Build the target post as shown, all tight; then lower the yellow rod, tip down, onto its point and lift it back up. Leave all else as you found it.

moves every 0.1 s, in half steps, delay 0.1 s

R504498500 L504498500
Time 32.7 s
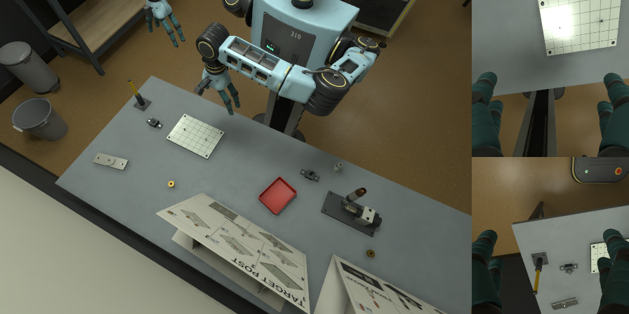C566 R437659450500600500580500440112t519434631i519566631m481566631r481434631e464618520 L489665379500600500420501560112t519566631i519434631m481434631r481566631e558622348

B504498500
B513494500
B524489500
L494504496 B535485499
B544481499
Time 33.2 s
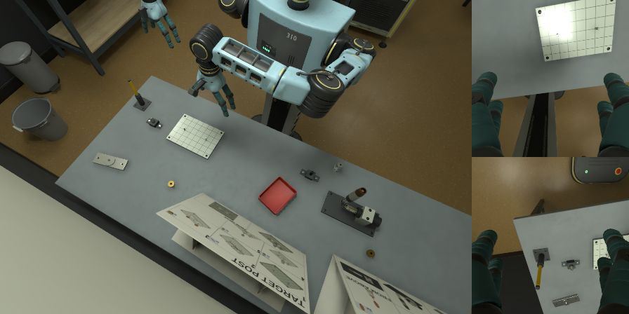C566 R429659445500600500580500440112t519434631i519566631m481566631r481434631e455618515 L480665374500600499420500560112t519566631i519434631m481434631r481566631e549622344

R496502496 B549478499
B551477499
B549478499
B544481499
B537484500
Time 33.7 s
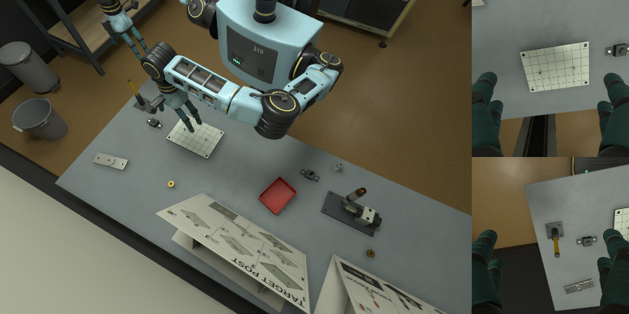C566 R402660431501600500579500439112t519434631i519566631m481566631r481434631e430618502 L453666360501600500421501561112t519566631i519434631m481434631r481566631e524622329

B527488500
B514494500
hold
hold
hold
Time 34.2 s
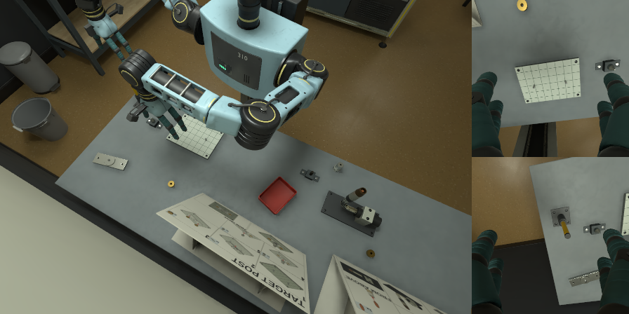C566 R397659428500600500579500439112t519434631i519566631m481566631r481434631e424617498 L447665356500600499421501561112t519566631i519434631m481434631r481566631e517622325

hold
hold
hold
hold
hold
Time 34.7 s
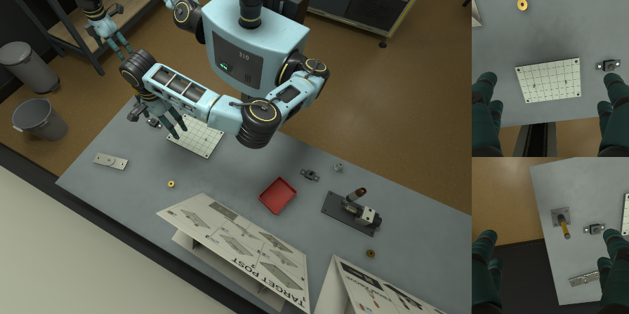C566 R396659427501600500579500439112t519434631i519566631m481566631r481434631e423618498 L447666356501600500421501561112t519566631i519434631m481434631r481566631e517622326

hold
hold
hold
R500500500
R496500496496496498500
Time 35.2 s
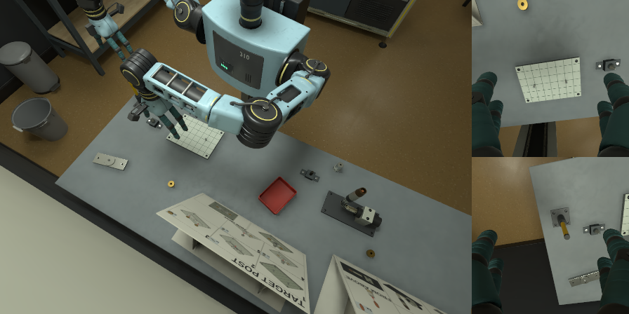C566 R396659427501600500579500439112t519434631i519566631m481566631r481434631e423618497 L447665356501600500421501561112t519566631i519434631m481434631r481566631e516622326

R482506486490488496500e480524494
R464514472482476494500e464544484
R446526456476466492500e450564476
R434540440472454492500e440578462
R426556420470444492500e430588442
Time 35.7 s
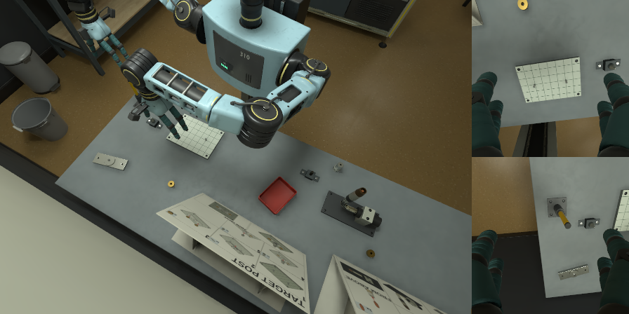C566 R387663420507599488589488456112t519434631i519566631m481566631r481434631e415627494 L447665356500600499421501561112t519566631i519434631m481434631r481566631e517622326

R426572400470434494500
R431588380470426498500e426596398
R443602360474418502500e433588376
R461608342478410508500e443574352
R481606330484404516500e457560336
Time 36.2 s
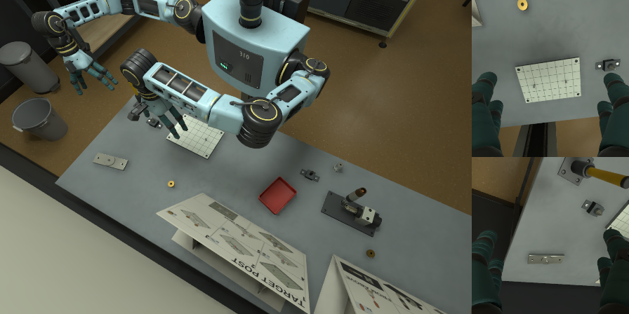C566 R373682395522595476597480513112t519434631i519566631m481566631r481434631e400647471 L447665356500600499421501561112t519566631i519434631m481434631r481566631e517622325

R501598326490400524500e473540326
R515586332496398530500e491522326
R523566344500400534500e507504332
R527548362504406536500e521492348
R525528382506416536500e529482362
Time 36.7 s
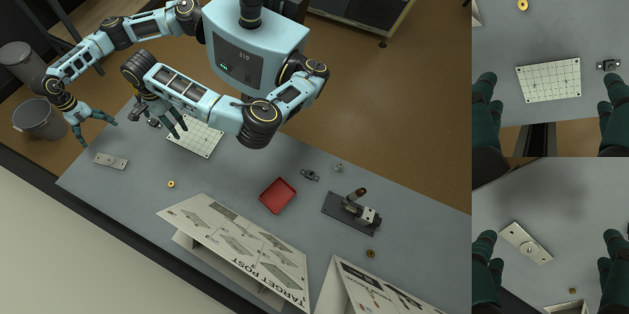C566 R374700360519598490564495576112t519434631i519566631m481566631r481434631e398652435 L447665356500600499421501561112t519566631i519434631m481434631r481566631e517622326

R522514404506426536500
R518502426506440530500
R514496446506456524500
R510496468504474516500
R506496484502486510500
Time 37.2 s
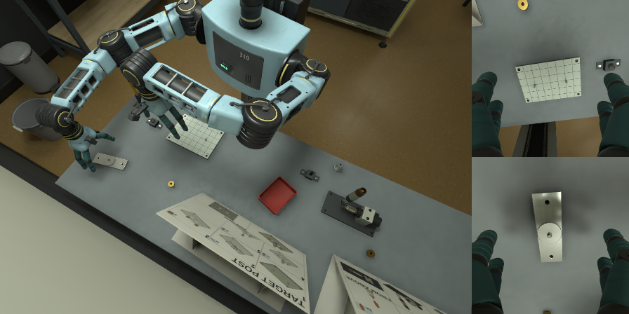C566 R377702345502600500528500596112t519434631i519566631m481566631r481434631e404649417 L447665356500600499421501561112t519566631i519434631m481434631r481566631e516622326

hold
hold
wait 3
R506496502
hold
hold
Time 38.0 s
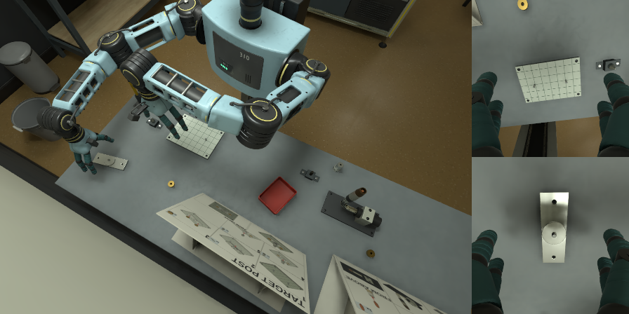C566 R377702344500600500526500597112t519434631i519566631m481566631r481434631e404648416 L447665356500600500421501561112t519566631i519434631m481434631r481566631e516622326

hold
R504510502t500507500i500493500m500493500r500507500 L512496490
R504522502t500512500i500488500m500488500r500512500 L520492480
R504536502500502500500t500511500i500489500m500489500r500511500 L532488464
R504542502t500511500i500489500m500489500r500511500 L542486452
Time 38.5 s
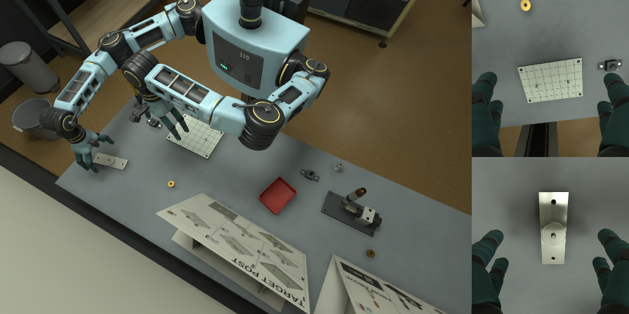C566 R377705344500600500526500597095t519445631i519556632m481556632r481444632e404650416 L449664353500600499421501561112t519566631i519434631m481434631r481566631e519621324

R504540502t500511500i500489500m500489500r500511500 L552486438
R504534502t500511500i500489500m500489500r500511500 L562484426
Rt500511500i500489500m500489500r500511500 L574484414
R504508502t500505500i500489500m500490500r500510500 L582486402500500500500
Rt500504500i500496500m500496500r500504500 L586490396
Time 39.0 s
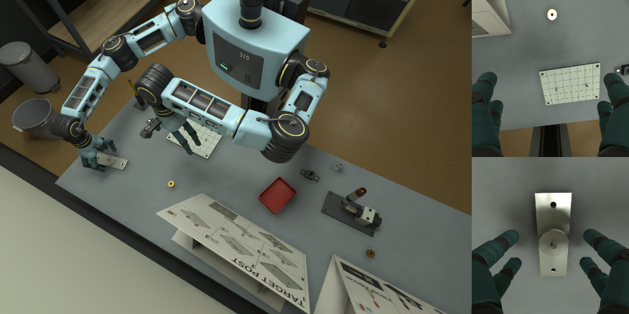C566 R378712344500600500526500596064t519460631i519541632m481541632r481459632e405652416 L462661337500600500421500561112t519566631i519434631m481434631r481566631e534622315

Rt500504500i500496500m500496500r500504500 L588496396
Ri500495499m500495499r500505499 L582502404
Rt500513498i500480497m500480497r500520497 L572508416
Rt500505499i500493499m500493499r500507499 L560514430
Rt500498500i500504500m500503500r500497500 L548518444
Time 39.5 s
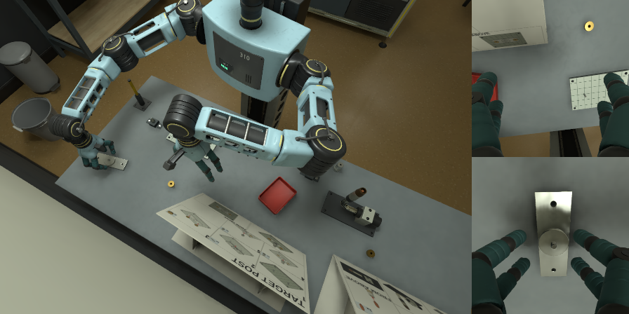C566 R378712344500600500526500596040t519470630i519527630m481527630r481473630e405652416 L478662317499600500421499561112t519566631i519434631m481434631r481566631e553626310

Rm500509501r500491501 L534518460
L524518474
Rt500498500 L514512486
hold
hold
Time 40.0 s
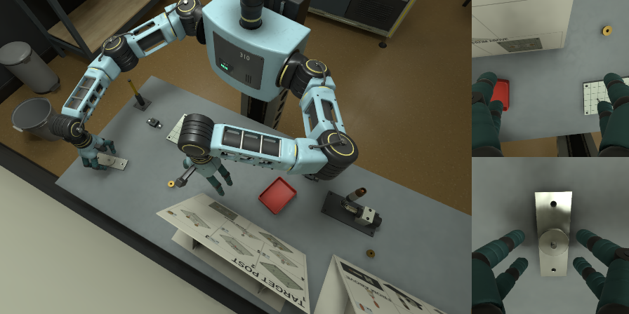C566 R378712344500600500526500596056t519464631i519536631m481536631r481464631e405652416 L483665310500600500421500561112t519566631i519434631m481434631r481566631e558628309

L502500502
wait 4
R500500502 L502498504
hold
hold
L502498502
hold
hold
R502500504
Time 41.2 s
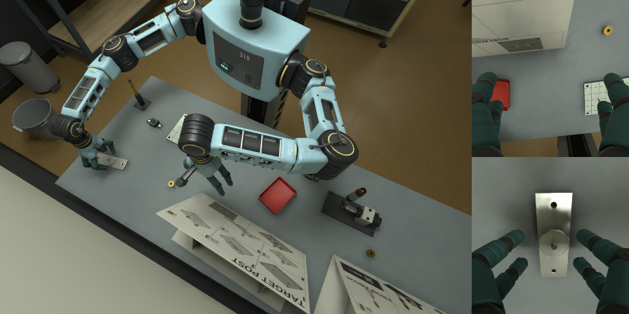C566 R378712344500600500526500596056t519464631i519536631m481536631r481464631e405652416 L483665311500600500421500561112t519566631i519434631m481434631r481566631e558628309

R506504506
R508506508
R508510508
R508510508
R506512506
R506512504
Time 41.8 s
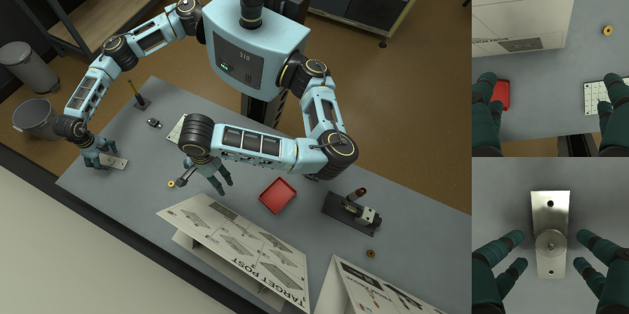C566 R379714345500600500526500596056t519464631i519536631m481536631r481464631e404654418 L483665311500600500421500561112t519566631i519434631m481434631r481566631e558628309

R504512504
R504512504
R502512502
R502512502
R502512502
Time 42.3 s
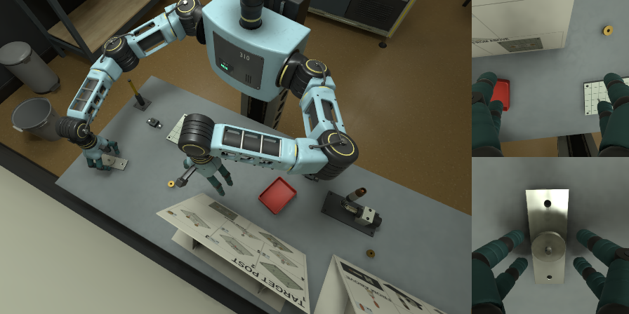C566 R379717346500600500526500596056t519464631i519536631m481536631r481464631e404655418 L483665311500600500421500561112t519566631i519434631m481434631r481566631e558628309

R502514502
R502514502
R502512502
R502512502
R502498502
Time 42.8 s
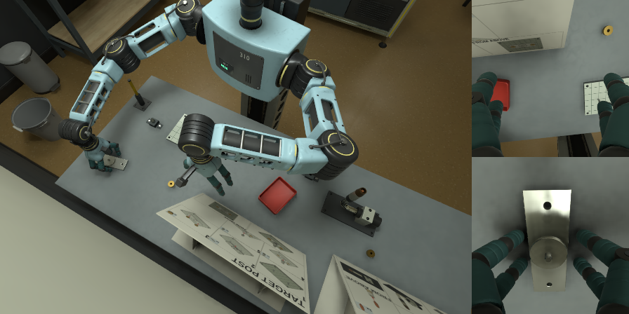C566 R379720346500600500526500596056t519464631i519536631m481536631r481464631e405656418 L483665311500600500421500561112t519566631i519434631m481434631r481566631e558628309

hold
hold
hold
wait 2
Rt500501500i500499500m500499500r500501500
Rt500512500i500488500m500488500r500512500
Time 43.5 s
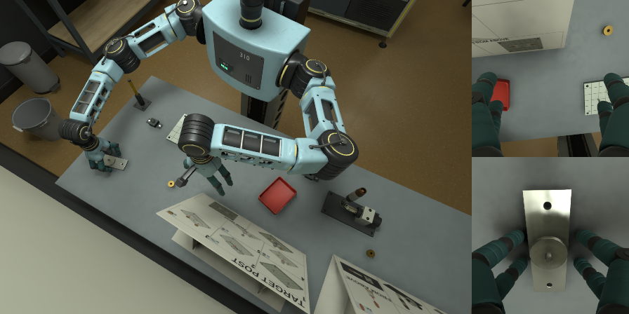C566 R379719346500600500526500596056t519464631i519536631m481536631r481464631e405656418 L483665311500600500421500561112t519566631i519434631m481434631r481566631e558628309

hold
Rt500505500i500496500m500495500r500504500
Rt500508497i500485496m500485496r500515496
Rt500519493i500469488m500470488r500530488
Rt500526490i500460481m500460481r500540481
Rm500462481r500538481
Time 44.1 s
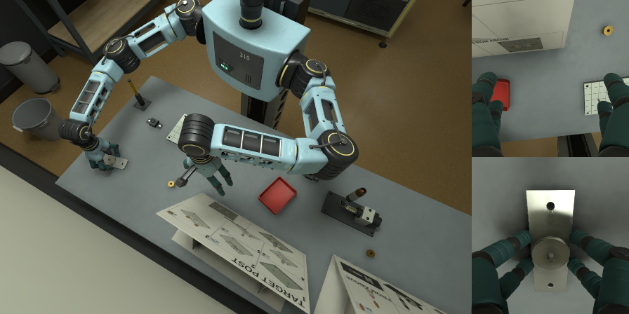C566 R379720346500600500526500596037t519474630i519527630m481527631r481474630e405656418 L483665311500600500421500561112t519566631i519434631m481434631r481566631e558628309

Rt500524491
Rr500537482
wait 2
R504484502 Lt500493500i500507500m500507500r500493500
R510470504 Lt500488500i500512500m500512500r500488500
R526456512500502502500 Lt500488500i500512500m500512500r500488500
R550452520500504500500 Lt500489500i500511500m500511500r500489500
R578452530500506500500 Lt500489500i500511500m500511500r500489500
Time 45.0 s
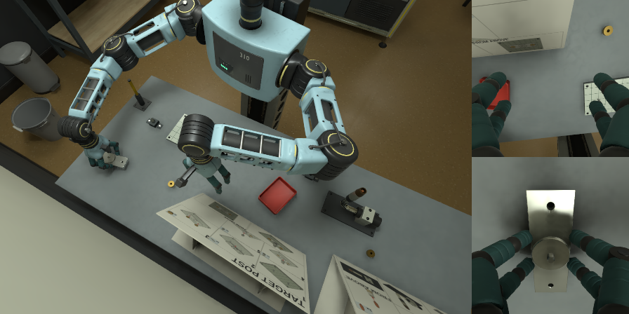C566 R383714347499600500527500596037t519474630i519527630m481527631r481474630e403654421 L483665310500600500421500561089t519552631i519447631m481447631r481553631e558628309

R600454538500508500500 Lt500489500i500511500m500511500r500489500
R618462545500510500500 Lt500489500i500511500m500511500r500489500
R630470549502510498500 Lt500489500i500511500m500511500r500489500
R636478551502510498500 Lt500489500i500511500m500511500r500489500
R638482551502510498500 Lt500488500i500511500m500511500r500489500
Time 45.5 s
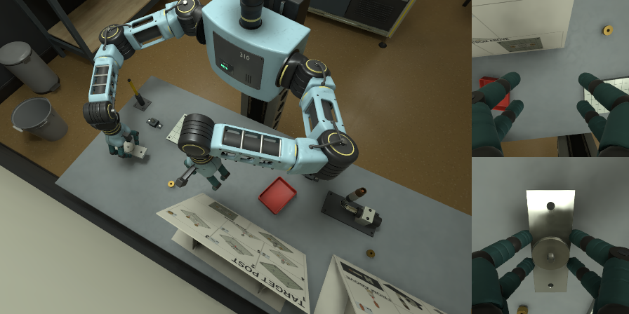C566 R407706355498600499534501594037t519474630i519527630m481527630r481474630e399653432 L483665311500600500421500561056t519535631i519463632m481463632r481537631e558628309

R640488551502510498500 Lt500495500i500512500m500512500r500488500
R640492553502510496500 Lt500494500i500505500m500505500r500495500
R642496553502510496500 Li500506500m500506500r500494500
R640500551502510498500 Lt500492498i500510497m500510497r500490497
R634504549502510498500 Lt500498499i500502499m500502499r500498499
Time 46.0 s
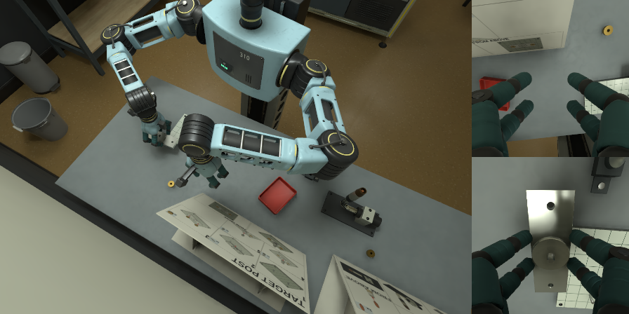C566 R436705366499600499541501591037t519474630i519527630m481527630r481474630e399656433 L483665311500600500421500561033t519524631i519475631m481475631r481525631e558628309

R624510545502510498500 Lt500501500i500501500m500501500r500499500
R608514542502508498500 Li500498501m500498501r500502501
R590514534500506498500
R566518526500504498500
R544518518
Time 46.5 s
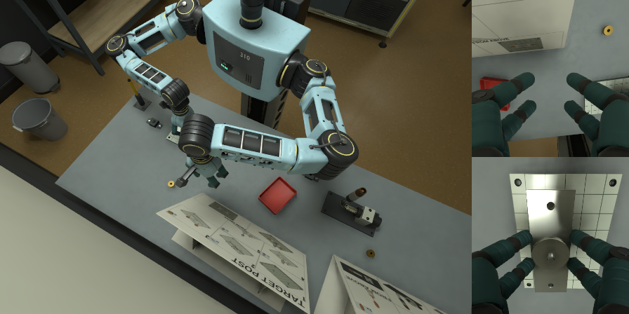C566 R458708374499600500546501589037t519474630i519527630m481527631r481474630e403661425 L483665310500600500421500561034t519525631i519475631m481475631r481525631e558628309

hold
R510506506
hold
hold
hold
hold
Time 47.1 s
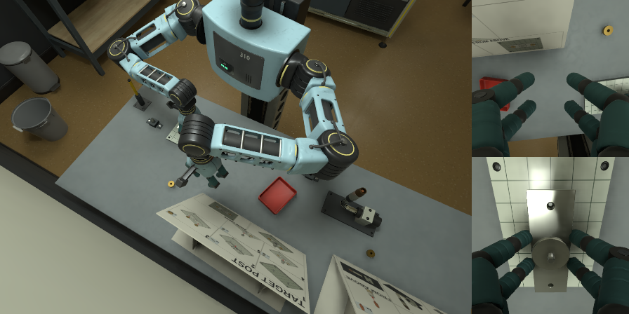C566 R461710375499600500547500589037t519474630i519527630m481527631r481474630e404662424 L483665310500600500421500561034t519525631i519475631m481475631r481525631e558628309

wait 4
R500502500
R502506500
R502510500
R502512502
R502512502
R500512502
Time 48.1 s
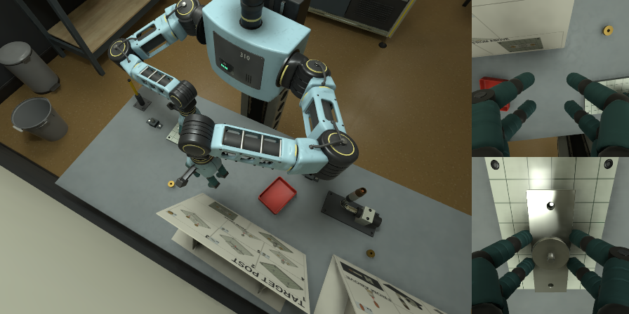C566 R461712374500600500547500589037t519474630i519527630m481527630r481474630e404663425 L483665310500600500421500561034t519525631i519475631m481475631r481525631e558628309

R500512502
R500514502
R502514502
R502514502
R500498502
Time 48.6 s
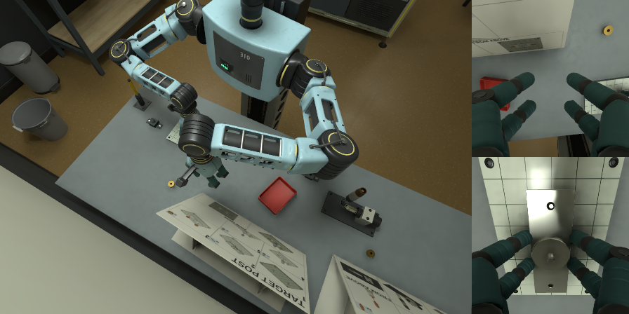C566 R461714375499600500546501589037t519474630i519527630m481527630r481474630e404664425 L483665311500600500421500561034t519525631i519475631m481475631r481525631e558628309

hold
R500494500
hold
hold
hold
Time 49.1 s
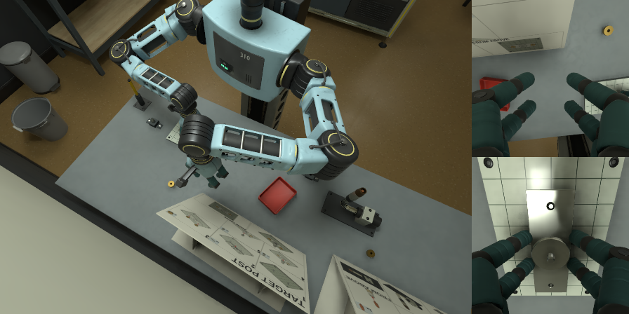C566 R461714375499600500546500589037t519474630i519527630m481527630r481474630e404664425 L483665311500600500421500561034t519525631i519475631m481475631r481525631e558628309

hold
R502500502
hold
R504500502
R504500502
R504500502
hold
R502500502
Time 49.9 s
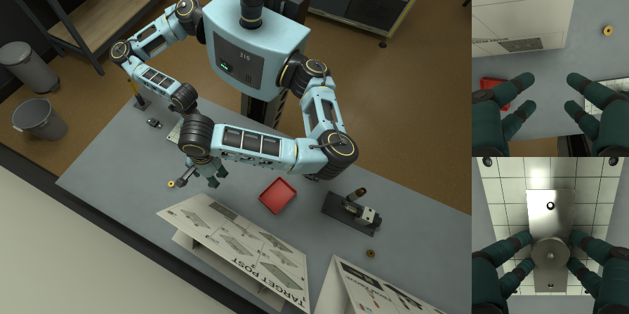C566 R461714375499600500547500589037t519474630i519527630m481527630r481474630e404664425 L483665311500600500421500561034t519525631i519475631m481475631r481525631e558628309

R500504502
R500508502
R500510502
R500510502
R500508502
R500506502
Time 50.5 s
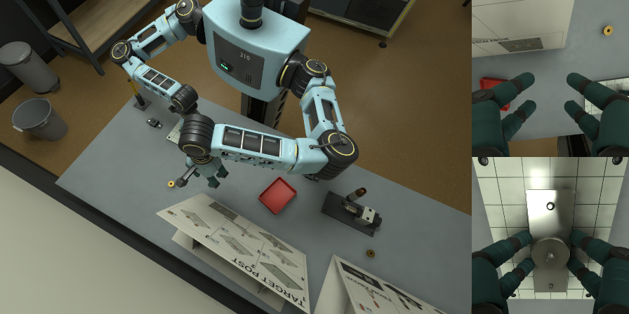C566 R461716375500600500547500589037t519474630i519527630m481527630r481474630e404665425 L483665310500600500421500561034t519525631i519475631m481475631r481525631e558628309

hold
hold
R500498502
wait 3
R502500502t500521493i500464484m500465485r500534485
Rt500510498i500483495m500483495r500517495
Rt500499500i500501500m500501500r500499500
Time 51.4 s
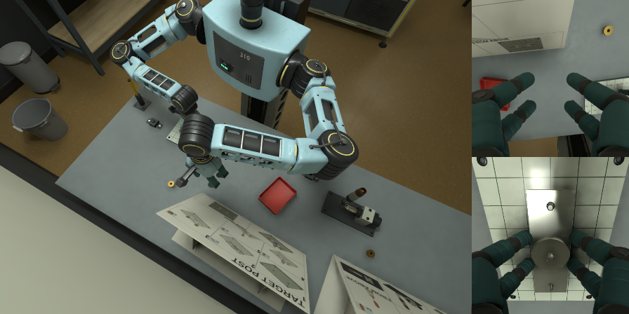C566 R461716375500600500547500589037t519474630i519527630m481527630r481473630e404665425 L483665311500600500421500561034t519525631i519475631m481475631r481525631e558628309

Rt500498500i500503500m500503500r500498500
Rt500496500i500505500m500505500r500496500
R500500502t500495500i500506500m500506500r500495500
Rt500495500i500506500m500506500r500494500
Rt500497501i500503501m500506501r500496501
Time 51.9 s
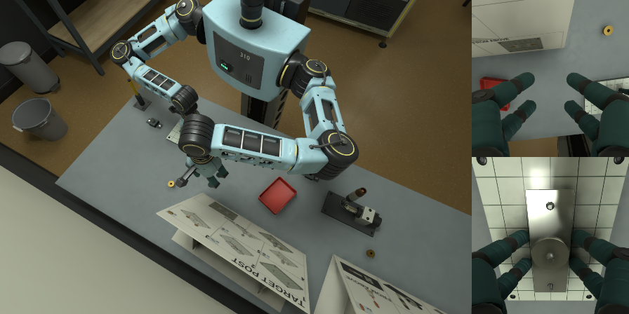C566 R461717375500600500547500589049t519468630i519533630m481532630r481468631e404665425 L483665310500600500421500561034t519525631i519475631m481475631r481525631e558628309

Ri500502501
hold
hold
R502488502 L486500508500492500500t500498500i500503500m500503500r500497500
R500474502 L470500514502482498500t500495499i500508498m500508498r500492498
R498448502m500499500 L448504522504470498500t500499500i500501500m500501500r500499500
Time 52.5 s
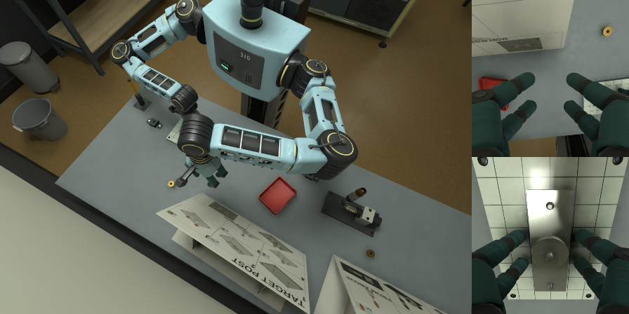C566 R461715375499600500546500589053t519466631i519535631m481537631r481465632e404664425 L481665311500600500418500558029t519523631i519478631m481478631r481522631e555628309

R492428504i500499500m500498500 L430512528504460498500i500498500m500498500r500502500
R484406508 L412526534506448498500
R474388510e480428504 L398542538508438498500
R458372514e474406518 L388566540508426498500
R444364518e472396536 L386588541510418498500
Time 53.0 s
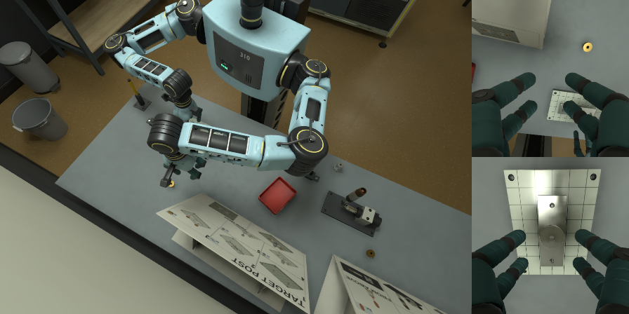C566 R457695376499600499547501589053t519466631i519534631m481535631r481465632e401653426 L462672318502600506402501522031t519524631i519476631m481476631r481524631e537629312

R426364524 L394608536510414502500
R410370528e478408582 L408620530510412504500
R394382532e484422594 L430622520508418504500
R382396537e492438598 L448616512508424506500
R370412541e498462596 L466602508506436506500
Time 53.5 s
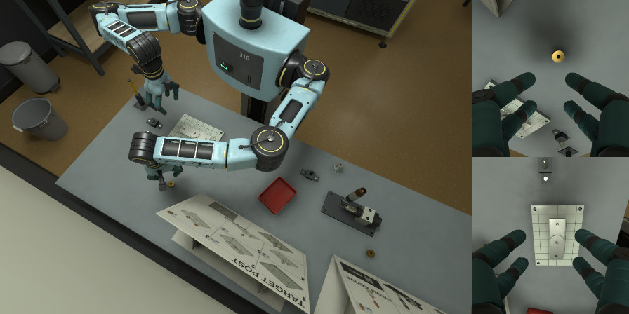C566 R437668382500600499546501589052t519466631i519534631m481535631r481465632e396635443 L443696324496599513408501462031t519524631i519476631m481476631r481524631e522640318

R362426543 L478586504504448506500
R356442543 L488566502504462506500
R354458545 L494548500502474504500
R360474543 L500528500
R372488541502500502500 L502512500500494502500
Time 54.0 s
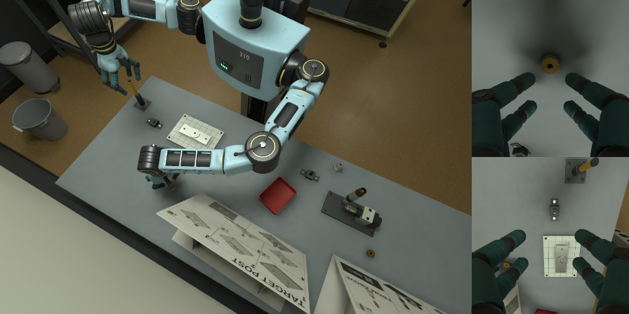C566 R406657390501600499546500589052t519466631i519534631m481535631r481465632e397634460 L439710324490599514421500438031t519524631i519476631m481476631r481524631e522647319

R392498534
R410506528
R434512522
R454514516
R474510510
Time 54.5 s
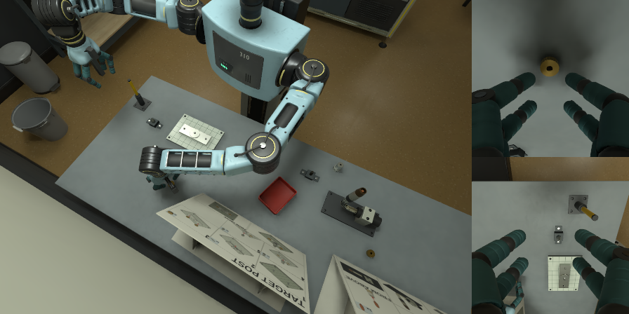C566 R388658396501600500546500589052t519466631i519534631m481535631r481465632e398635465 L439711324489599513422500437031t519524631i519476631m481476631r481524631e522647319

hold
hold
R502500500
L502500500
hold
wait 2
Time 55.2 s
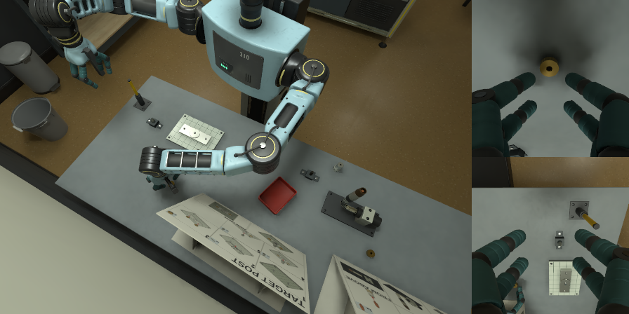C566 R386659397500600500546500589052t519466631i519534631m481535631r481465632e398636465 L439711324489599513422500438031t519524631i519476631m481476631r481524631e522647319

hold
R506498500 L504498500
hold
hold
L504498500
R504498500
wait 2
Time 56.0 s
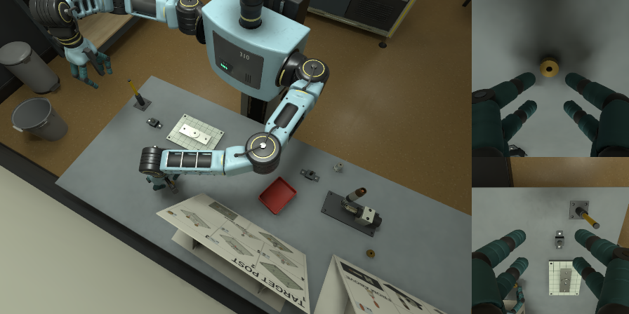C566 R386659396500600500546500589052t519466631i519534631m481535631r481465632e398636465 L439711324489599513422500438031t519524631i519476631m481476631r481524631e522647319

L504508504
L504516506
L504524506
L502526504
L502524502
L502522502
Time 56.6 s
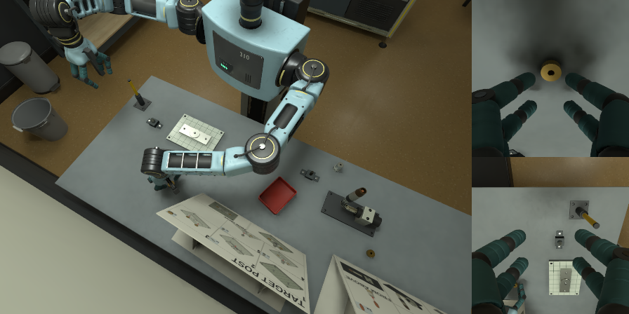C566 R386659396500600500546500589052t519466631i519534631m481535631r481465632e398636465 L440715325489599513422500438031t519524631i519476631m481476631r481524631e522650319

L504518500
L504514500
hold
hold
hold
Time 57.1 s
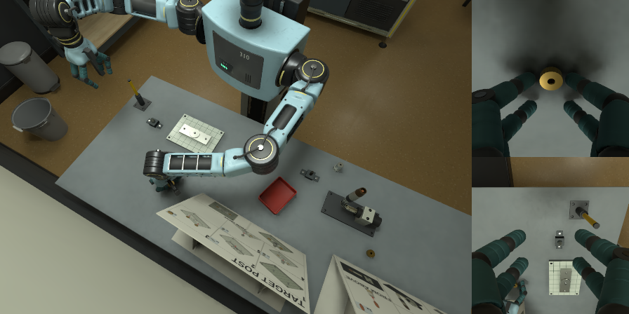C566 R386659396500600500546500589052t519466631i519534631m481535631r481465632e398636465 L440718325489599514422500438031t519524631i519476631m481476631r481524631e522651319

Lt500495500i500504500m500504500r500496500
hold
Lt500495500i500504500m500504500r500496500
Lt500495500i500504500m500504500r500496500
Lt500495500i500504500m500504500r500496500
Lt500501500i500499500m500504500r500496500
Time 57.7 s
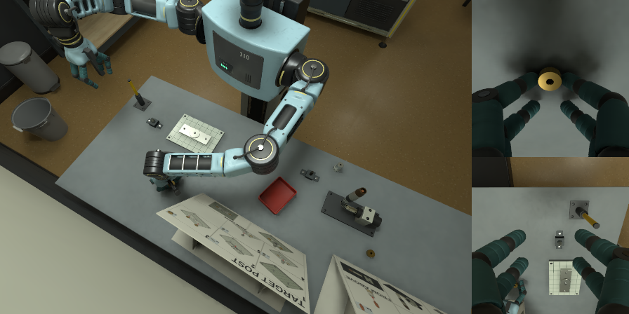C566 R386659396500600500546500589052t519466631i519534631m481535631r481465632e398636465 L440718325489599513422500438022t519518631i519480631m481481631r481519631e522651319

Lt500501500m500504501r500496501
Lm500504501r500496501
Lm500505500r500495500
Lm500506500r500494500
Lm500506500r500494500
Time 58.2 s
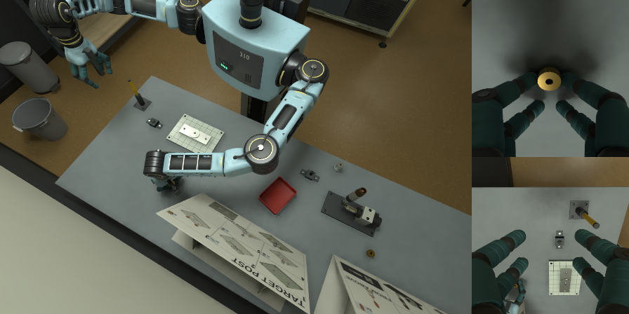C566 R386659396500600500546500589052t519466631i519534631m481535631r481465632e398636465 L440718325489599513422500438023t519518631i519479631m481487631r481513631e522651319

Lm500505500r500495500
Lm500506500r500494500
Lt500497499i500504499m500504498r500496498
Lt500495499i500506499m500505498r500495498
hold
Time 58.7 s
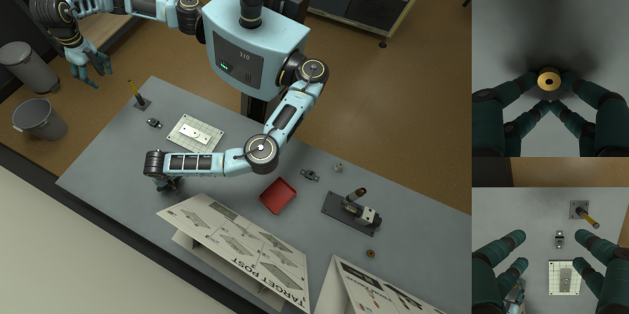C566 R386659396500600500546500589052t519466631i519534631m481535631r481465632e398636465 L440718325489599513422500438021t519517631i519480631m481493631r481507631e522651319

Lm500504498r500496498
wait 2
L502486504500494500500
L502472510500488500500
L504456524500476500500
L506448544500462500500
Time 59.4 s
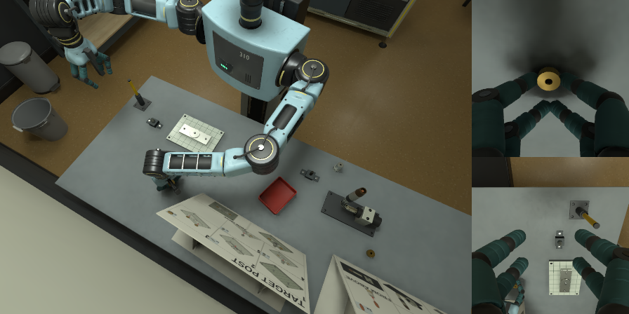C566 R386659396500600500546500589052t519466631i519534631m481535631r481465632e398636465 L440716326489599513425500434021t519517631i519480631m481494631r481506631e522649319

L508446570502448500500
L508448592502436500500
L510458612502426500500
L515468624502420500500
L517478632502418500500
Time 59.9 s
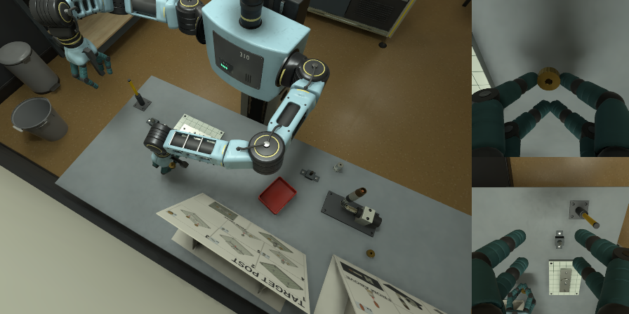C566 R386659396500600500546500589052t519466631i519534631m481535631r481465632e398636465 L441705343484598507460500409021t519517631i519480631m481494631r481506631e523643318

L519488632502418498500
L519496628502422498500
L519502618502426500500e446488542
L518510600502436500500
L516514582502446500500
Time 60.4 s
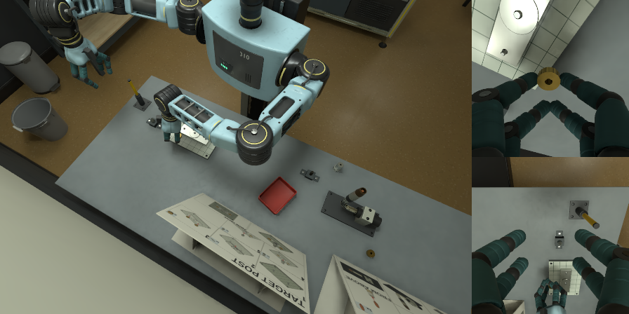C566 R386659397500600500546500589052t519466631i519534631m481535631r481465632e398635465 L444704369483598497516500401021t519517631i519480631m481494631r481506631e513639325

L514520560502460500500
L510520540500474500500
L506514520500486500500
hold
hold
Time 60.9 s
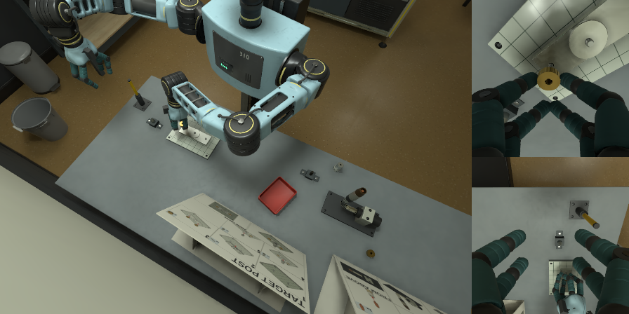C566 R386659396500600500546500589052t519466631i519534631m481535631r481465632e398635465 L446708379484598493540500408021t519517631i519480631m481494631r481506631e508641330

hold
L506504498502498500500
L506508494502496500500
L506512494500494500500
L504514496
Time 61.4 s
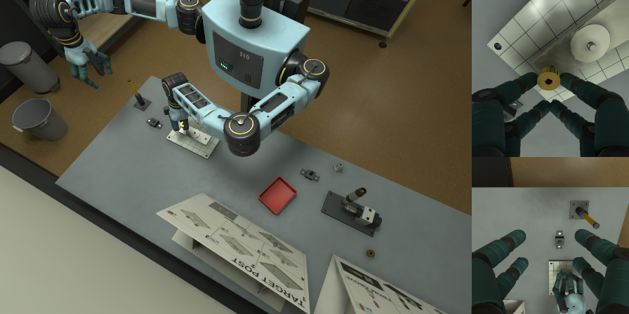C566 R386659396500600500546500589052t519466631i519534631m481535631r481465632e398635465 L446709379484599493542500409021t519517631i519480631m481494631r481506631e509641329

L504514500
L504512500
L504508500
hold
hold
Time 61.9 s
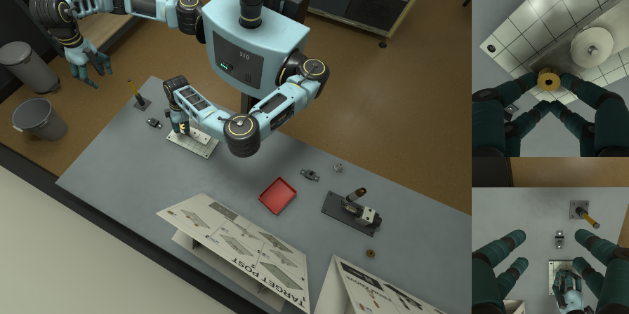C566 R386659396500600500546500589052t519466631i519534631m481535631r481465632e398635465 L446712378484599493543500410021t519517631i519480631m481494631r481506631e508643329

hold
L500500506500550500500t500494498i500511496m500508496r500492496
L498500514500600502500t500490496i500517493m500515492r500485492
L498500518500636502500t500488495i500520492m500518491r500483491
L502498518500646502500t500487495m500517491r500483491
L506498518500650502500
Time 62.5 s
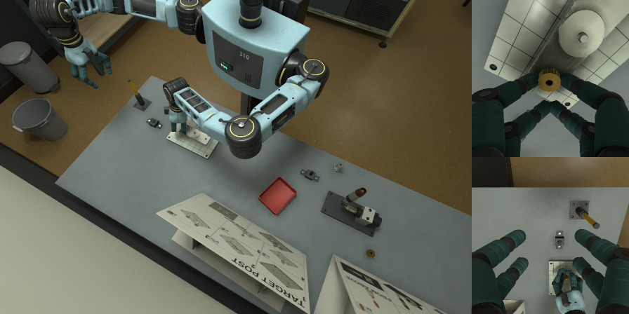C566 R386659396500600500546500589052t519466631i519534631m481535631r481465632e398635465 L446712381483599502488500401019t519516631i519481630m481495630r481506630e510643328

L510498518500652502500
L514498516500652502500
L516498512500650502500
L518500510500650502500
L520500506500652502500
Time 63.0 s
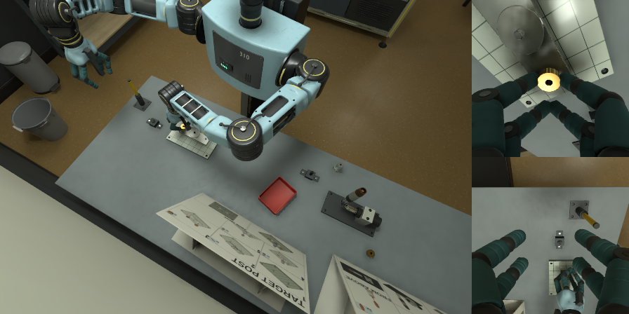C566 R387659396500600500546500589052t519466631i519534631m481535631r481465632e398635465 L448712384495599516406500467019t519515631i519481631m481495630r481506630e510645328

L522500502500652502500
R502498500 L520500498500652502500
L520500494500652502500
L518500490500652502500
L514500486500652502500
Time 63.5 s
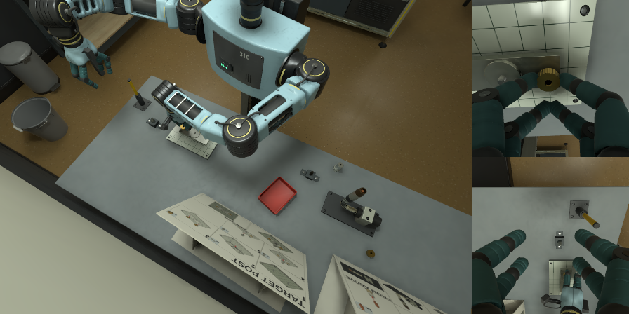C566 R386659396500600500546500589052t519466631i519534631m481535631r481465632e398635465 L452712384512599512429500571019t519515630i519480631m481495630r481506630e506646332

L510498484500652500500
L506498484498650500500
L504500482498650502500
L498500482500652502500
L494500484500652502500
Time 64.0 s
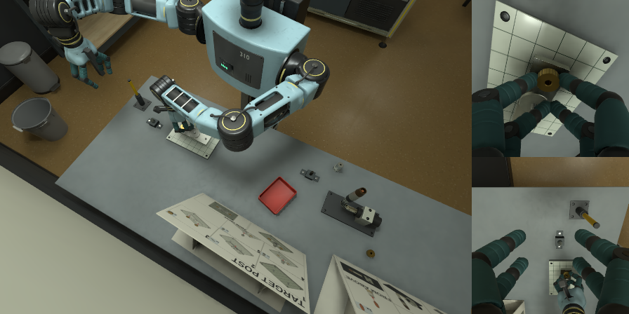C566 R386659396500600500546500589052t519466631i519534631m481535631r481465632e398635465 L454712380516599495532500595019t518515630i519480631m481495630r481506630e504644335

L490500486500652502500
L488498490498652502500
L486498492498652502500
L484498496498652502500
L482500500500652502500
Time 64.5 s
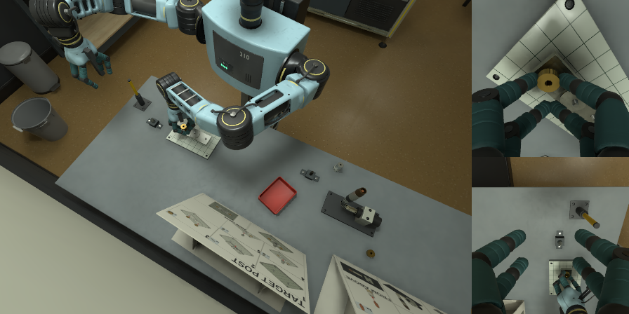C566 R386659396500600500546500589052t519466631i519534631m481535631r481465632e398635465 L451712377502599483599500512019t518515630i519480631m481495630r481506630e504640334

L484500504500644502500t500492497i500516494m500513493r500487493
L488500506500608500500t500497499i500505498m500504498r500495498
L494498506498564500500t500501500i500499500m500499500r500501500
L500498504498528500500t500503500i500496500m500497500r500503500
L502500502500510502500t500504500i500495500m500495500r500505500
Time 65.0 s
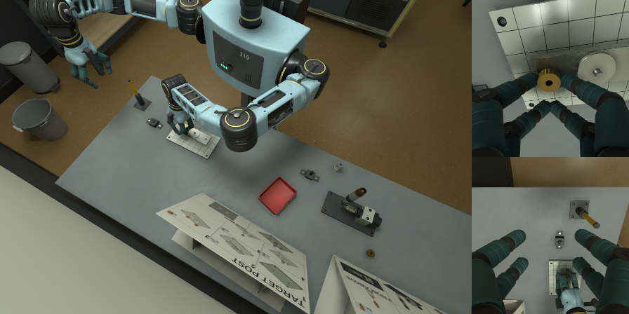C566 R386659396500600500546500589052t519466631i519534631m481535631r481465632e398635465 L447712377489599487577500436022t518517631i519479631m481493631r481507630e506639332

Lt500508500i500491500m500486500r500514500
Li500496500m500486500r500514500
Lt500502500i500501500
Li500504500m500494500r500506500
L504498498500472500500t500498500
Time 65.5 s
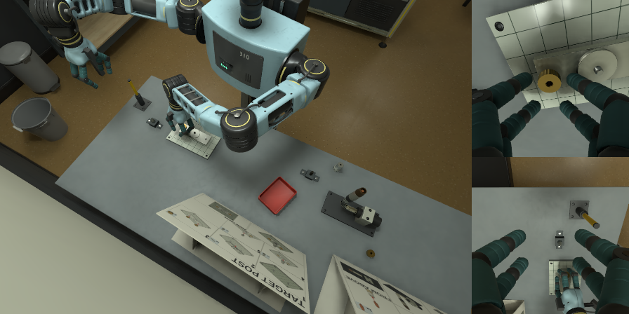C566 R386659396500600500546500589052t519466631i519534631m481535631r481465632e398635465 L447712377488599488575501434034t518525631i519474631m481479631r481521630e507639331

L508496494500426498500
L514496492498382498500
L518496496498360498500
L522496500498352500500
L522494504500350500500
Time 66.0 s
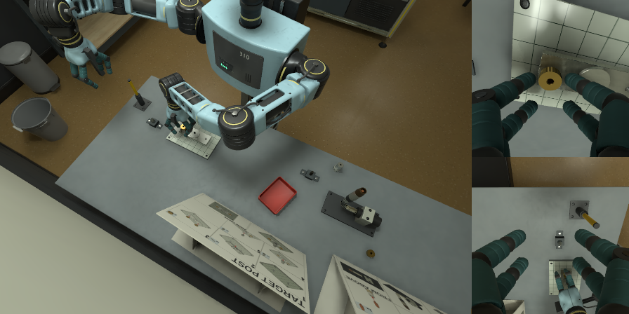C566 R386659396500600500546500589052t519466631i519534631m481535631r481465632e398635465 L450712376500598483600500495030t518523631i519477631m481477631r481523631e504640335

L522494508500348500500
L520496512500348500500
L516496514500350500500
L512498516500350498500
L508498520500350498500
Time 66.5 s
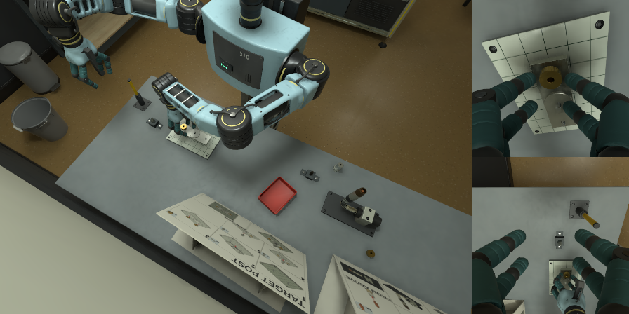C566 R386659396500600500546500589052t519466631i519534631m481535631r481465632e398635465 L454711378515599492548500588030t518523631i519477631m481477631r481523631e504643335

L504498520500348498500
L502498518498376500500
L502498510500424500500
L502498504500466500500
hold
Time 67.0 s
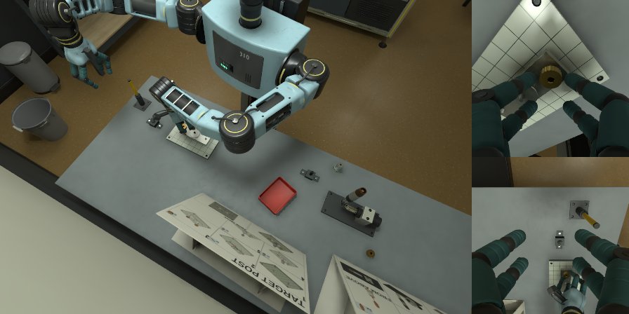C566 R386659396500600500546500589052t519466631i519534631m481535631r481465632e398635465 L454711382516599506463500593030t518523631i519477631m481477631r481523631e506645333

hold
hold
L498500506500452500500
L494500512500402500500
L490500514500366500500
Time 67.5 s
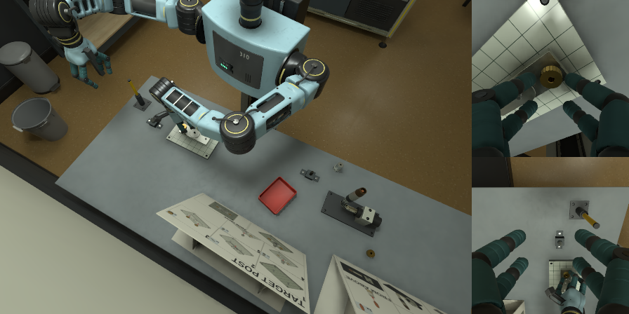C566 R386659396500600500546500589052t519466631i519534631m481535631r481465632e398635465 L453711383515598509448500585030t518523631i519477631m481477631r481523631e506645332

L488498512500354500500
L486498508500350500500
L484498504500348500500
L482498500502348500500
L482500496502348500500t500496500i500504500m500504500r500496500
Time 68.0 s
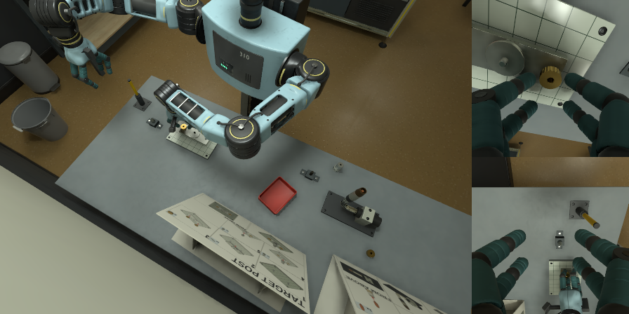C566 R386659396500600500546500589052t519466631i519534631m481535631r481465632e398635465 L450711385499599516400500494030t518523631i519477631m481477631r481523631e510644328

L486502492502350500500
L488504488500350500500t500495500i500504500
L492502484500348500500t500496500i500504500m500504500r500496500
L494502482500348500500t500501500i500504500
L500502482502348500500t500501500i500499500m500504500r500496500
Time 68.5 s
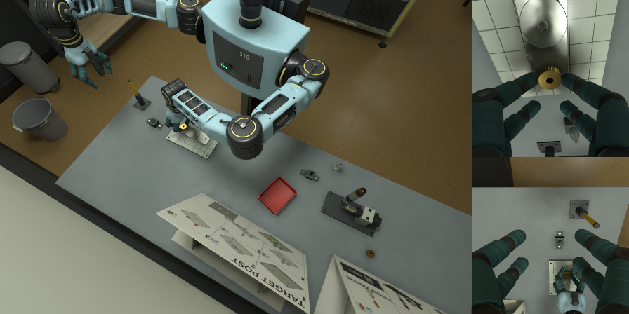C566 R386659396500600500546500589052t519466631i519534631m481535631r481465632e398635465 L446711382484599506462499407022t518518631i519480631m481482631r481518631e510641328

L504500482500356500500m500504501r500496501
L504500486500398500500m500504501
L504498492500446500500m500504500r500496500
Lm500505500r500495500
Lm500506500r500495500
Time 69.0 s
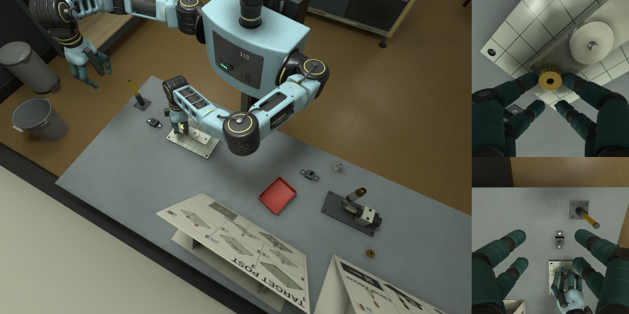C566 R386659396500600500546500589052t519466631i519534631m481535631r481465632e398635465 L446712379484599493538500408024t518520631i519479631m481487631r481513631e508641330

Lm500505500r500495500
Lm500505500r500495500
L500500504500526500500m500505500r500495500
L500500512500574502500t500496499i500505499m500505498r500495498
L500500516500616502500t500491497i500513496m500512494r500489494
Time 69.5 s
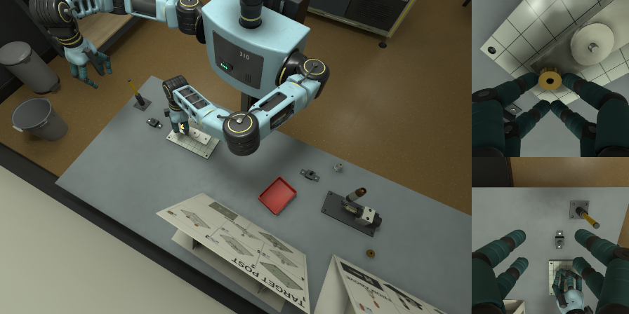C566 R386659396500600500546500589052t519466631i519534631m481535631r481465632e398635465 L446712379484599494531500405024t518520631i519479631m481493632r481507632e508641329

L504498520500640502500t500486495i500520493m500518490r500482490
L508498520500648502500m500518490r500482490
L512498520500650502500
L516498516498650502500i500518493
L518498514498650502500
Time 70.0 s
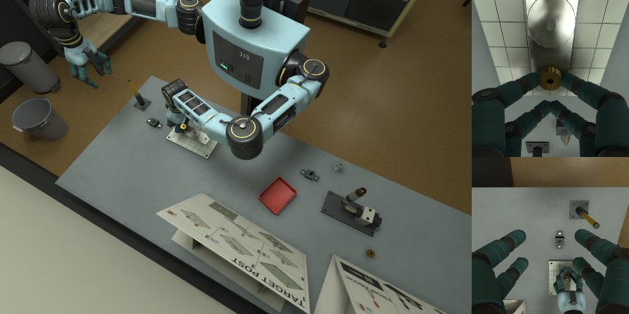C566 R386659396500600500546500589052t519466631i519534631m481535631r481465632e398635465 L446712383487599511435500424019t518517630i519482630m481495631r481506630e510643327

L522498510500650502500
L522498506500650500500
L524498500500650500500
L522500496500650502500
L522500492500650502500
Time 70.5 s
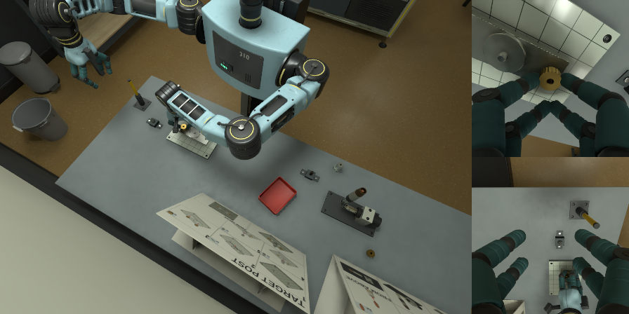C566 R386659396500600500546500589052t519466631i519534631m481535631r481465632e398635465 L451712385504599516403500525019t518517630i519482630m481495631r481506630e508645330

L520498488500650502500
L516498484498650502500
L512498482498650500500
L508500480498650500500
L504498480500650500500
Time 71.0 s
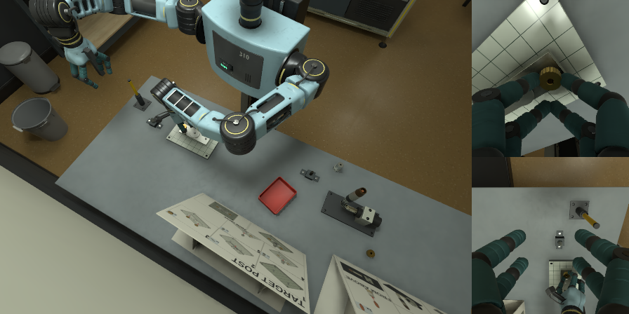C566 R386659396500600500546500589052t519466631i519534631m481535631r481465632e398635465 L454712382516599503479500598019t518517630i519482630m481495631r481506630e505644334

L498498480500650500500
L494500482500650502500
L490500484500650502500
L486498488498650502500
L484498490498650500500
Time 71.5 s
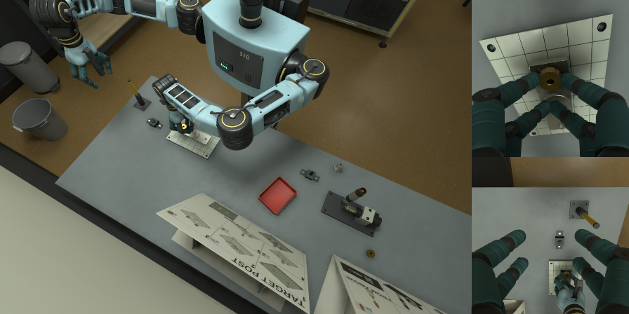C566 R386659396500600500546500589052t519466631i519534631m481535631r481465632e398635465 L453712377510599487579500562019t518517630i519482630m481495631r481506630e504641335

L482498496498650500500
L482498500500650500500
L482498504500650500500
L486498506500626500500t500494498i500509497m500509496r500491496
L492498506500584502500t501500500i500499500m500499500r500499500
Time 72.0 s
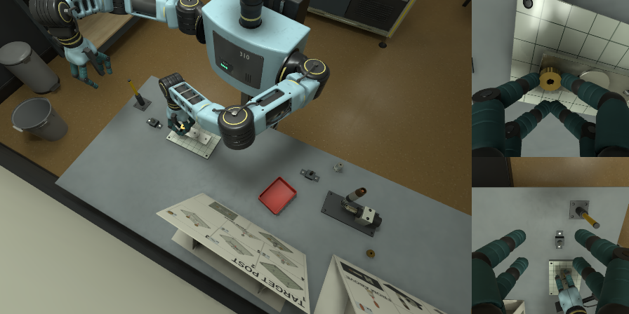C566 R386659396500600500546500589052t519466631i519534631m481535631r481465632e398635465 L448712377493599485590500457019t518517630i519482630m481495631r481506630e506639333

L498498504500544502500t500502500i500498500m500498500r500502500
Lt500504500i500496500m500496500r500504500
Lt499508500i500492500m500488500r500513500
L502500500m500485500r500514500
Lt500502500i500499500r500512500
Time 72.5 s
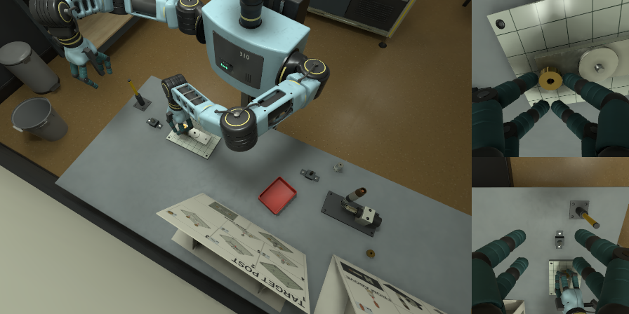C566 R386659396500600500546500589052t519466631i519534631m481535631r481465632e398635465 L447712377488598487575500434032t518524631i519476631m481487631r481514631e506638332

Lt500498500
L504498500500492500500
L510498498500450500500
L516496496500402498500
L520496496498368498500
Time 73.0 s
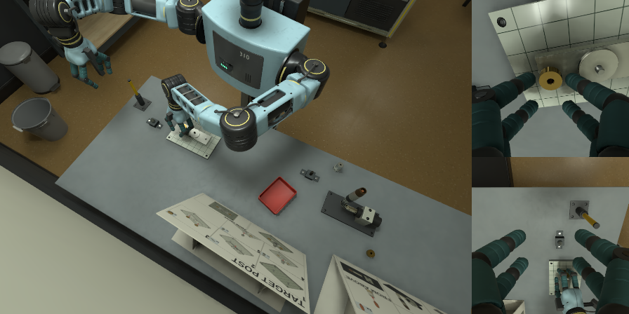C566 R386659396500600500546500589052t519466631i519534631m481535631r481465632e398635465 L448712377491599486585500447031t518523631i519476631m481477631r481523631e506639333

L522496498498354498500
L522496500498350500500
L522496506500350500500
L520496510500350500500
L518496512500348500500
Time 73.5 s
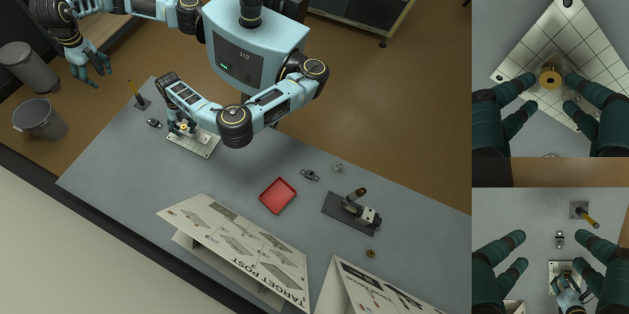C566 R386659396500600500546500589052t519466631i519534631m481535631r481465632e398635465 L452711377509599485587500549031t518523631i519477631m481477631r481523631e503641335

L514498516498348500500
L512498518498348500500
L506498520500350500500
L502498520500350500500
L498500520500350500500
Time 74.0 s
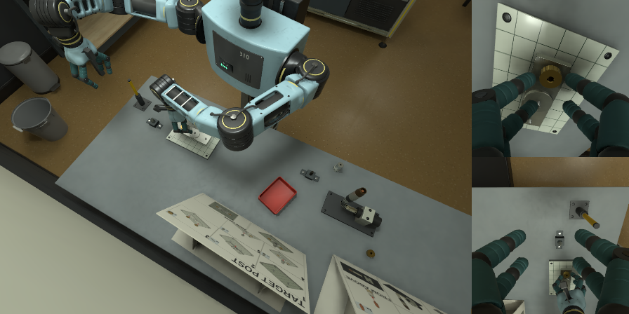C566 R386659396500600500546500589052t519466631i519534631m481535631r481465632e398635465 L454711381517599501493500600031t518523631i519477631m481477631r481523631e505644333

L494500518500348500500
L490498516500348500500
L486498512502348500500
L484498508502350500500
L482498504502350500500
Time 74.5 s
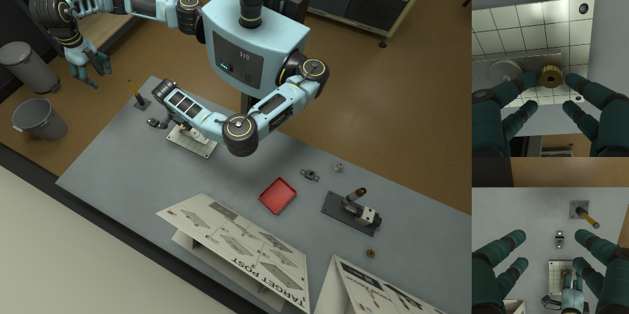C566 R386659396500600500546500589052t519466631i519534631m481535631r481465632e398635465 L451711385506599515407500537031t518523631i519477631m481477631r481523631e509644329

L484500500500350500500
L484502494500348500500t500496500i500504500m500505500r500495500
L486502490502348500500
L488502488502348500500t500496500i500504500m500505500
L492502484502348500500t500496500i500504500m500505500r500495500
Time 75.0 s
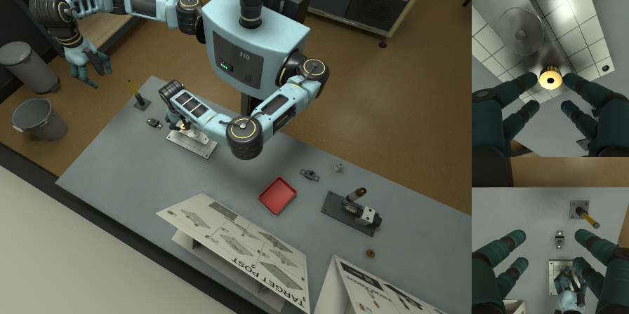C566 R386659396500600500546500589052t519466631i519534631m481535631r481465632e398635465 L447711384488599512426500433024t518520631i519480631m481481631r481519631e510642327

L494502482500348500500t500496500i500504500m500505500r500495500
L498502482500350500500t500501500i500499500m500505500r500495500
L502500482500358500500m500505500r500495500
L504500488500398502500m500505500r500495500
Lm500505500r500495500
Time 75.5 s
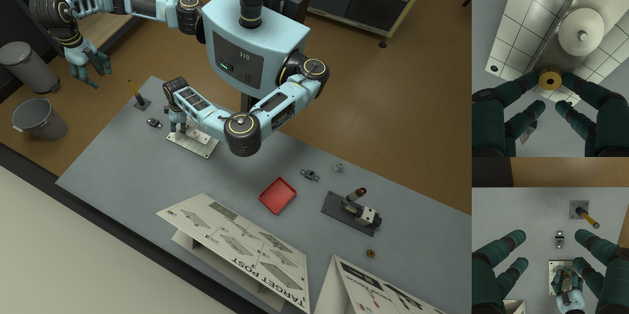C566 R386659396500600500546500589052t519466631i519534631m481535631r481465632e398635465 L446712379484599496525500403024t518520631i519480631m481488631r481513631e508640330

L504498498500480500500m500505500r500495500
Lm500505500r500495500
Lm500505500r500495500
Lt500495499i500507498m500506497r500494497
Lt500495500i500505500m500503500r500497500
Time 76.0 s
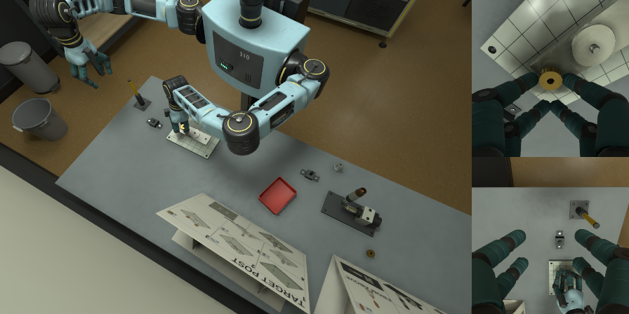C566 R386659396500600500546500589052t519466631i519534631m481535631r481465632e398635465 L446712379484599493540500408021t518519631i519481630m481494631r481507631e508640330

Lt500501501
L502500504500528500500t500497499i500505499m500507497r500493497
L500500510500574500500t500491496i500512495m500515492r500485492
L500500516500616502500t500487494i500518492m500520488r500480488
L504500518500640502500t500488495
L508498520500648502500t500488496i500518492m500520489r500480489
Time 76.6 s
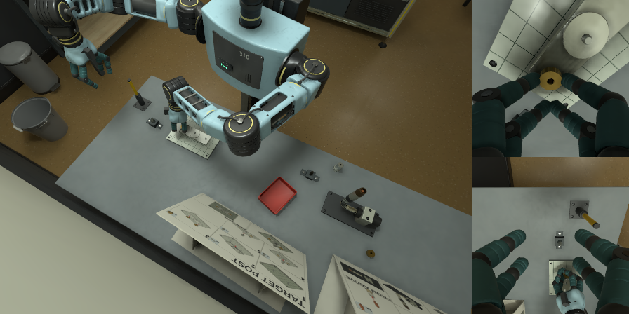C566 R386659396500600500546500589052t519466631i519534631m481535631r481465632e398635465 L445712381483599501496500400019t518517630i519483631m481495631r481505631e509641328

L512498518500650502500
L516498516500650502500
L518498512500650502500
L520498508500650502500
L522500506500650500500
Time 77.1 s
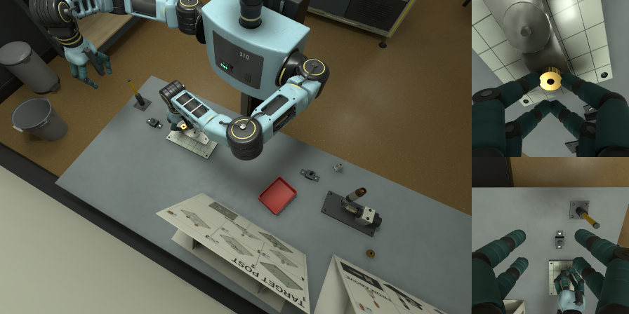C566 R386659396500600500546500589052t519466631i519534631m481535631r481465632e398635465 L448712385493599515409500459019t518517630i519483630m481495631r481505631e510644328

L524500502500650500500
L524500496500652502500
L522500492500652502500
L518498488500650500500
L516498484500650500500
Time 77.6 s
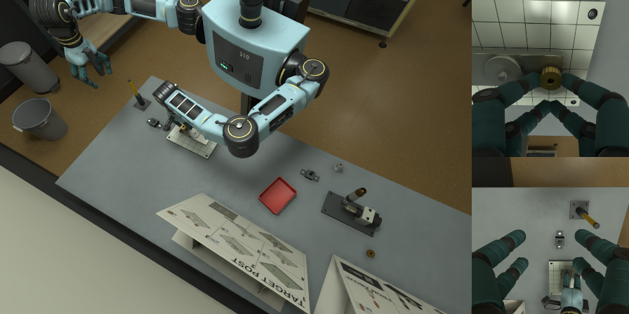C566 R386659396500600500546500589052t519466631i519534631m481535631r481465632e398635465 L453712384511599513423500564019t518517630i519483630m481495631r481505631e507645331

L512500482500650500500
L508500480500650500500
L504498480500650500500
L498498480500650500500
L494500482500650500500
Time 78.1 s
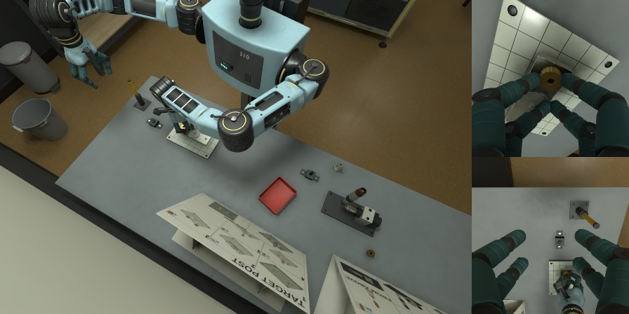C566 R386659396500600500546500589052t519466631i519534631m481535631r481465632e398635465 L454712379517598496523500597019t518517630i519483630m481495631r481505631e504643335

L490500484500650500500
L488500488500650502500
L486498492500650502500
L484498496500650500500
L482498500500650500500
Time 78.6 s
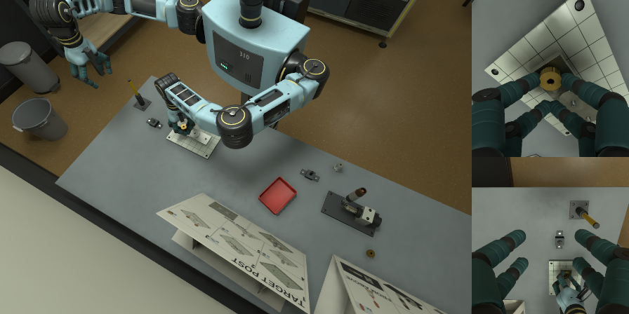C566 R386659396500600500546500589052t519466631i519534631m481535631r481465632e398635465 L451712376504599483598500522019t518517630i519483630m481495631r481505631e504640335

L482500504500650500500
L486500506500628502500t500494498i500510497m500510495r500490495
L492498506500586502500t500499500i500499500m500501500r500500499
L498498504498544500500t500502500i500498500m500498500r500502500
Lt500504500i500496500m500496500r500504500
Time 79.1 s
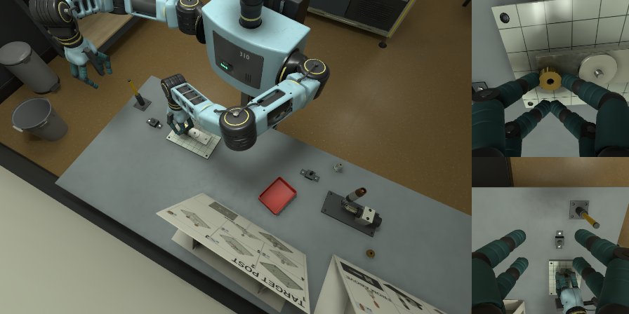C566 R387659396500600500546500589052t519466631i519534631m481535631r481465632e398635465 L447712377489598487578500437021t518518631i519481631m481494632r481507631e506638332

Lt500508500i500492500m500487500r500512500
Lt500508500i500492500m500484500r500515500
Lt500502501i500497501
Lt500498500i500502500
L504500500502492502500
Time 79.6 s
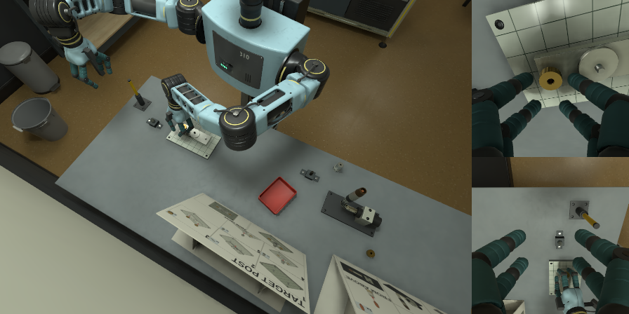C566 R386659396500600500546500589052t519466631i519534631m481535631r481465632e398635465 L447712377489598486575499434036t518526631i519474631m481478632r481521631e506638332

L508498496502450502500t500498500
L514498494502404502500
L520496494500368500500
L522496496500354498500
L524494502500350498500
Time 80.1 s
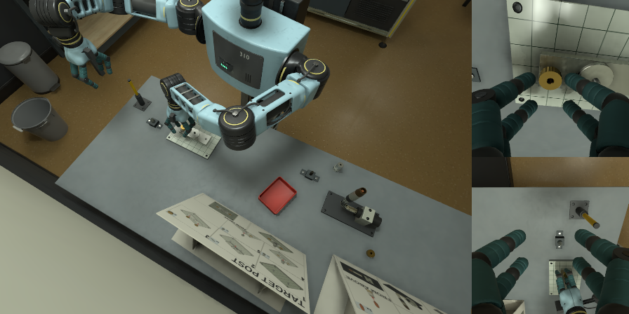C566 R386659396500600500546500589052t519466631i519534631m481535631r481465632e398635465 L449712376497599483599500484030t518523631i519476631m481477632r481523631e504640334

L522496506500350498500
L520496510500350500500
L518496512500348500500
L516498516500348498500
L512498518500348498500
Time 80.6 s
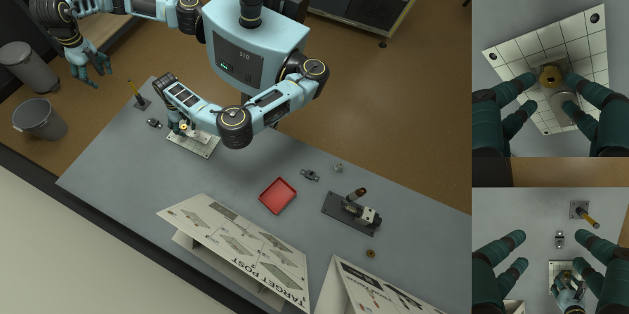C566 R386659396500600500546500589052t519466631i519534631m481535631r481465632e398635465 L453711378514599490557500582030t518523631i519476631m481477632r481523631e504643335

L506498520500350498500
L502498520500350498500
L498500520500350498500
L494500518500348500500
L490498516500348500500
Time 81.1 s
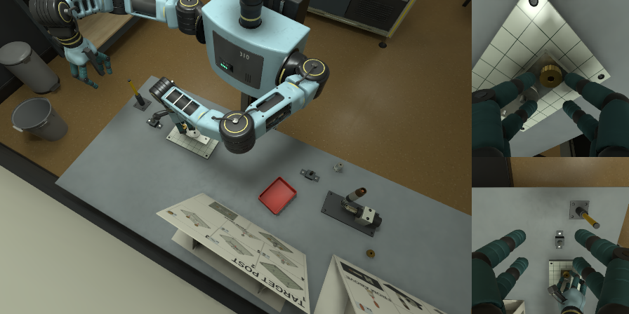C566 R386659396500600500546500589052t519466631i519534631m481535631r481465632e398635465 L454711383515598509451500587030t518523631i519476631m481477632r481523631e507645332

L486498512502348500500
L484498508502350498500
L482498504502350498500
L482500500502350498500
L484502494500348500500t500495500i500504500m500506499r500495500
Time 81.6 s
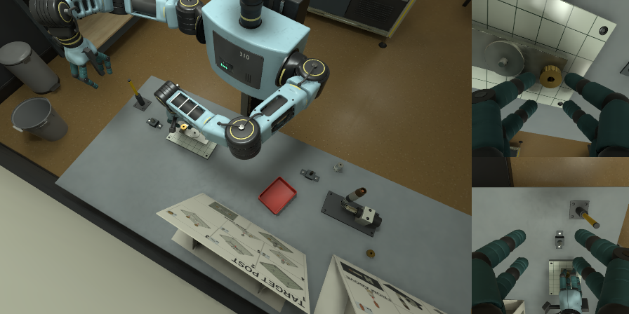C566 R386659396500600500546500589052t519466631i519534631m481535631r481465632e398635465 L450711385499598518400500494030t518523631i519476631m481477632r481523631e510644328

L486502490500348498500
L488502488502348498500t500495500i500504500m500506500r500495500
L490502484502348500500t500499500i500504500m500505500r500495500
L494502482500348500500i500504500m500504500r500495500
L500502482500350500500t500501500i500499500m500505500r500495500e486488514
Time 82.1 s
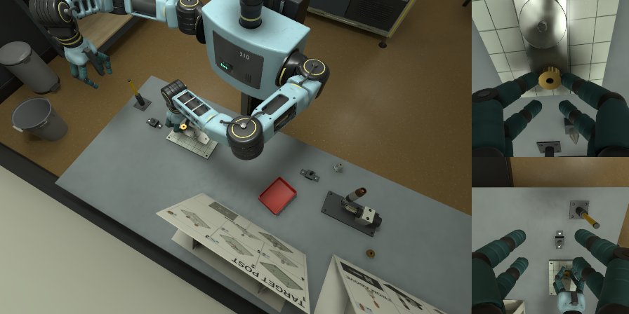C566 R386659396500600500546500589052t519466631i519534631m481535631r481465632e398635465 L446712382484598507462500407023t518519631i519480631m481484631r481517631e510641328

L502500482500358500500m500505500r500495500e484490516
L504500486500398500500i500499500m500505500r500495500e488494512
Lm500505500r500495500e494498506
Lm500505500r500495500
Lm500505500r500495500
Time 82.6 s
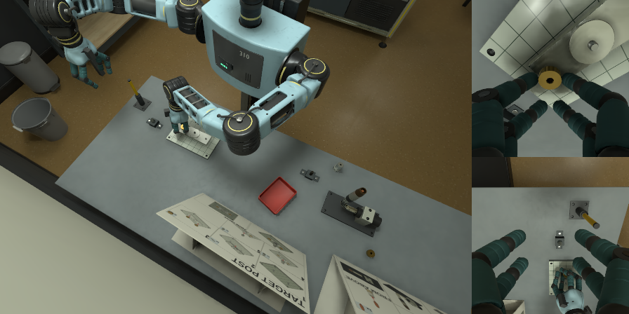C566 R386659396500600500546500589052t519466631i519534631m481535631r481465632e398635465 L446712379484598494538500407024t518520631i519479631m481490631r481510631e508640330

Lt500499500i500501500m500503500r500497500
L502498500500500500500t500494498i500509498m500507497r500493497
Lt500494500i500505500m500503500r500497500
L502498504500526500500t500499500i500502500m500503499r500497499
L500498512500574500500t500494498i500509497m500510496r500490496
L502500518500616502500t500489495i500517493m500517491r500483491
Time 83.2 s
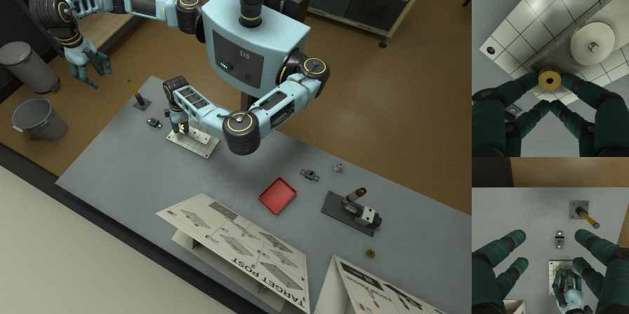C566 R386659396500600500546500589052t519466631i519534631m481535631r481465632e398635465 L446712379483598495531500405021t518518632i519480632m481493632r481507632e508640329

L504500520502640502500t500487495i500520492m500519489r500480489
L508498520502646502500t500487495i500520492m500520489r500480489
L512498518500650502500
L516498516500650502500
L520498512500650502500
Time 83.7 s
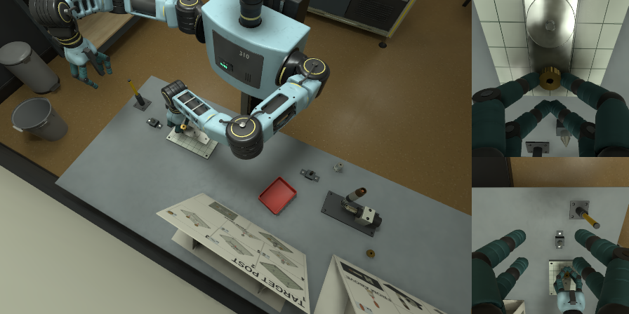C566 R386659396500600500546500589052t519466631i519534631m481535631r481465632e398635465 L446712383487598512435501424019t518517631i519482631m481495631r481505631e510642327

L522498510500650502500
L524498504500650502500
L524498500500650502500
L524498496500650502500
L522500492500650500500
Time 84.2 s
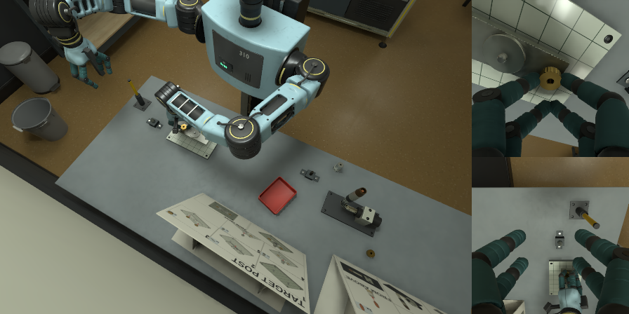C566 R386659396500600500546500589052t519466631i519534631m481535631r481465632e398635465 L451712385505598517403500525018t518517631i519482631m481495631r481505631e508645330

L520500488500650500500
L516498484500650500500
L512498480500650502500
L508500480500650502500
L504500478500650502500
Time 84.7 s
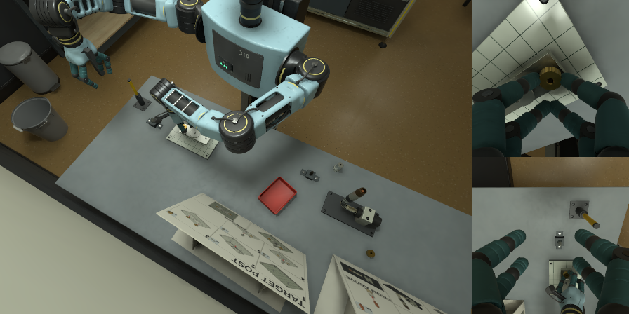C566 R386659396500600500546500589052t519466631i519534631m481535631r481465632e398635465 L454712382517598503480500598018t519517631i519482631m481495631r481505631e505644334

L498498480500650500500
L494498482500650500500
L490500484500650500500
L486500486500650502500
L484498490500650502500
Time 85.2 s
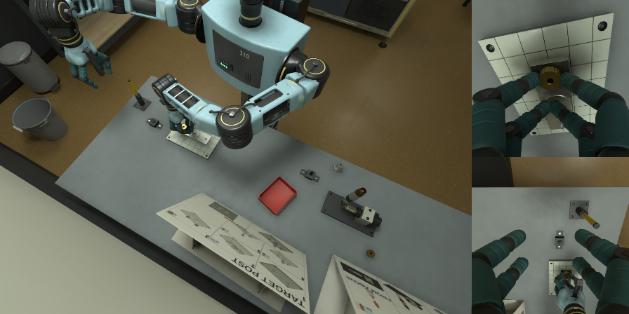C566 R386659396500600500546500589052t519466631i519534631m481535631r481465632e398635465 L453712377511598486579500561018t519517631i519482631m481495631r481505631e503641335

L484498494500648502500
L482498500500648502500
L482498504500650502500
L486498506500626502500t500493498i500510497m500510495r500490495
L492500506500584500500t500499500i500499500m500499500r500499500
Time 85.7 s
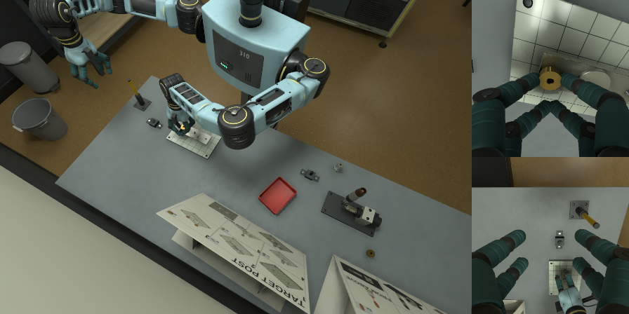C566 R386659396500600500546500589052t519466631i519534631m481535631r481465632e398635465 L448712376492599485590501457019t519517631i519482631m481495631r481505631e506638332

L498500504500544500500t500502500i500498500m500498500r500502500
Lt500504500i500496500m500496500r500504500
Lt500509500i500492500m500487500r500514500
Lt500509500m500485500r500515500
Lt500503500i500498500
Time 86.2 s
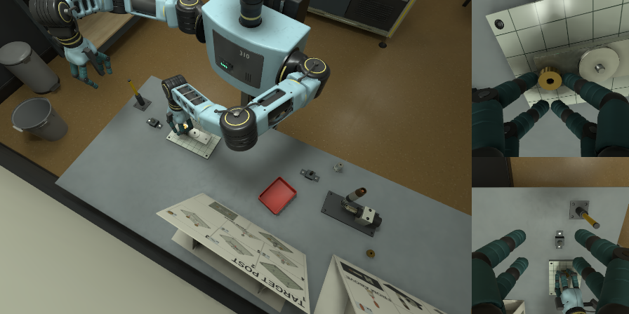C566 R386659396500600500546500589052t519466631i519534631m481535631r481465632e398635465 L447712377488599488575501434032t519524631i519476631m481486631r481514632e506638332

Lt500497500i500502500
L504498500500492500500i500503500
L508498498500450500500
L514496496500402500500
L518496496498368498500
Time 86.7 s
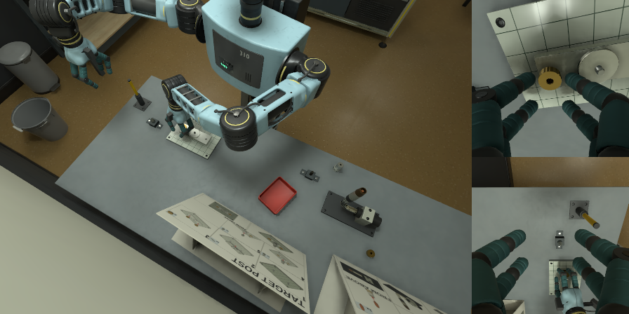C566 R386659396500600500546500589052t519466631i519534631m481535631r481465632e398635465 L448712377491599486584501447030t519523631i519476631m481477631r481523632e505638333

L520494498498354498500
L522494502500350500500
L524496506500350500500
L522496510500350500500
L518496512500350500500
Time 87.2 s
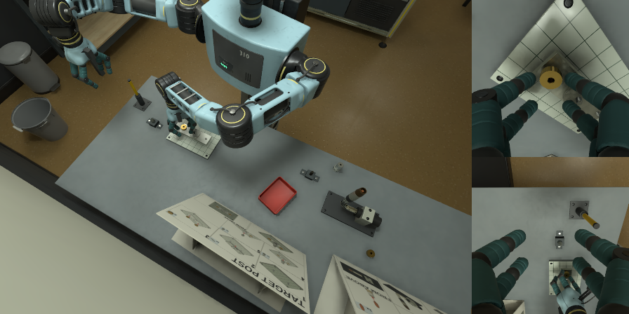C566 R386659396500600500546500589052t519466631i519534631m481535631r481465632e398635465 L452711377508599485587500549030t519523631i519477631m481477631r481522631e504641335

L514498518500348500500r500501500
L510498518500348500500
L506498520500348498500
L502498520500350498500
L498498520500350500500
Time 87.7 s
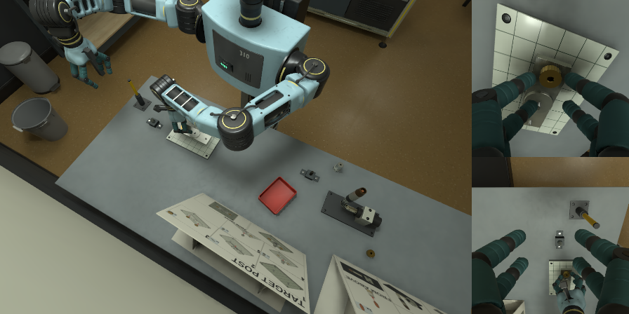C566 R386659396500600500546500589052t519466631i519534631m481535631r481465632e398635465 L454711381517599501493500600030t519523631i519477631m481477631r481523631e505644334

L494498518500350500500
L490498514500348500500
L486498512502348500500
L484496508502348500500
L482498504502348500500
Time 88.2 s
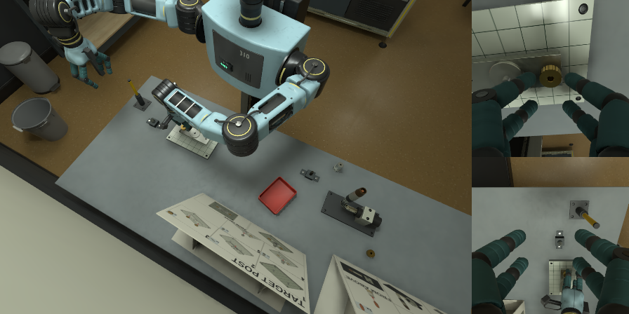C566 R386659396500600500546500589052t519466631i519534631m481535631r481465632e398635465 L451711385506599515407500537030t519523631i519477631m481477631r481523631e509644329

L484498500502350500500
L484500494502350500500t500495500i500506500m500505500r500494500
L486502490502350500500
L488504488502348500500t500495500i500506500m500505500r500494500
L490504484500348500500i500503500m500505500r500494500
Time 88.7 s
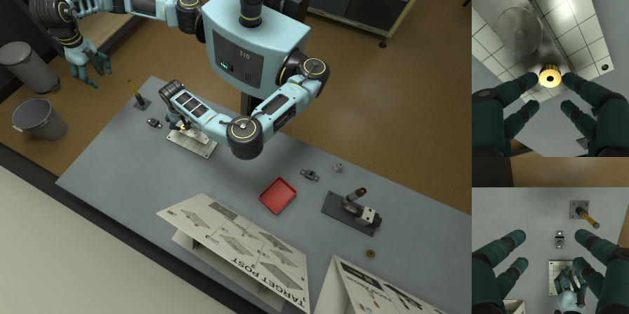C566 R386659396500600500546500589052t519466631i519534631m481535631r481465632e398635465 L447711384488599512426499433023t519519631i519480632m481481631r481518631e510642327

L494502482500348500500t500500499i500501500m500505500r500494500
L500500482500348500500m500505500r500494500
L502500482502356500500i500501499m500505500r500494500
L504500486500398500500m500505500r500494500
L504498494500446502500t500501501m500505500r500494500
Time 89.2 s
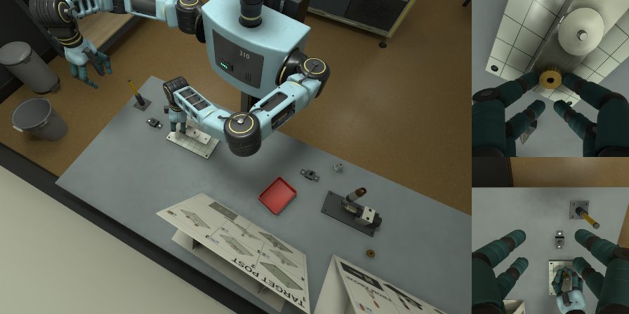C566 R386659396500600500546500589052t519466631i519534631m481535631r481465632e398635465 L446712379483598495526500403023t519519631i519480632m481488631r481510631e508640330

L504498498m500505500r500495500
Lm500505500
L502500500500500500500t500495499i500508498m500507497r500492497
Lt500484493i500524490m500522487r500478486
Lt500475488i500536480m500533476r500467475
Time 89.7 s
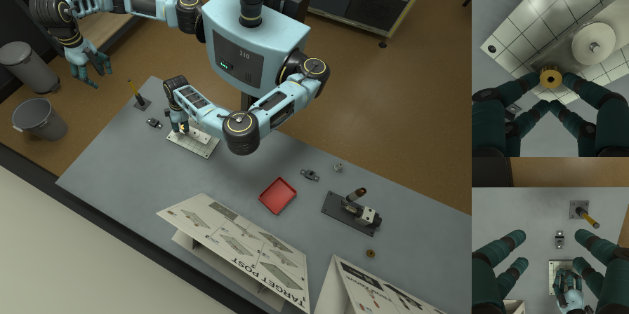C566 R386659396500600500546500589052t519466631i519534631m481535631r481465632e398635465 L446712379484598493539500408020t519518631i519483631m481493631r481504631e508640330

L502498504500526500500i500535479m500532476r500467474
L502498510500572500500t500475488i500537477m500534474r500465473
L504498518500614500500t500475487i500539475m500536472r500464470
L506498520500636500500
L510498520500644500500
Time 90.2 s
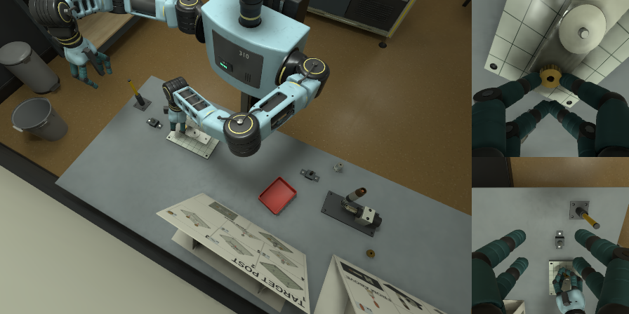C566 R386659396500600500546500589052t519466631i519534631m481535631r481465632e398635465 L445712381483598502487500401017t518517630i519483631m481494630r481503630e509641328

L514496518502646502500
L518496514502646502500
L520496512502646502500
L522498508500648502500
L524498502500648502500
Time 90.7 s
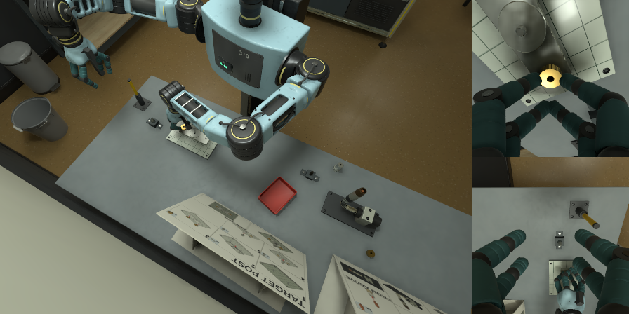C566 R386659397500600500546500589052t519466631i519534631m481535631r481465632e398635465 L448712385494598517406500465017t518517630i519483631m481494630r481503630e510644328

L524496498500648502500
L522496494500646500500
L520498490500646500500
L518498486500646502500
L514496484500634502500
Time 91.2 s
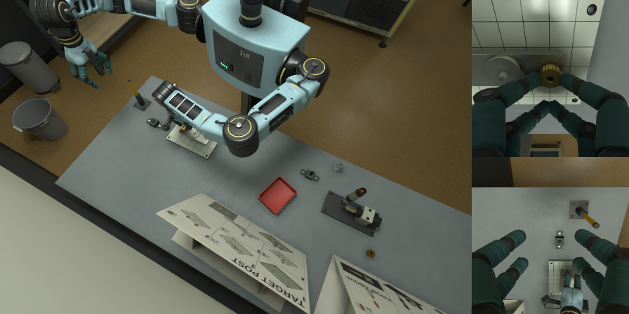C566 R387659396500600500546500589052t519466631i519534631m481535631r481465632e398635465 L453712384512598514425500566017t518517630i519483631m481494630r481503630e507645331

L510496486500612502500
L506496486500592500500
L504496488500582500500
L502498488500578502500
L500498490500576502500
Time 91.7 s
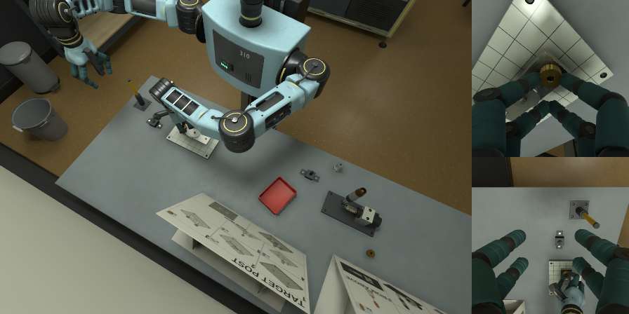C566 R386659396500600500546500589052t519466631i519534631m481535631r481465632e398635465 L455712381519598503487500599017t518517630i519483631m481494630r481503630e505645334

L498496490500576502500
L498496490500576502500
L496496490500576502500t500475488i500539474
L496496492500576502500
L494498492500576502500
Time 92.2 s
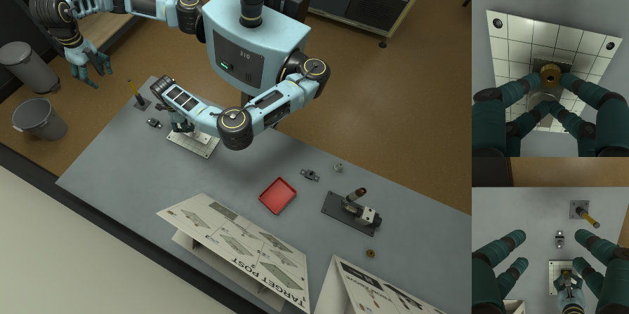C566 R387659396500600500546500589052t519466631i519534631m481535631r481465632e398635465 L454712379517598493541500591017t519517630i519483631m481494630r481503630e503643335

L494498492500578500500
L496498492500576500500t500478490i500537477m500533475r500466474
L494498494502576500500t500477489i500538475m500534474r500465472
L494498494502576502500t499475488i500539473m500535472r500464470
L494498496500576502500
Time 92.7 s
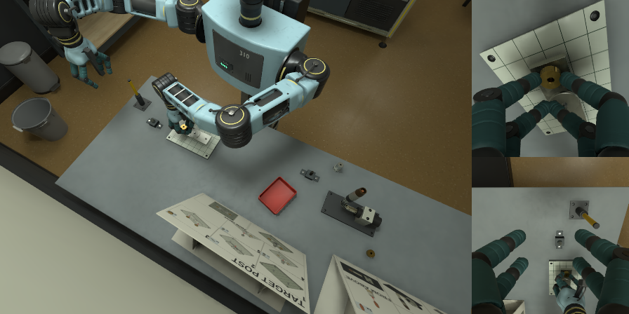C566 R386659396500600500546500589052t519466631i519534631m481535631r481465632e398635465 L452712377511598485583499556017t520517630i519483631m481494630r481503630e503641336

L494498496500576502500
L492498498500576500500
L494498496500568500500
L498498492500550500500
L500498490500536500500
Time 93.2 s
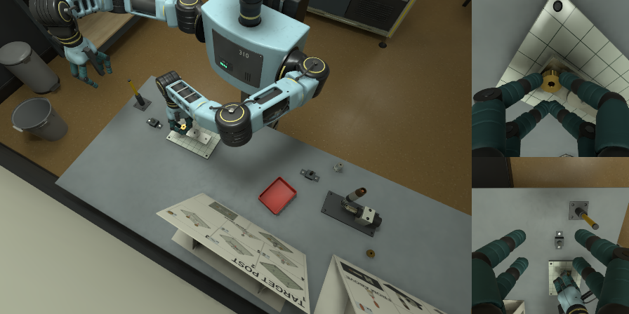C566 R386659397500600500546500589052t519466631i519534631m481535631r481465632e398635465 L450712378502598483600500507013t520516630i519486629m481494630r481503630e503640335

L502498488498528500500t499477488i500536476
L500498486498526500500
L500498486498524500500
L498498486500532500500t498477488i500535477
L496498486500548500500
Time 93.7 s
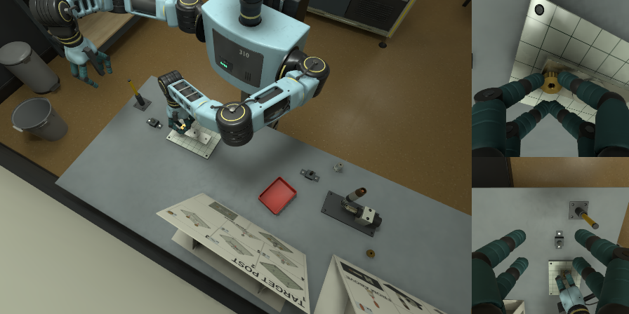C566 R386659397500600500546500589052t519466631i519534631m481535631r481465632e398635465 L449712378498598483599499486013t520515629i519486629m481494630r481503630e504639335

L496498486498554500500
L494498484498546502500
L494502480498534502500i500530480
L494502480498526500500
L494502480498524500500
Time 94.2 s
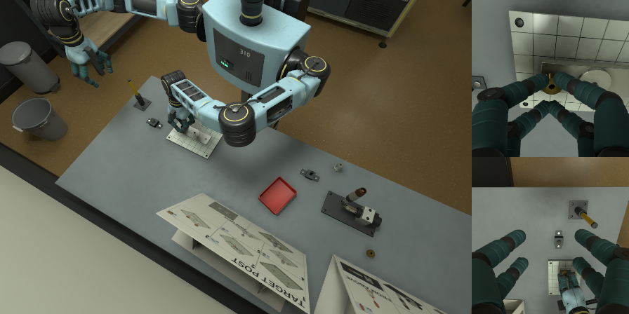C566 R387658397500600500546500589052t519466631i519534631m481535631r481465632e398635465 L449711379492599485590500456003t521510628i519491627m481494630r481503630e505638333

L492502482496524500500
L492502480496520502500
hold
hold
hold
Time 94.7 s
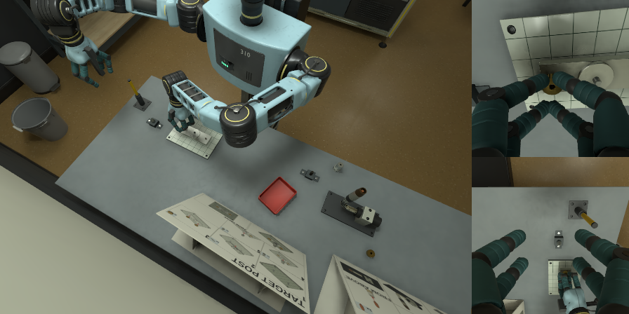C566 R387658397500600500546500589052t519466631i519534631m481535631r481465632e398635465 L449711380491599486583500445002t521510627i519491627m481494630r481503630e505638333

hold
L500502494500500500500
hold
hold
hold
L502500500500500500500
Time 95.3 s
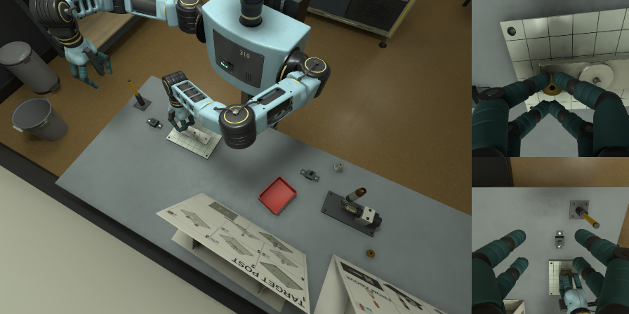C566 R387659396500600500546500589052t519466631i519534631m481535631r481465632e398635465 L449711380491599487583500444002t521510627i519492627m481494630r481503630e505638333

hold
Lm500534472r500465470
Lt499487493i500523484
Lm500533472r500466470
L496500488498500502500t499491494i500519486m500529476r500471475
L492500478496500502500t499502500i500504497m500511490r500490490
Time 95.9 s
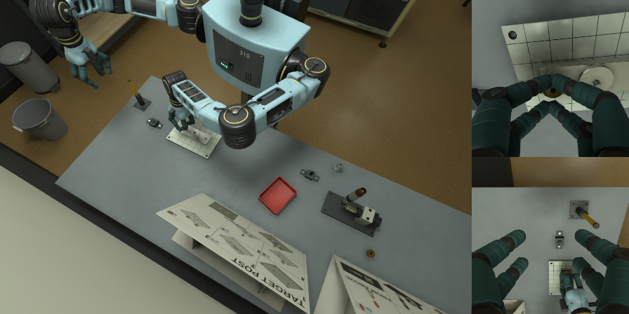C566 R386659397500600500546500589052t519466631i519534631m481535631r481465632e398635465 L449711381491599488583500443000t519506626i519496626m481494630r481503630e505638333

L490500472494502502500t499516504i500484504m500487500r500516500
L490500472494504502500t499520505i500477505m500477502r500525502
L492502476496504502500t499522506i500479505
L496504488500506502500t499515503i500486503m500486502r500514502
Lt499503501i500495501m500495501r500505501
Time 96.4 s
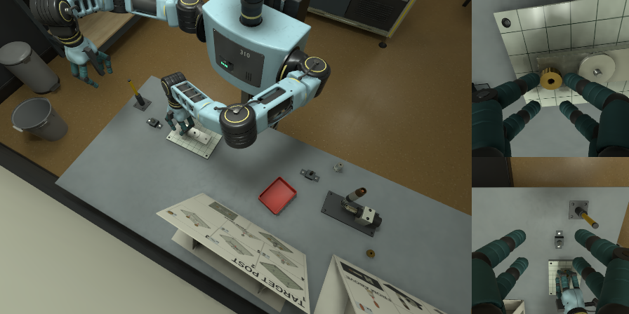C566 R386659396500600500546500589052t519466631i519534631m481535631r481465632e398635465 L447712377490598486581499441035t519527631i519476630m481475630r481525631e506638333

Lt500498500i500499500m500500501r500501500
L506498504498502500500t500497500i500501500m500501500r500499500
Lm500502500
L502500500i500501500
Lt500499500i500501500r500499500
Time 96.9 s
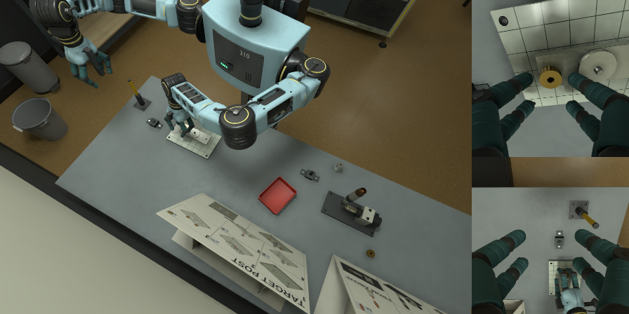C566 R386659397500600500546500589052t519466631i519534631m481535631r481465632e398635465 L447712377490598485579499439036t519526631i519474631m481473631r481527631e505638333

L502498500500492500500
L508496498502460502500t500495499i500506499m500506499r500493499
L512494494502422502500t500499500i500501500m500501500r500499500
L516494494502394500500i500501500m500501500r500499500
L518496496500382500500t500501500
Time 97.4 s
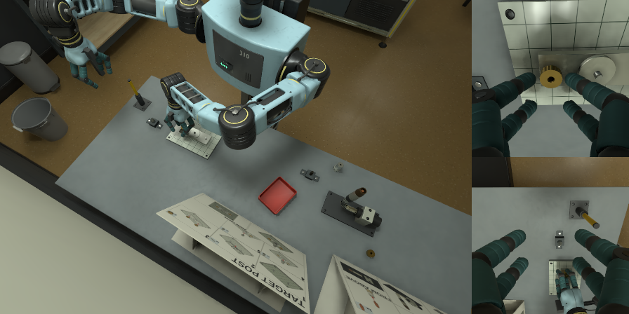C566 R386659396500600500546500589052t519466631i519534631m481535631r481465632e398635465 L448711376493598484593500464030t519523631i519477631m481476631r481523631e505638334

L520498500500378498500
L520500504500378498500
L520502506500378500500
L518504508500378500500
L516504510500378500500
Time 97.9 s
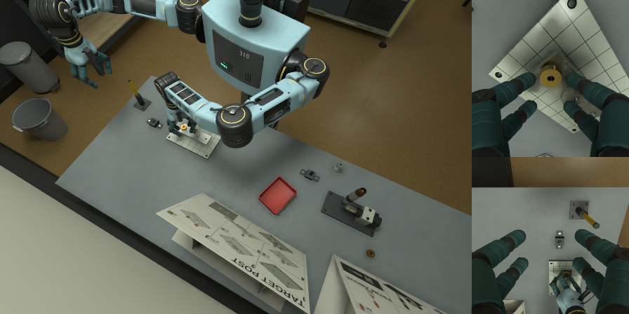C566 R386659396500600500546500589052t519466631i519534631m481535631r481465632e398635465 L452711377509599485586500551031t519524631i519476631m481476631r481524631e504641335

L514504512500386500500t500495500i500504500m500505500r500495500
L510502510500418500500r500495500
Lt500495500i500504500m500505500r500495500
Lt500495500i500504500m500505500r500495500
Lt500499500i500504500m500505500r500495500
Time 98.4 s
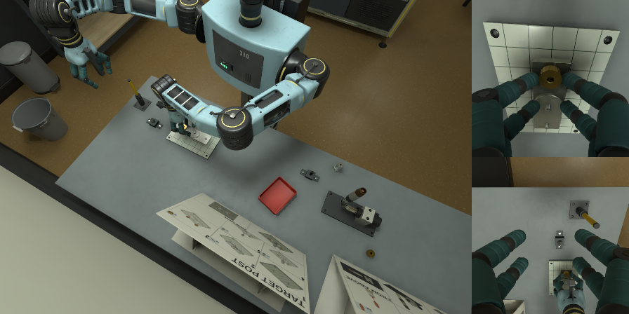C566 R386659396500600500546500589052t519466631i519534631m481535631r481465632e398635465 L454712379516599493540500592023t519519631i519480631m481481631r481519631e504643335

Lt500501500i500499500m500505500r500495500
Li500499500m500505500r500495500
Lm500505500r500495500
Lm500505500r500495500
Lm500505500r500495500
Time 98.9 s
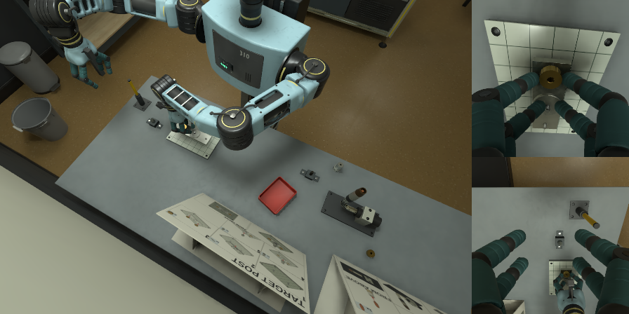C566 R386659396500600500546500589052t519466631i519534631m481535631r481465632e398635465 L454712379516599493540500592024t519520631i519480631m481488631r481512631e504643335

Lm500505500r500495500
Lm500505500r500495500
Lt500498500i500502500m500501500r500499500
Lt500488496i500518494m500515492r500485492
Lt500478490i500532484m500529480r500471480
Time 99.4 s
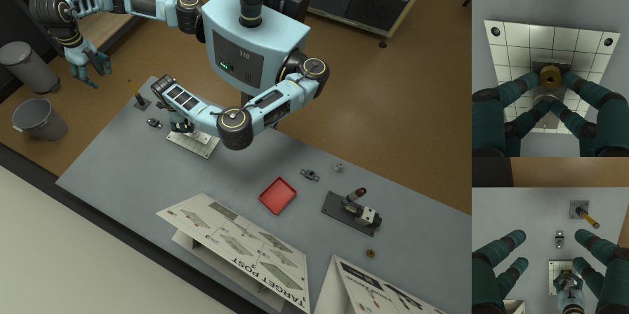C566 R386659396500600500546500589052t519466631i519534631m481535631r481465632e398635465 L454712379516599493540500592022t519519631i519481631m481493631r481507631e504643335

Lt500472485i500539475m500536471r500464471
Lm500535472r500465472
hold
Lt500474487
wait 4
L502498498
hold
hold
L500498496500524500500
L498498492500550500500
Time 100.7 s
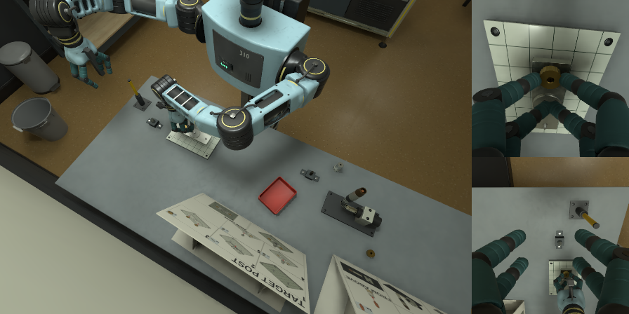C566 R386659397500600500546500589052t519466631i519534631m481535631r481465632e398635465 L454712379516599493543500590017t519517630i519483630m481495630r481505630e504643335

L496498490500568500500
L496498490500574500500
L494498490500578500500
L492498492500576502500
L490498498500562502500
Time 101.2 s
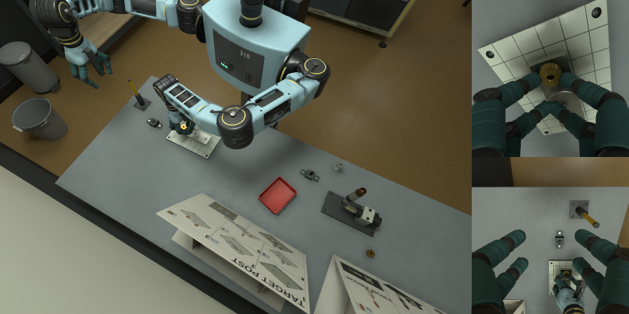C566 R387658396500600500546500589052t519466631i519534631m481535631r481465632e398635465 L453712376511598486582499557016t519516630i519484630m481495630r481505630e504641335

L490498502500546502500
L492496508502534500500
L494496510502528500500
L494496512502528502500
L492496512502530502500
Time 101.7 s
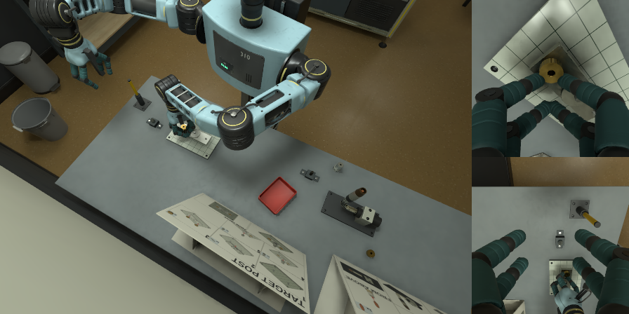C566 R387659396500600500546500589052t519466631i519534631m481535631r481465632e398635465 L452712374507598483594499533007t518512629i519489629m481495630r481505630e504640334

L490496518502544502500i500532479
L490496520502556502500
L492494522502546502500
L496494526504528500500i500528480m500536472r500464472
hold
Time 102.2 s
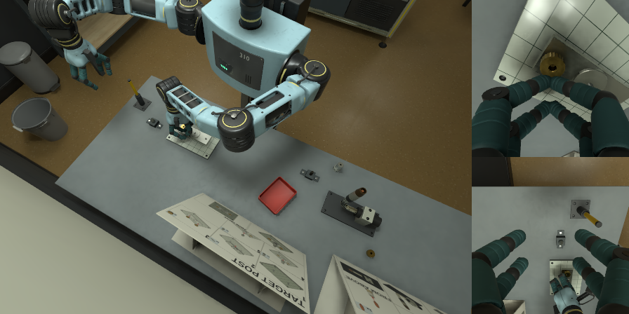C566 R386659395500600500546500589052t519466631i519534631m481535631r481465632e398635466 L449712372501598482600500505000t517500623i519495627m481495630r481505630e504639334

Lt501491495i500527480m500537471r500463471
Li500528479
Lt502509508i500498503m500501501r500500501
L506496526502506500500t501523508i500483503m500482501r500519501
L506498526502512500500t501526507i500483501m500481500r500519500
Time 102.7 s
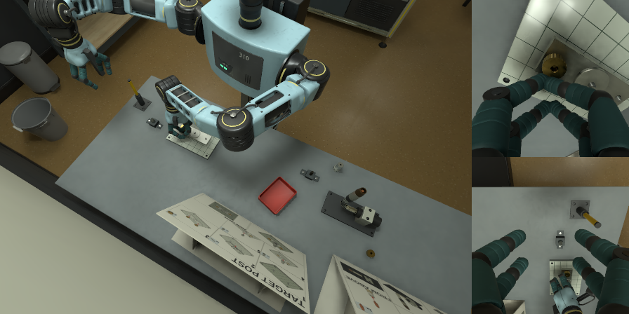C566 R386659396500600500546500589052t519466631i519534631m481535631r481465632e398635466 L449712373501598482600500504000t516501626i519488631m481492631r481508631e504639334

L506500524502518500500t502530506r500516500
L510502522502522498500t503531506
L510506518502522498500t504530504i500497500
L504508508500520500500t504524502
L498502498502516500500t502498500
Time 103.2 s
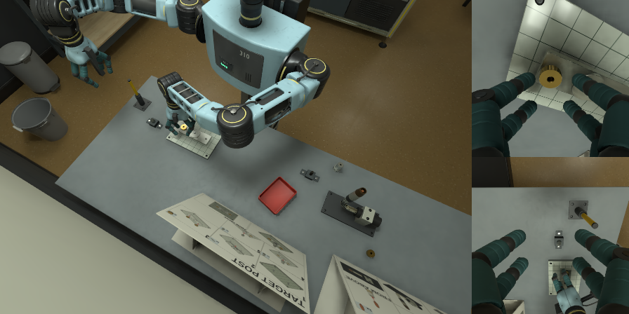C566 R387658398500600500547500589052t519466631i519534631m481535631r481465632e398635466 L449712377499598482599500490045t519537631i519476631m481476631r481524631e504639335

Lt500489500
L502500498t499486500
Lt499490499
hold
Lt500499500
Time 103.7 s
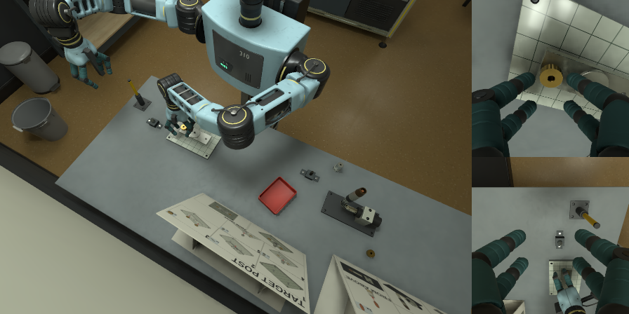C566 R386659396500600500546500589052t519466631i519534631m481535631r481465632e398635465 L449712376498599483599499486032t518523631i519476631m481476631r481524631e504639334

L504498500500494502500i500501500
L510496502500462502500
L516492504500426502500
L518492508500402500500
L518496508498390500500
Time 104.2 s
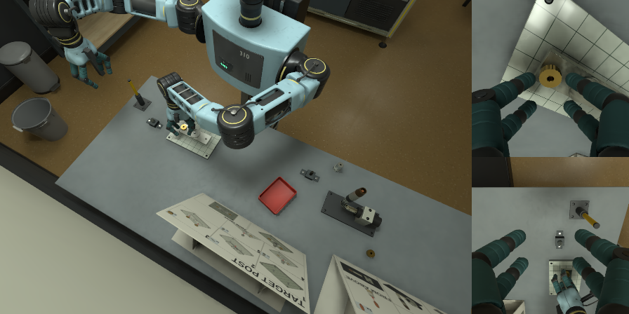C566 R386659396500600500546500589052t519466631i519534631m481535631r481465632e398635465 L451711376503599484598500520031t519524631i519476631m481476631r481524631e504639334

L516500508498388500500
L516502508498386500500
L514502510500386500500
L512504512500392500500t500495500i500505500m500504500r500495500
L508504510500424500500
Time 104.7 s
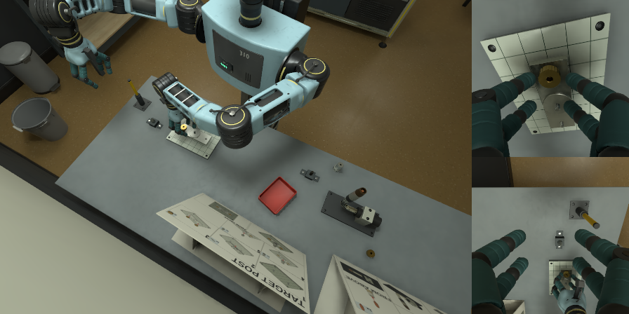C566 R386659396500600500546500589052t519466631i519534631m481535631r481465632e398635465 L454711379514599491551501586029t519523631i519477631m481476631r481523631e504642335

L506502506500460500500t500495500m500504500r500495500
Lt500495500i500501500m500504500r500495500
Lt500495500i500499500m500504501r500495500
Lt500499500m500504501r500495500
Lt500501500m500504500r500495500
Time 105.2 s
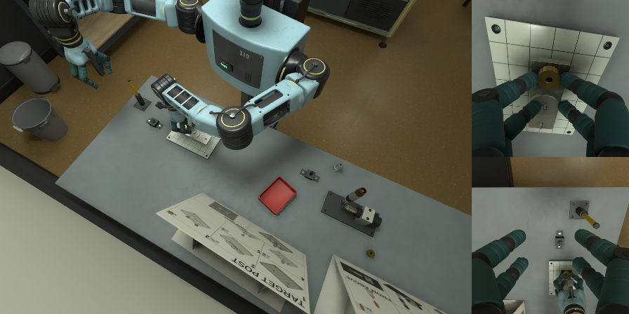C566 R386659397500600500546500589052t519466631i519534631m481535631r481465632e398635465 L454712379516599493535501594022t519517632i519478631m481482631r481516631e504643335

Lm500505500r500495500
Lm500506500r500495500
Lm500505500r500495500
Lm500505500r500495500
Lm500506500r500495500
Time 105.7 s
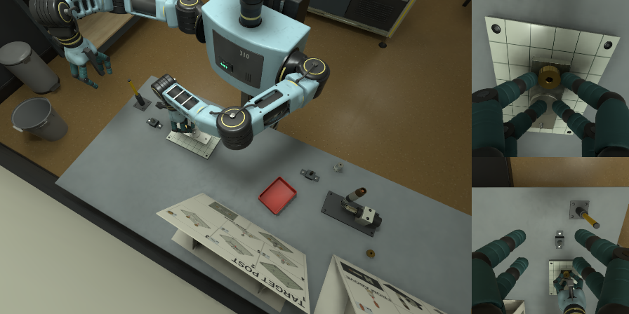C566 R386659396500600500546500589052t519466631i519534631m481535631r481465632e398635465 L454712379516599493535501594024t519518632i519478631m481489631r481508631e504643335

Lr500496500
Lt500498499i500502499m500502499r500498499
Lt500487495i500518494m500516491r500484491
Lt500477489i500532484m500529480r500470479
Lt500472485i500540476m500536471r500463470
Lm500535472r500464471
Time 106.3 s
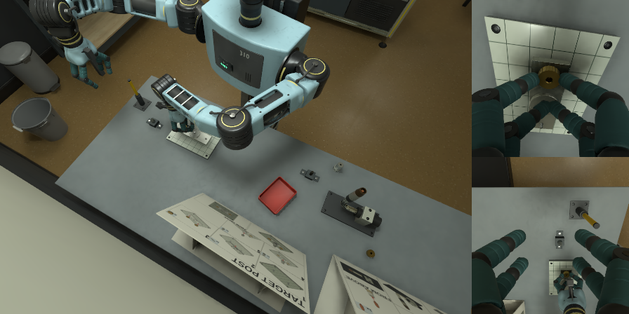C566 R386659396500600500546500589052t519466631i519534631m481535631r481465632e398635465 L454712379516599493535501594017t518515630i519482630m481494630r481504630e504643335

Lt500474486r500465472
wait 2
L502498496500524500500
L500498494500550500500
L498498492500568500500
L496498492500574502500
L494498492500576502500
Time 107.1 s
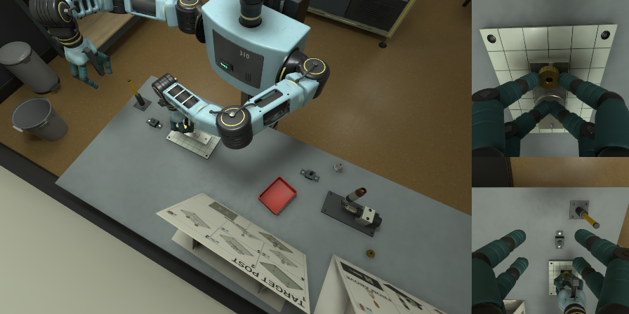C566 R386659396500600500546500589052t519466631i519534631m481535631r481465632e398635465 L454712378514598489560501580017t519515630i519481630m481494630r481504630e503642335

L494498492500576502500
L500498490500560500500
L502498490500544500500
L504498488500532500500
L504498488500528500500
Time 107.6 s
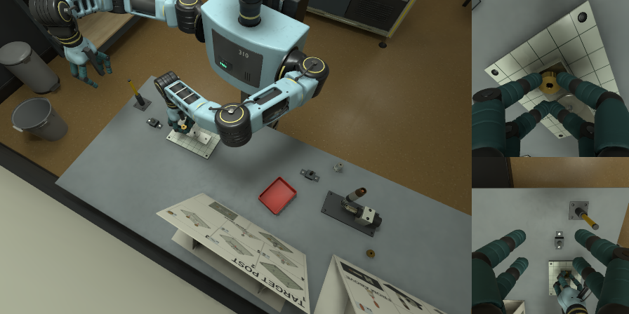C566 R386659397500600500546500589052t519466631i519534631m481535631r481465632e398635465 L451712378507599485589501546013t520513629i519484630m481494630r481504630e503640335

L504498488498526500500
L504498488498528500500
L502498486498540500500
L500498486498552500500
L502498482498544500500i500533479
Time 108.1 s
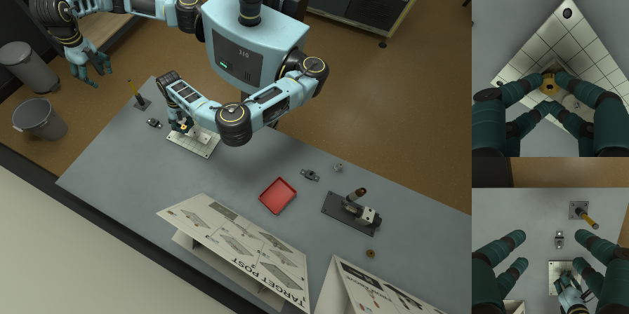C566 R386659397500600500546500589052t519466631i519534631m481535631r481465632e398635465 L450712379503599484597501522004t520509627i519488628m481494630r481504630e504639335

Lt498482490m500535473
hold
hold
hold
L504502480496504498500t498483490i500528482m500534473r500466472
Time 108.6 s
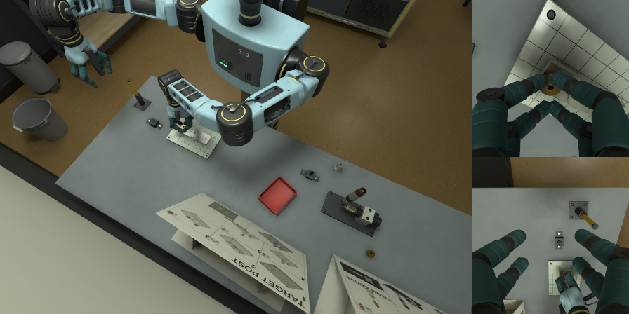C566 R386659397500600500546500589052t519466631i519534631m481535631r481465632e398635464 L450711379500599484600501507001t521507627i519490627m481494630r481504630e504639334

L504502478496512498500t498490494i500520489m500524483r500476482
L504502478496516500500t498504501i500501500m500501497r500500497
L502504480498518500500t498515504i500487504m500483501r500518501
L502504480498518500500t497518504i500484504m500482502r500520502
L502506484498518498500t497519504i500483504r500517502
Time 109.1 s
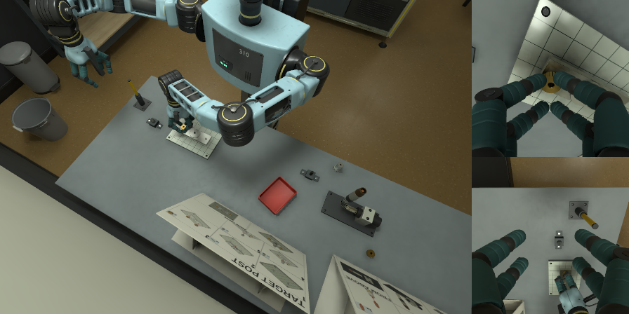C566 R387658396500600500546500589052t519466631i519534631m481535631r481465632e398635464 L450711377498599484600501496021t520519630i519481630m481484630r481516630e505639333

Li500488502
Lt499502500i500496500
Lt500498500i500502500
hold
hold
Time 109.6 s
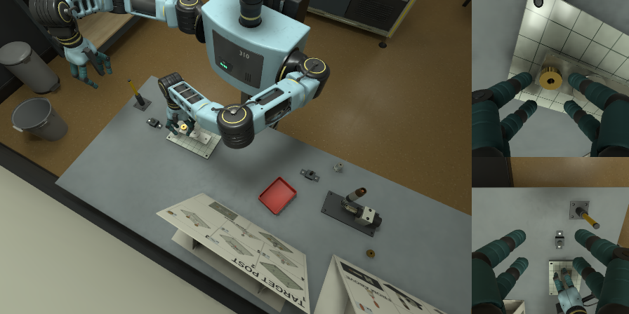C566 R386659397500600500546500589052t519466631i519534631m481535631r481465632e398635465 L449712377498599483600500491035t518525631i519474632m481476631r481524631e504639334

hold
hold
L508496498500464500500t500499500i500501500
L512492498500426500500
L516492500500398500500
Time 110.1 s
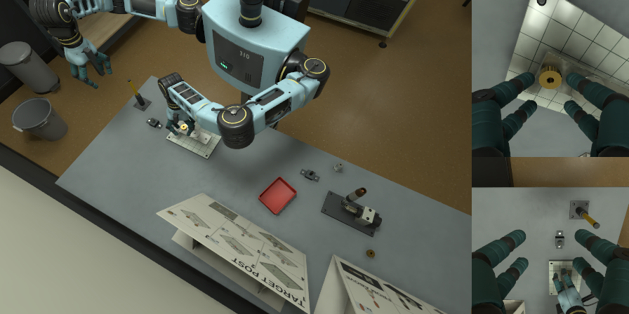C566 R386659396500600500546500589052t519466631i519534631m481535631r481465632e398635465 L450711376501599483600500508032t519524631i519475632m481476631r481525631e504639334

L516496502500390500500
L516500506500388498500
L516502510500388498500
L514504512500388498500
L512504512500394500500t500495500i500506500m500506500r500495500
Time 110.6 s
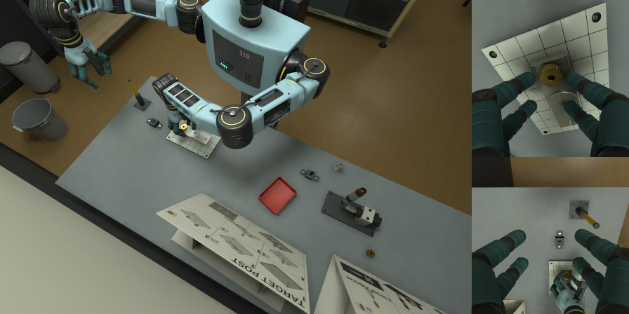C566 R386659396500600500546500589052t519466631i519534631m481535631r481465632e398635465 L453711378513599490561500579032t519524631i519476632m481476631r481524631e504641335

L508504508500424500500
Lt500495500i500506500m500506500r500495500
L504500502500486500500t500499500i500506500m500506500r500495500
Li500506500m500506500r500495500
Li500501499m500506499r500495500
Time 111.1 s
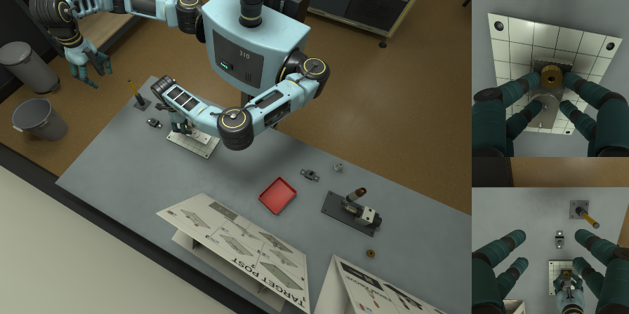C566 R386659396500600500546500589052t519466631i519534631m481535631r481465632e398635465 L454712379516599495532500595022t519520632i519482632m481485631r481517631e504643334

Li500501499m500506500r500495500
Lm500505500r500495500
Lm500505500r500495500
Lm500505500r500495500
Lm500505500r500495500
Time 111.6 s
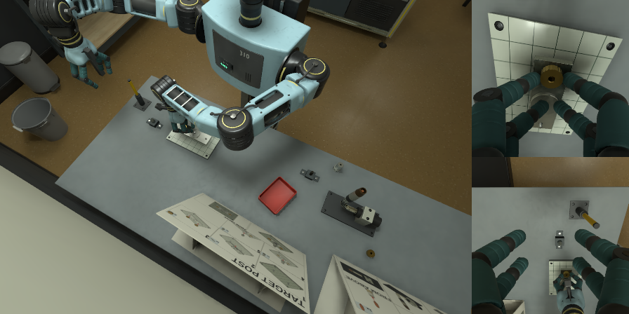C566 R386659396500600500546500589052t519466631i519534631m481535631r481465632e398635465 L454712379516599495532500595022t519520632i519482632m481492631r481510631e504643334

Lr500495500
Lm500501500r500497500
Lt500488496i500518493m500515492r500485492
Lt500478490i500532483m500529480r500472481
Lt500472485i500540473m500537470r500464471
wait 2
L500498498500524500500t500474487
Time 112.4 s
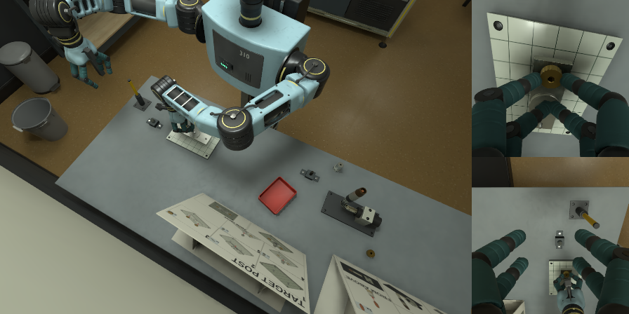C566 R386659396500600500546500589052t519466631i519534631m481535631r481465632e398635465 L454712379516599495532500595017t518517630i519484631m481496630r481505630e504643335

L498498494500550500500
L498498492500568500500
L496498490500574502500
L496498492500576502500
L496498492500574500500
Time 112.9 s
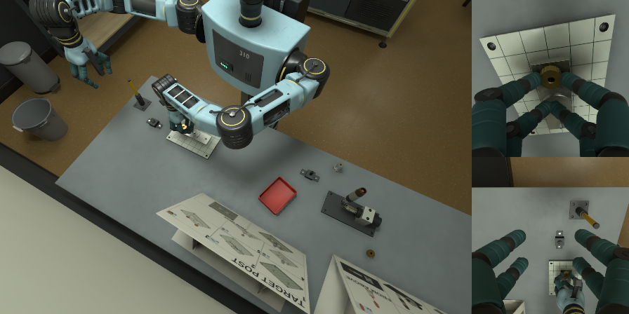C566 R386659397500600500546500589052t519466631i519534631m481535631r481465632e398635465 L453712377513598488570500572017t519517630i519484631m481496630r481505630e504641335

L494498496500560500500
L494498500500544500500
L492498506500534502500
L494498508502528502500
L494496510502526502500
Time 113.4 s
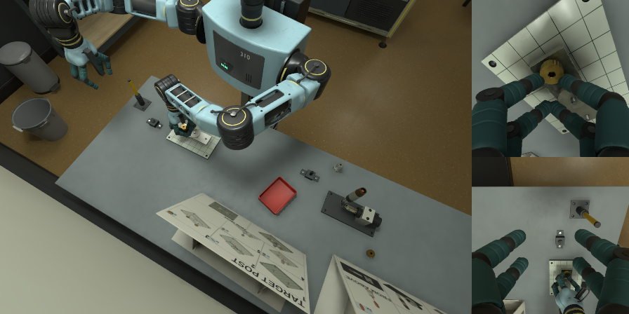C566 R387659396500600500546500589052t519466631i519534631m481535631r481465632e398635465 L452712375508598484590500544013t518516629i519486630m481496630r481505630e504640335

L494496510502528500500
L492496510502542500500
L490496512502554500500
L492496518502546502500i500533477
hold
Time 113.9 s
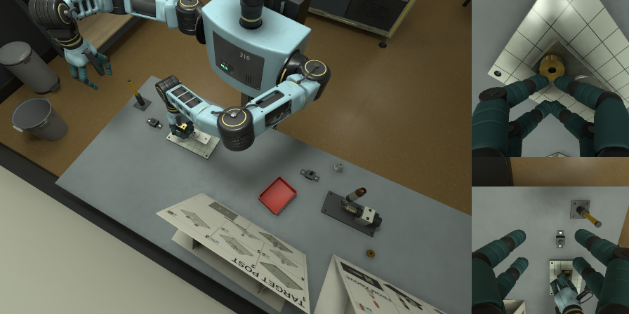C566 R387659395500600500546500589052t519466631i519534631m481535631r481465632e398635465 L451712372503598482599500516000t517506626i519495627m481496630r481505630e504639334

Lt502487493i500527481
Lt501490495i500528480m500538469r500463471
Lm500538470
hold
L504498526502506500500t501493497i500525482m500534474r500467476
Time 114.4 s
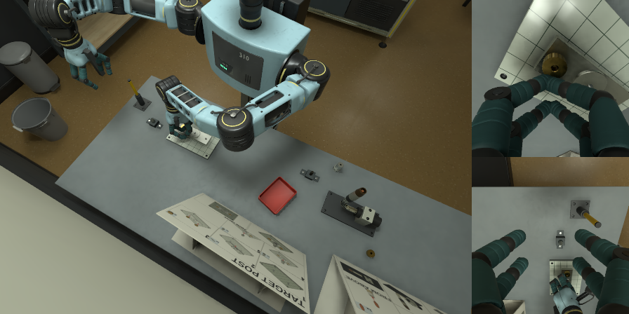C566 R387659395500600500546500589052t519466631i519534631m481535631r481465632e398635466 L450712372502598482599500512000t517500624i519496628m481496631r481505630e504639334

L504498526502512500500t501505502i500509493m500515489r500485490
L504500526504518500500t501519506i500488501m500489499r500509499
L504500526504520500500t501524507i500480504m500480501r500519501
L506500526502520498500t502527507i500478504
L508502522502520498500t503530506i500486502m500487501
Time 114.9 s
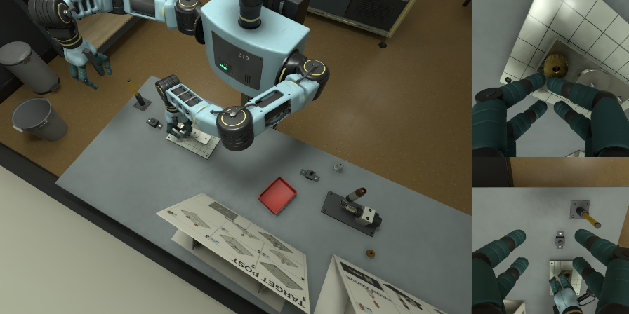C566 R386659396500600500546500589052t519466631i519534631m481535631r481465632e398635466 L449711373500598482600501502011t516507626i519480631m481481631r481519631e504638334

L510506520502518498500t504530506i500495500
Lt505531506
L506506508t503517502i500501500
Lt501498500
Lt499492500
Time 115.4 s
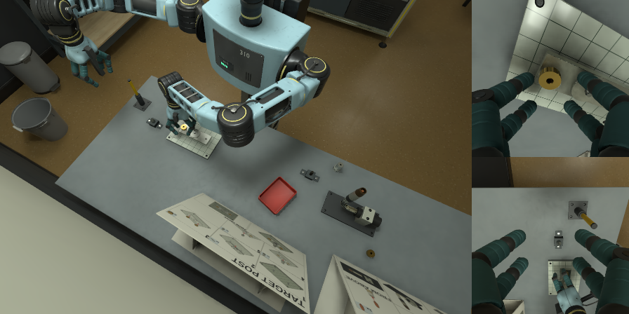C566 R387658397500600500547500589052t519466631i519534631m481535631r481465632e398635465 L450712377499598483600499494046t520537632i519475631m481476631r481524631e504639335

Lt499489500
Lt499490499
Lt499492499
L502498500t500497499
L504486500
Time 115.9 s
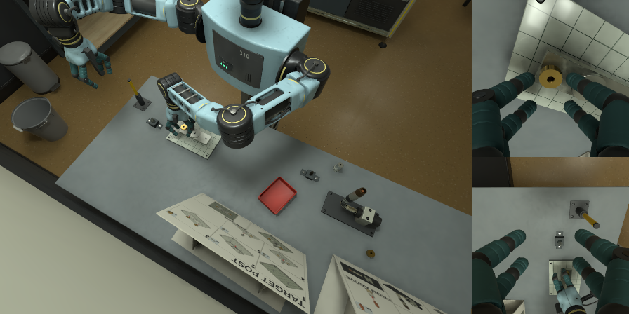C566 R386659396500600500546500589052t519466631i519534631m481535631r481465632e398635465 L449712376499598483600499494032t518523631i519475631m481476631r481524631e504639334

L506472498500498502500t500501500
L516456490500494502500
L528450480500488500500i500501500m500501500r500498500
L554456460500474500500m500501500r500499500
L578466440500462500500m500501500
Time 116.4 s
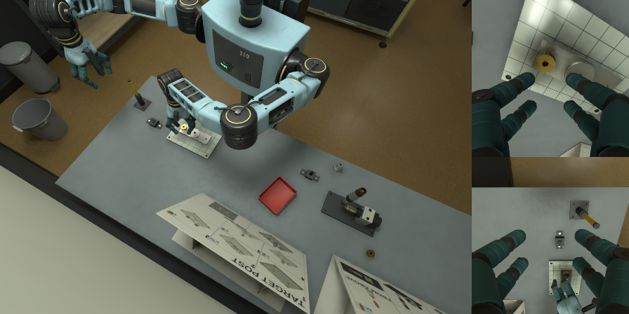C566 R386659396500600500546500589052t519466631i519534631m481535631r481465632e398635465 L454704373500599483600500501032t519524631i519476631m481476631r481524631e508634330

L596476424500452500500m500499500r500501500
L606482416500448498500m500499500
L610484414500444498500
L610486414500440496500
L610486416500438496500
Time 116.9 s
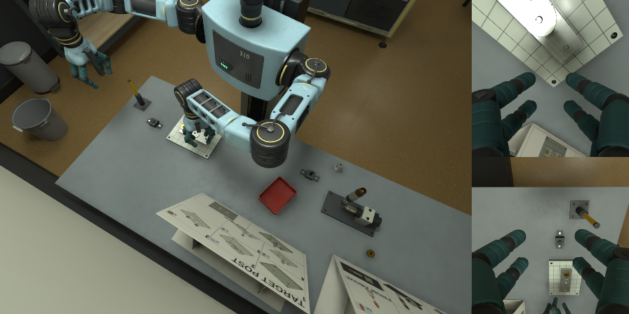C566 R386659396500600500546500589052t519466631i519534631m481535631r481465632e398635465 L475700355505599484593501538032t519524631i519476631m481476631r481524631e529631315

L612486416500436496500
L612486416500434498500
L614486417500430498500
L614486423500426498500
L616488427500424498500
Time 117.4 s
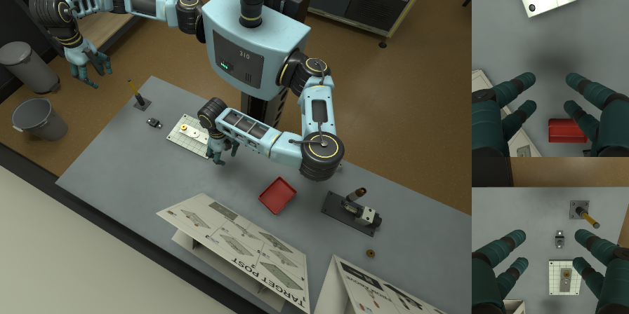C566 R386659396500600500546500589052t519466631i519534631m481535631r481465632e398635465 L498697337512599490564501577032t519524631i519476631m481476631r481524631e559631308

L618490431502420496500
L620492433502418496500
L618494433500414496500
L614494433500412498500
L608494428500412498500
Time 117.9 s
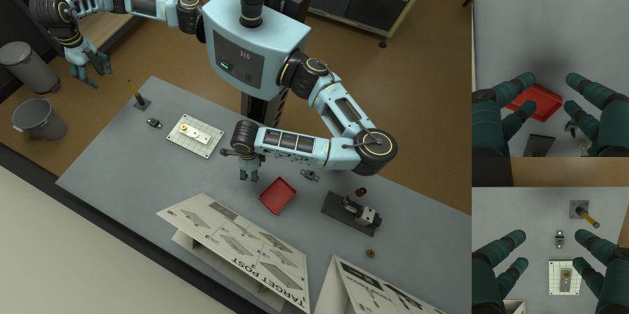C566 R387659396500600500546500589052t519466631i519534631m481535631r481465632e398635465 L522695323516599500508499600032t519524631i519476631m481476631r481524631e590635316

L600496422500412498500
L592496414500412496500
L586498408500414496500
L582500404500414496500
L580500404500414498500
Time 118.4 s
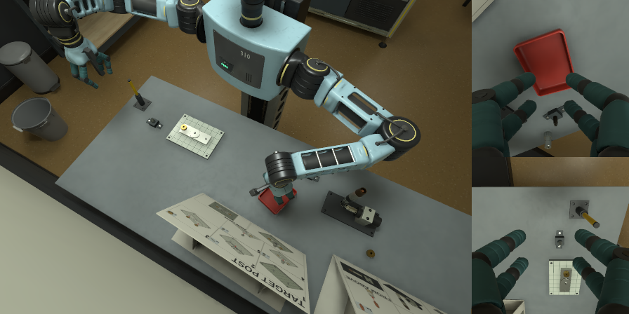C566 R387659396500600500546500589052t519466631i519534631m481535631r481465632e398635465 L541694305513599510447498585032t519524631i519476631m481476631r481524631e606639326

L582502406500412498500
L586506410500412498500
L592510418500410498500
L600512428498410498500
L606514438498408498500
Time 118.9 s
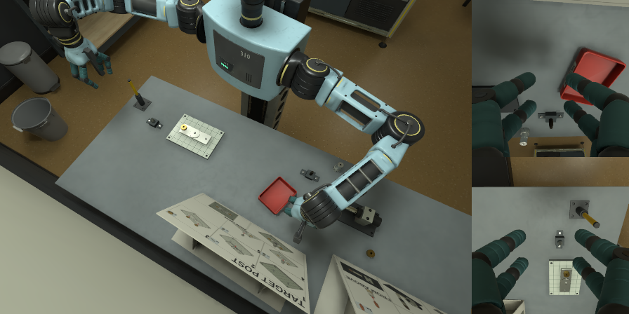C566 R387659396500600500546500589052t519466631i519534631m481535631r481465632e398635465 L559695286504598518406497535032t519524631i519476631m481476631r481524631e610641331

L612518446498408496500
Re498500498 L616520453500408496500e520514528
L618520457500406498500
L618522461500404498500
L618522463500400498500
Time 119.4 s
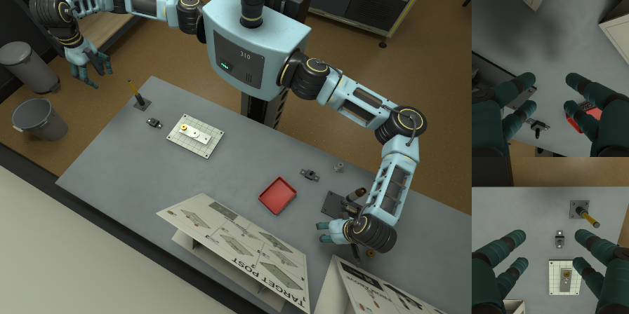C566 R387658396500600500546500589052t519466631i519534631m481535631r481465632e398635465 L582699275492598517405498468032t519524631i519476631m481476631r481524631e615643337

L620524465500392498500
L618524465500384498500
L614524465500378496500e504506510
L604522466500374496500e502506506
L588518466500370496500e500508500
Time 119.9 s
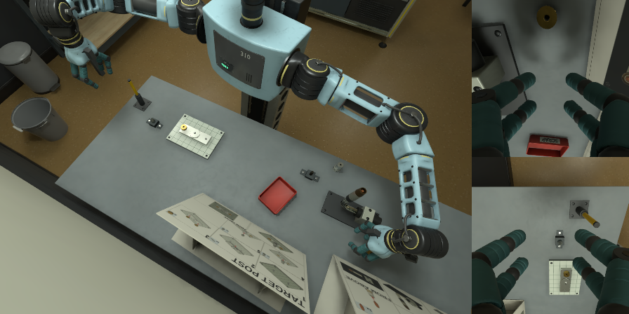C566 R387658396500600500546500589052t519466631i519534631m481535631r481465632e398635465 L606705267482598507461500408032t519524631i519476631m481475631r481524631e616644339

L570516466500368498500
L552514468500368498500
L536514470500368498500
L520516472500370498500
L508518474500376498500
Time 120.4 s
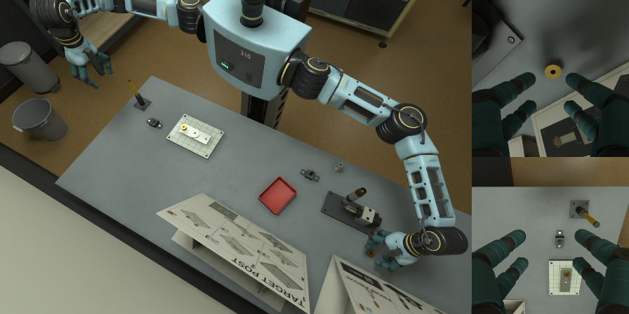C566 R387658396500600500546500589052t519466631i519534631m481535631r481465632e398635465 L616708259485598491555501416032t519524631i519476631m481475631r481524631e617644340

L500522482500404500500
L496524490500436500500e498506498
L498518496500466500500
hold
L500502502
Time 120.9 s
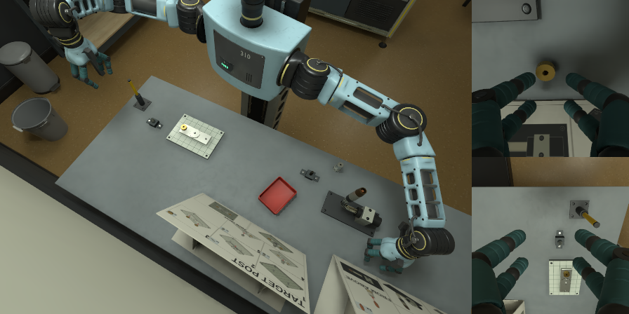C566 R387658396500600500546500589052t519466631i519534631m481535631r481465632e398635465 L616713256491599486587501450032t519524631i519476631m481475631r481524631e616644340

hold
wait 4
L498498504
hold
hold
hold
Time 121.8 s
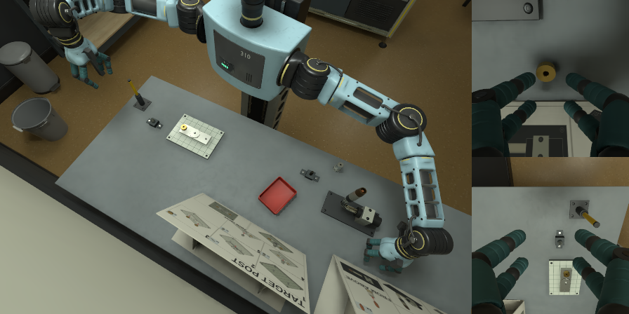C566 R387658396500600500546500589052t519466631i519534631m481535631r481465632e398635465 L616713257491599485587501451032t519524631i519476631m481475631r481524631e617644340

L494506502
L488514502498500500500
L488520502
L492522502
L496520502
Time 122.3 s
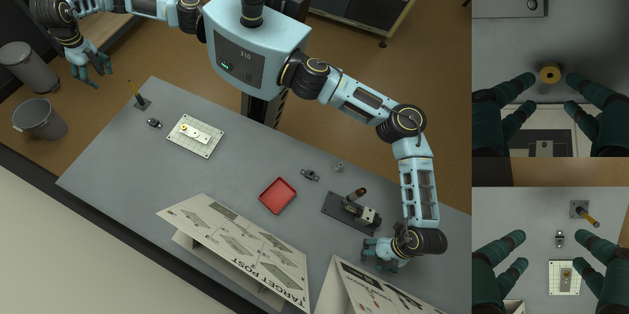C566 R387658396500600500546500589052t519466631i519534631m481535631r481465632e398635465 L614716257491598485587500451032t519524631i519476631m481475631r481524631e616644340

L498516502
hold
hold
hold
Lt500496500i500505500m500505500r500495500
hold
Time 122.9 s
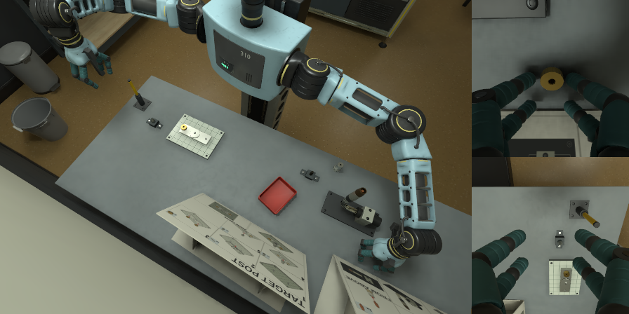C566 R387658396500600500546500589052t519466631i519534631m481535631r481465632e398635465 L614718257491598485587500451032t519524631i519476631m481476631r481524631e616644339

Lt500496500i500505500m500505500r500495500
Lt500496500i500505500m500505500r500495500
Lt500496500i500505500m500505500r500495500
Lt500501500i500499500m500505500r500495500
Li500499500m500505500r500495500
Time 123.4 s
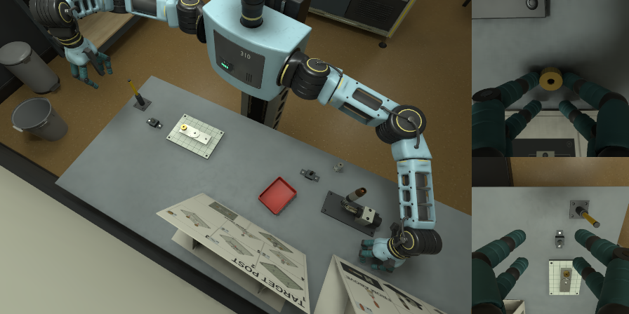C566 R387658396500600500546500589052t519466631i519534631m481535631r481465632e398635465 L614718257491598485587500451022t519519631i519482632m481483631r481517631e616644339

Lm500505500r500495500
Lm500505500r500495500
Lm500505500r500495500
Lm500505500r500495500
Lm500505500r500495500
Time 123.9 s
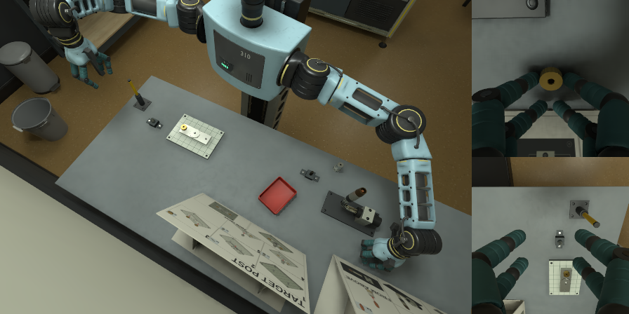C566 R387658396500600500546500589052t519466631i519534631m481535631r481465632e398635465 L614718257491598485587500451024t519521631i519480631m481490631r481510631e616644339

Lm500505500r500495500
Lt500496499i500507498m500504498r500495498
Lt500495500i500506499m500503499r500497499
Lt500501500i500501499m500501499r500498499
Lt500498499i500505498m500506497r500494497
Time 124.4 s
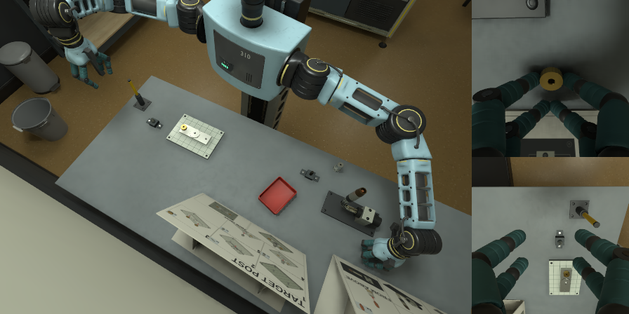C566 R387658396500600500546500589052t519466631i519534631m481535631r481465632e398635465 L614718256491598485587500451021t519519631i519482631m481493631r481506631e616644339

Lm500506498
hold
Lt500497499i500504499m500506498r500494498
hold
R496498500 L500490502
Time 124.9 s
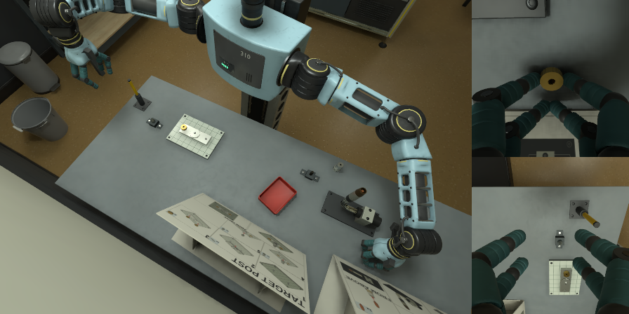C566 R387658396500600500546500589052t519466631i519534631m481535631r481465632e398635465 L614718256491598485587500451021t519520631i519482631m481494631r481506631e616644339

R490494492 L500478502
R482494480 L502464506500516498500
R474494470 L506456514500542498500
R472498468 L510456520500570498500
R476504474 L510464526500588500500
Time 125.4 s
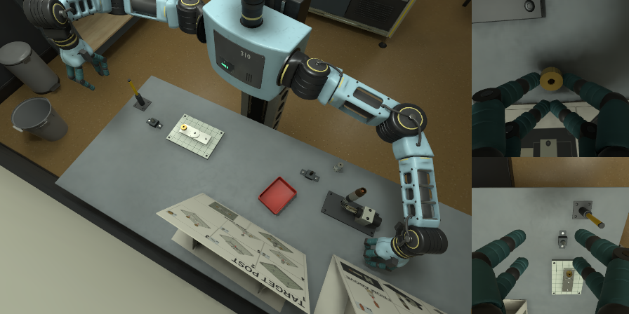C566 R383658392500600500546500589052t519466631i519534631m481535631r481465632e397634460 L615712257490598486579500439021t519520630i519482631m481494631r481506631e617644341

R484506484 L504472528500598500500
L494478528500602500500e498502500
L482480528500604498500e498502496
L468480526500606498500e496502496
R500500502 L448478526500606498500e496500494
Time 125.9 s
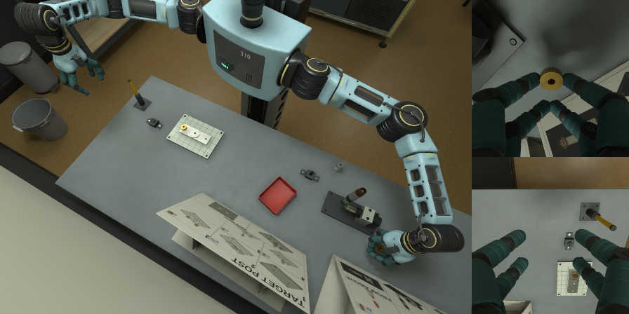C566 R381658389500600500546500589052t519466631i519534631m481535631r481465632e397634457 L614707263484599496518499402021t519520630i519482631m481494631r481506631e617644341

L426476524500604500500e494500490
L404476526500598500500
L386476531500590500500
L376476535500576500500
L374478541500562500500
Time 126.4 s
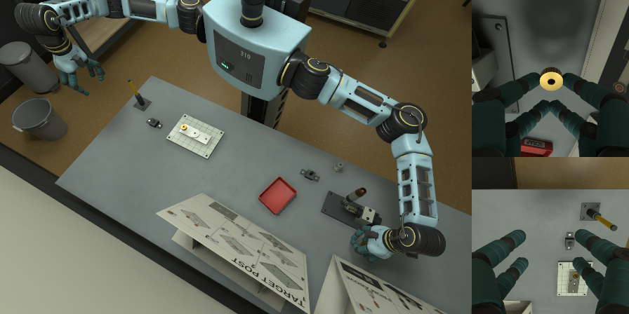C566 R381658389500600500546500589052t519466631i519534631m481535631r481465632e397634457 L596702269486599508447499415021t519520630i519482631m481494631r481506631e617644340

L374480549502546500500
L374482557502534502500
L376484563502522502500
L378486571502512502500
L382488575
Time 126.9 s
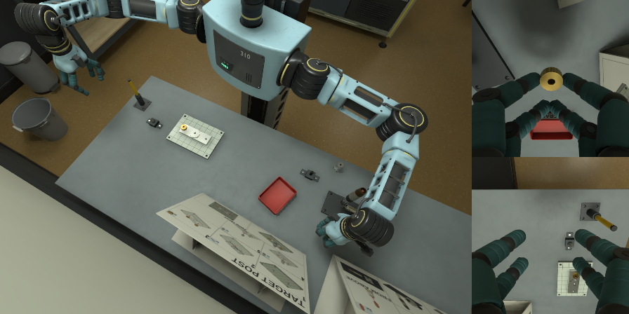C566 R381658389500600500546500589052t519466631i519534631m481535631r481465632e397634457 L569699279490599511424500435021t519520630i519482631m481494631r481506631e615642338

L384490581502498502500
L386492583502490502500
L388492586500484502500
L390494588502478502500
L392496592502472502500
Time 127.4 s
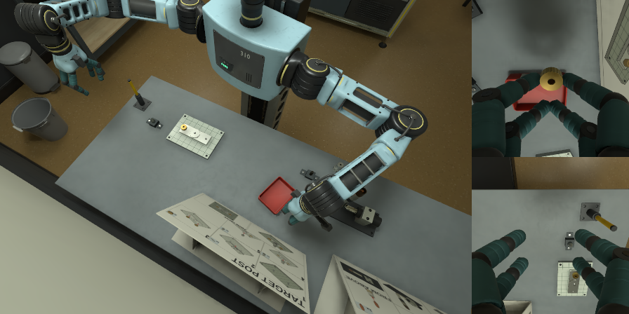C566 R381658389500600500546500589052t519466631i519534631m481535631r481465632e397634457 L545697296490599511427500432021t519520630i519482631m481494631r481506631e613641334

L392498592502468504500
L394500594502462504500
Re502500498 L396500596502458502500e448486448
L398500598502456502500e436478444
L400502596502452502500
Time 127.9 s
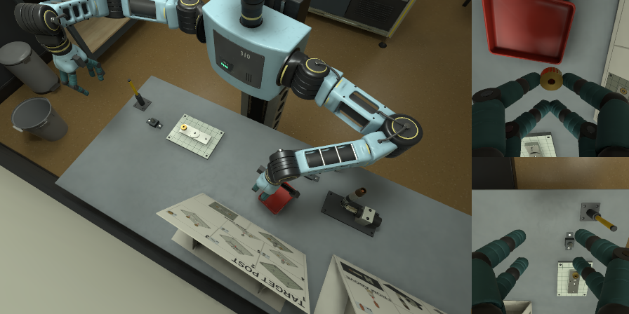C566 R381658389500600500546500589052t519466631i519534631m481535631r481465632e397634457 L522697316487599508446499416021t519520630i519482631m481494631r481506631e603639324

L402506598502450502500
L404508598502448502500
L404510598502446504500
L404512596502446504500
L404516598502446504500e348484461
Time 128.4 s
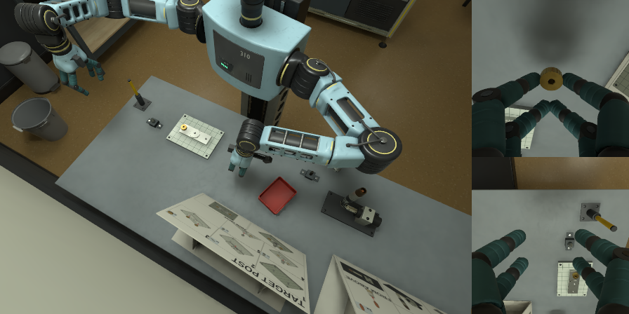C566 R381659389500600500546500589052t519466631i519534631m481535631r481465632e397634457 L501698335485599502479499402021t519520630i519482631m481494631r481506631e579634311

L404516598502446504500e336484477
L406518598502448504500
L408518594502450504500
L412518592504456502500
L420520582504462502500
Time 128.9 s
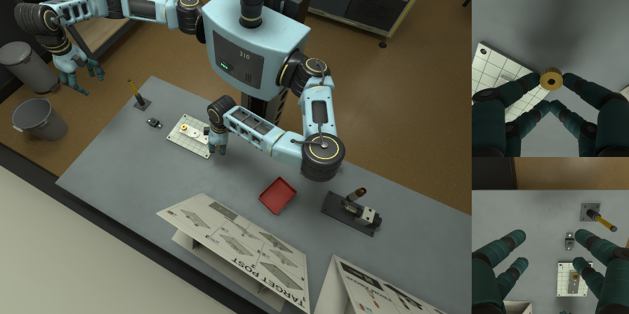C566 R380659389500600500546500589052t519466631i519534631m481535631r481465632e397634457 L481702355485599496516498401021t519520630i519482631m481494631r481506631e544632310

L434522572502472502500
L452524554502482504500
L472528534
R504498500 L486524518
L496516506
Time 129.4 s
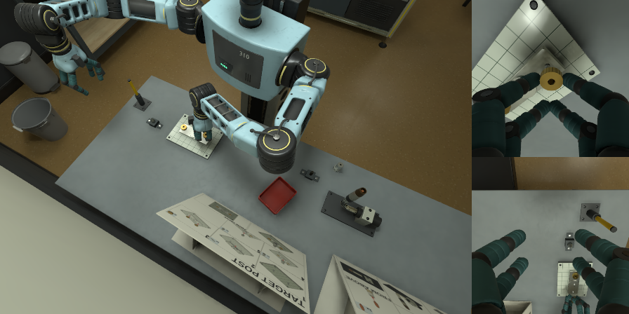C566 R380659389500600500546500589052t519466631i519534631m481535631r481465632e397634457 L469707367485599494531499405021t519520630i519482631m481494631r481506631e527636315

hold
hold
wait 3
L504500500
L504500498
hold
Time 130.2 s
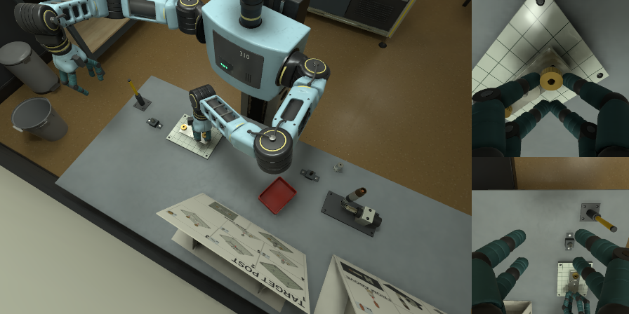C566 R380659389500600500546500589052t519466631i519534631m481535631r481465632e397634457 L469709368484599494532500405021t519520630i519482631m481494631r481506631e527637315

hold
hold
L504504498500494500500
L504510498500488500500
L504514498
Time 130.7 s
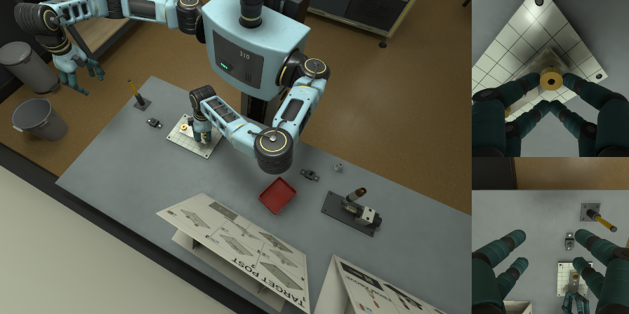C566 R380659389500600500546500589052t519466631i519534631m481535631r481465632e397634457 L469710367484599494535500406021t519520630i519482631m481494631r481506631e527637315

L504514498
hold
hold
L504500500
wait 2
L502500506500550502500t500495499i500510497m500511495r500489495e506490498
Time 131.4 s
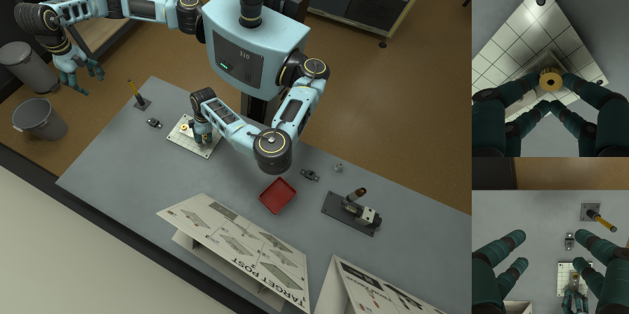C566 R380659389500600500546500589052t519466631i519534631m481535631r481465632e397634457 L469712367484599494537500407021t519519630i519482631m481494631r481506631e527638315

L500500514500600502500t500490497i500516494m500517491r500483491
L502498518498636502500t500489496i500520492m500520489r500480489
L506500520498648500500t500489496
L510500518498650500500
L514498516500650500500
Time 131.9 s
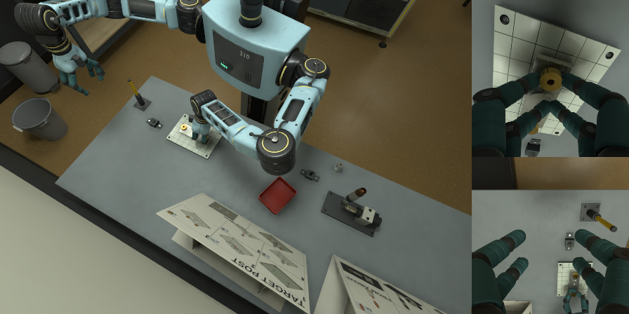C566 R380659389500600500546500589052t519466631i519534631m481535631r481465632e397634457 L469712370484599506460499408019t519518630i519483631m481494631r481505631e529637314

L518498514500650502500e498500502
L520500510500652502500
L522500506500652502500
L522500502500652500500
L522498496500652500500
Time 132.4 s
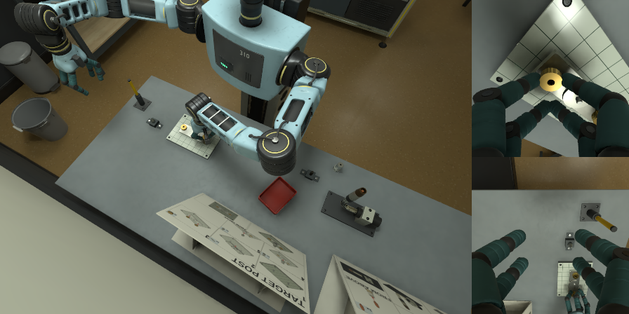C566 R380659389500600500546500589052t519466631i519534631m481535631r481465632e397634458 L473712373499599516400499495019t519518630i519483631m481494631r481505631e528637315

L520498492500652500500
L518500490500652502500
L516500486500652502500
L512500484500652502500
L508500482498652500500
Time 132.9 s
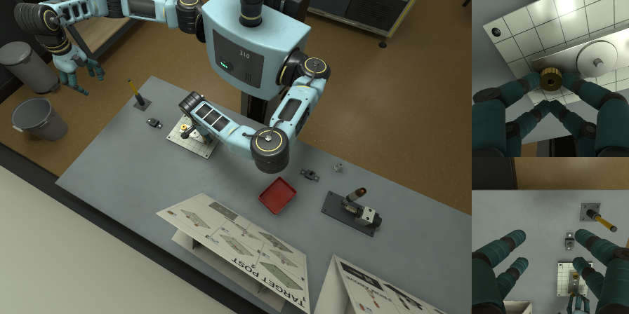C566 R380659389500600500546500589052t519466631i519534631m481535631r481465632e397634457 L477712370514599508453499588019t519518630i519483631m481494631r481505631e524638317

L504500482498650500500
L498498482498650500500e482482512
L494498484500652500500e486480510
L492500486500652500500
L488500488498652500500
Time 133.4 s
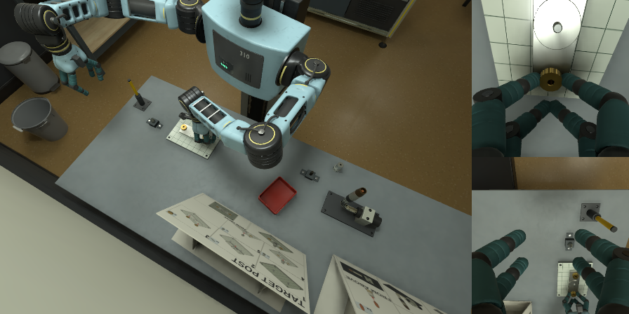C566 R380659389500600500546500589052t519466631i519534631m481535631r481465632e397634457 L476712366513599490558500581019t519518630i519483631m481494631r481505631e521635319

L486500492498652502500
L484498496498652502500
L484500500500652500500
L484500504500650500500
L486500508498644500500t500492497i500515494m500515492r500485492
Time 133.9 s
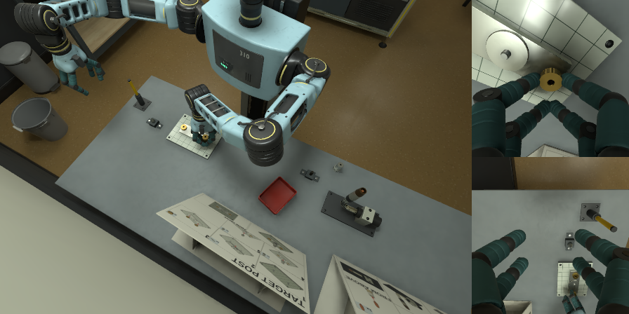C566 R380659389500600500546500589052t519466631i519534631m481535631r481465632e397634457 L472712364497599483598500482019t519518630i519483631m481494631r481505631e522632319

L490498508498608500500t500497500i500505499m500505498r500495498
L496498506498564500500t500501500i500499500m500499500r500501500
L500500502500528500500t500503500i500497500m500497500r500503500
Lt500505500i500495500m500495500r500505500
Lt500508501i500492500m500485500r500516500
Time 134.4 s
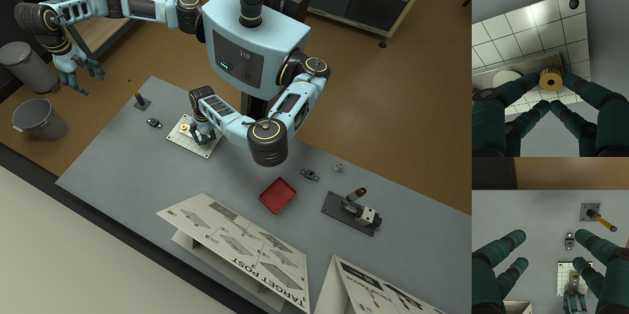C566 R380659389500600500546500589052t519466631i519534631m481535631r481465632e397634457 L470712365488598488571500429024t519521630i519480631m481492631r481508632e524631318

Lt500505501i500495500
Lt500500501i500499500
Lt500497500i500502500
L506498500500474500500
L512498494500426500500
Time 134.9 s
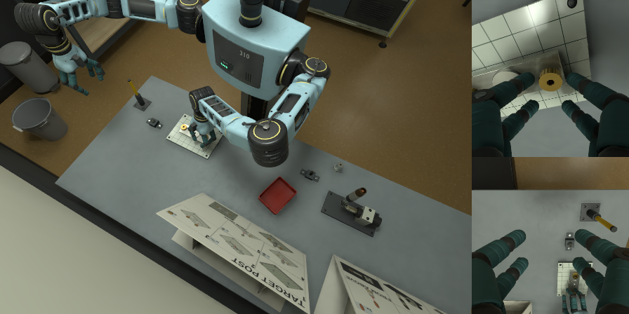C566 R380659389500600500546500589052t519466631i519534631m481535631r481465632e397634457 L470712365488599488571500430032t519524631i519476631m481478631r481523632e523631318

L516496492500382500500
L520496494500358500500e484506510
L522494498500352500500
L524494502500350500500
L522496506500350500500
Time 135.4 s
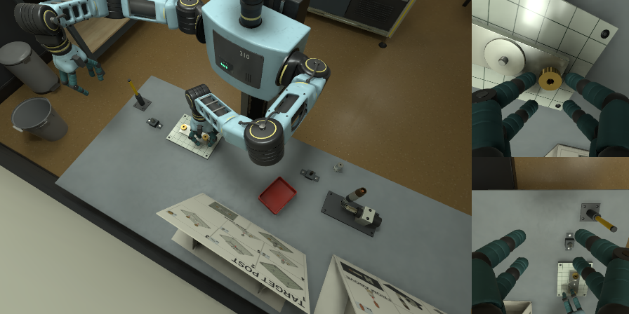C566 R380659389500600500546500589052t519466631i519534631m481535631r481465632e397635457 L473711364502599483599500511030t519523631i519477631m481477631r481523632e521633319

L520498512500350500500
L516498516500348500500
L514498518500348498500
L510498518500348498500
L506498520500350500500
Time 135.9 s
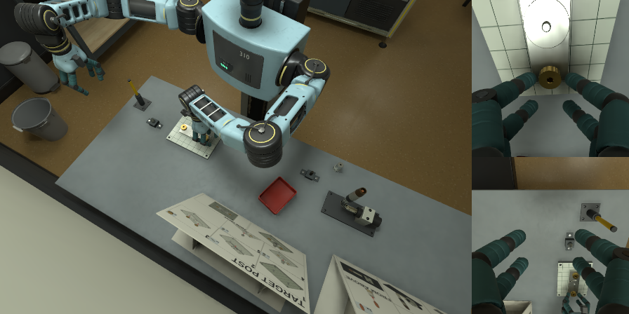C566 R380659389500600500546500589052t519466631i519534631m481535631r481465632e397634457 L477711367516599494533500594030t519523631i519477631m481477631r481523632e522636319

L500498520500350500500e516504490
L496498520500350500500
L492498518502348498500
L490498516502348500500
L486498512502348500500
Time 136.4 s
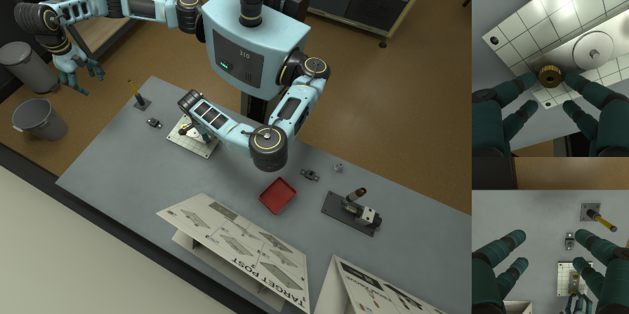C566 R380659389500600500546500589052t519466631i519534631m481535631r481465632e397634458 L476711372512599512429500571030t519523631i519477631m481477631r481523632e526637316

L484498506500350500500
L482498502500350500500e518488492
L482500498502350500500e512486496
L484502494502348500500t500495500i500505500m500506500r500493500
L486502490502348500500
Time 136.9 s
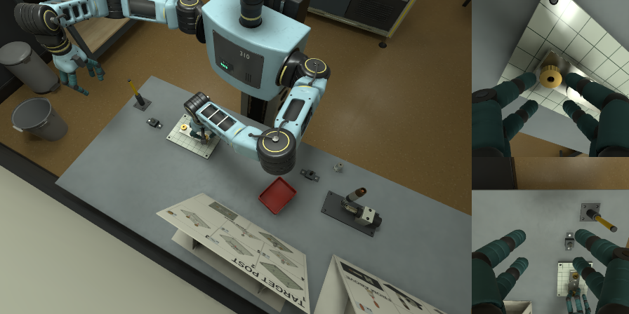C566 R380659389500600500546500589052t519466631i519534631m481535631r481465632e397634457 L471711372494599516405499467030t519523631i519477631m481477631r481523632e530635314

L488502488502348500500t500495500i500505500m500506500
L490502484502350500500i500505500m500506500r500493500
L496502482502350500500t500500499i500500499m500506500r500493500
L500502480500348500500m500506500r500493500e482504508
L502500484500374500500m500506500r500493500e480500510
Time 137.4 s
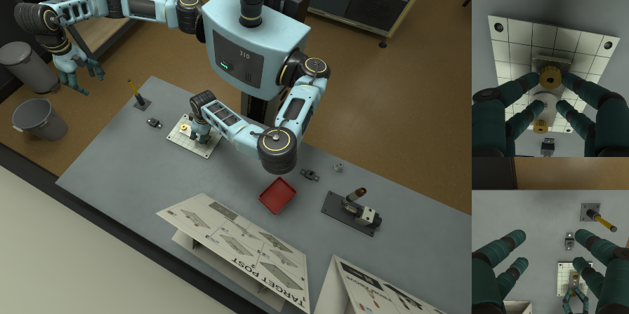C566 R380659389500600500546500589052t519466631i519534631m481535631r481465632e397634457 L469711369483598502488500401023t518519631i519480631m481487631r481512632e528635315

L502500490500422500500m500506500r500493499
Lt500501500i500499500m500506499
L504498500t500499500i500503500m500504498r500496498
Lt500495499i500509498m500508496r500491496
Lt500491497i500514495m500513493r500486493
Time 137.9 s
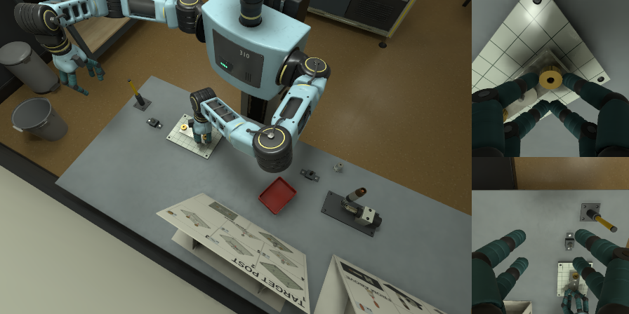C566 R380659389500600500546500589052t519466631i519534631m481535631r481465632e397634458 L469711367484598494533500406023t518520631i519481631m481493631r481506631e527635316

L502500502500508500500
L502500508500550500500t500491497i500513495m500513493r500487493
L502498514500596502500r500486493
L504498518500632502500t500490497i500514495m500514493r500485492
L508498520500646502500t500489497i500516494m500516492r500484491
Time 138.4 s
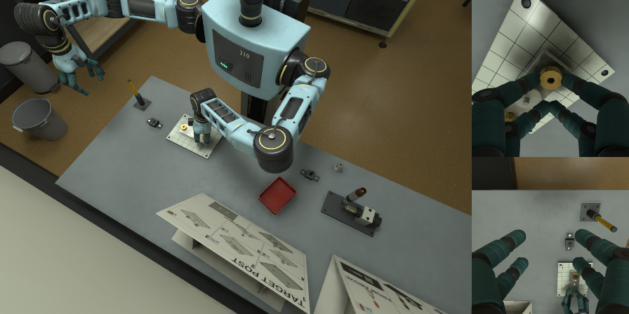C566 R380659389500600500546500589052t519466631i519534631m481535631r481465632e397634458 L468711369483598500499500400020t518518630i519482630m481494630r481505631e529635315

L512498518500650502500t500488496i500518493m500518491r500482490
L516498518500650502500e502500500
L518500514500650502500
L520500510500650502500
L522500506500650502500
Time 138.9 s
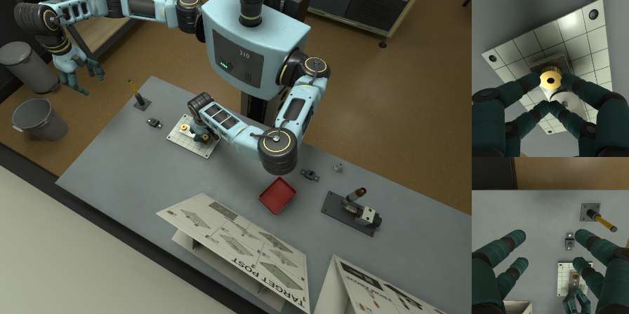C566 R380659389500600500546500589052t519466631i519534631m481535631r481465632e397634458 L471711372492598516410500456019t519518630i519483630m481494630r481505630e529636314

L524498502500650502500
L522500496500650502500
L522500492498652502500
L520500488498652502500
L516498486498652500500
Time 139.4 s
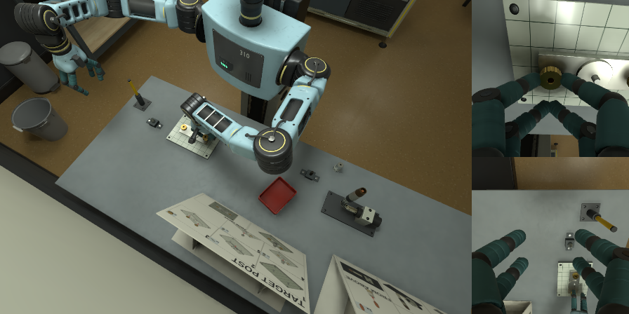C566 R380659389500600500546500589052t519466631i519534631m481535631r481465632e397634458 L476712372510599514421499561019t519518630i519483630m481494630r481505630e526637316

L512500482500650500500
L508500482500650500500
L504500480500650502500
L500500480500650502500e484482512
L494500482498650502500
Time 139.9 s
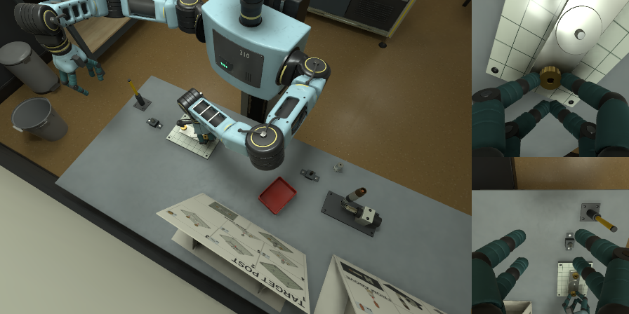C566 R380659389500600500546500589052t519466631i519534631m481535631r481465632e397634458 L477712367516599497520500598019t519518630i519482630m481494630r481505630e522636319

L490498484498650500500
L488498488498650500500
L484500492500652500500
L482500496500652500500
L482500500498650500500
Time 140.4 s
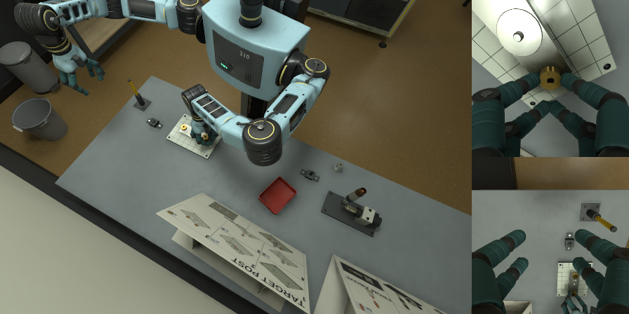C566 R380659389500600500546500589052t519466631i519534631m481535631r481465632e397634457 L474712364504599484597500525019t519517630i519482630m481494630r481505630e521633319

L482498504498650502500
L484498508500642502500t500492497i500514495m500513493r500486493
L490498508500606502500t500497499i500505499m500505498r500495498
L496500506500564500500t500501500i500499500m500499500r500501500
L500500502500528500500t500503500i500497500m500497500r500503500
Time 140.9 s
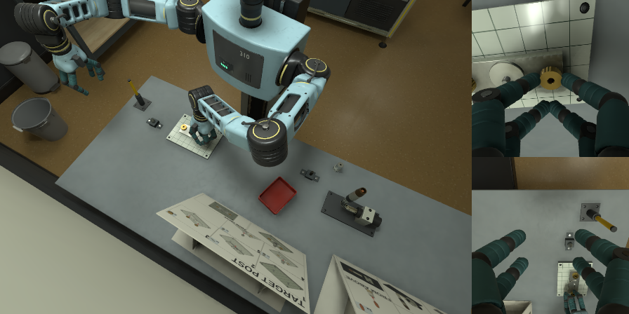C566 R380659389500600500546500589052t519466631i519534631m481535631r481465632e397634457 L470712365488598487575500434020t519518630i519482631m481493631r481505631e524631318

L502500500500510500500t500505500i500495500m500495500r500505500
L502500500t500508500i500492500m500486500r500516500
Lt500504500i500495500
Lt500499501i500500501m500490500
Li500502500
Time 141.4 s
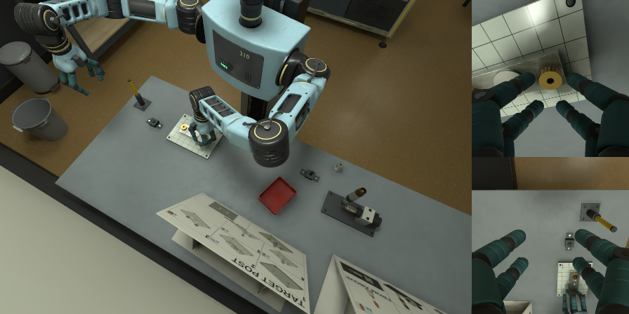C566 R380659389500600500546500589052t519466631i519534631m481535631r481465632e397634457 L470712365487599488569500428035t519526630i519475631m481481631r481519631e524631318

L506498500500474500500
L510496496500426500500r500501500
L516496492500382500500m500499500e482504510
L520496494500358500500e482504510
L522496498500352500500
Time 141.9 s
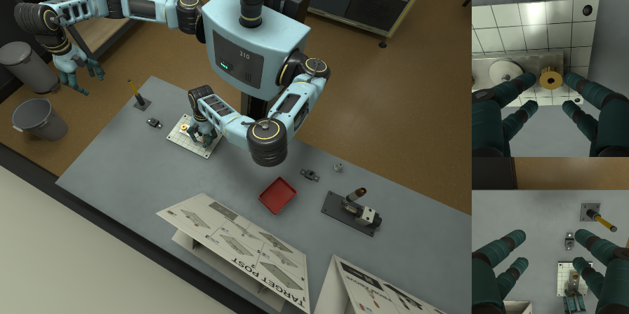C566 R380659389500600500546500589052t519466631i519534631m481535631r481465632e397634457 L471711364494599484594500466030t519523631i519477631m481477631r481523631e522631319

L524496502500350500500
L522496506500348500500
L522498510500348498500
L518498514500350498500
L514498518500350500500
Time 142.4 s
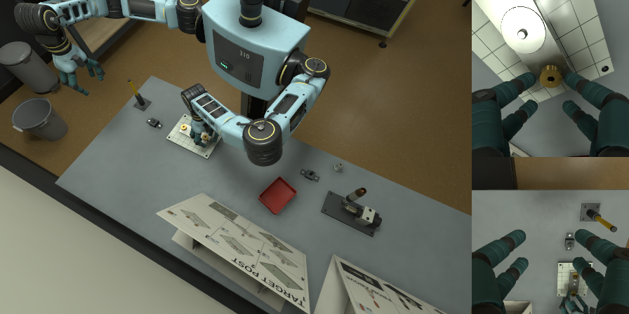C566 R380659389500600500546500589052t519466631i519534631m481535631r481465632e397634457 L476711365512599488572500570030t519523631i519477631m481477631r481523631e521635319

L510498520500350500500e512510492
L506500520500348500500e516506490
L500500520500348500500
L496498520500348500500
L492498518500350500500
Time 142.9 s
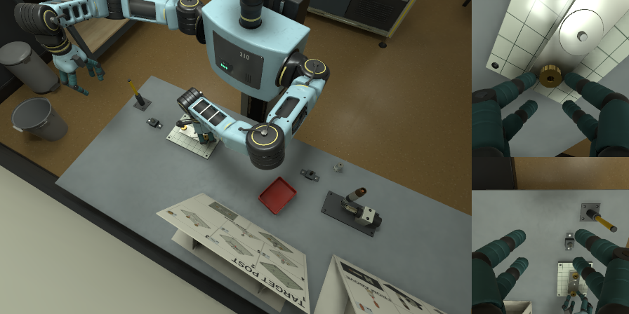C566 R380659389500600500546500589052t519466631i519534631m481535631r481465632e397635457 L477711370516599505469500595030t519523631i519477631m481477631r481523631e524636317

L488500516502350500500
L486500512502350500500
L484500508502348500500
L482500502502348500500
L482500498502348500500
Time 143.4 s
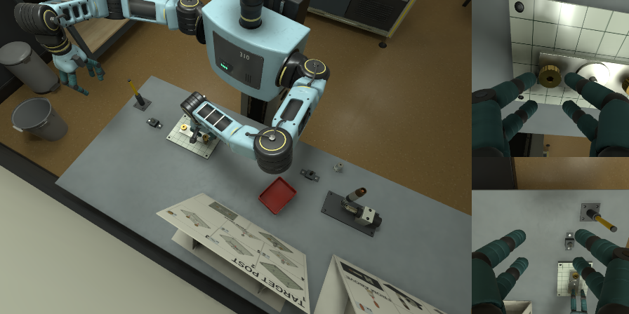C566 R380659389500600500546500589052t519466631i519534631m481535631r481465632e397635457 L473711373502599517401500513030t519523631i519477631m481477631r481523631e529636315

L484502494502350500500t500494500i500505500m500505500r500495500
L486502490500350500500
L488502488500350500500t500494500r500495500e496486502
L490502484500348500500t500499500m500505500r500495500e488490506
L496502482502348500500i500499500m500505500r500495500e488492506
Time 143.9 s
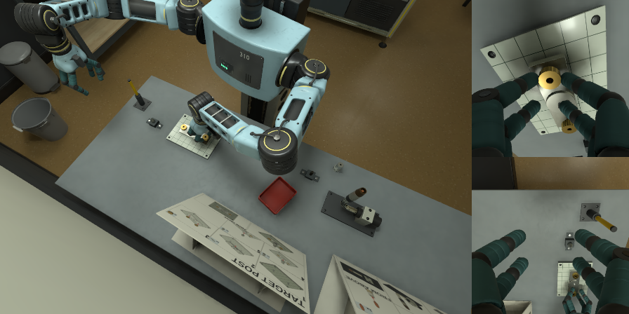C566 R380659389500600500546500589052t519466631i519534631m481535631r481465632e397634457 L469711371485599509445499417022t519518632i519480631m481481631r481518631e529634315

L502502480502348500500r500495500e486502506
L504500484500374502500m500505500r500495500
L504500492500422502500m500505500r500495500
Li500501500r500495500
L502498500m500505500r500495500
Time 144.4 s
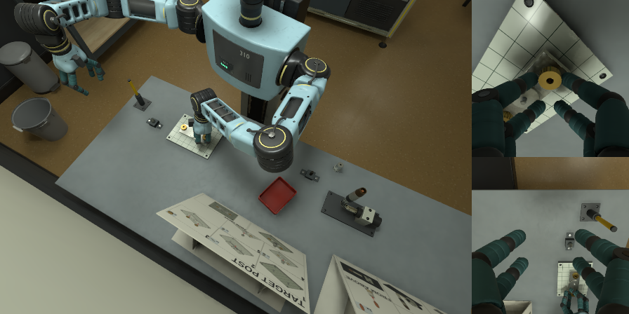C566 R380659389500600500546500589052t519466631i519534631m481535631r481465632e397634457 L469712367483598494530500404024t519519632i519479631m481488631r481511631e527635316

Lm500505500r500495500
Lm500505500r500495500
Lt500497499i500501500m500501500r500499500
Lt500492497i500509497m500507496r500493496
L502500502500508500500t500488495i500516494m500514492r500486492
L502500508500550500500t500485494i500519492m500518490r500482489
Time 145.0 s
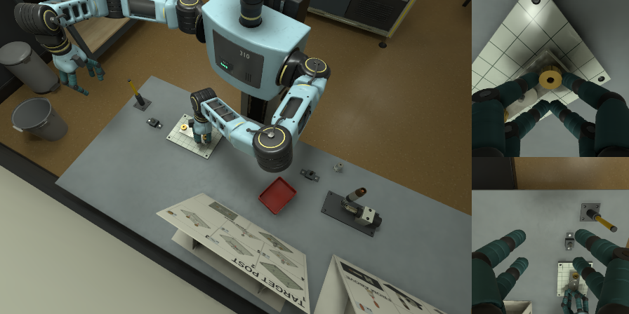C566 R380659389500600500546500589052t519466631i519534631m481535631r481465632e397634457 L468712367483598494531500405020t519518631i519482631m481493631r481505631e527635316

L502500514500596500500t500486495r500483490
L504498520500630500500
L508498520500644500500e510496496
L512498520500650502500
L516498518500650502500
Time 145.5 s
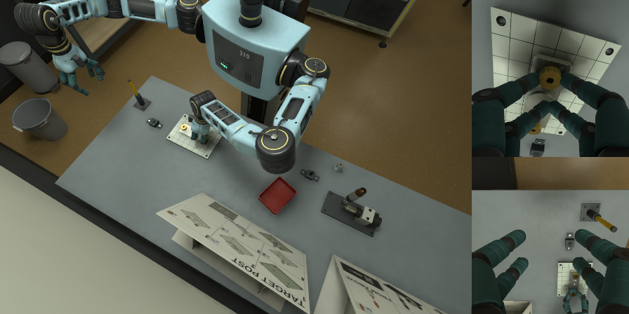C566 R380659389500600500546500589052t519466631i519534631m481535631r481465632e397634458 L469712370485599507456500410018t519517631i519482630m481494630r481505630e529634315

L520498514502650502500
L522498510500650500500
L524500506500650500500
L524498500500650500500
L524498496502650502500
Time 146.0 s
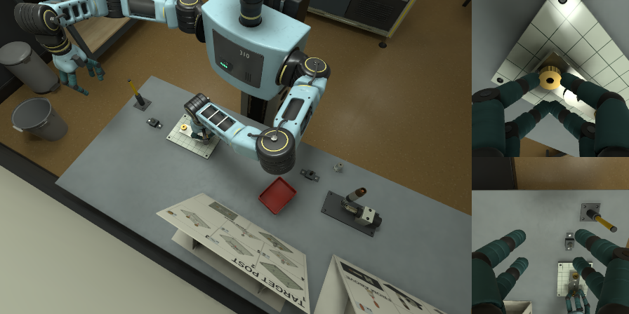C566 R380659389500600500546500589052t519466631i519534631m481535631r481465632e397634458 L473712373500598517400500500018t519517631i519482630m481494630r481505630e528636315

L522500490502650502500
L520500486500652502500
L516498484500652500500
L512498482500650500500
L506498480500650500500e474488516
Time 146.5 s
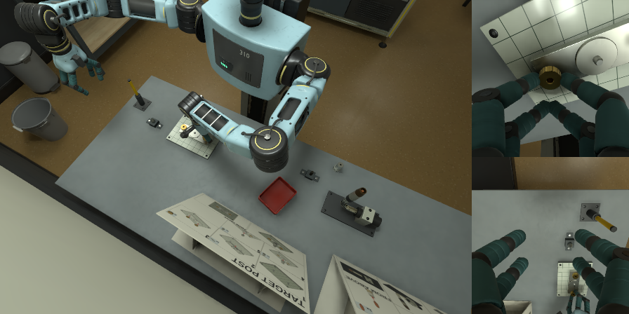C566 R380659389500600500546500589052t519466631i519534631m481535631r481465632e397634458 L477712370516598508456500590018t519517631i519482630m481494630r481505630e523638317

L502500478500650502500
L498500480500650502500
L494500482500650500500
L488498484500650500500
L486498486500650500500
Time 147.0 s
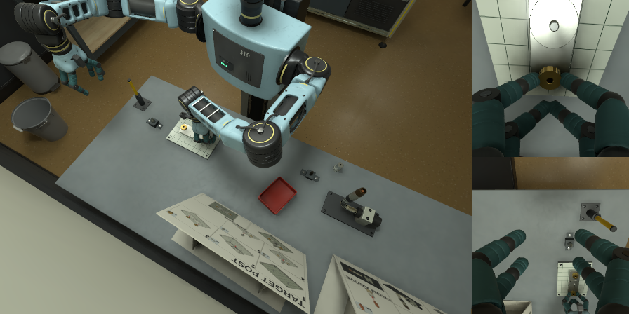C566 R380659389500600500546500589052t519466631i519534631m481535631r481465632e397634458 L477712366515598489561499579018t519517631i519482630m481494630r481505630e520635320

L484498490500650502500
L482500496500650502500
L480500500500650502500
L480500506500650500500
L482498510500642500500t500490496i500514495m500513493r500487493
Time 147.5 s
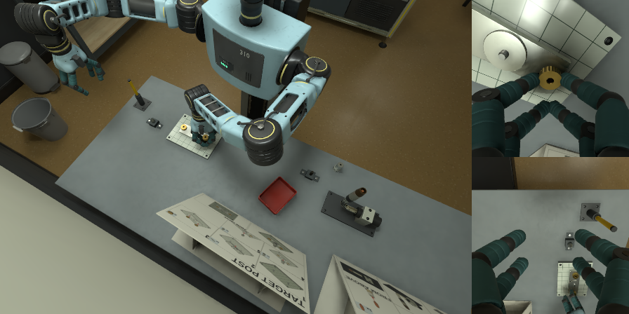C566 R380659389500600500546500589052t519466631i519534631m481535631r481465632e397634458 L472712364497598483598500480018t519517631i519482630m481494630r481505630e521632319

L488498510500606502500t500497499i500505499m500504498r500496498
L494498508500564502500t500501500i500499500m500499500r500501500
L500500504t500503500i500497500m500497500r500503500
L502500502500510500500t500504500i500494500m500495500r500505500
Lt500507499i500491500m500486500r500515500
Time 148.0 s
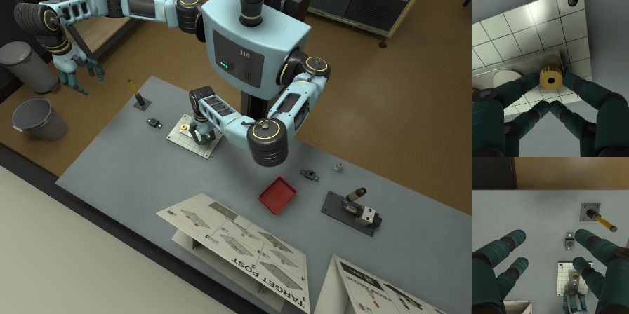C566 R380659389500600500546500589052t519466631i519534631m481535631r481465632e397634458 L469712365487598487569500428024t519520631i519480630m481491630r481507630e523631318

Lt500505500i500495501r500515501
Lt500501500i500501500
Lt500498500i500503500m500495500
L508498498500472500500i500502500
L514498494500426500500
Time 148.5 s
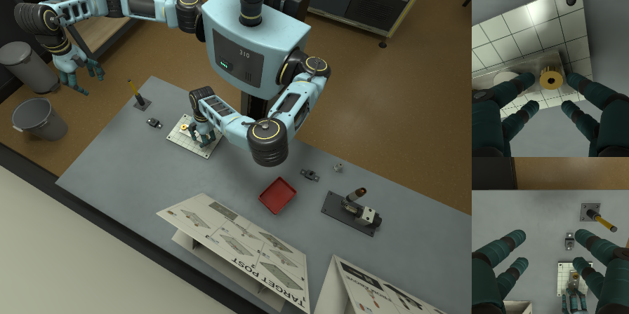C566 R380659389500600500546500589052t519466631i519534631m481535631r481465632e397634458 L469712365487598487569500428031t519524631i519477631m481478631r481522631e523631318

L518496492500382500500e486506508
L522496494500360500500e484508510
L522496498500352500500e486510508
L522494502500350500500e490512506
L522496506500348500500e494516502
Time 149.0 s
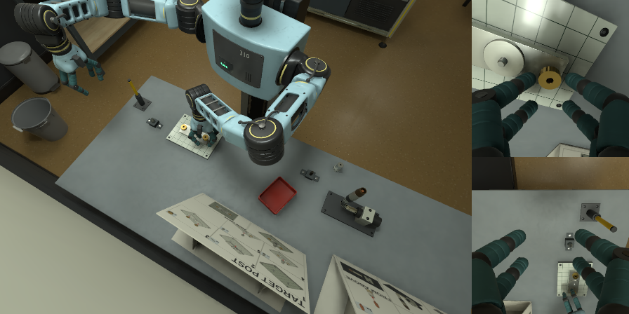C566 R380659389500600500546500589052t519466631i519534631m481535631r481465632e397634457 L473711364502598483600500508030t519523631i519477631m481477631r481523631e521632320

L522498510500348498500e498516500
L518498514500348498500
L514498516500350498500
L510498518498350500500
L506498520498350500500
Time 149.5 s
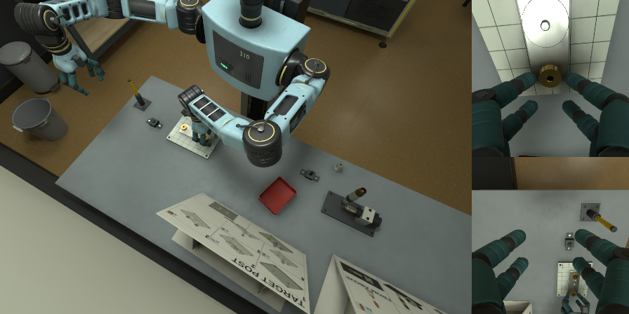C566 R380659389500600500546500589052t519466631i519534631m481535631r481465632e397634457 L477711367517598494536499593030t519523631i519477631m481477631r481523631e521636319

L500498520500348500500
L496498520500348500500
L492500518500348500500e524500486
L490500516500350500500e522494488
L486500512500350500500
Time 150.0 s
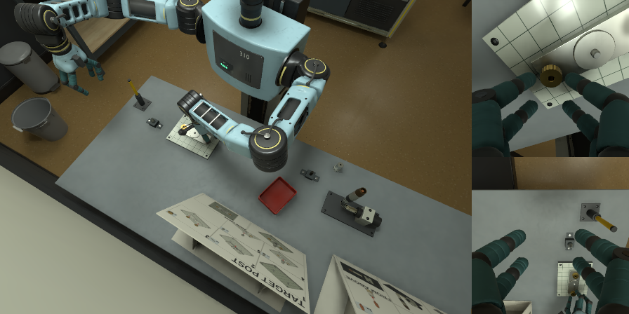C566 R380659389500600500546500589052t519466631i519534631m481535631r481465632e397634457 L476711371513599512431500572030t519523631i519477631m481477631r481523631e526637316

L484498508500350500500
L482500502502348500500
L482500498502348500500
L484502494502348500500t500496500i500505500m500504500r500495500
L486502492500350500500
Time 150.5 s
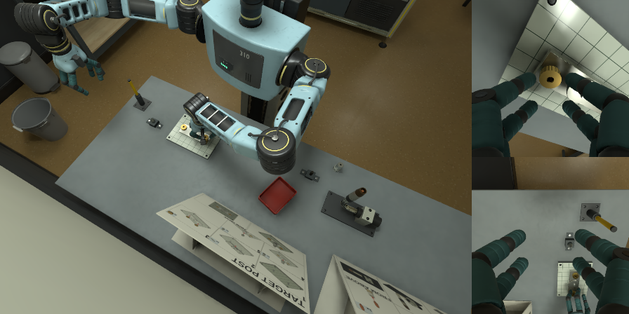C566 R380659389500600500546500589052t519466631i519534631m481535631r481465632e397634457 L472711372495599516405500469030t519523631i519477631m481477631r481523631e530635314

L488504488500350500500t500496500r500495500e494488504
L490502484500348500500t500496500i500505500m500504500r500495500e492490504
L494502482502348500500t500496500i500499500m500504500r500495500e488494506
L500500480502348500500t500501501r500495500
L502500484500376500500t500502500m500504501r500495500
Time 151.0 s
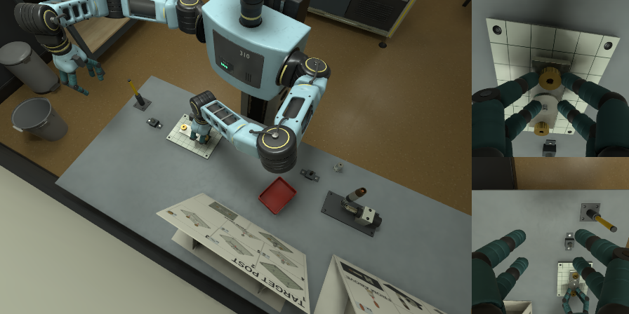C566 R380659389500600500546500589052t519466631i519534631m481535631r481465632e397634457 L469712369483599502486500401022t519518631i519480631m481483631r481515631e528634315

L504500490500424500500i500501500m500504501r500495500
L502500496500466500500i500501500m500504501r500495500
Lm500505500r500495500
Lm500506500r500495500
Lm500506500r500496500
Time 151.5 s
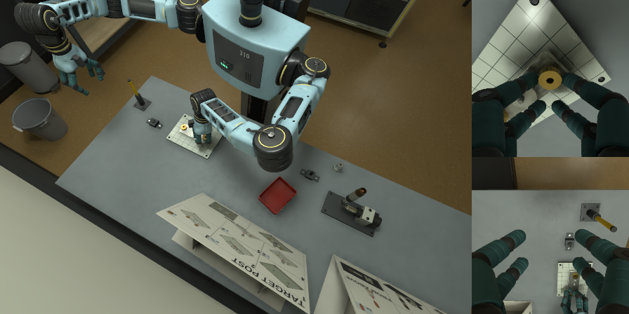C566 R380659389500600500546500589052t519466631i519534631m481535631r481465632e397634457 L469712367484599495531500405024t519520631i519480631m481489631r481508631e527634316

Lm500506500r500497500
Lt500496499i500507498m500506497r500494497
Lt500490497i500515495m500513493r500487493
Lt500486495i500521492m500519489r500480489
L502498504500526500500
L502498512500574500500i500520492
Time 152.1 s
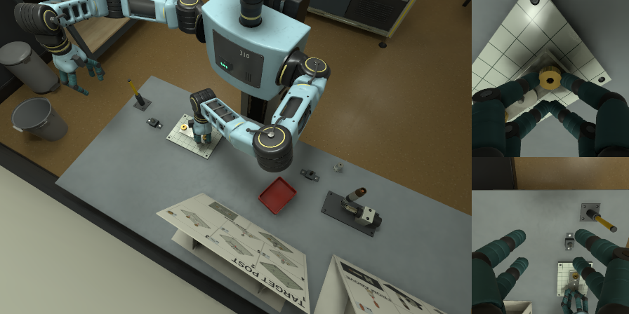C566 R380659389500600500546500589052t519466631i519534631m481535631r481465632e397634457 L468712367484599495527500404019t519517630i519482631m481494631r481504631e527634316

L504498518500616500500e510494496
L506498520500640502500e514496494
L510498520500648502500e510498496
L514498518500650502500e508502496
L518498514500650502500
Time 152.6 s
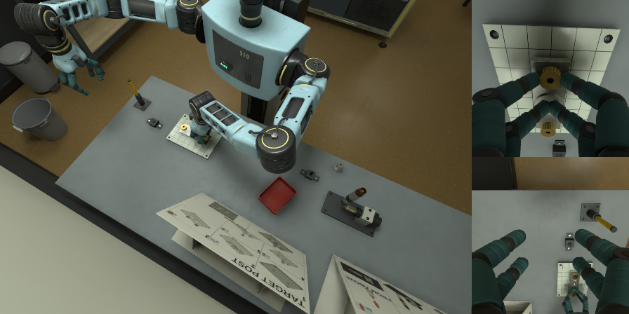C566 R380659389500600500546500589052t519466631i519534631m481535631r481465632e397634457 L469712371487599511437500423018t519517630i519482631m481494631r481504631e529634315

L522498512500650502500
L524498508500650500500
L524498502500650500500
L524500498500650500500
L524500494500650502500
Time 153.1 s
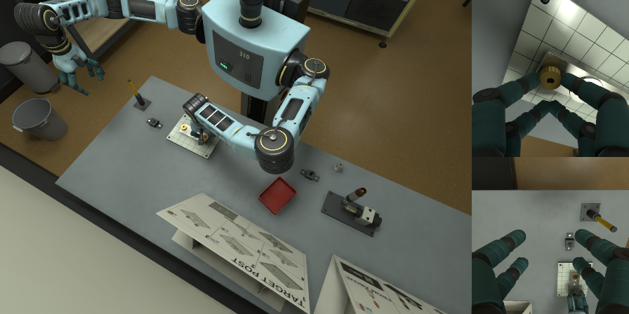C566 R380659389500600500546500589052t519466631i519534631m481535631r481465632e397634457 L474712373504599516403500522018t519517630i519483631m481494631r481504631e527636315

L522500488500650502500
L518498486500650500500e474496514
L514498482498650500500e476488514
L510498480498650500500
L506500480500650502500
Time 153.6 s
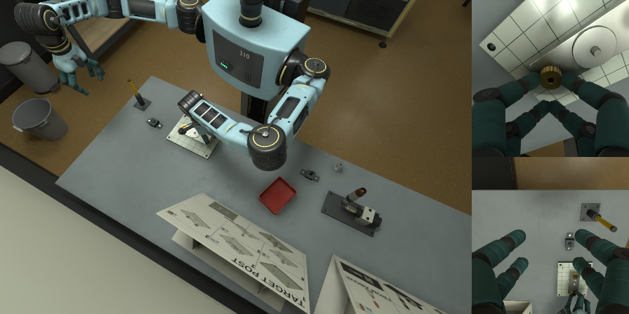C566 R380659389500600500546500589052t519466631i519534631m481535631r481465632e397635457 L477712369516599503477501597018t519518630i519483631m481494631r481504631e523636318

L502498480500650500500
L496500480500650500500
L492500482500650500500
L488498486500650500500e494482506
L486498490500650500500e498482502
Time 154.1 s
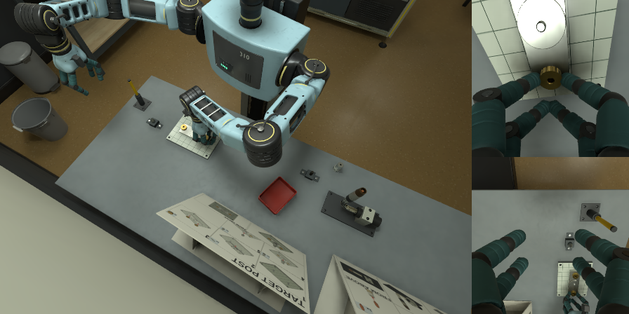C566 R380659389500600500546500589052t519466631i519534631m481535631r481465632e397635457 L476712365511599487577500564018t519518630i519483631m481494631r481504631e521634320

L484500494500650502500e504480500
L482500498500650502500
L482498502500650502500
L484498506498650500500
L488498508498626500500t500494498i500510496m500509495r500490495
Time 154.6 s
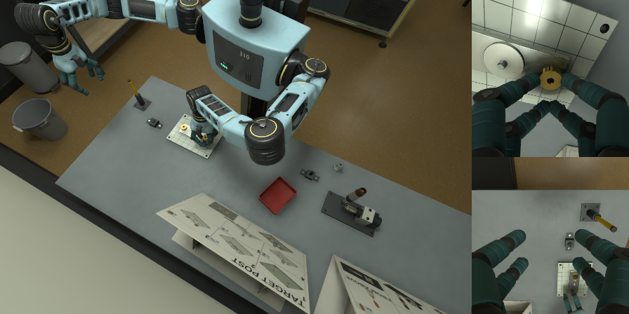C566 R380659389500600500546500589052t519466631i519534631m481535631r481465632e397634457 L471712364493599485591500459018t519517630i519483631m481494631r481504631e522631319

L494498508498584500500t500501500i500501500m500501500r500501500
L498500504500544500500t500502500i500498500m500498500r500502500
L502500502t500504500i500496500m500496500r500504500
Lt500508500i500493500m500487500r500512500
Li500493500m500486500r500516500
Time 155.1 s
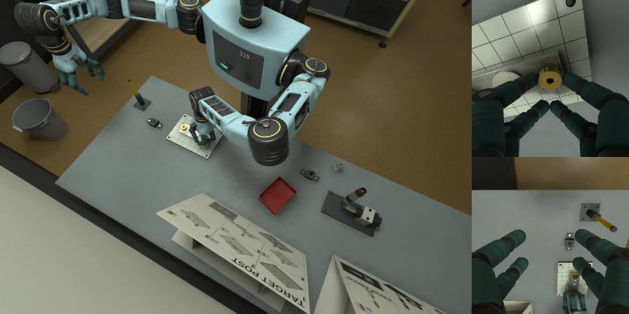C566 R380659389500600500546500589052t519466631i519534631m481535631r481465632e397634457 L470712365488599488569500428028t519522630i519478631m481488631r481510631e524630318

Lt500502501i500498500
Lt500497501i500501500
L502498500500492502500
L508498496500450500500t500498500
L512496494500404500500i500501500
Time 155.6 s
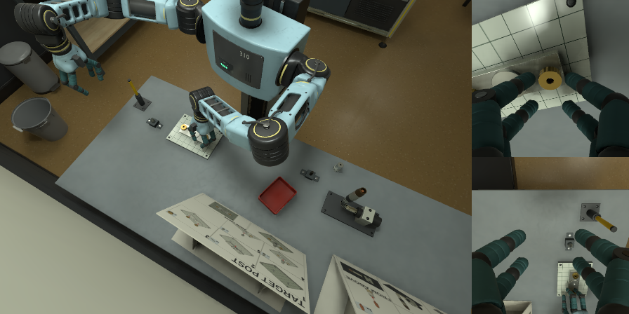C566 R380659389500600500546500589052t519466631i519534631m481535631r481465632e397634457 L470712365489599487575500434030t519523631i519476631m481477631r481523631e523630318

L518496494500368500500
L520496496500354500500
L522496500500350500500
L524496504500350500500e492510504
L522496508500350500500e494512502
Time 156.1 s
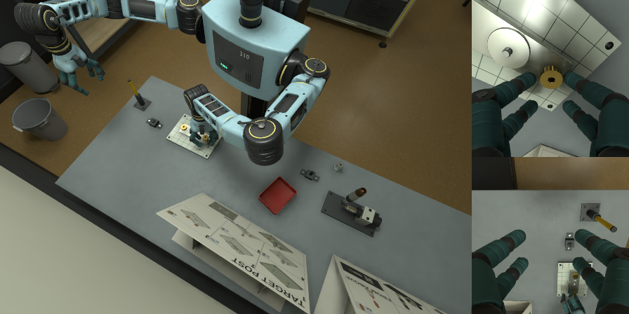C566 R380659389500600500546500589052t519466631i519534631m481535631r481465632e397634457 L474711364505599484595500531030t519523631i519477631m481477631r481523631e521633320

L520496514500348500500e500510498
L516498516500348500500e506512494
L512498520500348500500e510512492
L508498520500350500500e512510492
L504498520502350498500
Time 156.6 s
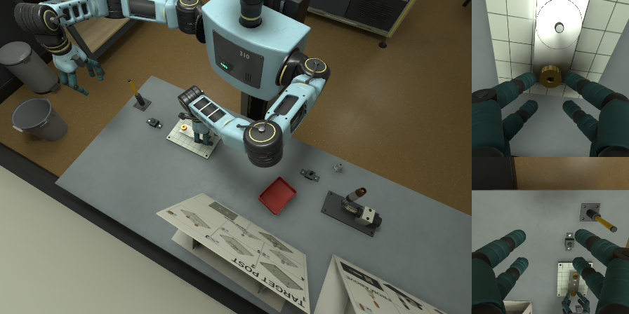C566 R380659389500600500546500589052t519466631i519534631m481535631r481465632e397634457 L477711368516599497514500599030t519523631i519477631m481477631r481523631e522635319

L500500520502350498500
L494498520502348500500
L490498516500348500500
L486498514502350500500
L484498510502350500500
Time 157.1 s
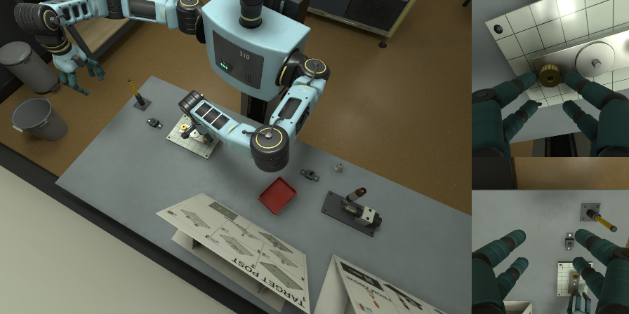C566 R380659389500600500546500589052t519466631i519534631m481535631r481465632e397634457 L475711372509599514417500555030t519523631i519477631m481477631r481523631e526636316

L482498506502350500500e520488490
L484500500502348500500
L484502496502348500500t500495500i500505500m500505500r500495500
L484502492502348500500
L486502490502348500500t500495500i500505500m500505500r500495500
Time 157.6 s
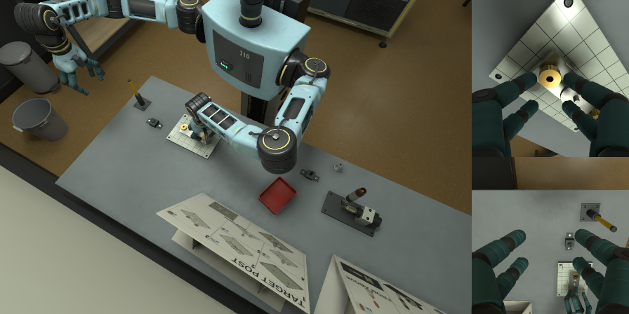C566 R380659389500600500546500589052t519466631i519534631m481535631r481465632e397634457 L471711372490598514414499449023t519519631i519480631m481480631r481520631e529634314

L490502486502350500500i500501500m500505500r500495500
L494502484502350500500t500500499m500505500r500495500e492494504
L498502482502348500500m500505500r500495500e484494508
L502500482502356500500m500505500r500495500
L502500486500398500500m500505500r500495500
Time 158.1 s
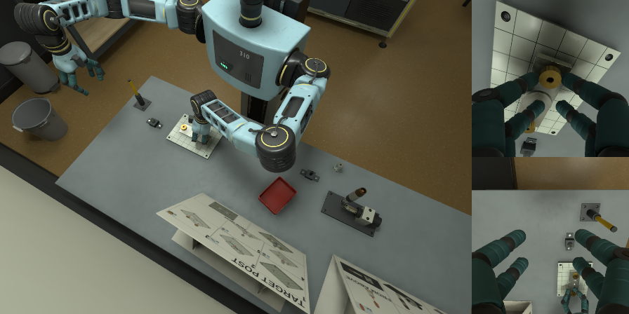C566 R380659389500600500546500589052t519466631i519534631m481535631r481465632e397634457 L468712368482598499508500400023t519519631i519480631m481487631r481513631e527633316

L502500494500446500500t500501501m500505500r500495500
Lm500505500r500495500
Lm500505500r500495500
Lt500498500i500502500m500501500r500499500
Lt500487496i500518494m500516492r500485492
Lt500477490i500532484m500529481r500471481
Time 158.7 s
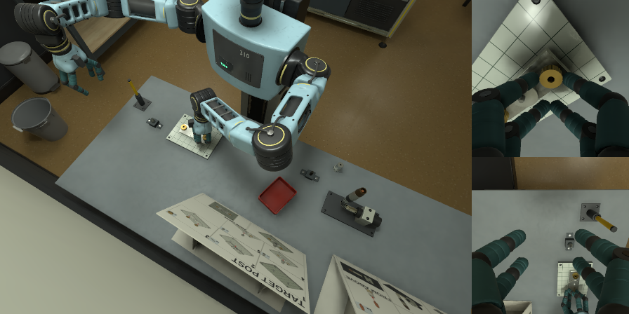C566 R380659389500600500546500589052t519466631i519534631m481535631r481465632e397634458 L468712367483598495531500405022t519520632i519481631m481493631r481507631e526633316

L502498504500526500500t500472484i500540474m500536470r500464471
L502498510500570500500t500473485m500535471
L502498516500612502500r500465472
L506498520500634502500t500474487m500535472
L510496520500642502500e514496494
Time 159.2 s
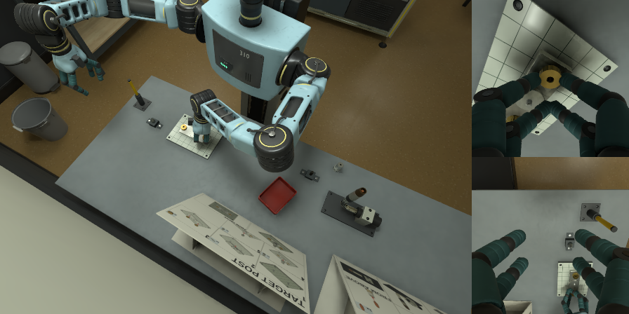C566 R380659389500600500546500589052t519466631i519534631m481535631r481465632e397634458 L468712369483598502488500401017t519516630i519483631m481496630r481505630e528634315

L514496518498644502500e506498498
L516498516498644502500e500502500
L520498512498644502500
L522498508500644500500
L522498504500644500500
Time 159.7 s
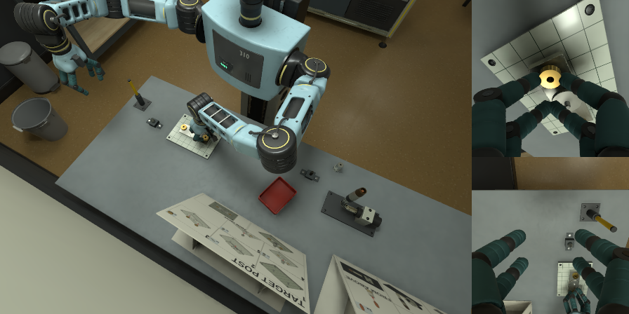C566 R380659389500600500546500589052t519466631i519534631m481535631r481465632e397634457 L471712373493598516408500462017t519517630i519483631m481496630r481505630e529634315

L522498498500644500500
L522498494500644502500
L520498490500644502500
L518498488500644502500
L514498486498632502500
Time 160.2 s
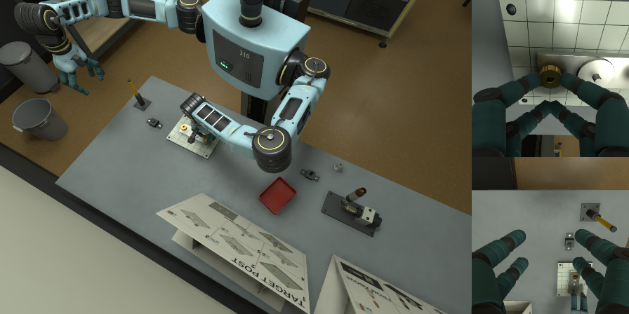C566 R380659389500600500546500589052t519466631i519534631m481535631r481465632e397634457 L476712372511598514422500563017t519517630i519483631m481496630r481505630e525637316

L510498486498610502500
L506498488500592502500
L504496488500580502500e486490510
L502498490500576502500
L502498490498576502500
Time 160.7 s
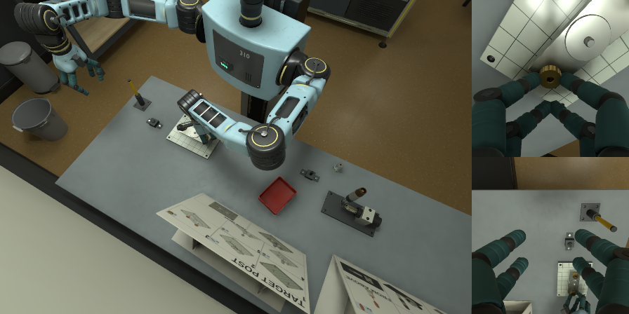C566 R381659389500600500546500589052t519466631i519534631m481535631r481465632e397634457 L477712369517598503487500599017t519517630i519483631m481496630r481505630e522636318

L500496490498576500500
L498496490500576500500
L498496490500576500500i500540473
L496498490500576502500
L496498492500576502500
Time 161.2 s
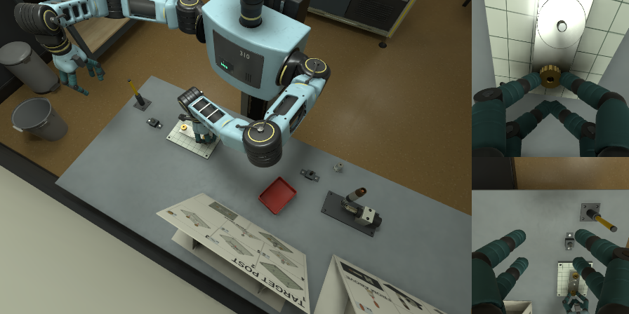C566 R380659389500600500546500589052t519466631i519534631m481535631r481465632e397634457 L477712366516598492542500591017t520517630i519483631m481496630r481505630e520635320

L494498492500576502500
L494496494500568502500
L492498498502552502500
L492498504500538502500
L492498506500530502500
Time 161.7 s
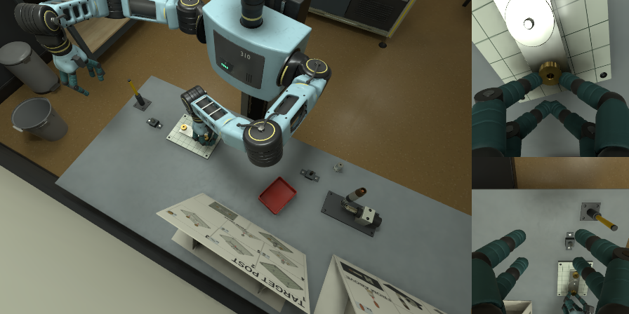C566 R381658389500600500546500589052t519466631i519534631m481535631r481465632e397634457 L477712363511598486579500562014t519515630i519485630m481496630r481505630e521634320

L492496510500526502500t500475487i500537475
L492496510502526502500
L490496512502534502500
L488496512502550502500
L486496512502556502500
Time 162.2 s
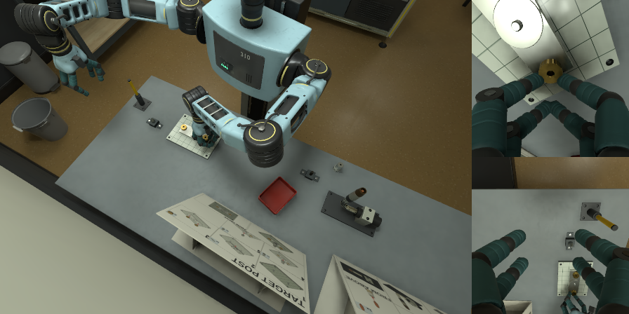C566 R381658388500600500546500589052t519466631i519534631m481535631r481465632e397634458 L476712362508598483590500543011t518514629i519486630m481496630r481505630e521633319

L488496516502548502500
L490496520502538500500
L492494522502530500500
L494494528502528500500t502484491i500529479
L496494528502526502500
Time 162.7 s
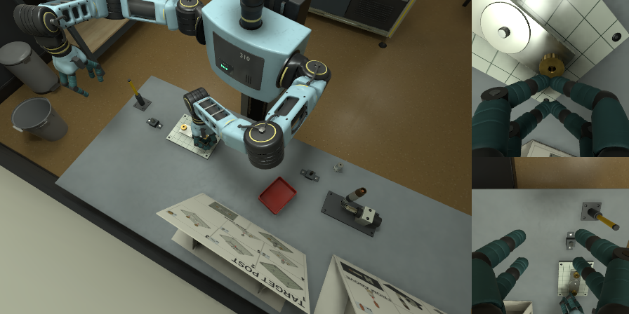C566 R381659388500600501546500589052t519466631i519534631m481535631r481465632e397634458 L474712360503598481599500513000t517505626i519494628m481496630r481505630e521632319

L498496530502536500500i500528480m500537471r500463471
L498498530504552500500
L498498530504558500500t501490495
L500500530504550500500i500529479
L502500530504538500500i500529478
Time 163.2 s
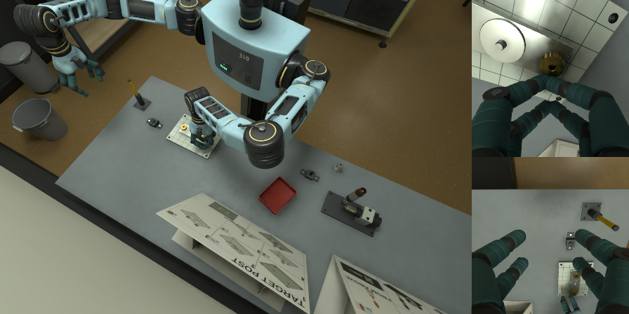C566 R380659388500600500546500589052t519466631i519534631m481535631r481465632e397634458 L471711360496598481599500483000t517501624i519494628m481496630r481505630e522630319

L504502528502530500500t501489494i500530478r500462471
L506504526502528498500t502487492m500538469r500462470
L506506526502528498500
L506506526504536498500
L504506528504552498500
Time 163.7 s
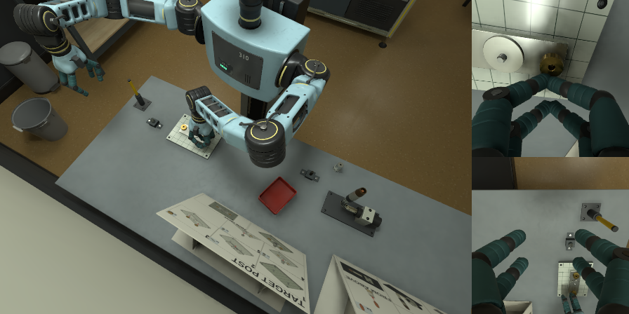C566 R380659388500600500546500589052t519466631i519534631m481535631r481465632e397634458 L470711361492598482592500461000t517503625i519494628m481495631r481505631e523630319

L506506528502552498500t502506506i500494503m500500501r500499501
L508506528502536498500
Lm500501500r500499500
Lt501501503
hold
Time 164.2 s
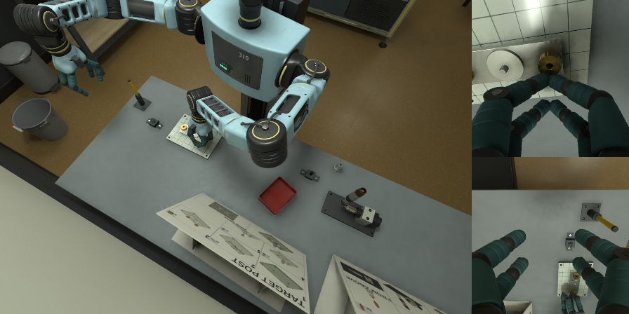C566 R380659389500600500546500589052t519466631i519534631m481535631r481465632e397634458 L468710362488598484580500439000t518504629i519493630m481493632r481506632e523629318

Li500499501m500504498r500496498
L504498504500500500500t501494497i500515493m500520489r500480489
Lt501485490i500528481m500533477r500467477
Lt501479485i500536472m500539468r500461468
Lt501480486
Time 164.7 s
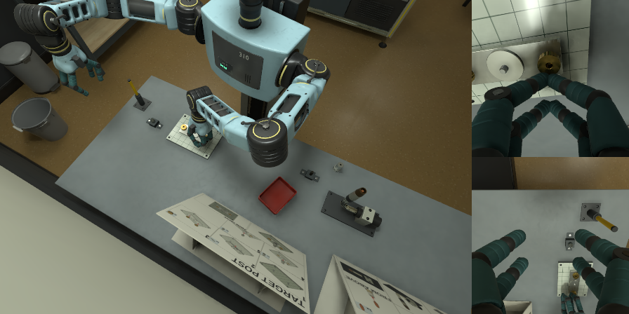C566 R380659390500600500546500589052t519466631i519534631m481535631r481465632e397634458 L468710362488598483579499439000t518503628i519493630m481495631r481505631e523629318

Lm500538469r500462469
L502500498500500500500t501481487
Li500534473r500463469
Lt501483488m500537469r500464469
Li500533473m500536469
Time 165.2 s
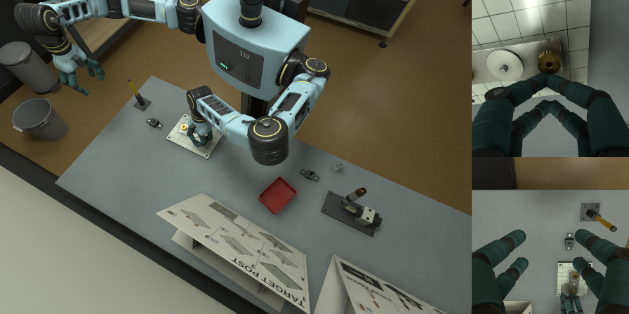C566 R381659389500600500546500589052t519466631i519534631m481535631r481465632e397634458 L468710362488598483579499439000t518502627i519493630m481495631r481504631e524629318

L504502502t500485489i500532474m500535470r500466470
L510506512504502500500t500494494i500521484m500524481r500477481
L514510522506506500500t500512501i500498497m500498495r500503495
L514510522506508498500t501524504i500479502m500478501r500522501
L516508522504508498500t500524504i500475504m500476502r500524502
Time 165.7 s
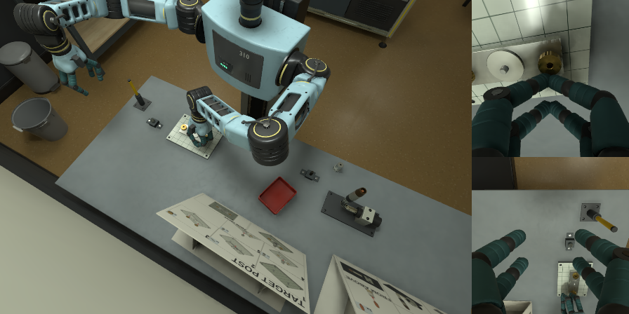C566 R380659389500600500546500589052t519466631i519534631m481535631r481465632e397634457 L468711362488598485578500438000t518509627i519494627m481493628r481507628e524630318

L516506522502508498500t500515503i500472506m500481503r500519503
L514504524502508500500t500505501i500471506r500509501
L512506524502508498500t500500501i500469505m500498500r500502500
Lt500498500i500467506
L512506526i500465505m500501500r500499500
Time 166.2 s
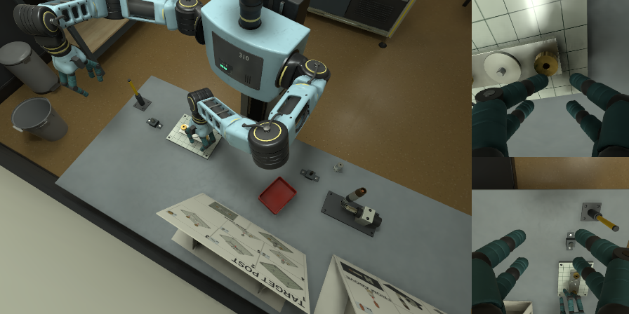C566 R380659388500600500546500589052t519466631i519534631m481535631r481465632e397634458 L469711361487598486576500434022t518528631i519490626m481473631r481527631e524629318

Lt500498500i500463505m500501500r500499500
Li500460505m500502500
Li500459504r500499500
Li500489501r500499500
Lt500499500i500508500r500499500
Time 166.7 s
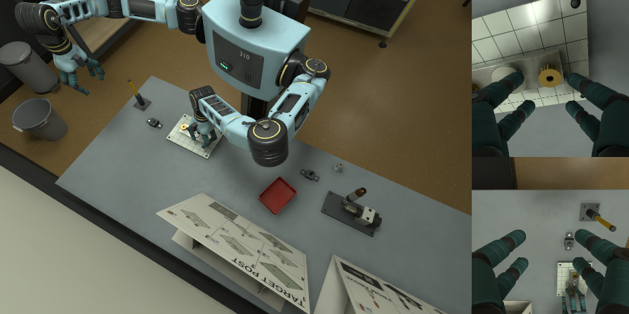C566 R381658391500600500547500589052t519466631i519534631m481535631r481465632e397634458 L470711366488598487575500433056t518526631i519454632m481474631r481526631e523630319

Li500520500m500501500r500498500
R502500496500500500500 Li500522499
R504498502 Li500521498r500499500
L506500502498492500500t500499500i500507499m500501500r500499500
L512496508498450500500i500502499
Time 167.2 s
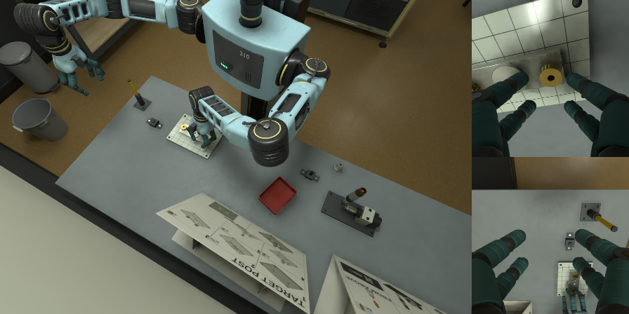C566 R380659389500600500546500589052t519466631i519534631m481535631r481465632e397634457 L470712365488598487575500434034t518525631i519475631m481475631r481525631e524630318

L520492514500402498500i500501500
L526496514502368498500i500501500
L524500510502354498500
L524504506502350498500
L522506506500350498500
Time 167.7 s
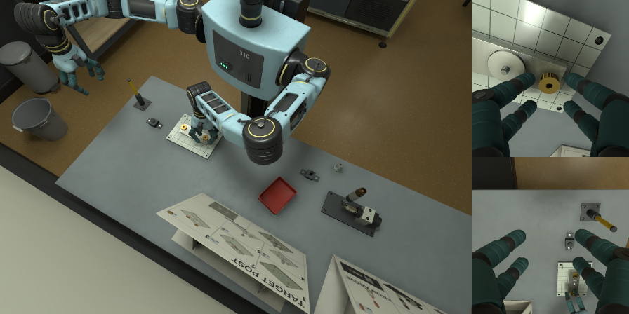C566 R380659389500600500546500589052t519466631i519534631m481535631r481465632e397634457 L474711367501599484600500506032t518524631i519476631m481476631r481524631e520633320

L520508510500350498500
L518508512500356498500t500495500m500505500r500496500
L514506510500398498500i500501500
Lt500495500i500501500m500505500r500496500
L508500502500482500500t500495500i500501500m500505500r500496500
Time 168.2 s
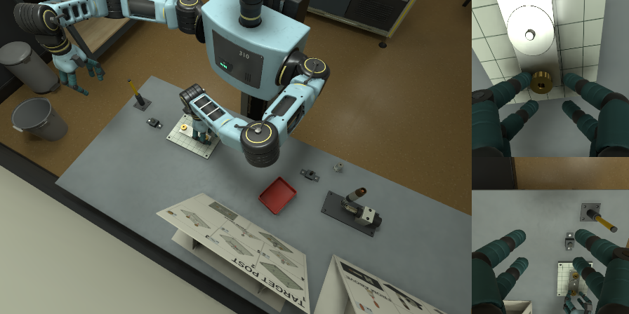C566 R380659389500600500546500589052t519466631i519534631m481535631r481465632e397634457 L477712369515599492551499586031t518520631i519472631m481480631r481521631e520637320

Lt500495500m500505500r500496500
Lt500495500m500505500r500496500
Lt500495500i500501499m500505500r500496500
Lt500495500m500505500r500496500
Lt500495500m500505500r500496500
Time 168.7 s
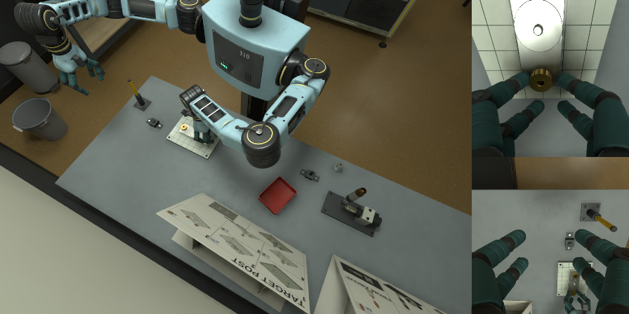C566 R380659389500600500546500589052t519466631i519534631m481535631r481465632e397634457 L477712369515599493548499588026t518512631i519470631m481487631r481515631e520637319

Lt500495500i500501500m500505500r500496500
Lt500495500i500500501m500505500r500496500
Lt500497500m500505500r500496500
Lt500501500m500504500r500496500
Li500501499m500503500r500496500
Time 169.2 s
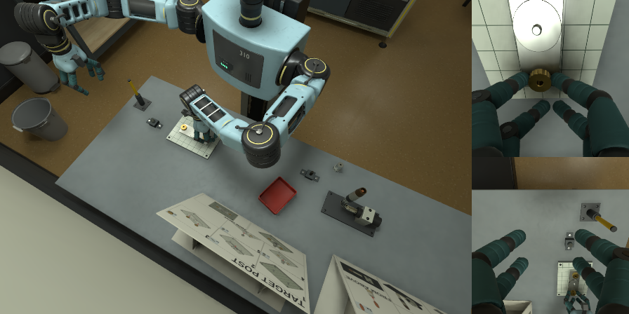C566 R380659389500600500546500589052t519466631i519534631m481535631r481465632e397634457 L478712369515599493548499588022t518507632i519469632m481494631r481510631e520637320

Lr500496500
Lt500498499i500503499m500502499r500499499
Lt500488495i500519496m500517491r500485492
Lt500478488i500534487m500530479r500471481
Lt500474483i500543479m500537470r500464472
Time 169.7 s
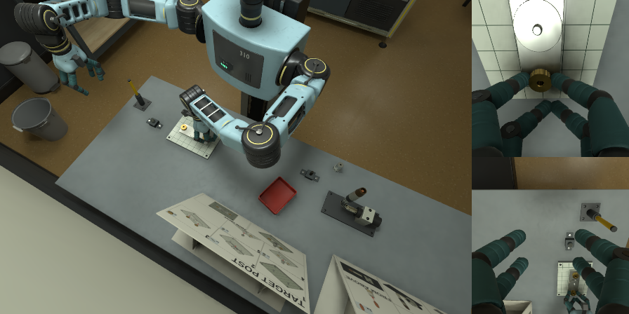C566 R380659389500600500546500589052t519466631i519534631m481535631r481465632e397634457 L478713369515599493548499588018t518506630i519472631m481497630r481506630e520637320

hold
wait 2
L500500498500524500500
L498500494500550500500
L496500494500570500500
L494500492500576500500e494484506
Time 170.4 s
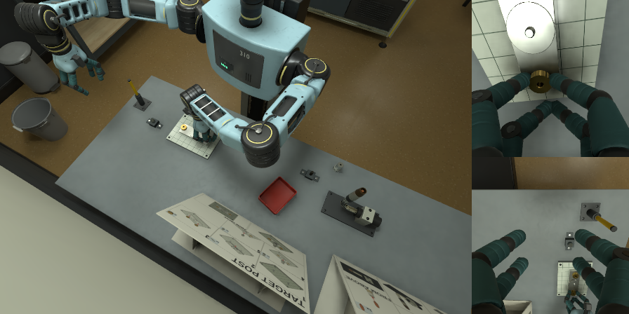C566 R380659389500600500546500589052t519466631i519534631m481535631r481465632e397634457 L477713368513599489567499575016t518505630i519473630m481497630r481506630e519637320

L494498492500576500500e496484504
L494498492500576500500t500481489i500532486m500530478r500471480
L498498490500574500500i500528488
L502500486500574500500t499488493i500523488m500533474r500466476
L500500486500576502500t499487491i500526485m500536470r500463472
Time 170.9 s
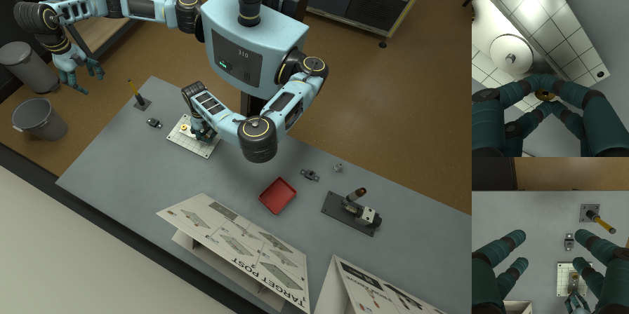C566 R380659390500600500546500589052t519466631i519534631m481535631r481465632e397634457 L474713368506599485596499527000t520494624i519486627m481497630r481506630e519634321

L498500488498572500500t499510507i500497504m500499501r500498501
L498500492498550500500i500498503
Lt498510505i500498501m500502499r500498499
Lt498498499i500518493m500520489r500480489
Lt498489492i500532482m500533476r500467477
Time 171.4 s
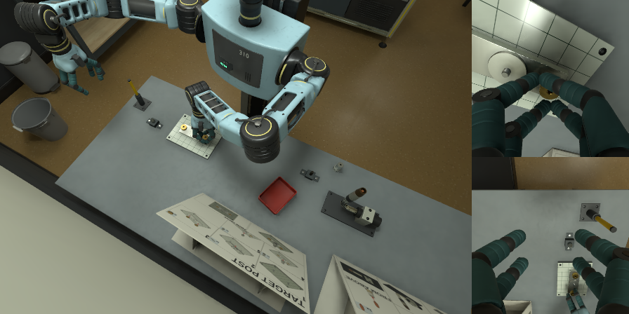C566 R380659389500600500546500589052t519466631i519534631m481535631r481465632e397634457 L473712368500599483600499494000t520495626i519484630m481495631r481507631e519633320

Lt498484489i500537477m500538469r500462470
Lt498485490
hold
L502500498500500500500t498487491m500538469
hold
Lm500537469
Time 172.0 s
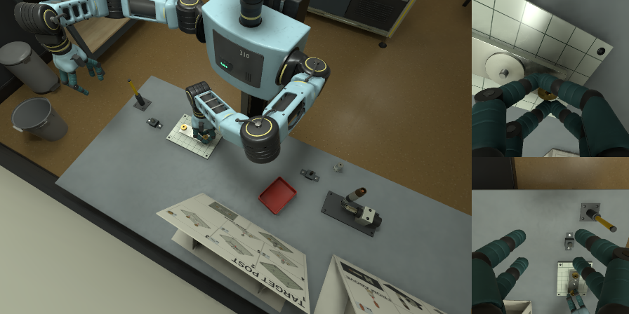C566 R380659389500600500546500589052t519466631i519534631m481535631r481465632e397634457 L473712368500599483600499493000t520494625i519486630m481496631r481506631e519633321

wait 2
L502496498t499488491i500534478m500535471r500465472
L502492498t499500498i500523488m500521484r500478485
Lt499519505i500502498m500495497r500503497
L504496496t499528506i500490501m500480500r500518500
L506498494498490502500t499526506i500488502m500480501r500519501
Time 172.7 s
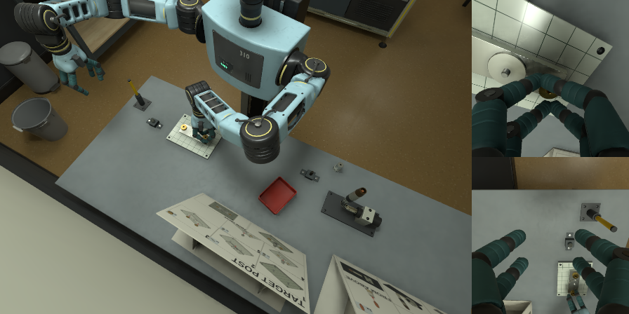C566 R380659389500600500546500589052t519466631i519534631m481535631r481465632e397634457 L473711368500599484600499493000t519501626i519487629m481493629r481507629e519633321

L506498490498478504500t499522503
L506498490498458504500t500508501
L508498490500440502500t500502500
L510500490500422500500
L512500492500410500500
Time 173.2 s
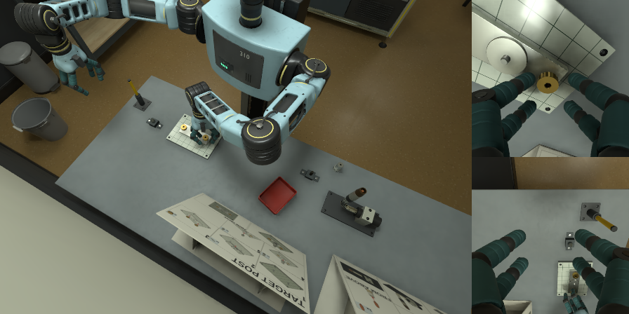C566 R380659389500600500546500589052t519466631i519534631m481535631r481465632e397634457 L474711366503599483598500519034t519526631i519476631m481475631r481525631e520633320

L512500494500404500500t500499500
L512498498500404500500i500501500
L510500502500418500500t500495499i500509498m500509498r500492498
L508502504500436500500t500498500i500501500m500502500r500498500
L506502504500462500500t500493498i500511497m500510497r500490497
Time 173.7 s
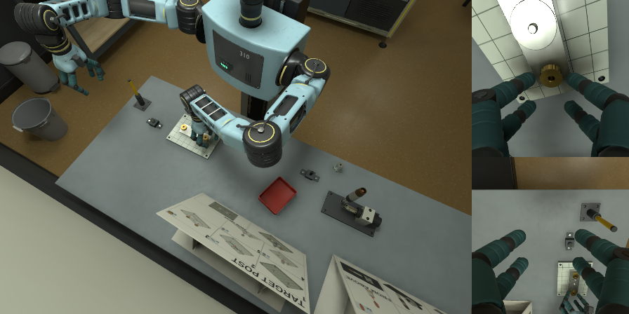C566 R380659389500600500546500589052t519466631i519534631m481535631r481465632e397634457 L476711365513599489565500576027t519523630i519479630m481478630r481522630e521636319

Lt500501501i500497501m500498501r500502501
hold
Li500494501
L502500500500500500500i500497500
Li500499500
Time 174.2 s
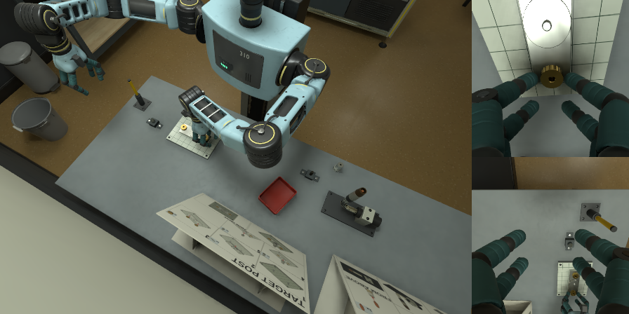C566 R380659389500600500546500589052t519466631i519534631m481535631r481465632e397634457 L476712365514599490556500583030t519523631i519477631m481478631r481522631e521636319

L504500502t500494500i500505500m500505500r500496500
Li500504500m500505500
L504498504t500494500i500505500m500505500r500496500
L502498502t500500499i500505500m500505500r500496500
Li500499500m500505500r500496500
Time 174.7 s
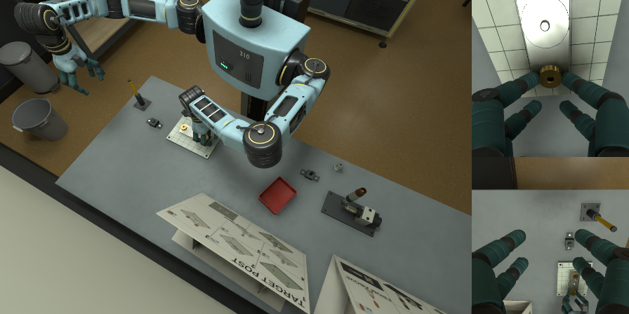C566 R380659389500600500546500589052t519466631i519534631m481535631r481465632e397634457 L477712366514598490556500583022t519519632i519481631m481483631r481518631e521636319

Lm500505500r500496500
Li500499500m500505500r500496500
Lm500505500r500496500
Lt500501500m500505500r500496500
Lm500505500r500496500
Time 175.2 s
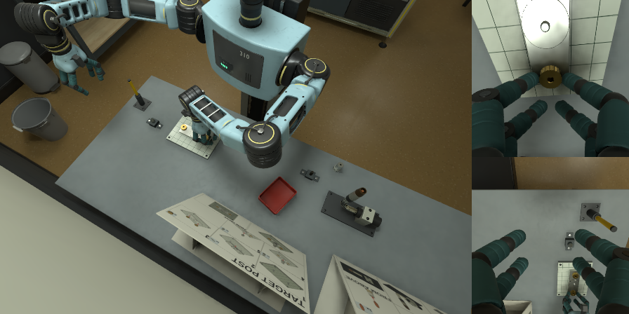C566 R380659389500600500546500589052t519466631i519534631m481535631r481465632e397634457 L477712366514598490556500583024t519520631i519480631m481490631r481512631e521636319

L502500500500502500500m500505500r500496500
L502500498500514500500m500504500r500496500
L500500498500526500500r500496500
L500500496500536500500r500496500
L500498496500540500500i500502499r500499499
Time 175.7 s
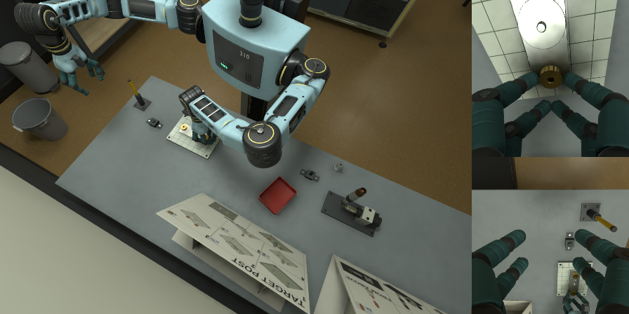C566 R380659389500600500546500589052t519466631i519534631m481535631r481465632e397634457 L476712365513598489565500576025t519521631i519480631m481494631r481508631e521636319

L500498496500540500500t500489497i500518494m500517491r500485492
L498500498500540502500t500496501i500505500m500502500r500496500
L498500498500540502500t500499500i500503499m500503498r500498499
L498500498500540500500t500489496i500518493m500519490r500482491
L500500498500528500500t500479489i500533481m500532476r500469478
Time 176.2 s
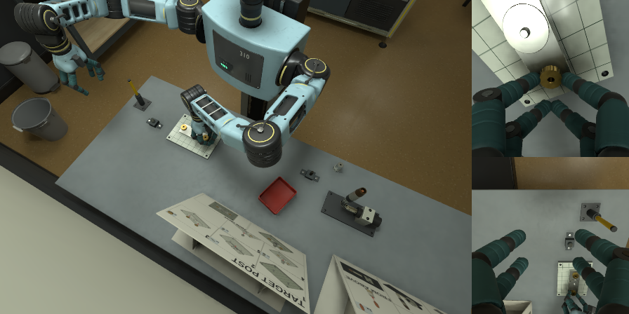C566 R380659389500600500546500589052t519466631i519534631m481535631r481465632e397634457 L475712365509599485585500553020t519518631i519482631m481495631r481507631e521635319

Lt500475486i500539474m500537469r500463471
Lt500476487i500538475m500536470
Lt500476488i500539475m500537470
hold
Lt499476488
L502498500500508500500
L500498500500518500500
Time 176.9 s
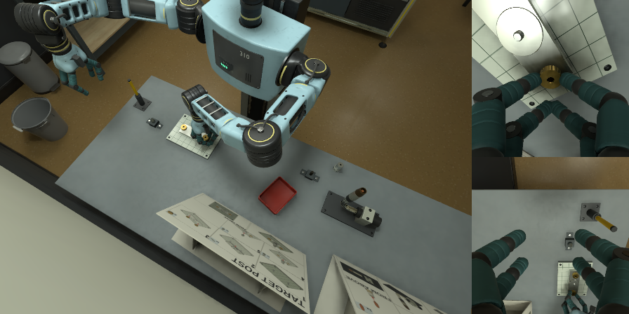C566 R380659389500600500546500589052t519466631i519534631m481535631r481465632e397634457 L475712364508598485588500547017t519517629i519483631m481497630r481506630e521635319

L498498500500528500500
L498498500500534500500
L498498500500536500500
L498498500500536500500
L498498502500530500500
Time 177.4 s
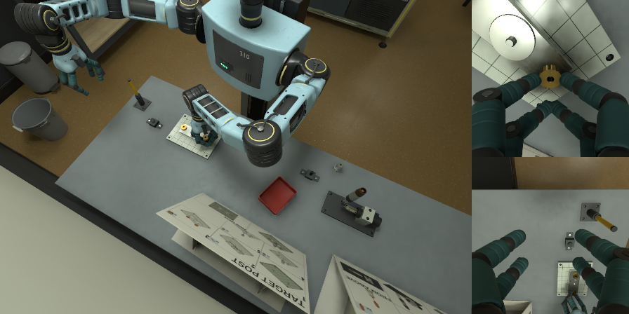C566 R381659389500600500546500589052t519466631i519534631m481535631r481465632e397634457 L474712363504598483597500526017t519517629i519484631m481497630r481506630e521634319

L498498506502520500500
hold
hold
hold
hold
L500498508500512502500
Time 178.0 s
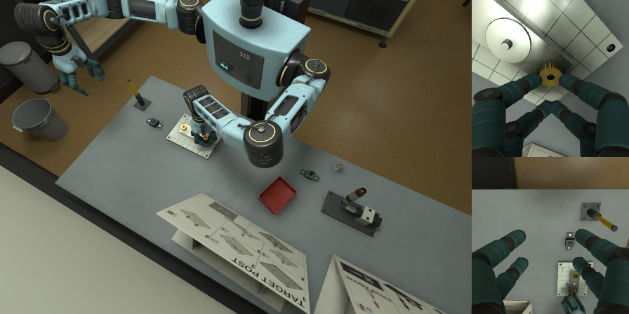C566 R381659389500600500546500589052t519466631i519534631m481535631r481465632e397634458 L474712363503598483598500518017t518517629i519484631m481497630r481506630e521634319

L498498508500524502500
L496498510500534500500
L496498512502534500500
L498498512502526500500
hold
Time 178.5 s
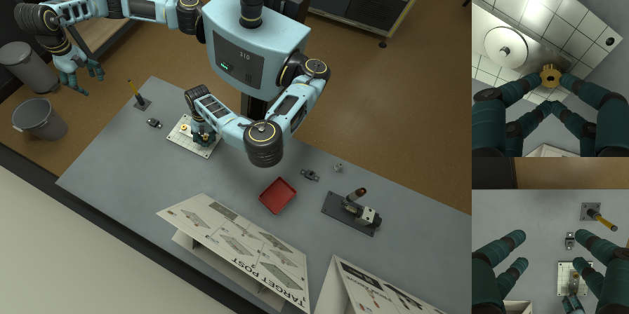C566 R381659389500600500546500589052t519466631i519534631m481535631r481465632e397634458 L473712364500598482600500501017t518517629i519484631m481497630r481506630e521633319

hold
hold
hold
L502498504500506500500t500482492i500531482m500529479r500471480
L500498504500512500500t500494498i500512496m500511495r500489495
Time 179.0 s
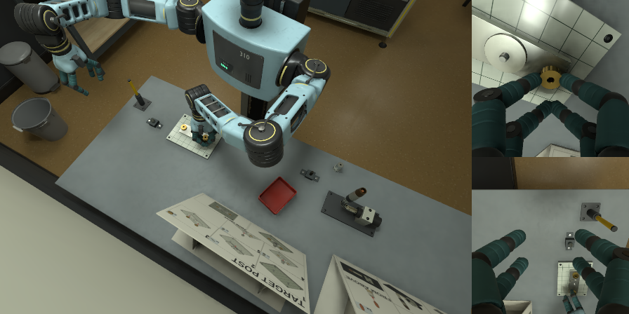C566 R380659389500600500546500589052t519466631i519534631m481535631r481465632e397634458 L473712364499598483600500496017t518517629i519483631m481497630r481506630e521633319

L500498504500518500500t500501500i500499500m500499500r500501500
L500498502500520500500t500503500i500497500m500497500r500503500
L500500500500520500500t500504500i500495500m500495500r500505500
L500500498500518500500t500509501i500492500m500482500r500514500
L502500498500512500500i500494500r500514500
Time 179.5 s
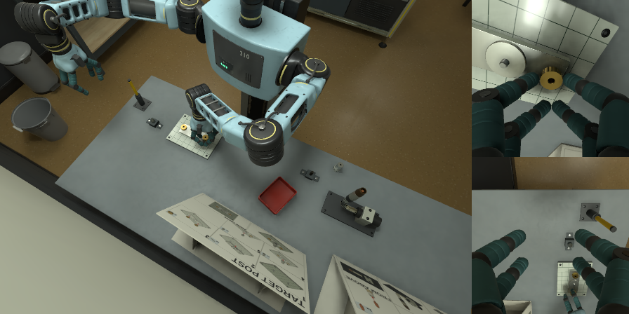C566 R380659389500600500546500589052t519466631i519534631m481535631r481465632e397634457 L472712364497598483598500483029t518523630i519478631m481489631r481513631e521633319

Lt500503501i500498500
Lt500497501
Lt500496500m500497500
hold
hold
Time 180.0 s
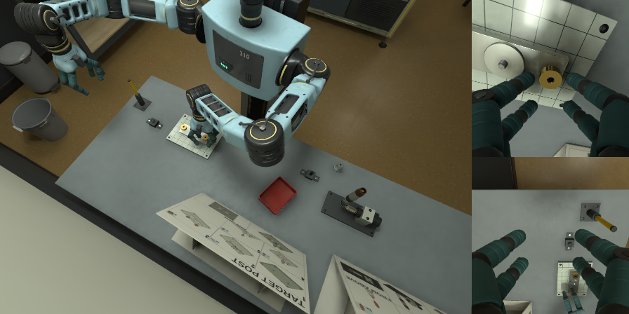C566 R380659389500600500546500589052t519466631i519534631m481535631r481465632e397634457 L472712364496598483598500480032t518524631i519476631m481476631r481524631e522633319

L502492500
L502482500
L502466500
L502456500
L502456500
L504464500e508480498
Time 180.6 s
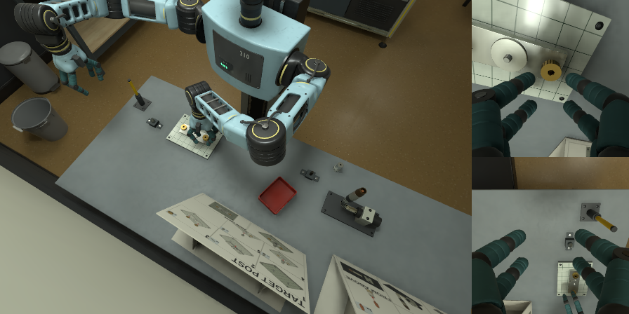C566 R380659389500600500546500589052t519466631i519534631m481535631r481465632e397634457 L472706364496598483598500480032t518524631i519476631m481476631r481524631e523630319

Le504484500
L504490500
hold
L502498500
hold
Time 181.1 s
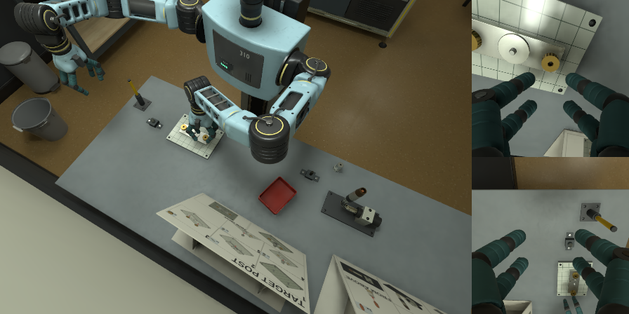C566 R380659389500600500546500589052t519466631i519534631m481535631r481465632e397634457 L472703364496598483598500480032t518524631i519476631m481476631r481524631e523628319

hold
B497498502
B489493506
B478487512
L504496508500502500500 B467480518
L504496510 B458474523
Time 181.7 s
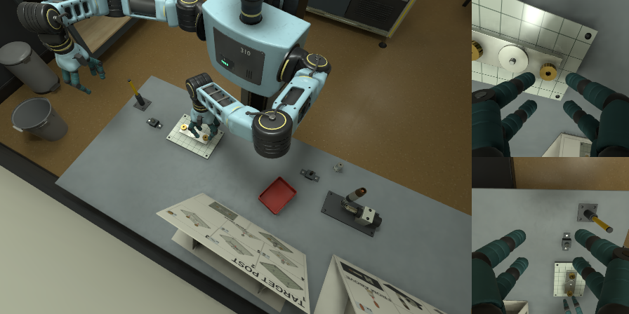C566 R383659394500600500543500590052t519466631i519534631m481535631r481465632e397634464 L475703372497599483599500483032t518524631i519476631m481476631r481524631e528627329

B452470526
B449468527
B449468528
B452470526
B457474523
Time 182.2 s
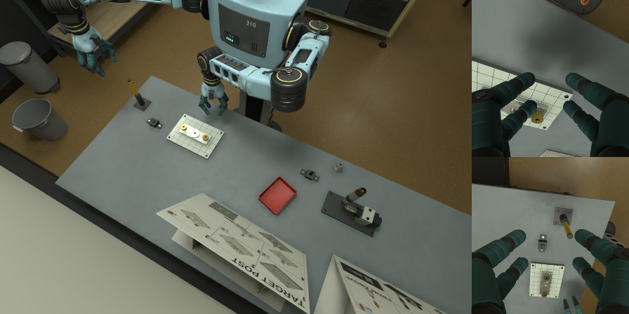C566 R389659413500600500534500594052t519466631i519534631m481535631r481465632e396634482 L483702400499598483600500493032t518524631i519476631m481476631r481524631e540628362

B465479519
B476485513
B488492507
hold
hold
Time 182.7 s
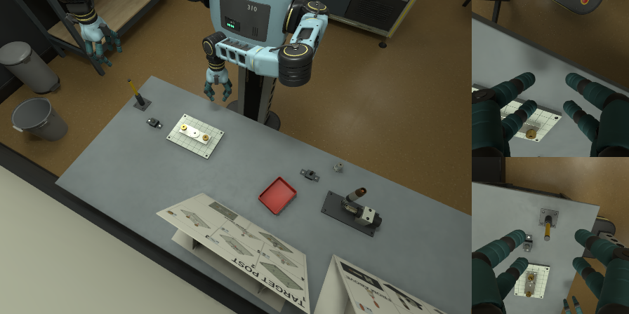C566 R391659420500600500530500595052t519466631i519534631m481535631r481465632e395634489 L485702412500598483600500497032t518524631i519476631m481476631r481524631e545628376

hold
hold
hold
hold
hold
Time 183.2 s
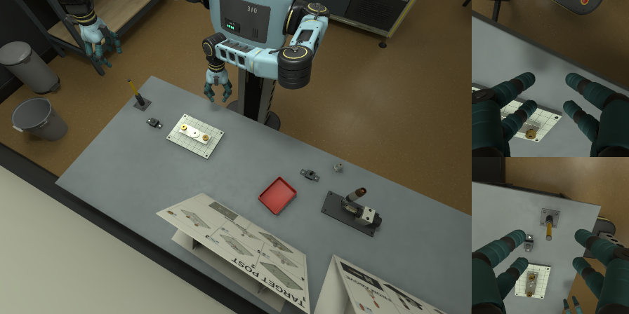C566 R391659420500600500530500595052t519466631i519534631m481535631r481465632e395634490 L485702411500598483600500497032t518524631i519476631m481476631r481524631e544628376

hold
hold
hold
L506498500500498500500i500501500
L520498492500482500500
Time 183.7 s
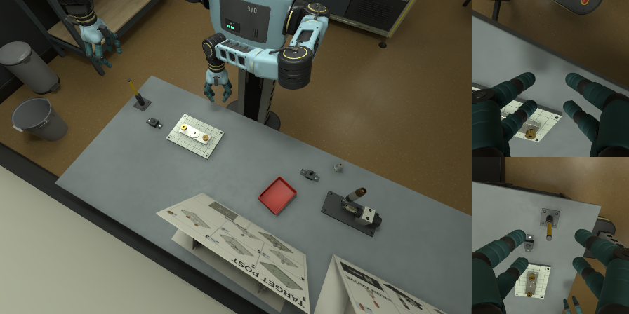C566 R391659420500600500530500595052t519466631i519534631m481535631r481465632e395634490 L485702411500599483600500497032t518524631i519476631m481476631r481524631e544628375

L538496482500464500500
L560496470500440500500
L578494460502420500500
L598494454502400500500
L612492448502386500500
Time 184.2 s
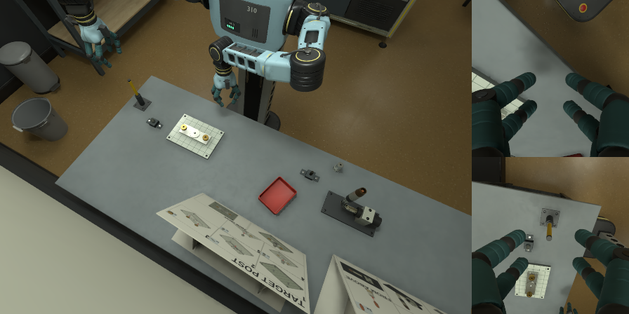C566 R391659420500600500530500595052t519466631i519534631m481535631r481465632e395634490 L498702404506599485591500541031t518524631i519477631m481476631r481524631e557627372

L620492445502376500500m500501500
L622492445502370500500e642502505
L620492447502368500500e644504519
L616492449500368500500e644512531
L614494451500368500500e642520545
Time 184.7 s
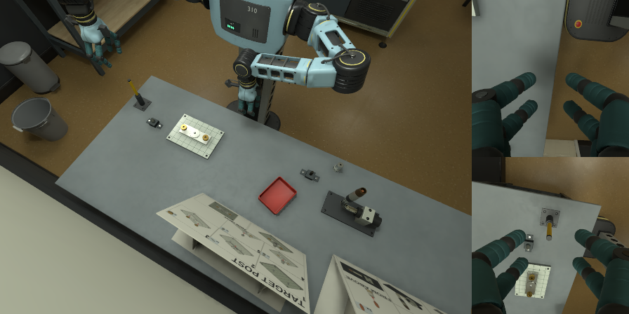C566 R391659420500600500530500595052t519466631i519534631m481535631r481465632e395634490 L523700393513599497520500598031t518524631i519477631m481477631r481524631e587628374

L610496452500368500500e638524559
L606496450500366500500e630526571
L604496448500366500500
L600496446500368498500
L598498444498368498500
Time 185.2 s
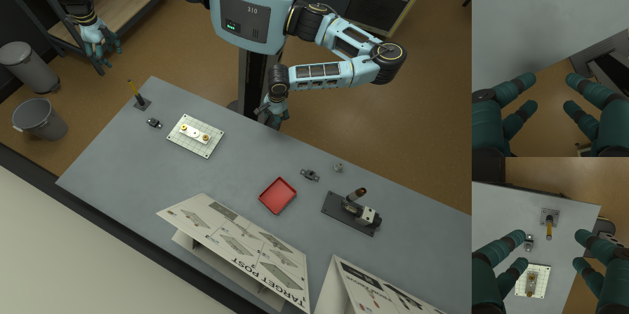C566 R391659420500600500530500595052t519466631i519534631m481535631r481465632e395634490 L545699382508599510429499571031t518524631i519477631m481477631r481524631e616635389

L596500442498368498500
L594500438498368498500
L592500434498368498500
L592502430498368498500
L594502426498366496500
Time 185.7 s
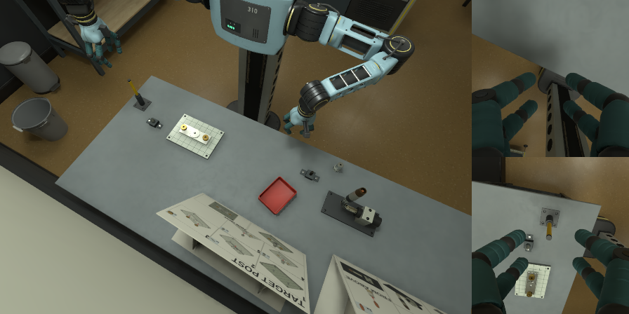C566 R391659420500600500530500595052t519466631i519534631m481535631r481465632e395634490 L564699368497599512402499481031t518524631i519477631m481477631r481524631e629643406

L596504422498366496500
L598504418498366496500e512516532
L598506416498368496500
L598510418498372496500
L596512420498378496500
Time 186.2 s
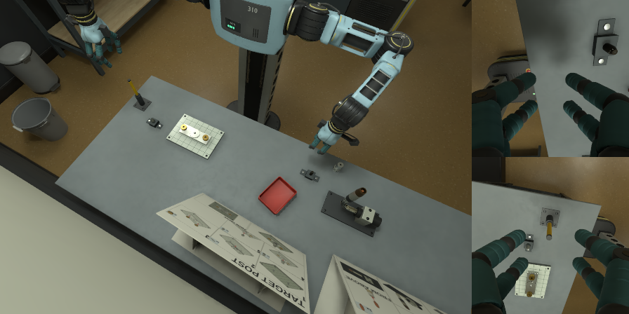C566 R391658419500600500530500595052t519466631i519534631m481535631r481465632e395634490 L584700350490599505461501408031t518524631i519477631m481477631r481524631e631645412

L588514428498392496500
L576514440498408496500
L556516456498432496500
L538516470498454496500
L520510484498474498500
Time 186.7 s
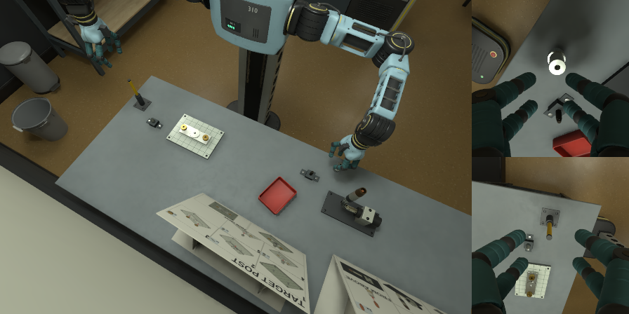C566 R391658419500600500530500595052t519466631i519534631m481535631r481465632e395634490 L599704338491600499523501403031t518524631i519477631m481477631r481524631e631644411

L508504494
hold
hold
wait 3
L498498504
hold
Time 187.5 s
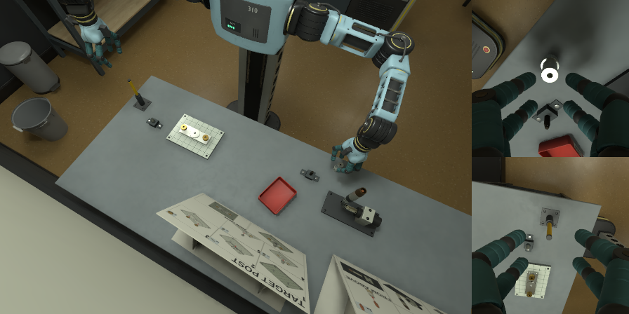C566 R391659419500600500530500595052t519466631i519534631m481535631r481465632e395634490 L600705337491600498528500404031t518524631i519477631m481477631r481524631e631644410

hold
hold
L494508500
L490518500
L490528500
L494534500
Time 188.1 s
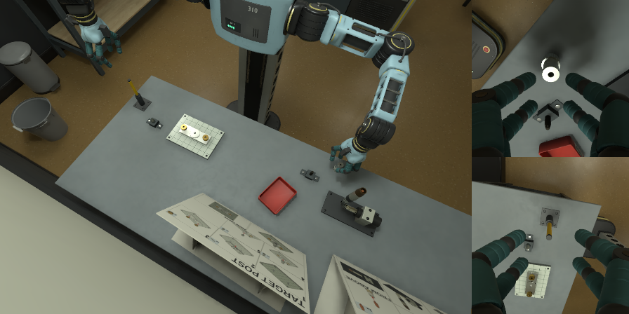C566 R391658419500600500530500595052t519466631i519534631m481535631r481465632e395634490 L598707337491600498528500404031t518524631i519477631m481477631r481524631e630644409

L498534502
L500530502
L500524502
L500516502
L500510502
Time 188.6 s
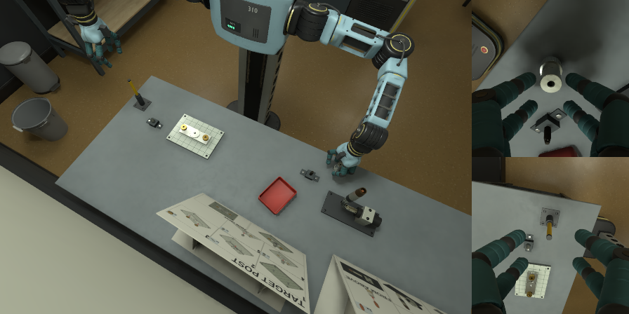C566 R391658419500600500530500595052t519466631i519534631m481535631r481465632e395634490 L598713337491600498528500404031t518524631i519477631m481477631r481524631e630643408

hold
hold
Lt500496500i500505500m500506500r500495500
hold
Lt500496500i500505500m500506500
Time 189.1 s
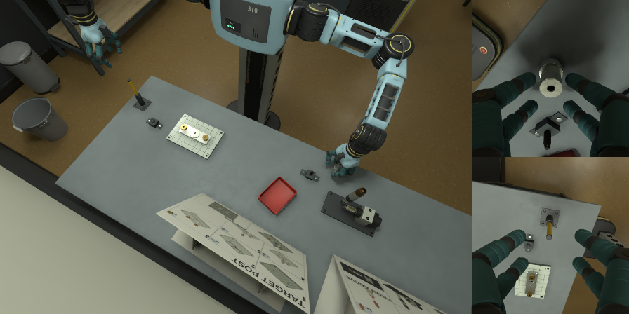C566 R391658419500600500530500595052t519466631i519534631m481535631r481465632e395634490 L598714337491600498528500404027t518522631i519479631m481479631r481522631e630643408

Lt500496500i500505500m500506500r500496500
Lt500496500i500505500m500506500r500496500
Lt500496500i500505500m500506500r500496500
Lt500501500i500500499m500506500r500496500
Li500499500m500506500r500496501
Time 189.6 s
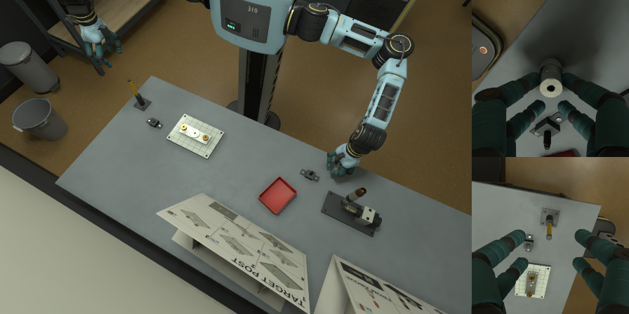C566 R391658419500600500530500595052t519466631i519534631m481535631r481465632e395634490 L598714337491600498528500404018t518518631i519483632m481488631r481516631e630643408

Lm500506500r500496501
Lm500505500r500495500
Lr500494500
Lr500494500
Lr500494500
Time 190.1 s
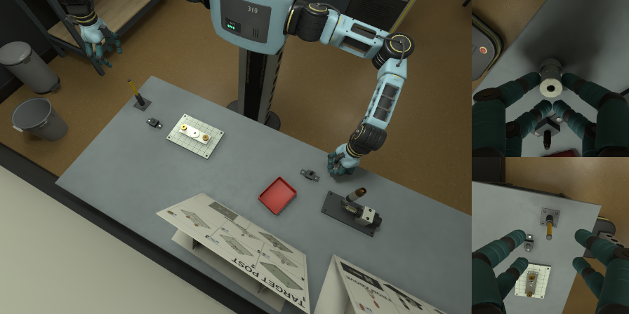C566 R391658419500600500530500595052t519466631i519534631m481535631r481465632e395634490 L598714337491600498528500404021t518519631i519482632m481495632r481509632e630643408

Lt500497499i500506498m500506497r500495497
Lt500495500i500506499m500502499r500496499
Lt500498500i500501500
Lt500498499i500505498m500506497r500493497
Lt500495498i500510496m500511495r500488495
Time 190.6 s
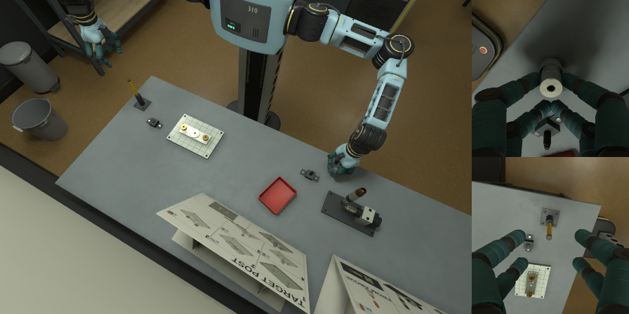C566 R391658419500600500530500595052t519466631i519534631m481535631r481465632e395634490 L598714337491600498528500404019t518518631i519483632m481494632r481507632e630643408

Li500511496m500512495
Lt500494498m500512495r500488495
hold
Li500509497
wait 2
L496486504
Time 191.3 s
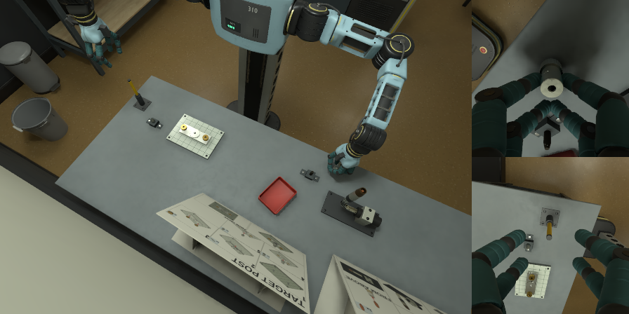C566 R391658419500600500530500595052t519466631i519534631m481535631r481465632e395634490 L598714337491600498528500404017t518518631i519484631m481495632r481506632e630643408

L488474506500496500500
L468464510500492500500
L448460514500488500500
L422460518500484500500
L402462524500480500500
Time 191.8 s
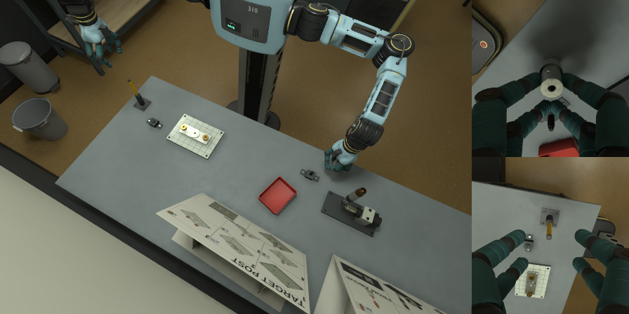C566 R391658419500600500530500595052t519466631i519534631m481535631r481465632e395634490 L590708338492600497534500406017t518518631i519484631m481495632r481506632e630643408

L384466529500476500500
L374470533502476500500
L368474533502474500500
L366478533502474502500
Re502500498 L366482533500474502500e448468432
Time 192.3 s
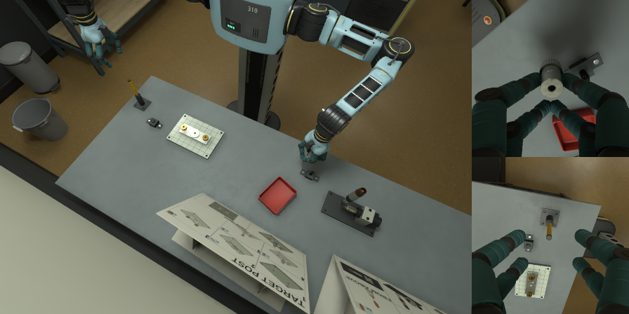C566 R391659419500600500530500595052t519466631i519534631m481535631r481465632e395634490 L564702344494600495551499414017t518518631i519484631m481495632r481506632e624640399

L366484535500474502500
L366486535500474502500
L366488535500474502500
L366492535500474502500e406466430
L366494535500474502500e394466434
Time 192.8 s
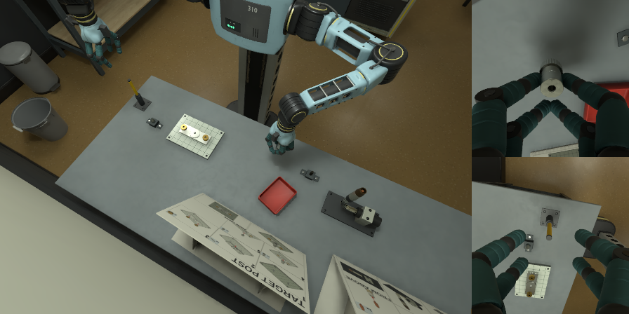C566 R391659419500600500530500595052t519466631i519534631m481535631r481465632e395634490 L535699351494600494567499425017t518518631i519484631m481495632r481506632e608633383

L366494535500474502500
L366494535500474502500
L366496535500474502500
L366498535500474502500
L366500535500474502500
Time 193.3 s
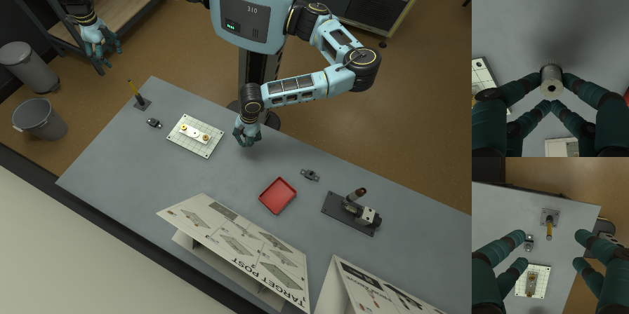C566 R391659420500600500530500595052t519466631i519534631m481535631r481465632e395634490 L506698358496600493580499440017t518518631i519484631m481495632r481506632e583628373

L366502537500474502500e364494489
L366504537500474502500e364500499
L368506535500474502500e362502511
L374506533500474504500e370510519
L384508531500476504500
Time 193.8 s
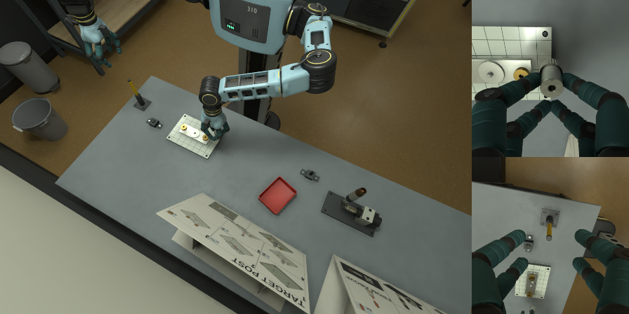C566 R391659420500600500530500595052t519466631i519534631m481535631r481465632e395634490 L478700365498600493590498456017t518518631i519484631m481495632r481506632e554627373

L400510526498480504500
L418512522498484502500
L442514516498488502500
L462514510
L482510504
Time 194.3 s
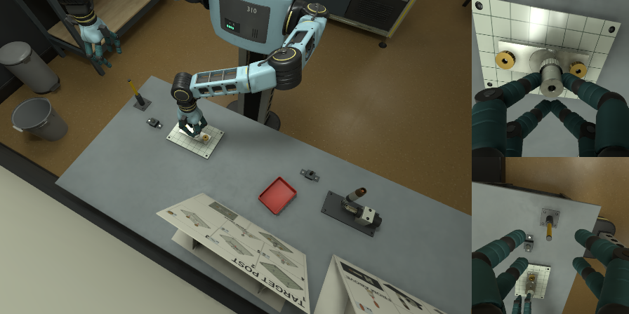C566 R391659420500600500530500595052t519466631i519534631m481535631r481465632e395634490 L461702370499600492594499467017t518518631i519484631m481495632r481506632e537631378

L494504502500498502500
hold
hold
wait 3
L506500498
hold
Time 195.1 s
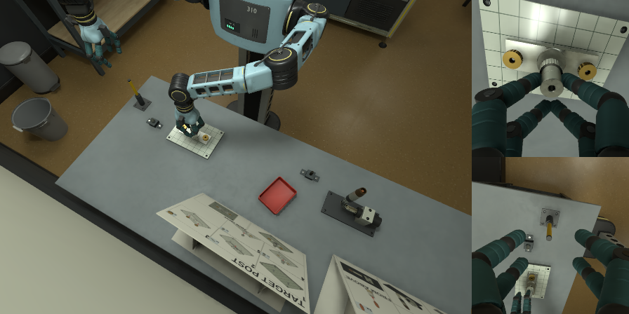C566 R391659420500600500530500595052t519466631i519534631m481535631r481465632e395634490 L460703370498600492595499468017t518518631i519484631m481495632r481506632e536632378

hold
hold
hold
L504502502500496502500
L504506504500492502500
L504508502500492502500
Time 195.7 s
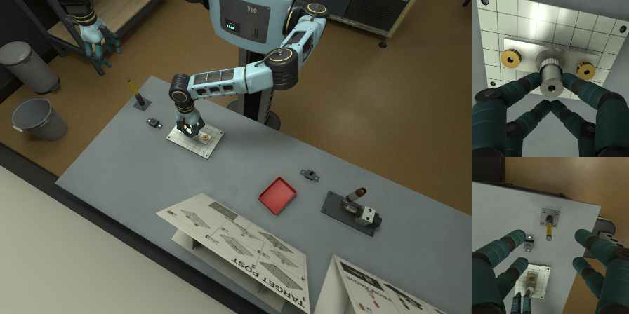C566 R391659420500600500530500595052t519466631i519534631m481535631r481465632e395634490 L460704370498600492595500469017t518518631i519484631m481495632r481506632e537632378

L502510502
L502510502500496500500
L502508502
hold
hold
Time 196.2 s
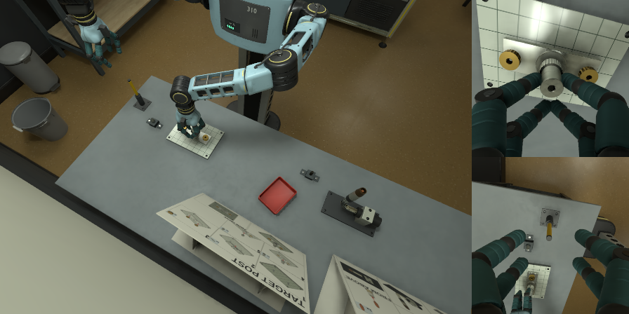C566 R391659420500600500530500595052t519466631i519534631m481535631r481465632e395634490 L460706370498600492596500473017t518518631i519484631m481495632r481506632e536633378

hold
L496500504500550502500t500492497i500511496m500514493r500486493
L490498510498600502500t500488495i500517493m500519489r500480489
L488500514498636500500t500488495i500518492m500520488r500479488
L490498518498648500500m500520488
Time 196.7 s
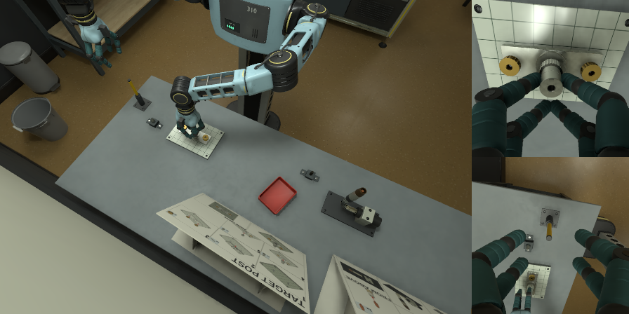C566 R391659420500600500530500595052t519466631i519534631m481535631r481465632e395634490 L459706371495600493581500442016t518517630i519484631m481495631r481506632e537634378

L492498522500650500500
L498498524500650500500
L504498524500650502500
L510498524500652502500
L514498522500652502500
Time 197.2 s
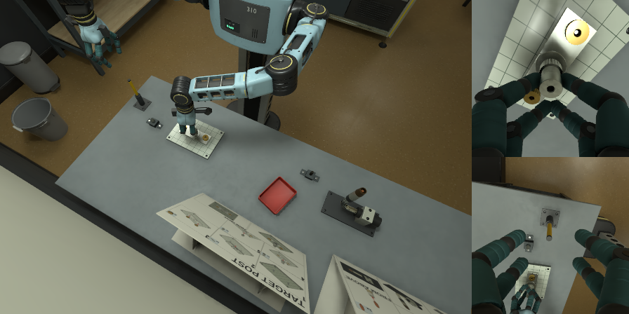C566 R391659420500600500530500595052t519466631i519534631m481535631r481465632e395634490 L457706375491600501484500401016t518516630i519484631m481496631r481506631e538638377

L520498518498652500500
L522498514498650500500
L526498510498650500500
L528498506500652500500
L528498500500652500500
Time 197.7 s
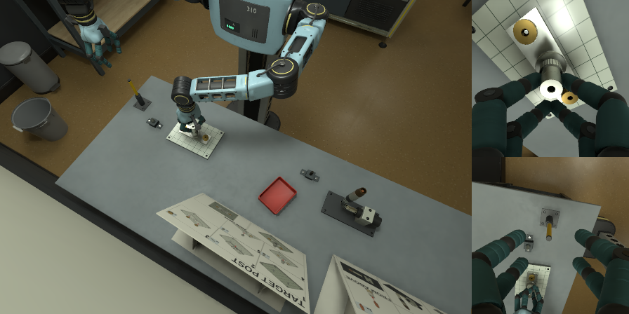C566 R391659420500600500530500595052t519466631i519534631m481535631r481465632e395634490 L460706379497600508404499471016t518517630i519485631m481496631r481506631e538640377

L526498494498652500500
L524498490498650500500
L522498486498650500500
L518498482498650500500
L514498478498652500500
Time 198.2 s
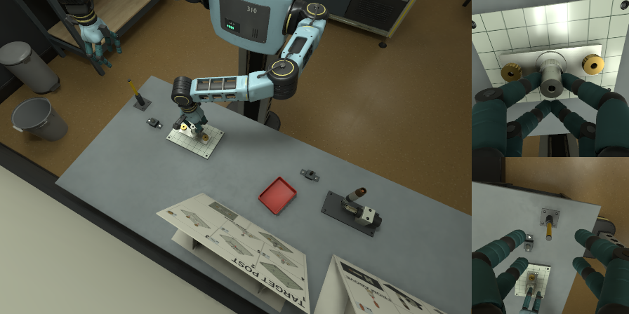C566 R391659420500600500530500595052t519466631i519534631m481535631r481465632e395634490 L465707378506600506433500574016t518517630i519485631m481496631r481506631e538641377

L508498478498652500500e494494502
L504498476500650500500e494490504
L498498478500650500500
L494498480498650500500
L488498482498652502500
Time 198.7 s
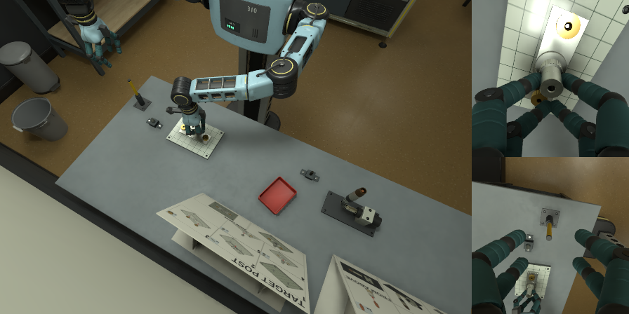C566 R391659420500600500530500595052t519466631i519534631m481535631r481465632e395634490 L466707373508600497537500593016t519517630i519485631m481496631r481506631e538639377

L486498486498652502500
L484498490500644500500t500491497i500514495m500515492r500484492
L488498496498606500500t500497499i500505499m500505498r500494498
L494498500498564500500t500501500i500499500m500499500r500501500
Lt500503500i500497500m500497500r500503500
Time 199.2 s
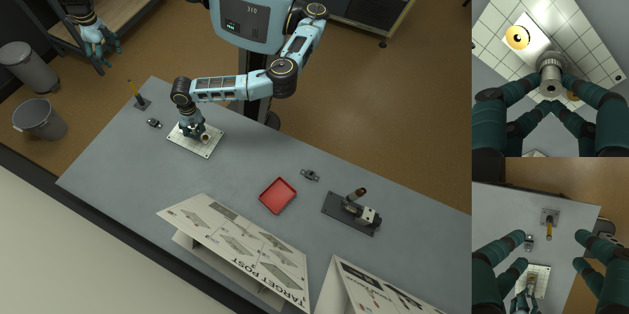C566 R391659420500600500530500595052t519466631i519534631m481535631r481465632e395634490 L462707370502600491598500520017t519517630i519484631m481495632r481507632e538639377

L502498500500510500500t500505500i500495499m500495499r500505499
L502498500t500508500i500494499m500486499r500514499
Lt500504501i500496500
Lt500499501i500500501m500490500r500509500
Lt500496501
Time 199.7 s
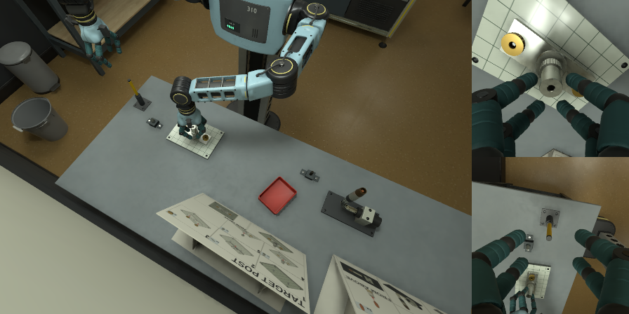C566 R391659420500600500530500595052t519466631i519534631m481535631r481465632e395634490 L462706370501600491599500513031t519525631i519478631m481482631r481519631e537639377

L506500502500474500500t500497500i500501500
L514500506500426500500
L520500510500384500500
L520498514500360500500
L518498516502352500500
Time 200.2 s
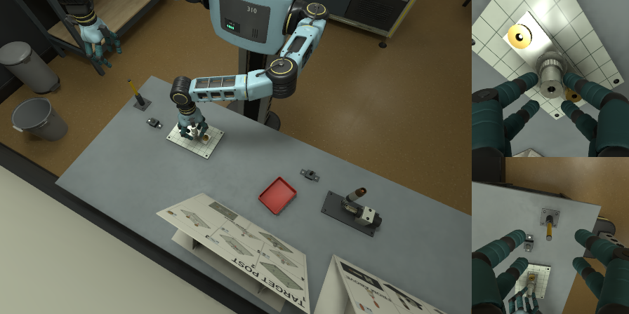C566 R391659420500600500530500595052t519466631i519534631m481535631r481465632e395634490 L464707371505600492584500554026t519521631i519479631m481479631r481521631e537640377

L514498520502348500500
L510498522502348500500
L506498524500348500500
L502498522500348498500
L496500522502348498500e496498500
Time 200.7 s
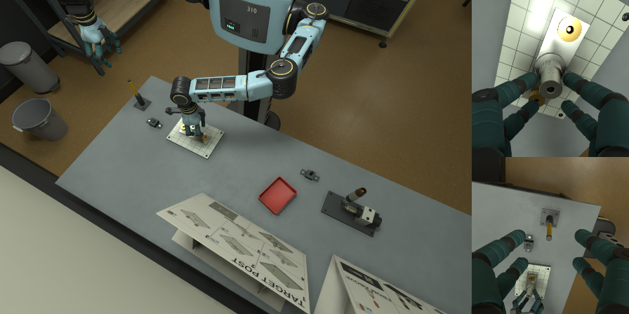C566 R391659420500600500530500595052t519466631i519534631m481535631r481465632e395634490 L466706375508600501488500599026t519521631i519479631m481479631r481521631e538640377

L492500520502350500500
L488498516500350500500
L484498512500350500500
L482498508500348500500
L480498504502348500500
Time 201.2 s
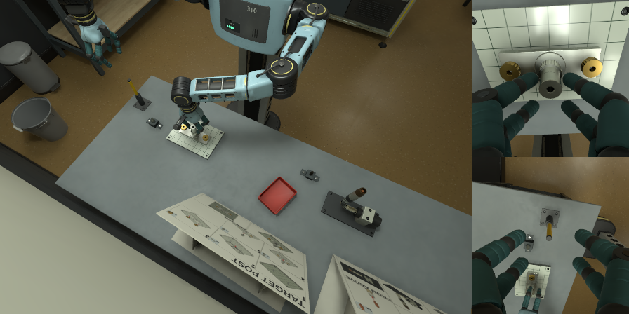C566 R391659420500600500530500595052t519466631i519534631m481535631r481465632e395634490 L463706379502600508405500532026t519521631i519479631m481479631r481521631e538640377

L480498500502348500500
L482498494502350500500
L484498490502350500500
L488498486502348500500
L492498482500348500500
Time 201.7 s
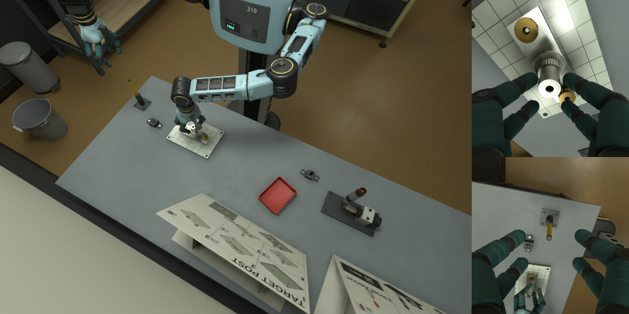C566 R391659420500600500530500595052t519466631i519534631m481535631r481465632e395634490 L458706378493600506430500429026t519521631i519479631m481479631r481521631e538639377

L496500480500348498500t500495500i500505500m500505500r500494500
L500498480500350500500
L506498480502350500500t500495500m500505500r500494500
L510498480502350500500t500501500i500499500m500505500r500494500e496484504
L514498482502348500500t500501500i500499500m500505500r500494500e490480506
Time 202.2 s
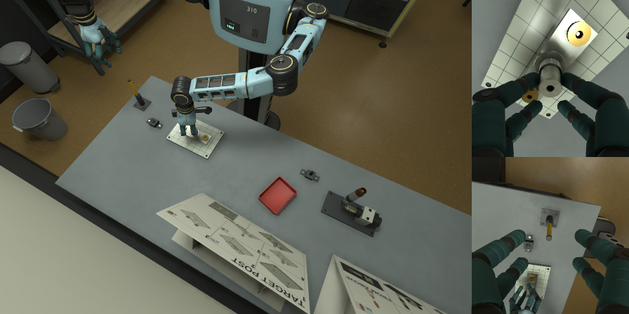C566 R391659420500600500530500595052t519466631i519534631m481535631r481465632e395634490 L457706373492600497534500406019t519517631i519482631m481484631r481515631e537636377

L518498486500348500500m500505500r500494500e490482506
L518498490500376500500m500505500r500494500
L512498496500424500500m500505500r500494500
L508500498500466500500m500505500r500495500
L504500502t500499500m500505500
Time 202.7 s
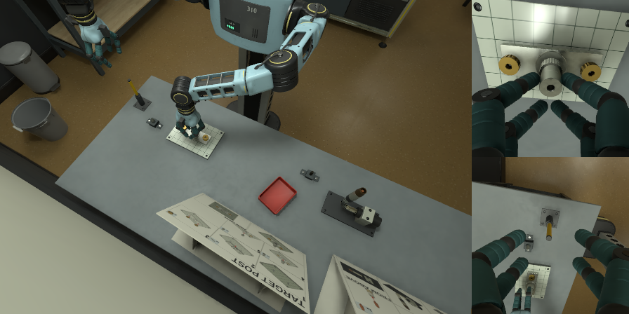C566 R391659420500600500530500595052t519466631i519534631m481535631r481465632e395634490 L460706370496600492594501466021t519519631i519481631m481491631r481507631e537633378

Lt500497499i500504499m500504498r500496498
Lt500492497i500512496m500510495r500489494
Lt500487495i500518493m500516491r500482490
L502498502500508500500t500487495i500518492m500518490r500481489
L496498504500550500500
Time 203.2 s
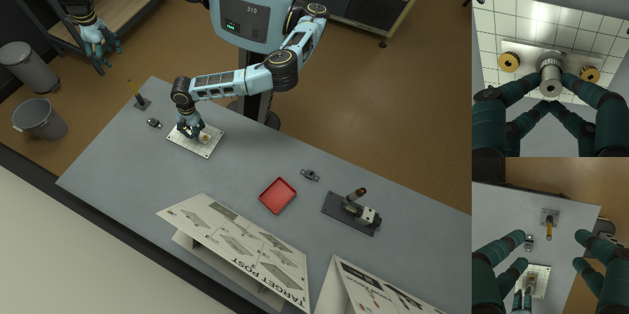C566 R391659420500600500530500595052t519466631i519534631m481535631r481465632e395634490 L460707370497600492595500468017t519517630i519484630m481493630r481504631e536633378

L490498508500596500500
L488498514500630502500
L488498518500644502500
L492498520500648502500
L498498522500650502500
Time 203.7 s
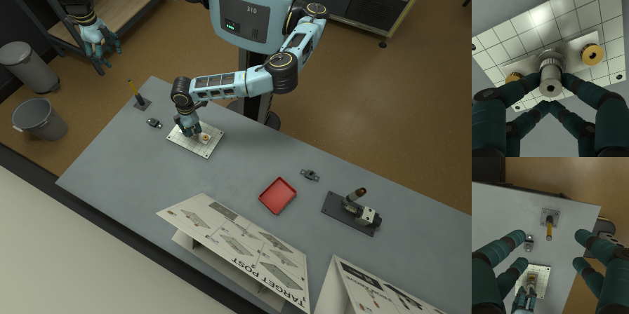C566 R391659420500600500530500595052t519466631i519534631m481535631r481465632e395634490 L457707372492600496546500411016t519517630i519484630m481494630r481504631e537636378

L502498524500650502500
L506498524500650502500
L512498522500650502500
L516498518500650502500
L520498514500650502500
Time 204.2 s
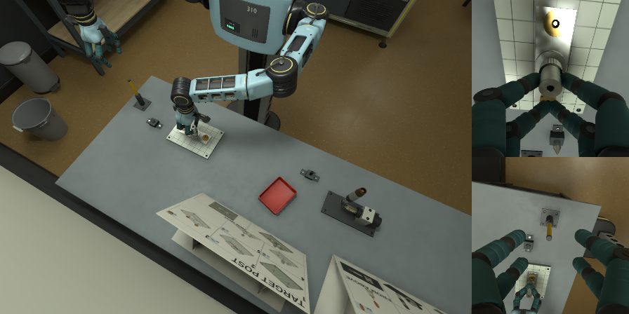C566 R391659420500600500530500595052t519466631i519534631m481535631r481465632e395634490 L458707377493600506441501420016t519516630i519484630m481494630r481504631e538639377

L522498510500650502500
L524498506498650502500
L526498502498650502500
L524498496500650502500
L524498492500650500500
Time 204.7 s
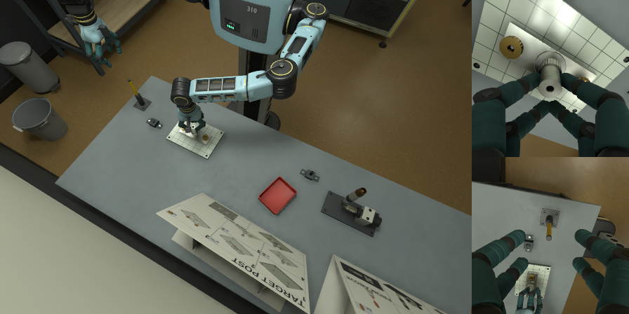C566 R391659420500600500530500595052t519466631i519534631m481535631r481465632e395634490 L462707379502600509402500518016t519516630i519484630m481494630r481504631e537641377

L520498488500650500500
L518498484498650502500
L512498480498650502500
L508498478500652502500
L504498478500652502500
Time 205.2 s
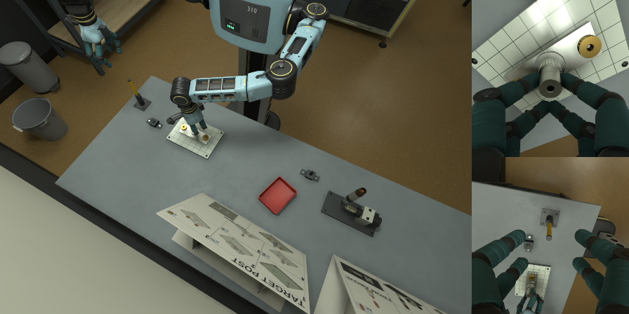C566 R391659420500600500530500595052t519466631i519534631m481535631r481465632e395634490 L466707376509600503472500596016t519516630i519484630m481494630r481504631e537641377

L498498478500650502500e498492500
L494498480498650502500e498492500
L488498482498650502500e498490502
L484498486498650502500e498498500
L484498490500642502500t500491497i500514495m500513493r500486493e498502500
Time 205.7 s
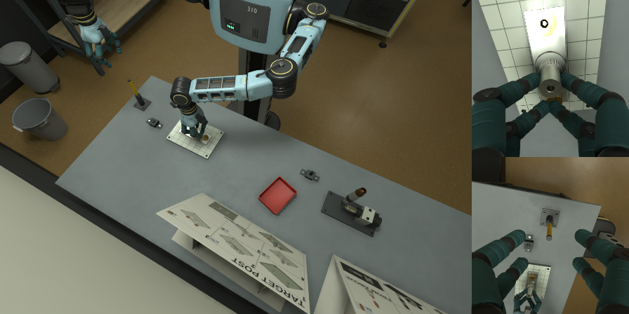C566 R391659420500600500530500595052t519466631i519534631m481535631r481465632e395634490 L465707371506600494574500567016t519516630i519484630m481494630r481504631e537639377

L486498494500606502500t500497499i500505499m500505498r500495498
L492498498500564500500t500501500i500499500m500499500r500501500
Lt500503500i500497500m500497500r500503500
L500498502500510500500t500504500i500495500m500495500r500505500
Lt500506500i500493500m500488500r500514500
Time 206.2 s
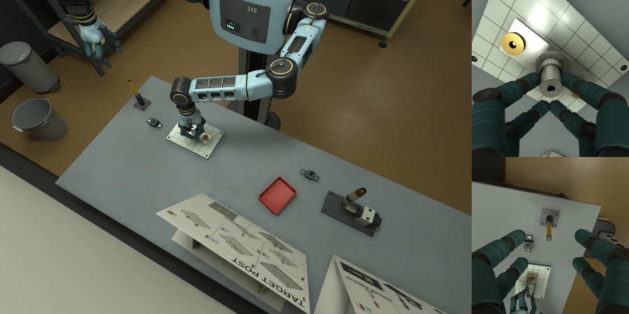C566 R391659420500600500530500595052t519466631i519534631m481535631r481465632e395634490 L462707370501600492599500513021t519519631i519482631m481491631r481507631e537640377

Li500497500
Lt500499500i500501500r500510500
Li500502500m500496500
L508498502500474500500
L516498504500426502500
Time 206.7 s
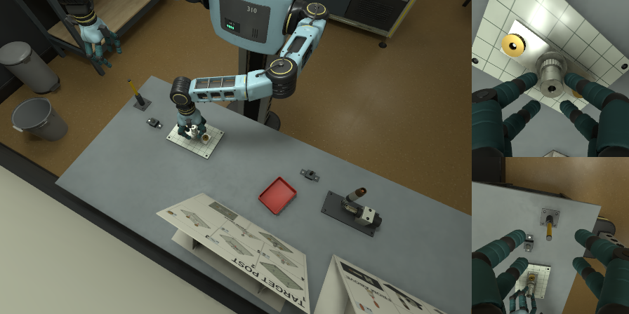C566 R391659420500600500530500595052t519466631i519534631m481535631r481465632e395634490 L462707370501600492599500514026t519521631i519479631m481480631r481520631e537640377

L520500506500384502500
L522500510500360500500
L520500516500352500500
L514498520500348500500
L510498522500348500500
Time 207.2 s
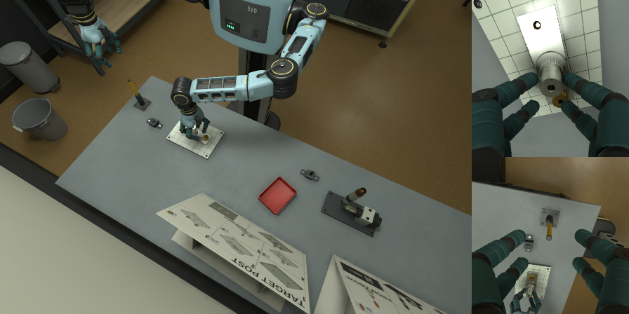C566 R391659420500600500530500595052t519466631i519534631m481535631r481465632e395634490 L465707372506600495552501585025t519521631i519479631m481479631r481521631e538640377

L506498524502348500500
L500500524502348500500
L496500522502348500500
L492498520502350500500e494498500
L488498516502350500500
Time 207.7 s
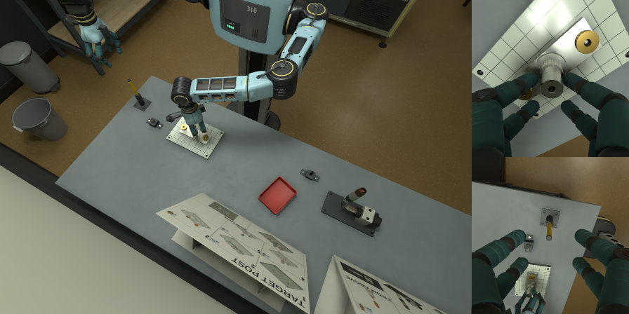C566 R391659420500600500530500595052t519466631i519534631m481535631r481465632e395634490 L465707377507600504445500584025t519521631i519479631m481479631r481521631e538641377

L484498512502350500500
L482498508502348500500
L482498504500348500500
L482498500500348500500
L482498494502350500500
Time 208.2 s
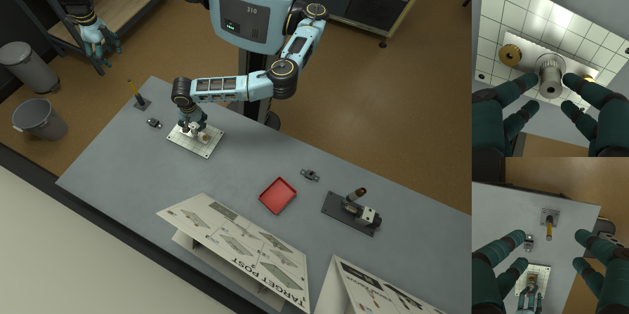C566 R391659420500600500530500595052t519466631i519534631m481535631r481465632e395635490 L461707379499600508401500487025t519521631i519479631m481479631r481521631e538640377

L484498490502350500500
L486498486502348500500
L490498482500348500500
L496498480500348500500t500496500i500504500m500505500r500495500
L500498480500350500500
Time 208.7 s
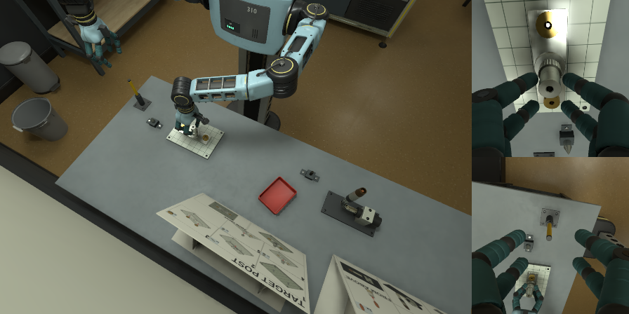C566 R391659420500600500530500595052t519466631i519534631m481535631r481465632e395635490 L457707376492600502469500405025t519521631i519479631m481479631r481521631e538638377

L506498480500350502500t500496500i500504500r500495500
L510500480500350502500t500496500i500501500m500505500r500495500
L516500482502348500500t500501500i500499500m500505500r500495500
L518498486502348500500m500505500r500495500e490482506
L518498490500374500500m500505500r500495500e490484506
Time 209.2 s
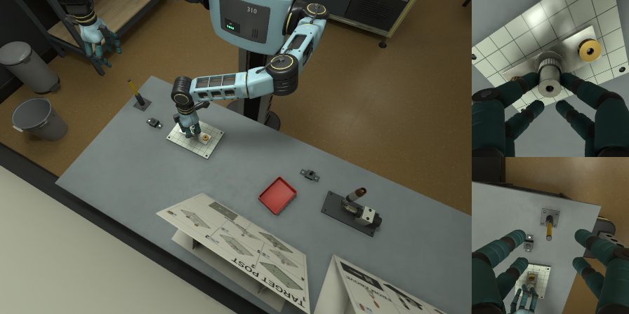C566 R391659420500600500530500595052t519466631i519534631m481535631r481465632e395635490 L458707371494600494572500430021t519518631i519481631m481487631r481513631e537636378

L512498496500424500500m500505500r500495500
L508498498500466500500m500505500r500495500
L504498500m500505500r500495500
Li500501500m500501500r500498500
Lt500494498i500509497m500508496r500492496
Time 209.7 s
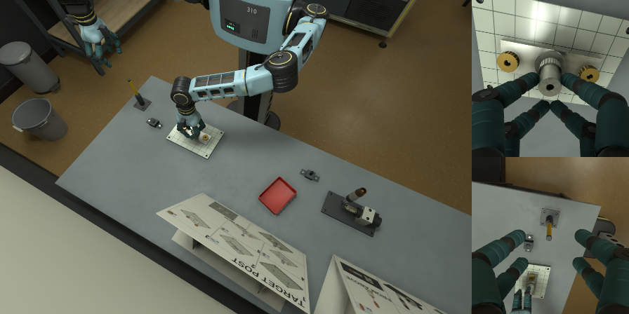C566 R391659420500600500530500595052t519466631i519534631m481535631r481465632e395635489 L460707370497600491595500469021t519518631i519481631m481493631r481507632e537634378

Lt500496500i500505500m500503499r500497499
L502498502500510500500t500501500i500501500m500501499
L496498504500550500500t500496499i500507498m500508497r500491496
L490500508500596502500t500491496i500515494m500516492r500484491
L488500512500630502500t500488495i500519492m500519490r500480489
L490498518498646502500
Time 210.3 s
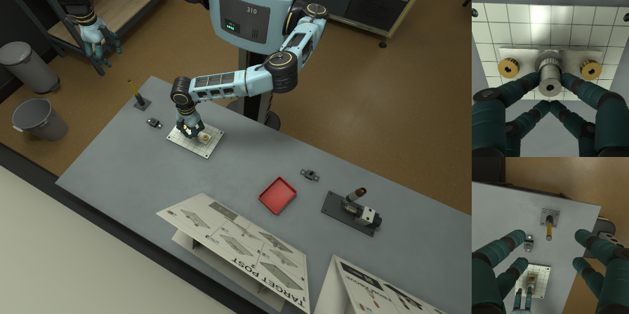C566 R391659420500600500530500595052t519466631i519534631m481535631r481465632e395635489 L459707371494600493579500439017t519516630i519483631m481494631r481505631e537635378

L492498520498650502500m500519490
L498498522498650502500
L502498524500650500500
L508498522498650500500
L512498522498650500500
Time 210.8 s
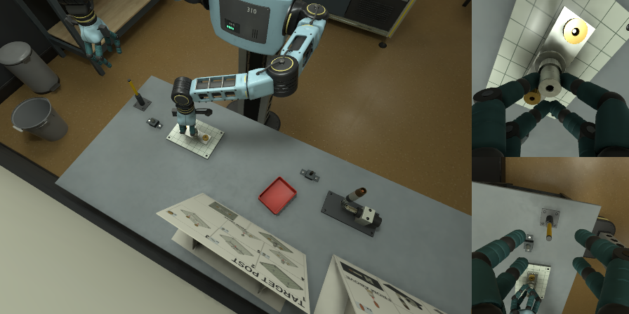C566 R391659420500600500530500595052t519466631i519534631m481535631r481465632e395635490 L457707375491600502481500402016t519516630i519483631m481494631r481505631e538639377

L518498518500650502500
L522498514500650502500
L524498510500650502500
L526500506498650500500
L526500500498650500500
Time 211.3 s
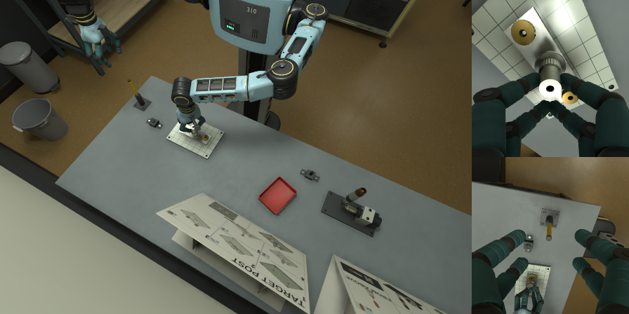C566 R391659420500600500530500595052t519466631i519534631m481535631r481465632e395635489 L460707379497600509403500474016t519516630i519483630m481494631r481505631e538641377

L526500496498650500500
L524498490500650500500
L522498486500650500500e494492502
L518498482500650500500
L514498480498650502500
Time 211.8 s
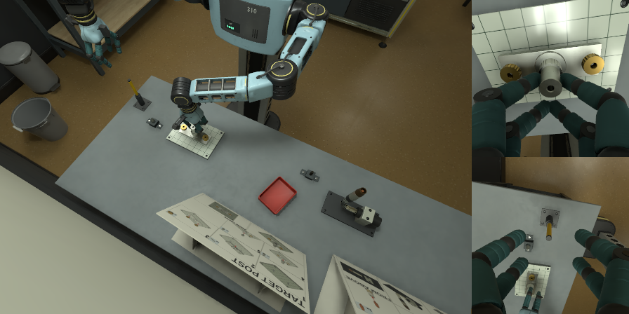C566 R391659420500600500530500595052t519466631i519534631m481535631r481465632e395635489 L465707378507600506434500575016t519516630i519484630m481494631r481505631e537641377

L510498478498650502500
L504498476498650502500
L498498476500650500500
L494498478498650500500
L490498482498650500500
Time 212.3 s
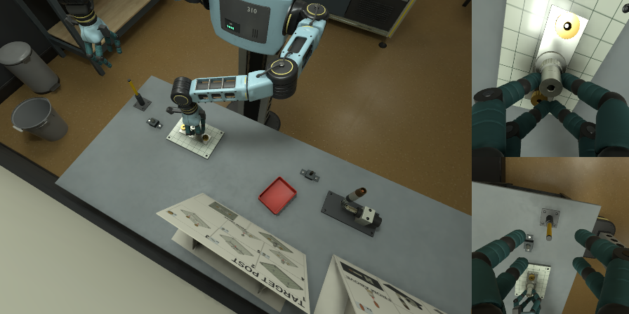C566 R391659420500600500530500595052t519466631i519534631m481535631r481465632e395635489 L466707373508600497538500592016t519517630i519484630m481494631r481505631e537640377

L486498486498650502500
L484498490500642500500t500491497i500513495m500514493r500486493
L488498494500606500500t500497499i500504499m500505498r500495498
L494498498500564500500t500501500i500499500m500499500r500501500
Lt500503500i500497500m500497500r500503500
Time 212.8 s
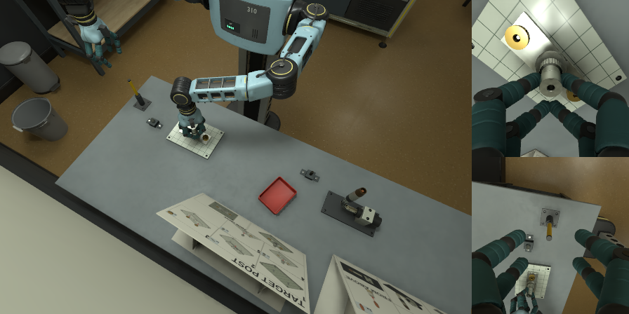C566 R391659420500600500530500595052t519466631i519534631m481535631r481465632e395635490 L462707370502600491598500520018t519517630i519483631m481493631r481506631e538640377

L502500500500510500500t500505500i500495500m500495500r500505500
Lt500507501i500494500m500487500r500514500
Lt500504501i500497500
Lt500499501i500501500
Li500501500
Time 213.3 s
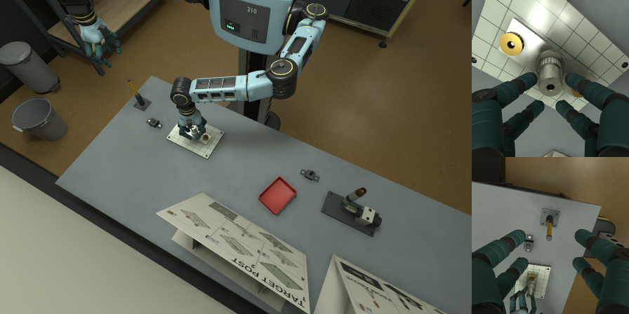C566 R391659420500600500530500595052t519466631i519534631m481535631r481465632e395635490 L462707370501600491599500512030t519524631i519478631m481482631r481518631e538640377

L506498504500474502500i500501500
L512498506500426502500
L518498510500382500500
L520498514500358500500
L518500518500352500500
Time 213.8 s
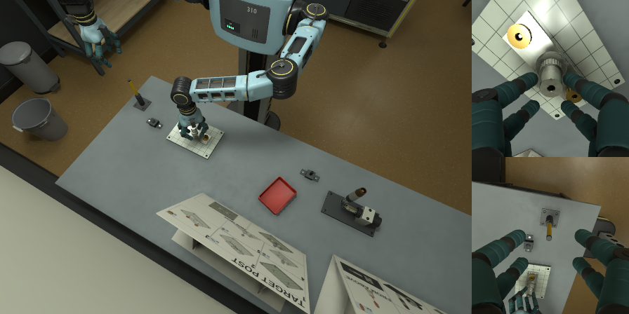C566 R391659420500600500530500595052t519466631i519534631m481535631r481465632e395635490 L464707371505600492584500555026t519521631i519479631m481479631r481521631e537640377

L514500520500350500500
L510500522502348500500
L506498524502348500500e496496500
L502498524502348500500e496496500
L496498522500350500500e496500502
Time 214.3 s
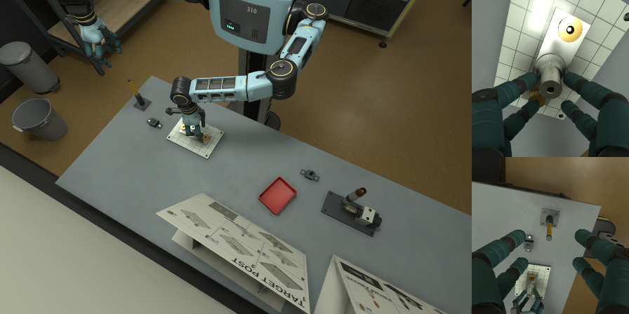C566 R391659420500600500530500595052t519466631i519534631m481535631r481465632e395635490 L466707375508600501488500599026t519521631i519479631m481479631r481521631e537640377

L490498520500350500500
L486498516502348500500
L484500512502348500500
L482500508502348500500
L482498504500350500500
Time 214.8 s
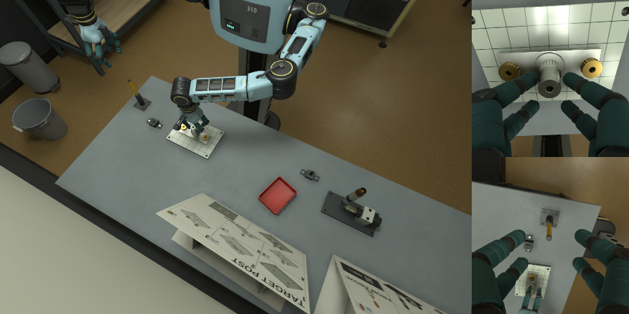C566 R391659420500600500530500595052t519466631i519534631m481535631r481465632e395634490 L463707379502600508405500532026t519521631i519479631m481479631r481521631e538641377

L482498500500350500500
L482498494500350500500
L484498488502348500500
L488498484502348500500
Re500502496 L492498482500348500500e496486502
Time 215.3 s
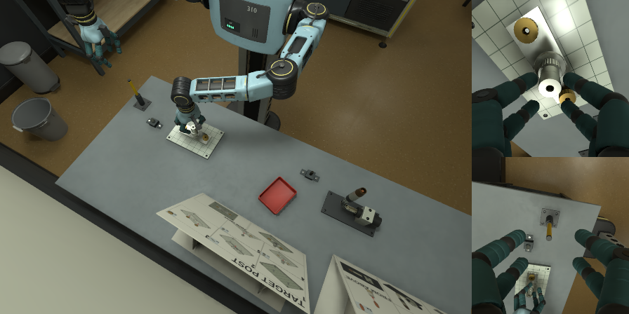C566 R391659420500600500530500595052t519466631i519534631m481535631r481465632e395634490 L458707378494600506430500428026t519521631i519479631m481479631r481521631e538640377

L496498480500350500500t500494500i500504500m500505500r500495500e498486502
L500498480500350500500e492482504
L504498480502348500500t500494500i500504500m500505500r500495500
L510498482500348500500t500499500i500504500m500505500r500495500
L514498484500348500500i500499500m500505500r500495500
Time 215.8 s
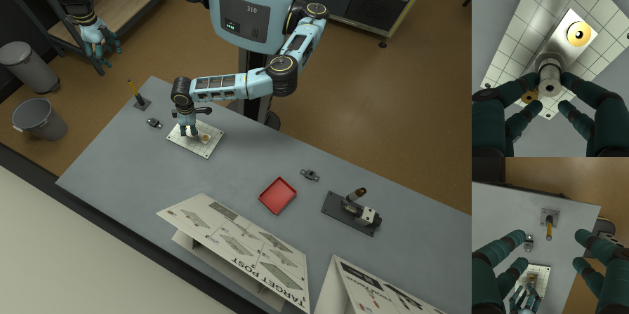C566 R391659420500600500530500595052t519466631i519534631m481535631r481465632e395635490 L457707373492600497534500406019t519517632i519482631m481484631r481516631e537637378

L520500488500350500500m500505500r500495500
L518498490500376502500m500505500r500495500
L512498496500424502500m500505500r500495500
L506498498500466500500m500505500r500495500
Lm500505500r500495500
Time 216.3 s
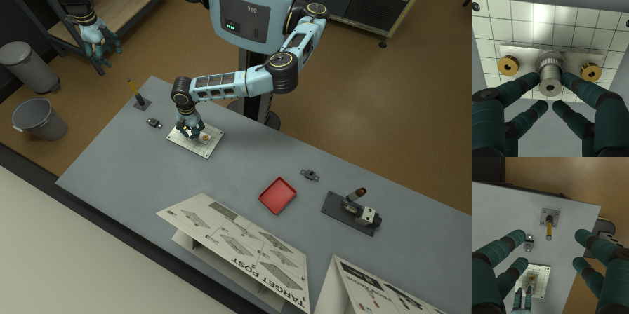C566 R391659420500600500530500595052t519466631i519534631m481535631r481465632e395635490 L460707370496600491594500466021t519518632i519481631m481491631r481509631e537635378

Lt500494498i500505499m500504498r500496498
Lt500490496i500512496m500510494r500489494
Lt500485494i500519493m500517490r500483490
L500498504500508500500r500483490
L496498506500548502500i500518493
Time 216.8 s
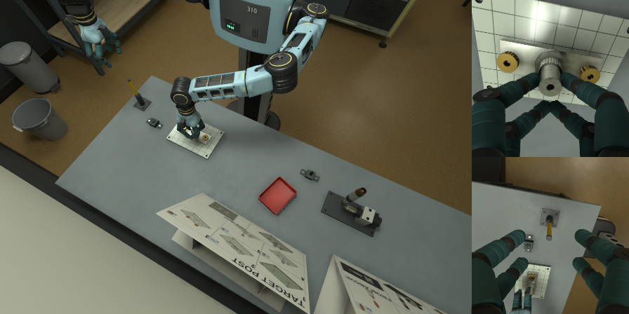C566 R391659419500600500530500595052t519466631i519534631m481535631r481465632e395635490 L460707370497600491595500468016t519516631i519484630m481494630r481505630e537635378

L490498510500596502500i500517493m500516491
L488498516500632502500t500486494
L488498520500646500500
L492498522498650500500
L498498524498650502500
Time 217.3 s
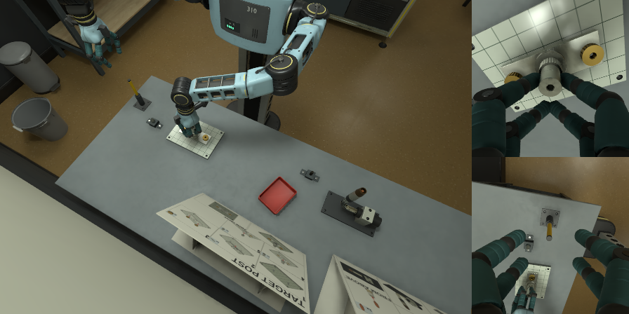C566 R391659419500600500530500595052t519466631i519534631m481535631r481465632e395635490 L457707372492600496546500411016t519516631i519484630m481494630r481505630e537637377

L502498524500650502500
L508498524500650502500
L512498522500650500500
L516498520498650502500
L520498516498650502500
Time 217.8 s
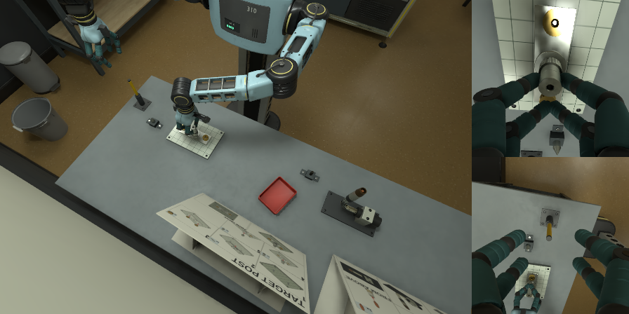C566 R391659420500600500530500595052t519466631i519534631m481535631r481465632e395635490 L457707377493600506440500420016t519515631i519483630m481494630r481505630e538640377

L524498510500650502500
L526498506500650500500
L526498500498650500500
L524498496498650502500
L524498490500650502500
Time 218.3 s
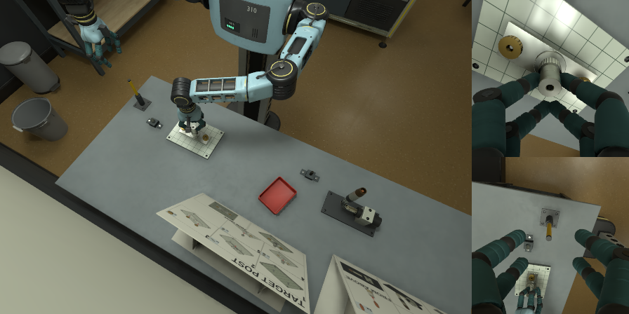C566 R391659420500600500530500595052t519466631i519534631m481535631r481465632e395635490 L462707379502600509402500518016t519515631i519483630m481494630r481505630e538642377

L520498486500650502500
L516498482498650502500
L512498480498650502500
L508498478498650502500
L502498476498650500500
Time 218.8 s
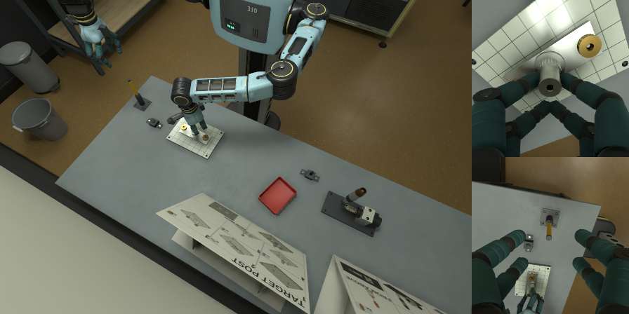C566 R391659420500600500530500595052t519466631i519534631m481535631r481465632e395635489 L466707376508600503472500596016t519515631i519483630m481494630r481505630e538642377

L496498478498650500500t500487495i500518492
L492498478498650502500
L486498482500650502500
L484498486500650502500
L482498490498644502500t500490497i500514495m500512494r500488494
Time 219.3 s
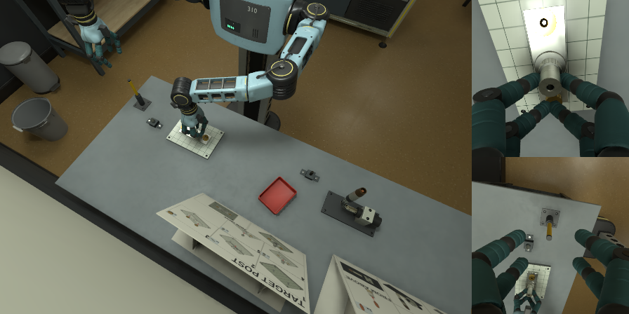C566 R391659419500600500530500595052t519466631i519534631m481535631r481465632e395635490 L465707371506600494574500567016t518515631i519484630m481494630r481505630e537641377

L486498496498606502500t500497499i500505498m500504498r500496498
L490498500498564500500t500501500i500499500m500499500r500501500
L496498502500528500500t500503500i500497500m500497500r500503500
Lt500504500i500495500m500495500r500505500
Lt500506499i500493500m500488500r500512500
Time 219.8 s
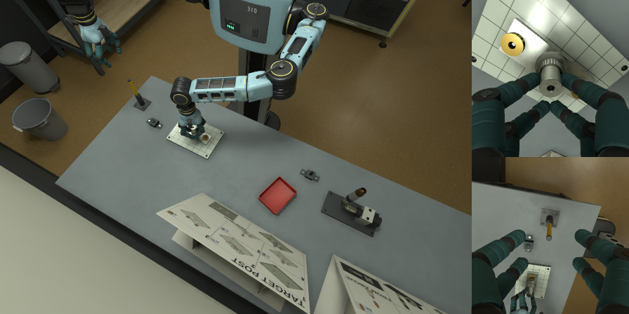C566 R391659420500600500530500595052t519466631i519534631m481535631r481465632e395635490 L462707370501600491599500513021t518519631i519481630m481492630r481508630e537641377

Lt500505500i500497501m500488501r500512501
Lt500501500i500501501
Lt500498500
L508498502500476500500t500501500i500498500m500494500r500506500
L514500502500430500500e496492500
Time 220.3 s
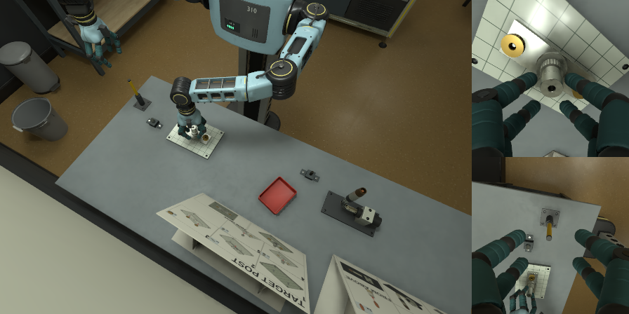C566 R391659420500600500530500595052t519466631i519534631m481535631r481465632e395635490 L462707370501600491599500514027t518522631i519479631m481480631r481520631e537641377

L520500506500390500500e498492500
L520500510500366500500e498498502
L518498516500360498500
L514500518498358496500
L510504520498358494500
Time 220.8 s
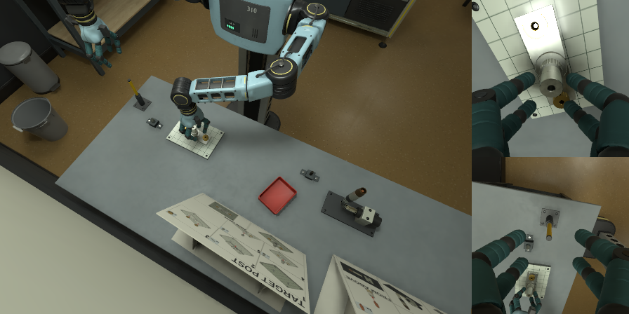C566 R391659420500600500530500595052t519466631i519534631m481535631r481465632e395635490 L465707372507600495556500583033t518524631i519476631m481475631r481524631e537640377

L506506522498356492500
L502506522500356490500
L496506520502356490500
L492506518504358492500
L490508516506358492500
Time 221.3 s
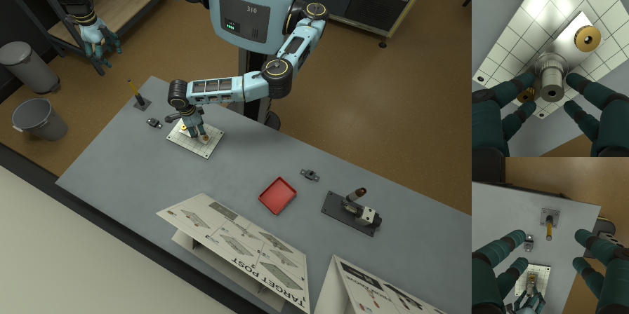C566 R391659420500600500530500595052t519466631i519534631m481535631r481465632e395635490 L465709376513599507455500589033t518524631i519476631m481475631r481524631e534643379

L488508512508358494500
L486506508510358496500
L486506504510358498500
L486504502510358500500
L486502496506356500500t500495500i500505500m500505500r500495500e538496482
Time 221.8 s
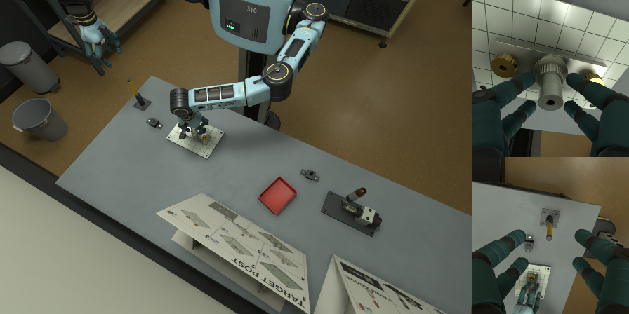C566 R391659420500600500530500595052t519466631i519534631m481535631r481465632e395635490 L462710378501598522400500504033t518524631i519475631m481475631r481524631e538646377

L486500494504356502500
L488500490502356500500t500495500i500505500r500495500
L490498490502358502500t500495500i500501500m500505500r500495500
L492498488502358502500t500495500m500505500r500495500
L496498486502358502500t500501500r500495500
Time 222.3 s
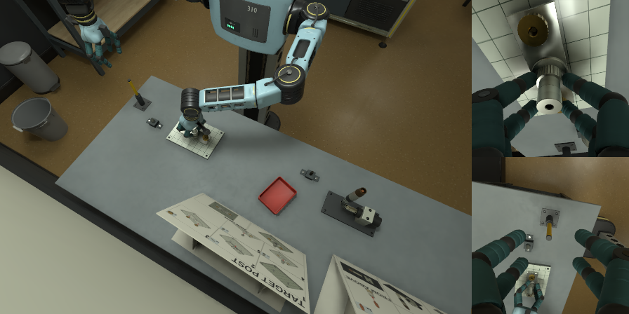C566 R391659420500600500530500595052t519466631i519534631m481535631r481465632e395634490 L458711376480597512448499415025t518519631i519478632m481481631r481518631e545642374

L500498488502382502500m500505500r500495500
L502498492502426502500m500505500r500495500
Lr500495500
Lm500505500r500495500
Lt500499500m500505500r500495500
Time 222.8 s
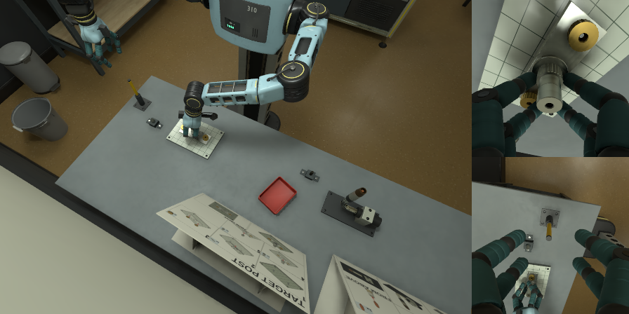C566 R391659420500600500530500595052t519466631i519534631m481535631r481465632e395634490 L457711374475597498509500400026t518521631i519478632m481488631r481511631e546640374

Lr500495500
L504498502500506500500m500505500r500495500
L504498506500540500500m500505500
L504498510500578500500t500490496i500516494m500513493r500487493
L506498514500606500500t500482492i500527488m500523485r500477485
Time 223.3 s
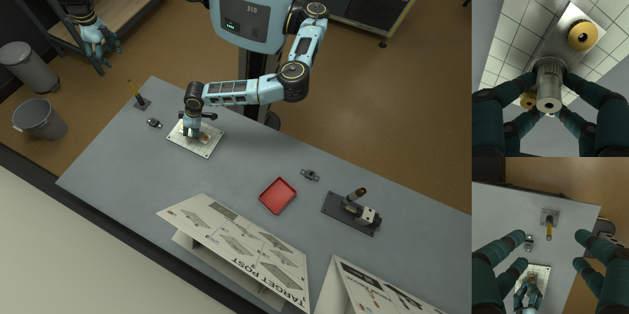C566 R391659420500600500530500595052t519466631i519534631m481535631r481465632e395634490 L457711374476597501496500400025t518520631i519478631m481493632r481506632e546641374

L508500516500618500500t500478489i500535482m500530478r500470477
L510498514500622502500t500477489i500537479m500532476r500468475
L514498514500622502500t500475488i500540476m500534473r500466472
L516498510500622502500
L518498508500618502500
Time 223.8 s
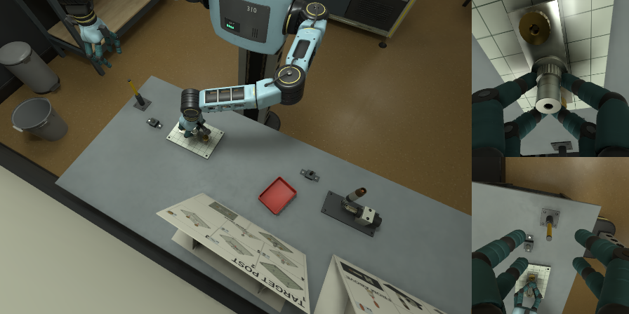C566 R391659420500600500530500595052t519466631i519534631m481535631r481465632e395634490 L459711378485597519421500438020t518517630i519480631m481495630r481504630e542645375

L516498506500602500500t500475487
L514498504500584500500
L514498502500570500500
L514498500500564502500
L512498500498562502500
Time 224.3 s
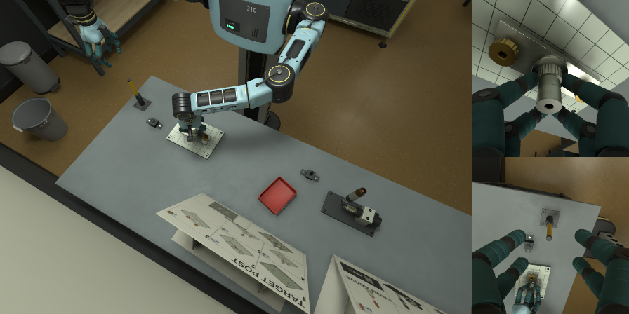C566 R391659420500600500530500595052t519466631i519534631m481535631r481465632e395634490 L461711379501597525400501502020t518517630i519481631m481495630r481504630e536646379

L512498498498560502500
L512498498498560500500
L512498496500560500500
L512498496500560500500
L510498494500560500500
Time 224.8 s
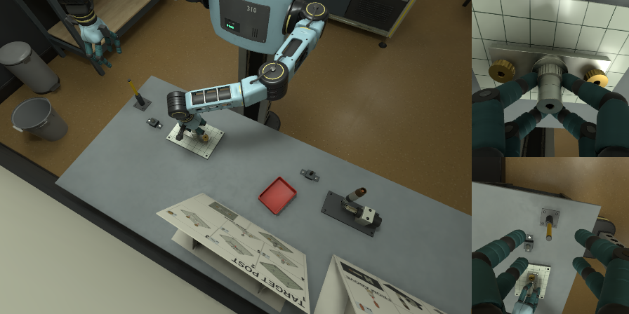C566 R391659420500600500530500595052t519466631i519534631m481535631r481465632e395634490 L463711378512597523411500546020t518517630i519481631m481495630r481504630e531646381

L510498494498560500500
L510498494498562502500
L510498492500562502500
L510498492500562502500
L508498492500560500500
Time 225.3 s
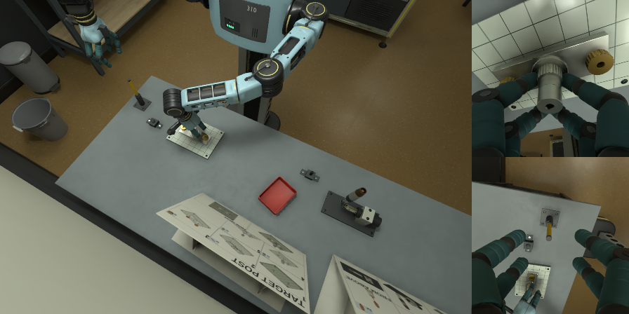C566 R391659420500600500530500595052t519466631i519534631m481535631r481465632e395634490 L465711377520597516440500580020t518518630i519481631m481495630r481504630e528645383

L508498492498560500500
L506498492498560500500
L506498492498560502500
L506498490500562502500
L504498490500562502500
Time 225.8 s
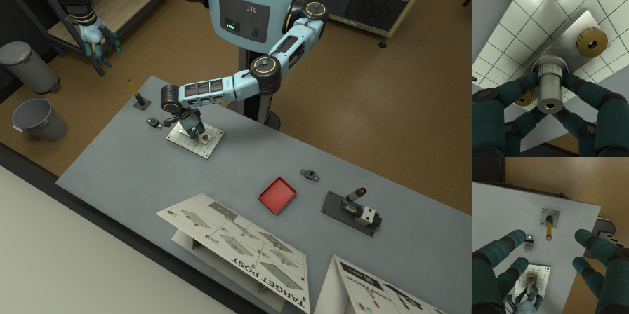C566 R391659420500600500530500595052t519466631i519534631m481535631r481465632e395634490 L466711375525597505481500598020t519518630i519481631m481495630r481504630e527644384

L504498490500562502500
L502498490500558500500
L502498492500542500500
L504498502500486500500
L506500504
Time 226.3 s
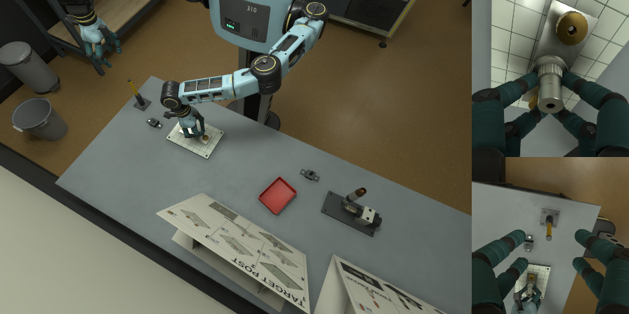C566 R391659420500600500530500595052t519466631i519534631m481535631r481465632e395634490 L465711374525597496519499598020t520518630i519481631m481495630r481504630e527644384

hold
hold
hold
L508498500500510500500
L506498498500524500500
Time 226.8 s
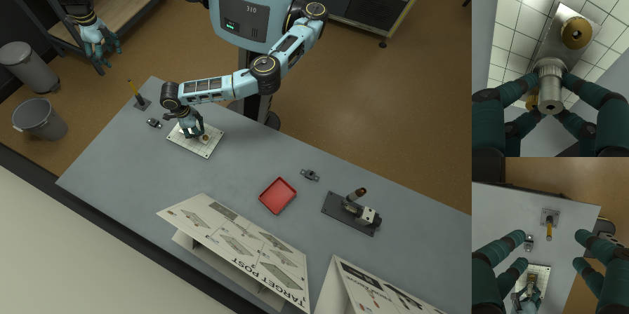C566 R391659420500600500530500595052t519466631i519534631m481535631r481465632e395634490 L465711374525597499507499600020t518518630i519481631m481495630r481504630e527644384

L506498496498536500500
L508498496498538500500
L508498496500526500500
L508500498500514500500
hold
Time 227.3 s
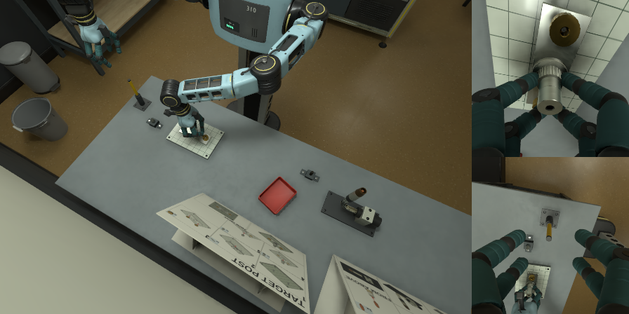C566 R390659420500600500530500595052t519466631i519534631m481535631r481465632e395634490 L465711374525597494528499596020t520517630i519481631m481495630r481504630e527643384

hold
hold
L506498502500500500500t499475488i501539475
hold
hold
Li501539475
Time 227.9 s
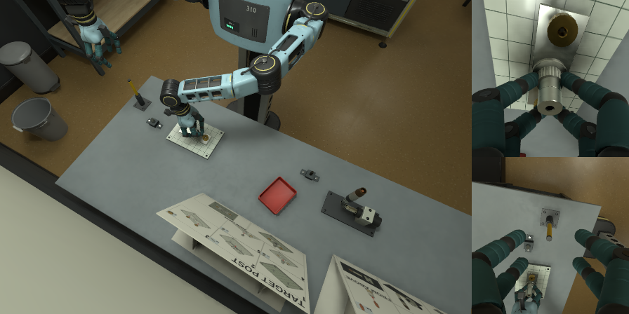C566 R391659419500600500530500595052t519466631i519534631m481535631r481465632e395634490 L465711374525597493529499596020t520517629i519481631m481495630r481504630e527643384

L506498500500504500500t499485494i501526488m500523486r500477486
L508498498500510500500t500497499i500505498m500504498r500496498
L508500496500516500500t500502500i500498500m500498500r500502500
L508500496500518500500t500504500i500497500m500495500r500505500
L506500496500518502500t499508500i500493500m500488500r500512500
L502500498500518502500t499511501i500490500m500483501r500519501
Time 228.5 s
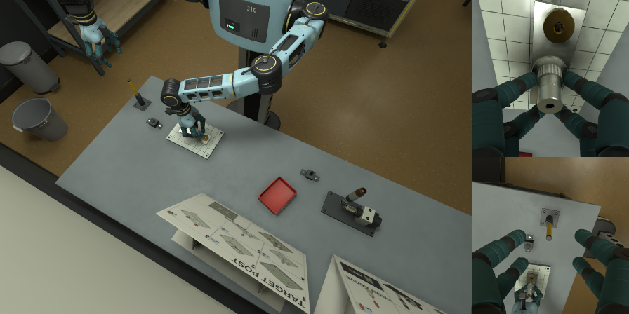C566 R391659420500600500530500595052t519466631i519534631m481535631r481465632e395634490 L466711373524597491537499593027t520521630i519478631m481491630r481508630e528643383

L500500500500518500500t499507501i500495500m500485500
Lt499500501i500501500m500490500
Li500503500m500496500
Li500502500
L504498500
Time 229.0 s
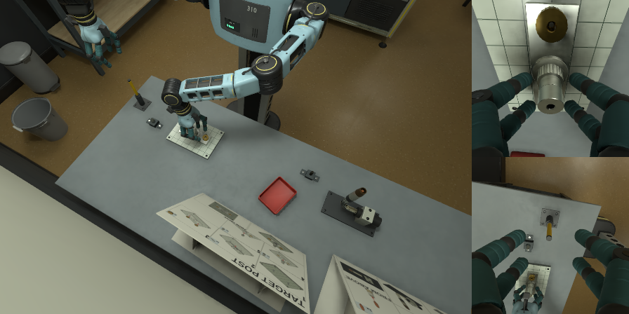C566 R391659420500600500530500595052t519466631i519534631m481535631r481465632e395634490 L465711373523597489546499589036t519526631i519474631m481474631r481526632e528642383

hold
R504498500t500504500i500496500m500496500r500504500
R512498492t500512500i500488500m500488500r500512500 L504486502
R522500482t500512500i500488500m500488500r500512500e502490484 L504472502
R536504466500500498500t500505499i500491498m500491498r500509498e504486472 L504452502
R548508454t500503500i500497500m500497500r500504500 L504436500500500502500
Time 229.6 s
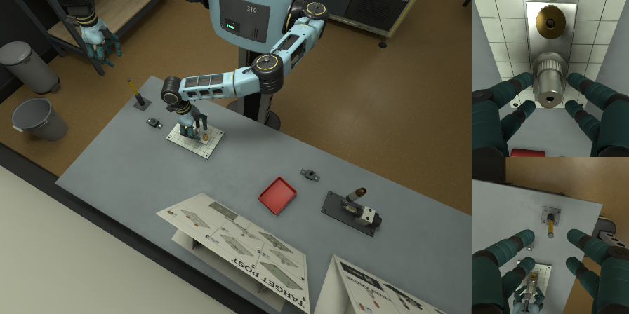C566 R393659417500600500530500595031t519477631i519524631m481524631r481476631e395633487 L465707373523597489546499589036t518526631i519474631m481474631r481526632e529641383

R562520440498500496500t500508498i500490497m500490497r500511497 L520422496500500504500
R572534428t500502500i500499500m500499500r500502500 L540416488502500506500
R580558420498500496500 L576426474504500508500
R584580416498500496500i500503501m500503501r500497501 L610444462506500512500
R578602422496500494500i500502501 L634462451508500514500
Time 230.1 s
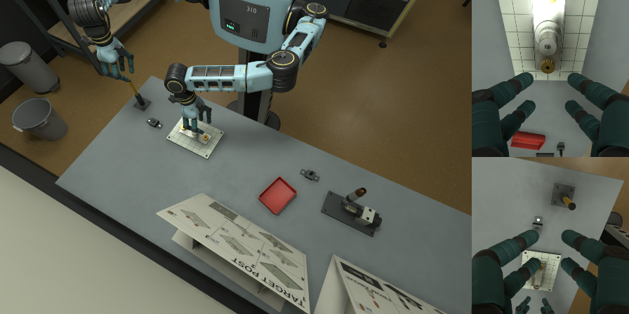C566 R408668401503600500530499595025t519479631i519521630m481521630r481480631e397634474 L475692369518598490546500589036t518526631i519474631m481474631r481526632e543633375

R570618432496500494500 L646476449508500514500
R554622450496500494500 L648486449508500514500
R540618464 L646494451508498514500
R526606476496500496500 L638502455508498512500
R518592484 L626508459508500512500e630510521
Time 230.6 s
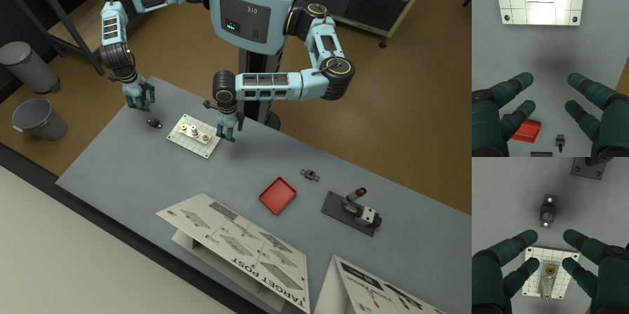C566 R419693390507600499530499595027t519479631i519522631m481522631r481479631e400644466 L505689358506600496546501589036t518526631i519474631m481474631r481526632e578633371

R510572492 L606512466506500510500
R506554496498500498500 L586516470506500508500
R502532500 L564518478
R500516502 L546518486502500504500
L528512494
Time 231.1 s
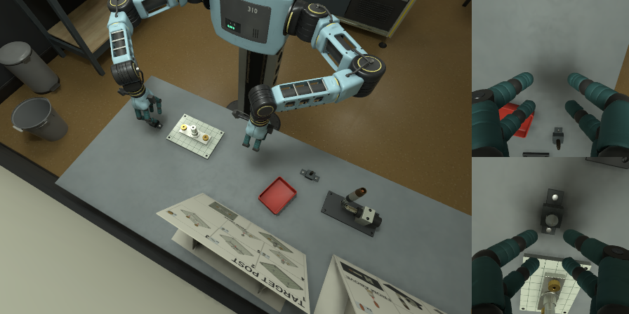C566 R420704388508600498530500595027t519479631i519522631m481522631r481479631e401648465 L523692351500600499546501589036t518526631i519474631m481474631r481526632e596635376

L514506498
hold
hold
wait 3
R500500502 L500498504
R498500502 L498498504
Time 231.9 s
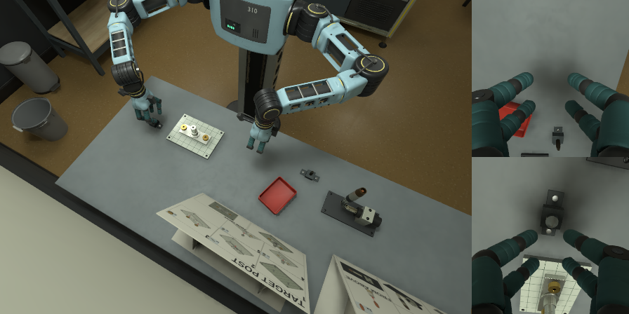C566 R420704388508600498530500595027t519479631i519522631m481522631r481479631e401648465 L524693351499600499546501589036t518526631i519474631m481474631r481526632e598636377

hold
hold
hold
R502508506
R504520510
R504530510
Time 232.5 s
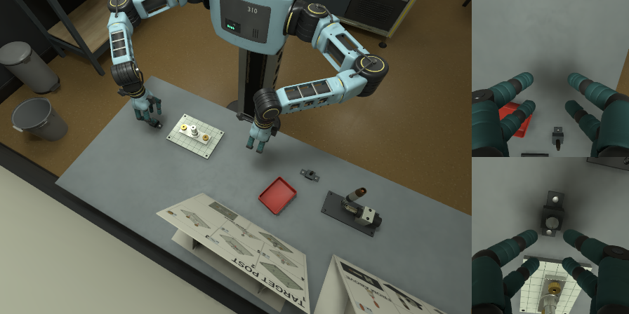C566 R420705389508600498530500595027t519479631i519522631m481522631r481479631e400649466 L524693351499600499546501589036t518526631i519474631m481474631r481526632e597636377

R502536506
R502534504
R500530502
R500524502
R500518502
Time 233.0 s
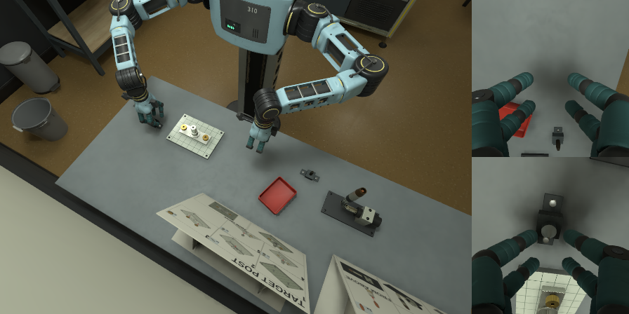C566 R420712389508600498530500595027t519479631i519522631m481522631r481479631e401651466 L524693351499600499546501589036t518526631i519474631m481474631r481526632e597636377

R502510502
hold
hold
Rt500504500i500495500m500496500r500505500
hold
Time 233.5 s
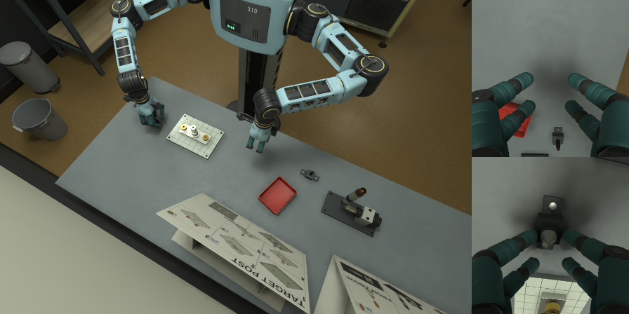C566 R420714389508600498530500595025t519480631i519521631m481521631r481480631e401652466 L524693351499600499546501589036t518526631i519474631m481474631r481526632e597636377

Rt500505500i500495500m500496500r500505500
Rt500505500i500495500m500496500r500505500
Rt500505500i500495500m500496500r500505500
Rt500499500i500495500m500496500r500505500
Ri500500499m500496501r500505500
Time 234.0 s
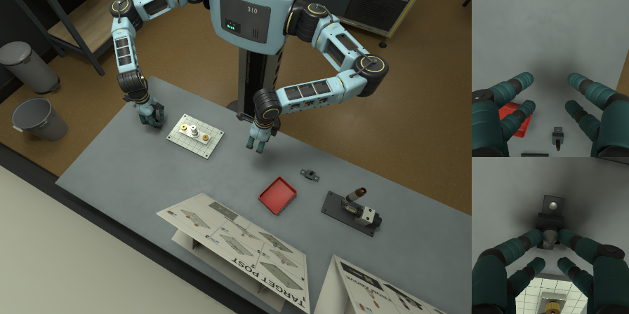C566 R420714389508600498530500595015t519484632i519515632m481515631r481487631e401652466 L524693351499600499546501589036t518526631i519474631m481474631r481526632e597636377

Ri500500499m500496500r500505500
Rm500496500r500505500
Rm500495500r500505500
Rm500495500r500504500
Rm500495500
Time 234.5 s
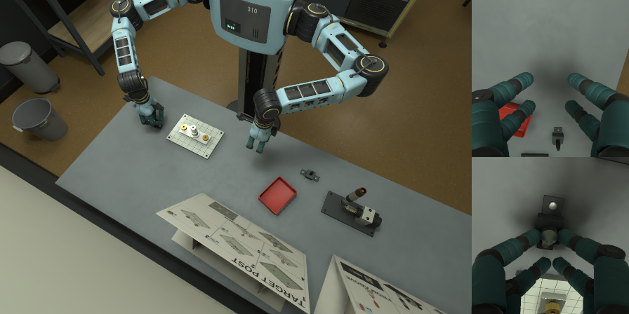C566 R420714389508600498530500595017t519482631i519515631m481509631r481494631e401652466 L524693351499600499546501589036t518526631i519474631m481474631r481526632e597636377

Rm500495500
Rt500504499i500495499m500495498r500505498
Rt500507498i500490497m500491495r500511495
Rt500510497i500487495m500488493r500514493
hold
Ri500488495m500488494r500513493
Ri500487495
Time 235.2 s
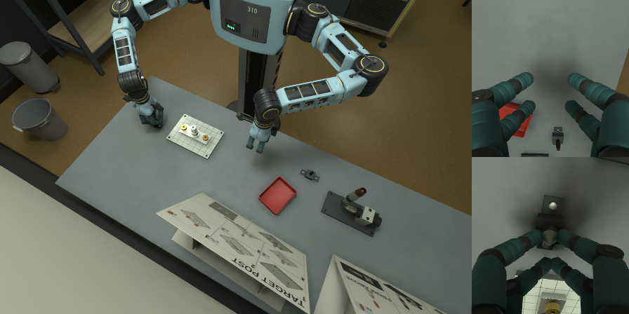C566 R420714389508600498530500595013t519485631i519514631m481507631r481496631e401652466 L524693351499600499546501589036t518526631i519474631m481474631r481526632e597636377

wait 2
R500486502
R502470502
R508450500
R516436496
R536424490
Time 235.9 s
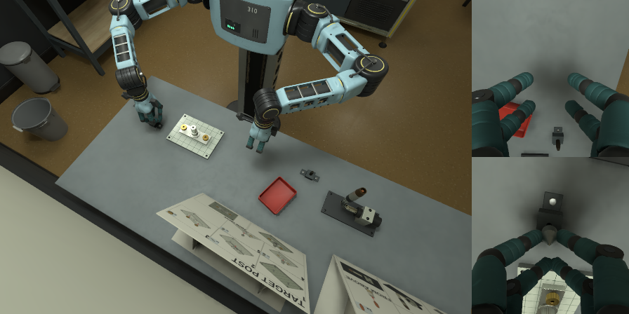C566 R421707389508600497530500595013t519485631i519514631m481507631r481496631e401650466 L524693351499600499546501589036t518526631i519474631m481474631r481526632e597636377

R558418482
R584422472500500498500
R604434466
R618450461
R624464459
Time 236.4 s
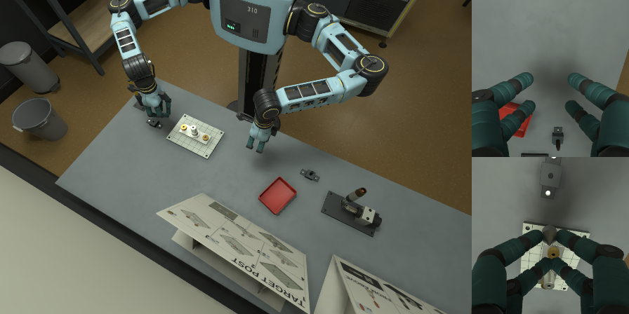C566 R439692383508600497530500595013t519485631i519514631m481507631r481496631e406645455 L524693351499600499546501589036t518526631i519474631m481474631r481526632e597636377

R622480459
R614494463
R596504470
R578512476
R554518486
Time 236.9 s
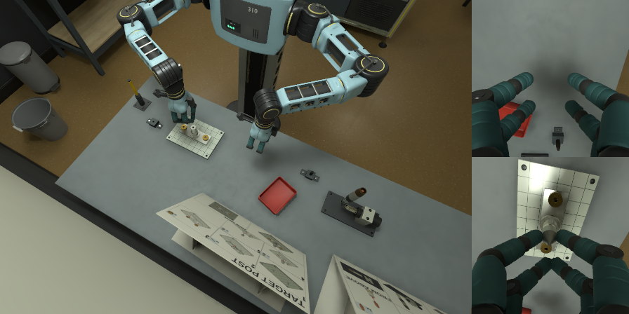C566 R461691374508600498530500595013t519485631i519514631m481507631r481496631e417644441 L524693351499600499546501589036t518526631i519474631m481474631r481526632e597636377

R534520492
R516516498
R506508500
hold
hold
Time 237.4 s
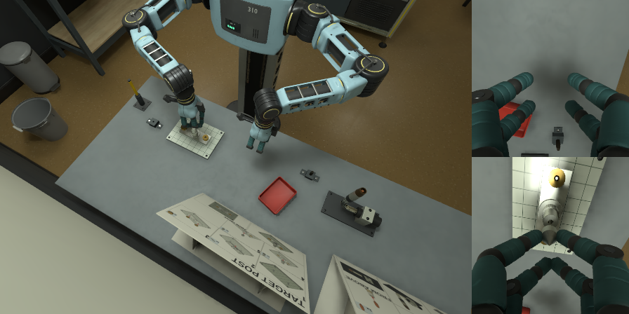C566 R466694373509600497530500595013t519485631i519514631m481507631r481496631e420645439 L524693351499600499546501589036t518526631i519474631m481474631r481526632e597636377

hold
R498502504
R498506506
R498510506
R498510504
R500510504
R500510502
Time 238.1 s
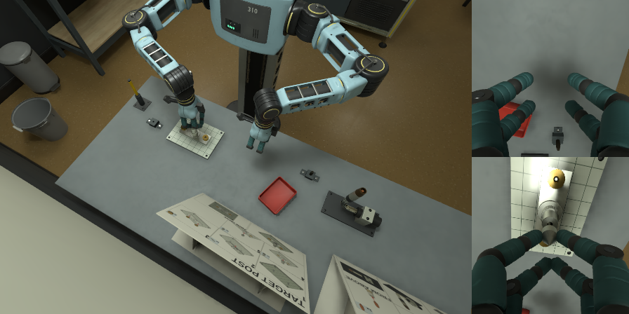C566 R466696373509600497530500595013t519485631i519514631m481507631r481496631e420646439 L524693351499600499546501589036t518526631i519474631m481474631r481526632e597636377

R500510502
R500512502
R498512504
R498512504
R498512502
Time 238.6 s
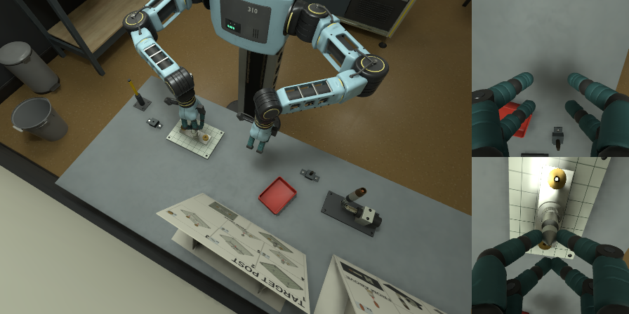C566 R466698373509600497530500595013t519485631i519514631m481507631r481496631e420647440 L524693351499600499546501589036t518526631i519474631m481474631r481526632e597636377

R500510502
hold
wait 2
R500500502t500510496i500483493m500484492r500517491
R500504502t500519491i500472484m500473482r500528481
R500510502t500526486i500463474m500464472r500536471
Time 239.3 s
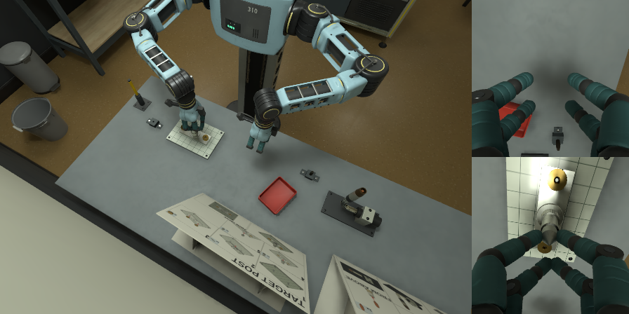C566 R466700373509600497530500595012t519485631i519513631m481507631r481496631e420648440 L524693351499600499546501589036t518526631i519474631m481474631r481526632e597636377

R502514502i500462474
R502516502m500464472r500536470
hold
R500514502
hold
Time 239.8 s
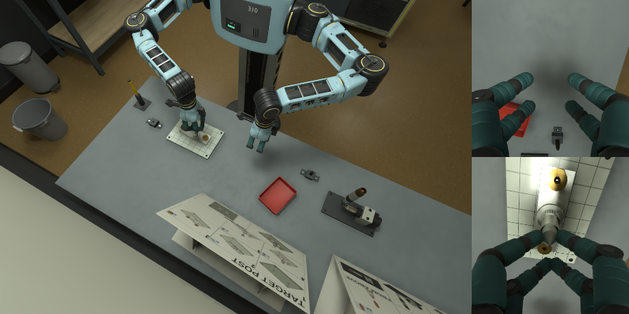C566 R466701373508600497530500595011t519486630i519513630m481506630r481497630e420648439 L524693351499600499546501589036t518526631i519474631m481474631r481526632e597636376

R500514502
hold
hold
hold
R502514502
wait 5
R500500502
hold
R500496502
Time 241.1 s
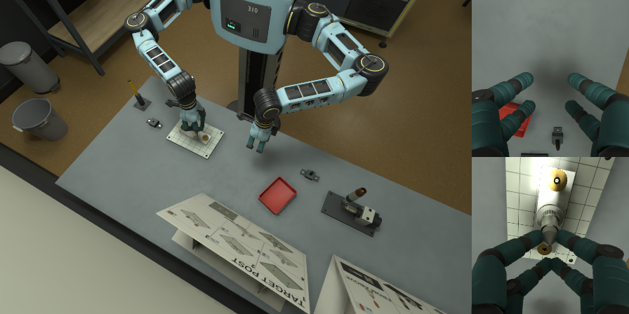C566 R466701373508600497530500595011t519486630i519513630m481506630r481497630e420648439 L524693351499600499546501589036t518526631i519474631m481474631r481526632e597636376

R502492502
hold
hold
Rt500519491i500470483m500471481r500529480
R502496502t500507498i500489496m500489495r500511495
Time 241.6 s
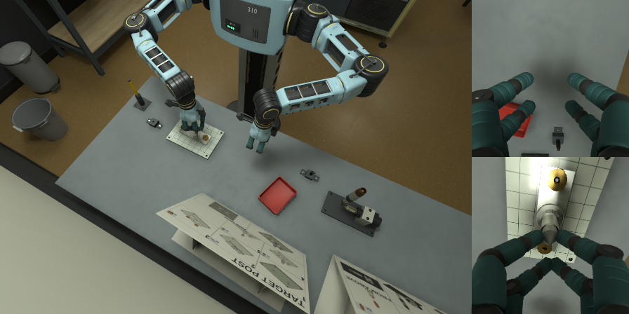C566 R466700373509600497530500595012t519486630i519514631m481506630r481496631e420648440 L524693351499600499546501589036t518526631i519474631m481474631r481526632e597636377

Rt500499500i500501500m500501500r500499500
Rt500497500i500503500m500503500r500497500
Rt500495499i500505499m500505499r500495499
Rt500492500i500508500m500512500r500486500
Ri500506500r500486500
Rt500499501i500502501
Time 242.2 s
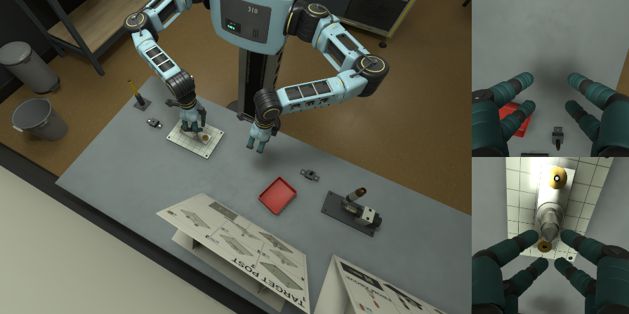C566 R466700373509600497530500595028t519477630i519521631m481517631r481484631e420648440 L524693351499600499546501589036t518526631i519474631m481474631r481526632e597636377

Rm500504500
R498500504
Rm500501500
hold
R498500504
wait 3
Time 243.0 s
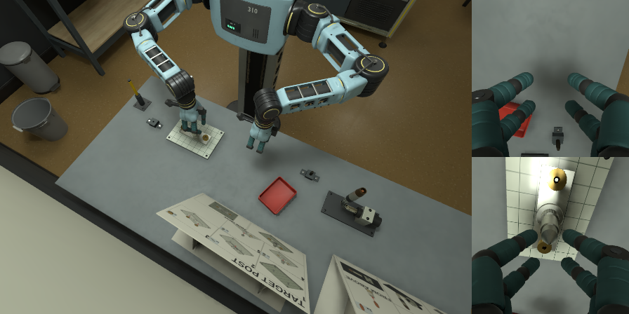C566 R466700374509600497530500595026t519479631i519521631m481521631r481479631e420648440 L524693351499600499546501589036t518526631i519474631m481474631r481526632e597636377

R500486502
R498470502i500498499
R496450504t500504499i500493498m500494499r500506499
R490436510t499500500i500499500m500500501r500500501
R472424522t500501500m500501500r500500501
R452418534i500503501
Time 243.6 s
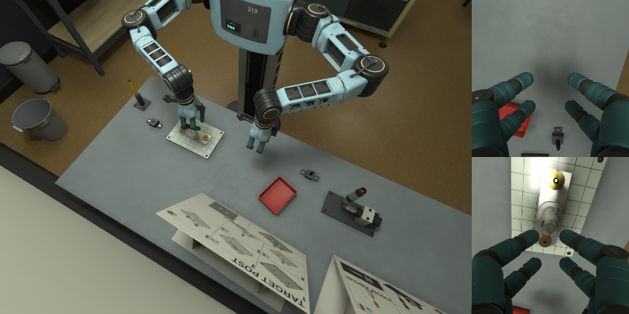C566 R465692374509600497530500595021t518480631i519518631m481519631r481481631e418644441 L524693351499600499546501589036t518526631i519474631m481474631r481526632e597636377

R424422550m500501500r500499500
R404428564
R386440575
R378452583
R374466585500500498500
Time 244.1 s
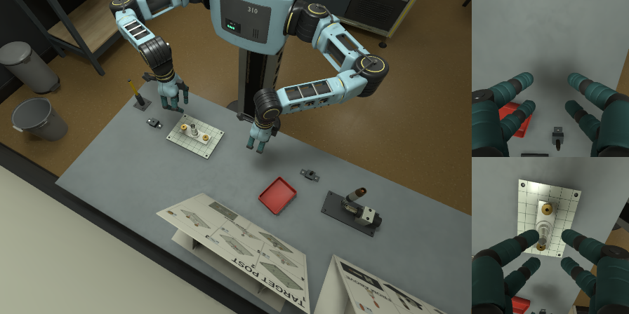C566 R447676385509600496530501595023t519480631i519520631m481520631r481480631e405639456 L524693351499600499546501589036t518526631i519474631m481474631r481526632e597636377

R372474587
R372484585
R376492583
R386500577
R398506570
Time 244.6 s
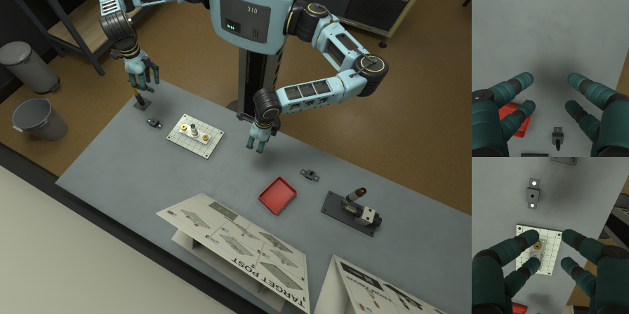C566 R420672403510599495530501595023t519480631i519520631m481520631r481480631e396639478 L524693351499600499546501589036t518526631i519474631m481474631r481526632e597636377

R414512558
R432516548
R452518534
R470518522
R484512512
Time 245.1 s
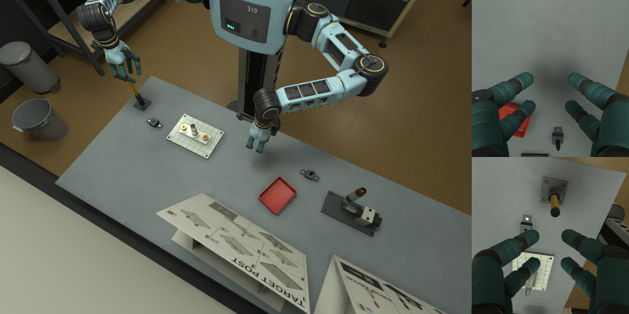C566 R404675413510599496530501595023t519480631i519520631m481520631r481480631e394640490 L524693351499600499546501589036t518526631i519474631m481474631r481526632e597636376

hold
hold
hold
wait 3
R504498500
hold
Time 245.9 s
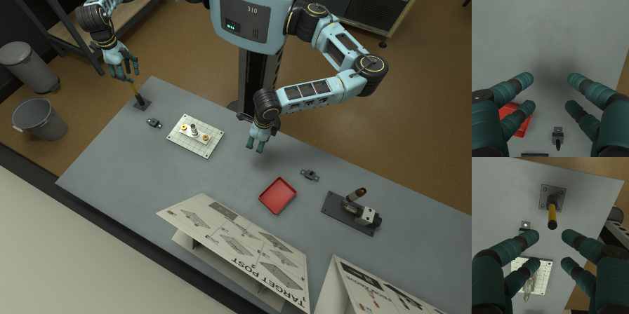C566 R403676414510599496530500595023t519480631i519520631m481520631r481480631e394641490 L524693351499600499546501589036t518526631i519474631m481474631r481526632e597636376

hold
hold
hold
R502508506
R502518510
R502530510
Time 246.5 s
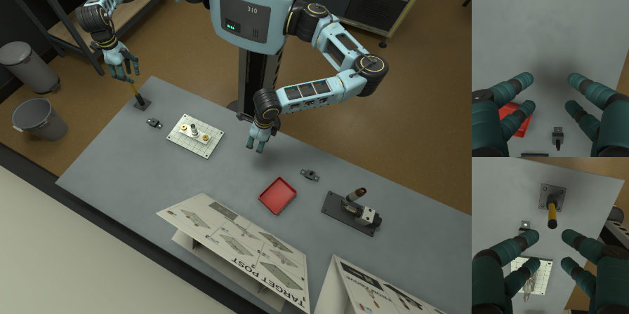C566 R403678415510599496530500595023t519480631i519520631m481520631r481480631e394641491 L524693351499600499546501589036t518526631i519474631m481474631r481526632e597636377

R500536508
R500544504
R502548502
R502548502
R502548502500500500500
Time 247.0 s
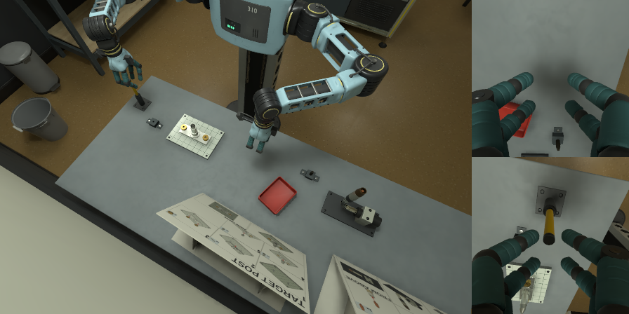C566 R403687415510599497530500595023t519480631i519520631m481520631r481480631e394643493 L524693351499600499546501589036t518526631i519474631m481474631r481526632e597636377

R502544502
R502540502
R502534502500500500500
R502528502
R502520502
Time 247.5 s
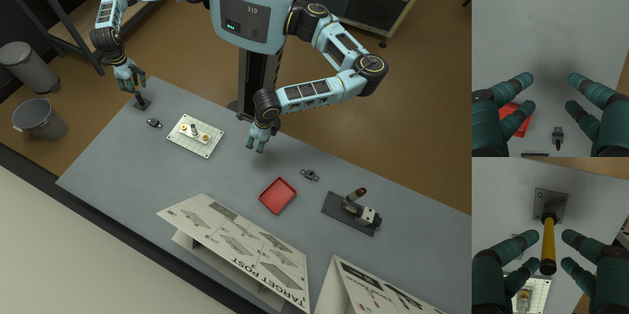C566 R403696415510599497530500595023t519480631i519520631m481520631r481480631e395645494 L524693351499600499546501589036t518526631i519474631m481474631r481526632e597636377

R500516502
hold
hold
hold
Rt500504500i500495500m500495500r500506500
hold
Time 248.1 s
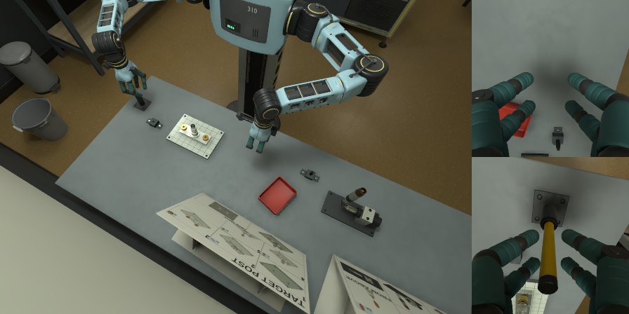C566 R403698415510599497530500595023t519481631i519520631m481520631r481480631e395646494 L524693351499600499546501589036t518526631i519474631m481474631r481526632e597636377

Rt500504500i500495500m500495500r500506500
Rt500504500i500495500m500495500r500506500
Rt500504500i500495500m500495500r500506500
Rt500504500i500495500m500495500r500506500
Rt500499500i500497500m500495500r500506500
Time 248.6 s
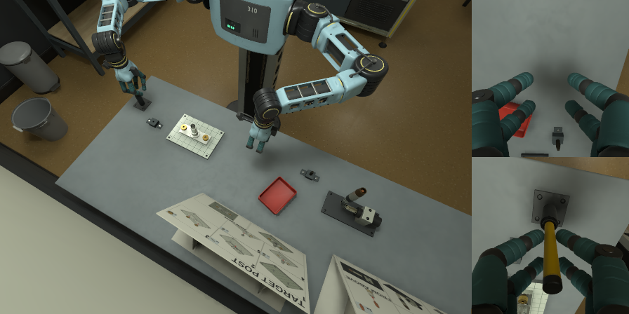C566 R403698415510599497530500595010t519487631i519513631m481512631r481489631e395646494 L524693351499600499546501589036t518526631i519474631m481474631r481526632e597636376

Rt500499500i500500499m500495500r500506500
Ri500500499m500495500
Ri500498500m500497500r500501500
Rt500505499i500492498m500495498r500506497
Rt500508497i500487495m500490495r500512494
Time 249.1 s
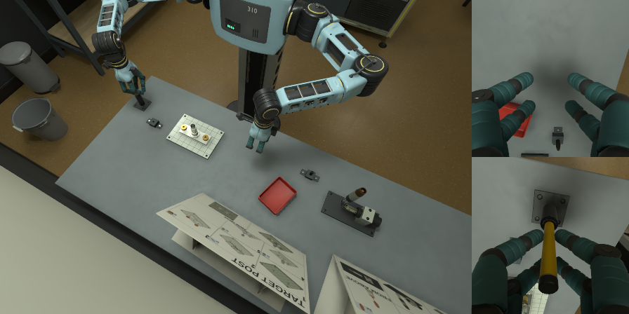C566 R403698415510599497530500595009t519486631i519511631m481508632r481494632e395646494 L524693351499600499546501589036t518526631i519474631m481474631r481526632e597636376

Rt500510496i500484493m500486493r500515492
Rm500487493
Rt500510496i500484493m500486493r500514492
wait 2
R502484502
R502468502
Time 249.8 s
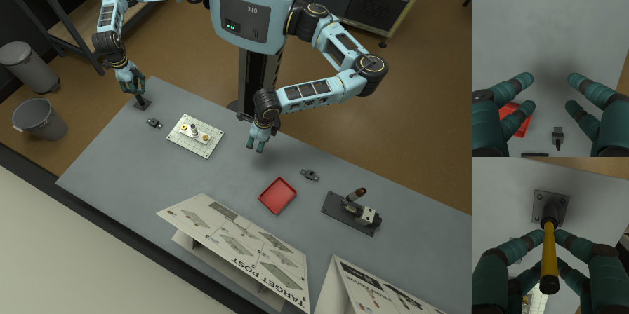C566 R403697415510599497530500595007t519487631i519510631m481506631r481496631e395646494 L524693351499600499546501589036t518526631i519474631m481474631r481526632e597636377

R502448502e498480496
R504432500
R510414496
R522404490
R546406472
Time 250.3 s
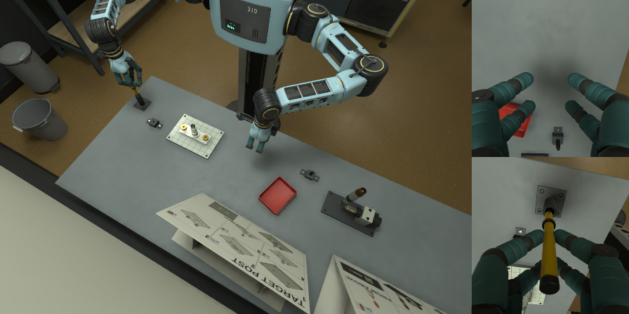C566 R404683415510599497530500595006t519487631i519510631m481506631r481495631e394642492 L524693351499600499546501589036t518526631i519474631m481474631r481526632e597636376

R574418454
R594436440
R606452434
R612466430
R614474429500500498500
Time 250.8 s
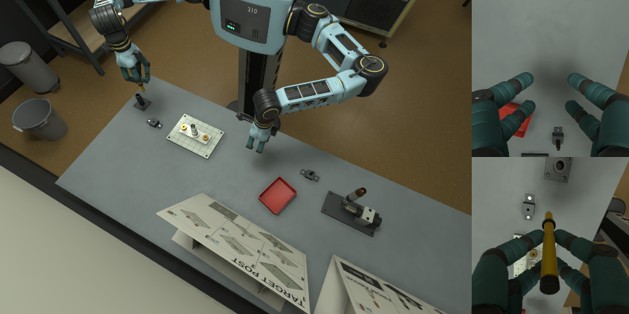C566 R423669402510599497530500595006t519487631i519510631m481506631r481496631e397638474 L524693351499600499546501589036t518526631i519474631m481474631r481526632e597636376

R614482429
R614486429500500498500
R614492427
R614498429
R608504434
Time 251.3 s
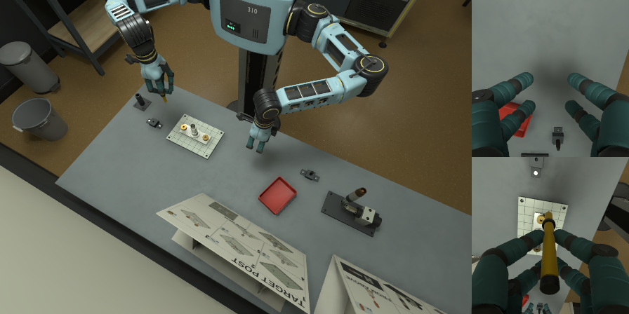C566 R447667386510599498530498595006t519487631i519510631m481506631r481495631e408635452 L524693351499600499546501589036t518526631i519474631m481474631r481526632e597636377

R598508440
R582512450
R566516458
R546518472
R530518482
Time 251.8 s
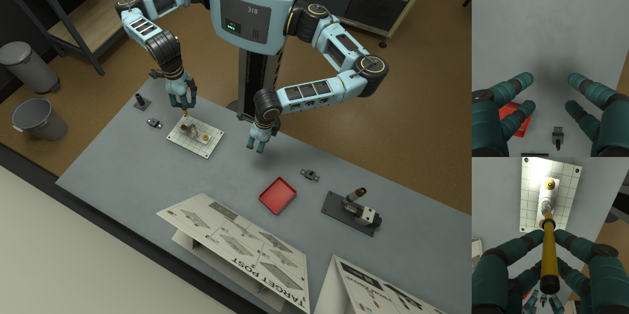C566 R464669375510599498530498595006t519487631i519510631m481506631r481496631e420635439 L524693351499600499546501589036t518526631i519474631m481474631r481526632e597636377

R514514492
R504508498500500500500
R500502502
hold
hold
hold
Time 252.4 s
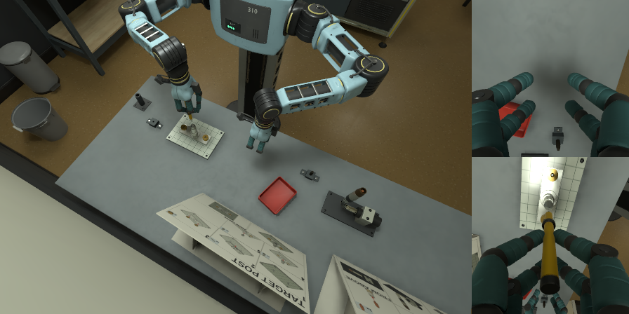C566 R466671373510599498530498595006t519487631i519510631m481506631r481496631e422635438 L524693351499600499546501589036t518526631i519474631m481474631r481526632e597636377

hold
R496498504
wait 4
R500502504
R500504504
R500508504
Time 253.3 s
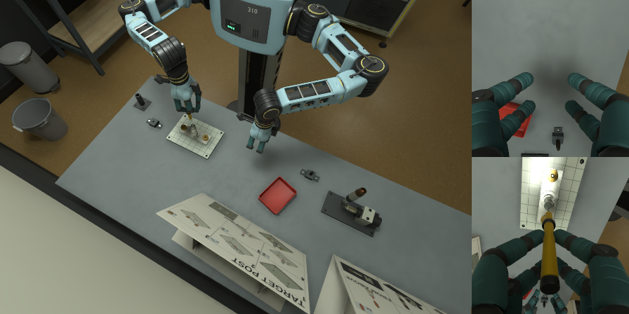C566 R466671374510599498530498595006t519487631i519510631m481506631r481496631e421635438 L524693351499600499546501589036t518526631i519474631m481474631r481526632e597636377

R500508504
R500510504
R500508504
R498508502
R498506502
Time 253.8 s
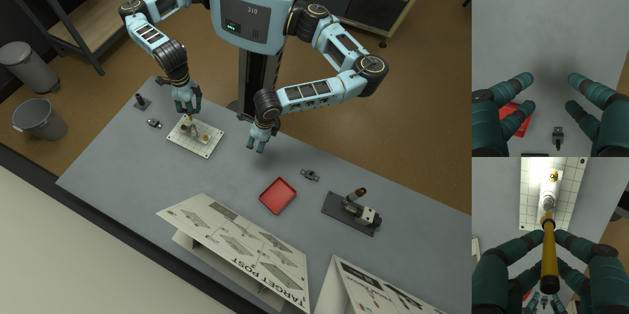C566 R466673374510599498530498595006t519487631i519510631m481506631r481496631e421636438 L524693351499600499546501589036t518526631i519474631m481474631r481526632e597636377

R500506502
R500506504
R500506504
R500506504
hold
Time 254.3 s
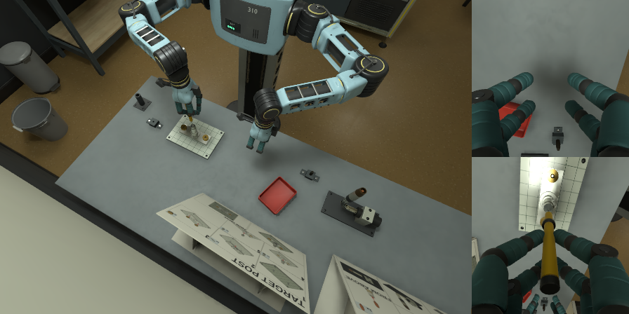C566 R466675374510599498530498595006t519487631i519510631m481506631r481496631e421637438 L524693351499600499546501589036t518526631i519474631m481474631r481526632e597636377

R498504504
hold
R500498502
R500498502
hold
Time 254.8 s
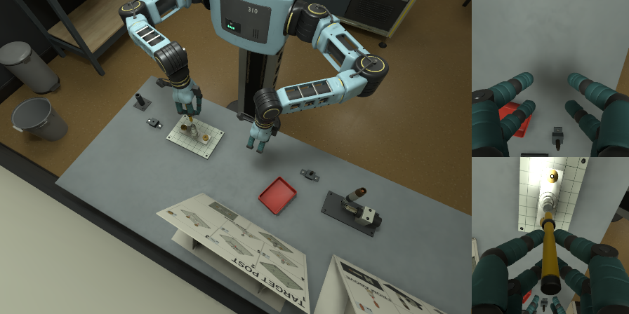C566 R466675374510599498530498595006t519488631i519510631m481506631r481496631e421637438 L524693351499600499546501589036t518526631i519474631m481474631r481526632e597636377

hold
hold
hold
R498486502
R498470502
R498450504
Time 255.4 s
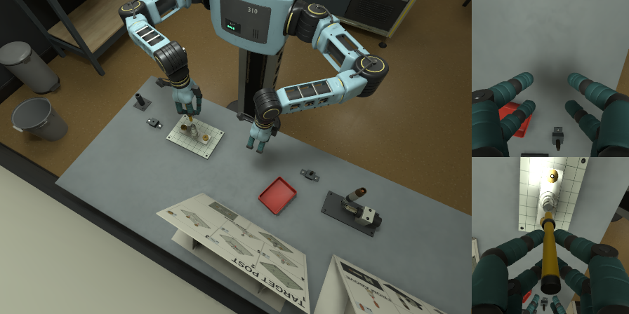C566 R466673374510599498530498595006t519488631i519510631m481506631r481496631e421636438 L524693351499600499546501589036t518526631i519474631m481474631r481526632e597636377

R496436506t500509497i500483492r500514493
R480430516
R458436530e476460526
R428454550e448470552
R404476564e432476572
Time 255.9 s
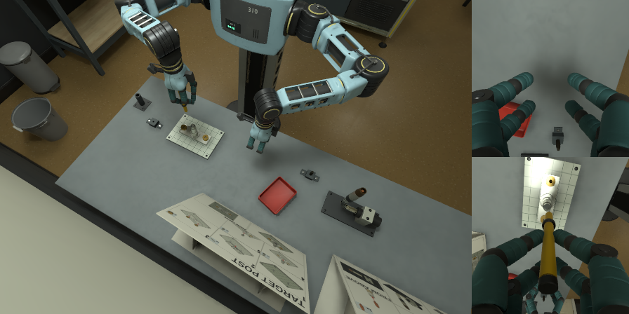C566 R460661378510599498530499595006t519487631i519510631m481506631r481495631e417629442 L524693351499600499546501589036t518526631i519474631m481474631r481526632e597636377

R392494574e426486586
R386506577
R386512577
R386518577
R388524576
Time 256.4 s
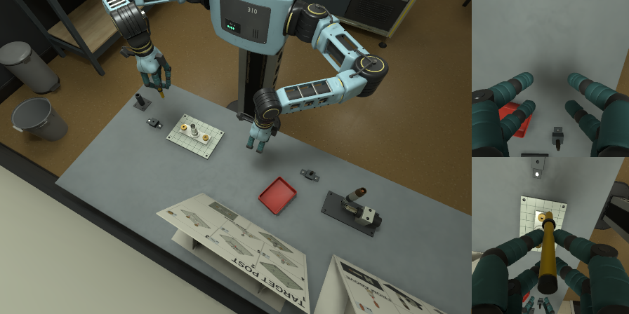C566 R436661393511599497530499595006t519487631i519510631m481506631r481495631e403630462 L524693351499600499546501589036t518526631i519474631m481474631r481526632e597636377

R388530576
R390536574
R394542572500500500500
R404550566
R416554558
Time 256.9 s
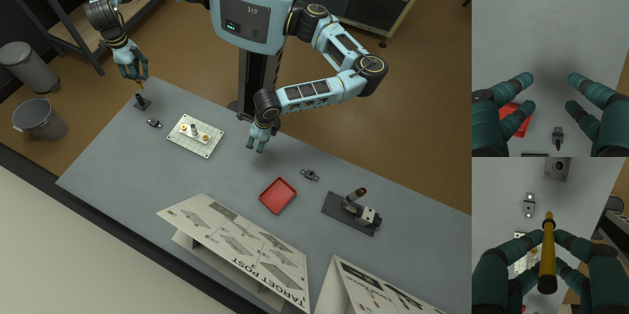C566 R413669408512599497530499595006t519487631i519510631m481506631r481495631e395635482 L524693351499600499546501589036t518526631i519474631m481474631r481526632e597636377

R434556546
R452554534
R470546522
R484536514
R492522508
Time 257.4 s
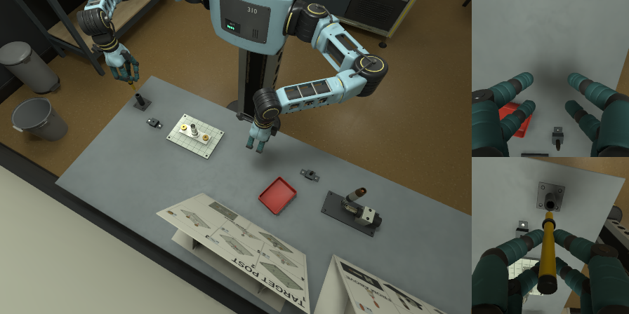C566 R403680415512599498530499595006t519487631i519510631m481506631r481495631e394639492 L524693351499600499546501589036t518526631i519474631m481474631r481526632e597636377

hold
hold
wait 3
R504498502
R506498500
hold
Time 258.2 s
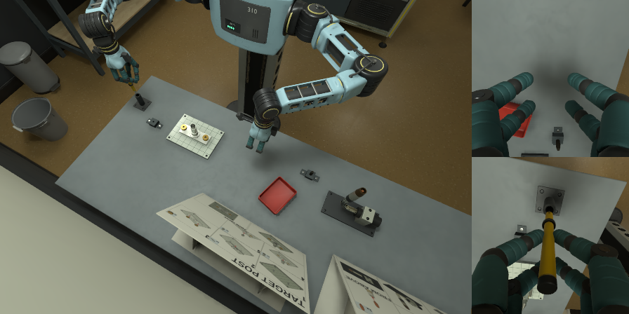C566 R403682415511599498530499595006t519487631i519510631m481506631r481495631e394640492 L524693351499600499546501589036t518526631i519474631m481474631r481526632e597636377

hold
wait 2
R502500502
R502506502
R502510502
R500512502
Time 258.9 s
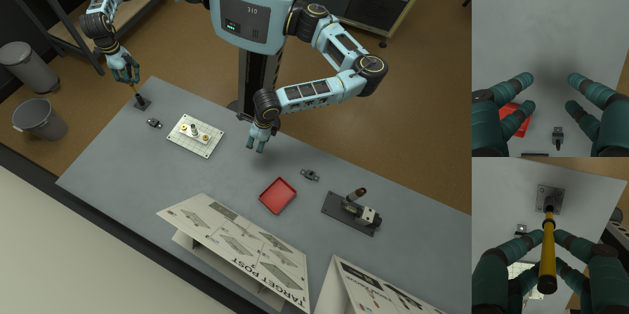C566 R403683415511599498530499595006t519487631i519510631m481506631r481495631e394640492 L524693351499600499546501589036t518526631i519474631m481474631r481526632e597636377

R500514504
R502514504
R502514502
R502512502
R502512502
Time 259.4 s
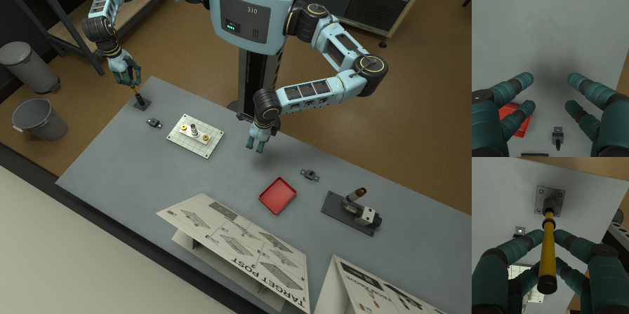C566 R403686415511599498530499595006t519487631i519510631m481506631r481495631e394641493 L524693351499600499546501589036t518526631i519474631m481474631r481526632e597636377

R502512502
R502512502
R500514502
R500514502
R500514502
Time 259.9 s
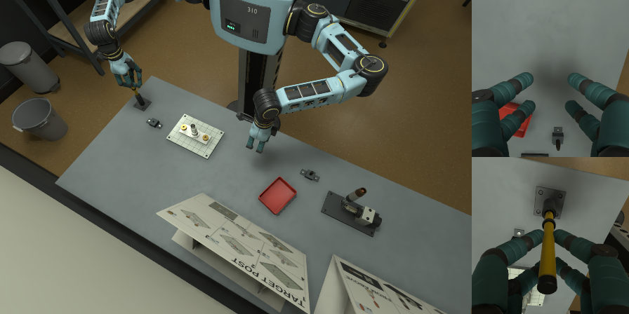C566 R403689415511599498530499595006t519487631i519510631m481506631r481495631e394641493 L524693351499600499546501589036t518526631i519474631m481474631r481526632e597636377

R502512500e498494496
R502512500e500494496
R502512502e500496496
R502512502e500502498
R502512502e500504498
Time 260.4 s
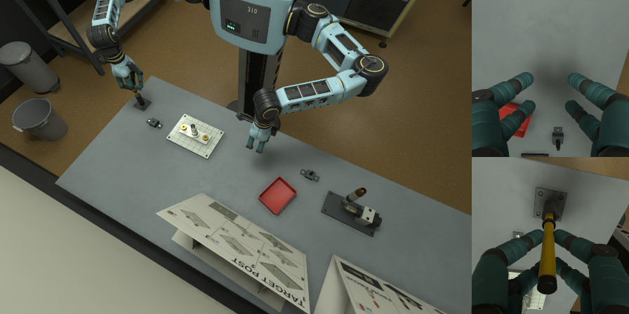C566 R403692415511599498530499595006t519487631i519510631m481506631r481495631e394641493 L524693351499600499546501589036t518526631i519474631m481474631r481526632e597636377

R502514502
R502514502
R502514502
R502512502
R502512502
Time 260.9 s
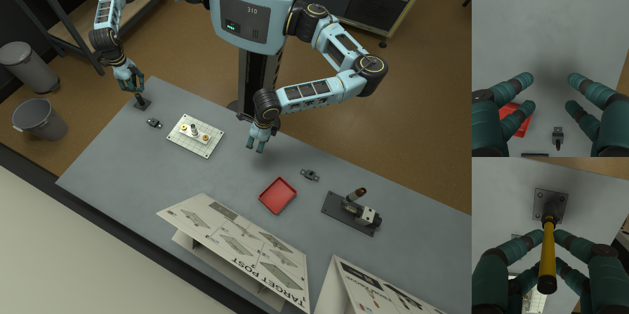C566 R403695415511599498530499595006t519487631i519510631m481506631r481495631e394642493 L524693351499600499546501589036t518526631i519474631m481474631r481526632e597636377

R502512502
R500512502
R500510502
R500506502
hold
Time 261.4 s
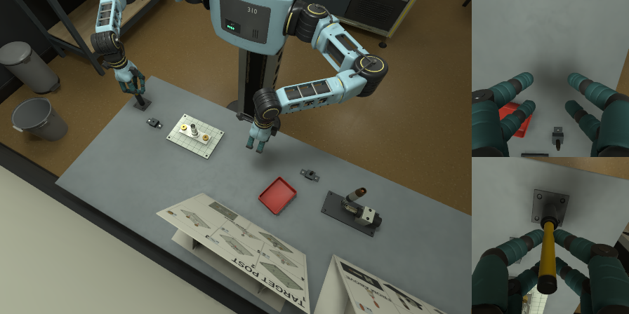C566 R403698415511599498530499595006t519487631i519510631m481506631r481495631e394643493 L524693351499600499546501589036t518526631i519474631m481474631r481526632e597636377

hold
R502500500t500506498i500490496m500492496r500509496
Rt500501499i500498499m500499499r500502499
Rt500498500i500502500m500502500r500498500
Rt500496500i500504500m500503500r500496500
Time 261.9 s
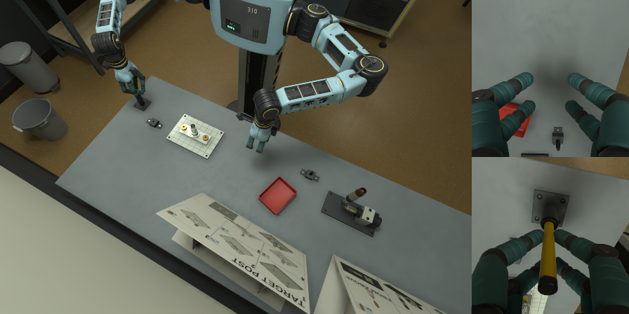C566 R403698415511599498530499595009t519486631i519511631m481508631r481494631e394643493 L524693351499600499546501589036t518526631i519474631m481474631r481526632e597636376

R502500502t500492500i500508500m500510500r500489500
Rt500491500i500510500m500512500r500486500
Rt500496500i500507500
hold
R502496502
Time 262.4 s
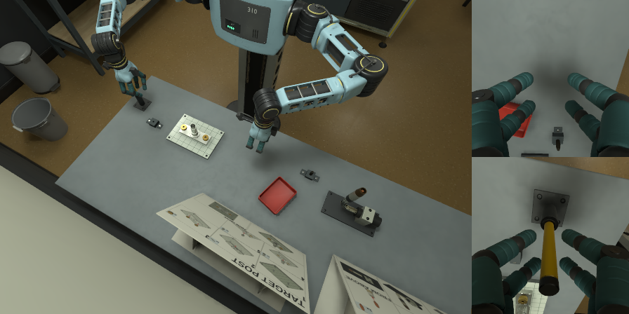C566 R403698415511599498530499595027t519478631i519521631m481520631r481480631e394643493 L524693351499600499546501589036t518526631i519474631m481474631r481526632e597636377

R502488502t500501500
R500474502
R500456502
R502440502
R502422502
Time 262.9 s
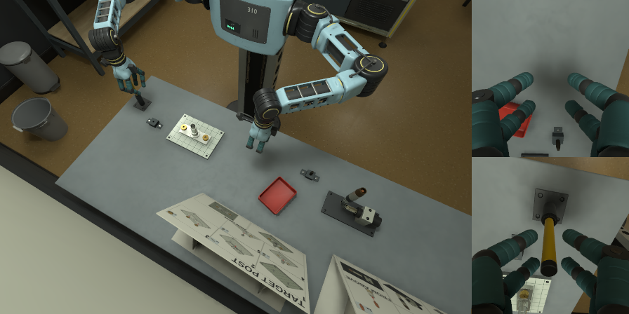C566 R403692415511599497530499595026t519479631i519521631m481521631r481479631e394641493 L524693351499600499546501589036t518526631i519474631m481474631r481526632e597636377

R502408500t500491500i500509500m500510500r500490500
R502398500t500488500i500512500m500512500r500488500
R502398502
R502408502
R502424502
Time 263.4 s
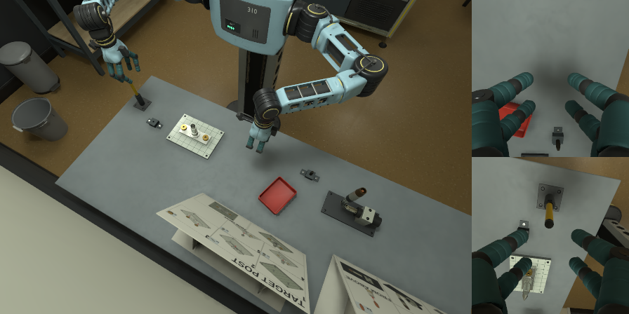C566 R403671415511599497530499595048t519467631i519532631m481532631r481468631e395637491 L524693351499600499546501589036t518526631i519474631m481474631r481526632e597636376

R502440502
R502458502r500499500
hold
R502490502
hold
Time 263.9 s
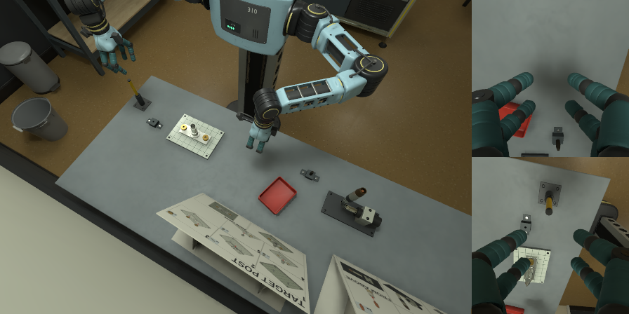C566 R403663415511599498530499595050t519467631i519533631m481533631r481467631e395634489 L524693351499600499546501589036t518526631i519474631m481474631r481526632e597636377

hold
hold
hold
hold
hold
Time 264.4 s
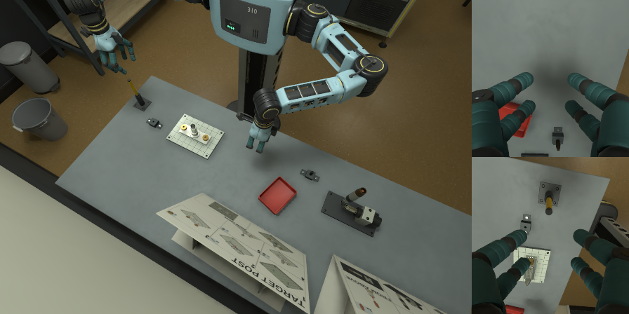C566 R403663415511599498530499595050t519467631i519533631m481533631r481467631e395634489 L524693351499600499546501589036t518526631i519474631m481474631r481526632e597636377

hold
hold
hold
hold
hold
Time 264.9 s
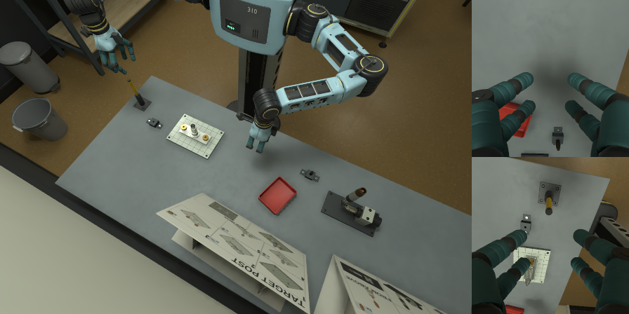C566 R403663415511599498530499595050t519467631i519533631m481533631r481467631e395634489 L524693351499600499546501589036t518526631i519474631m481474631r481526632e597636377

done
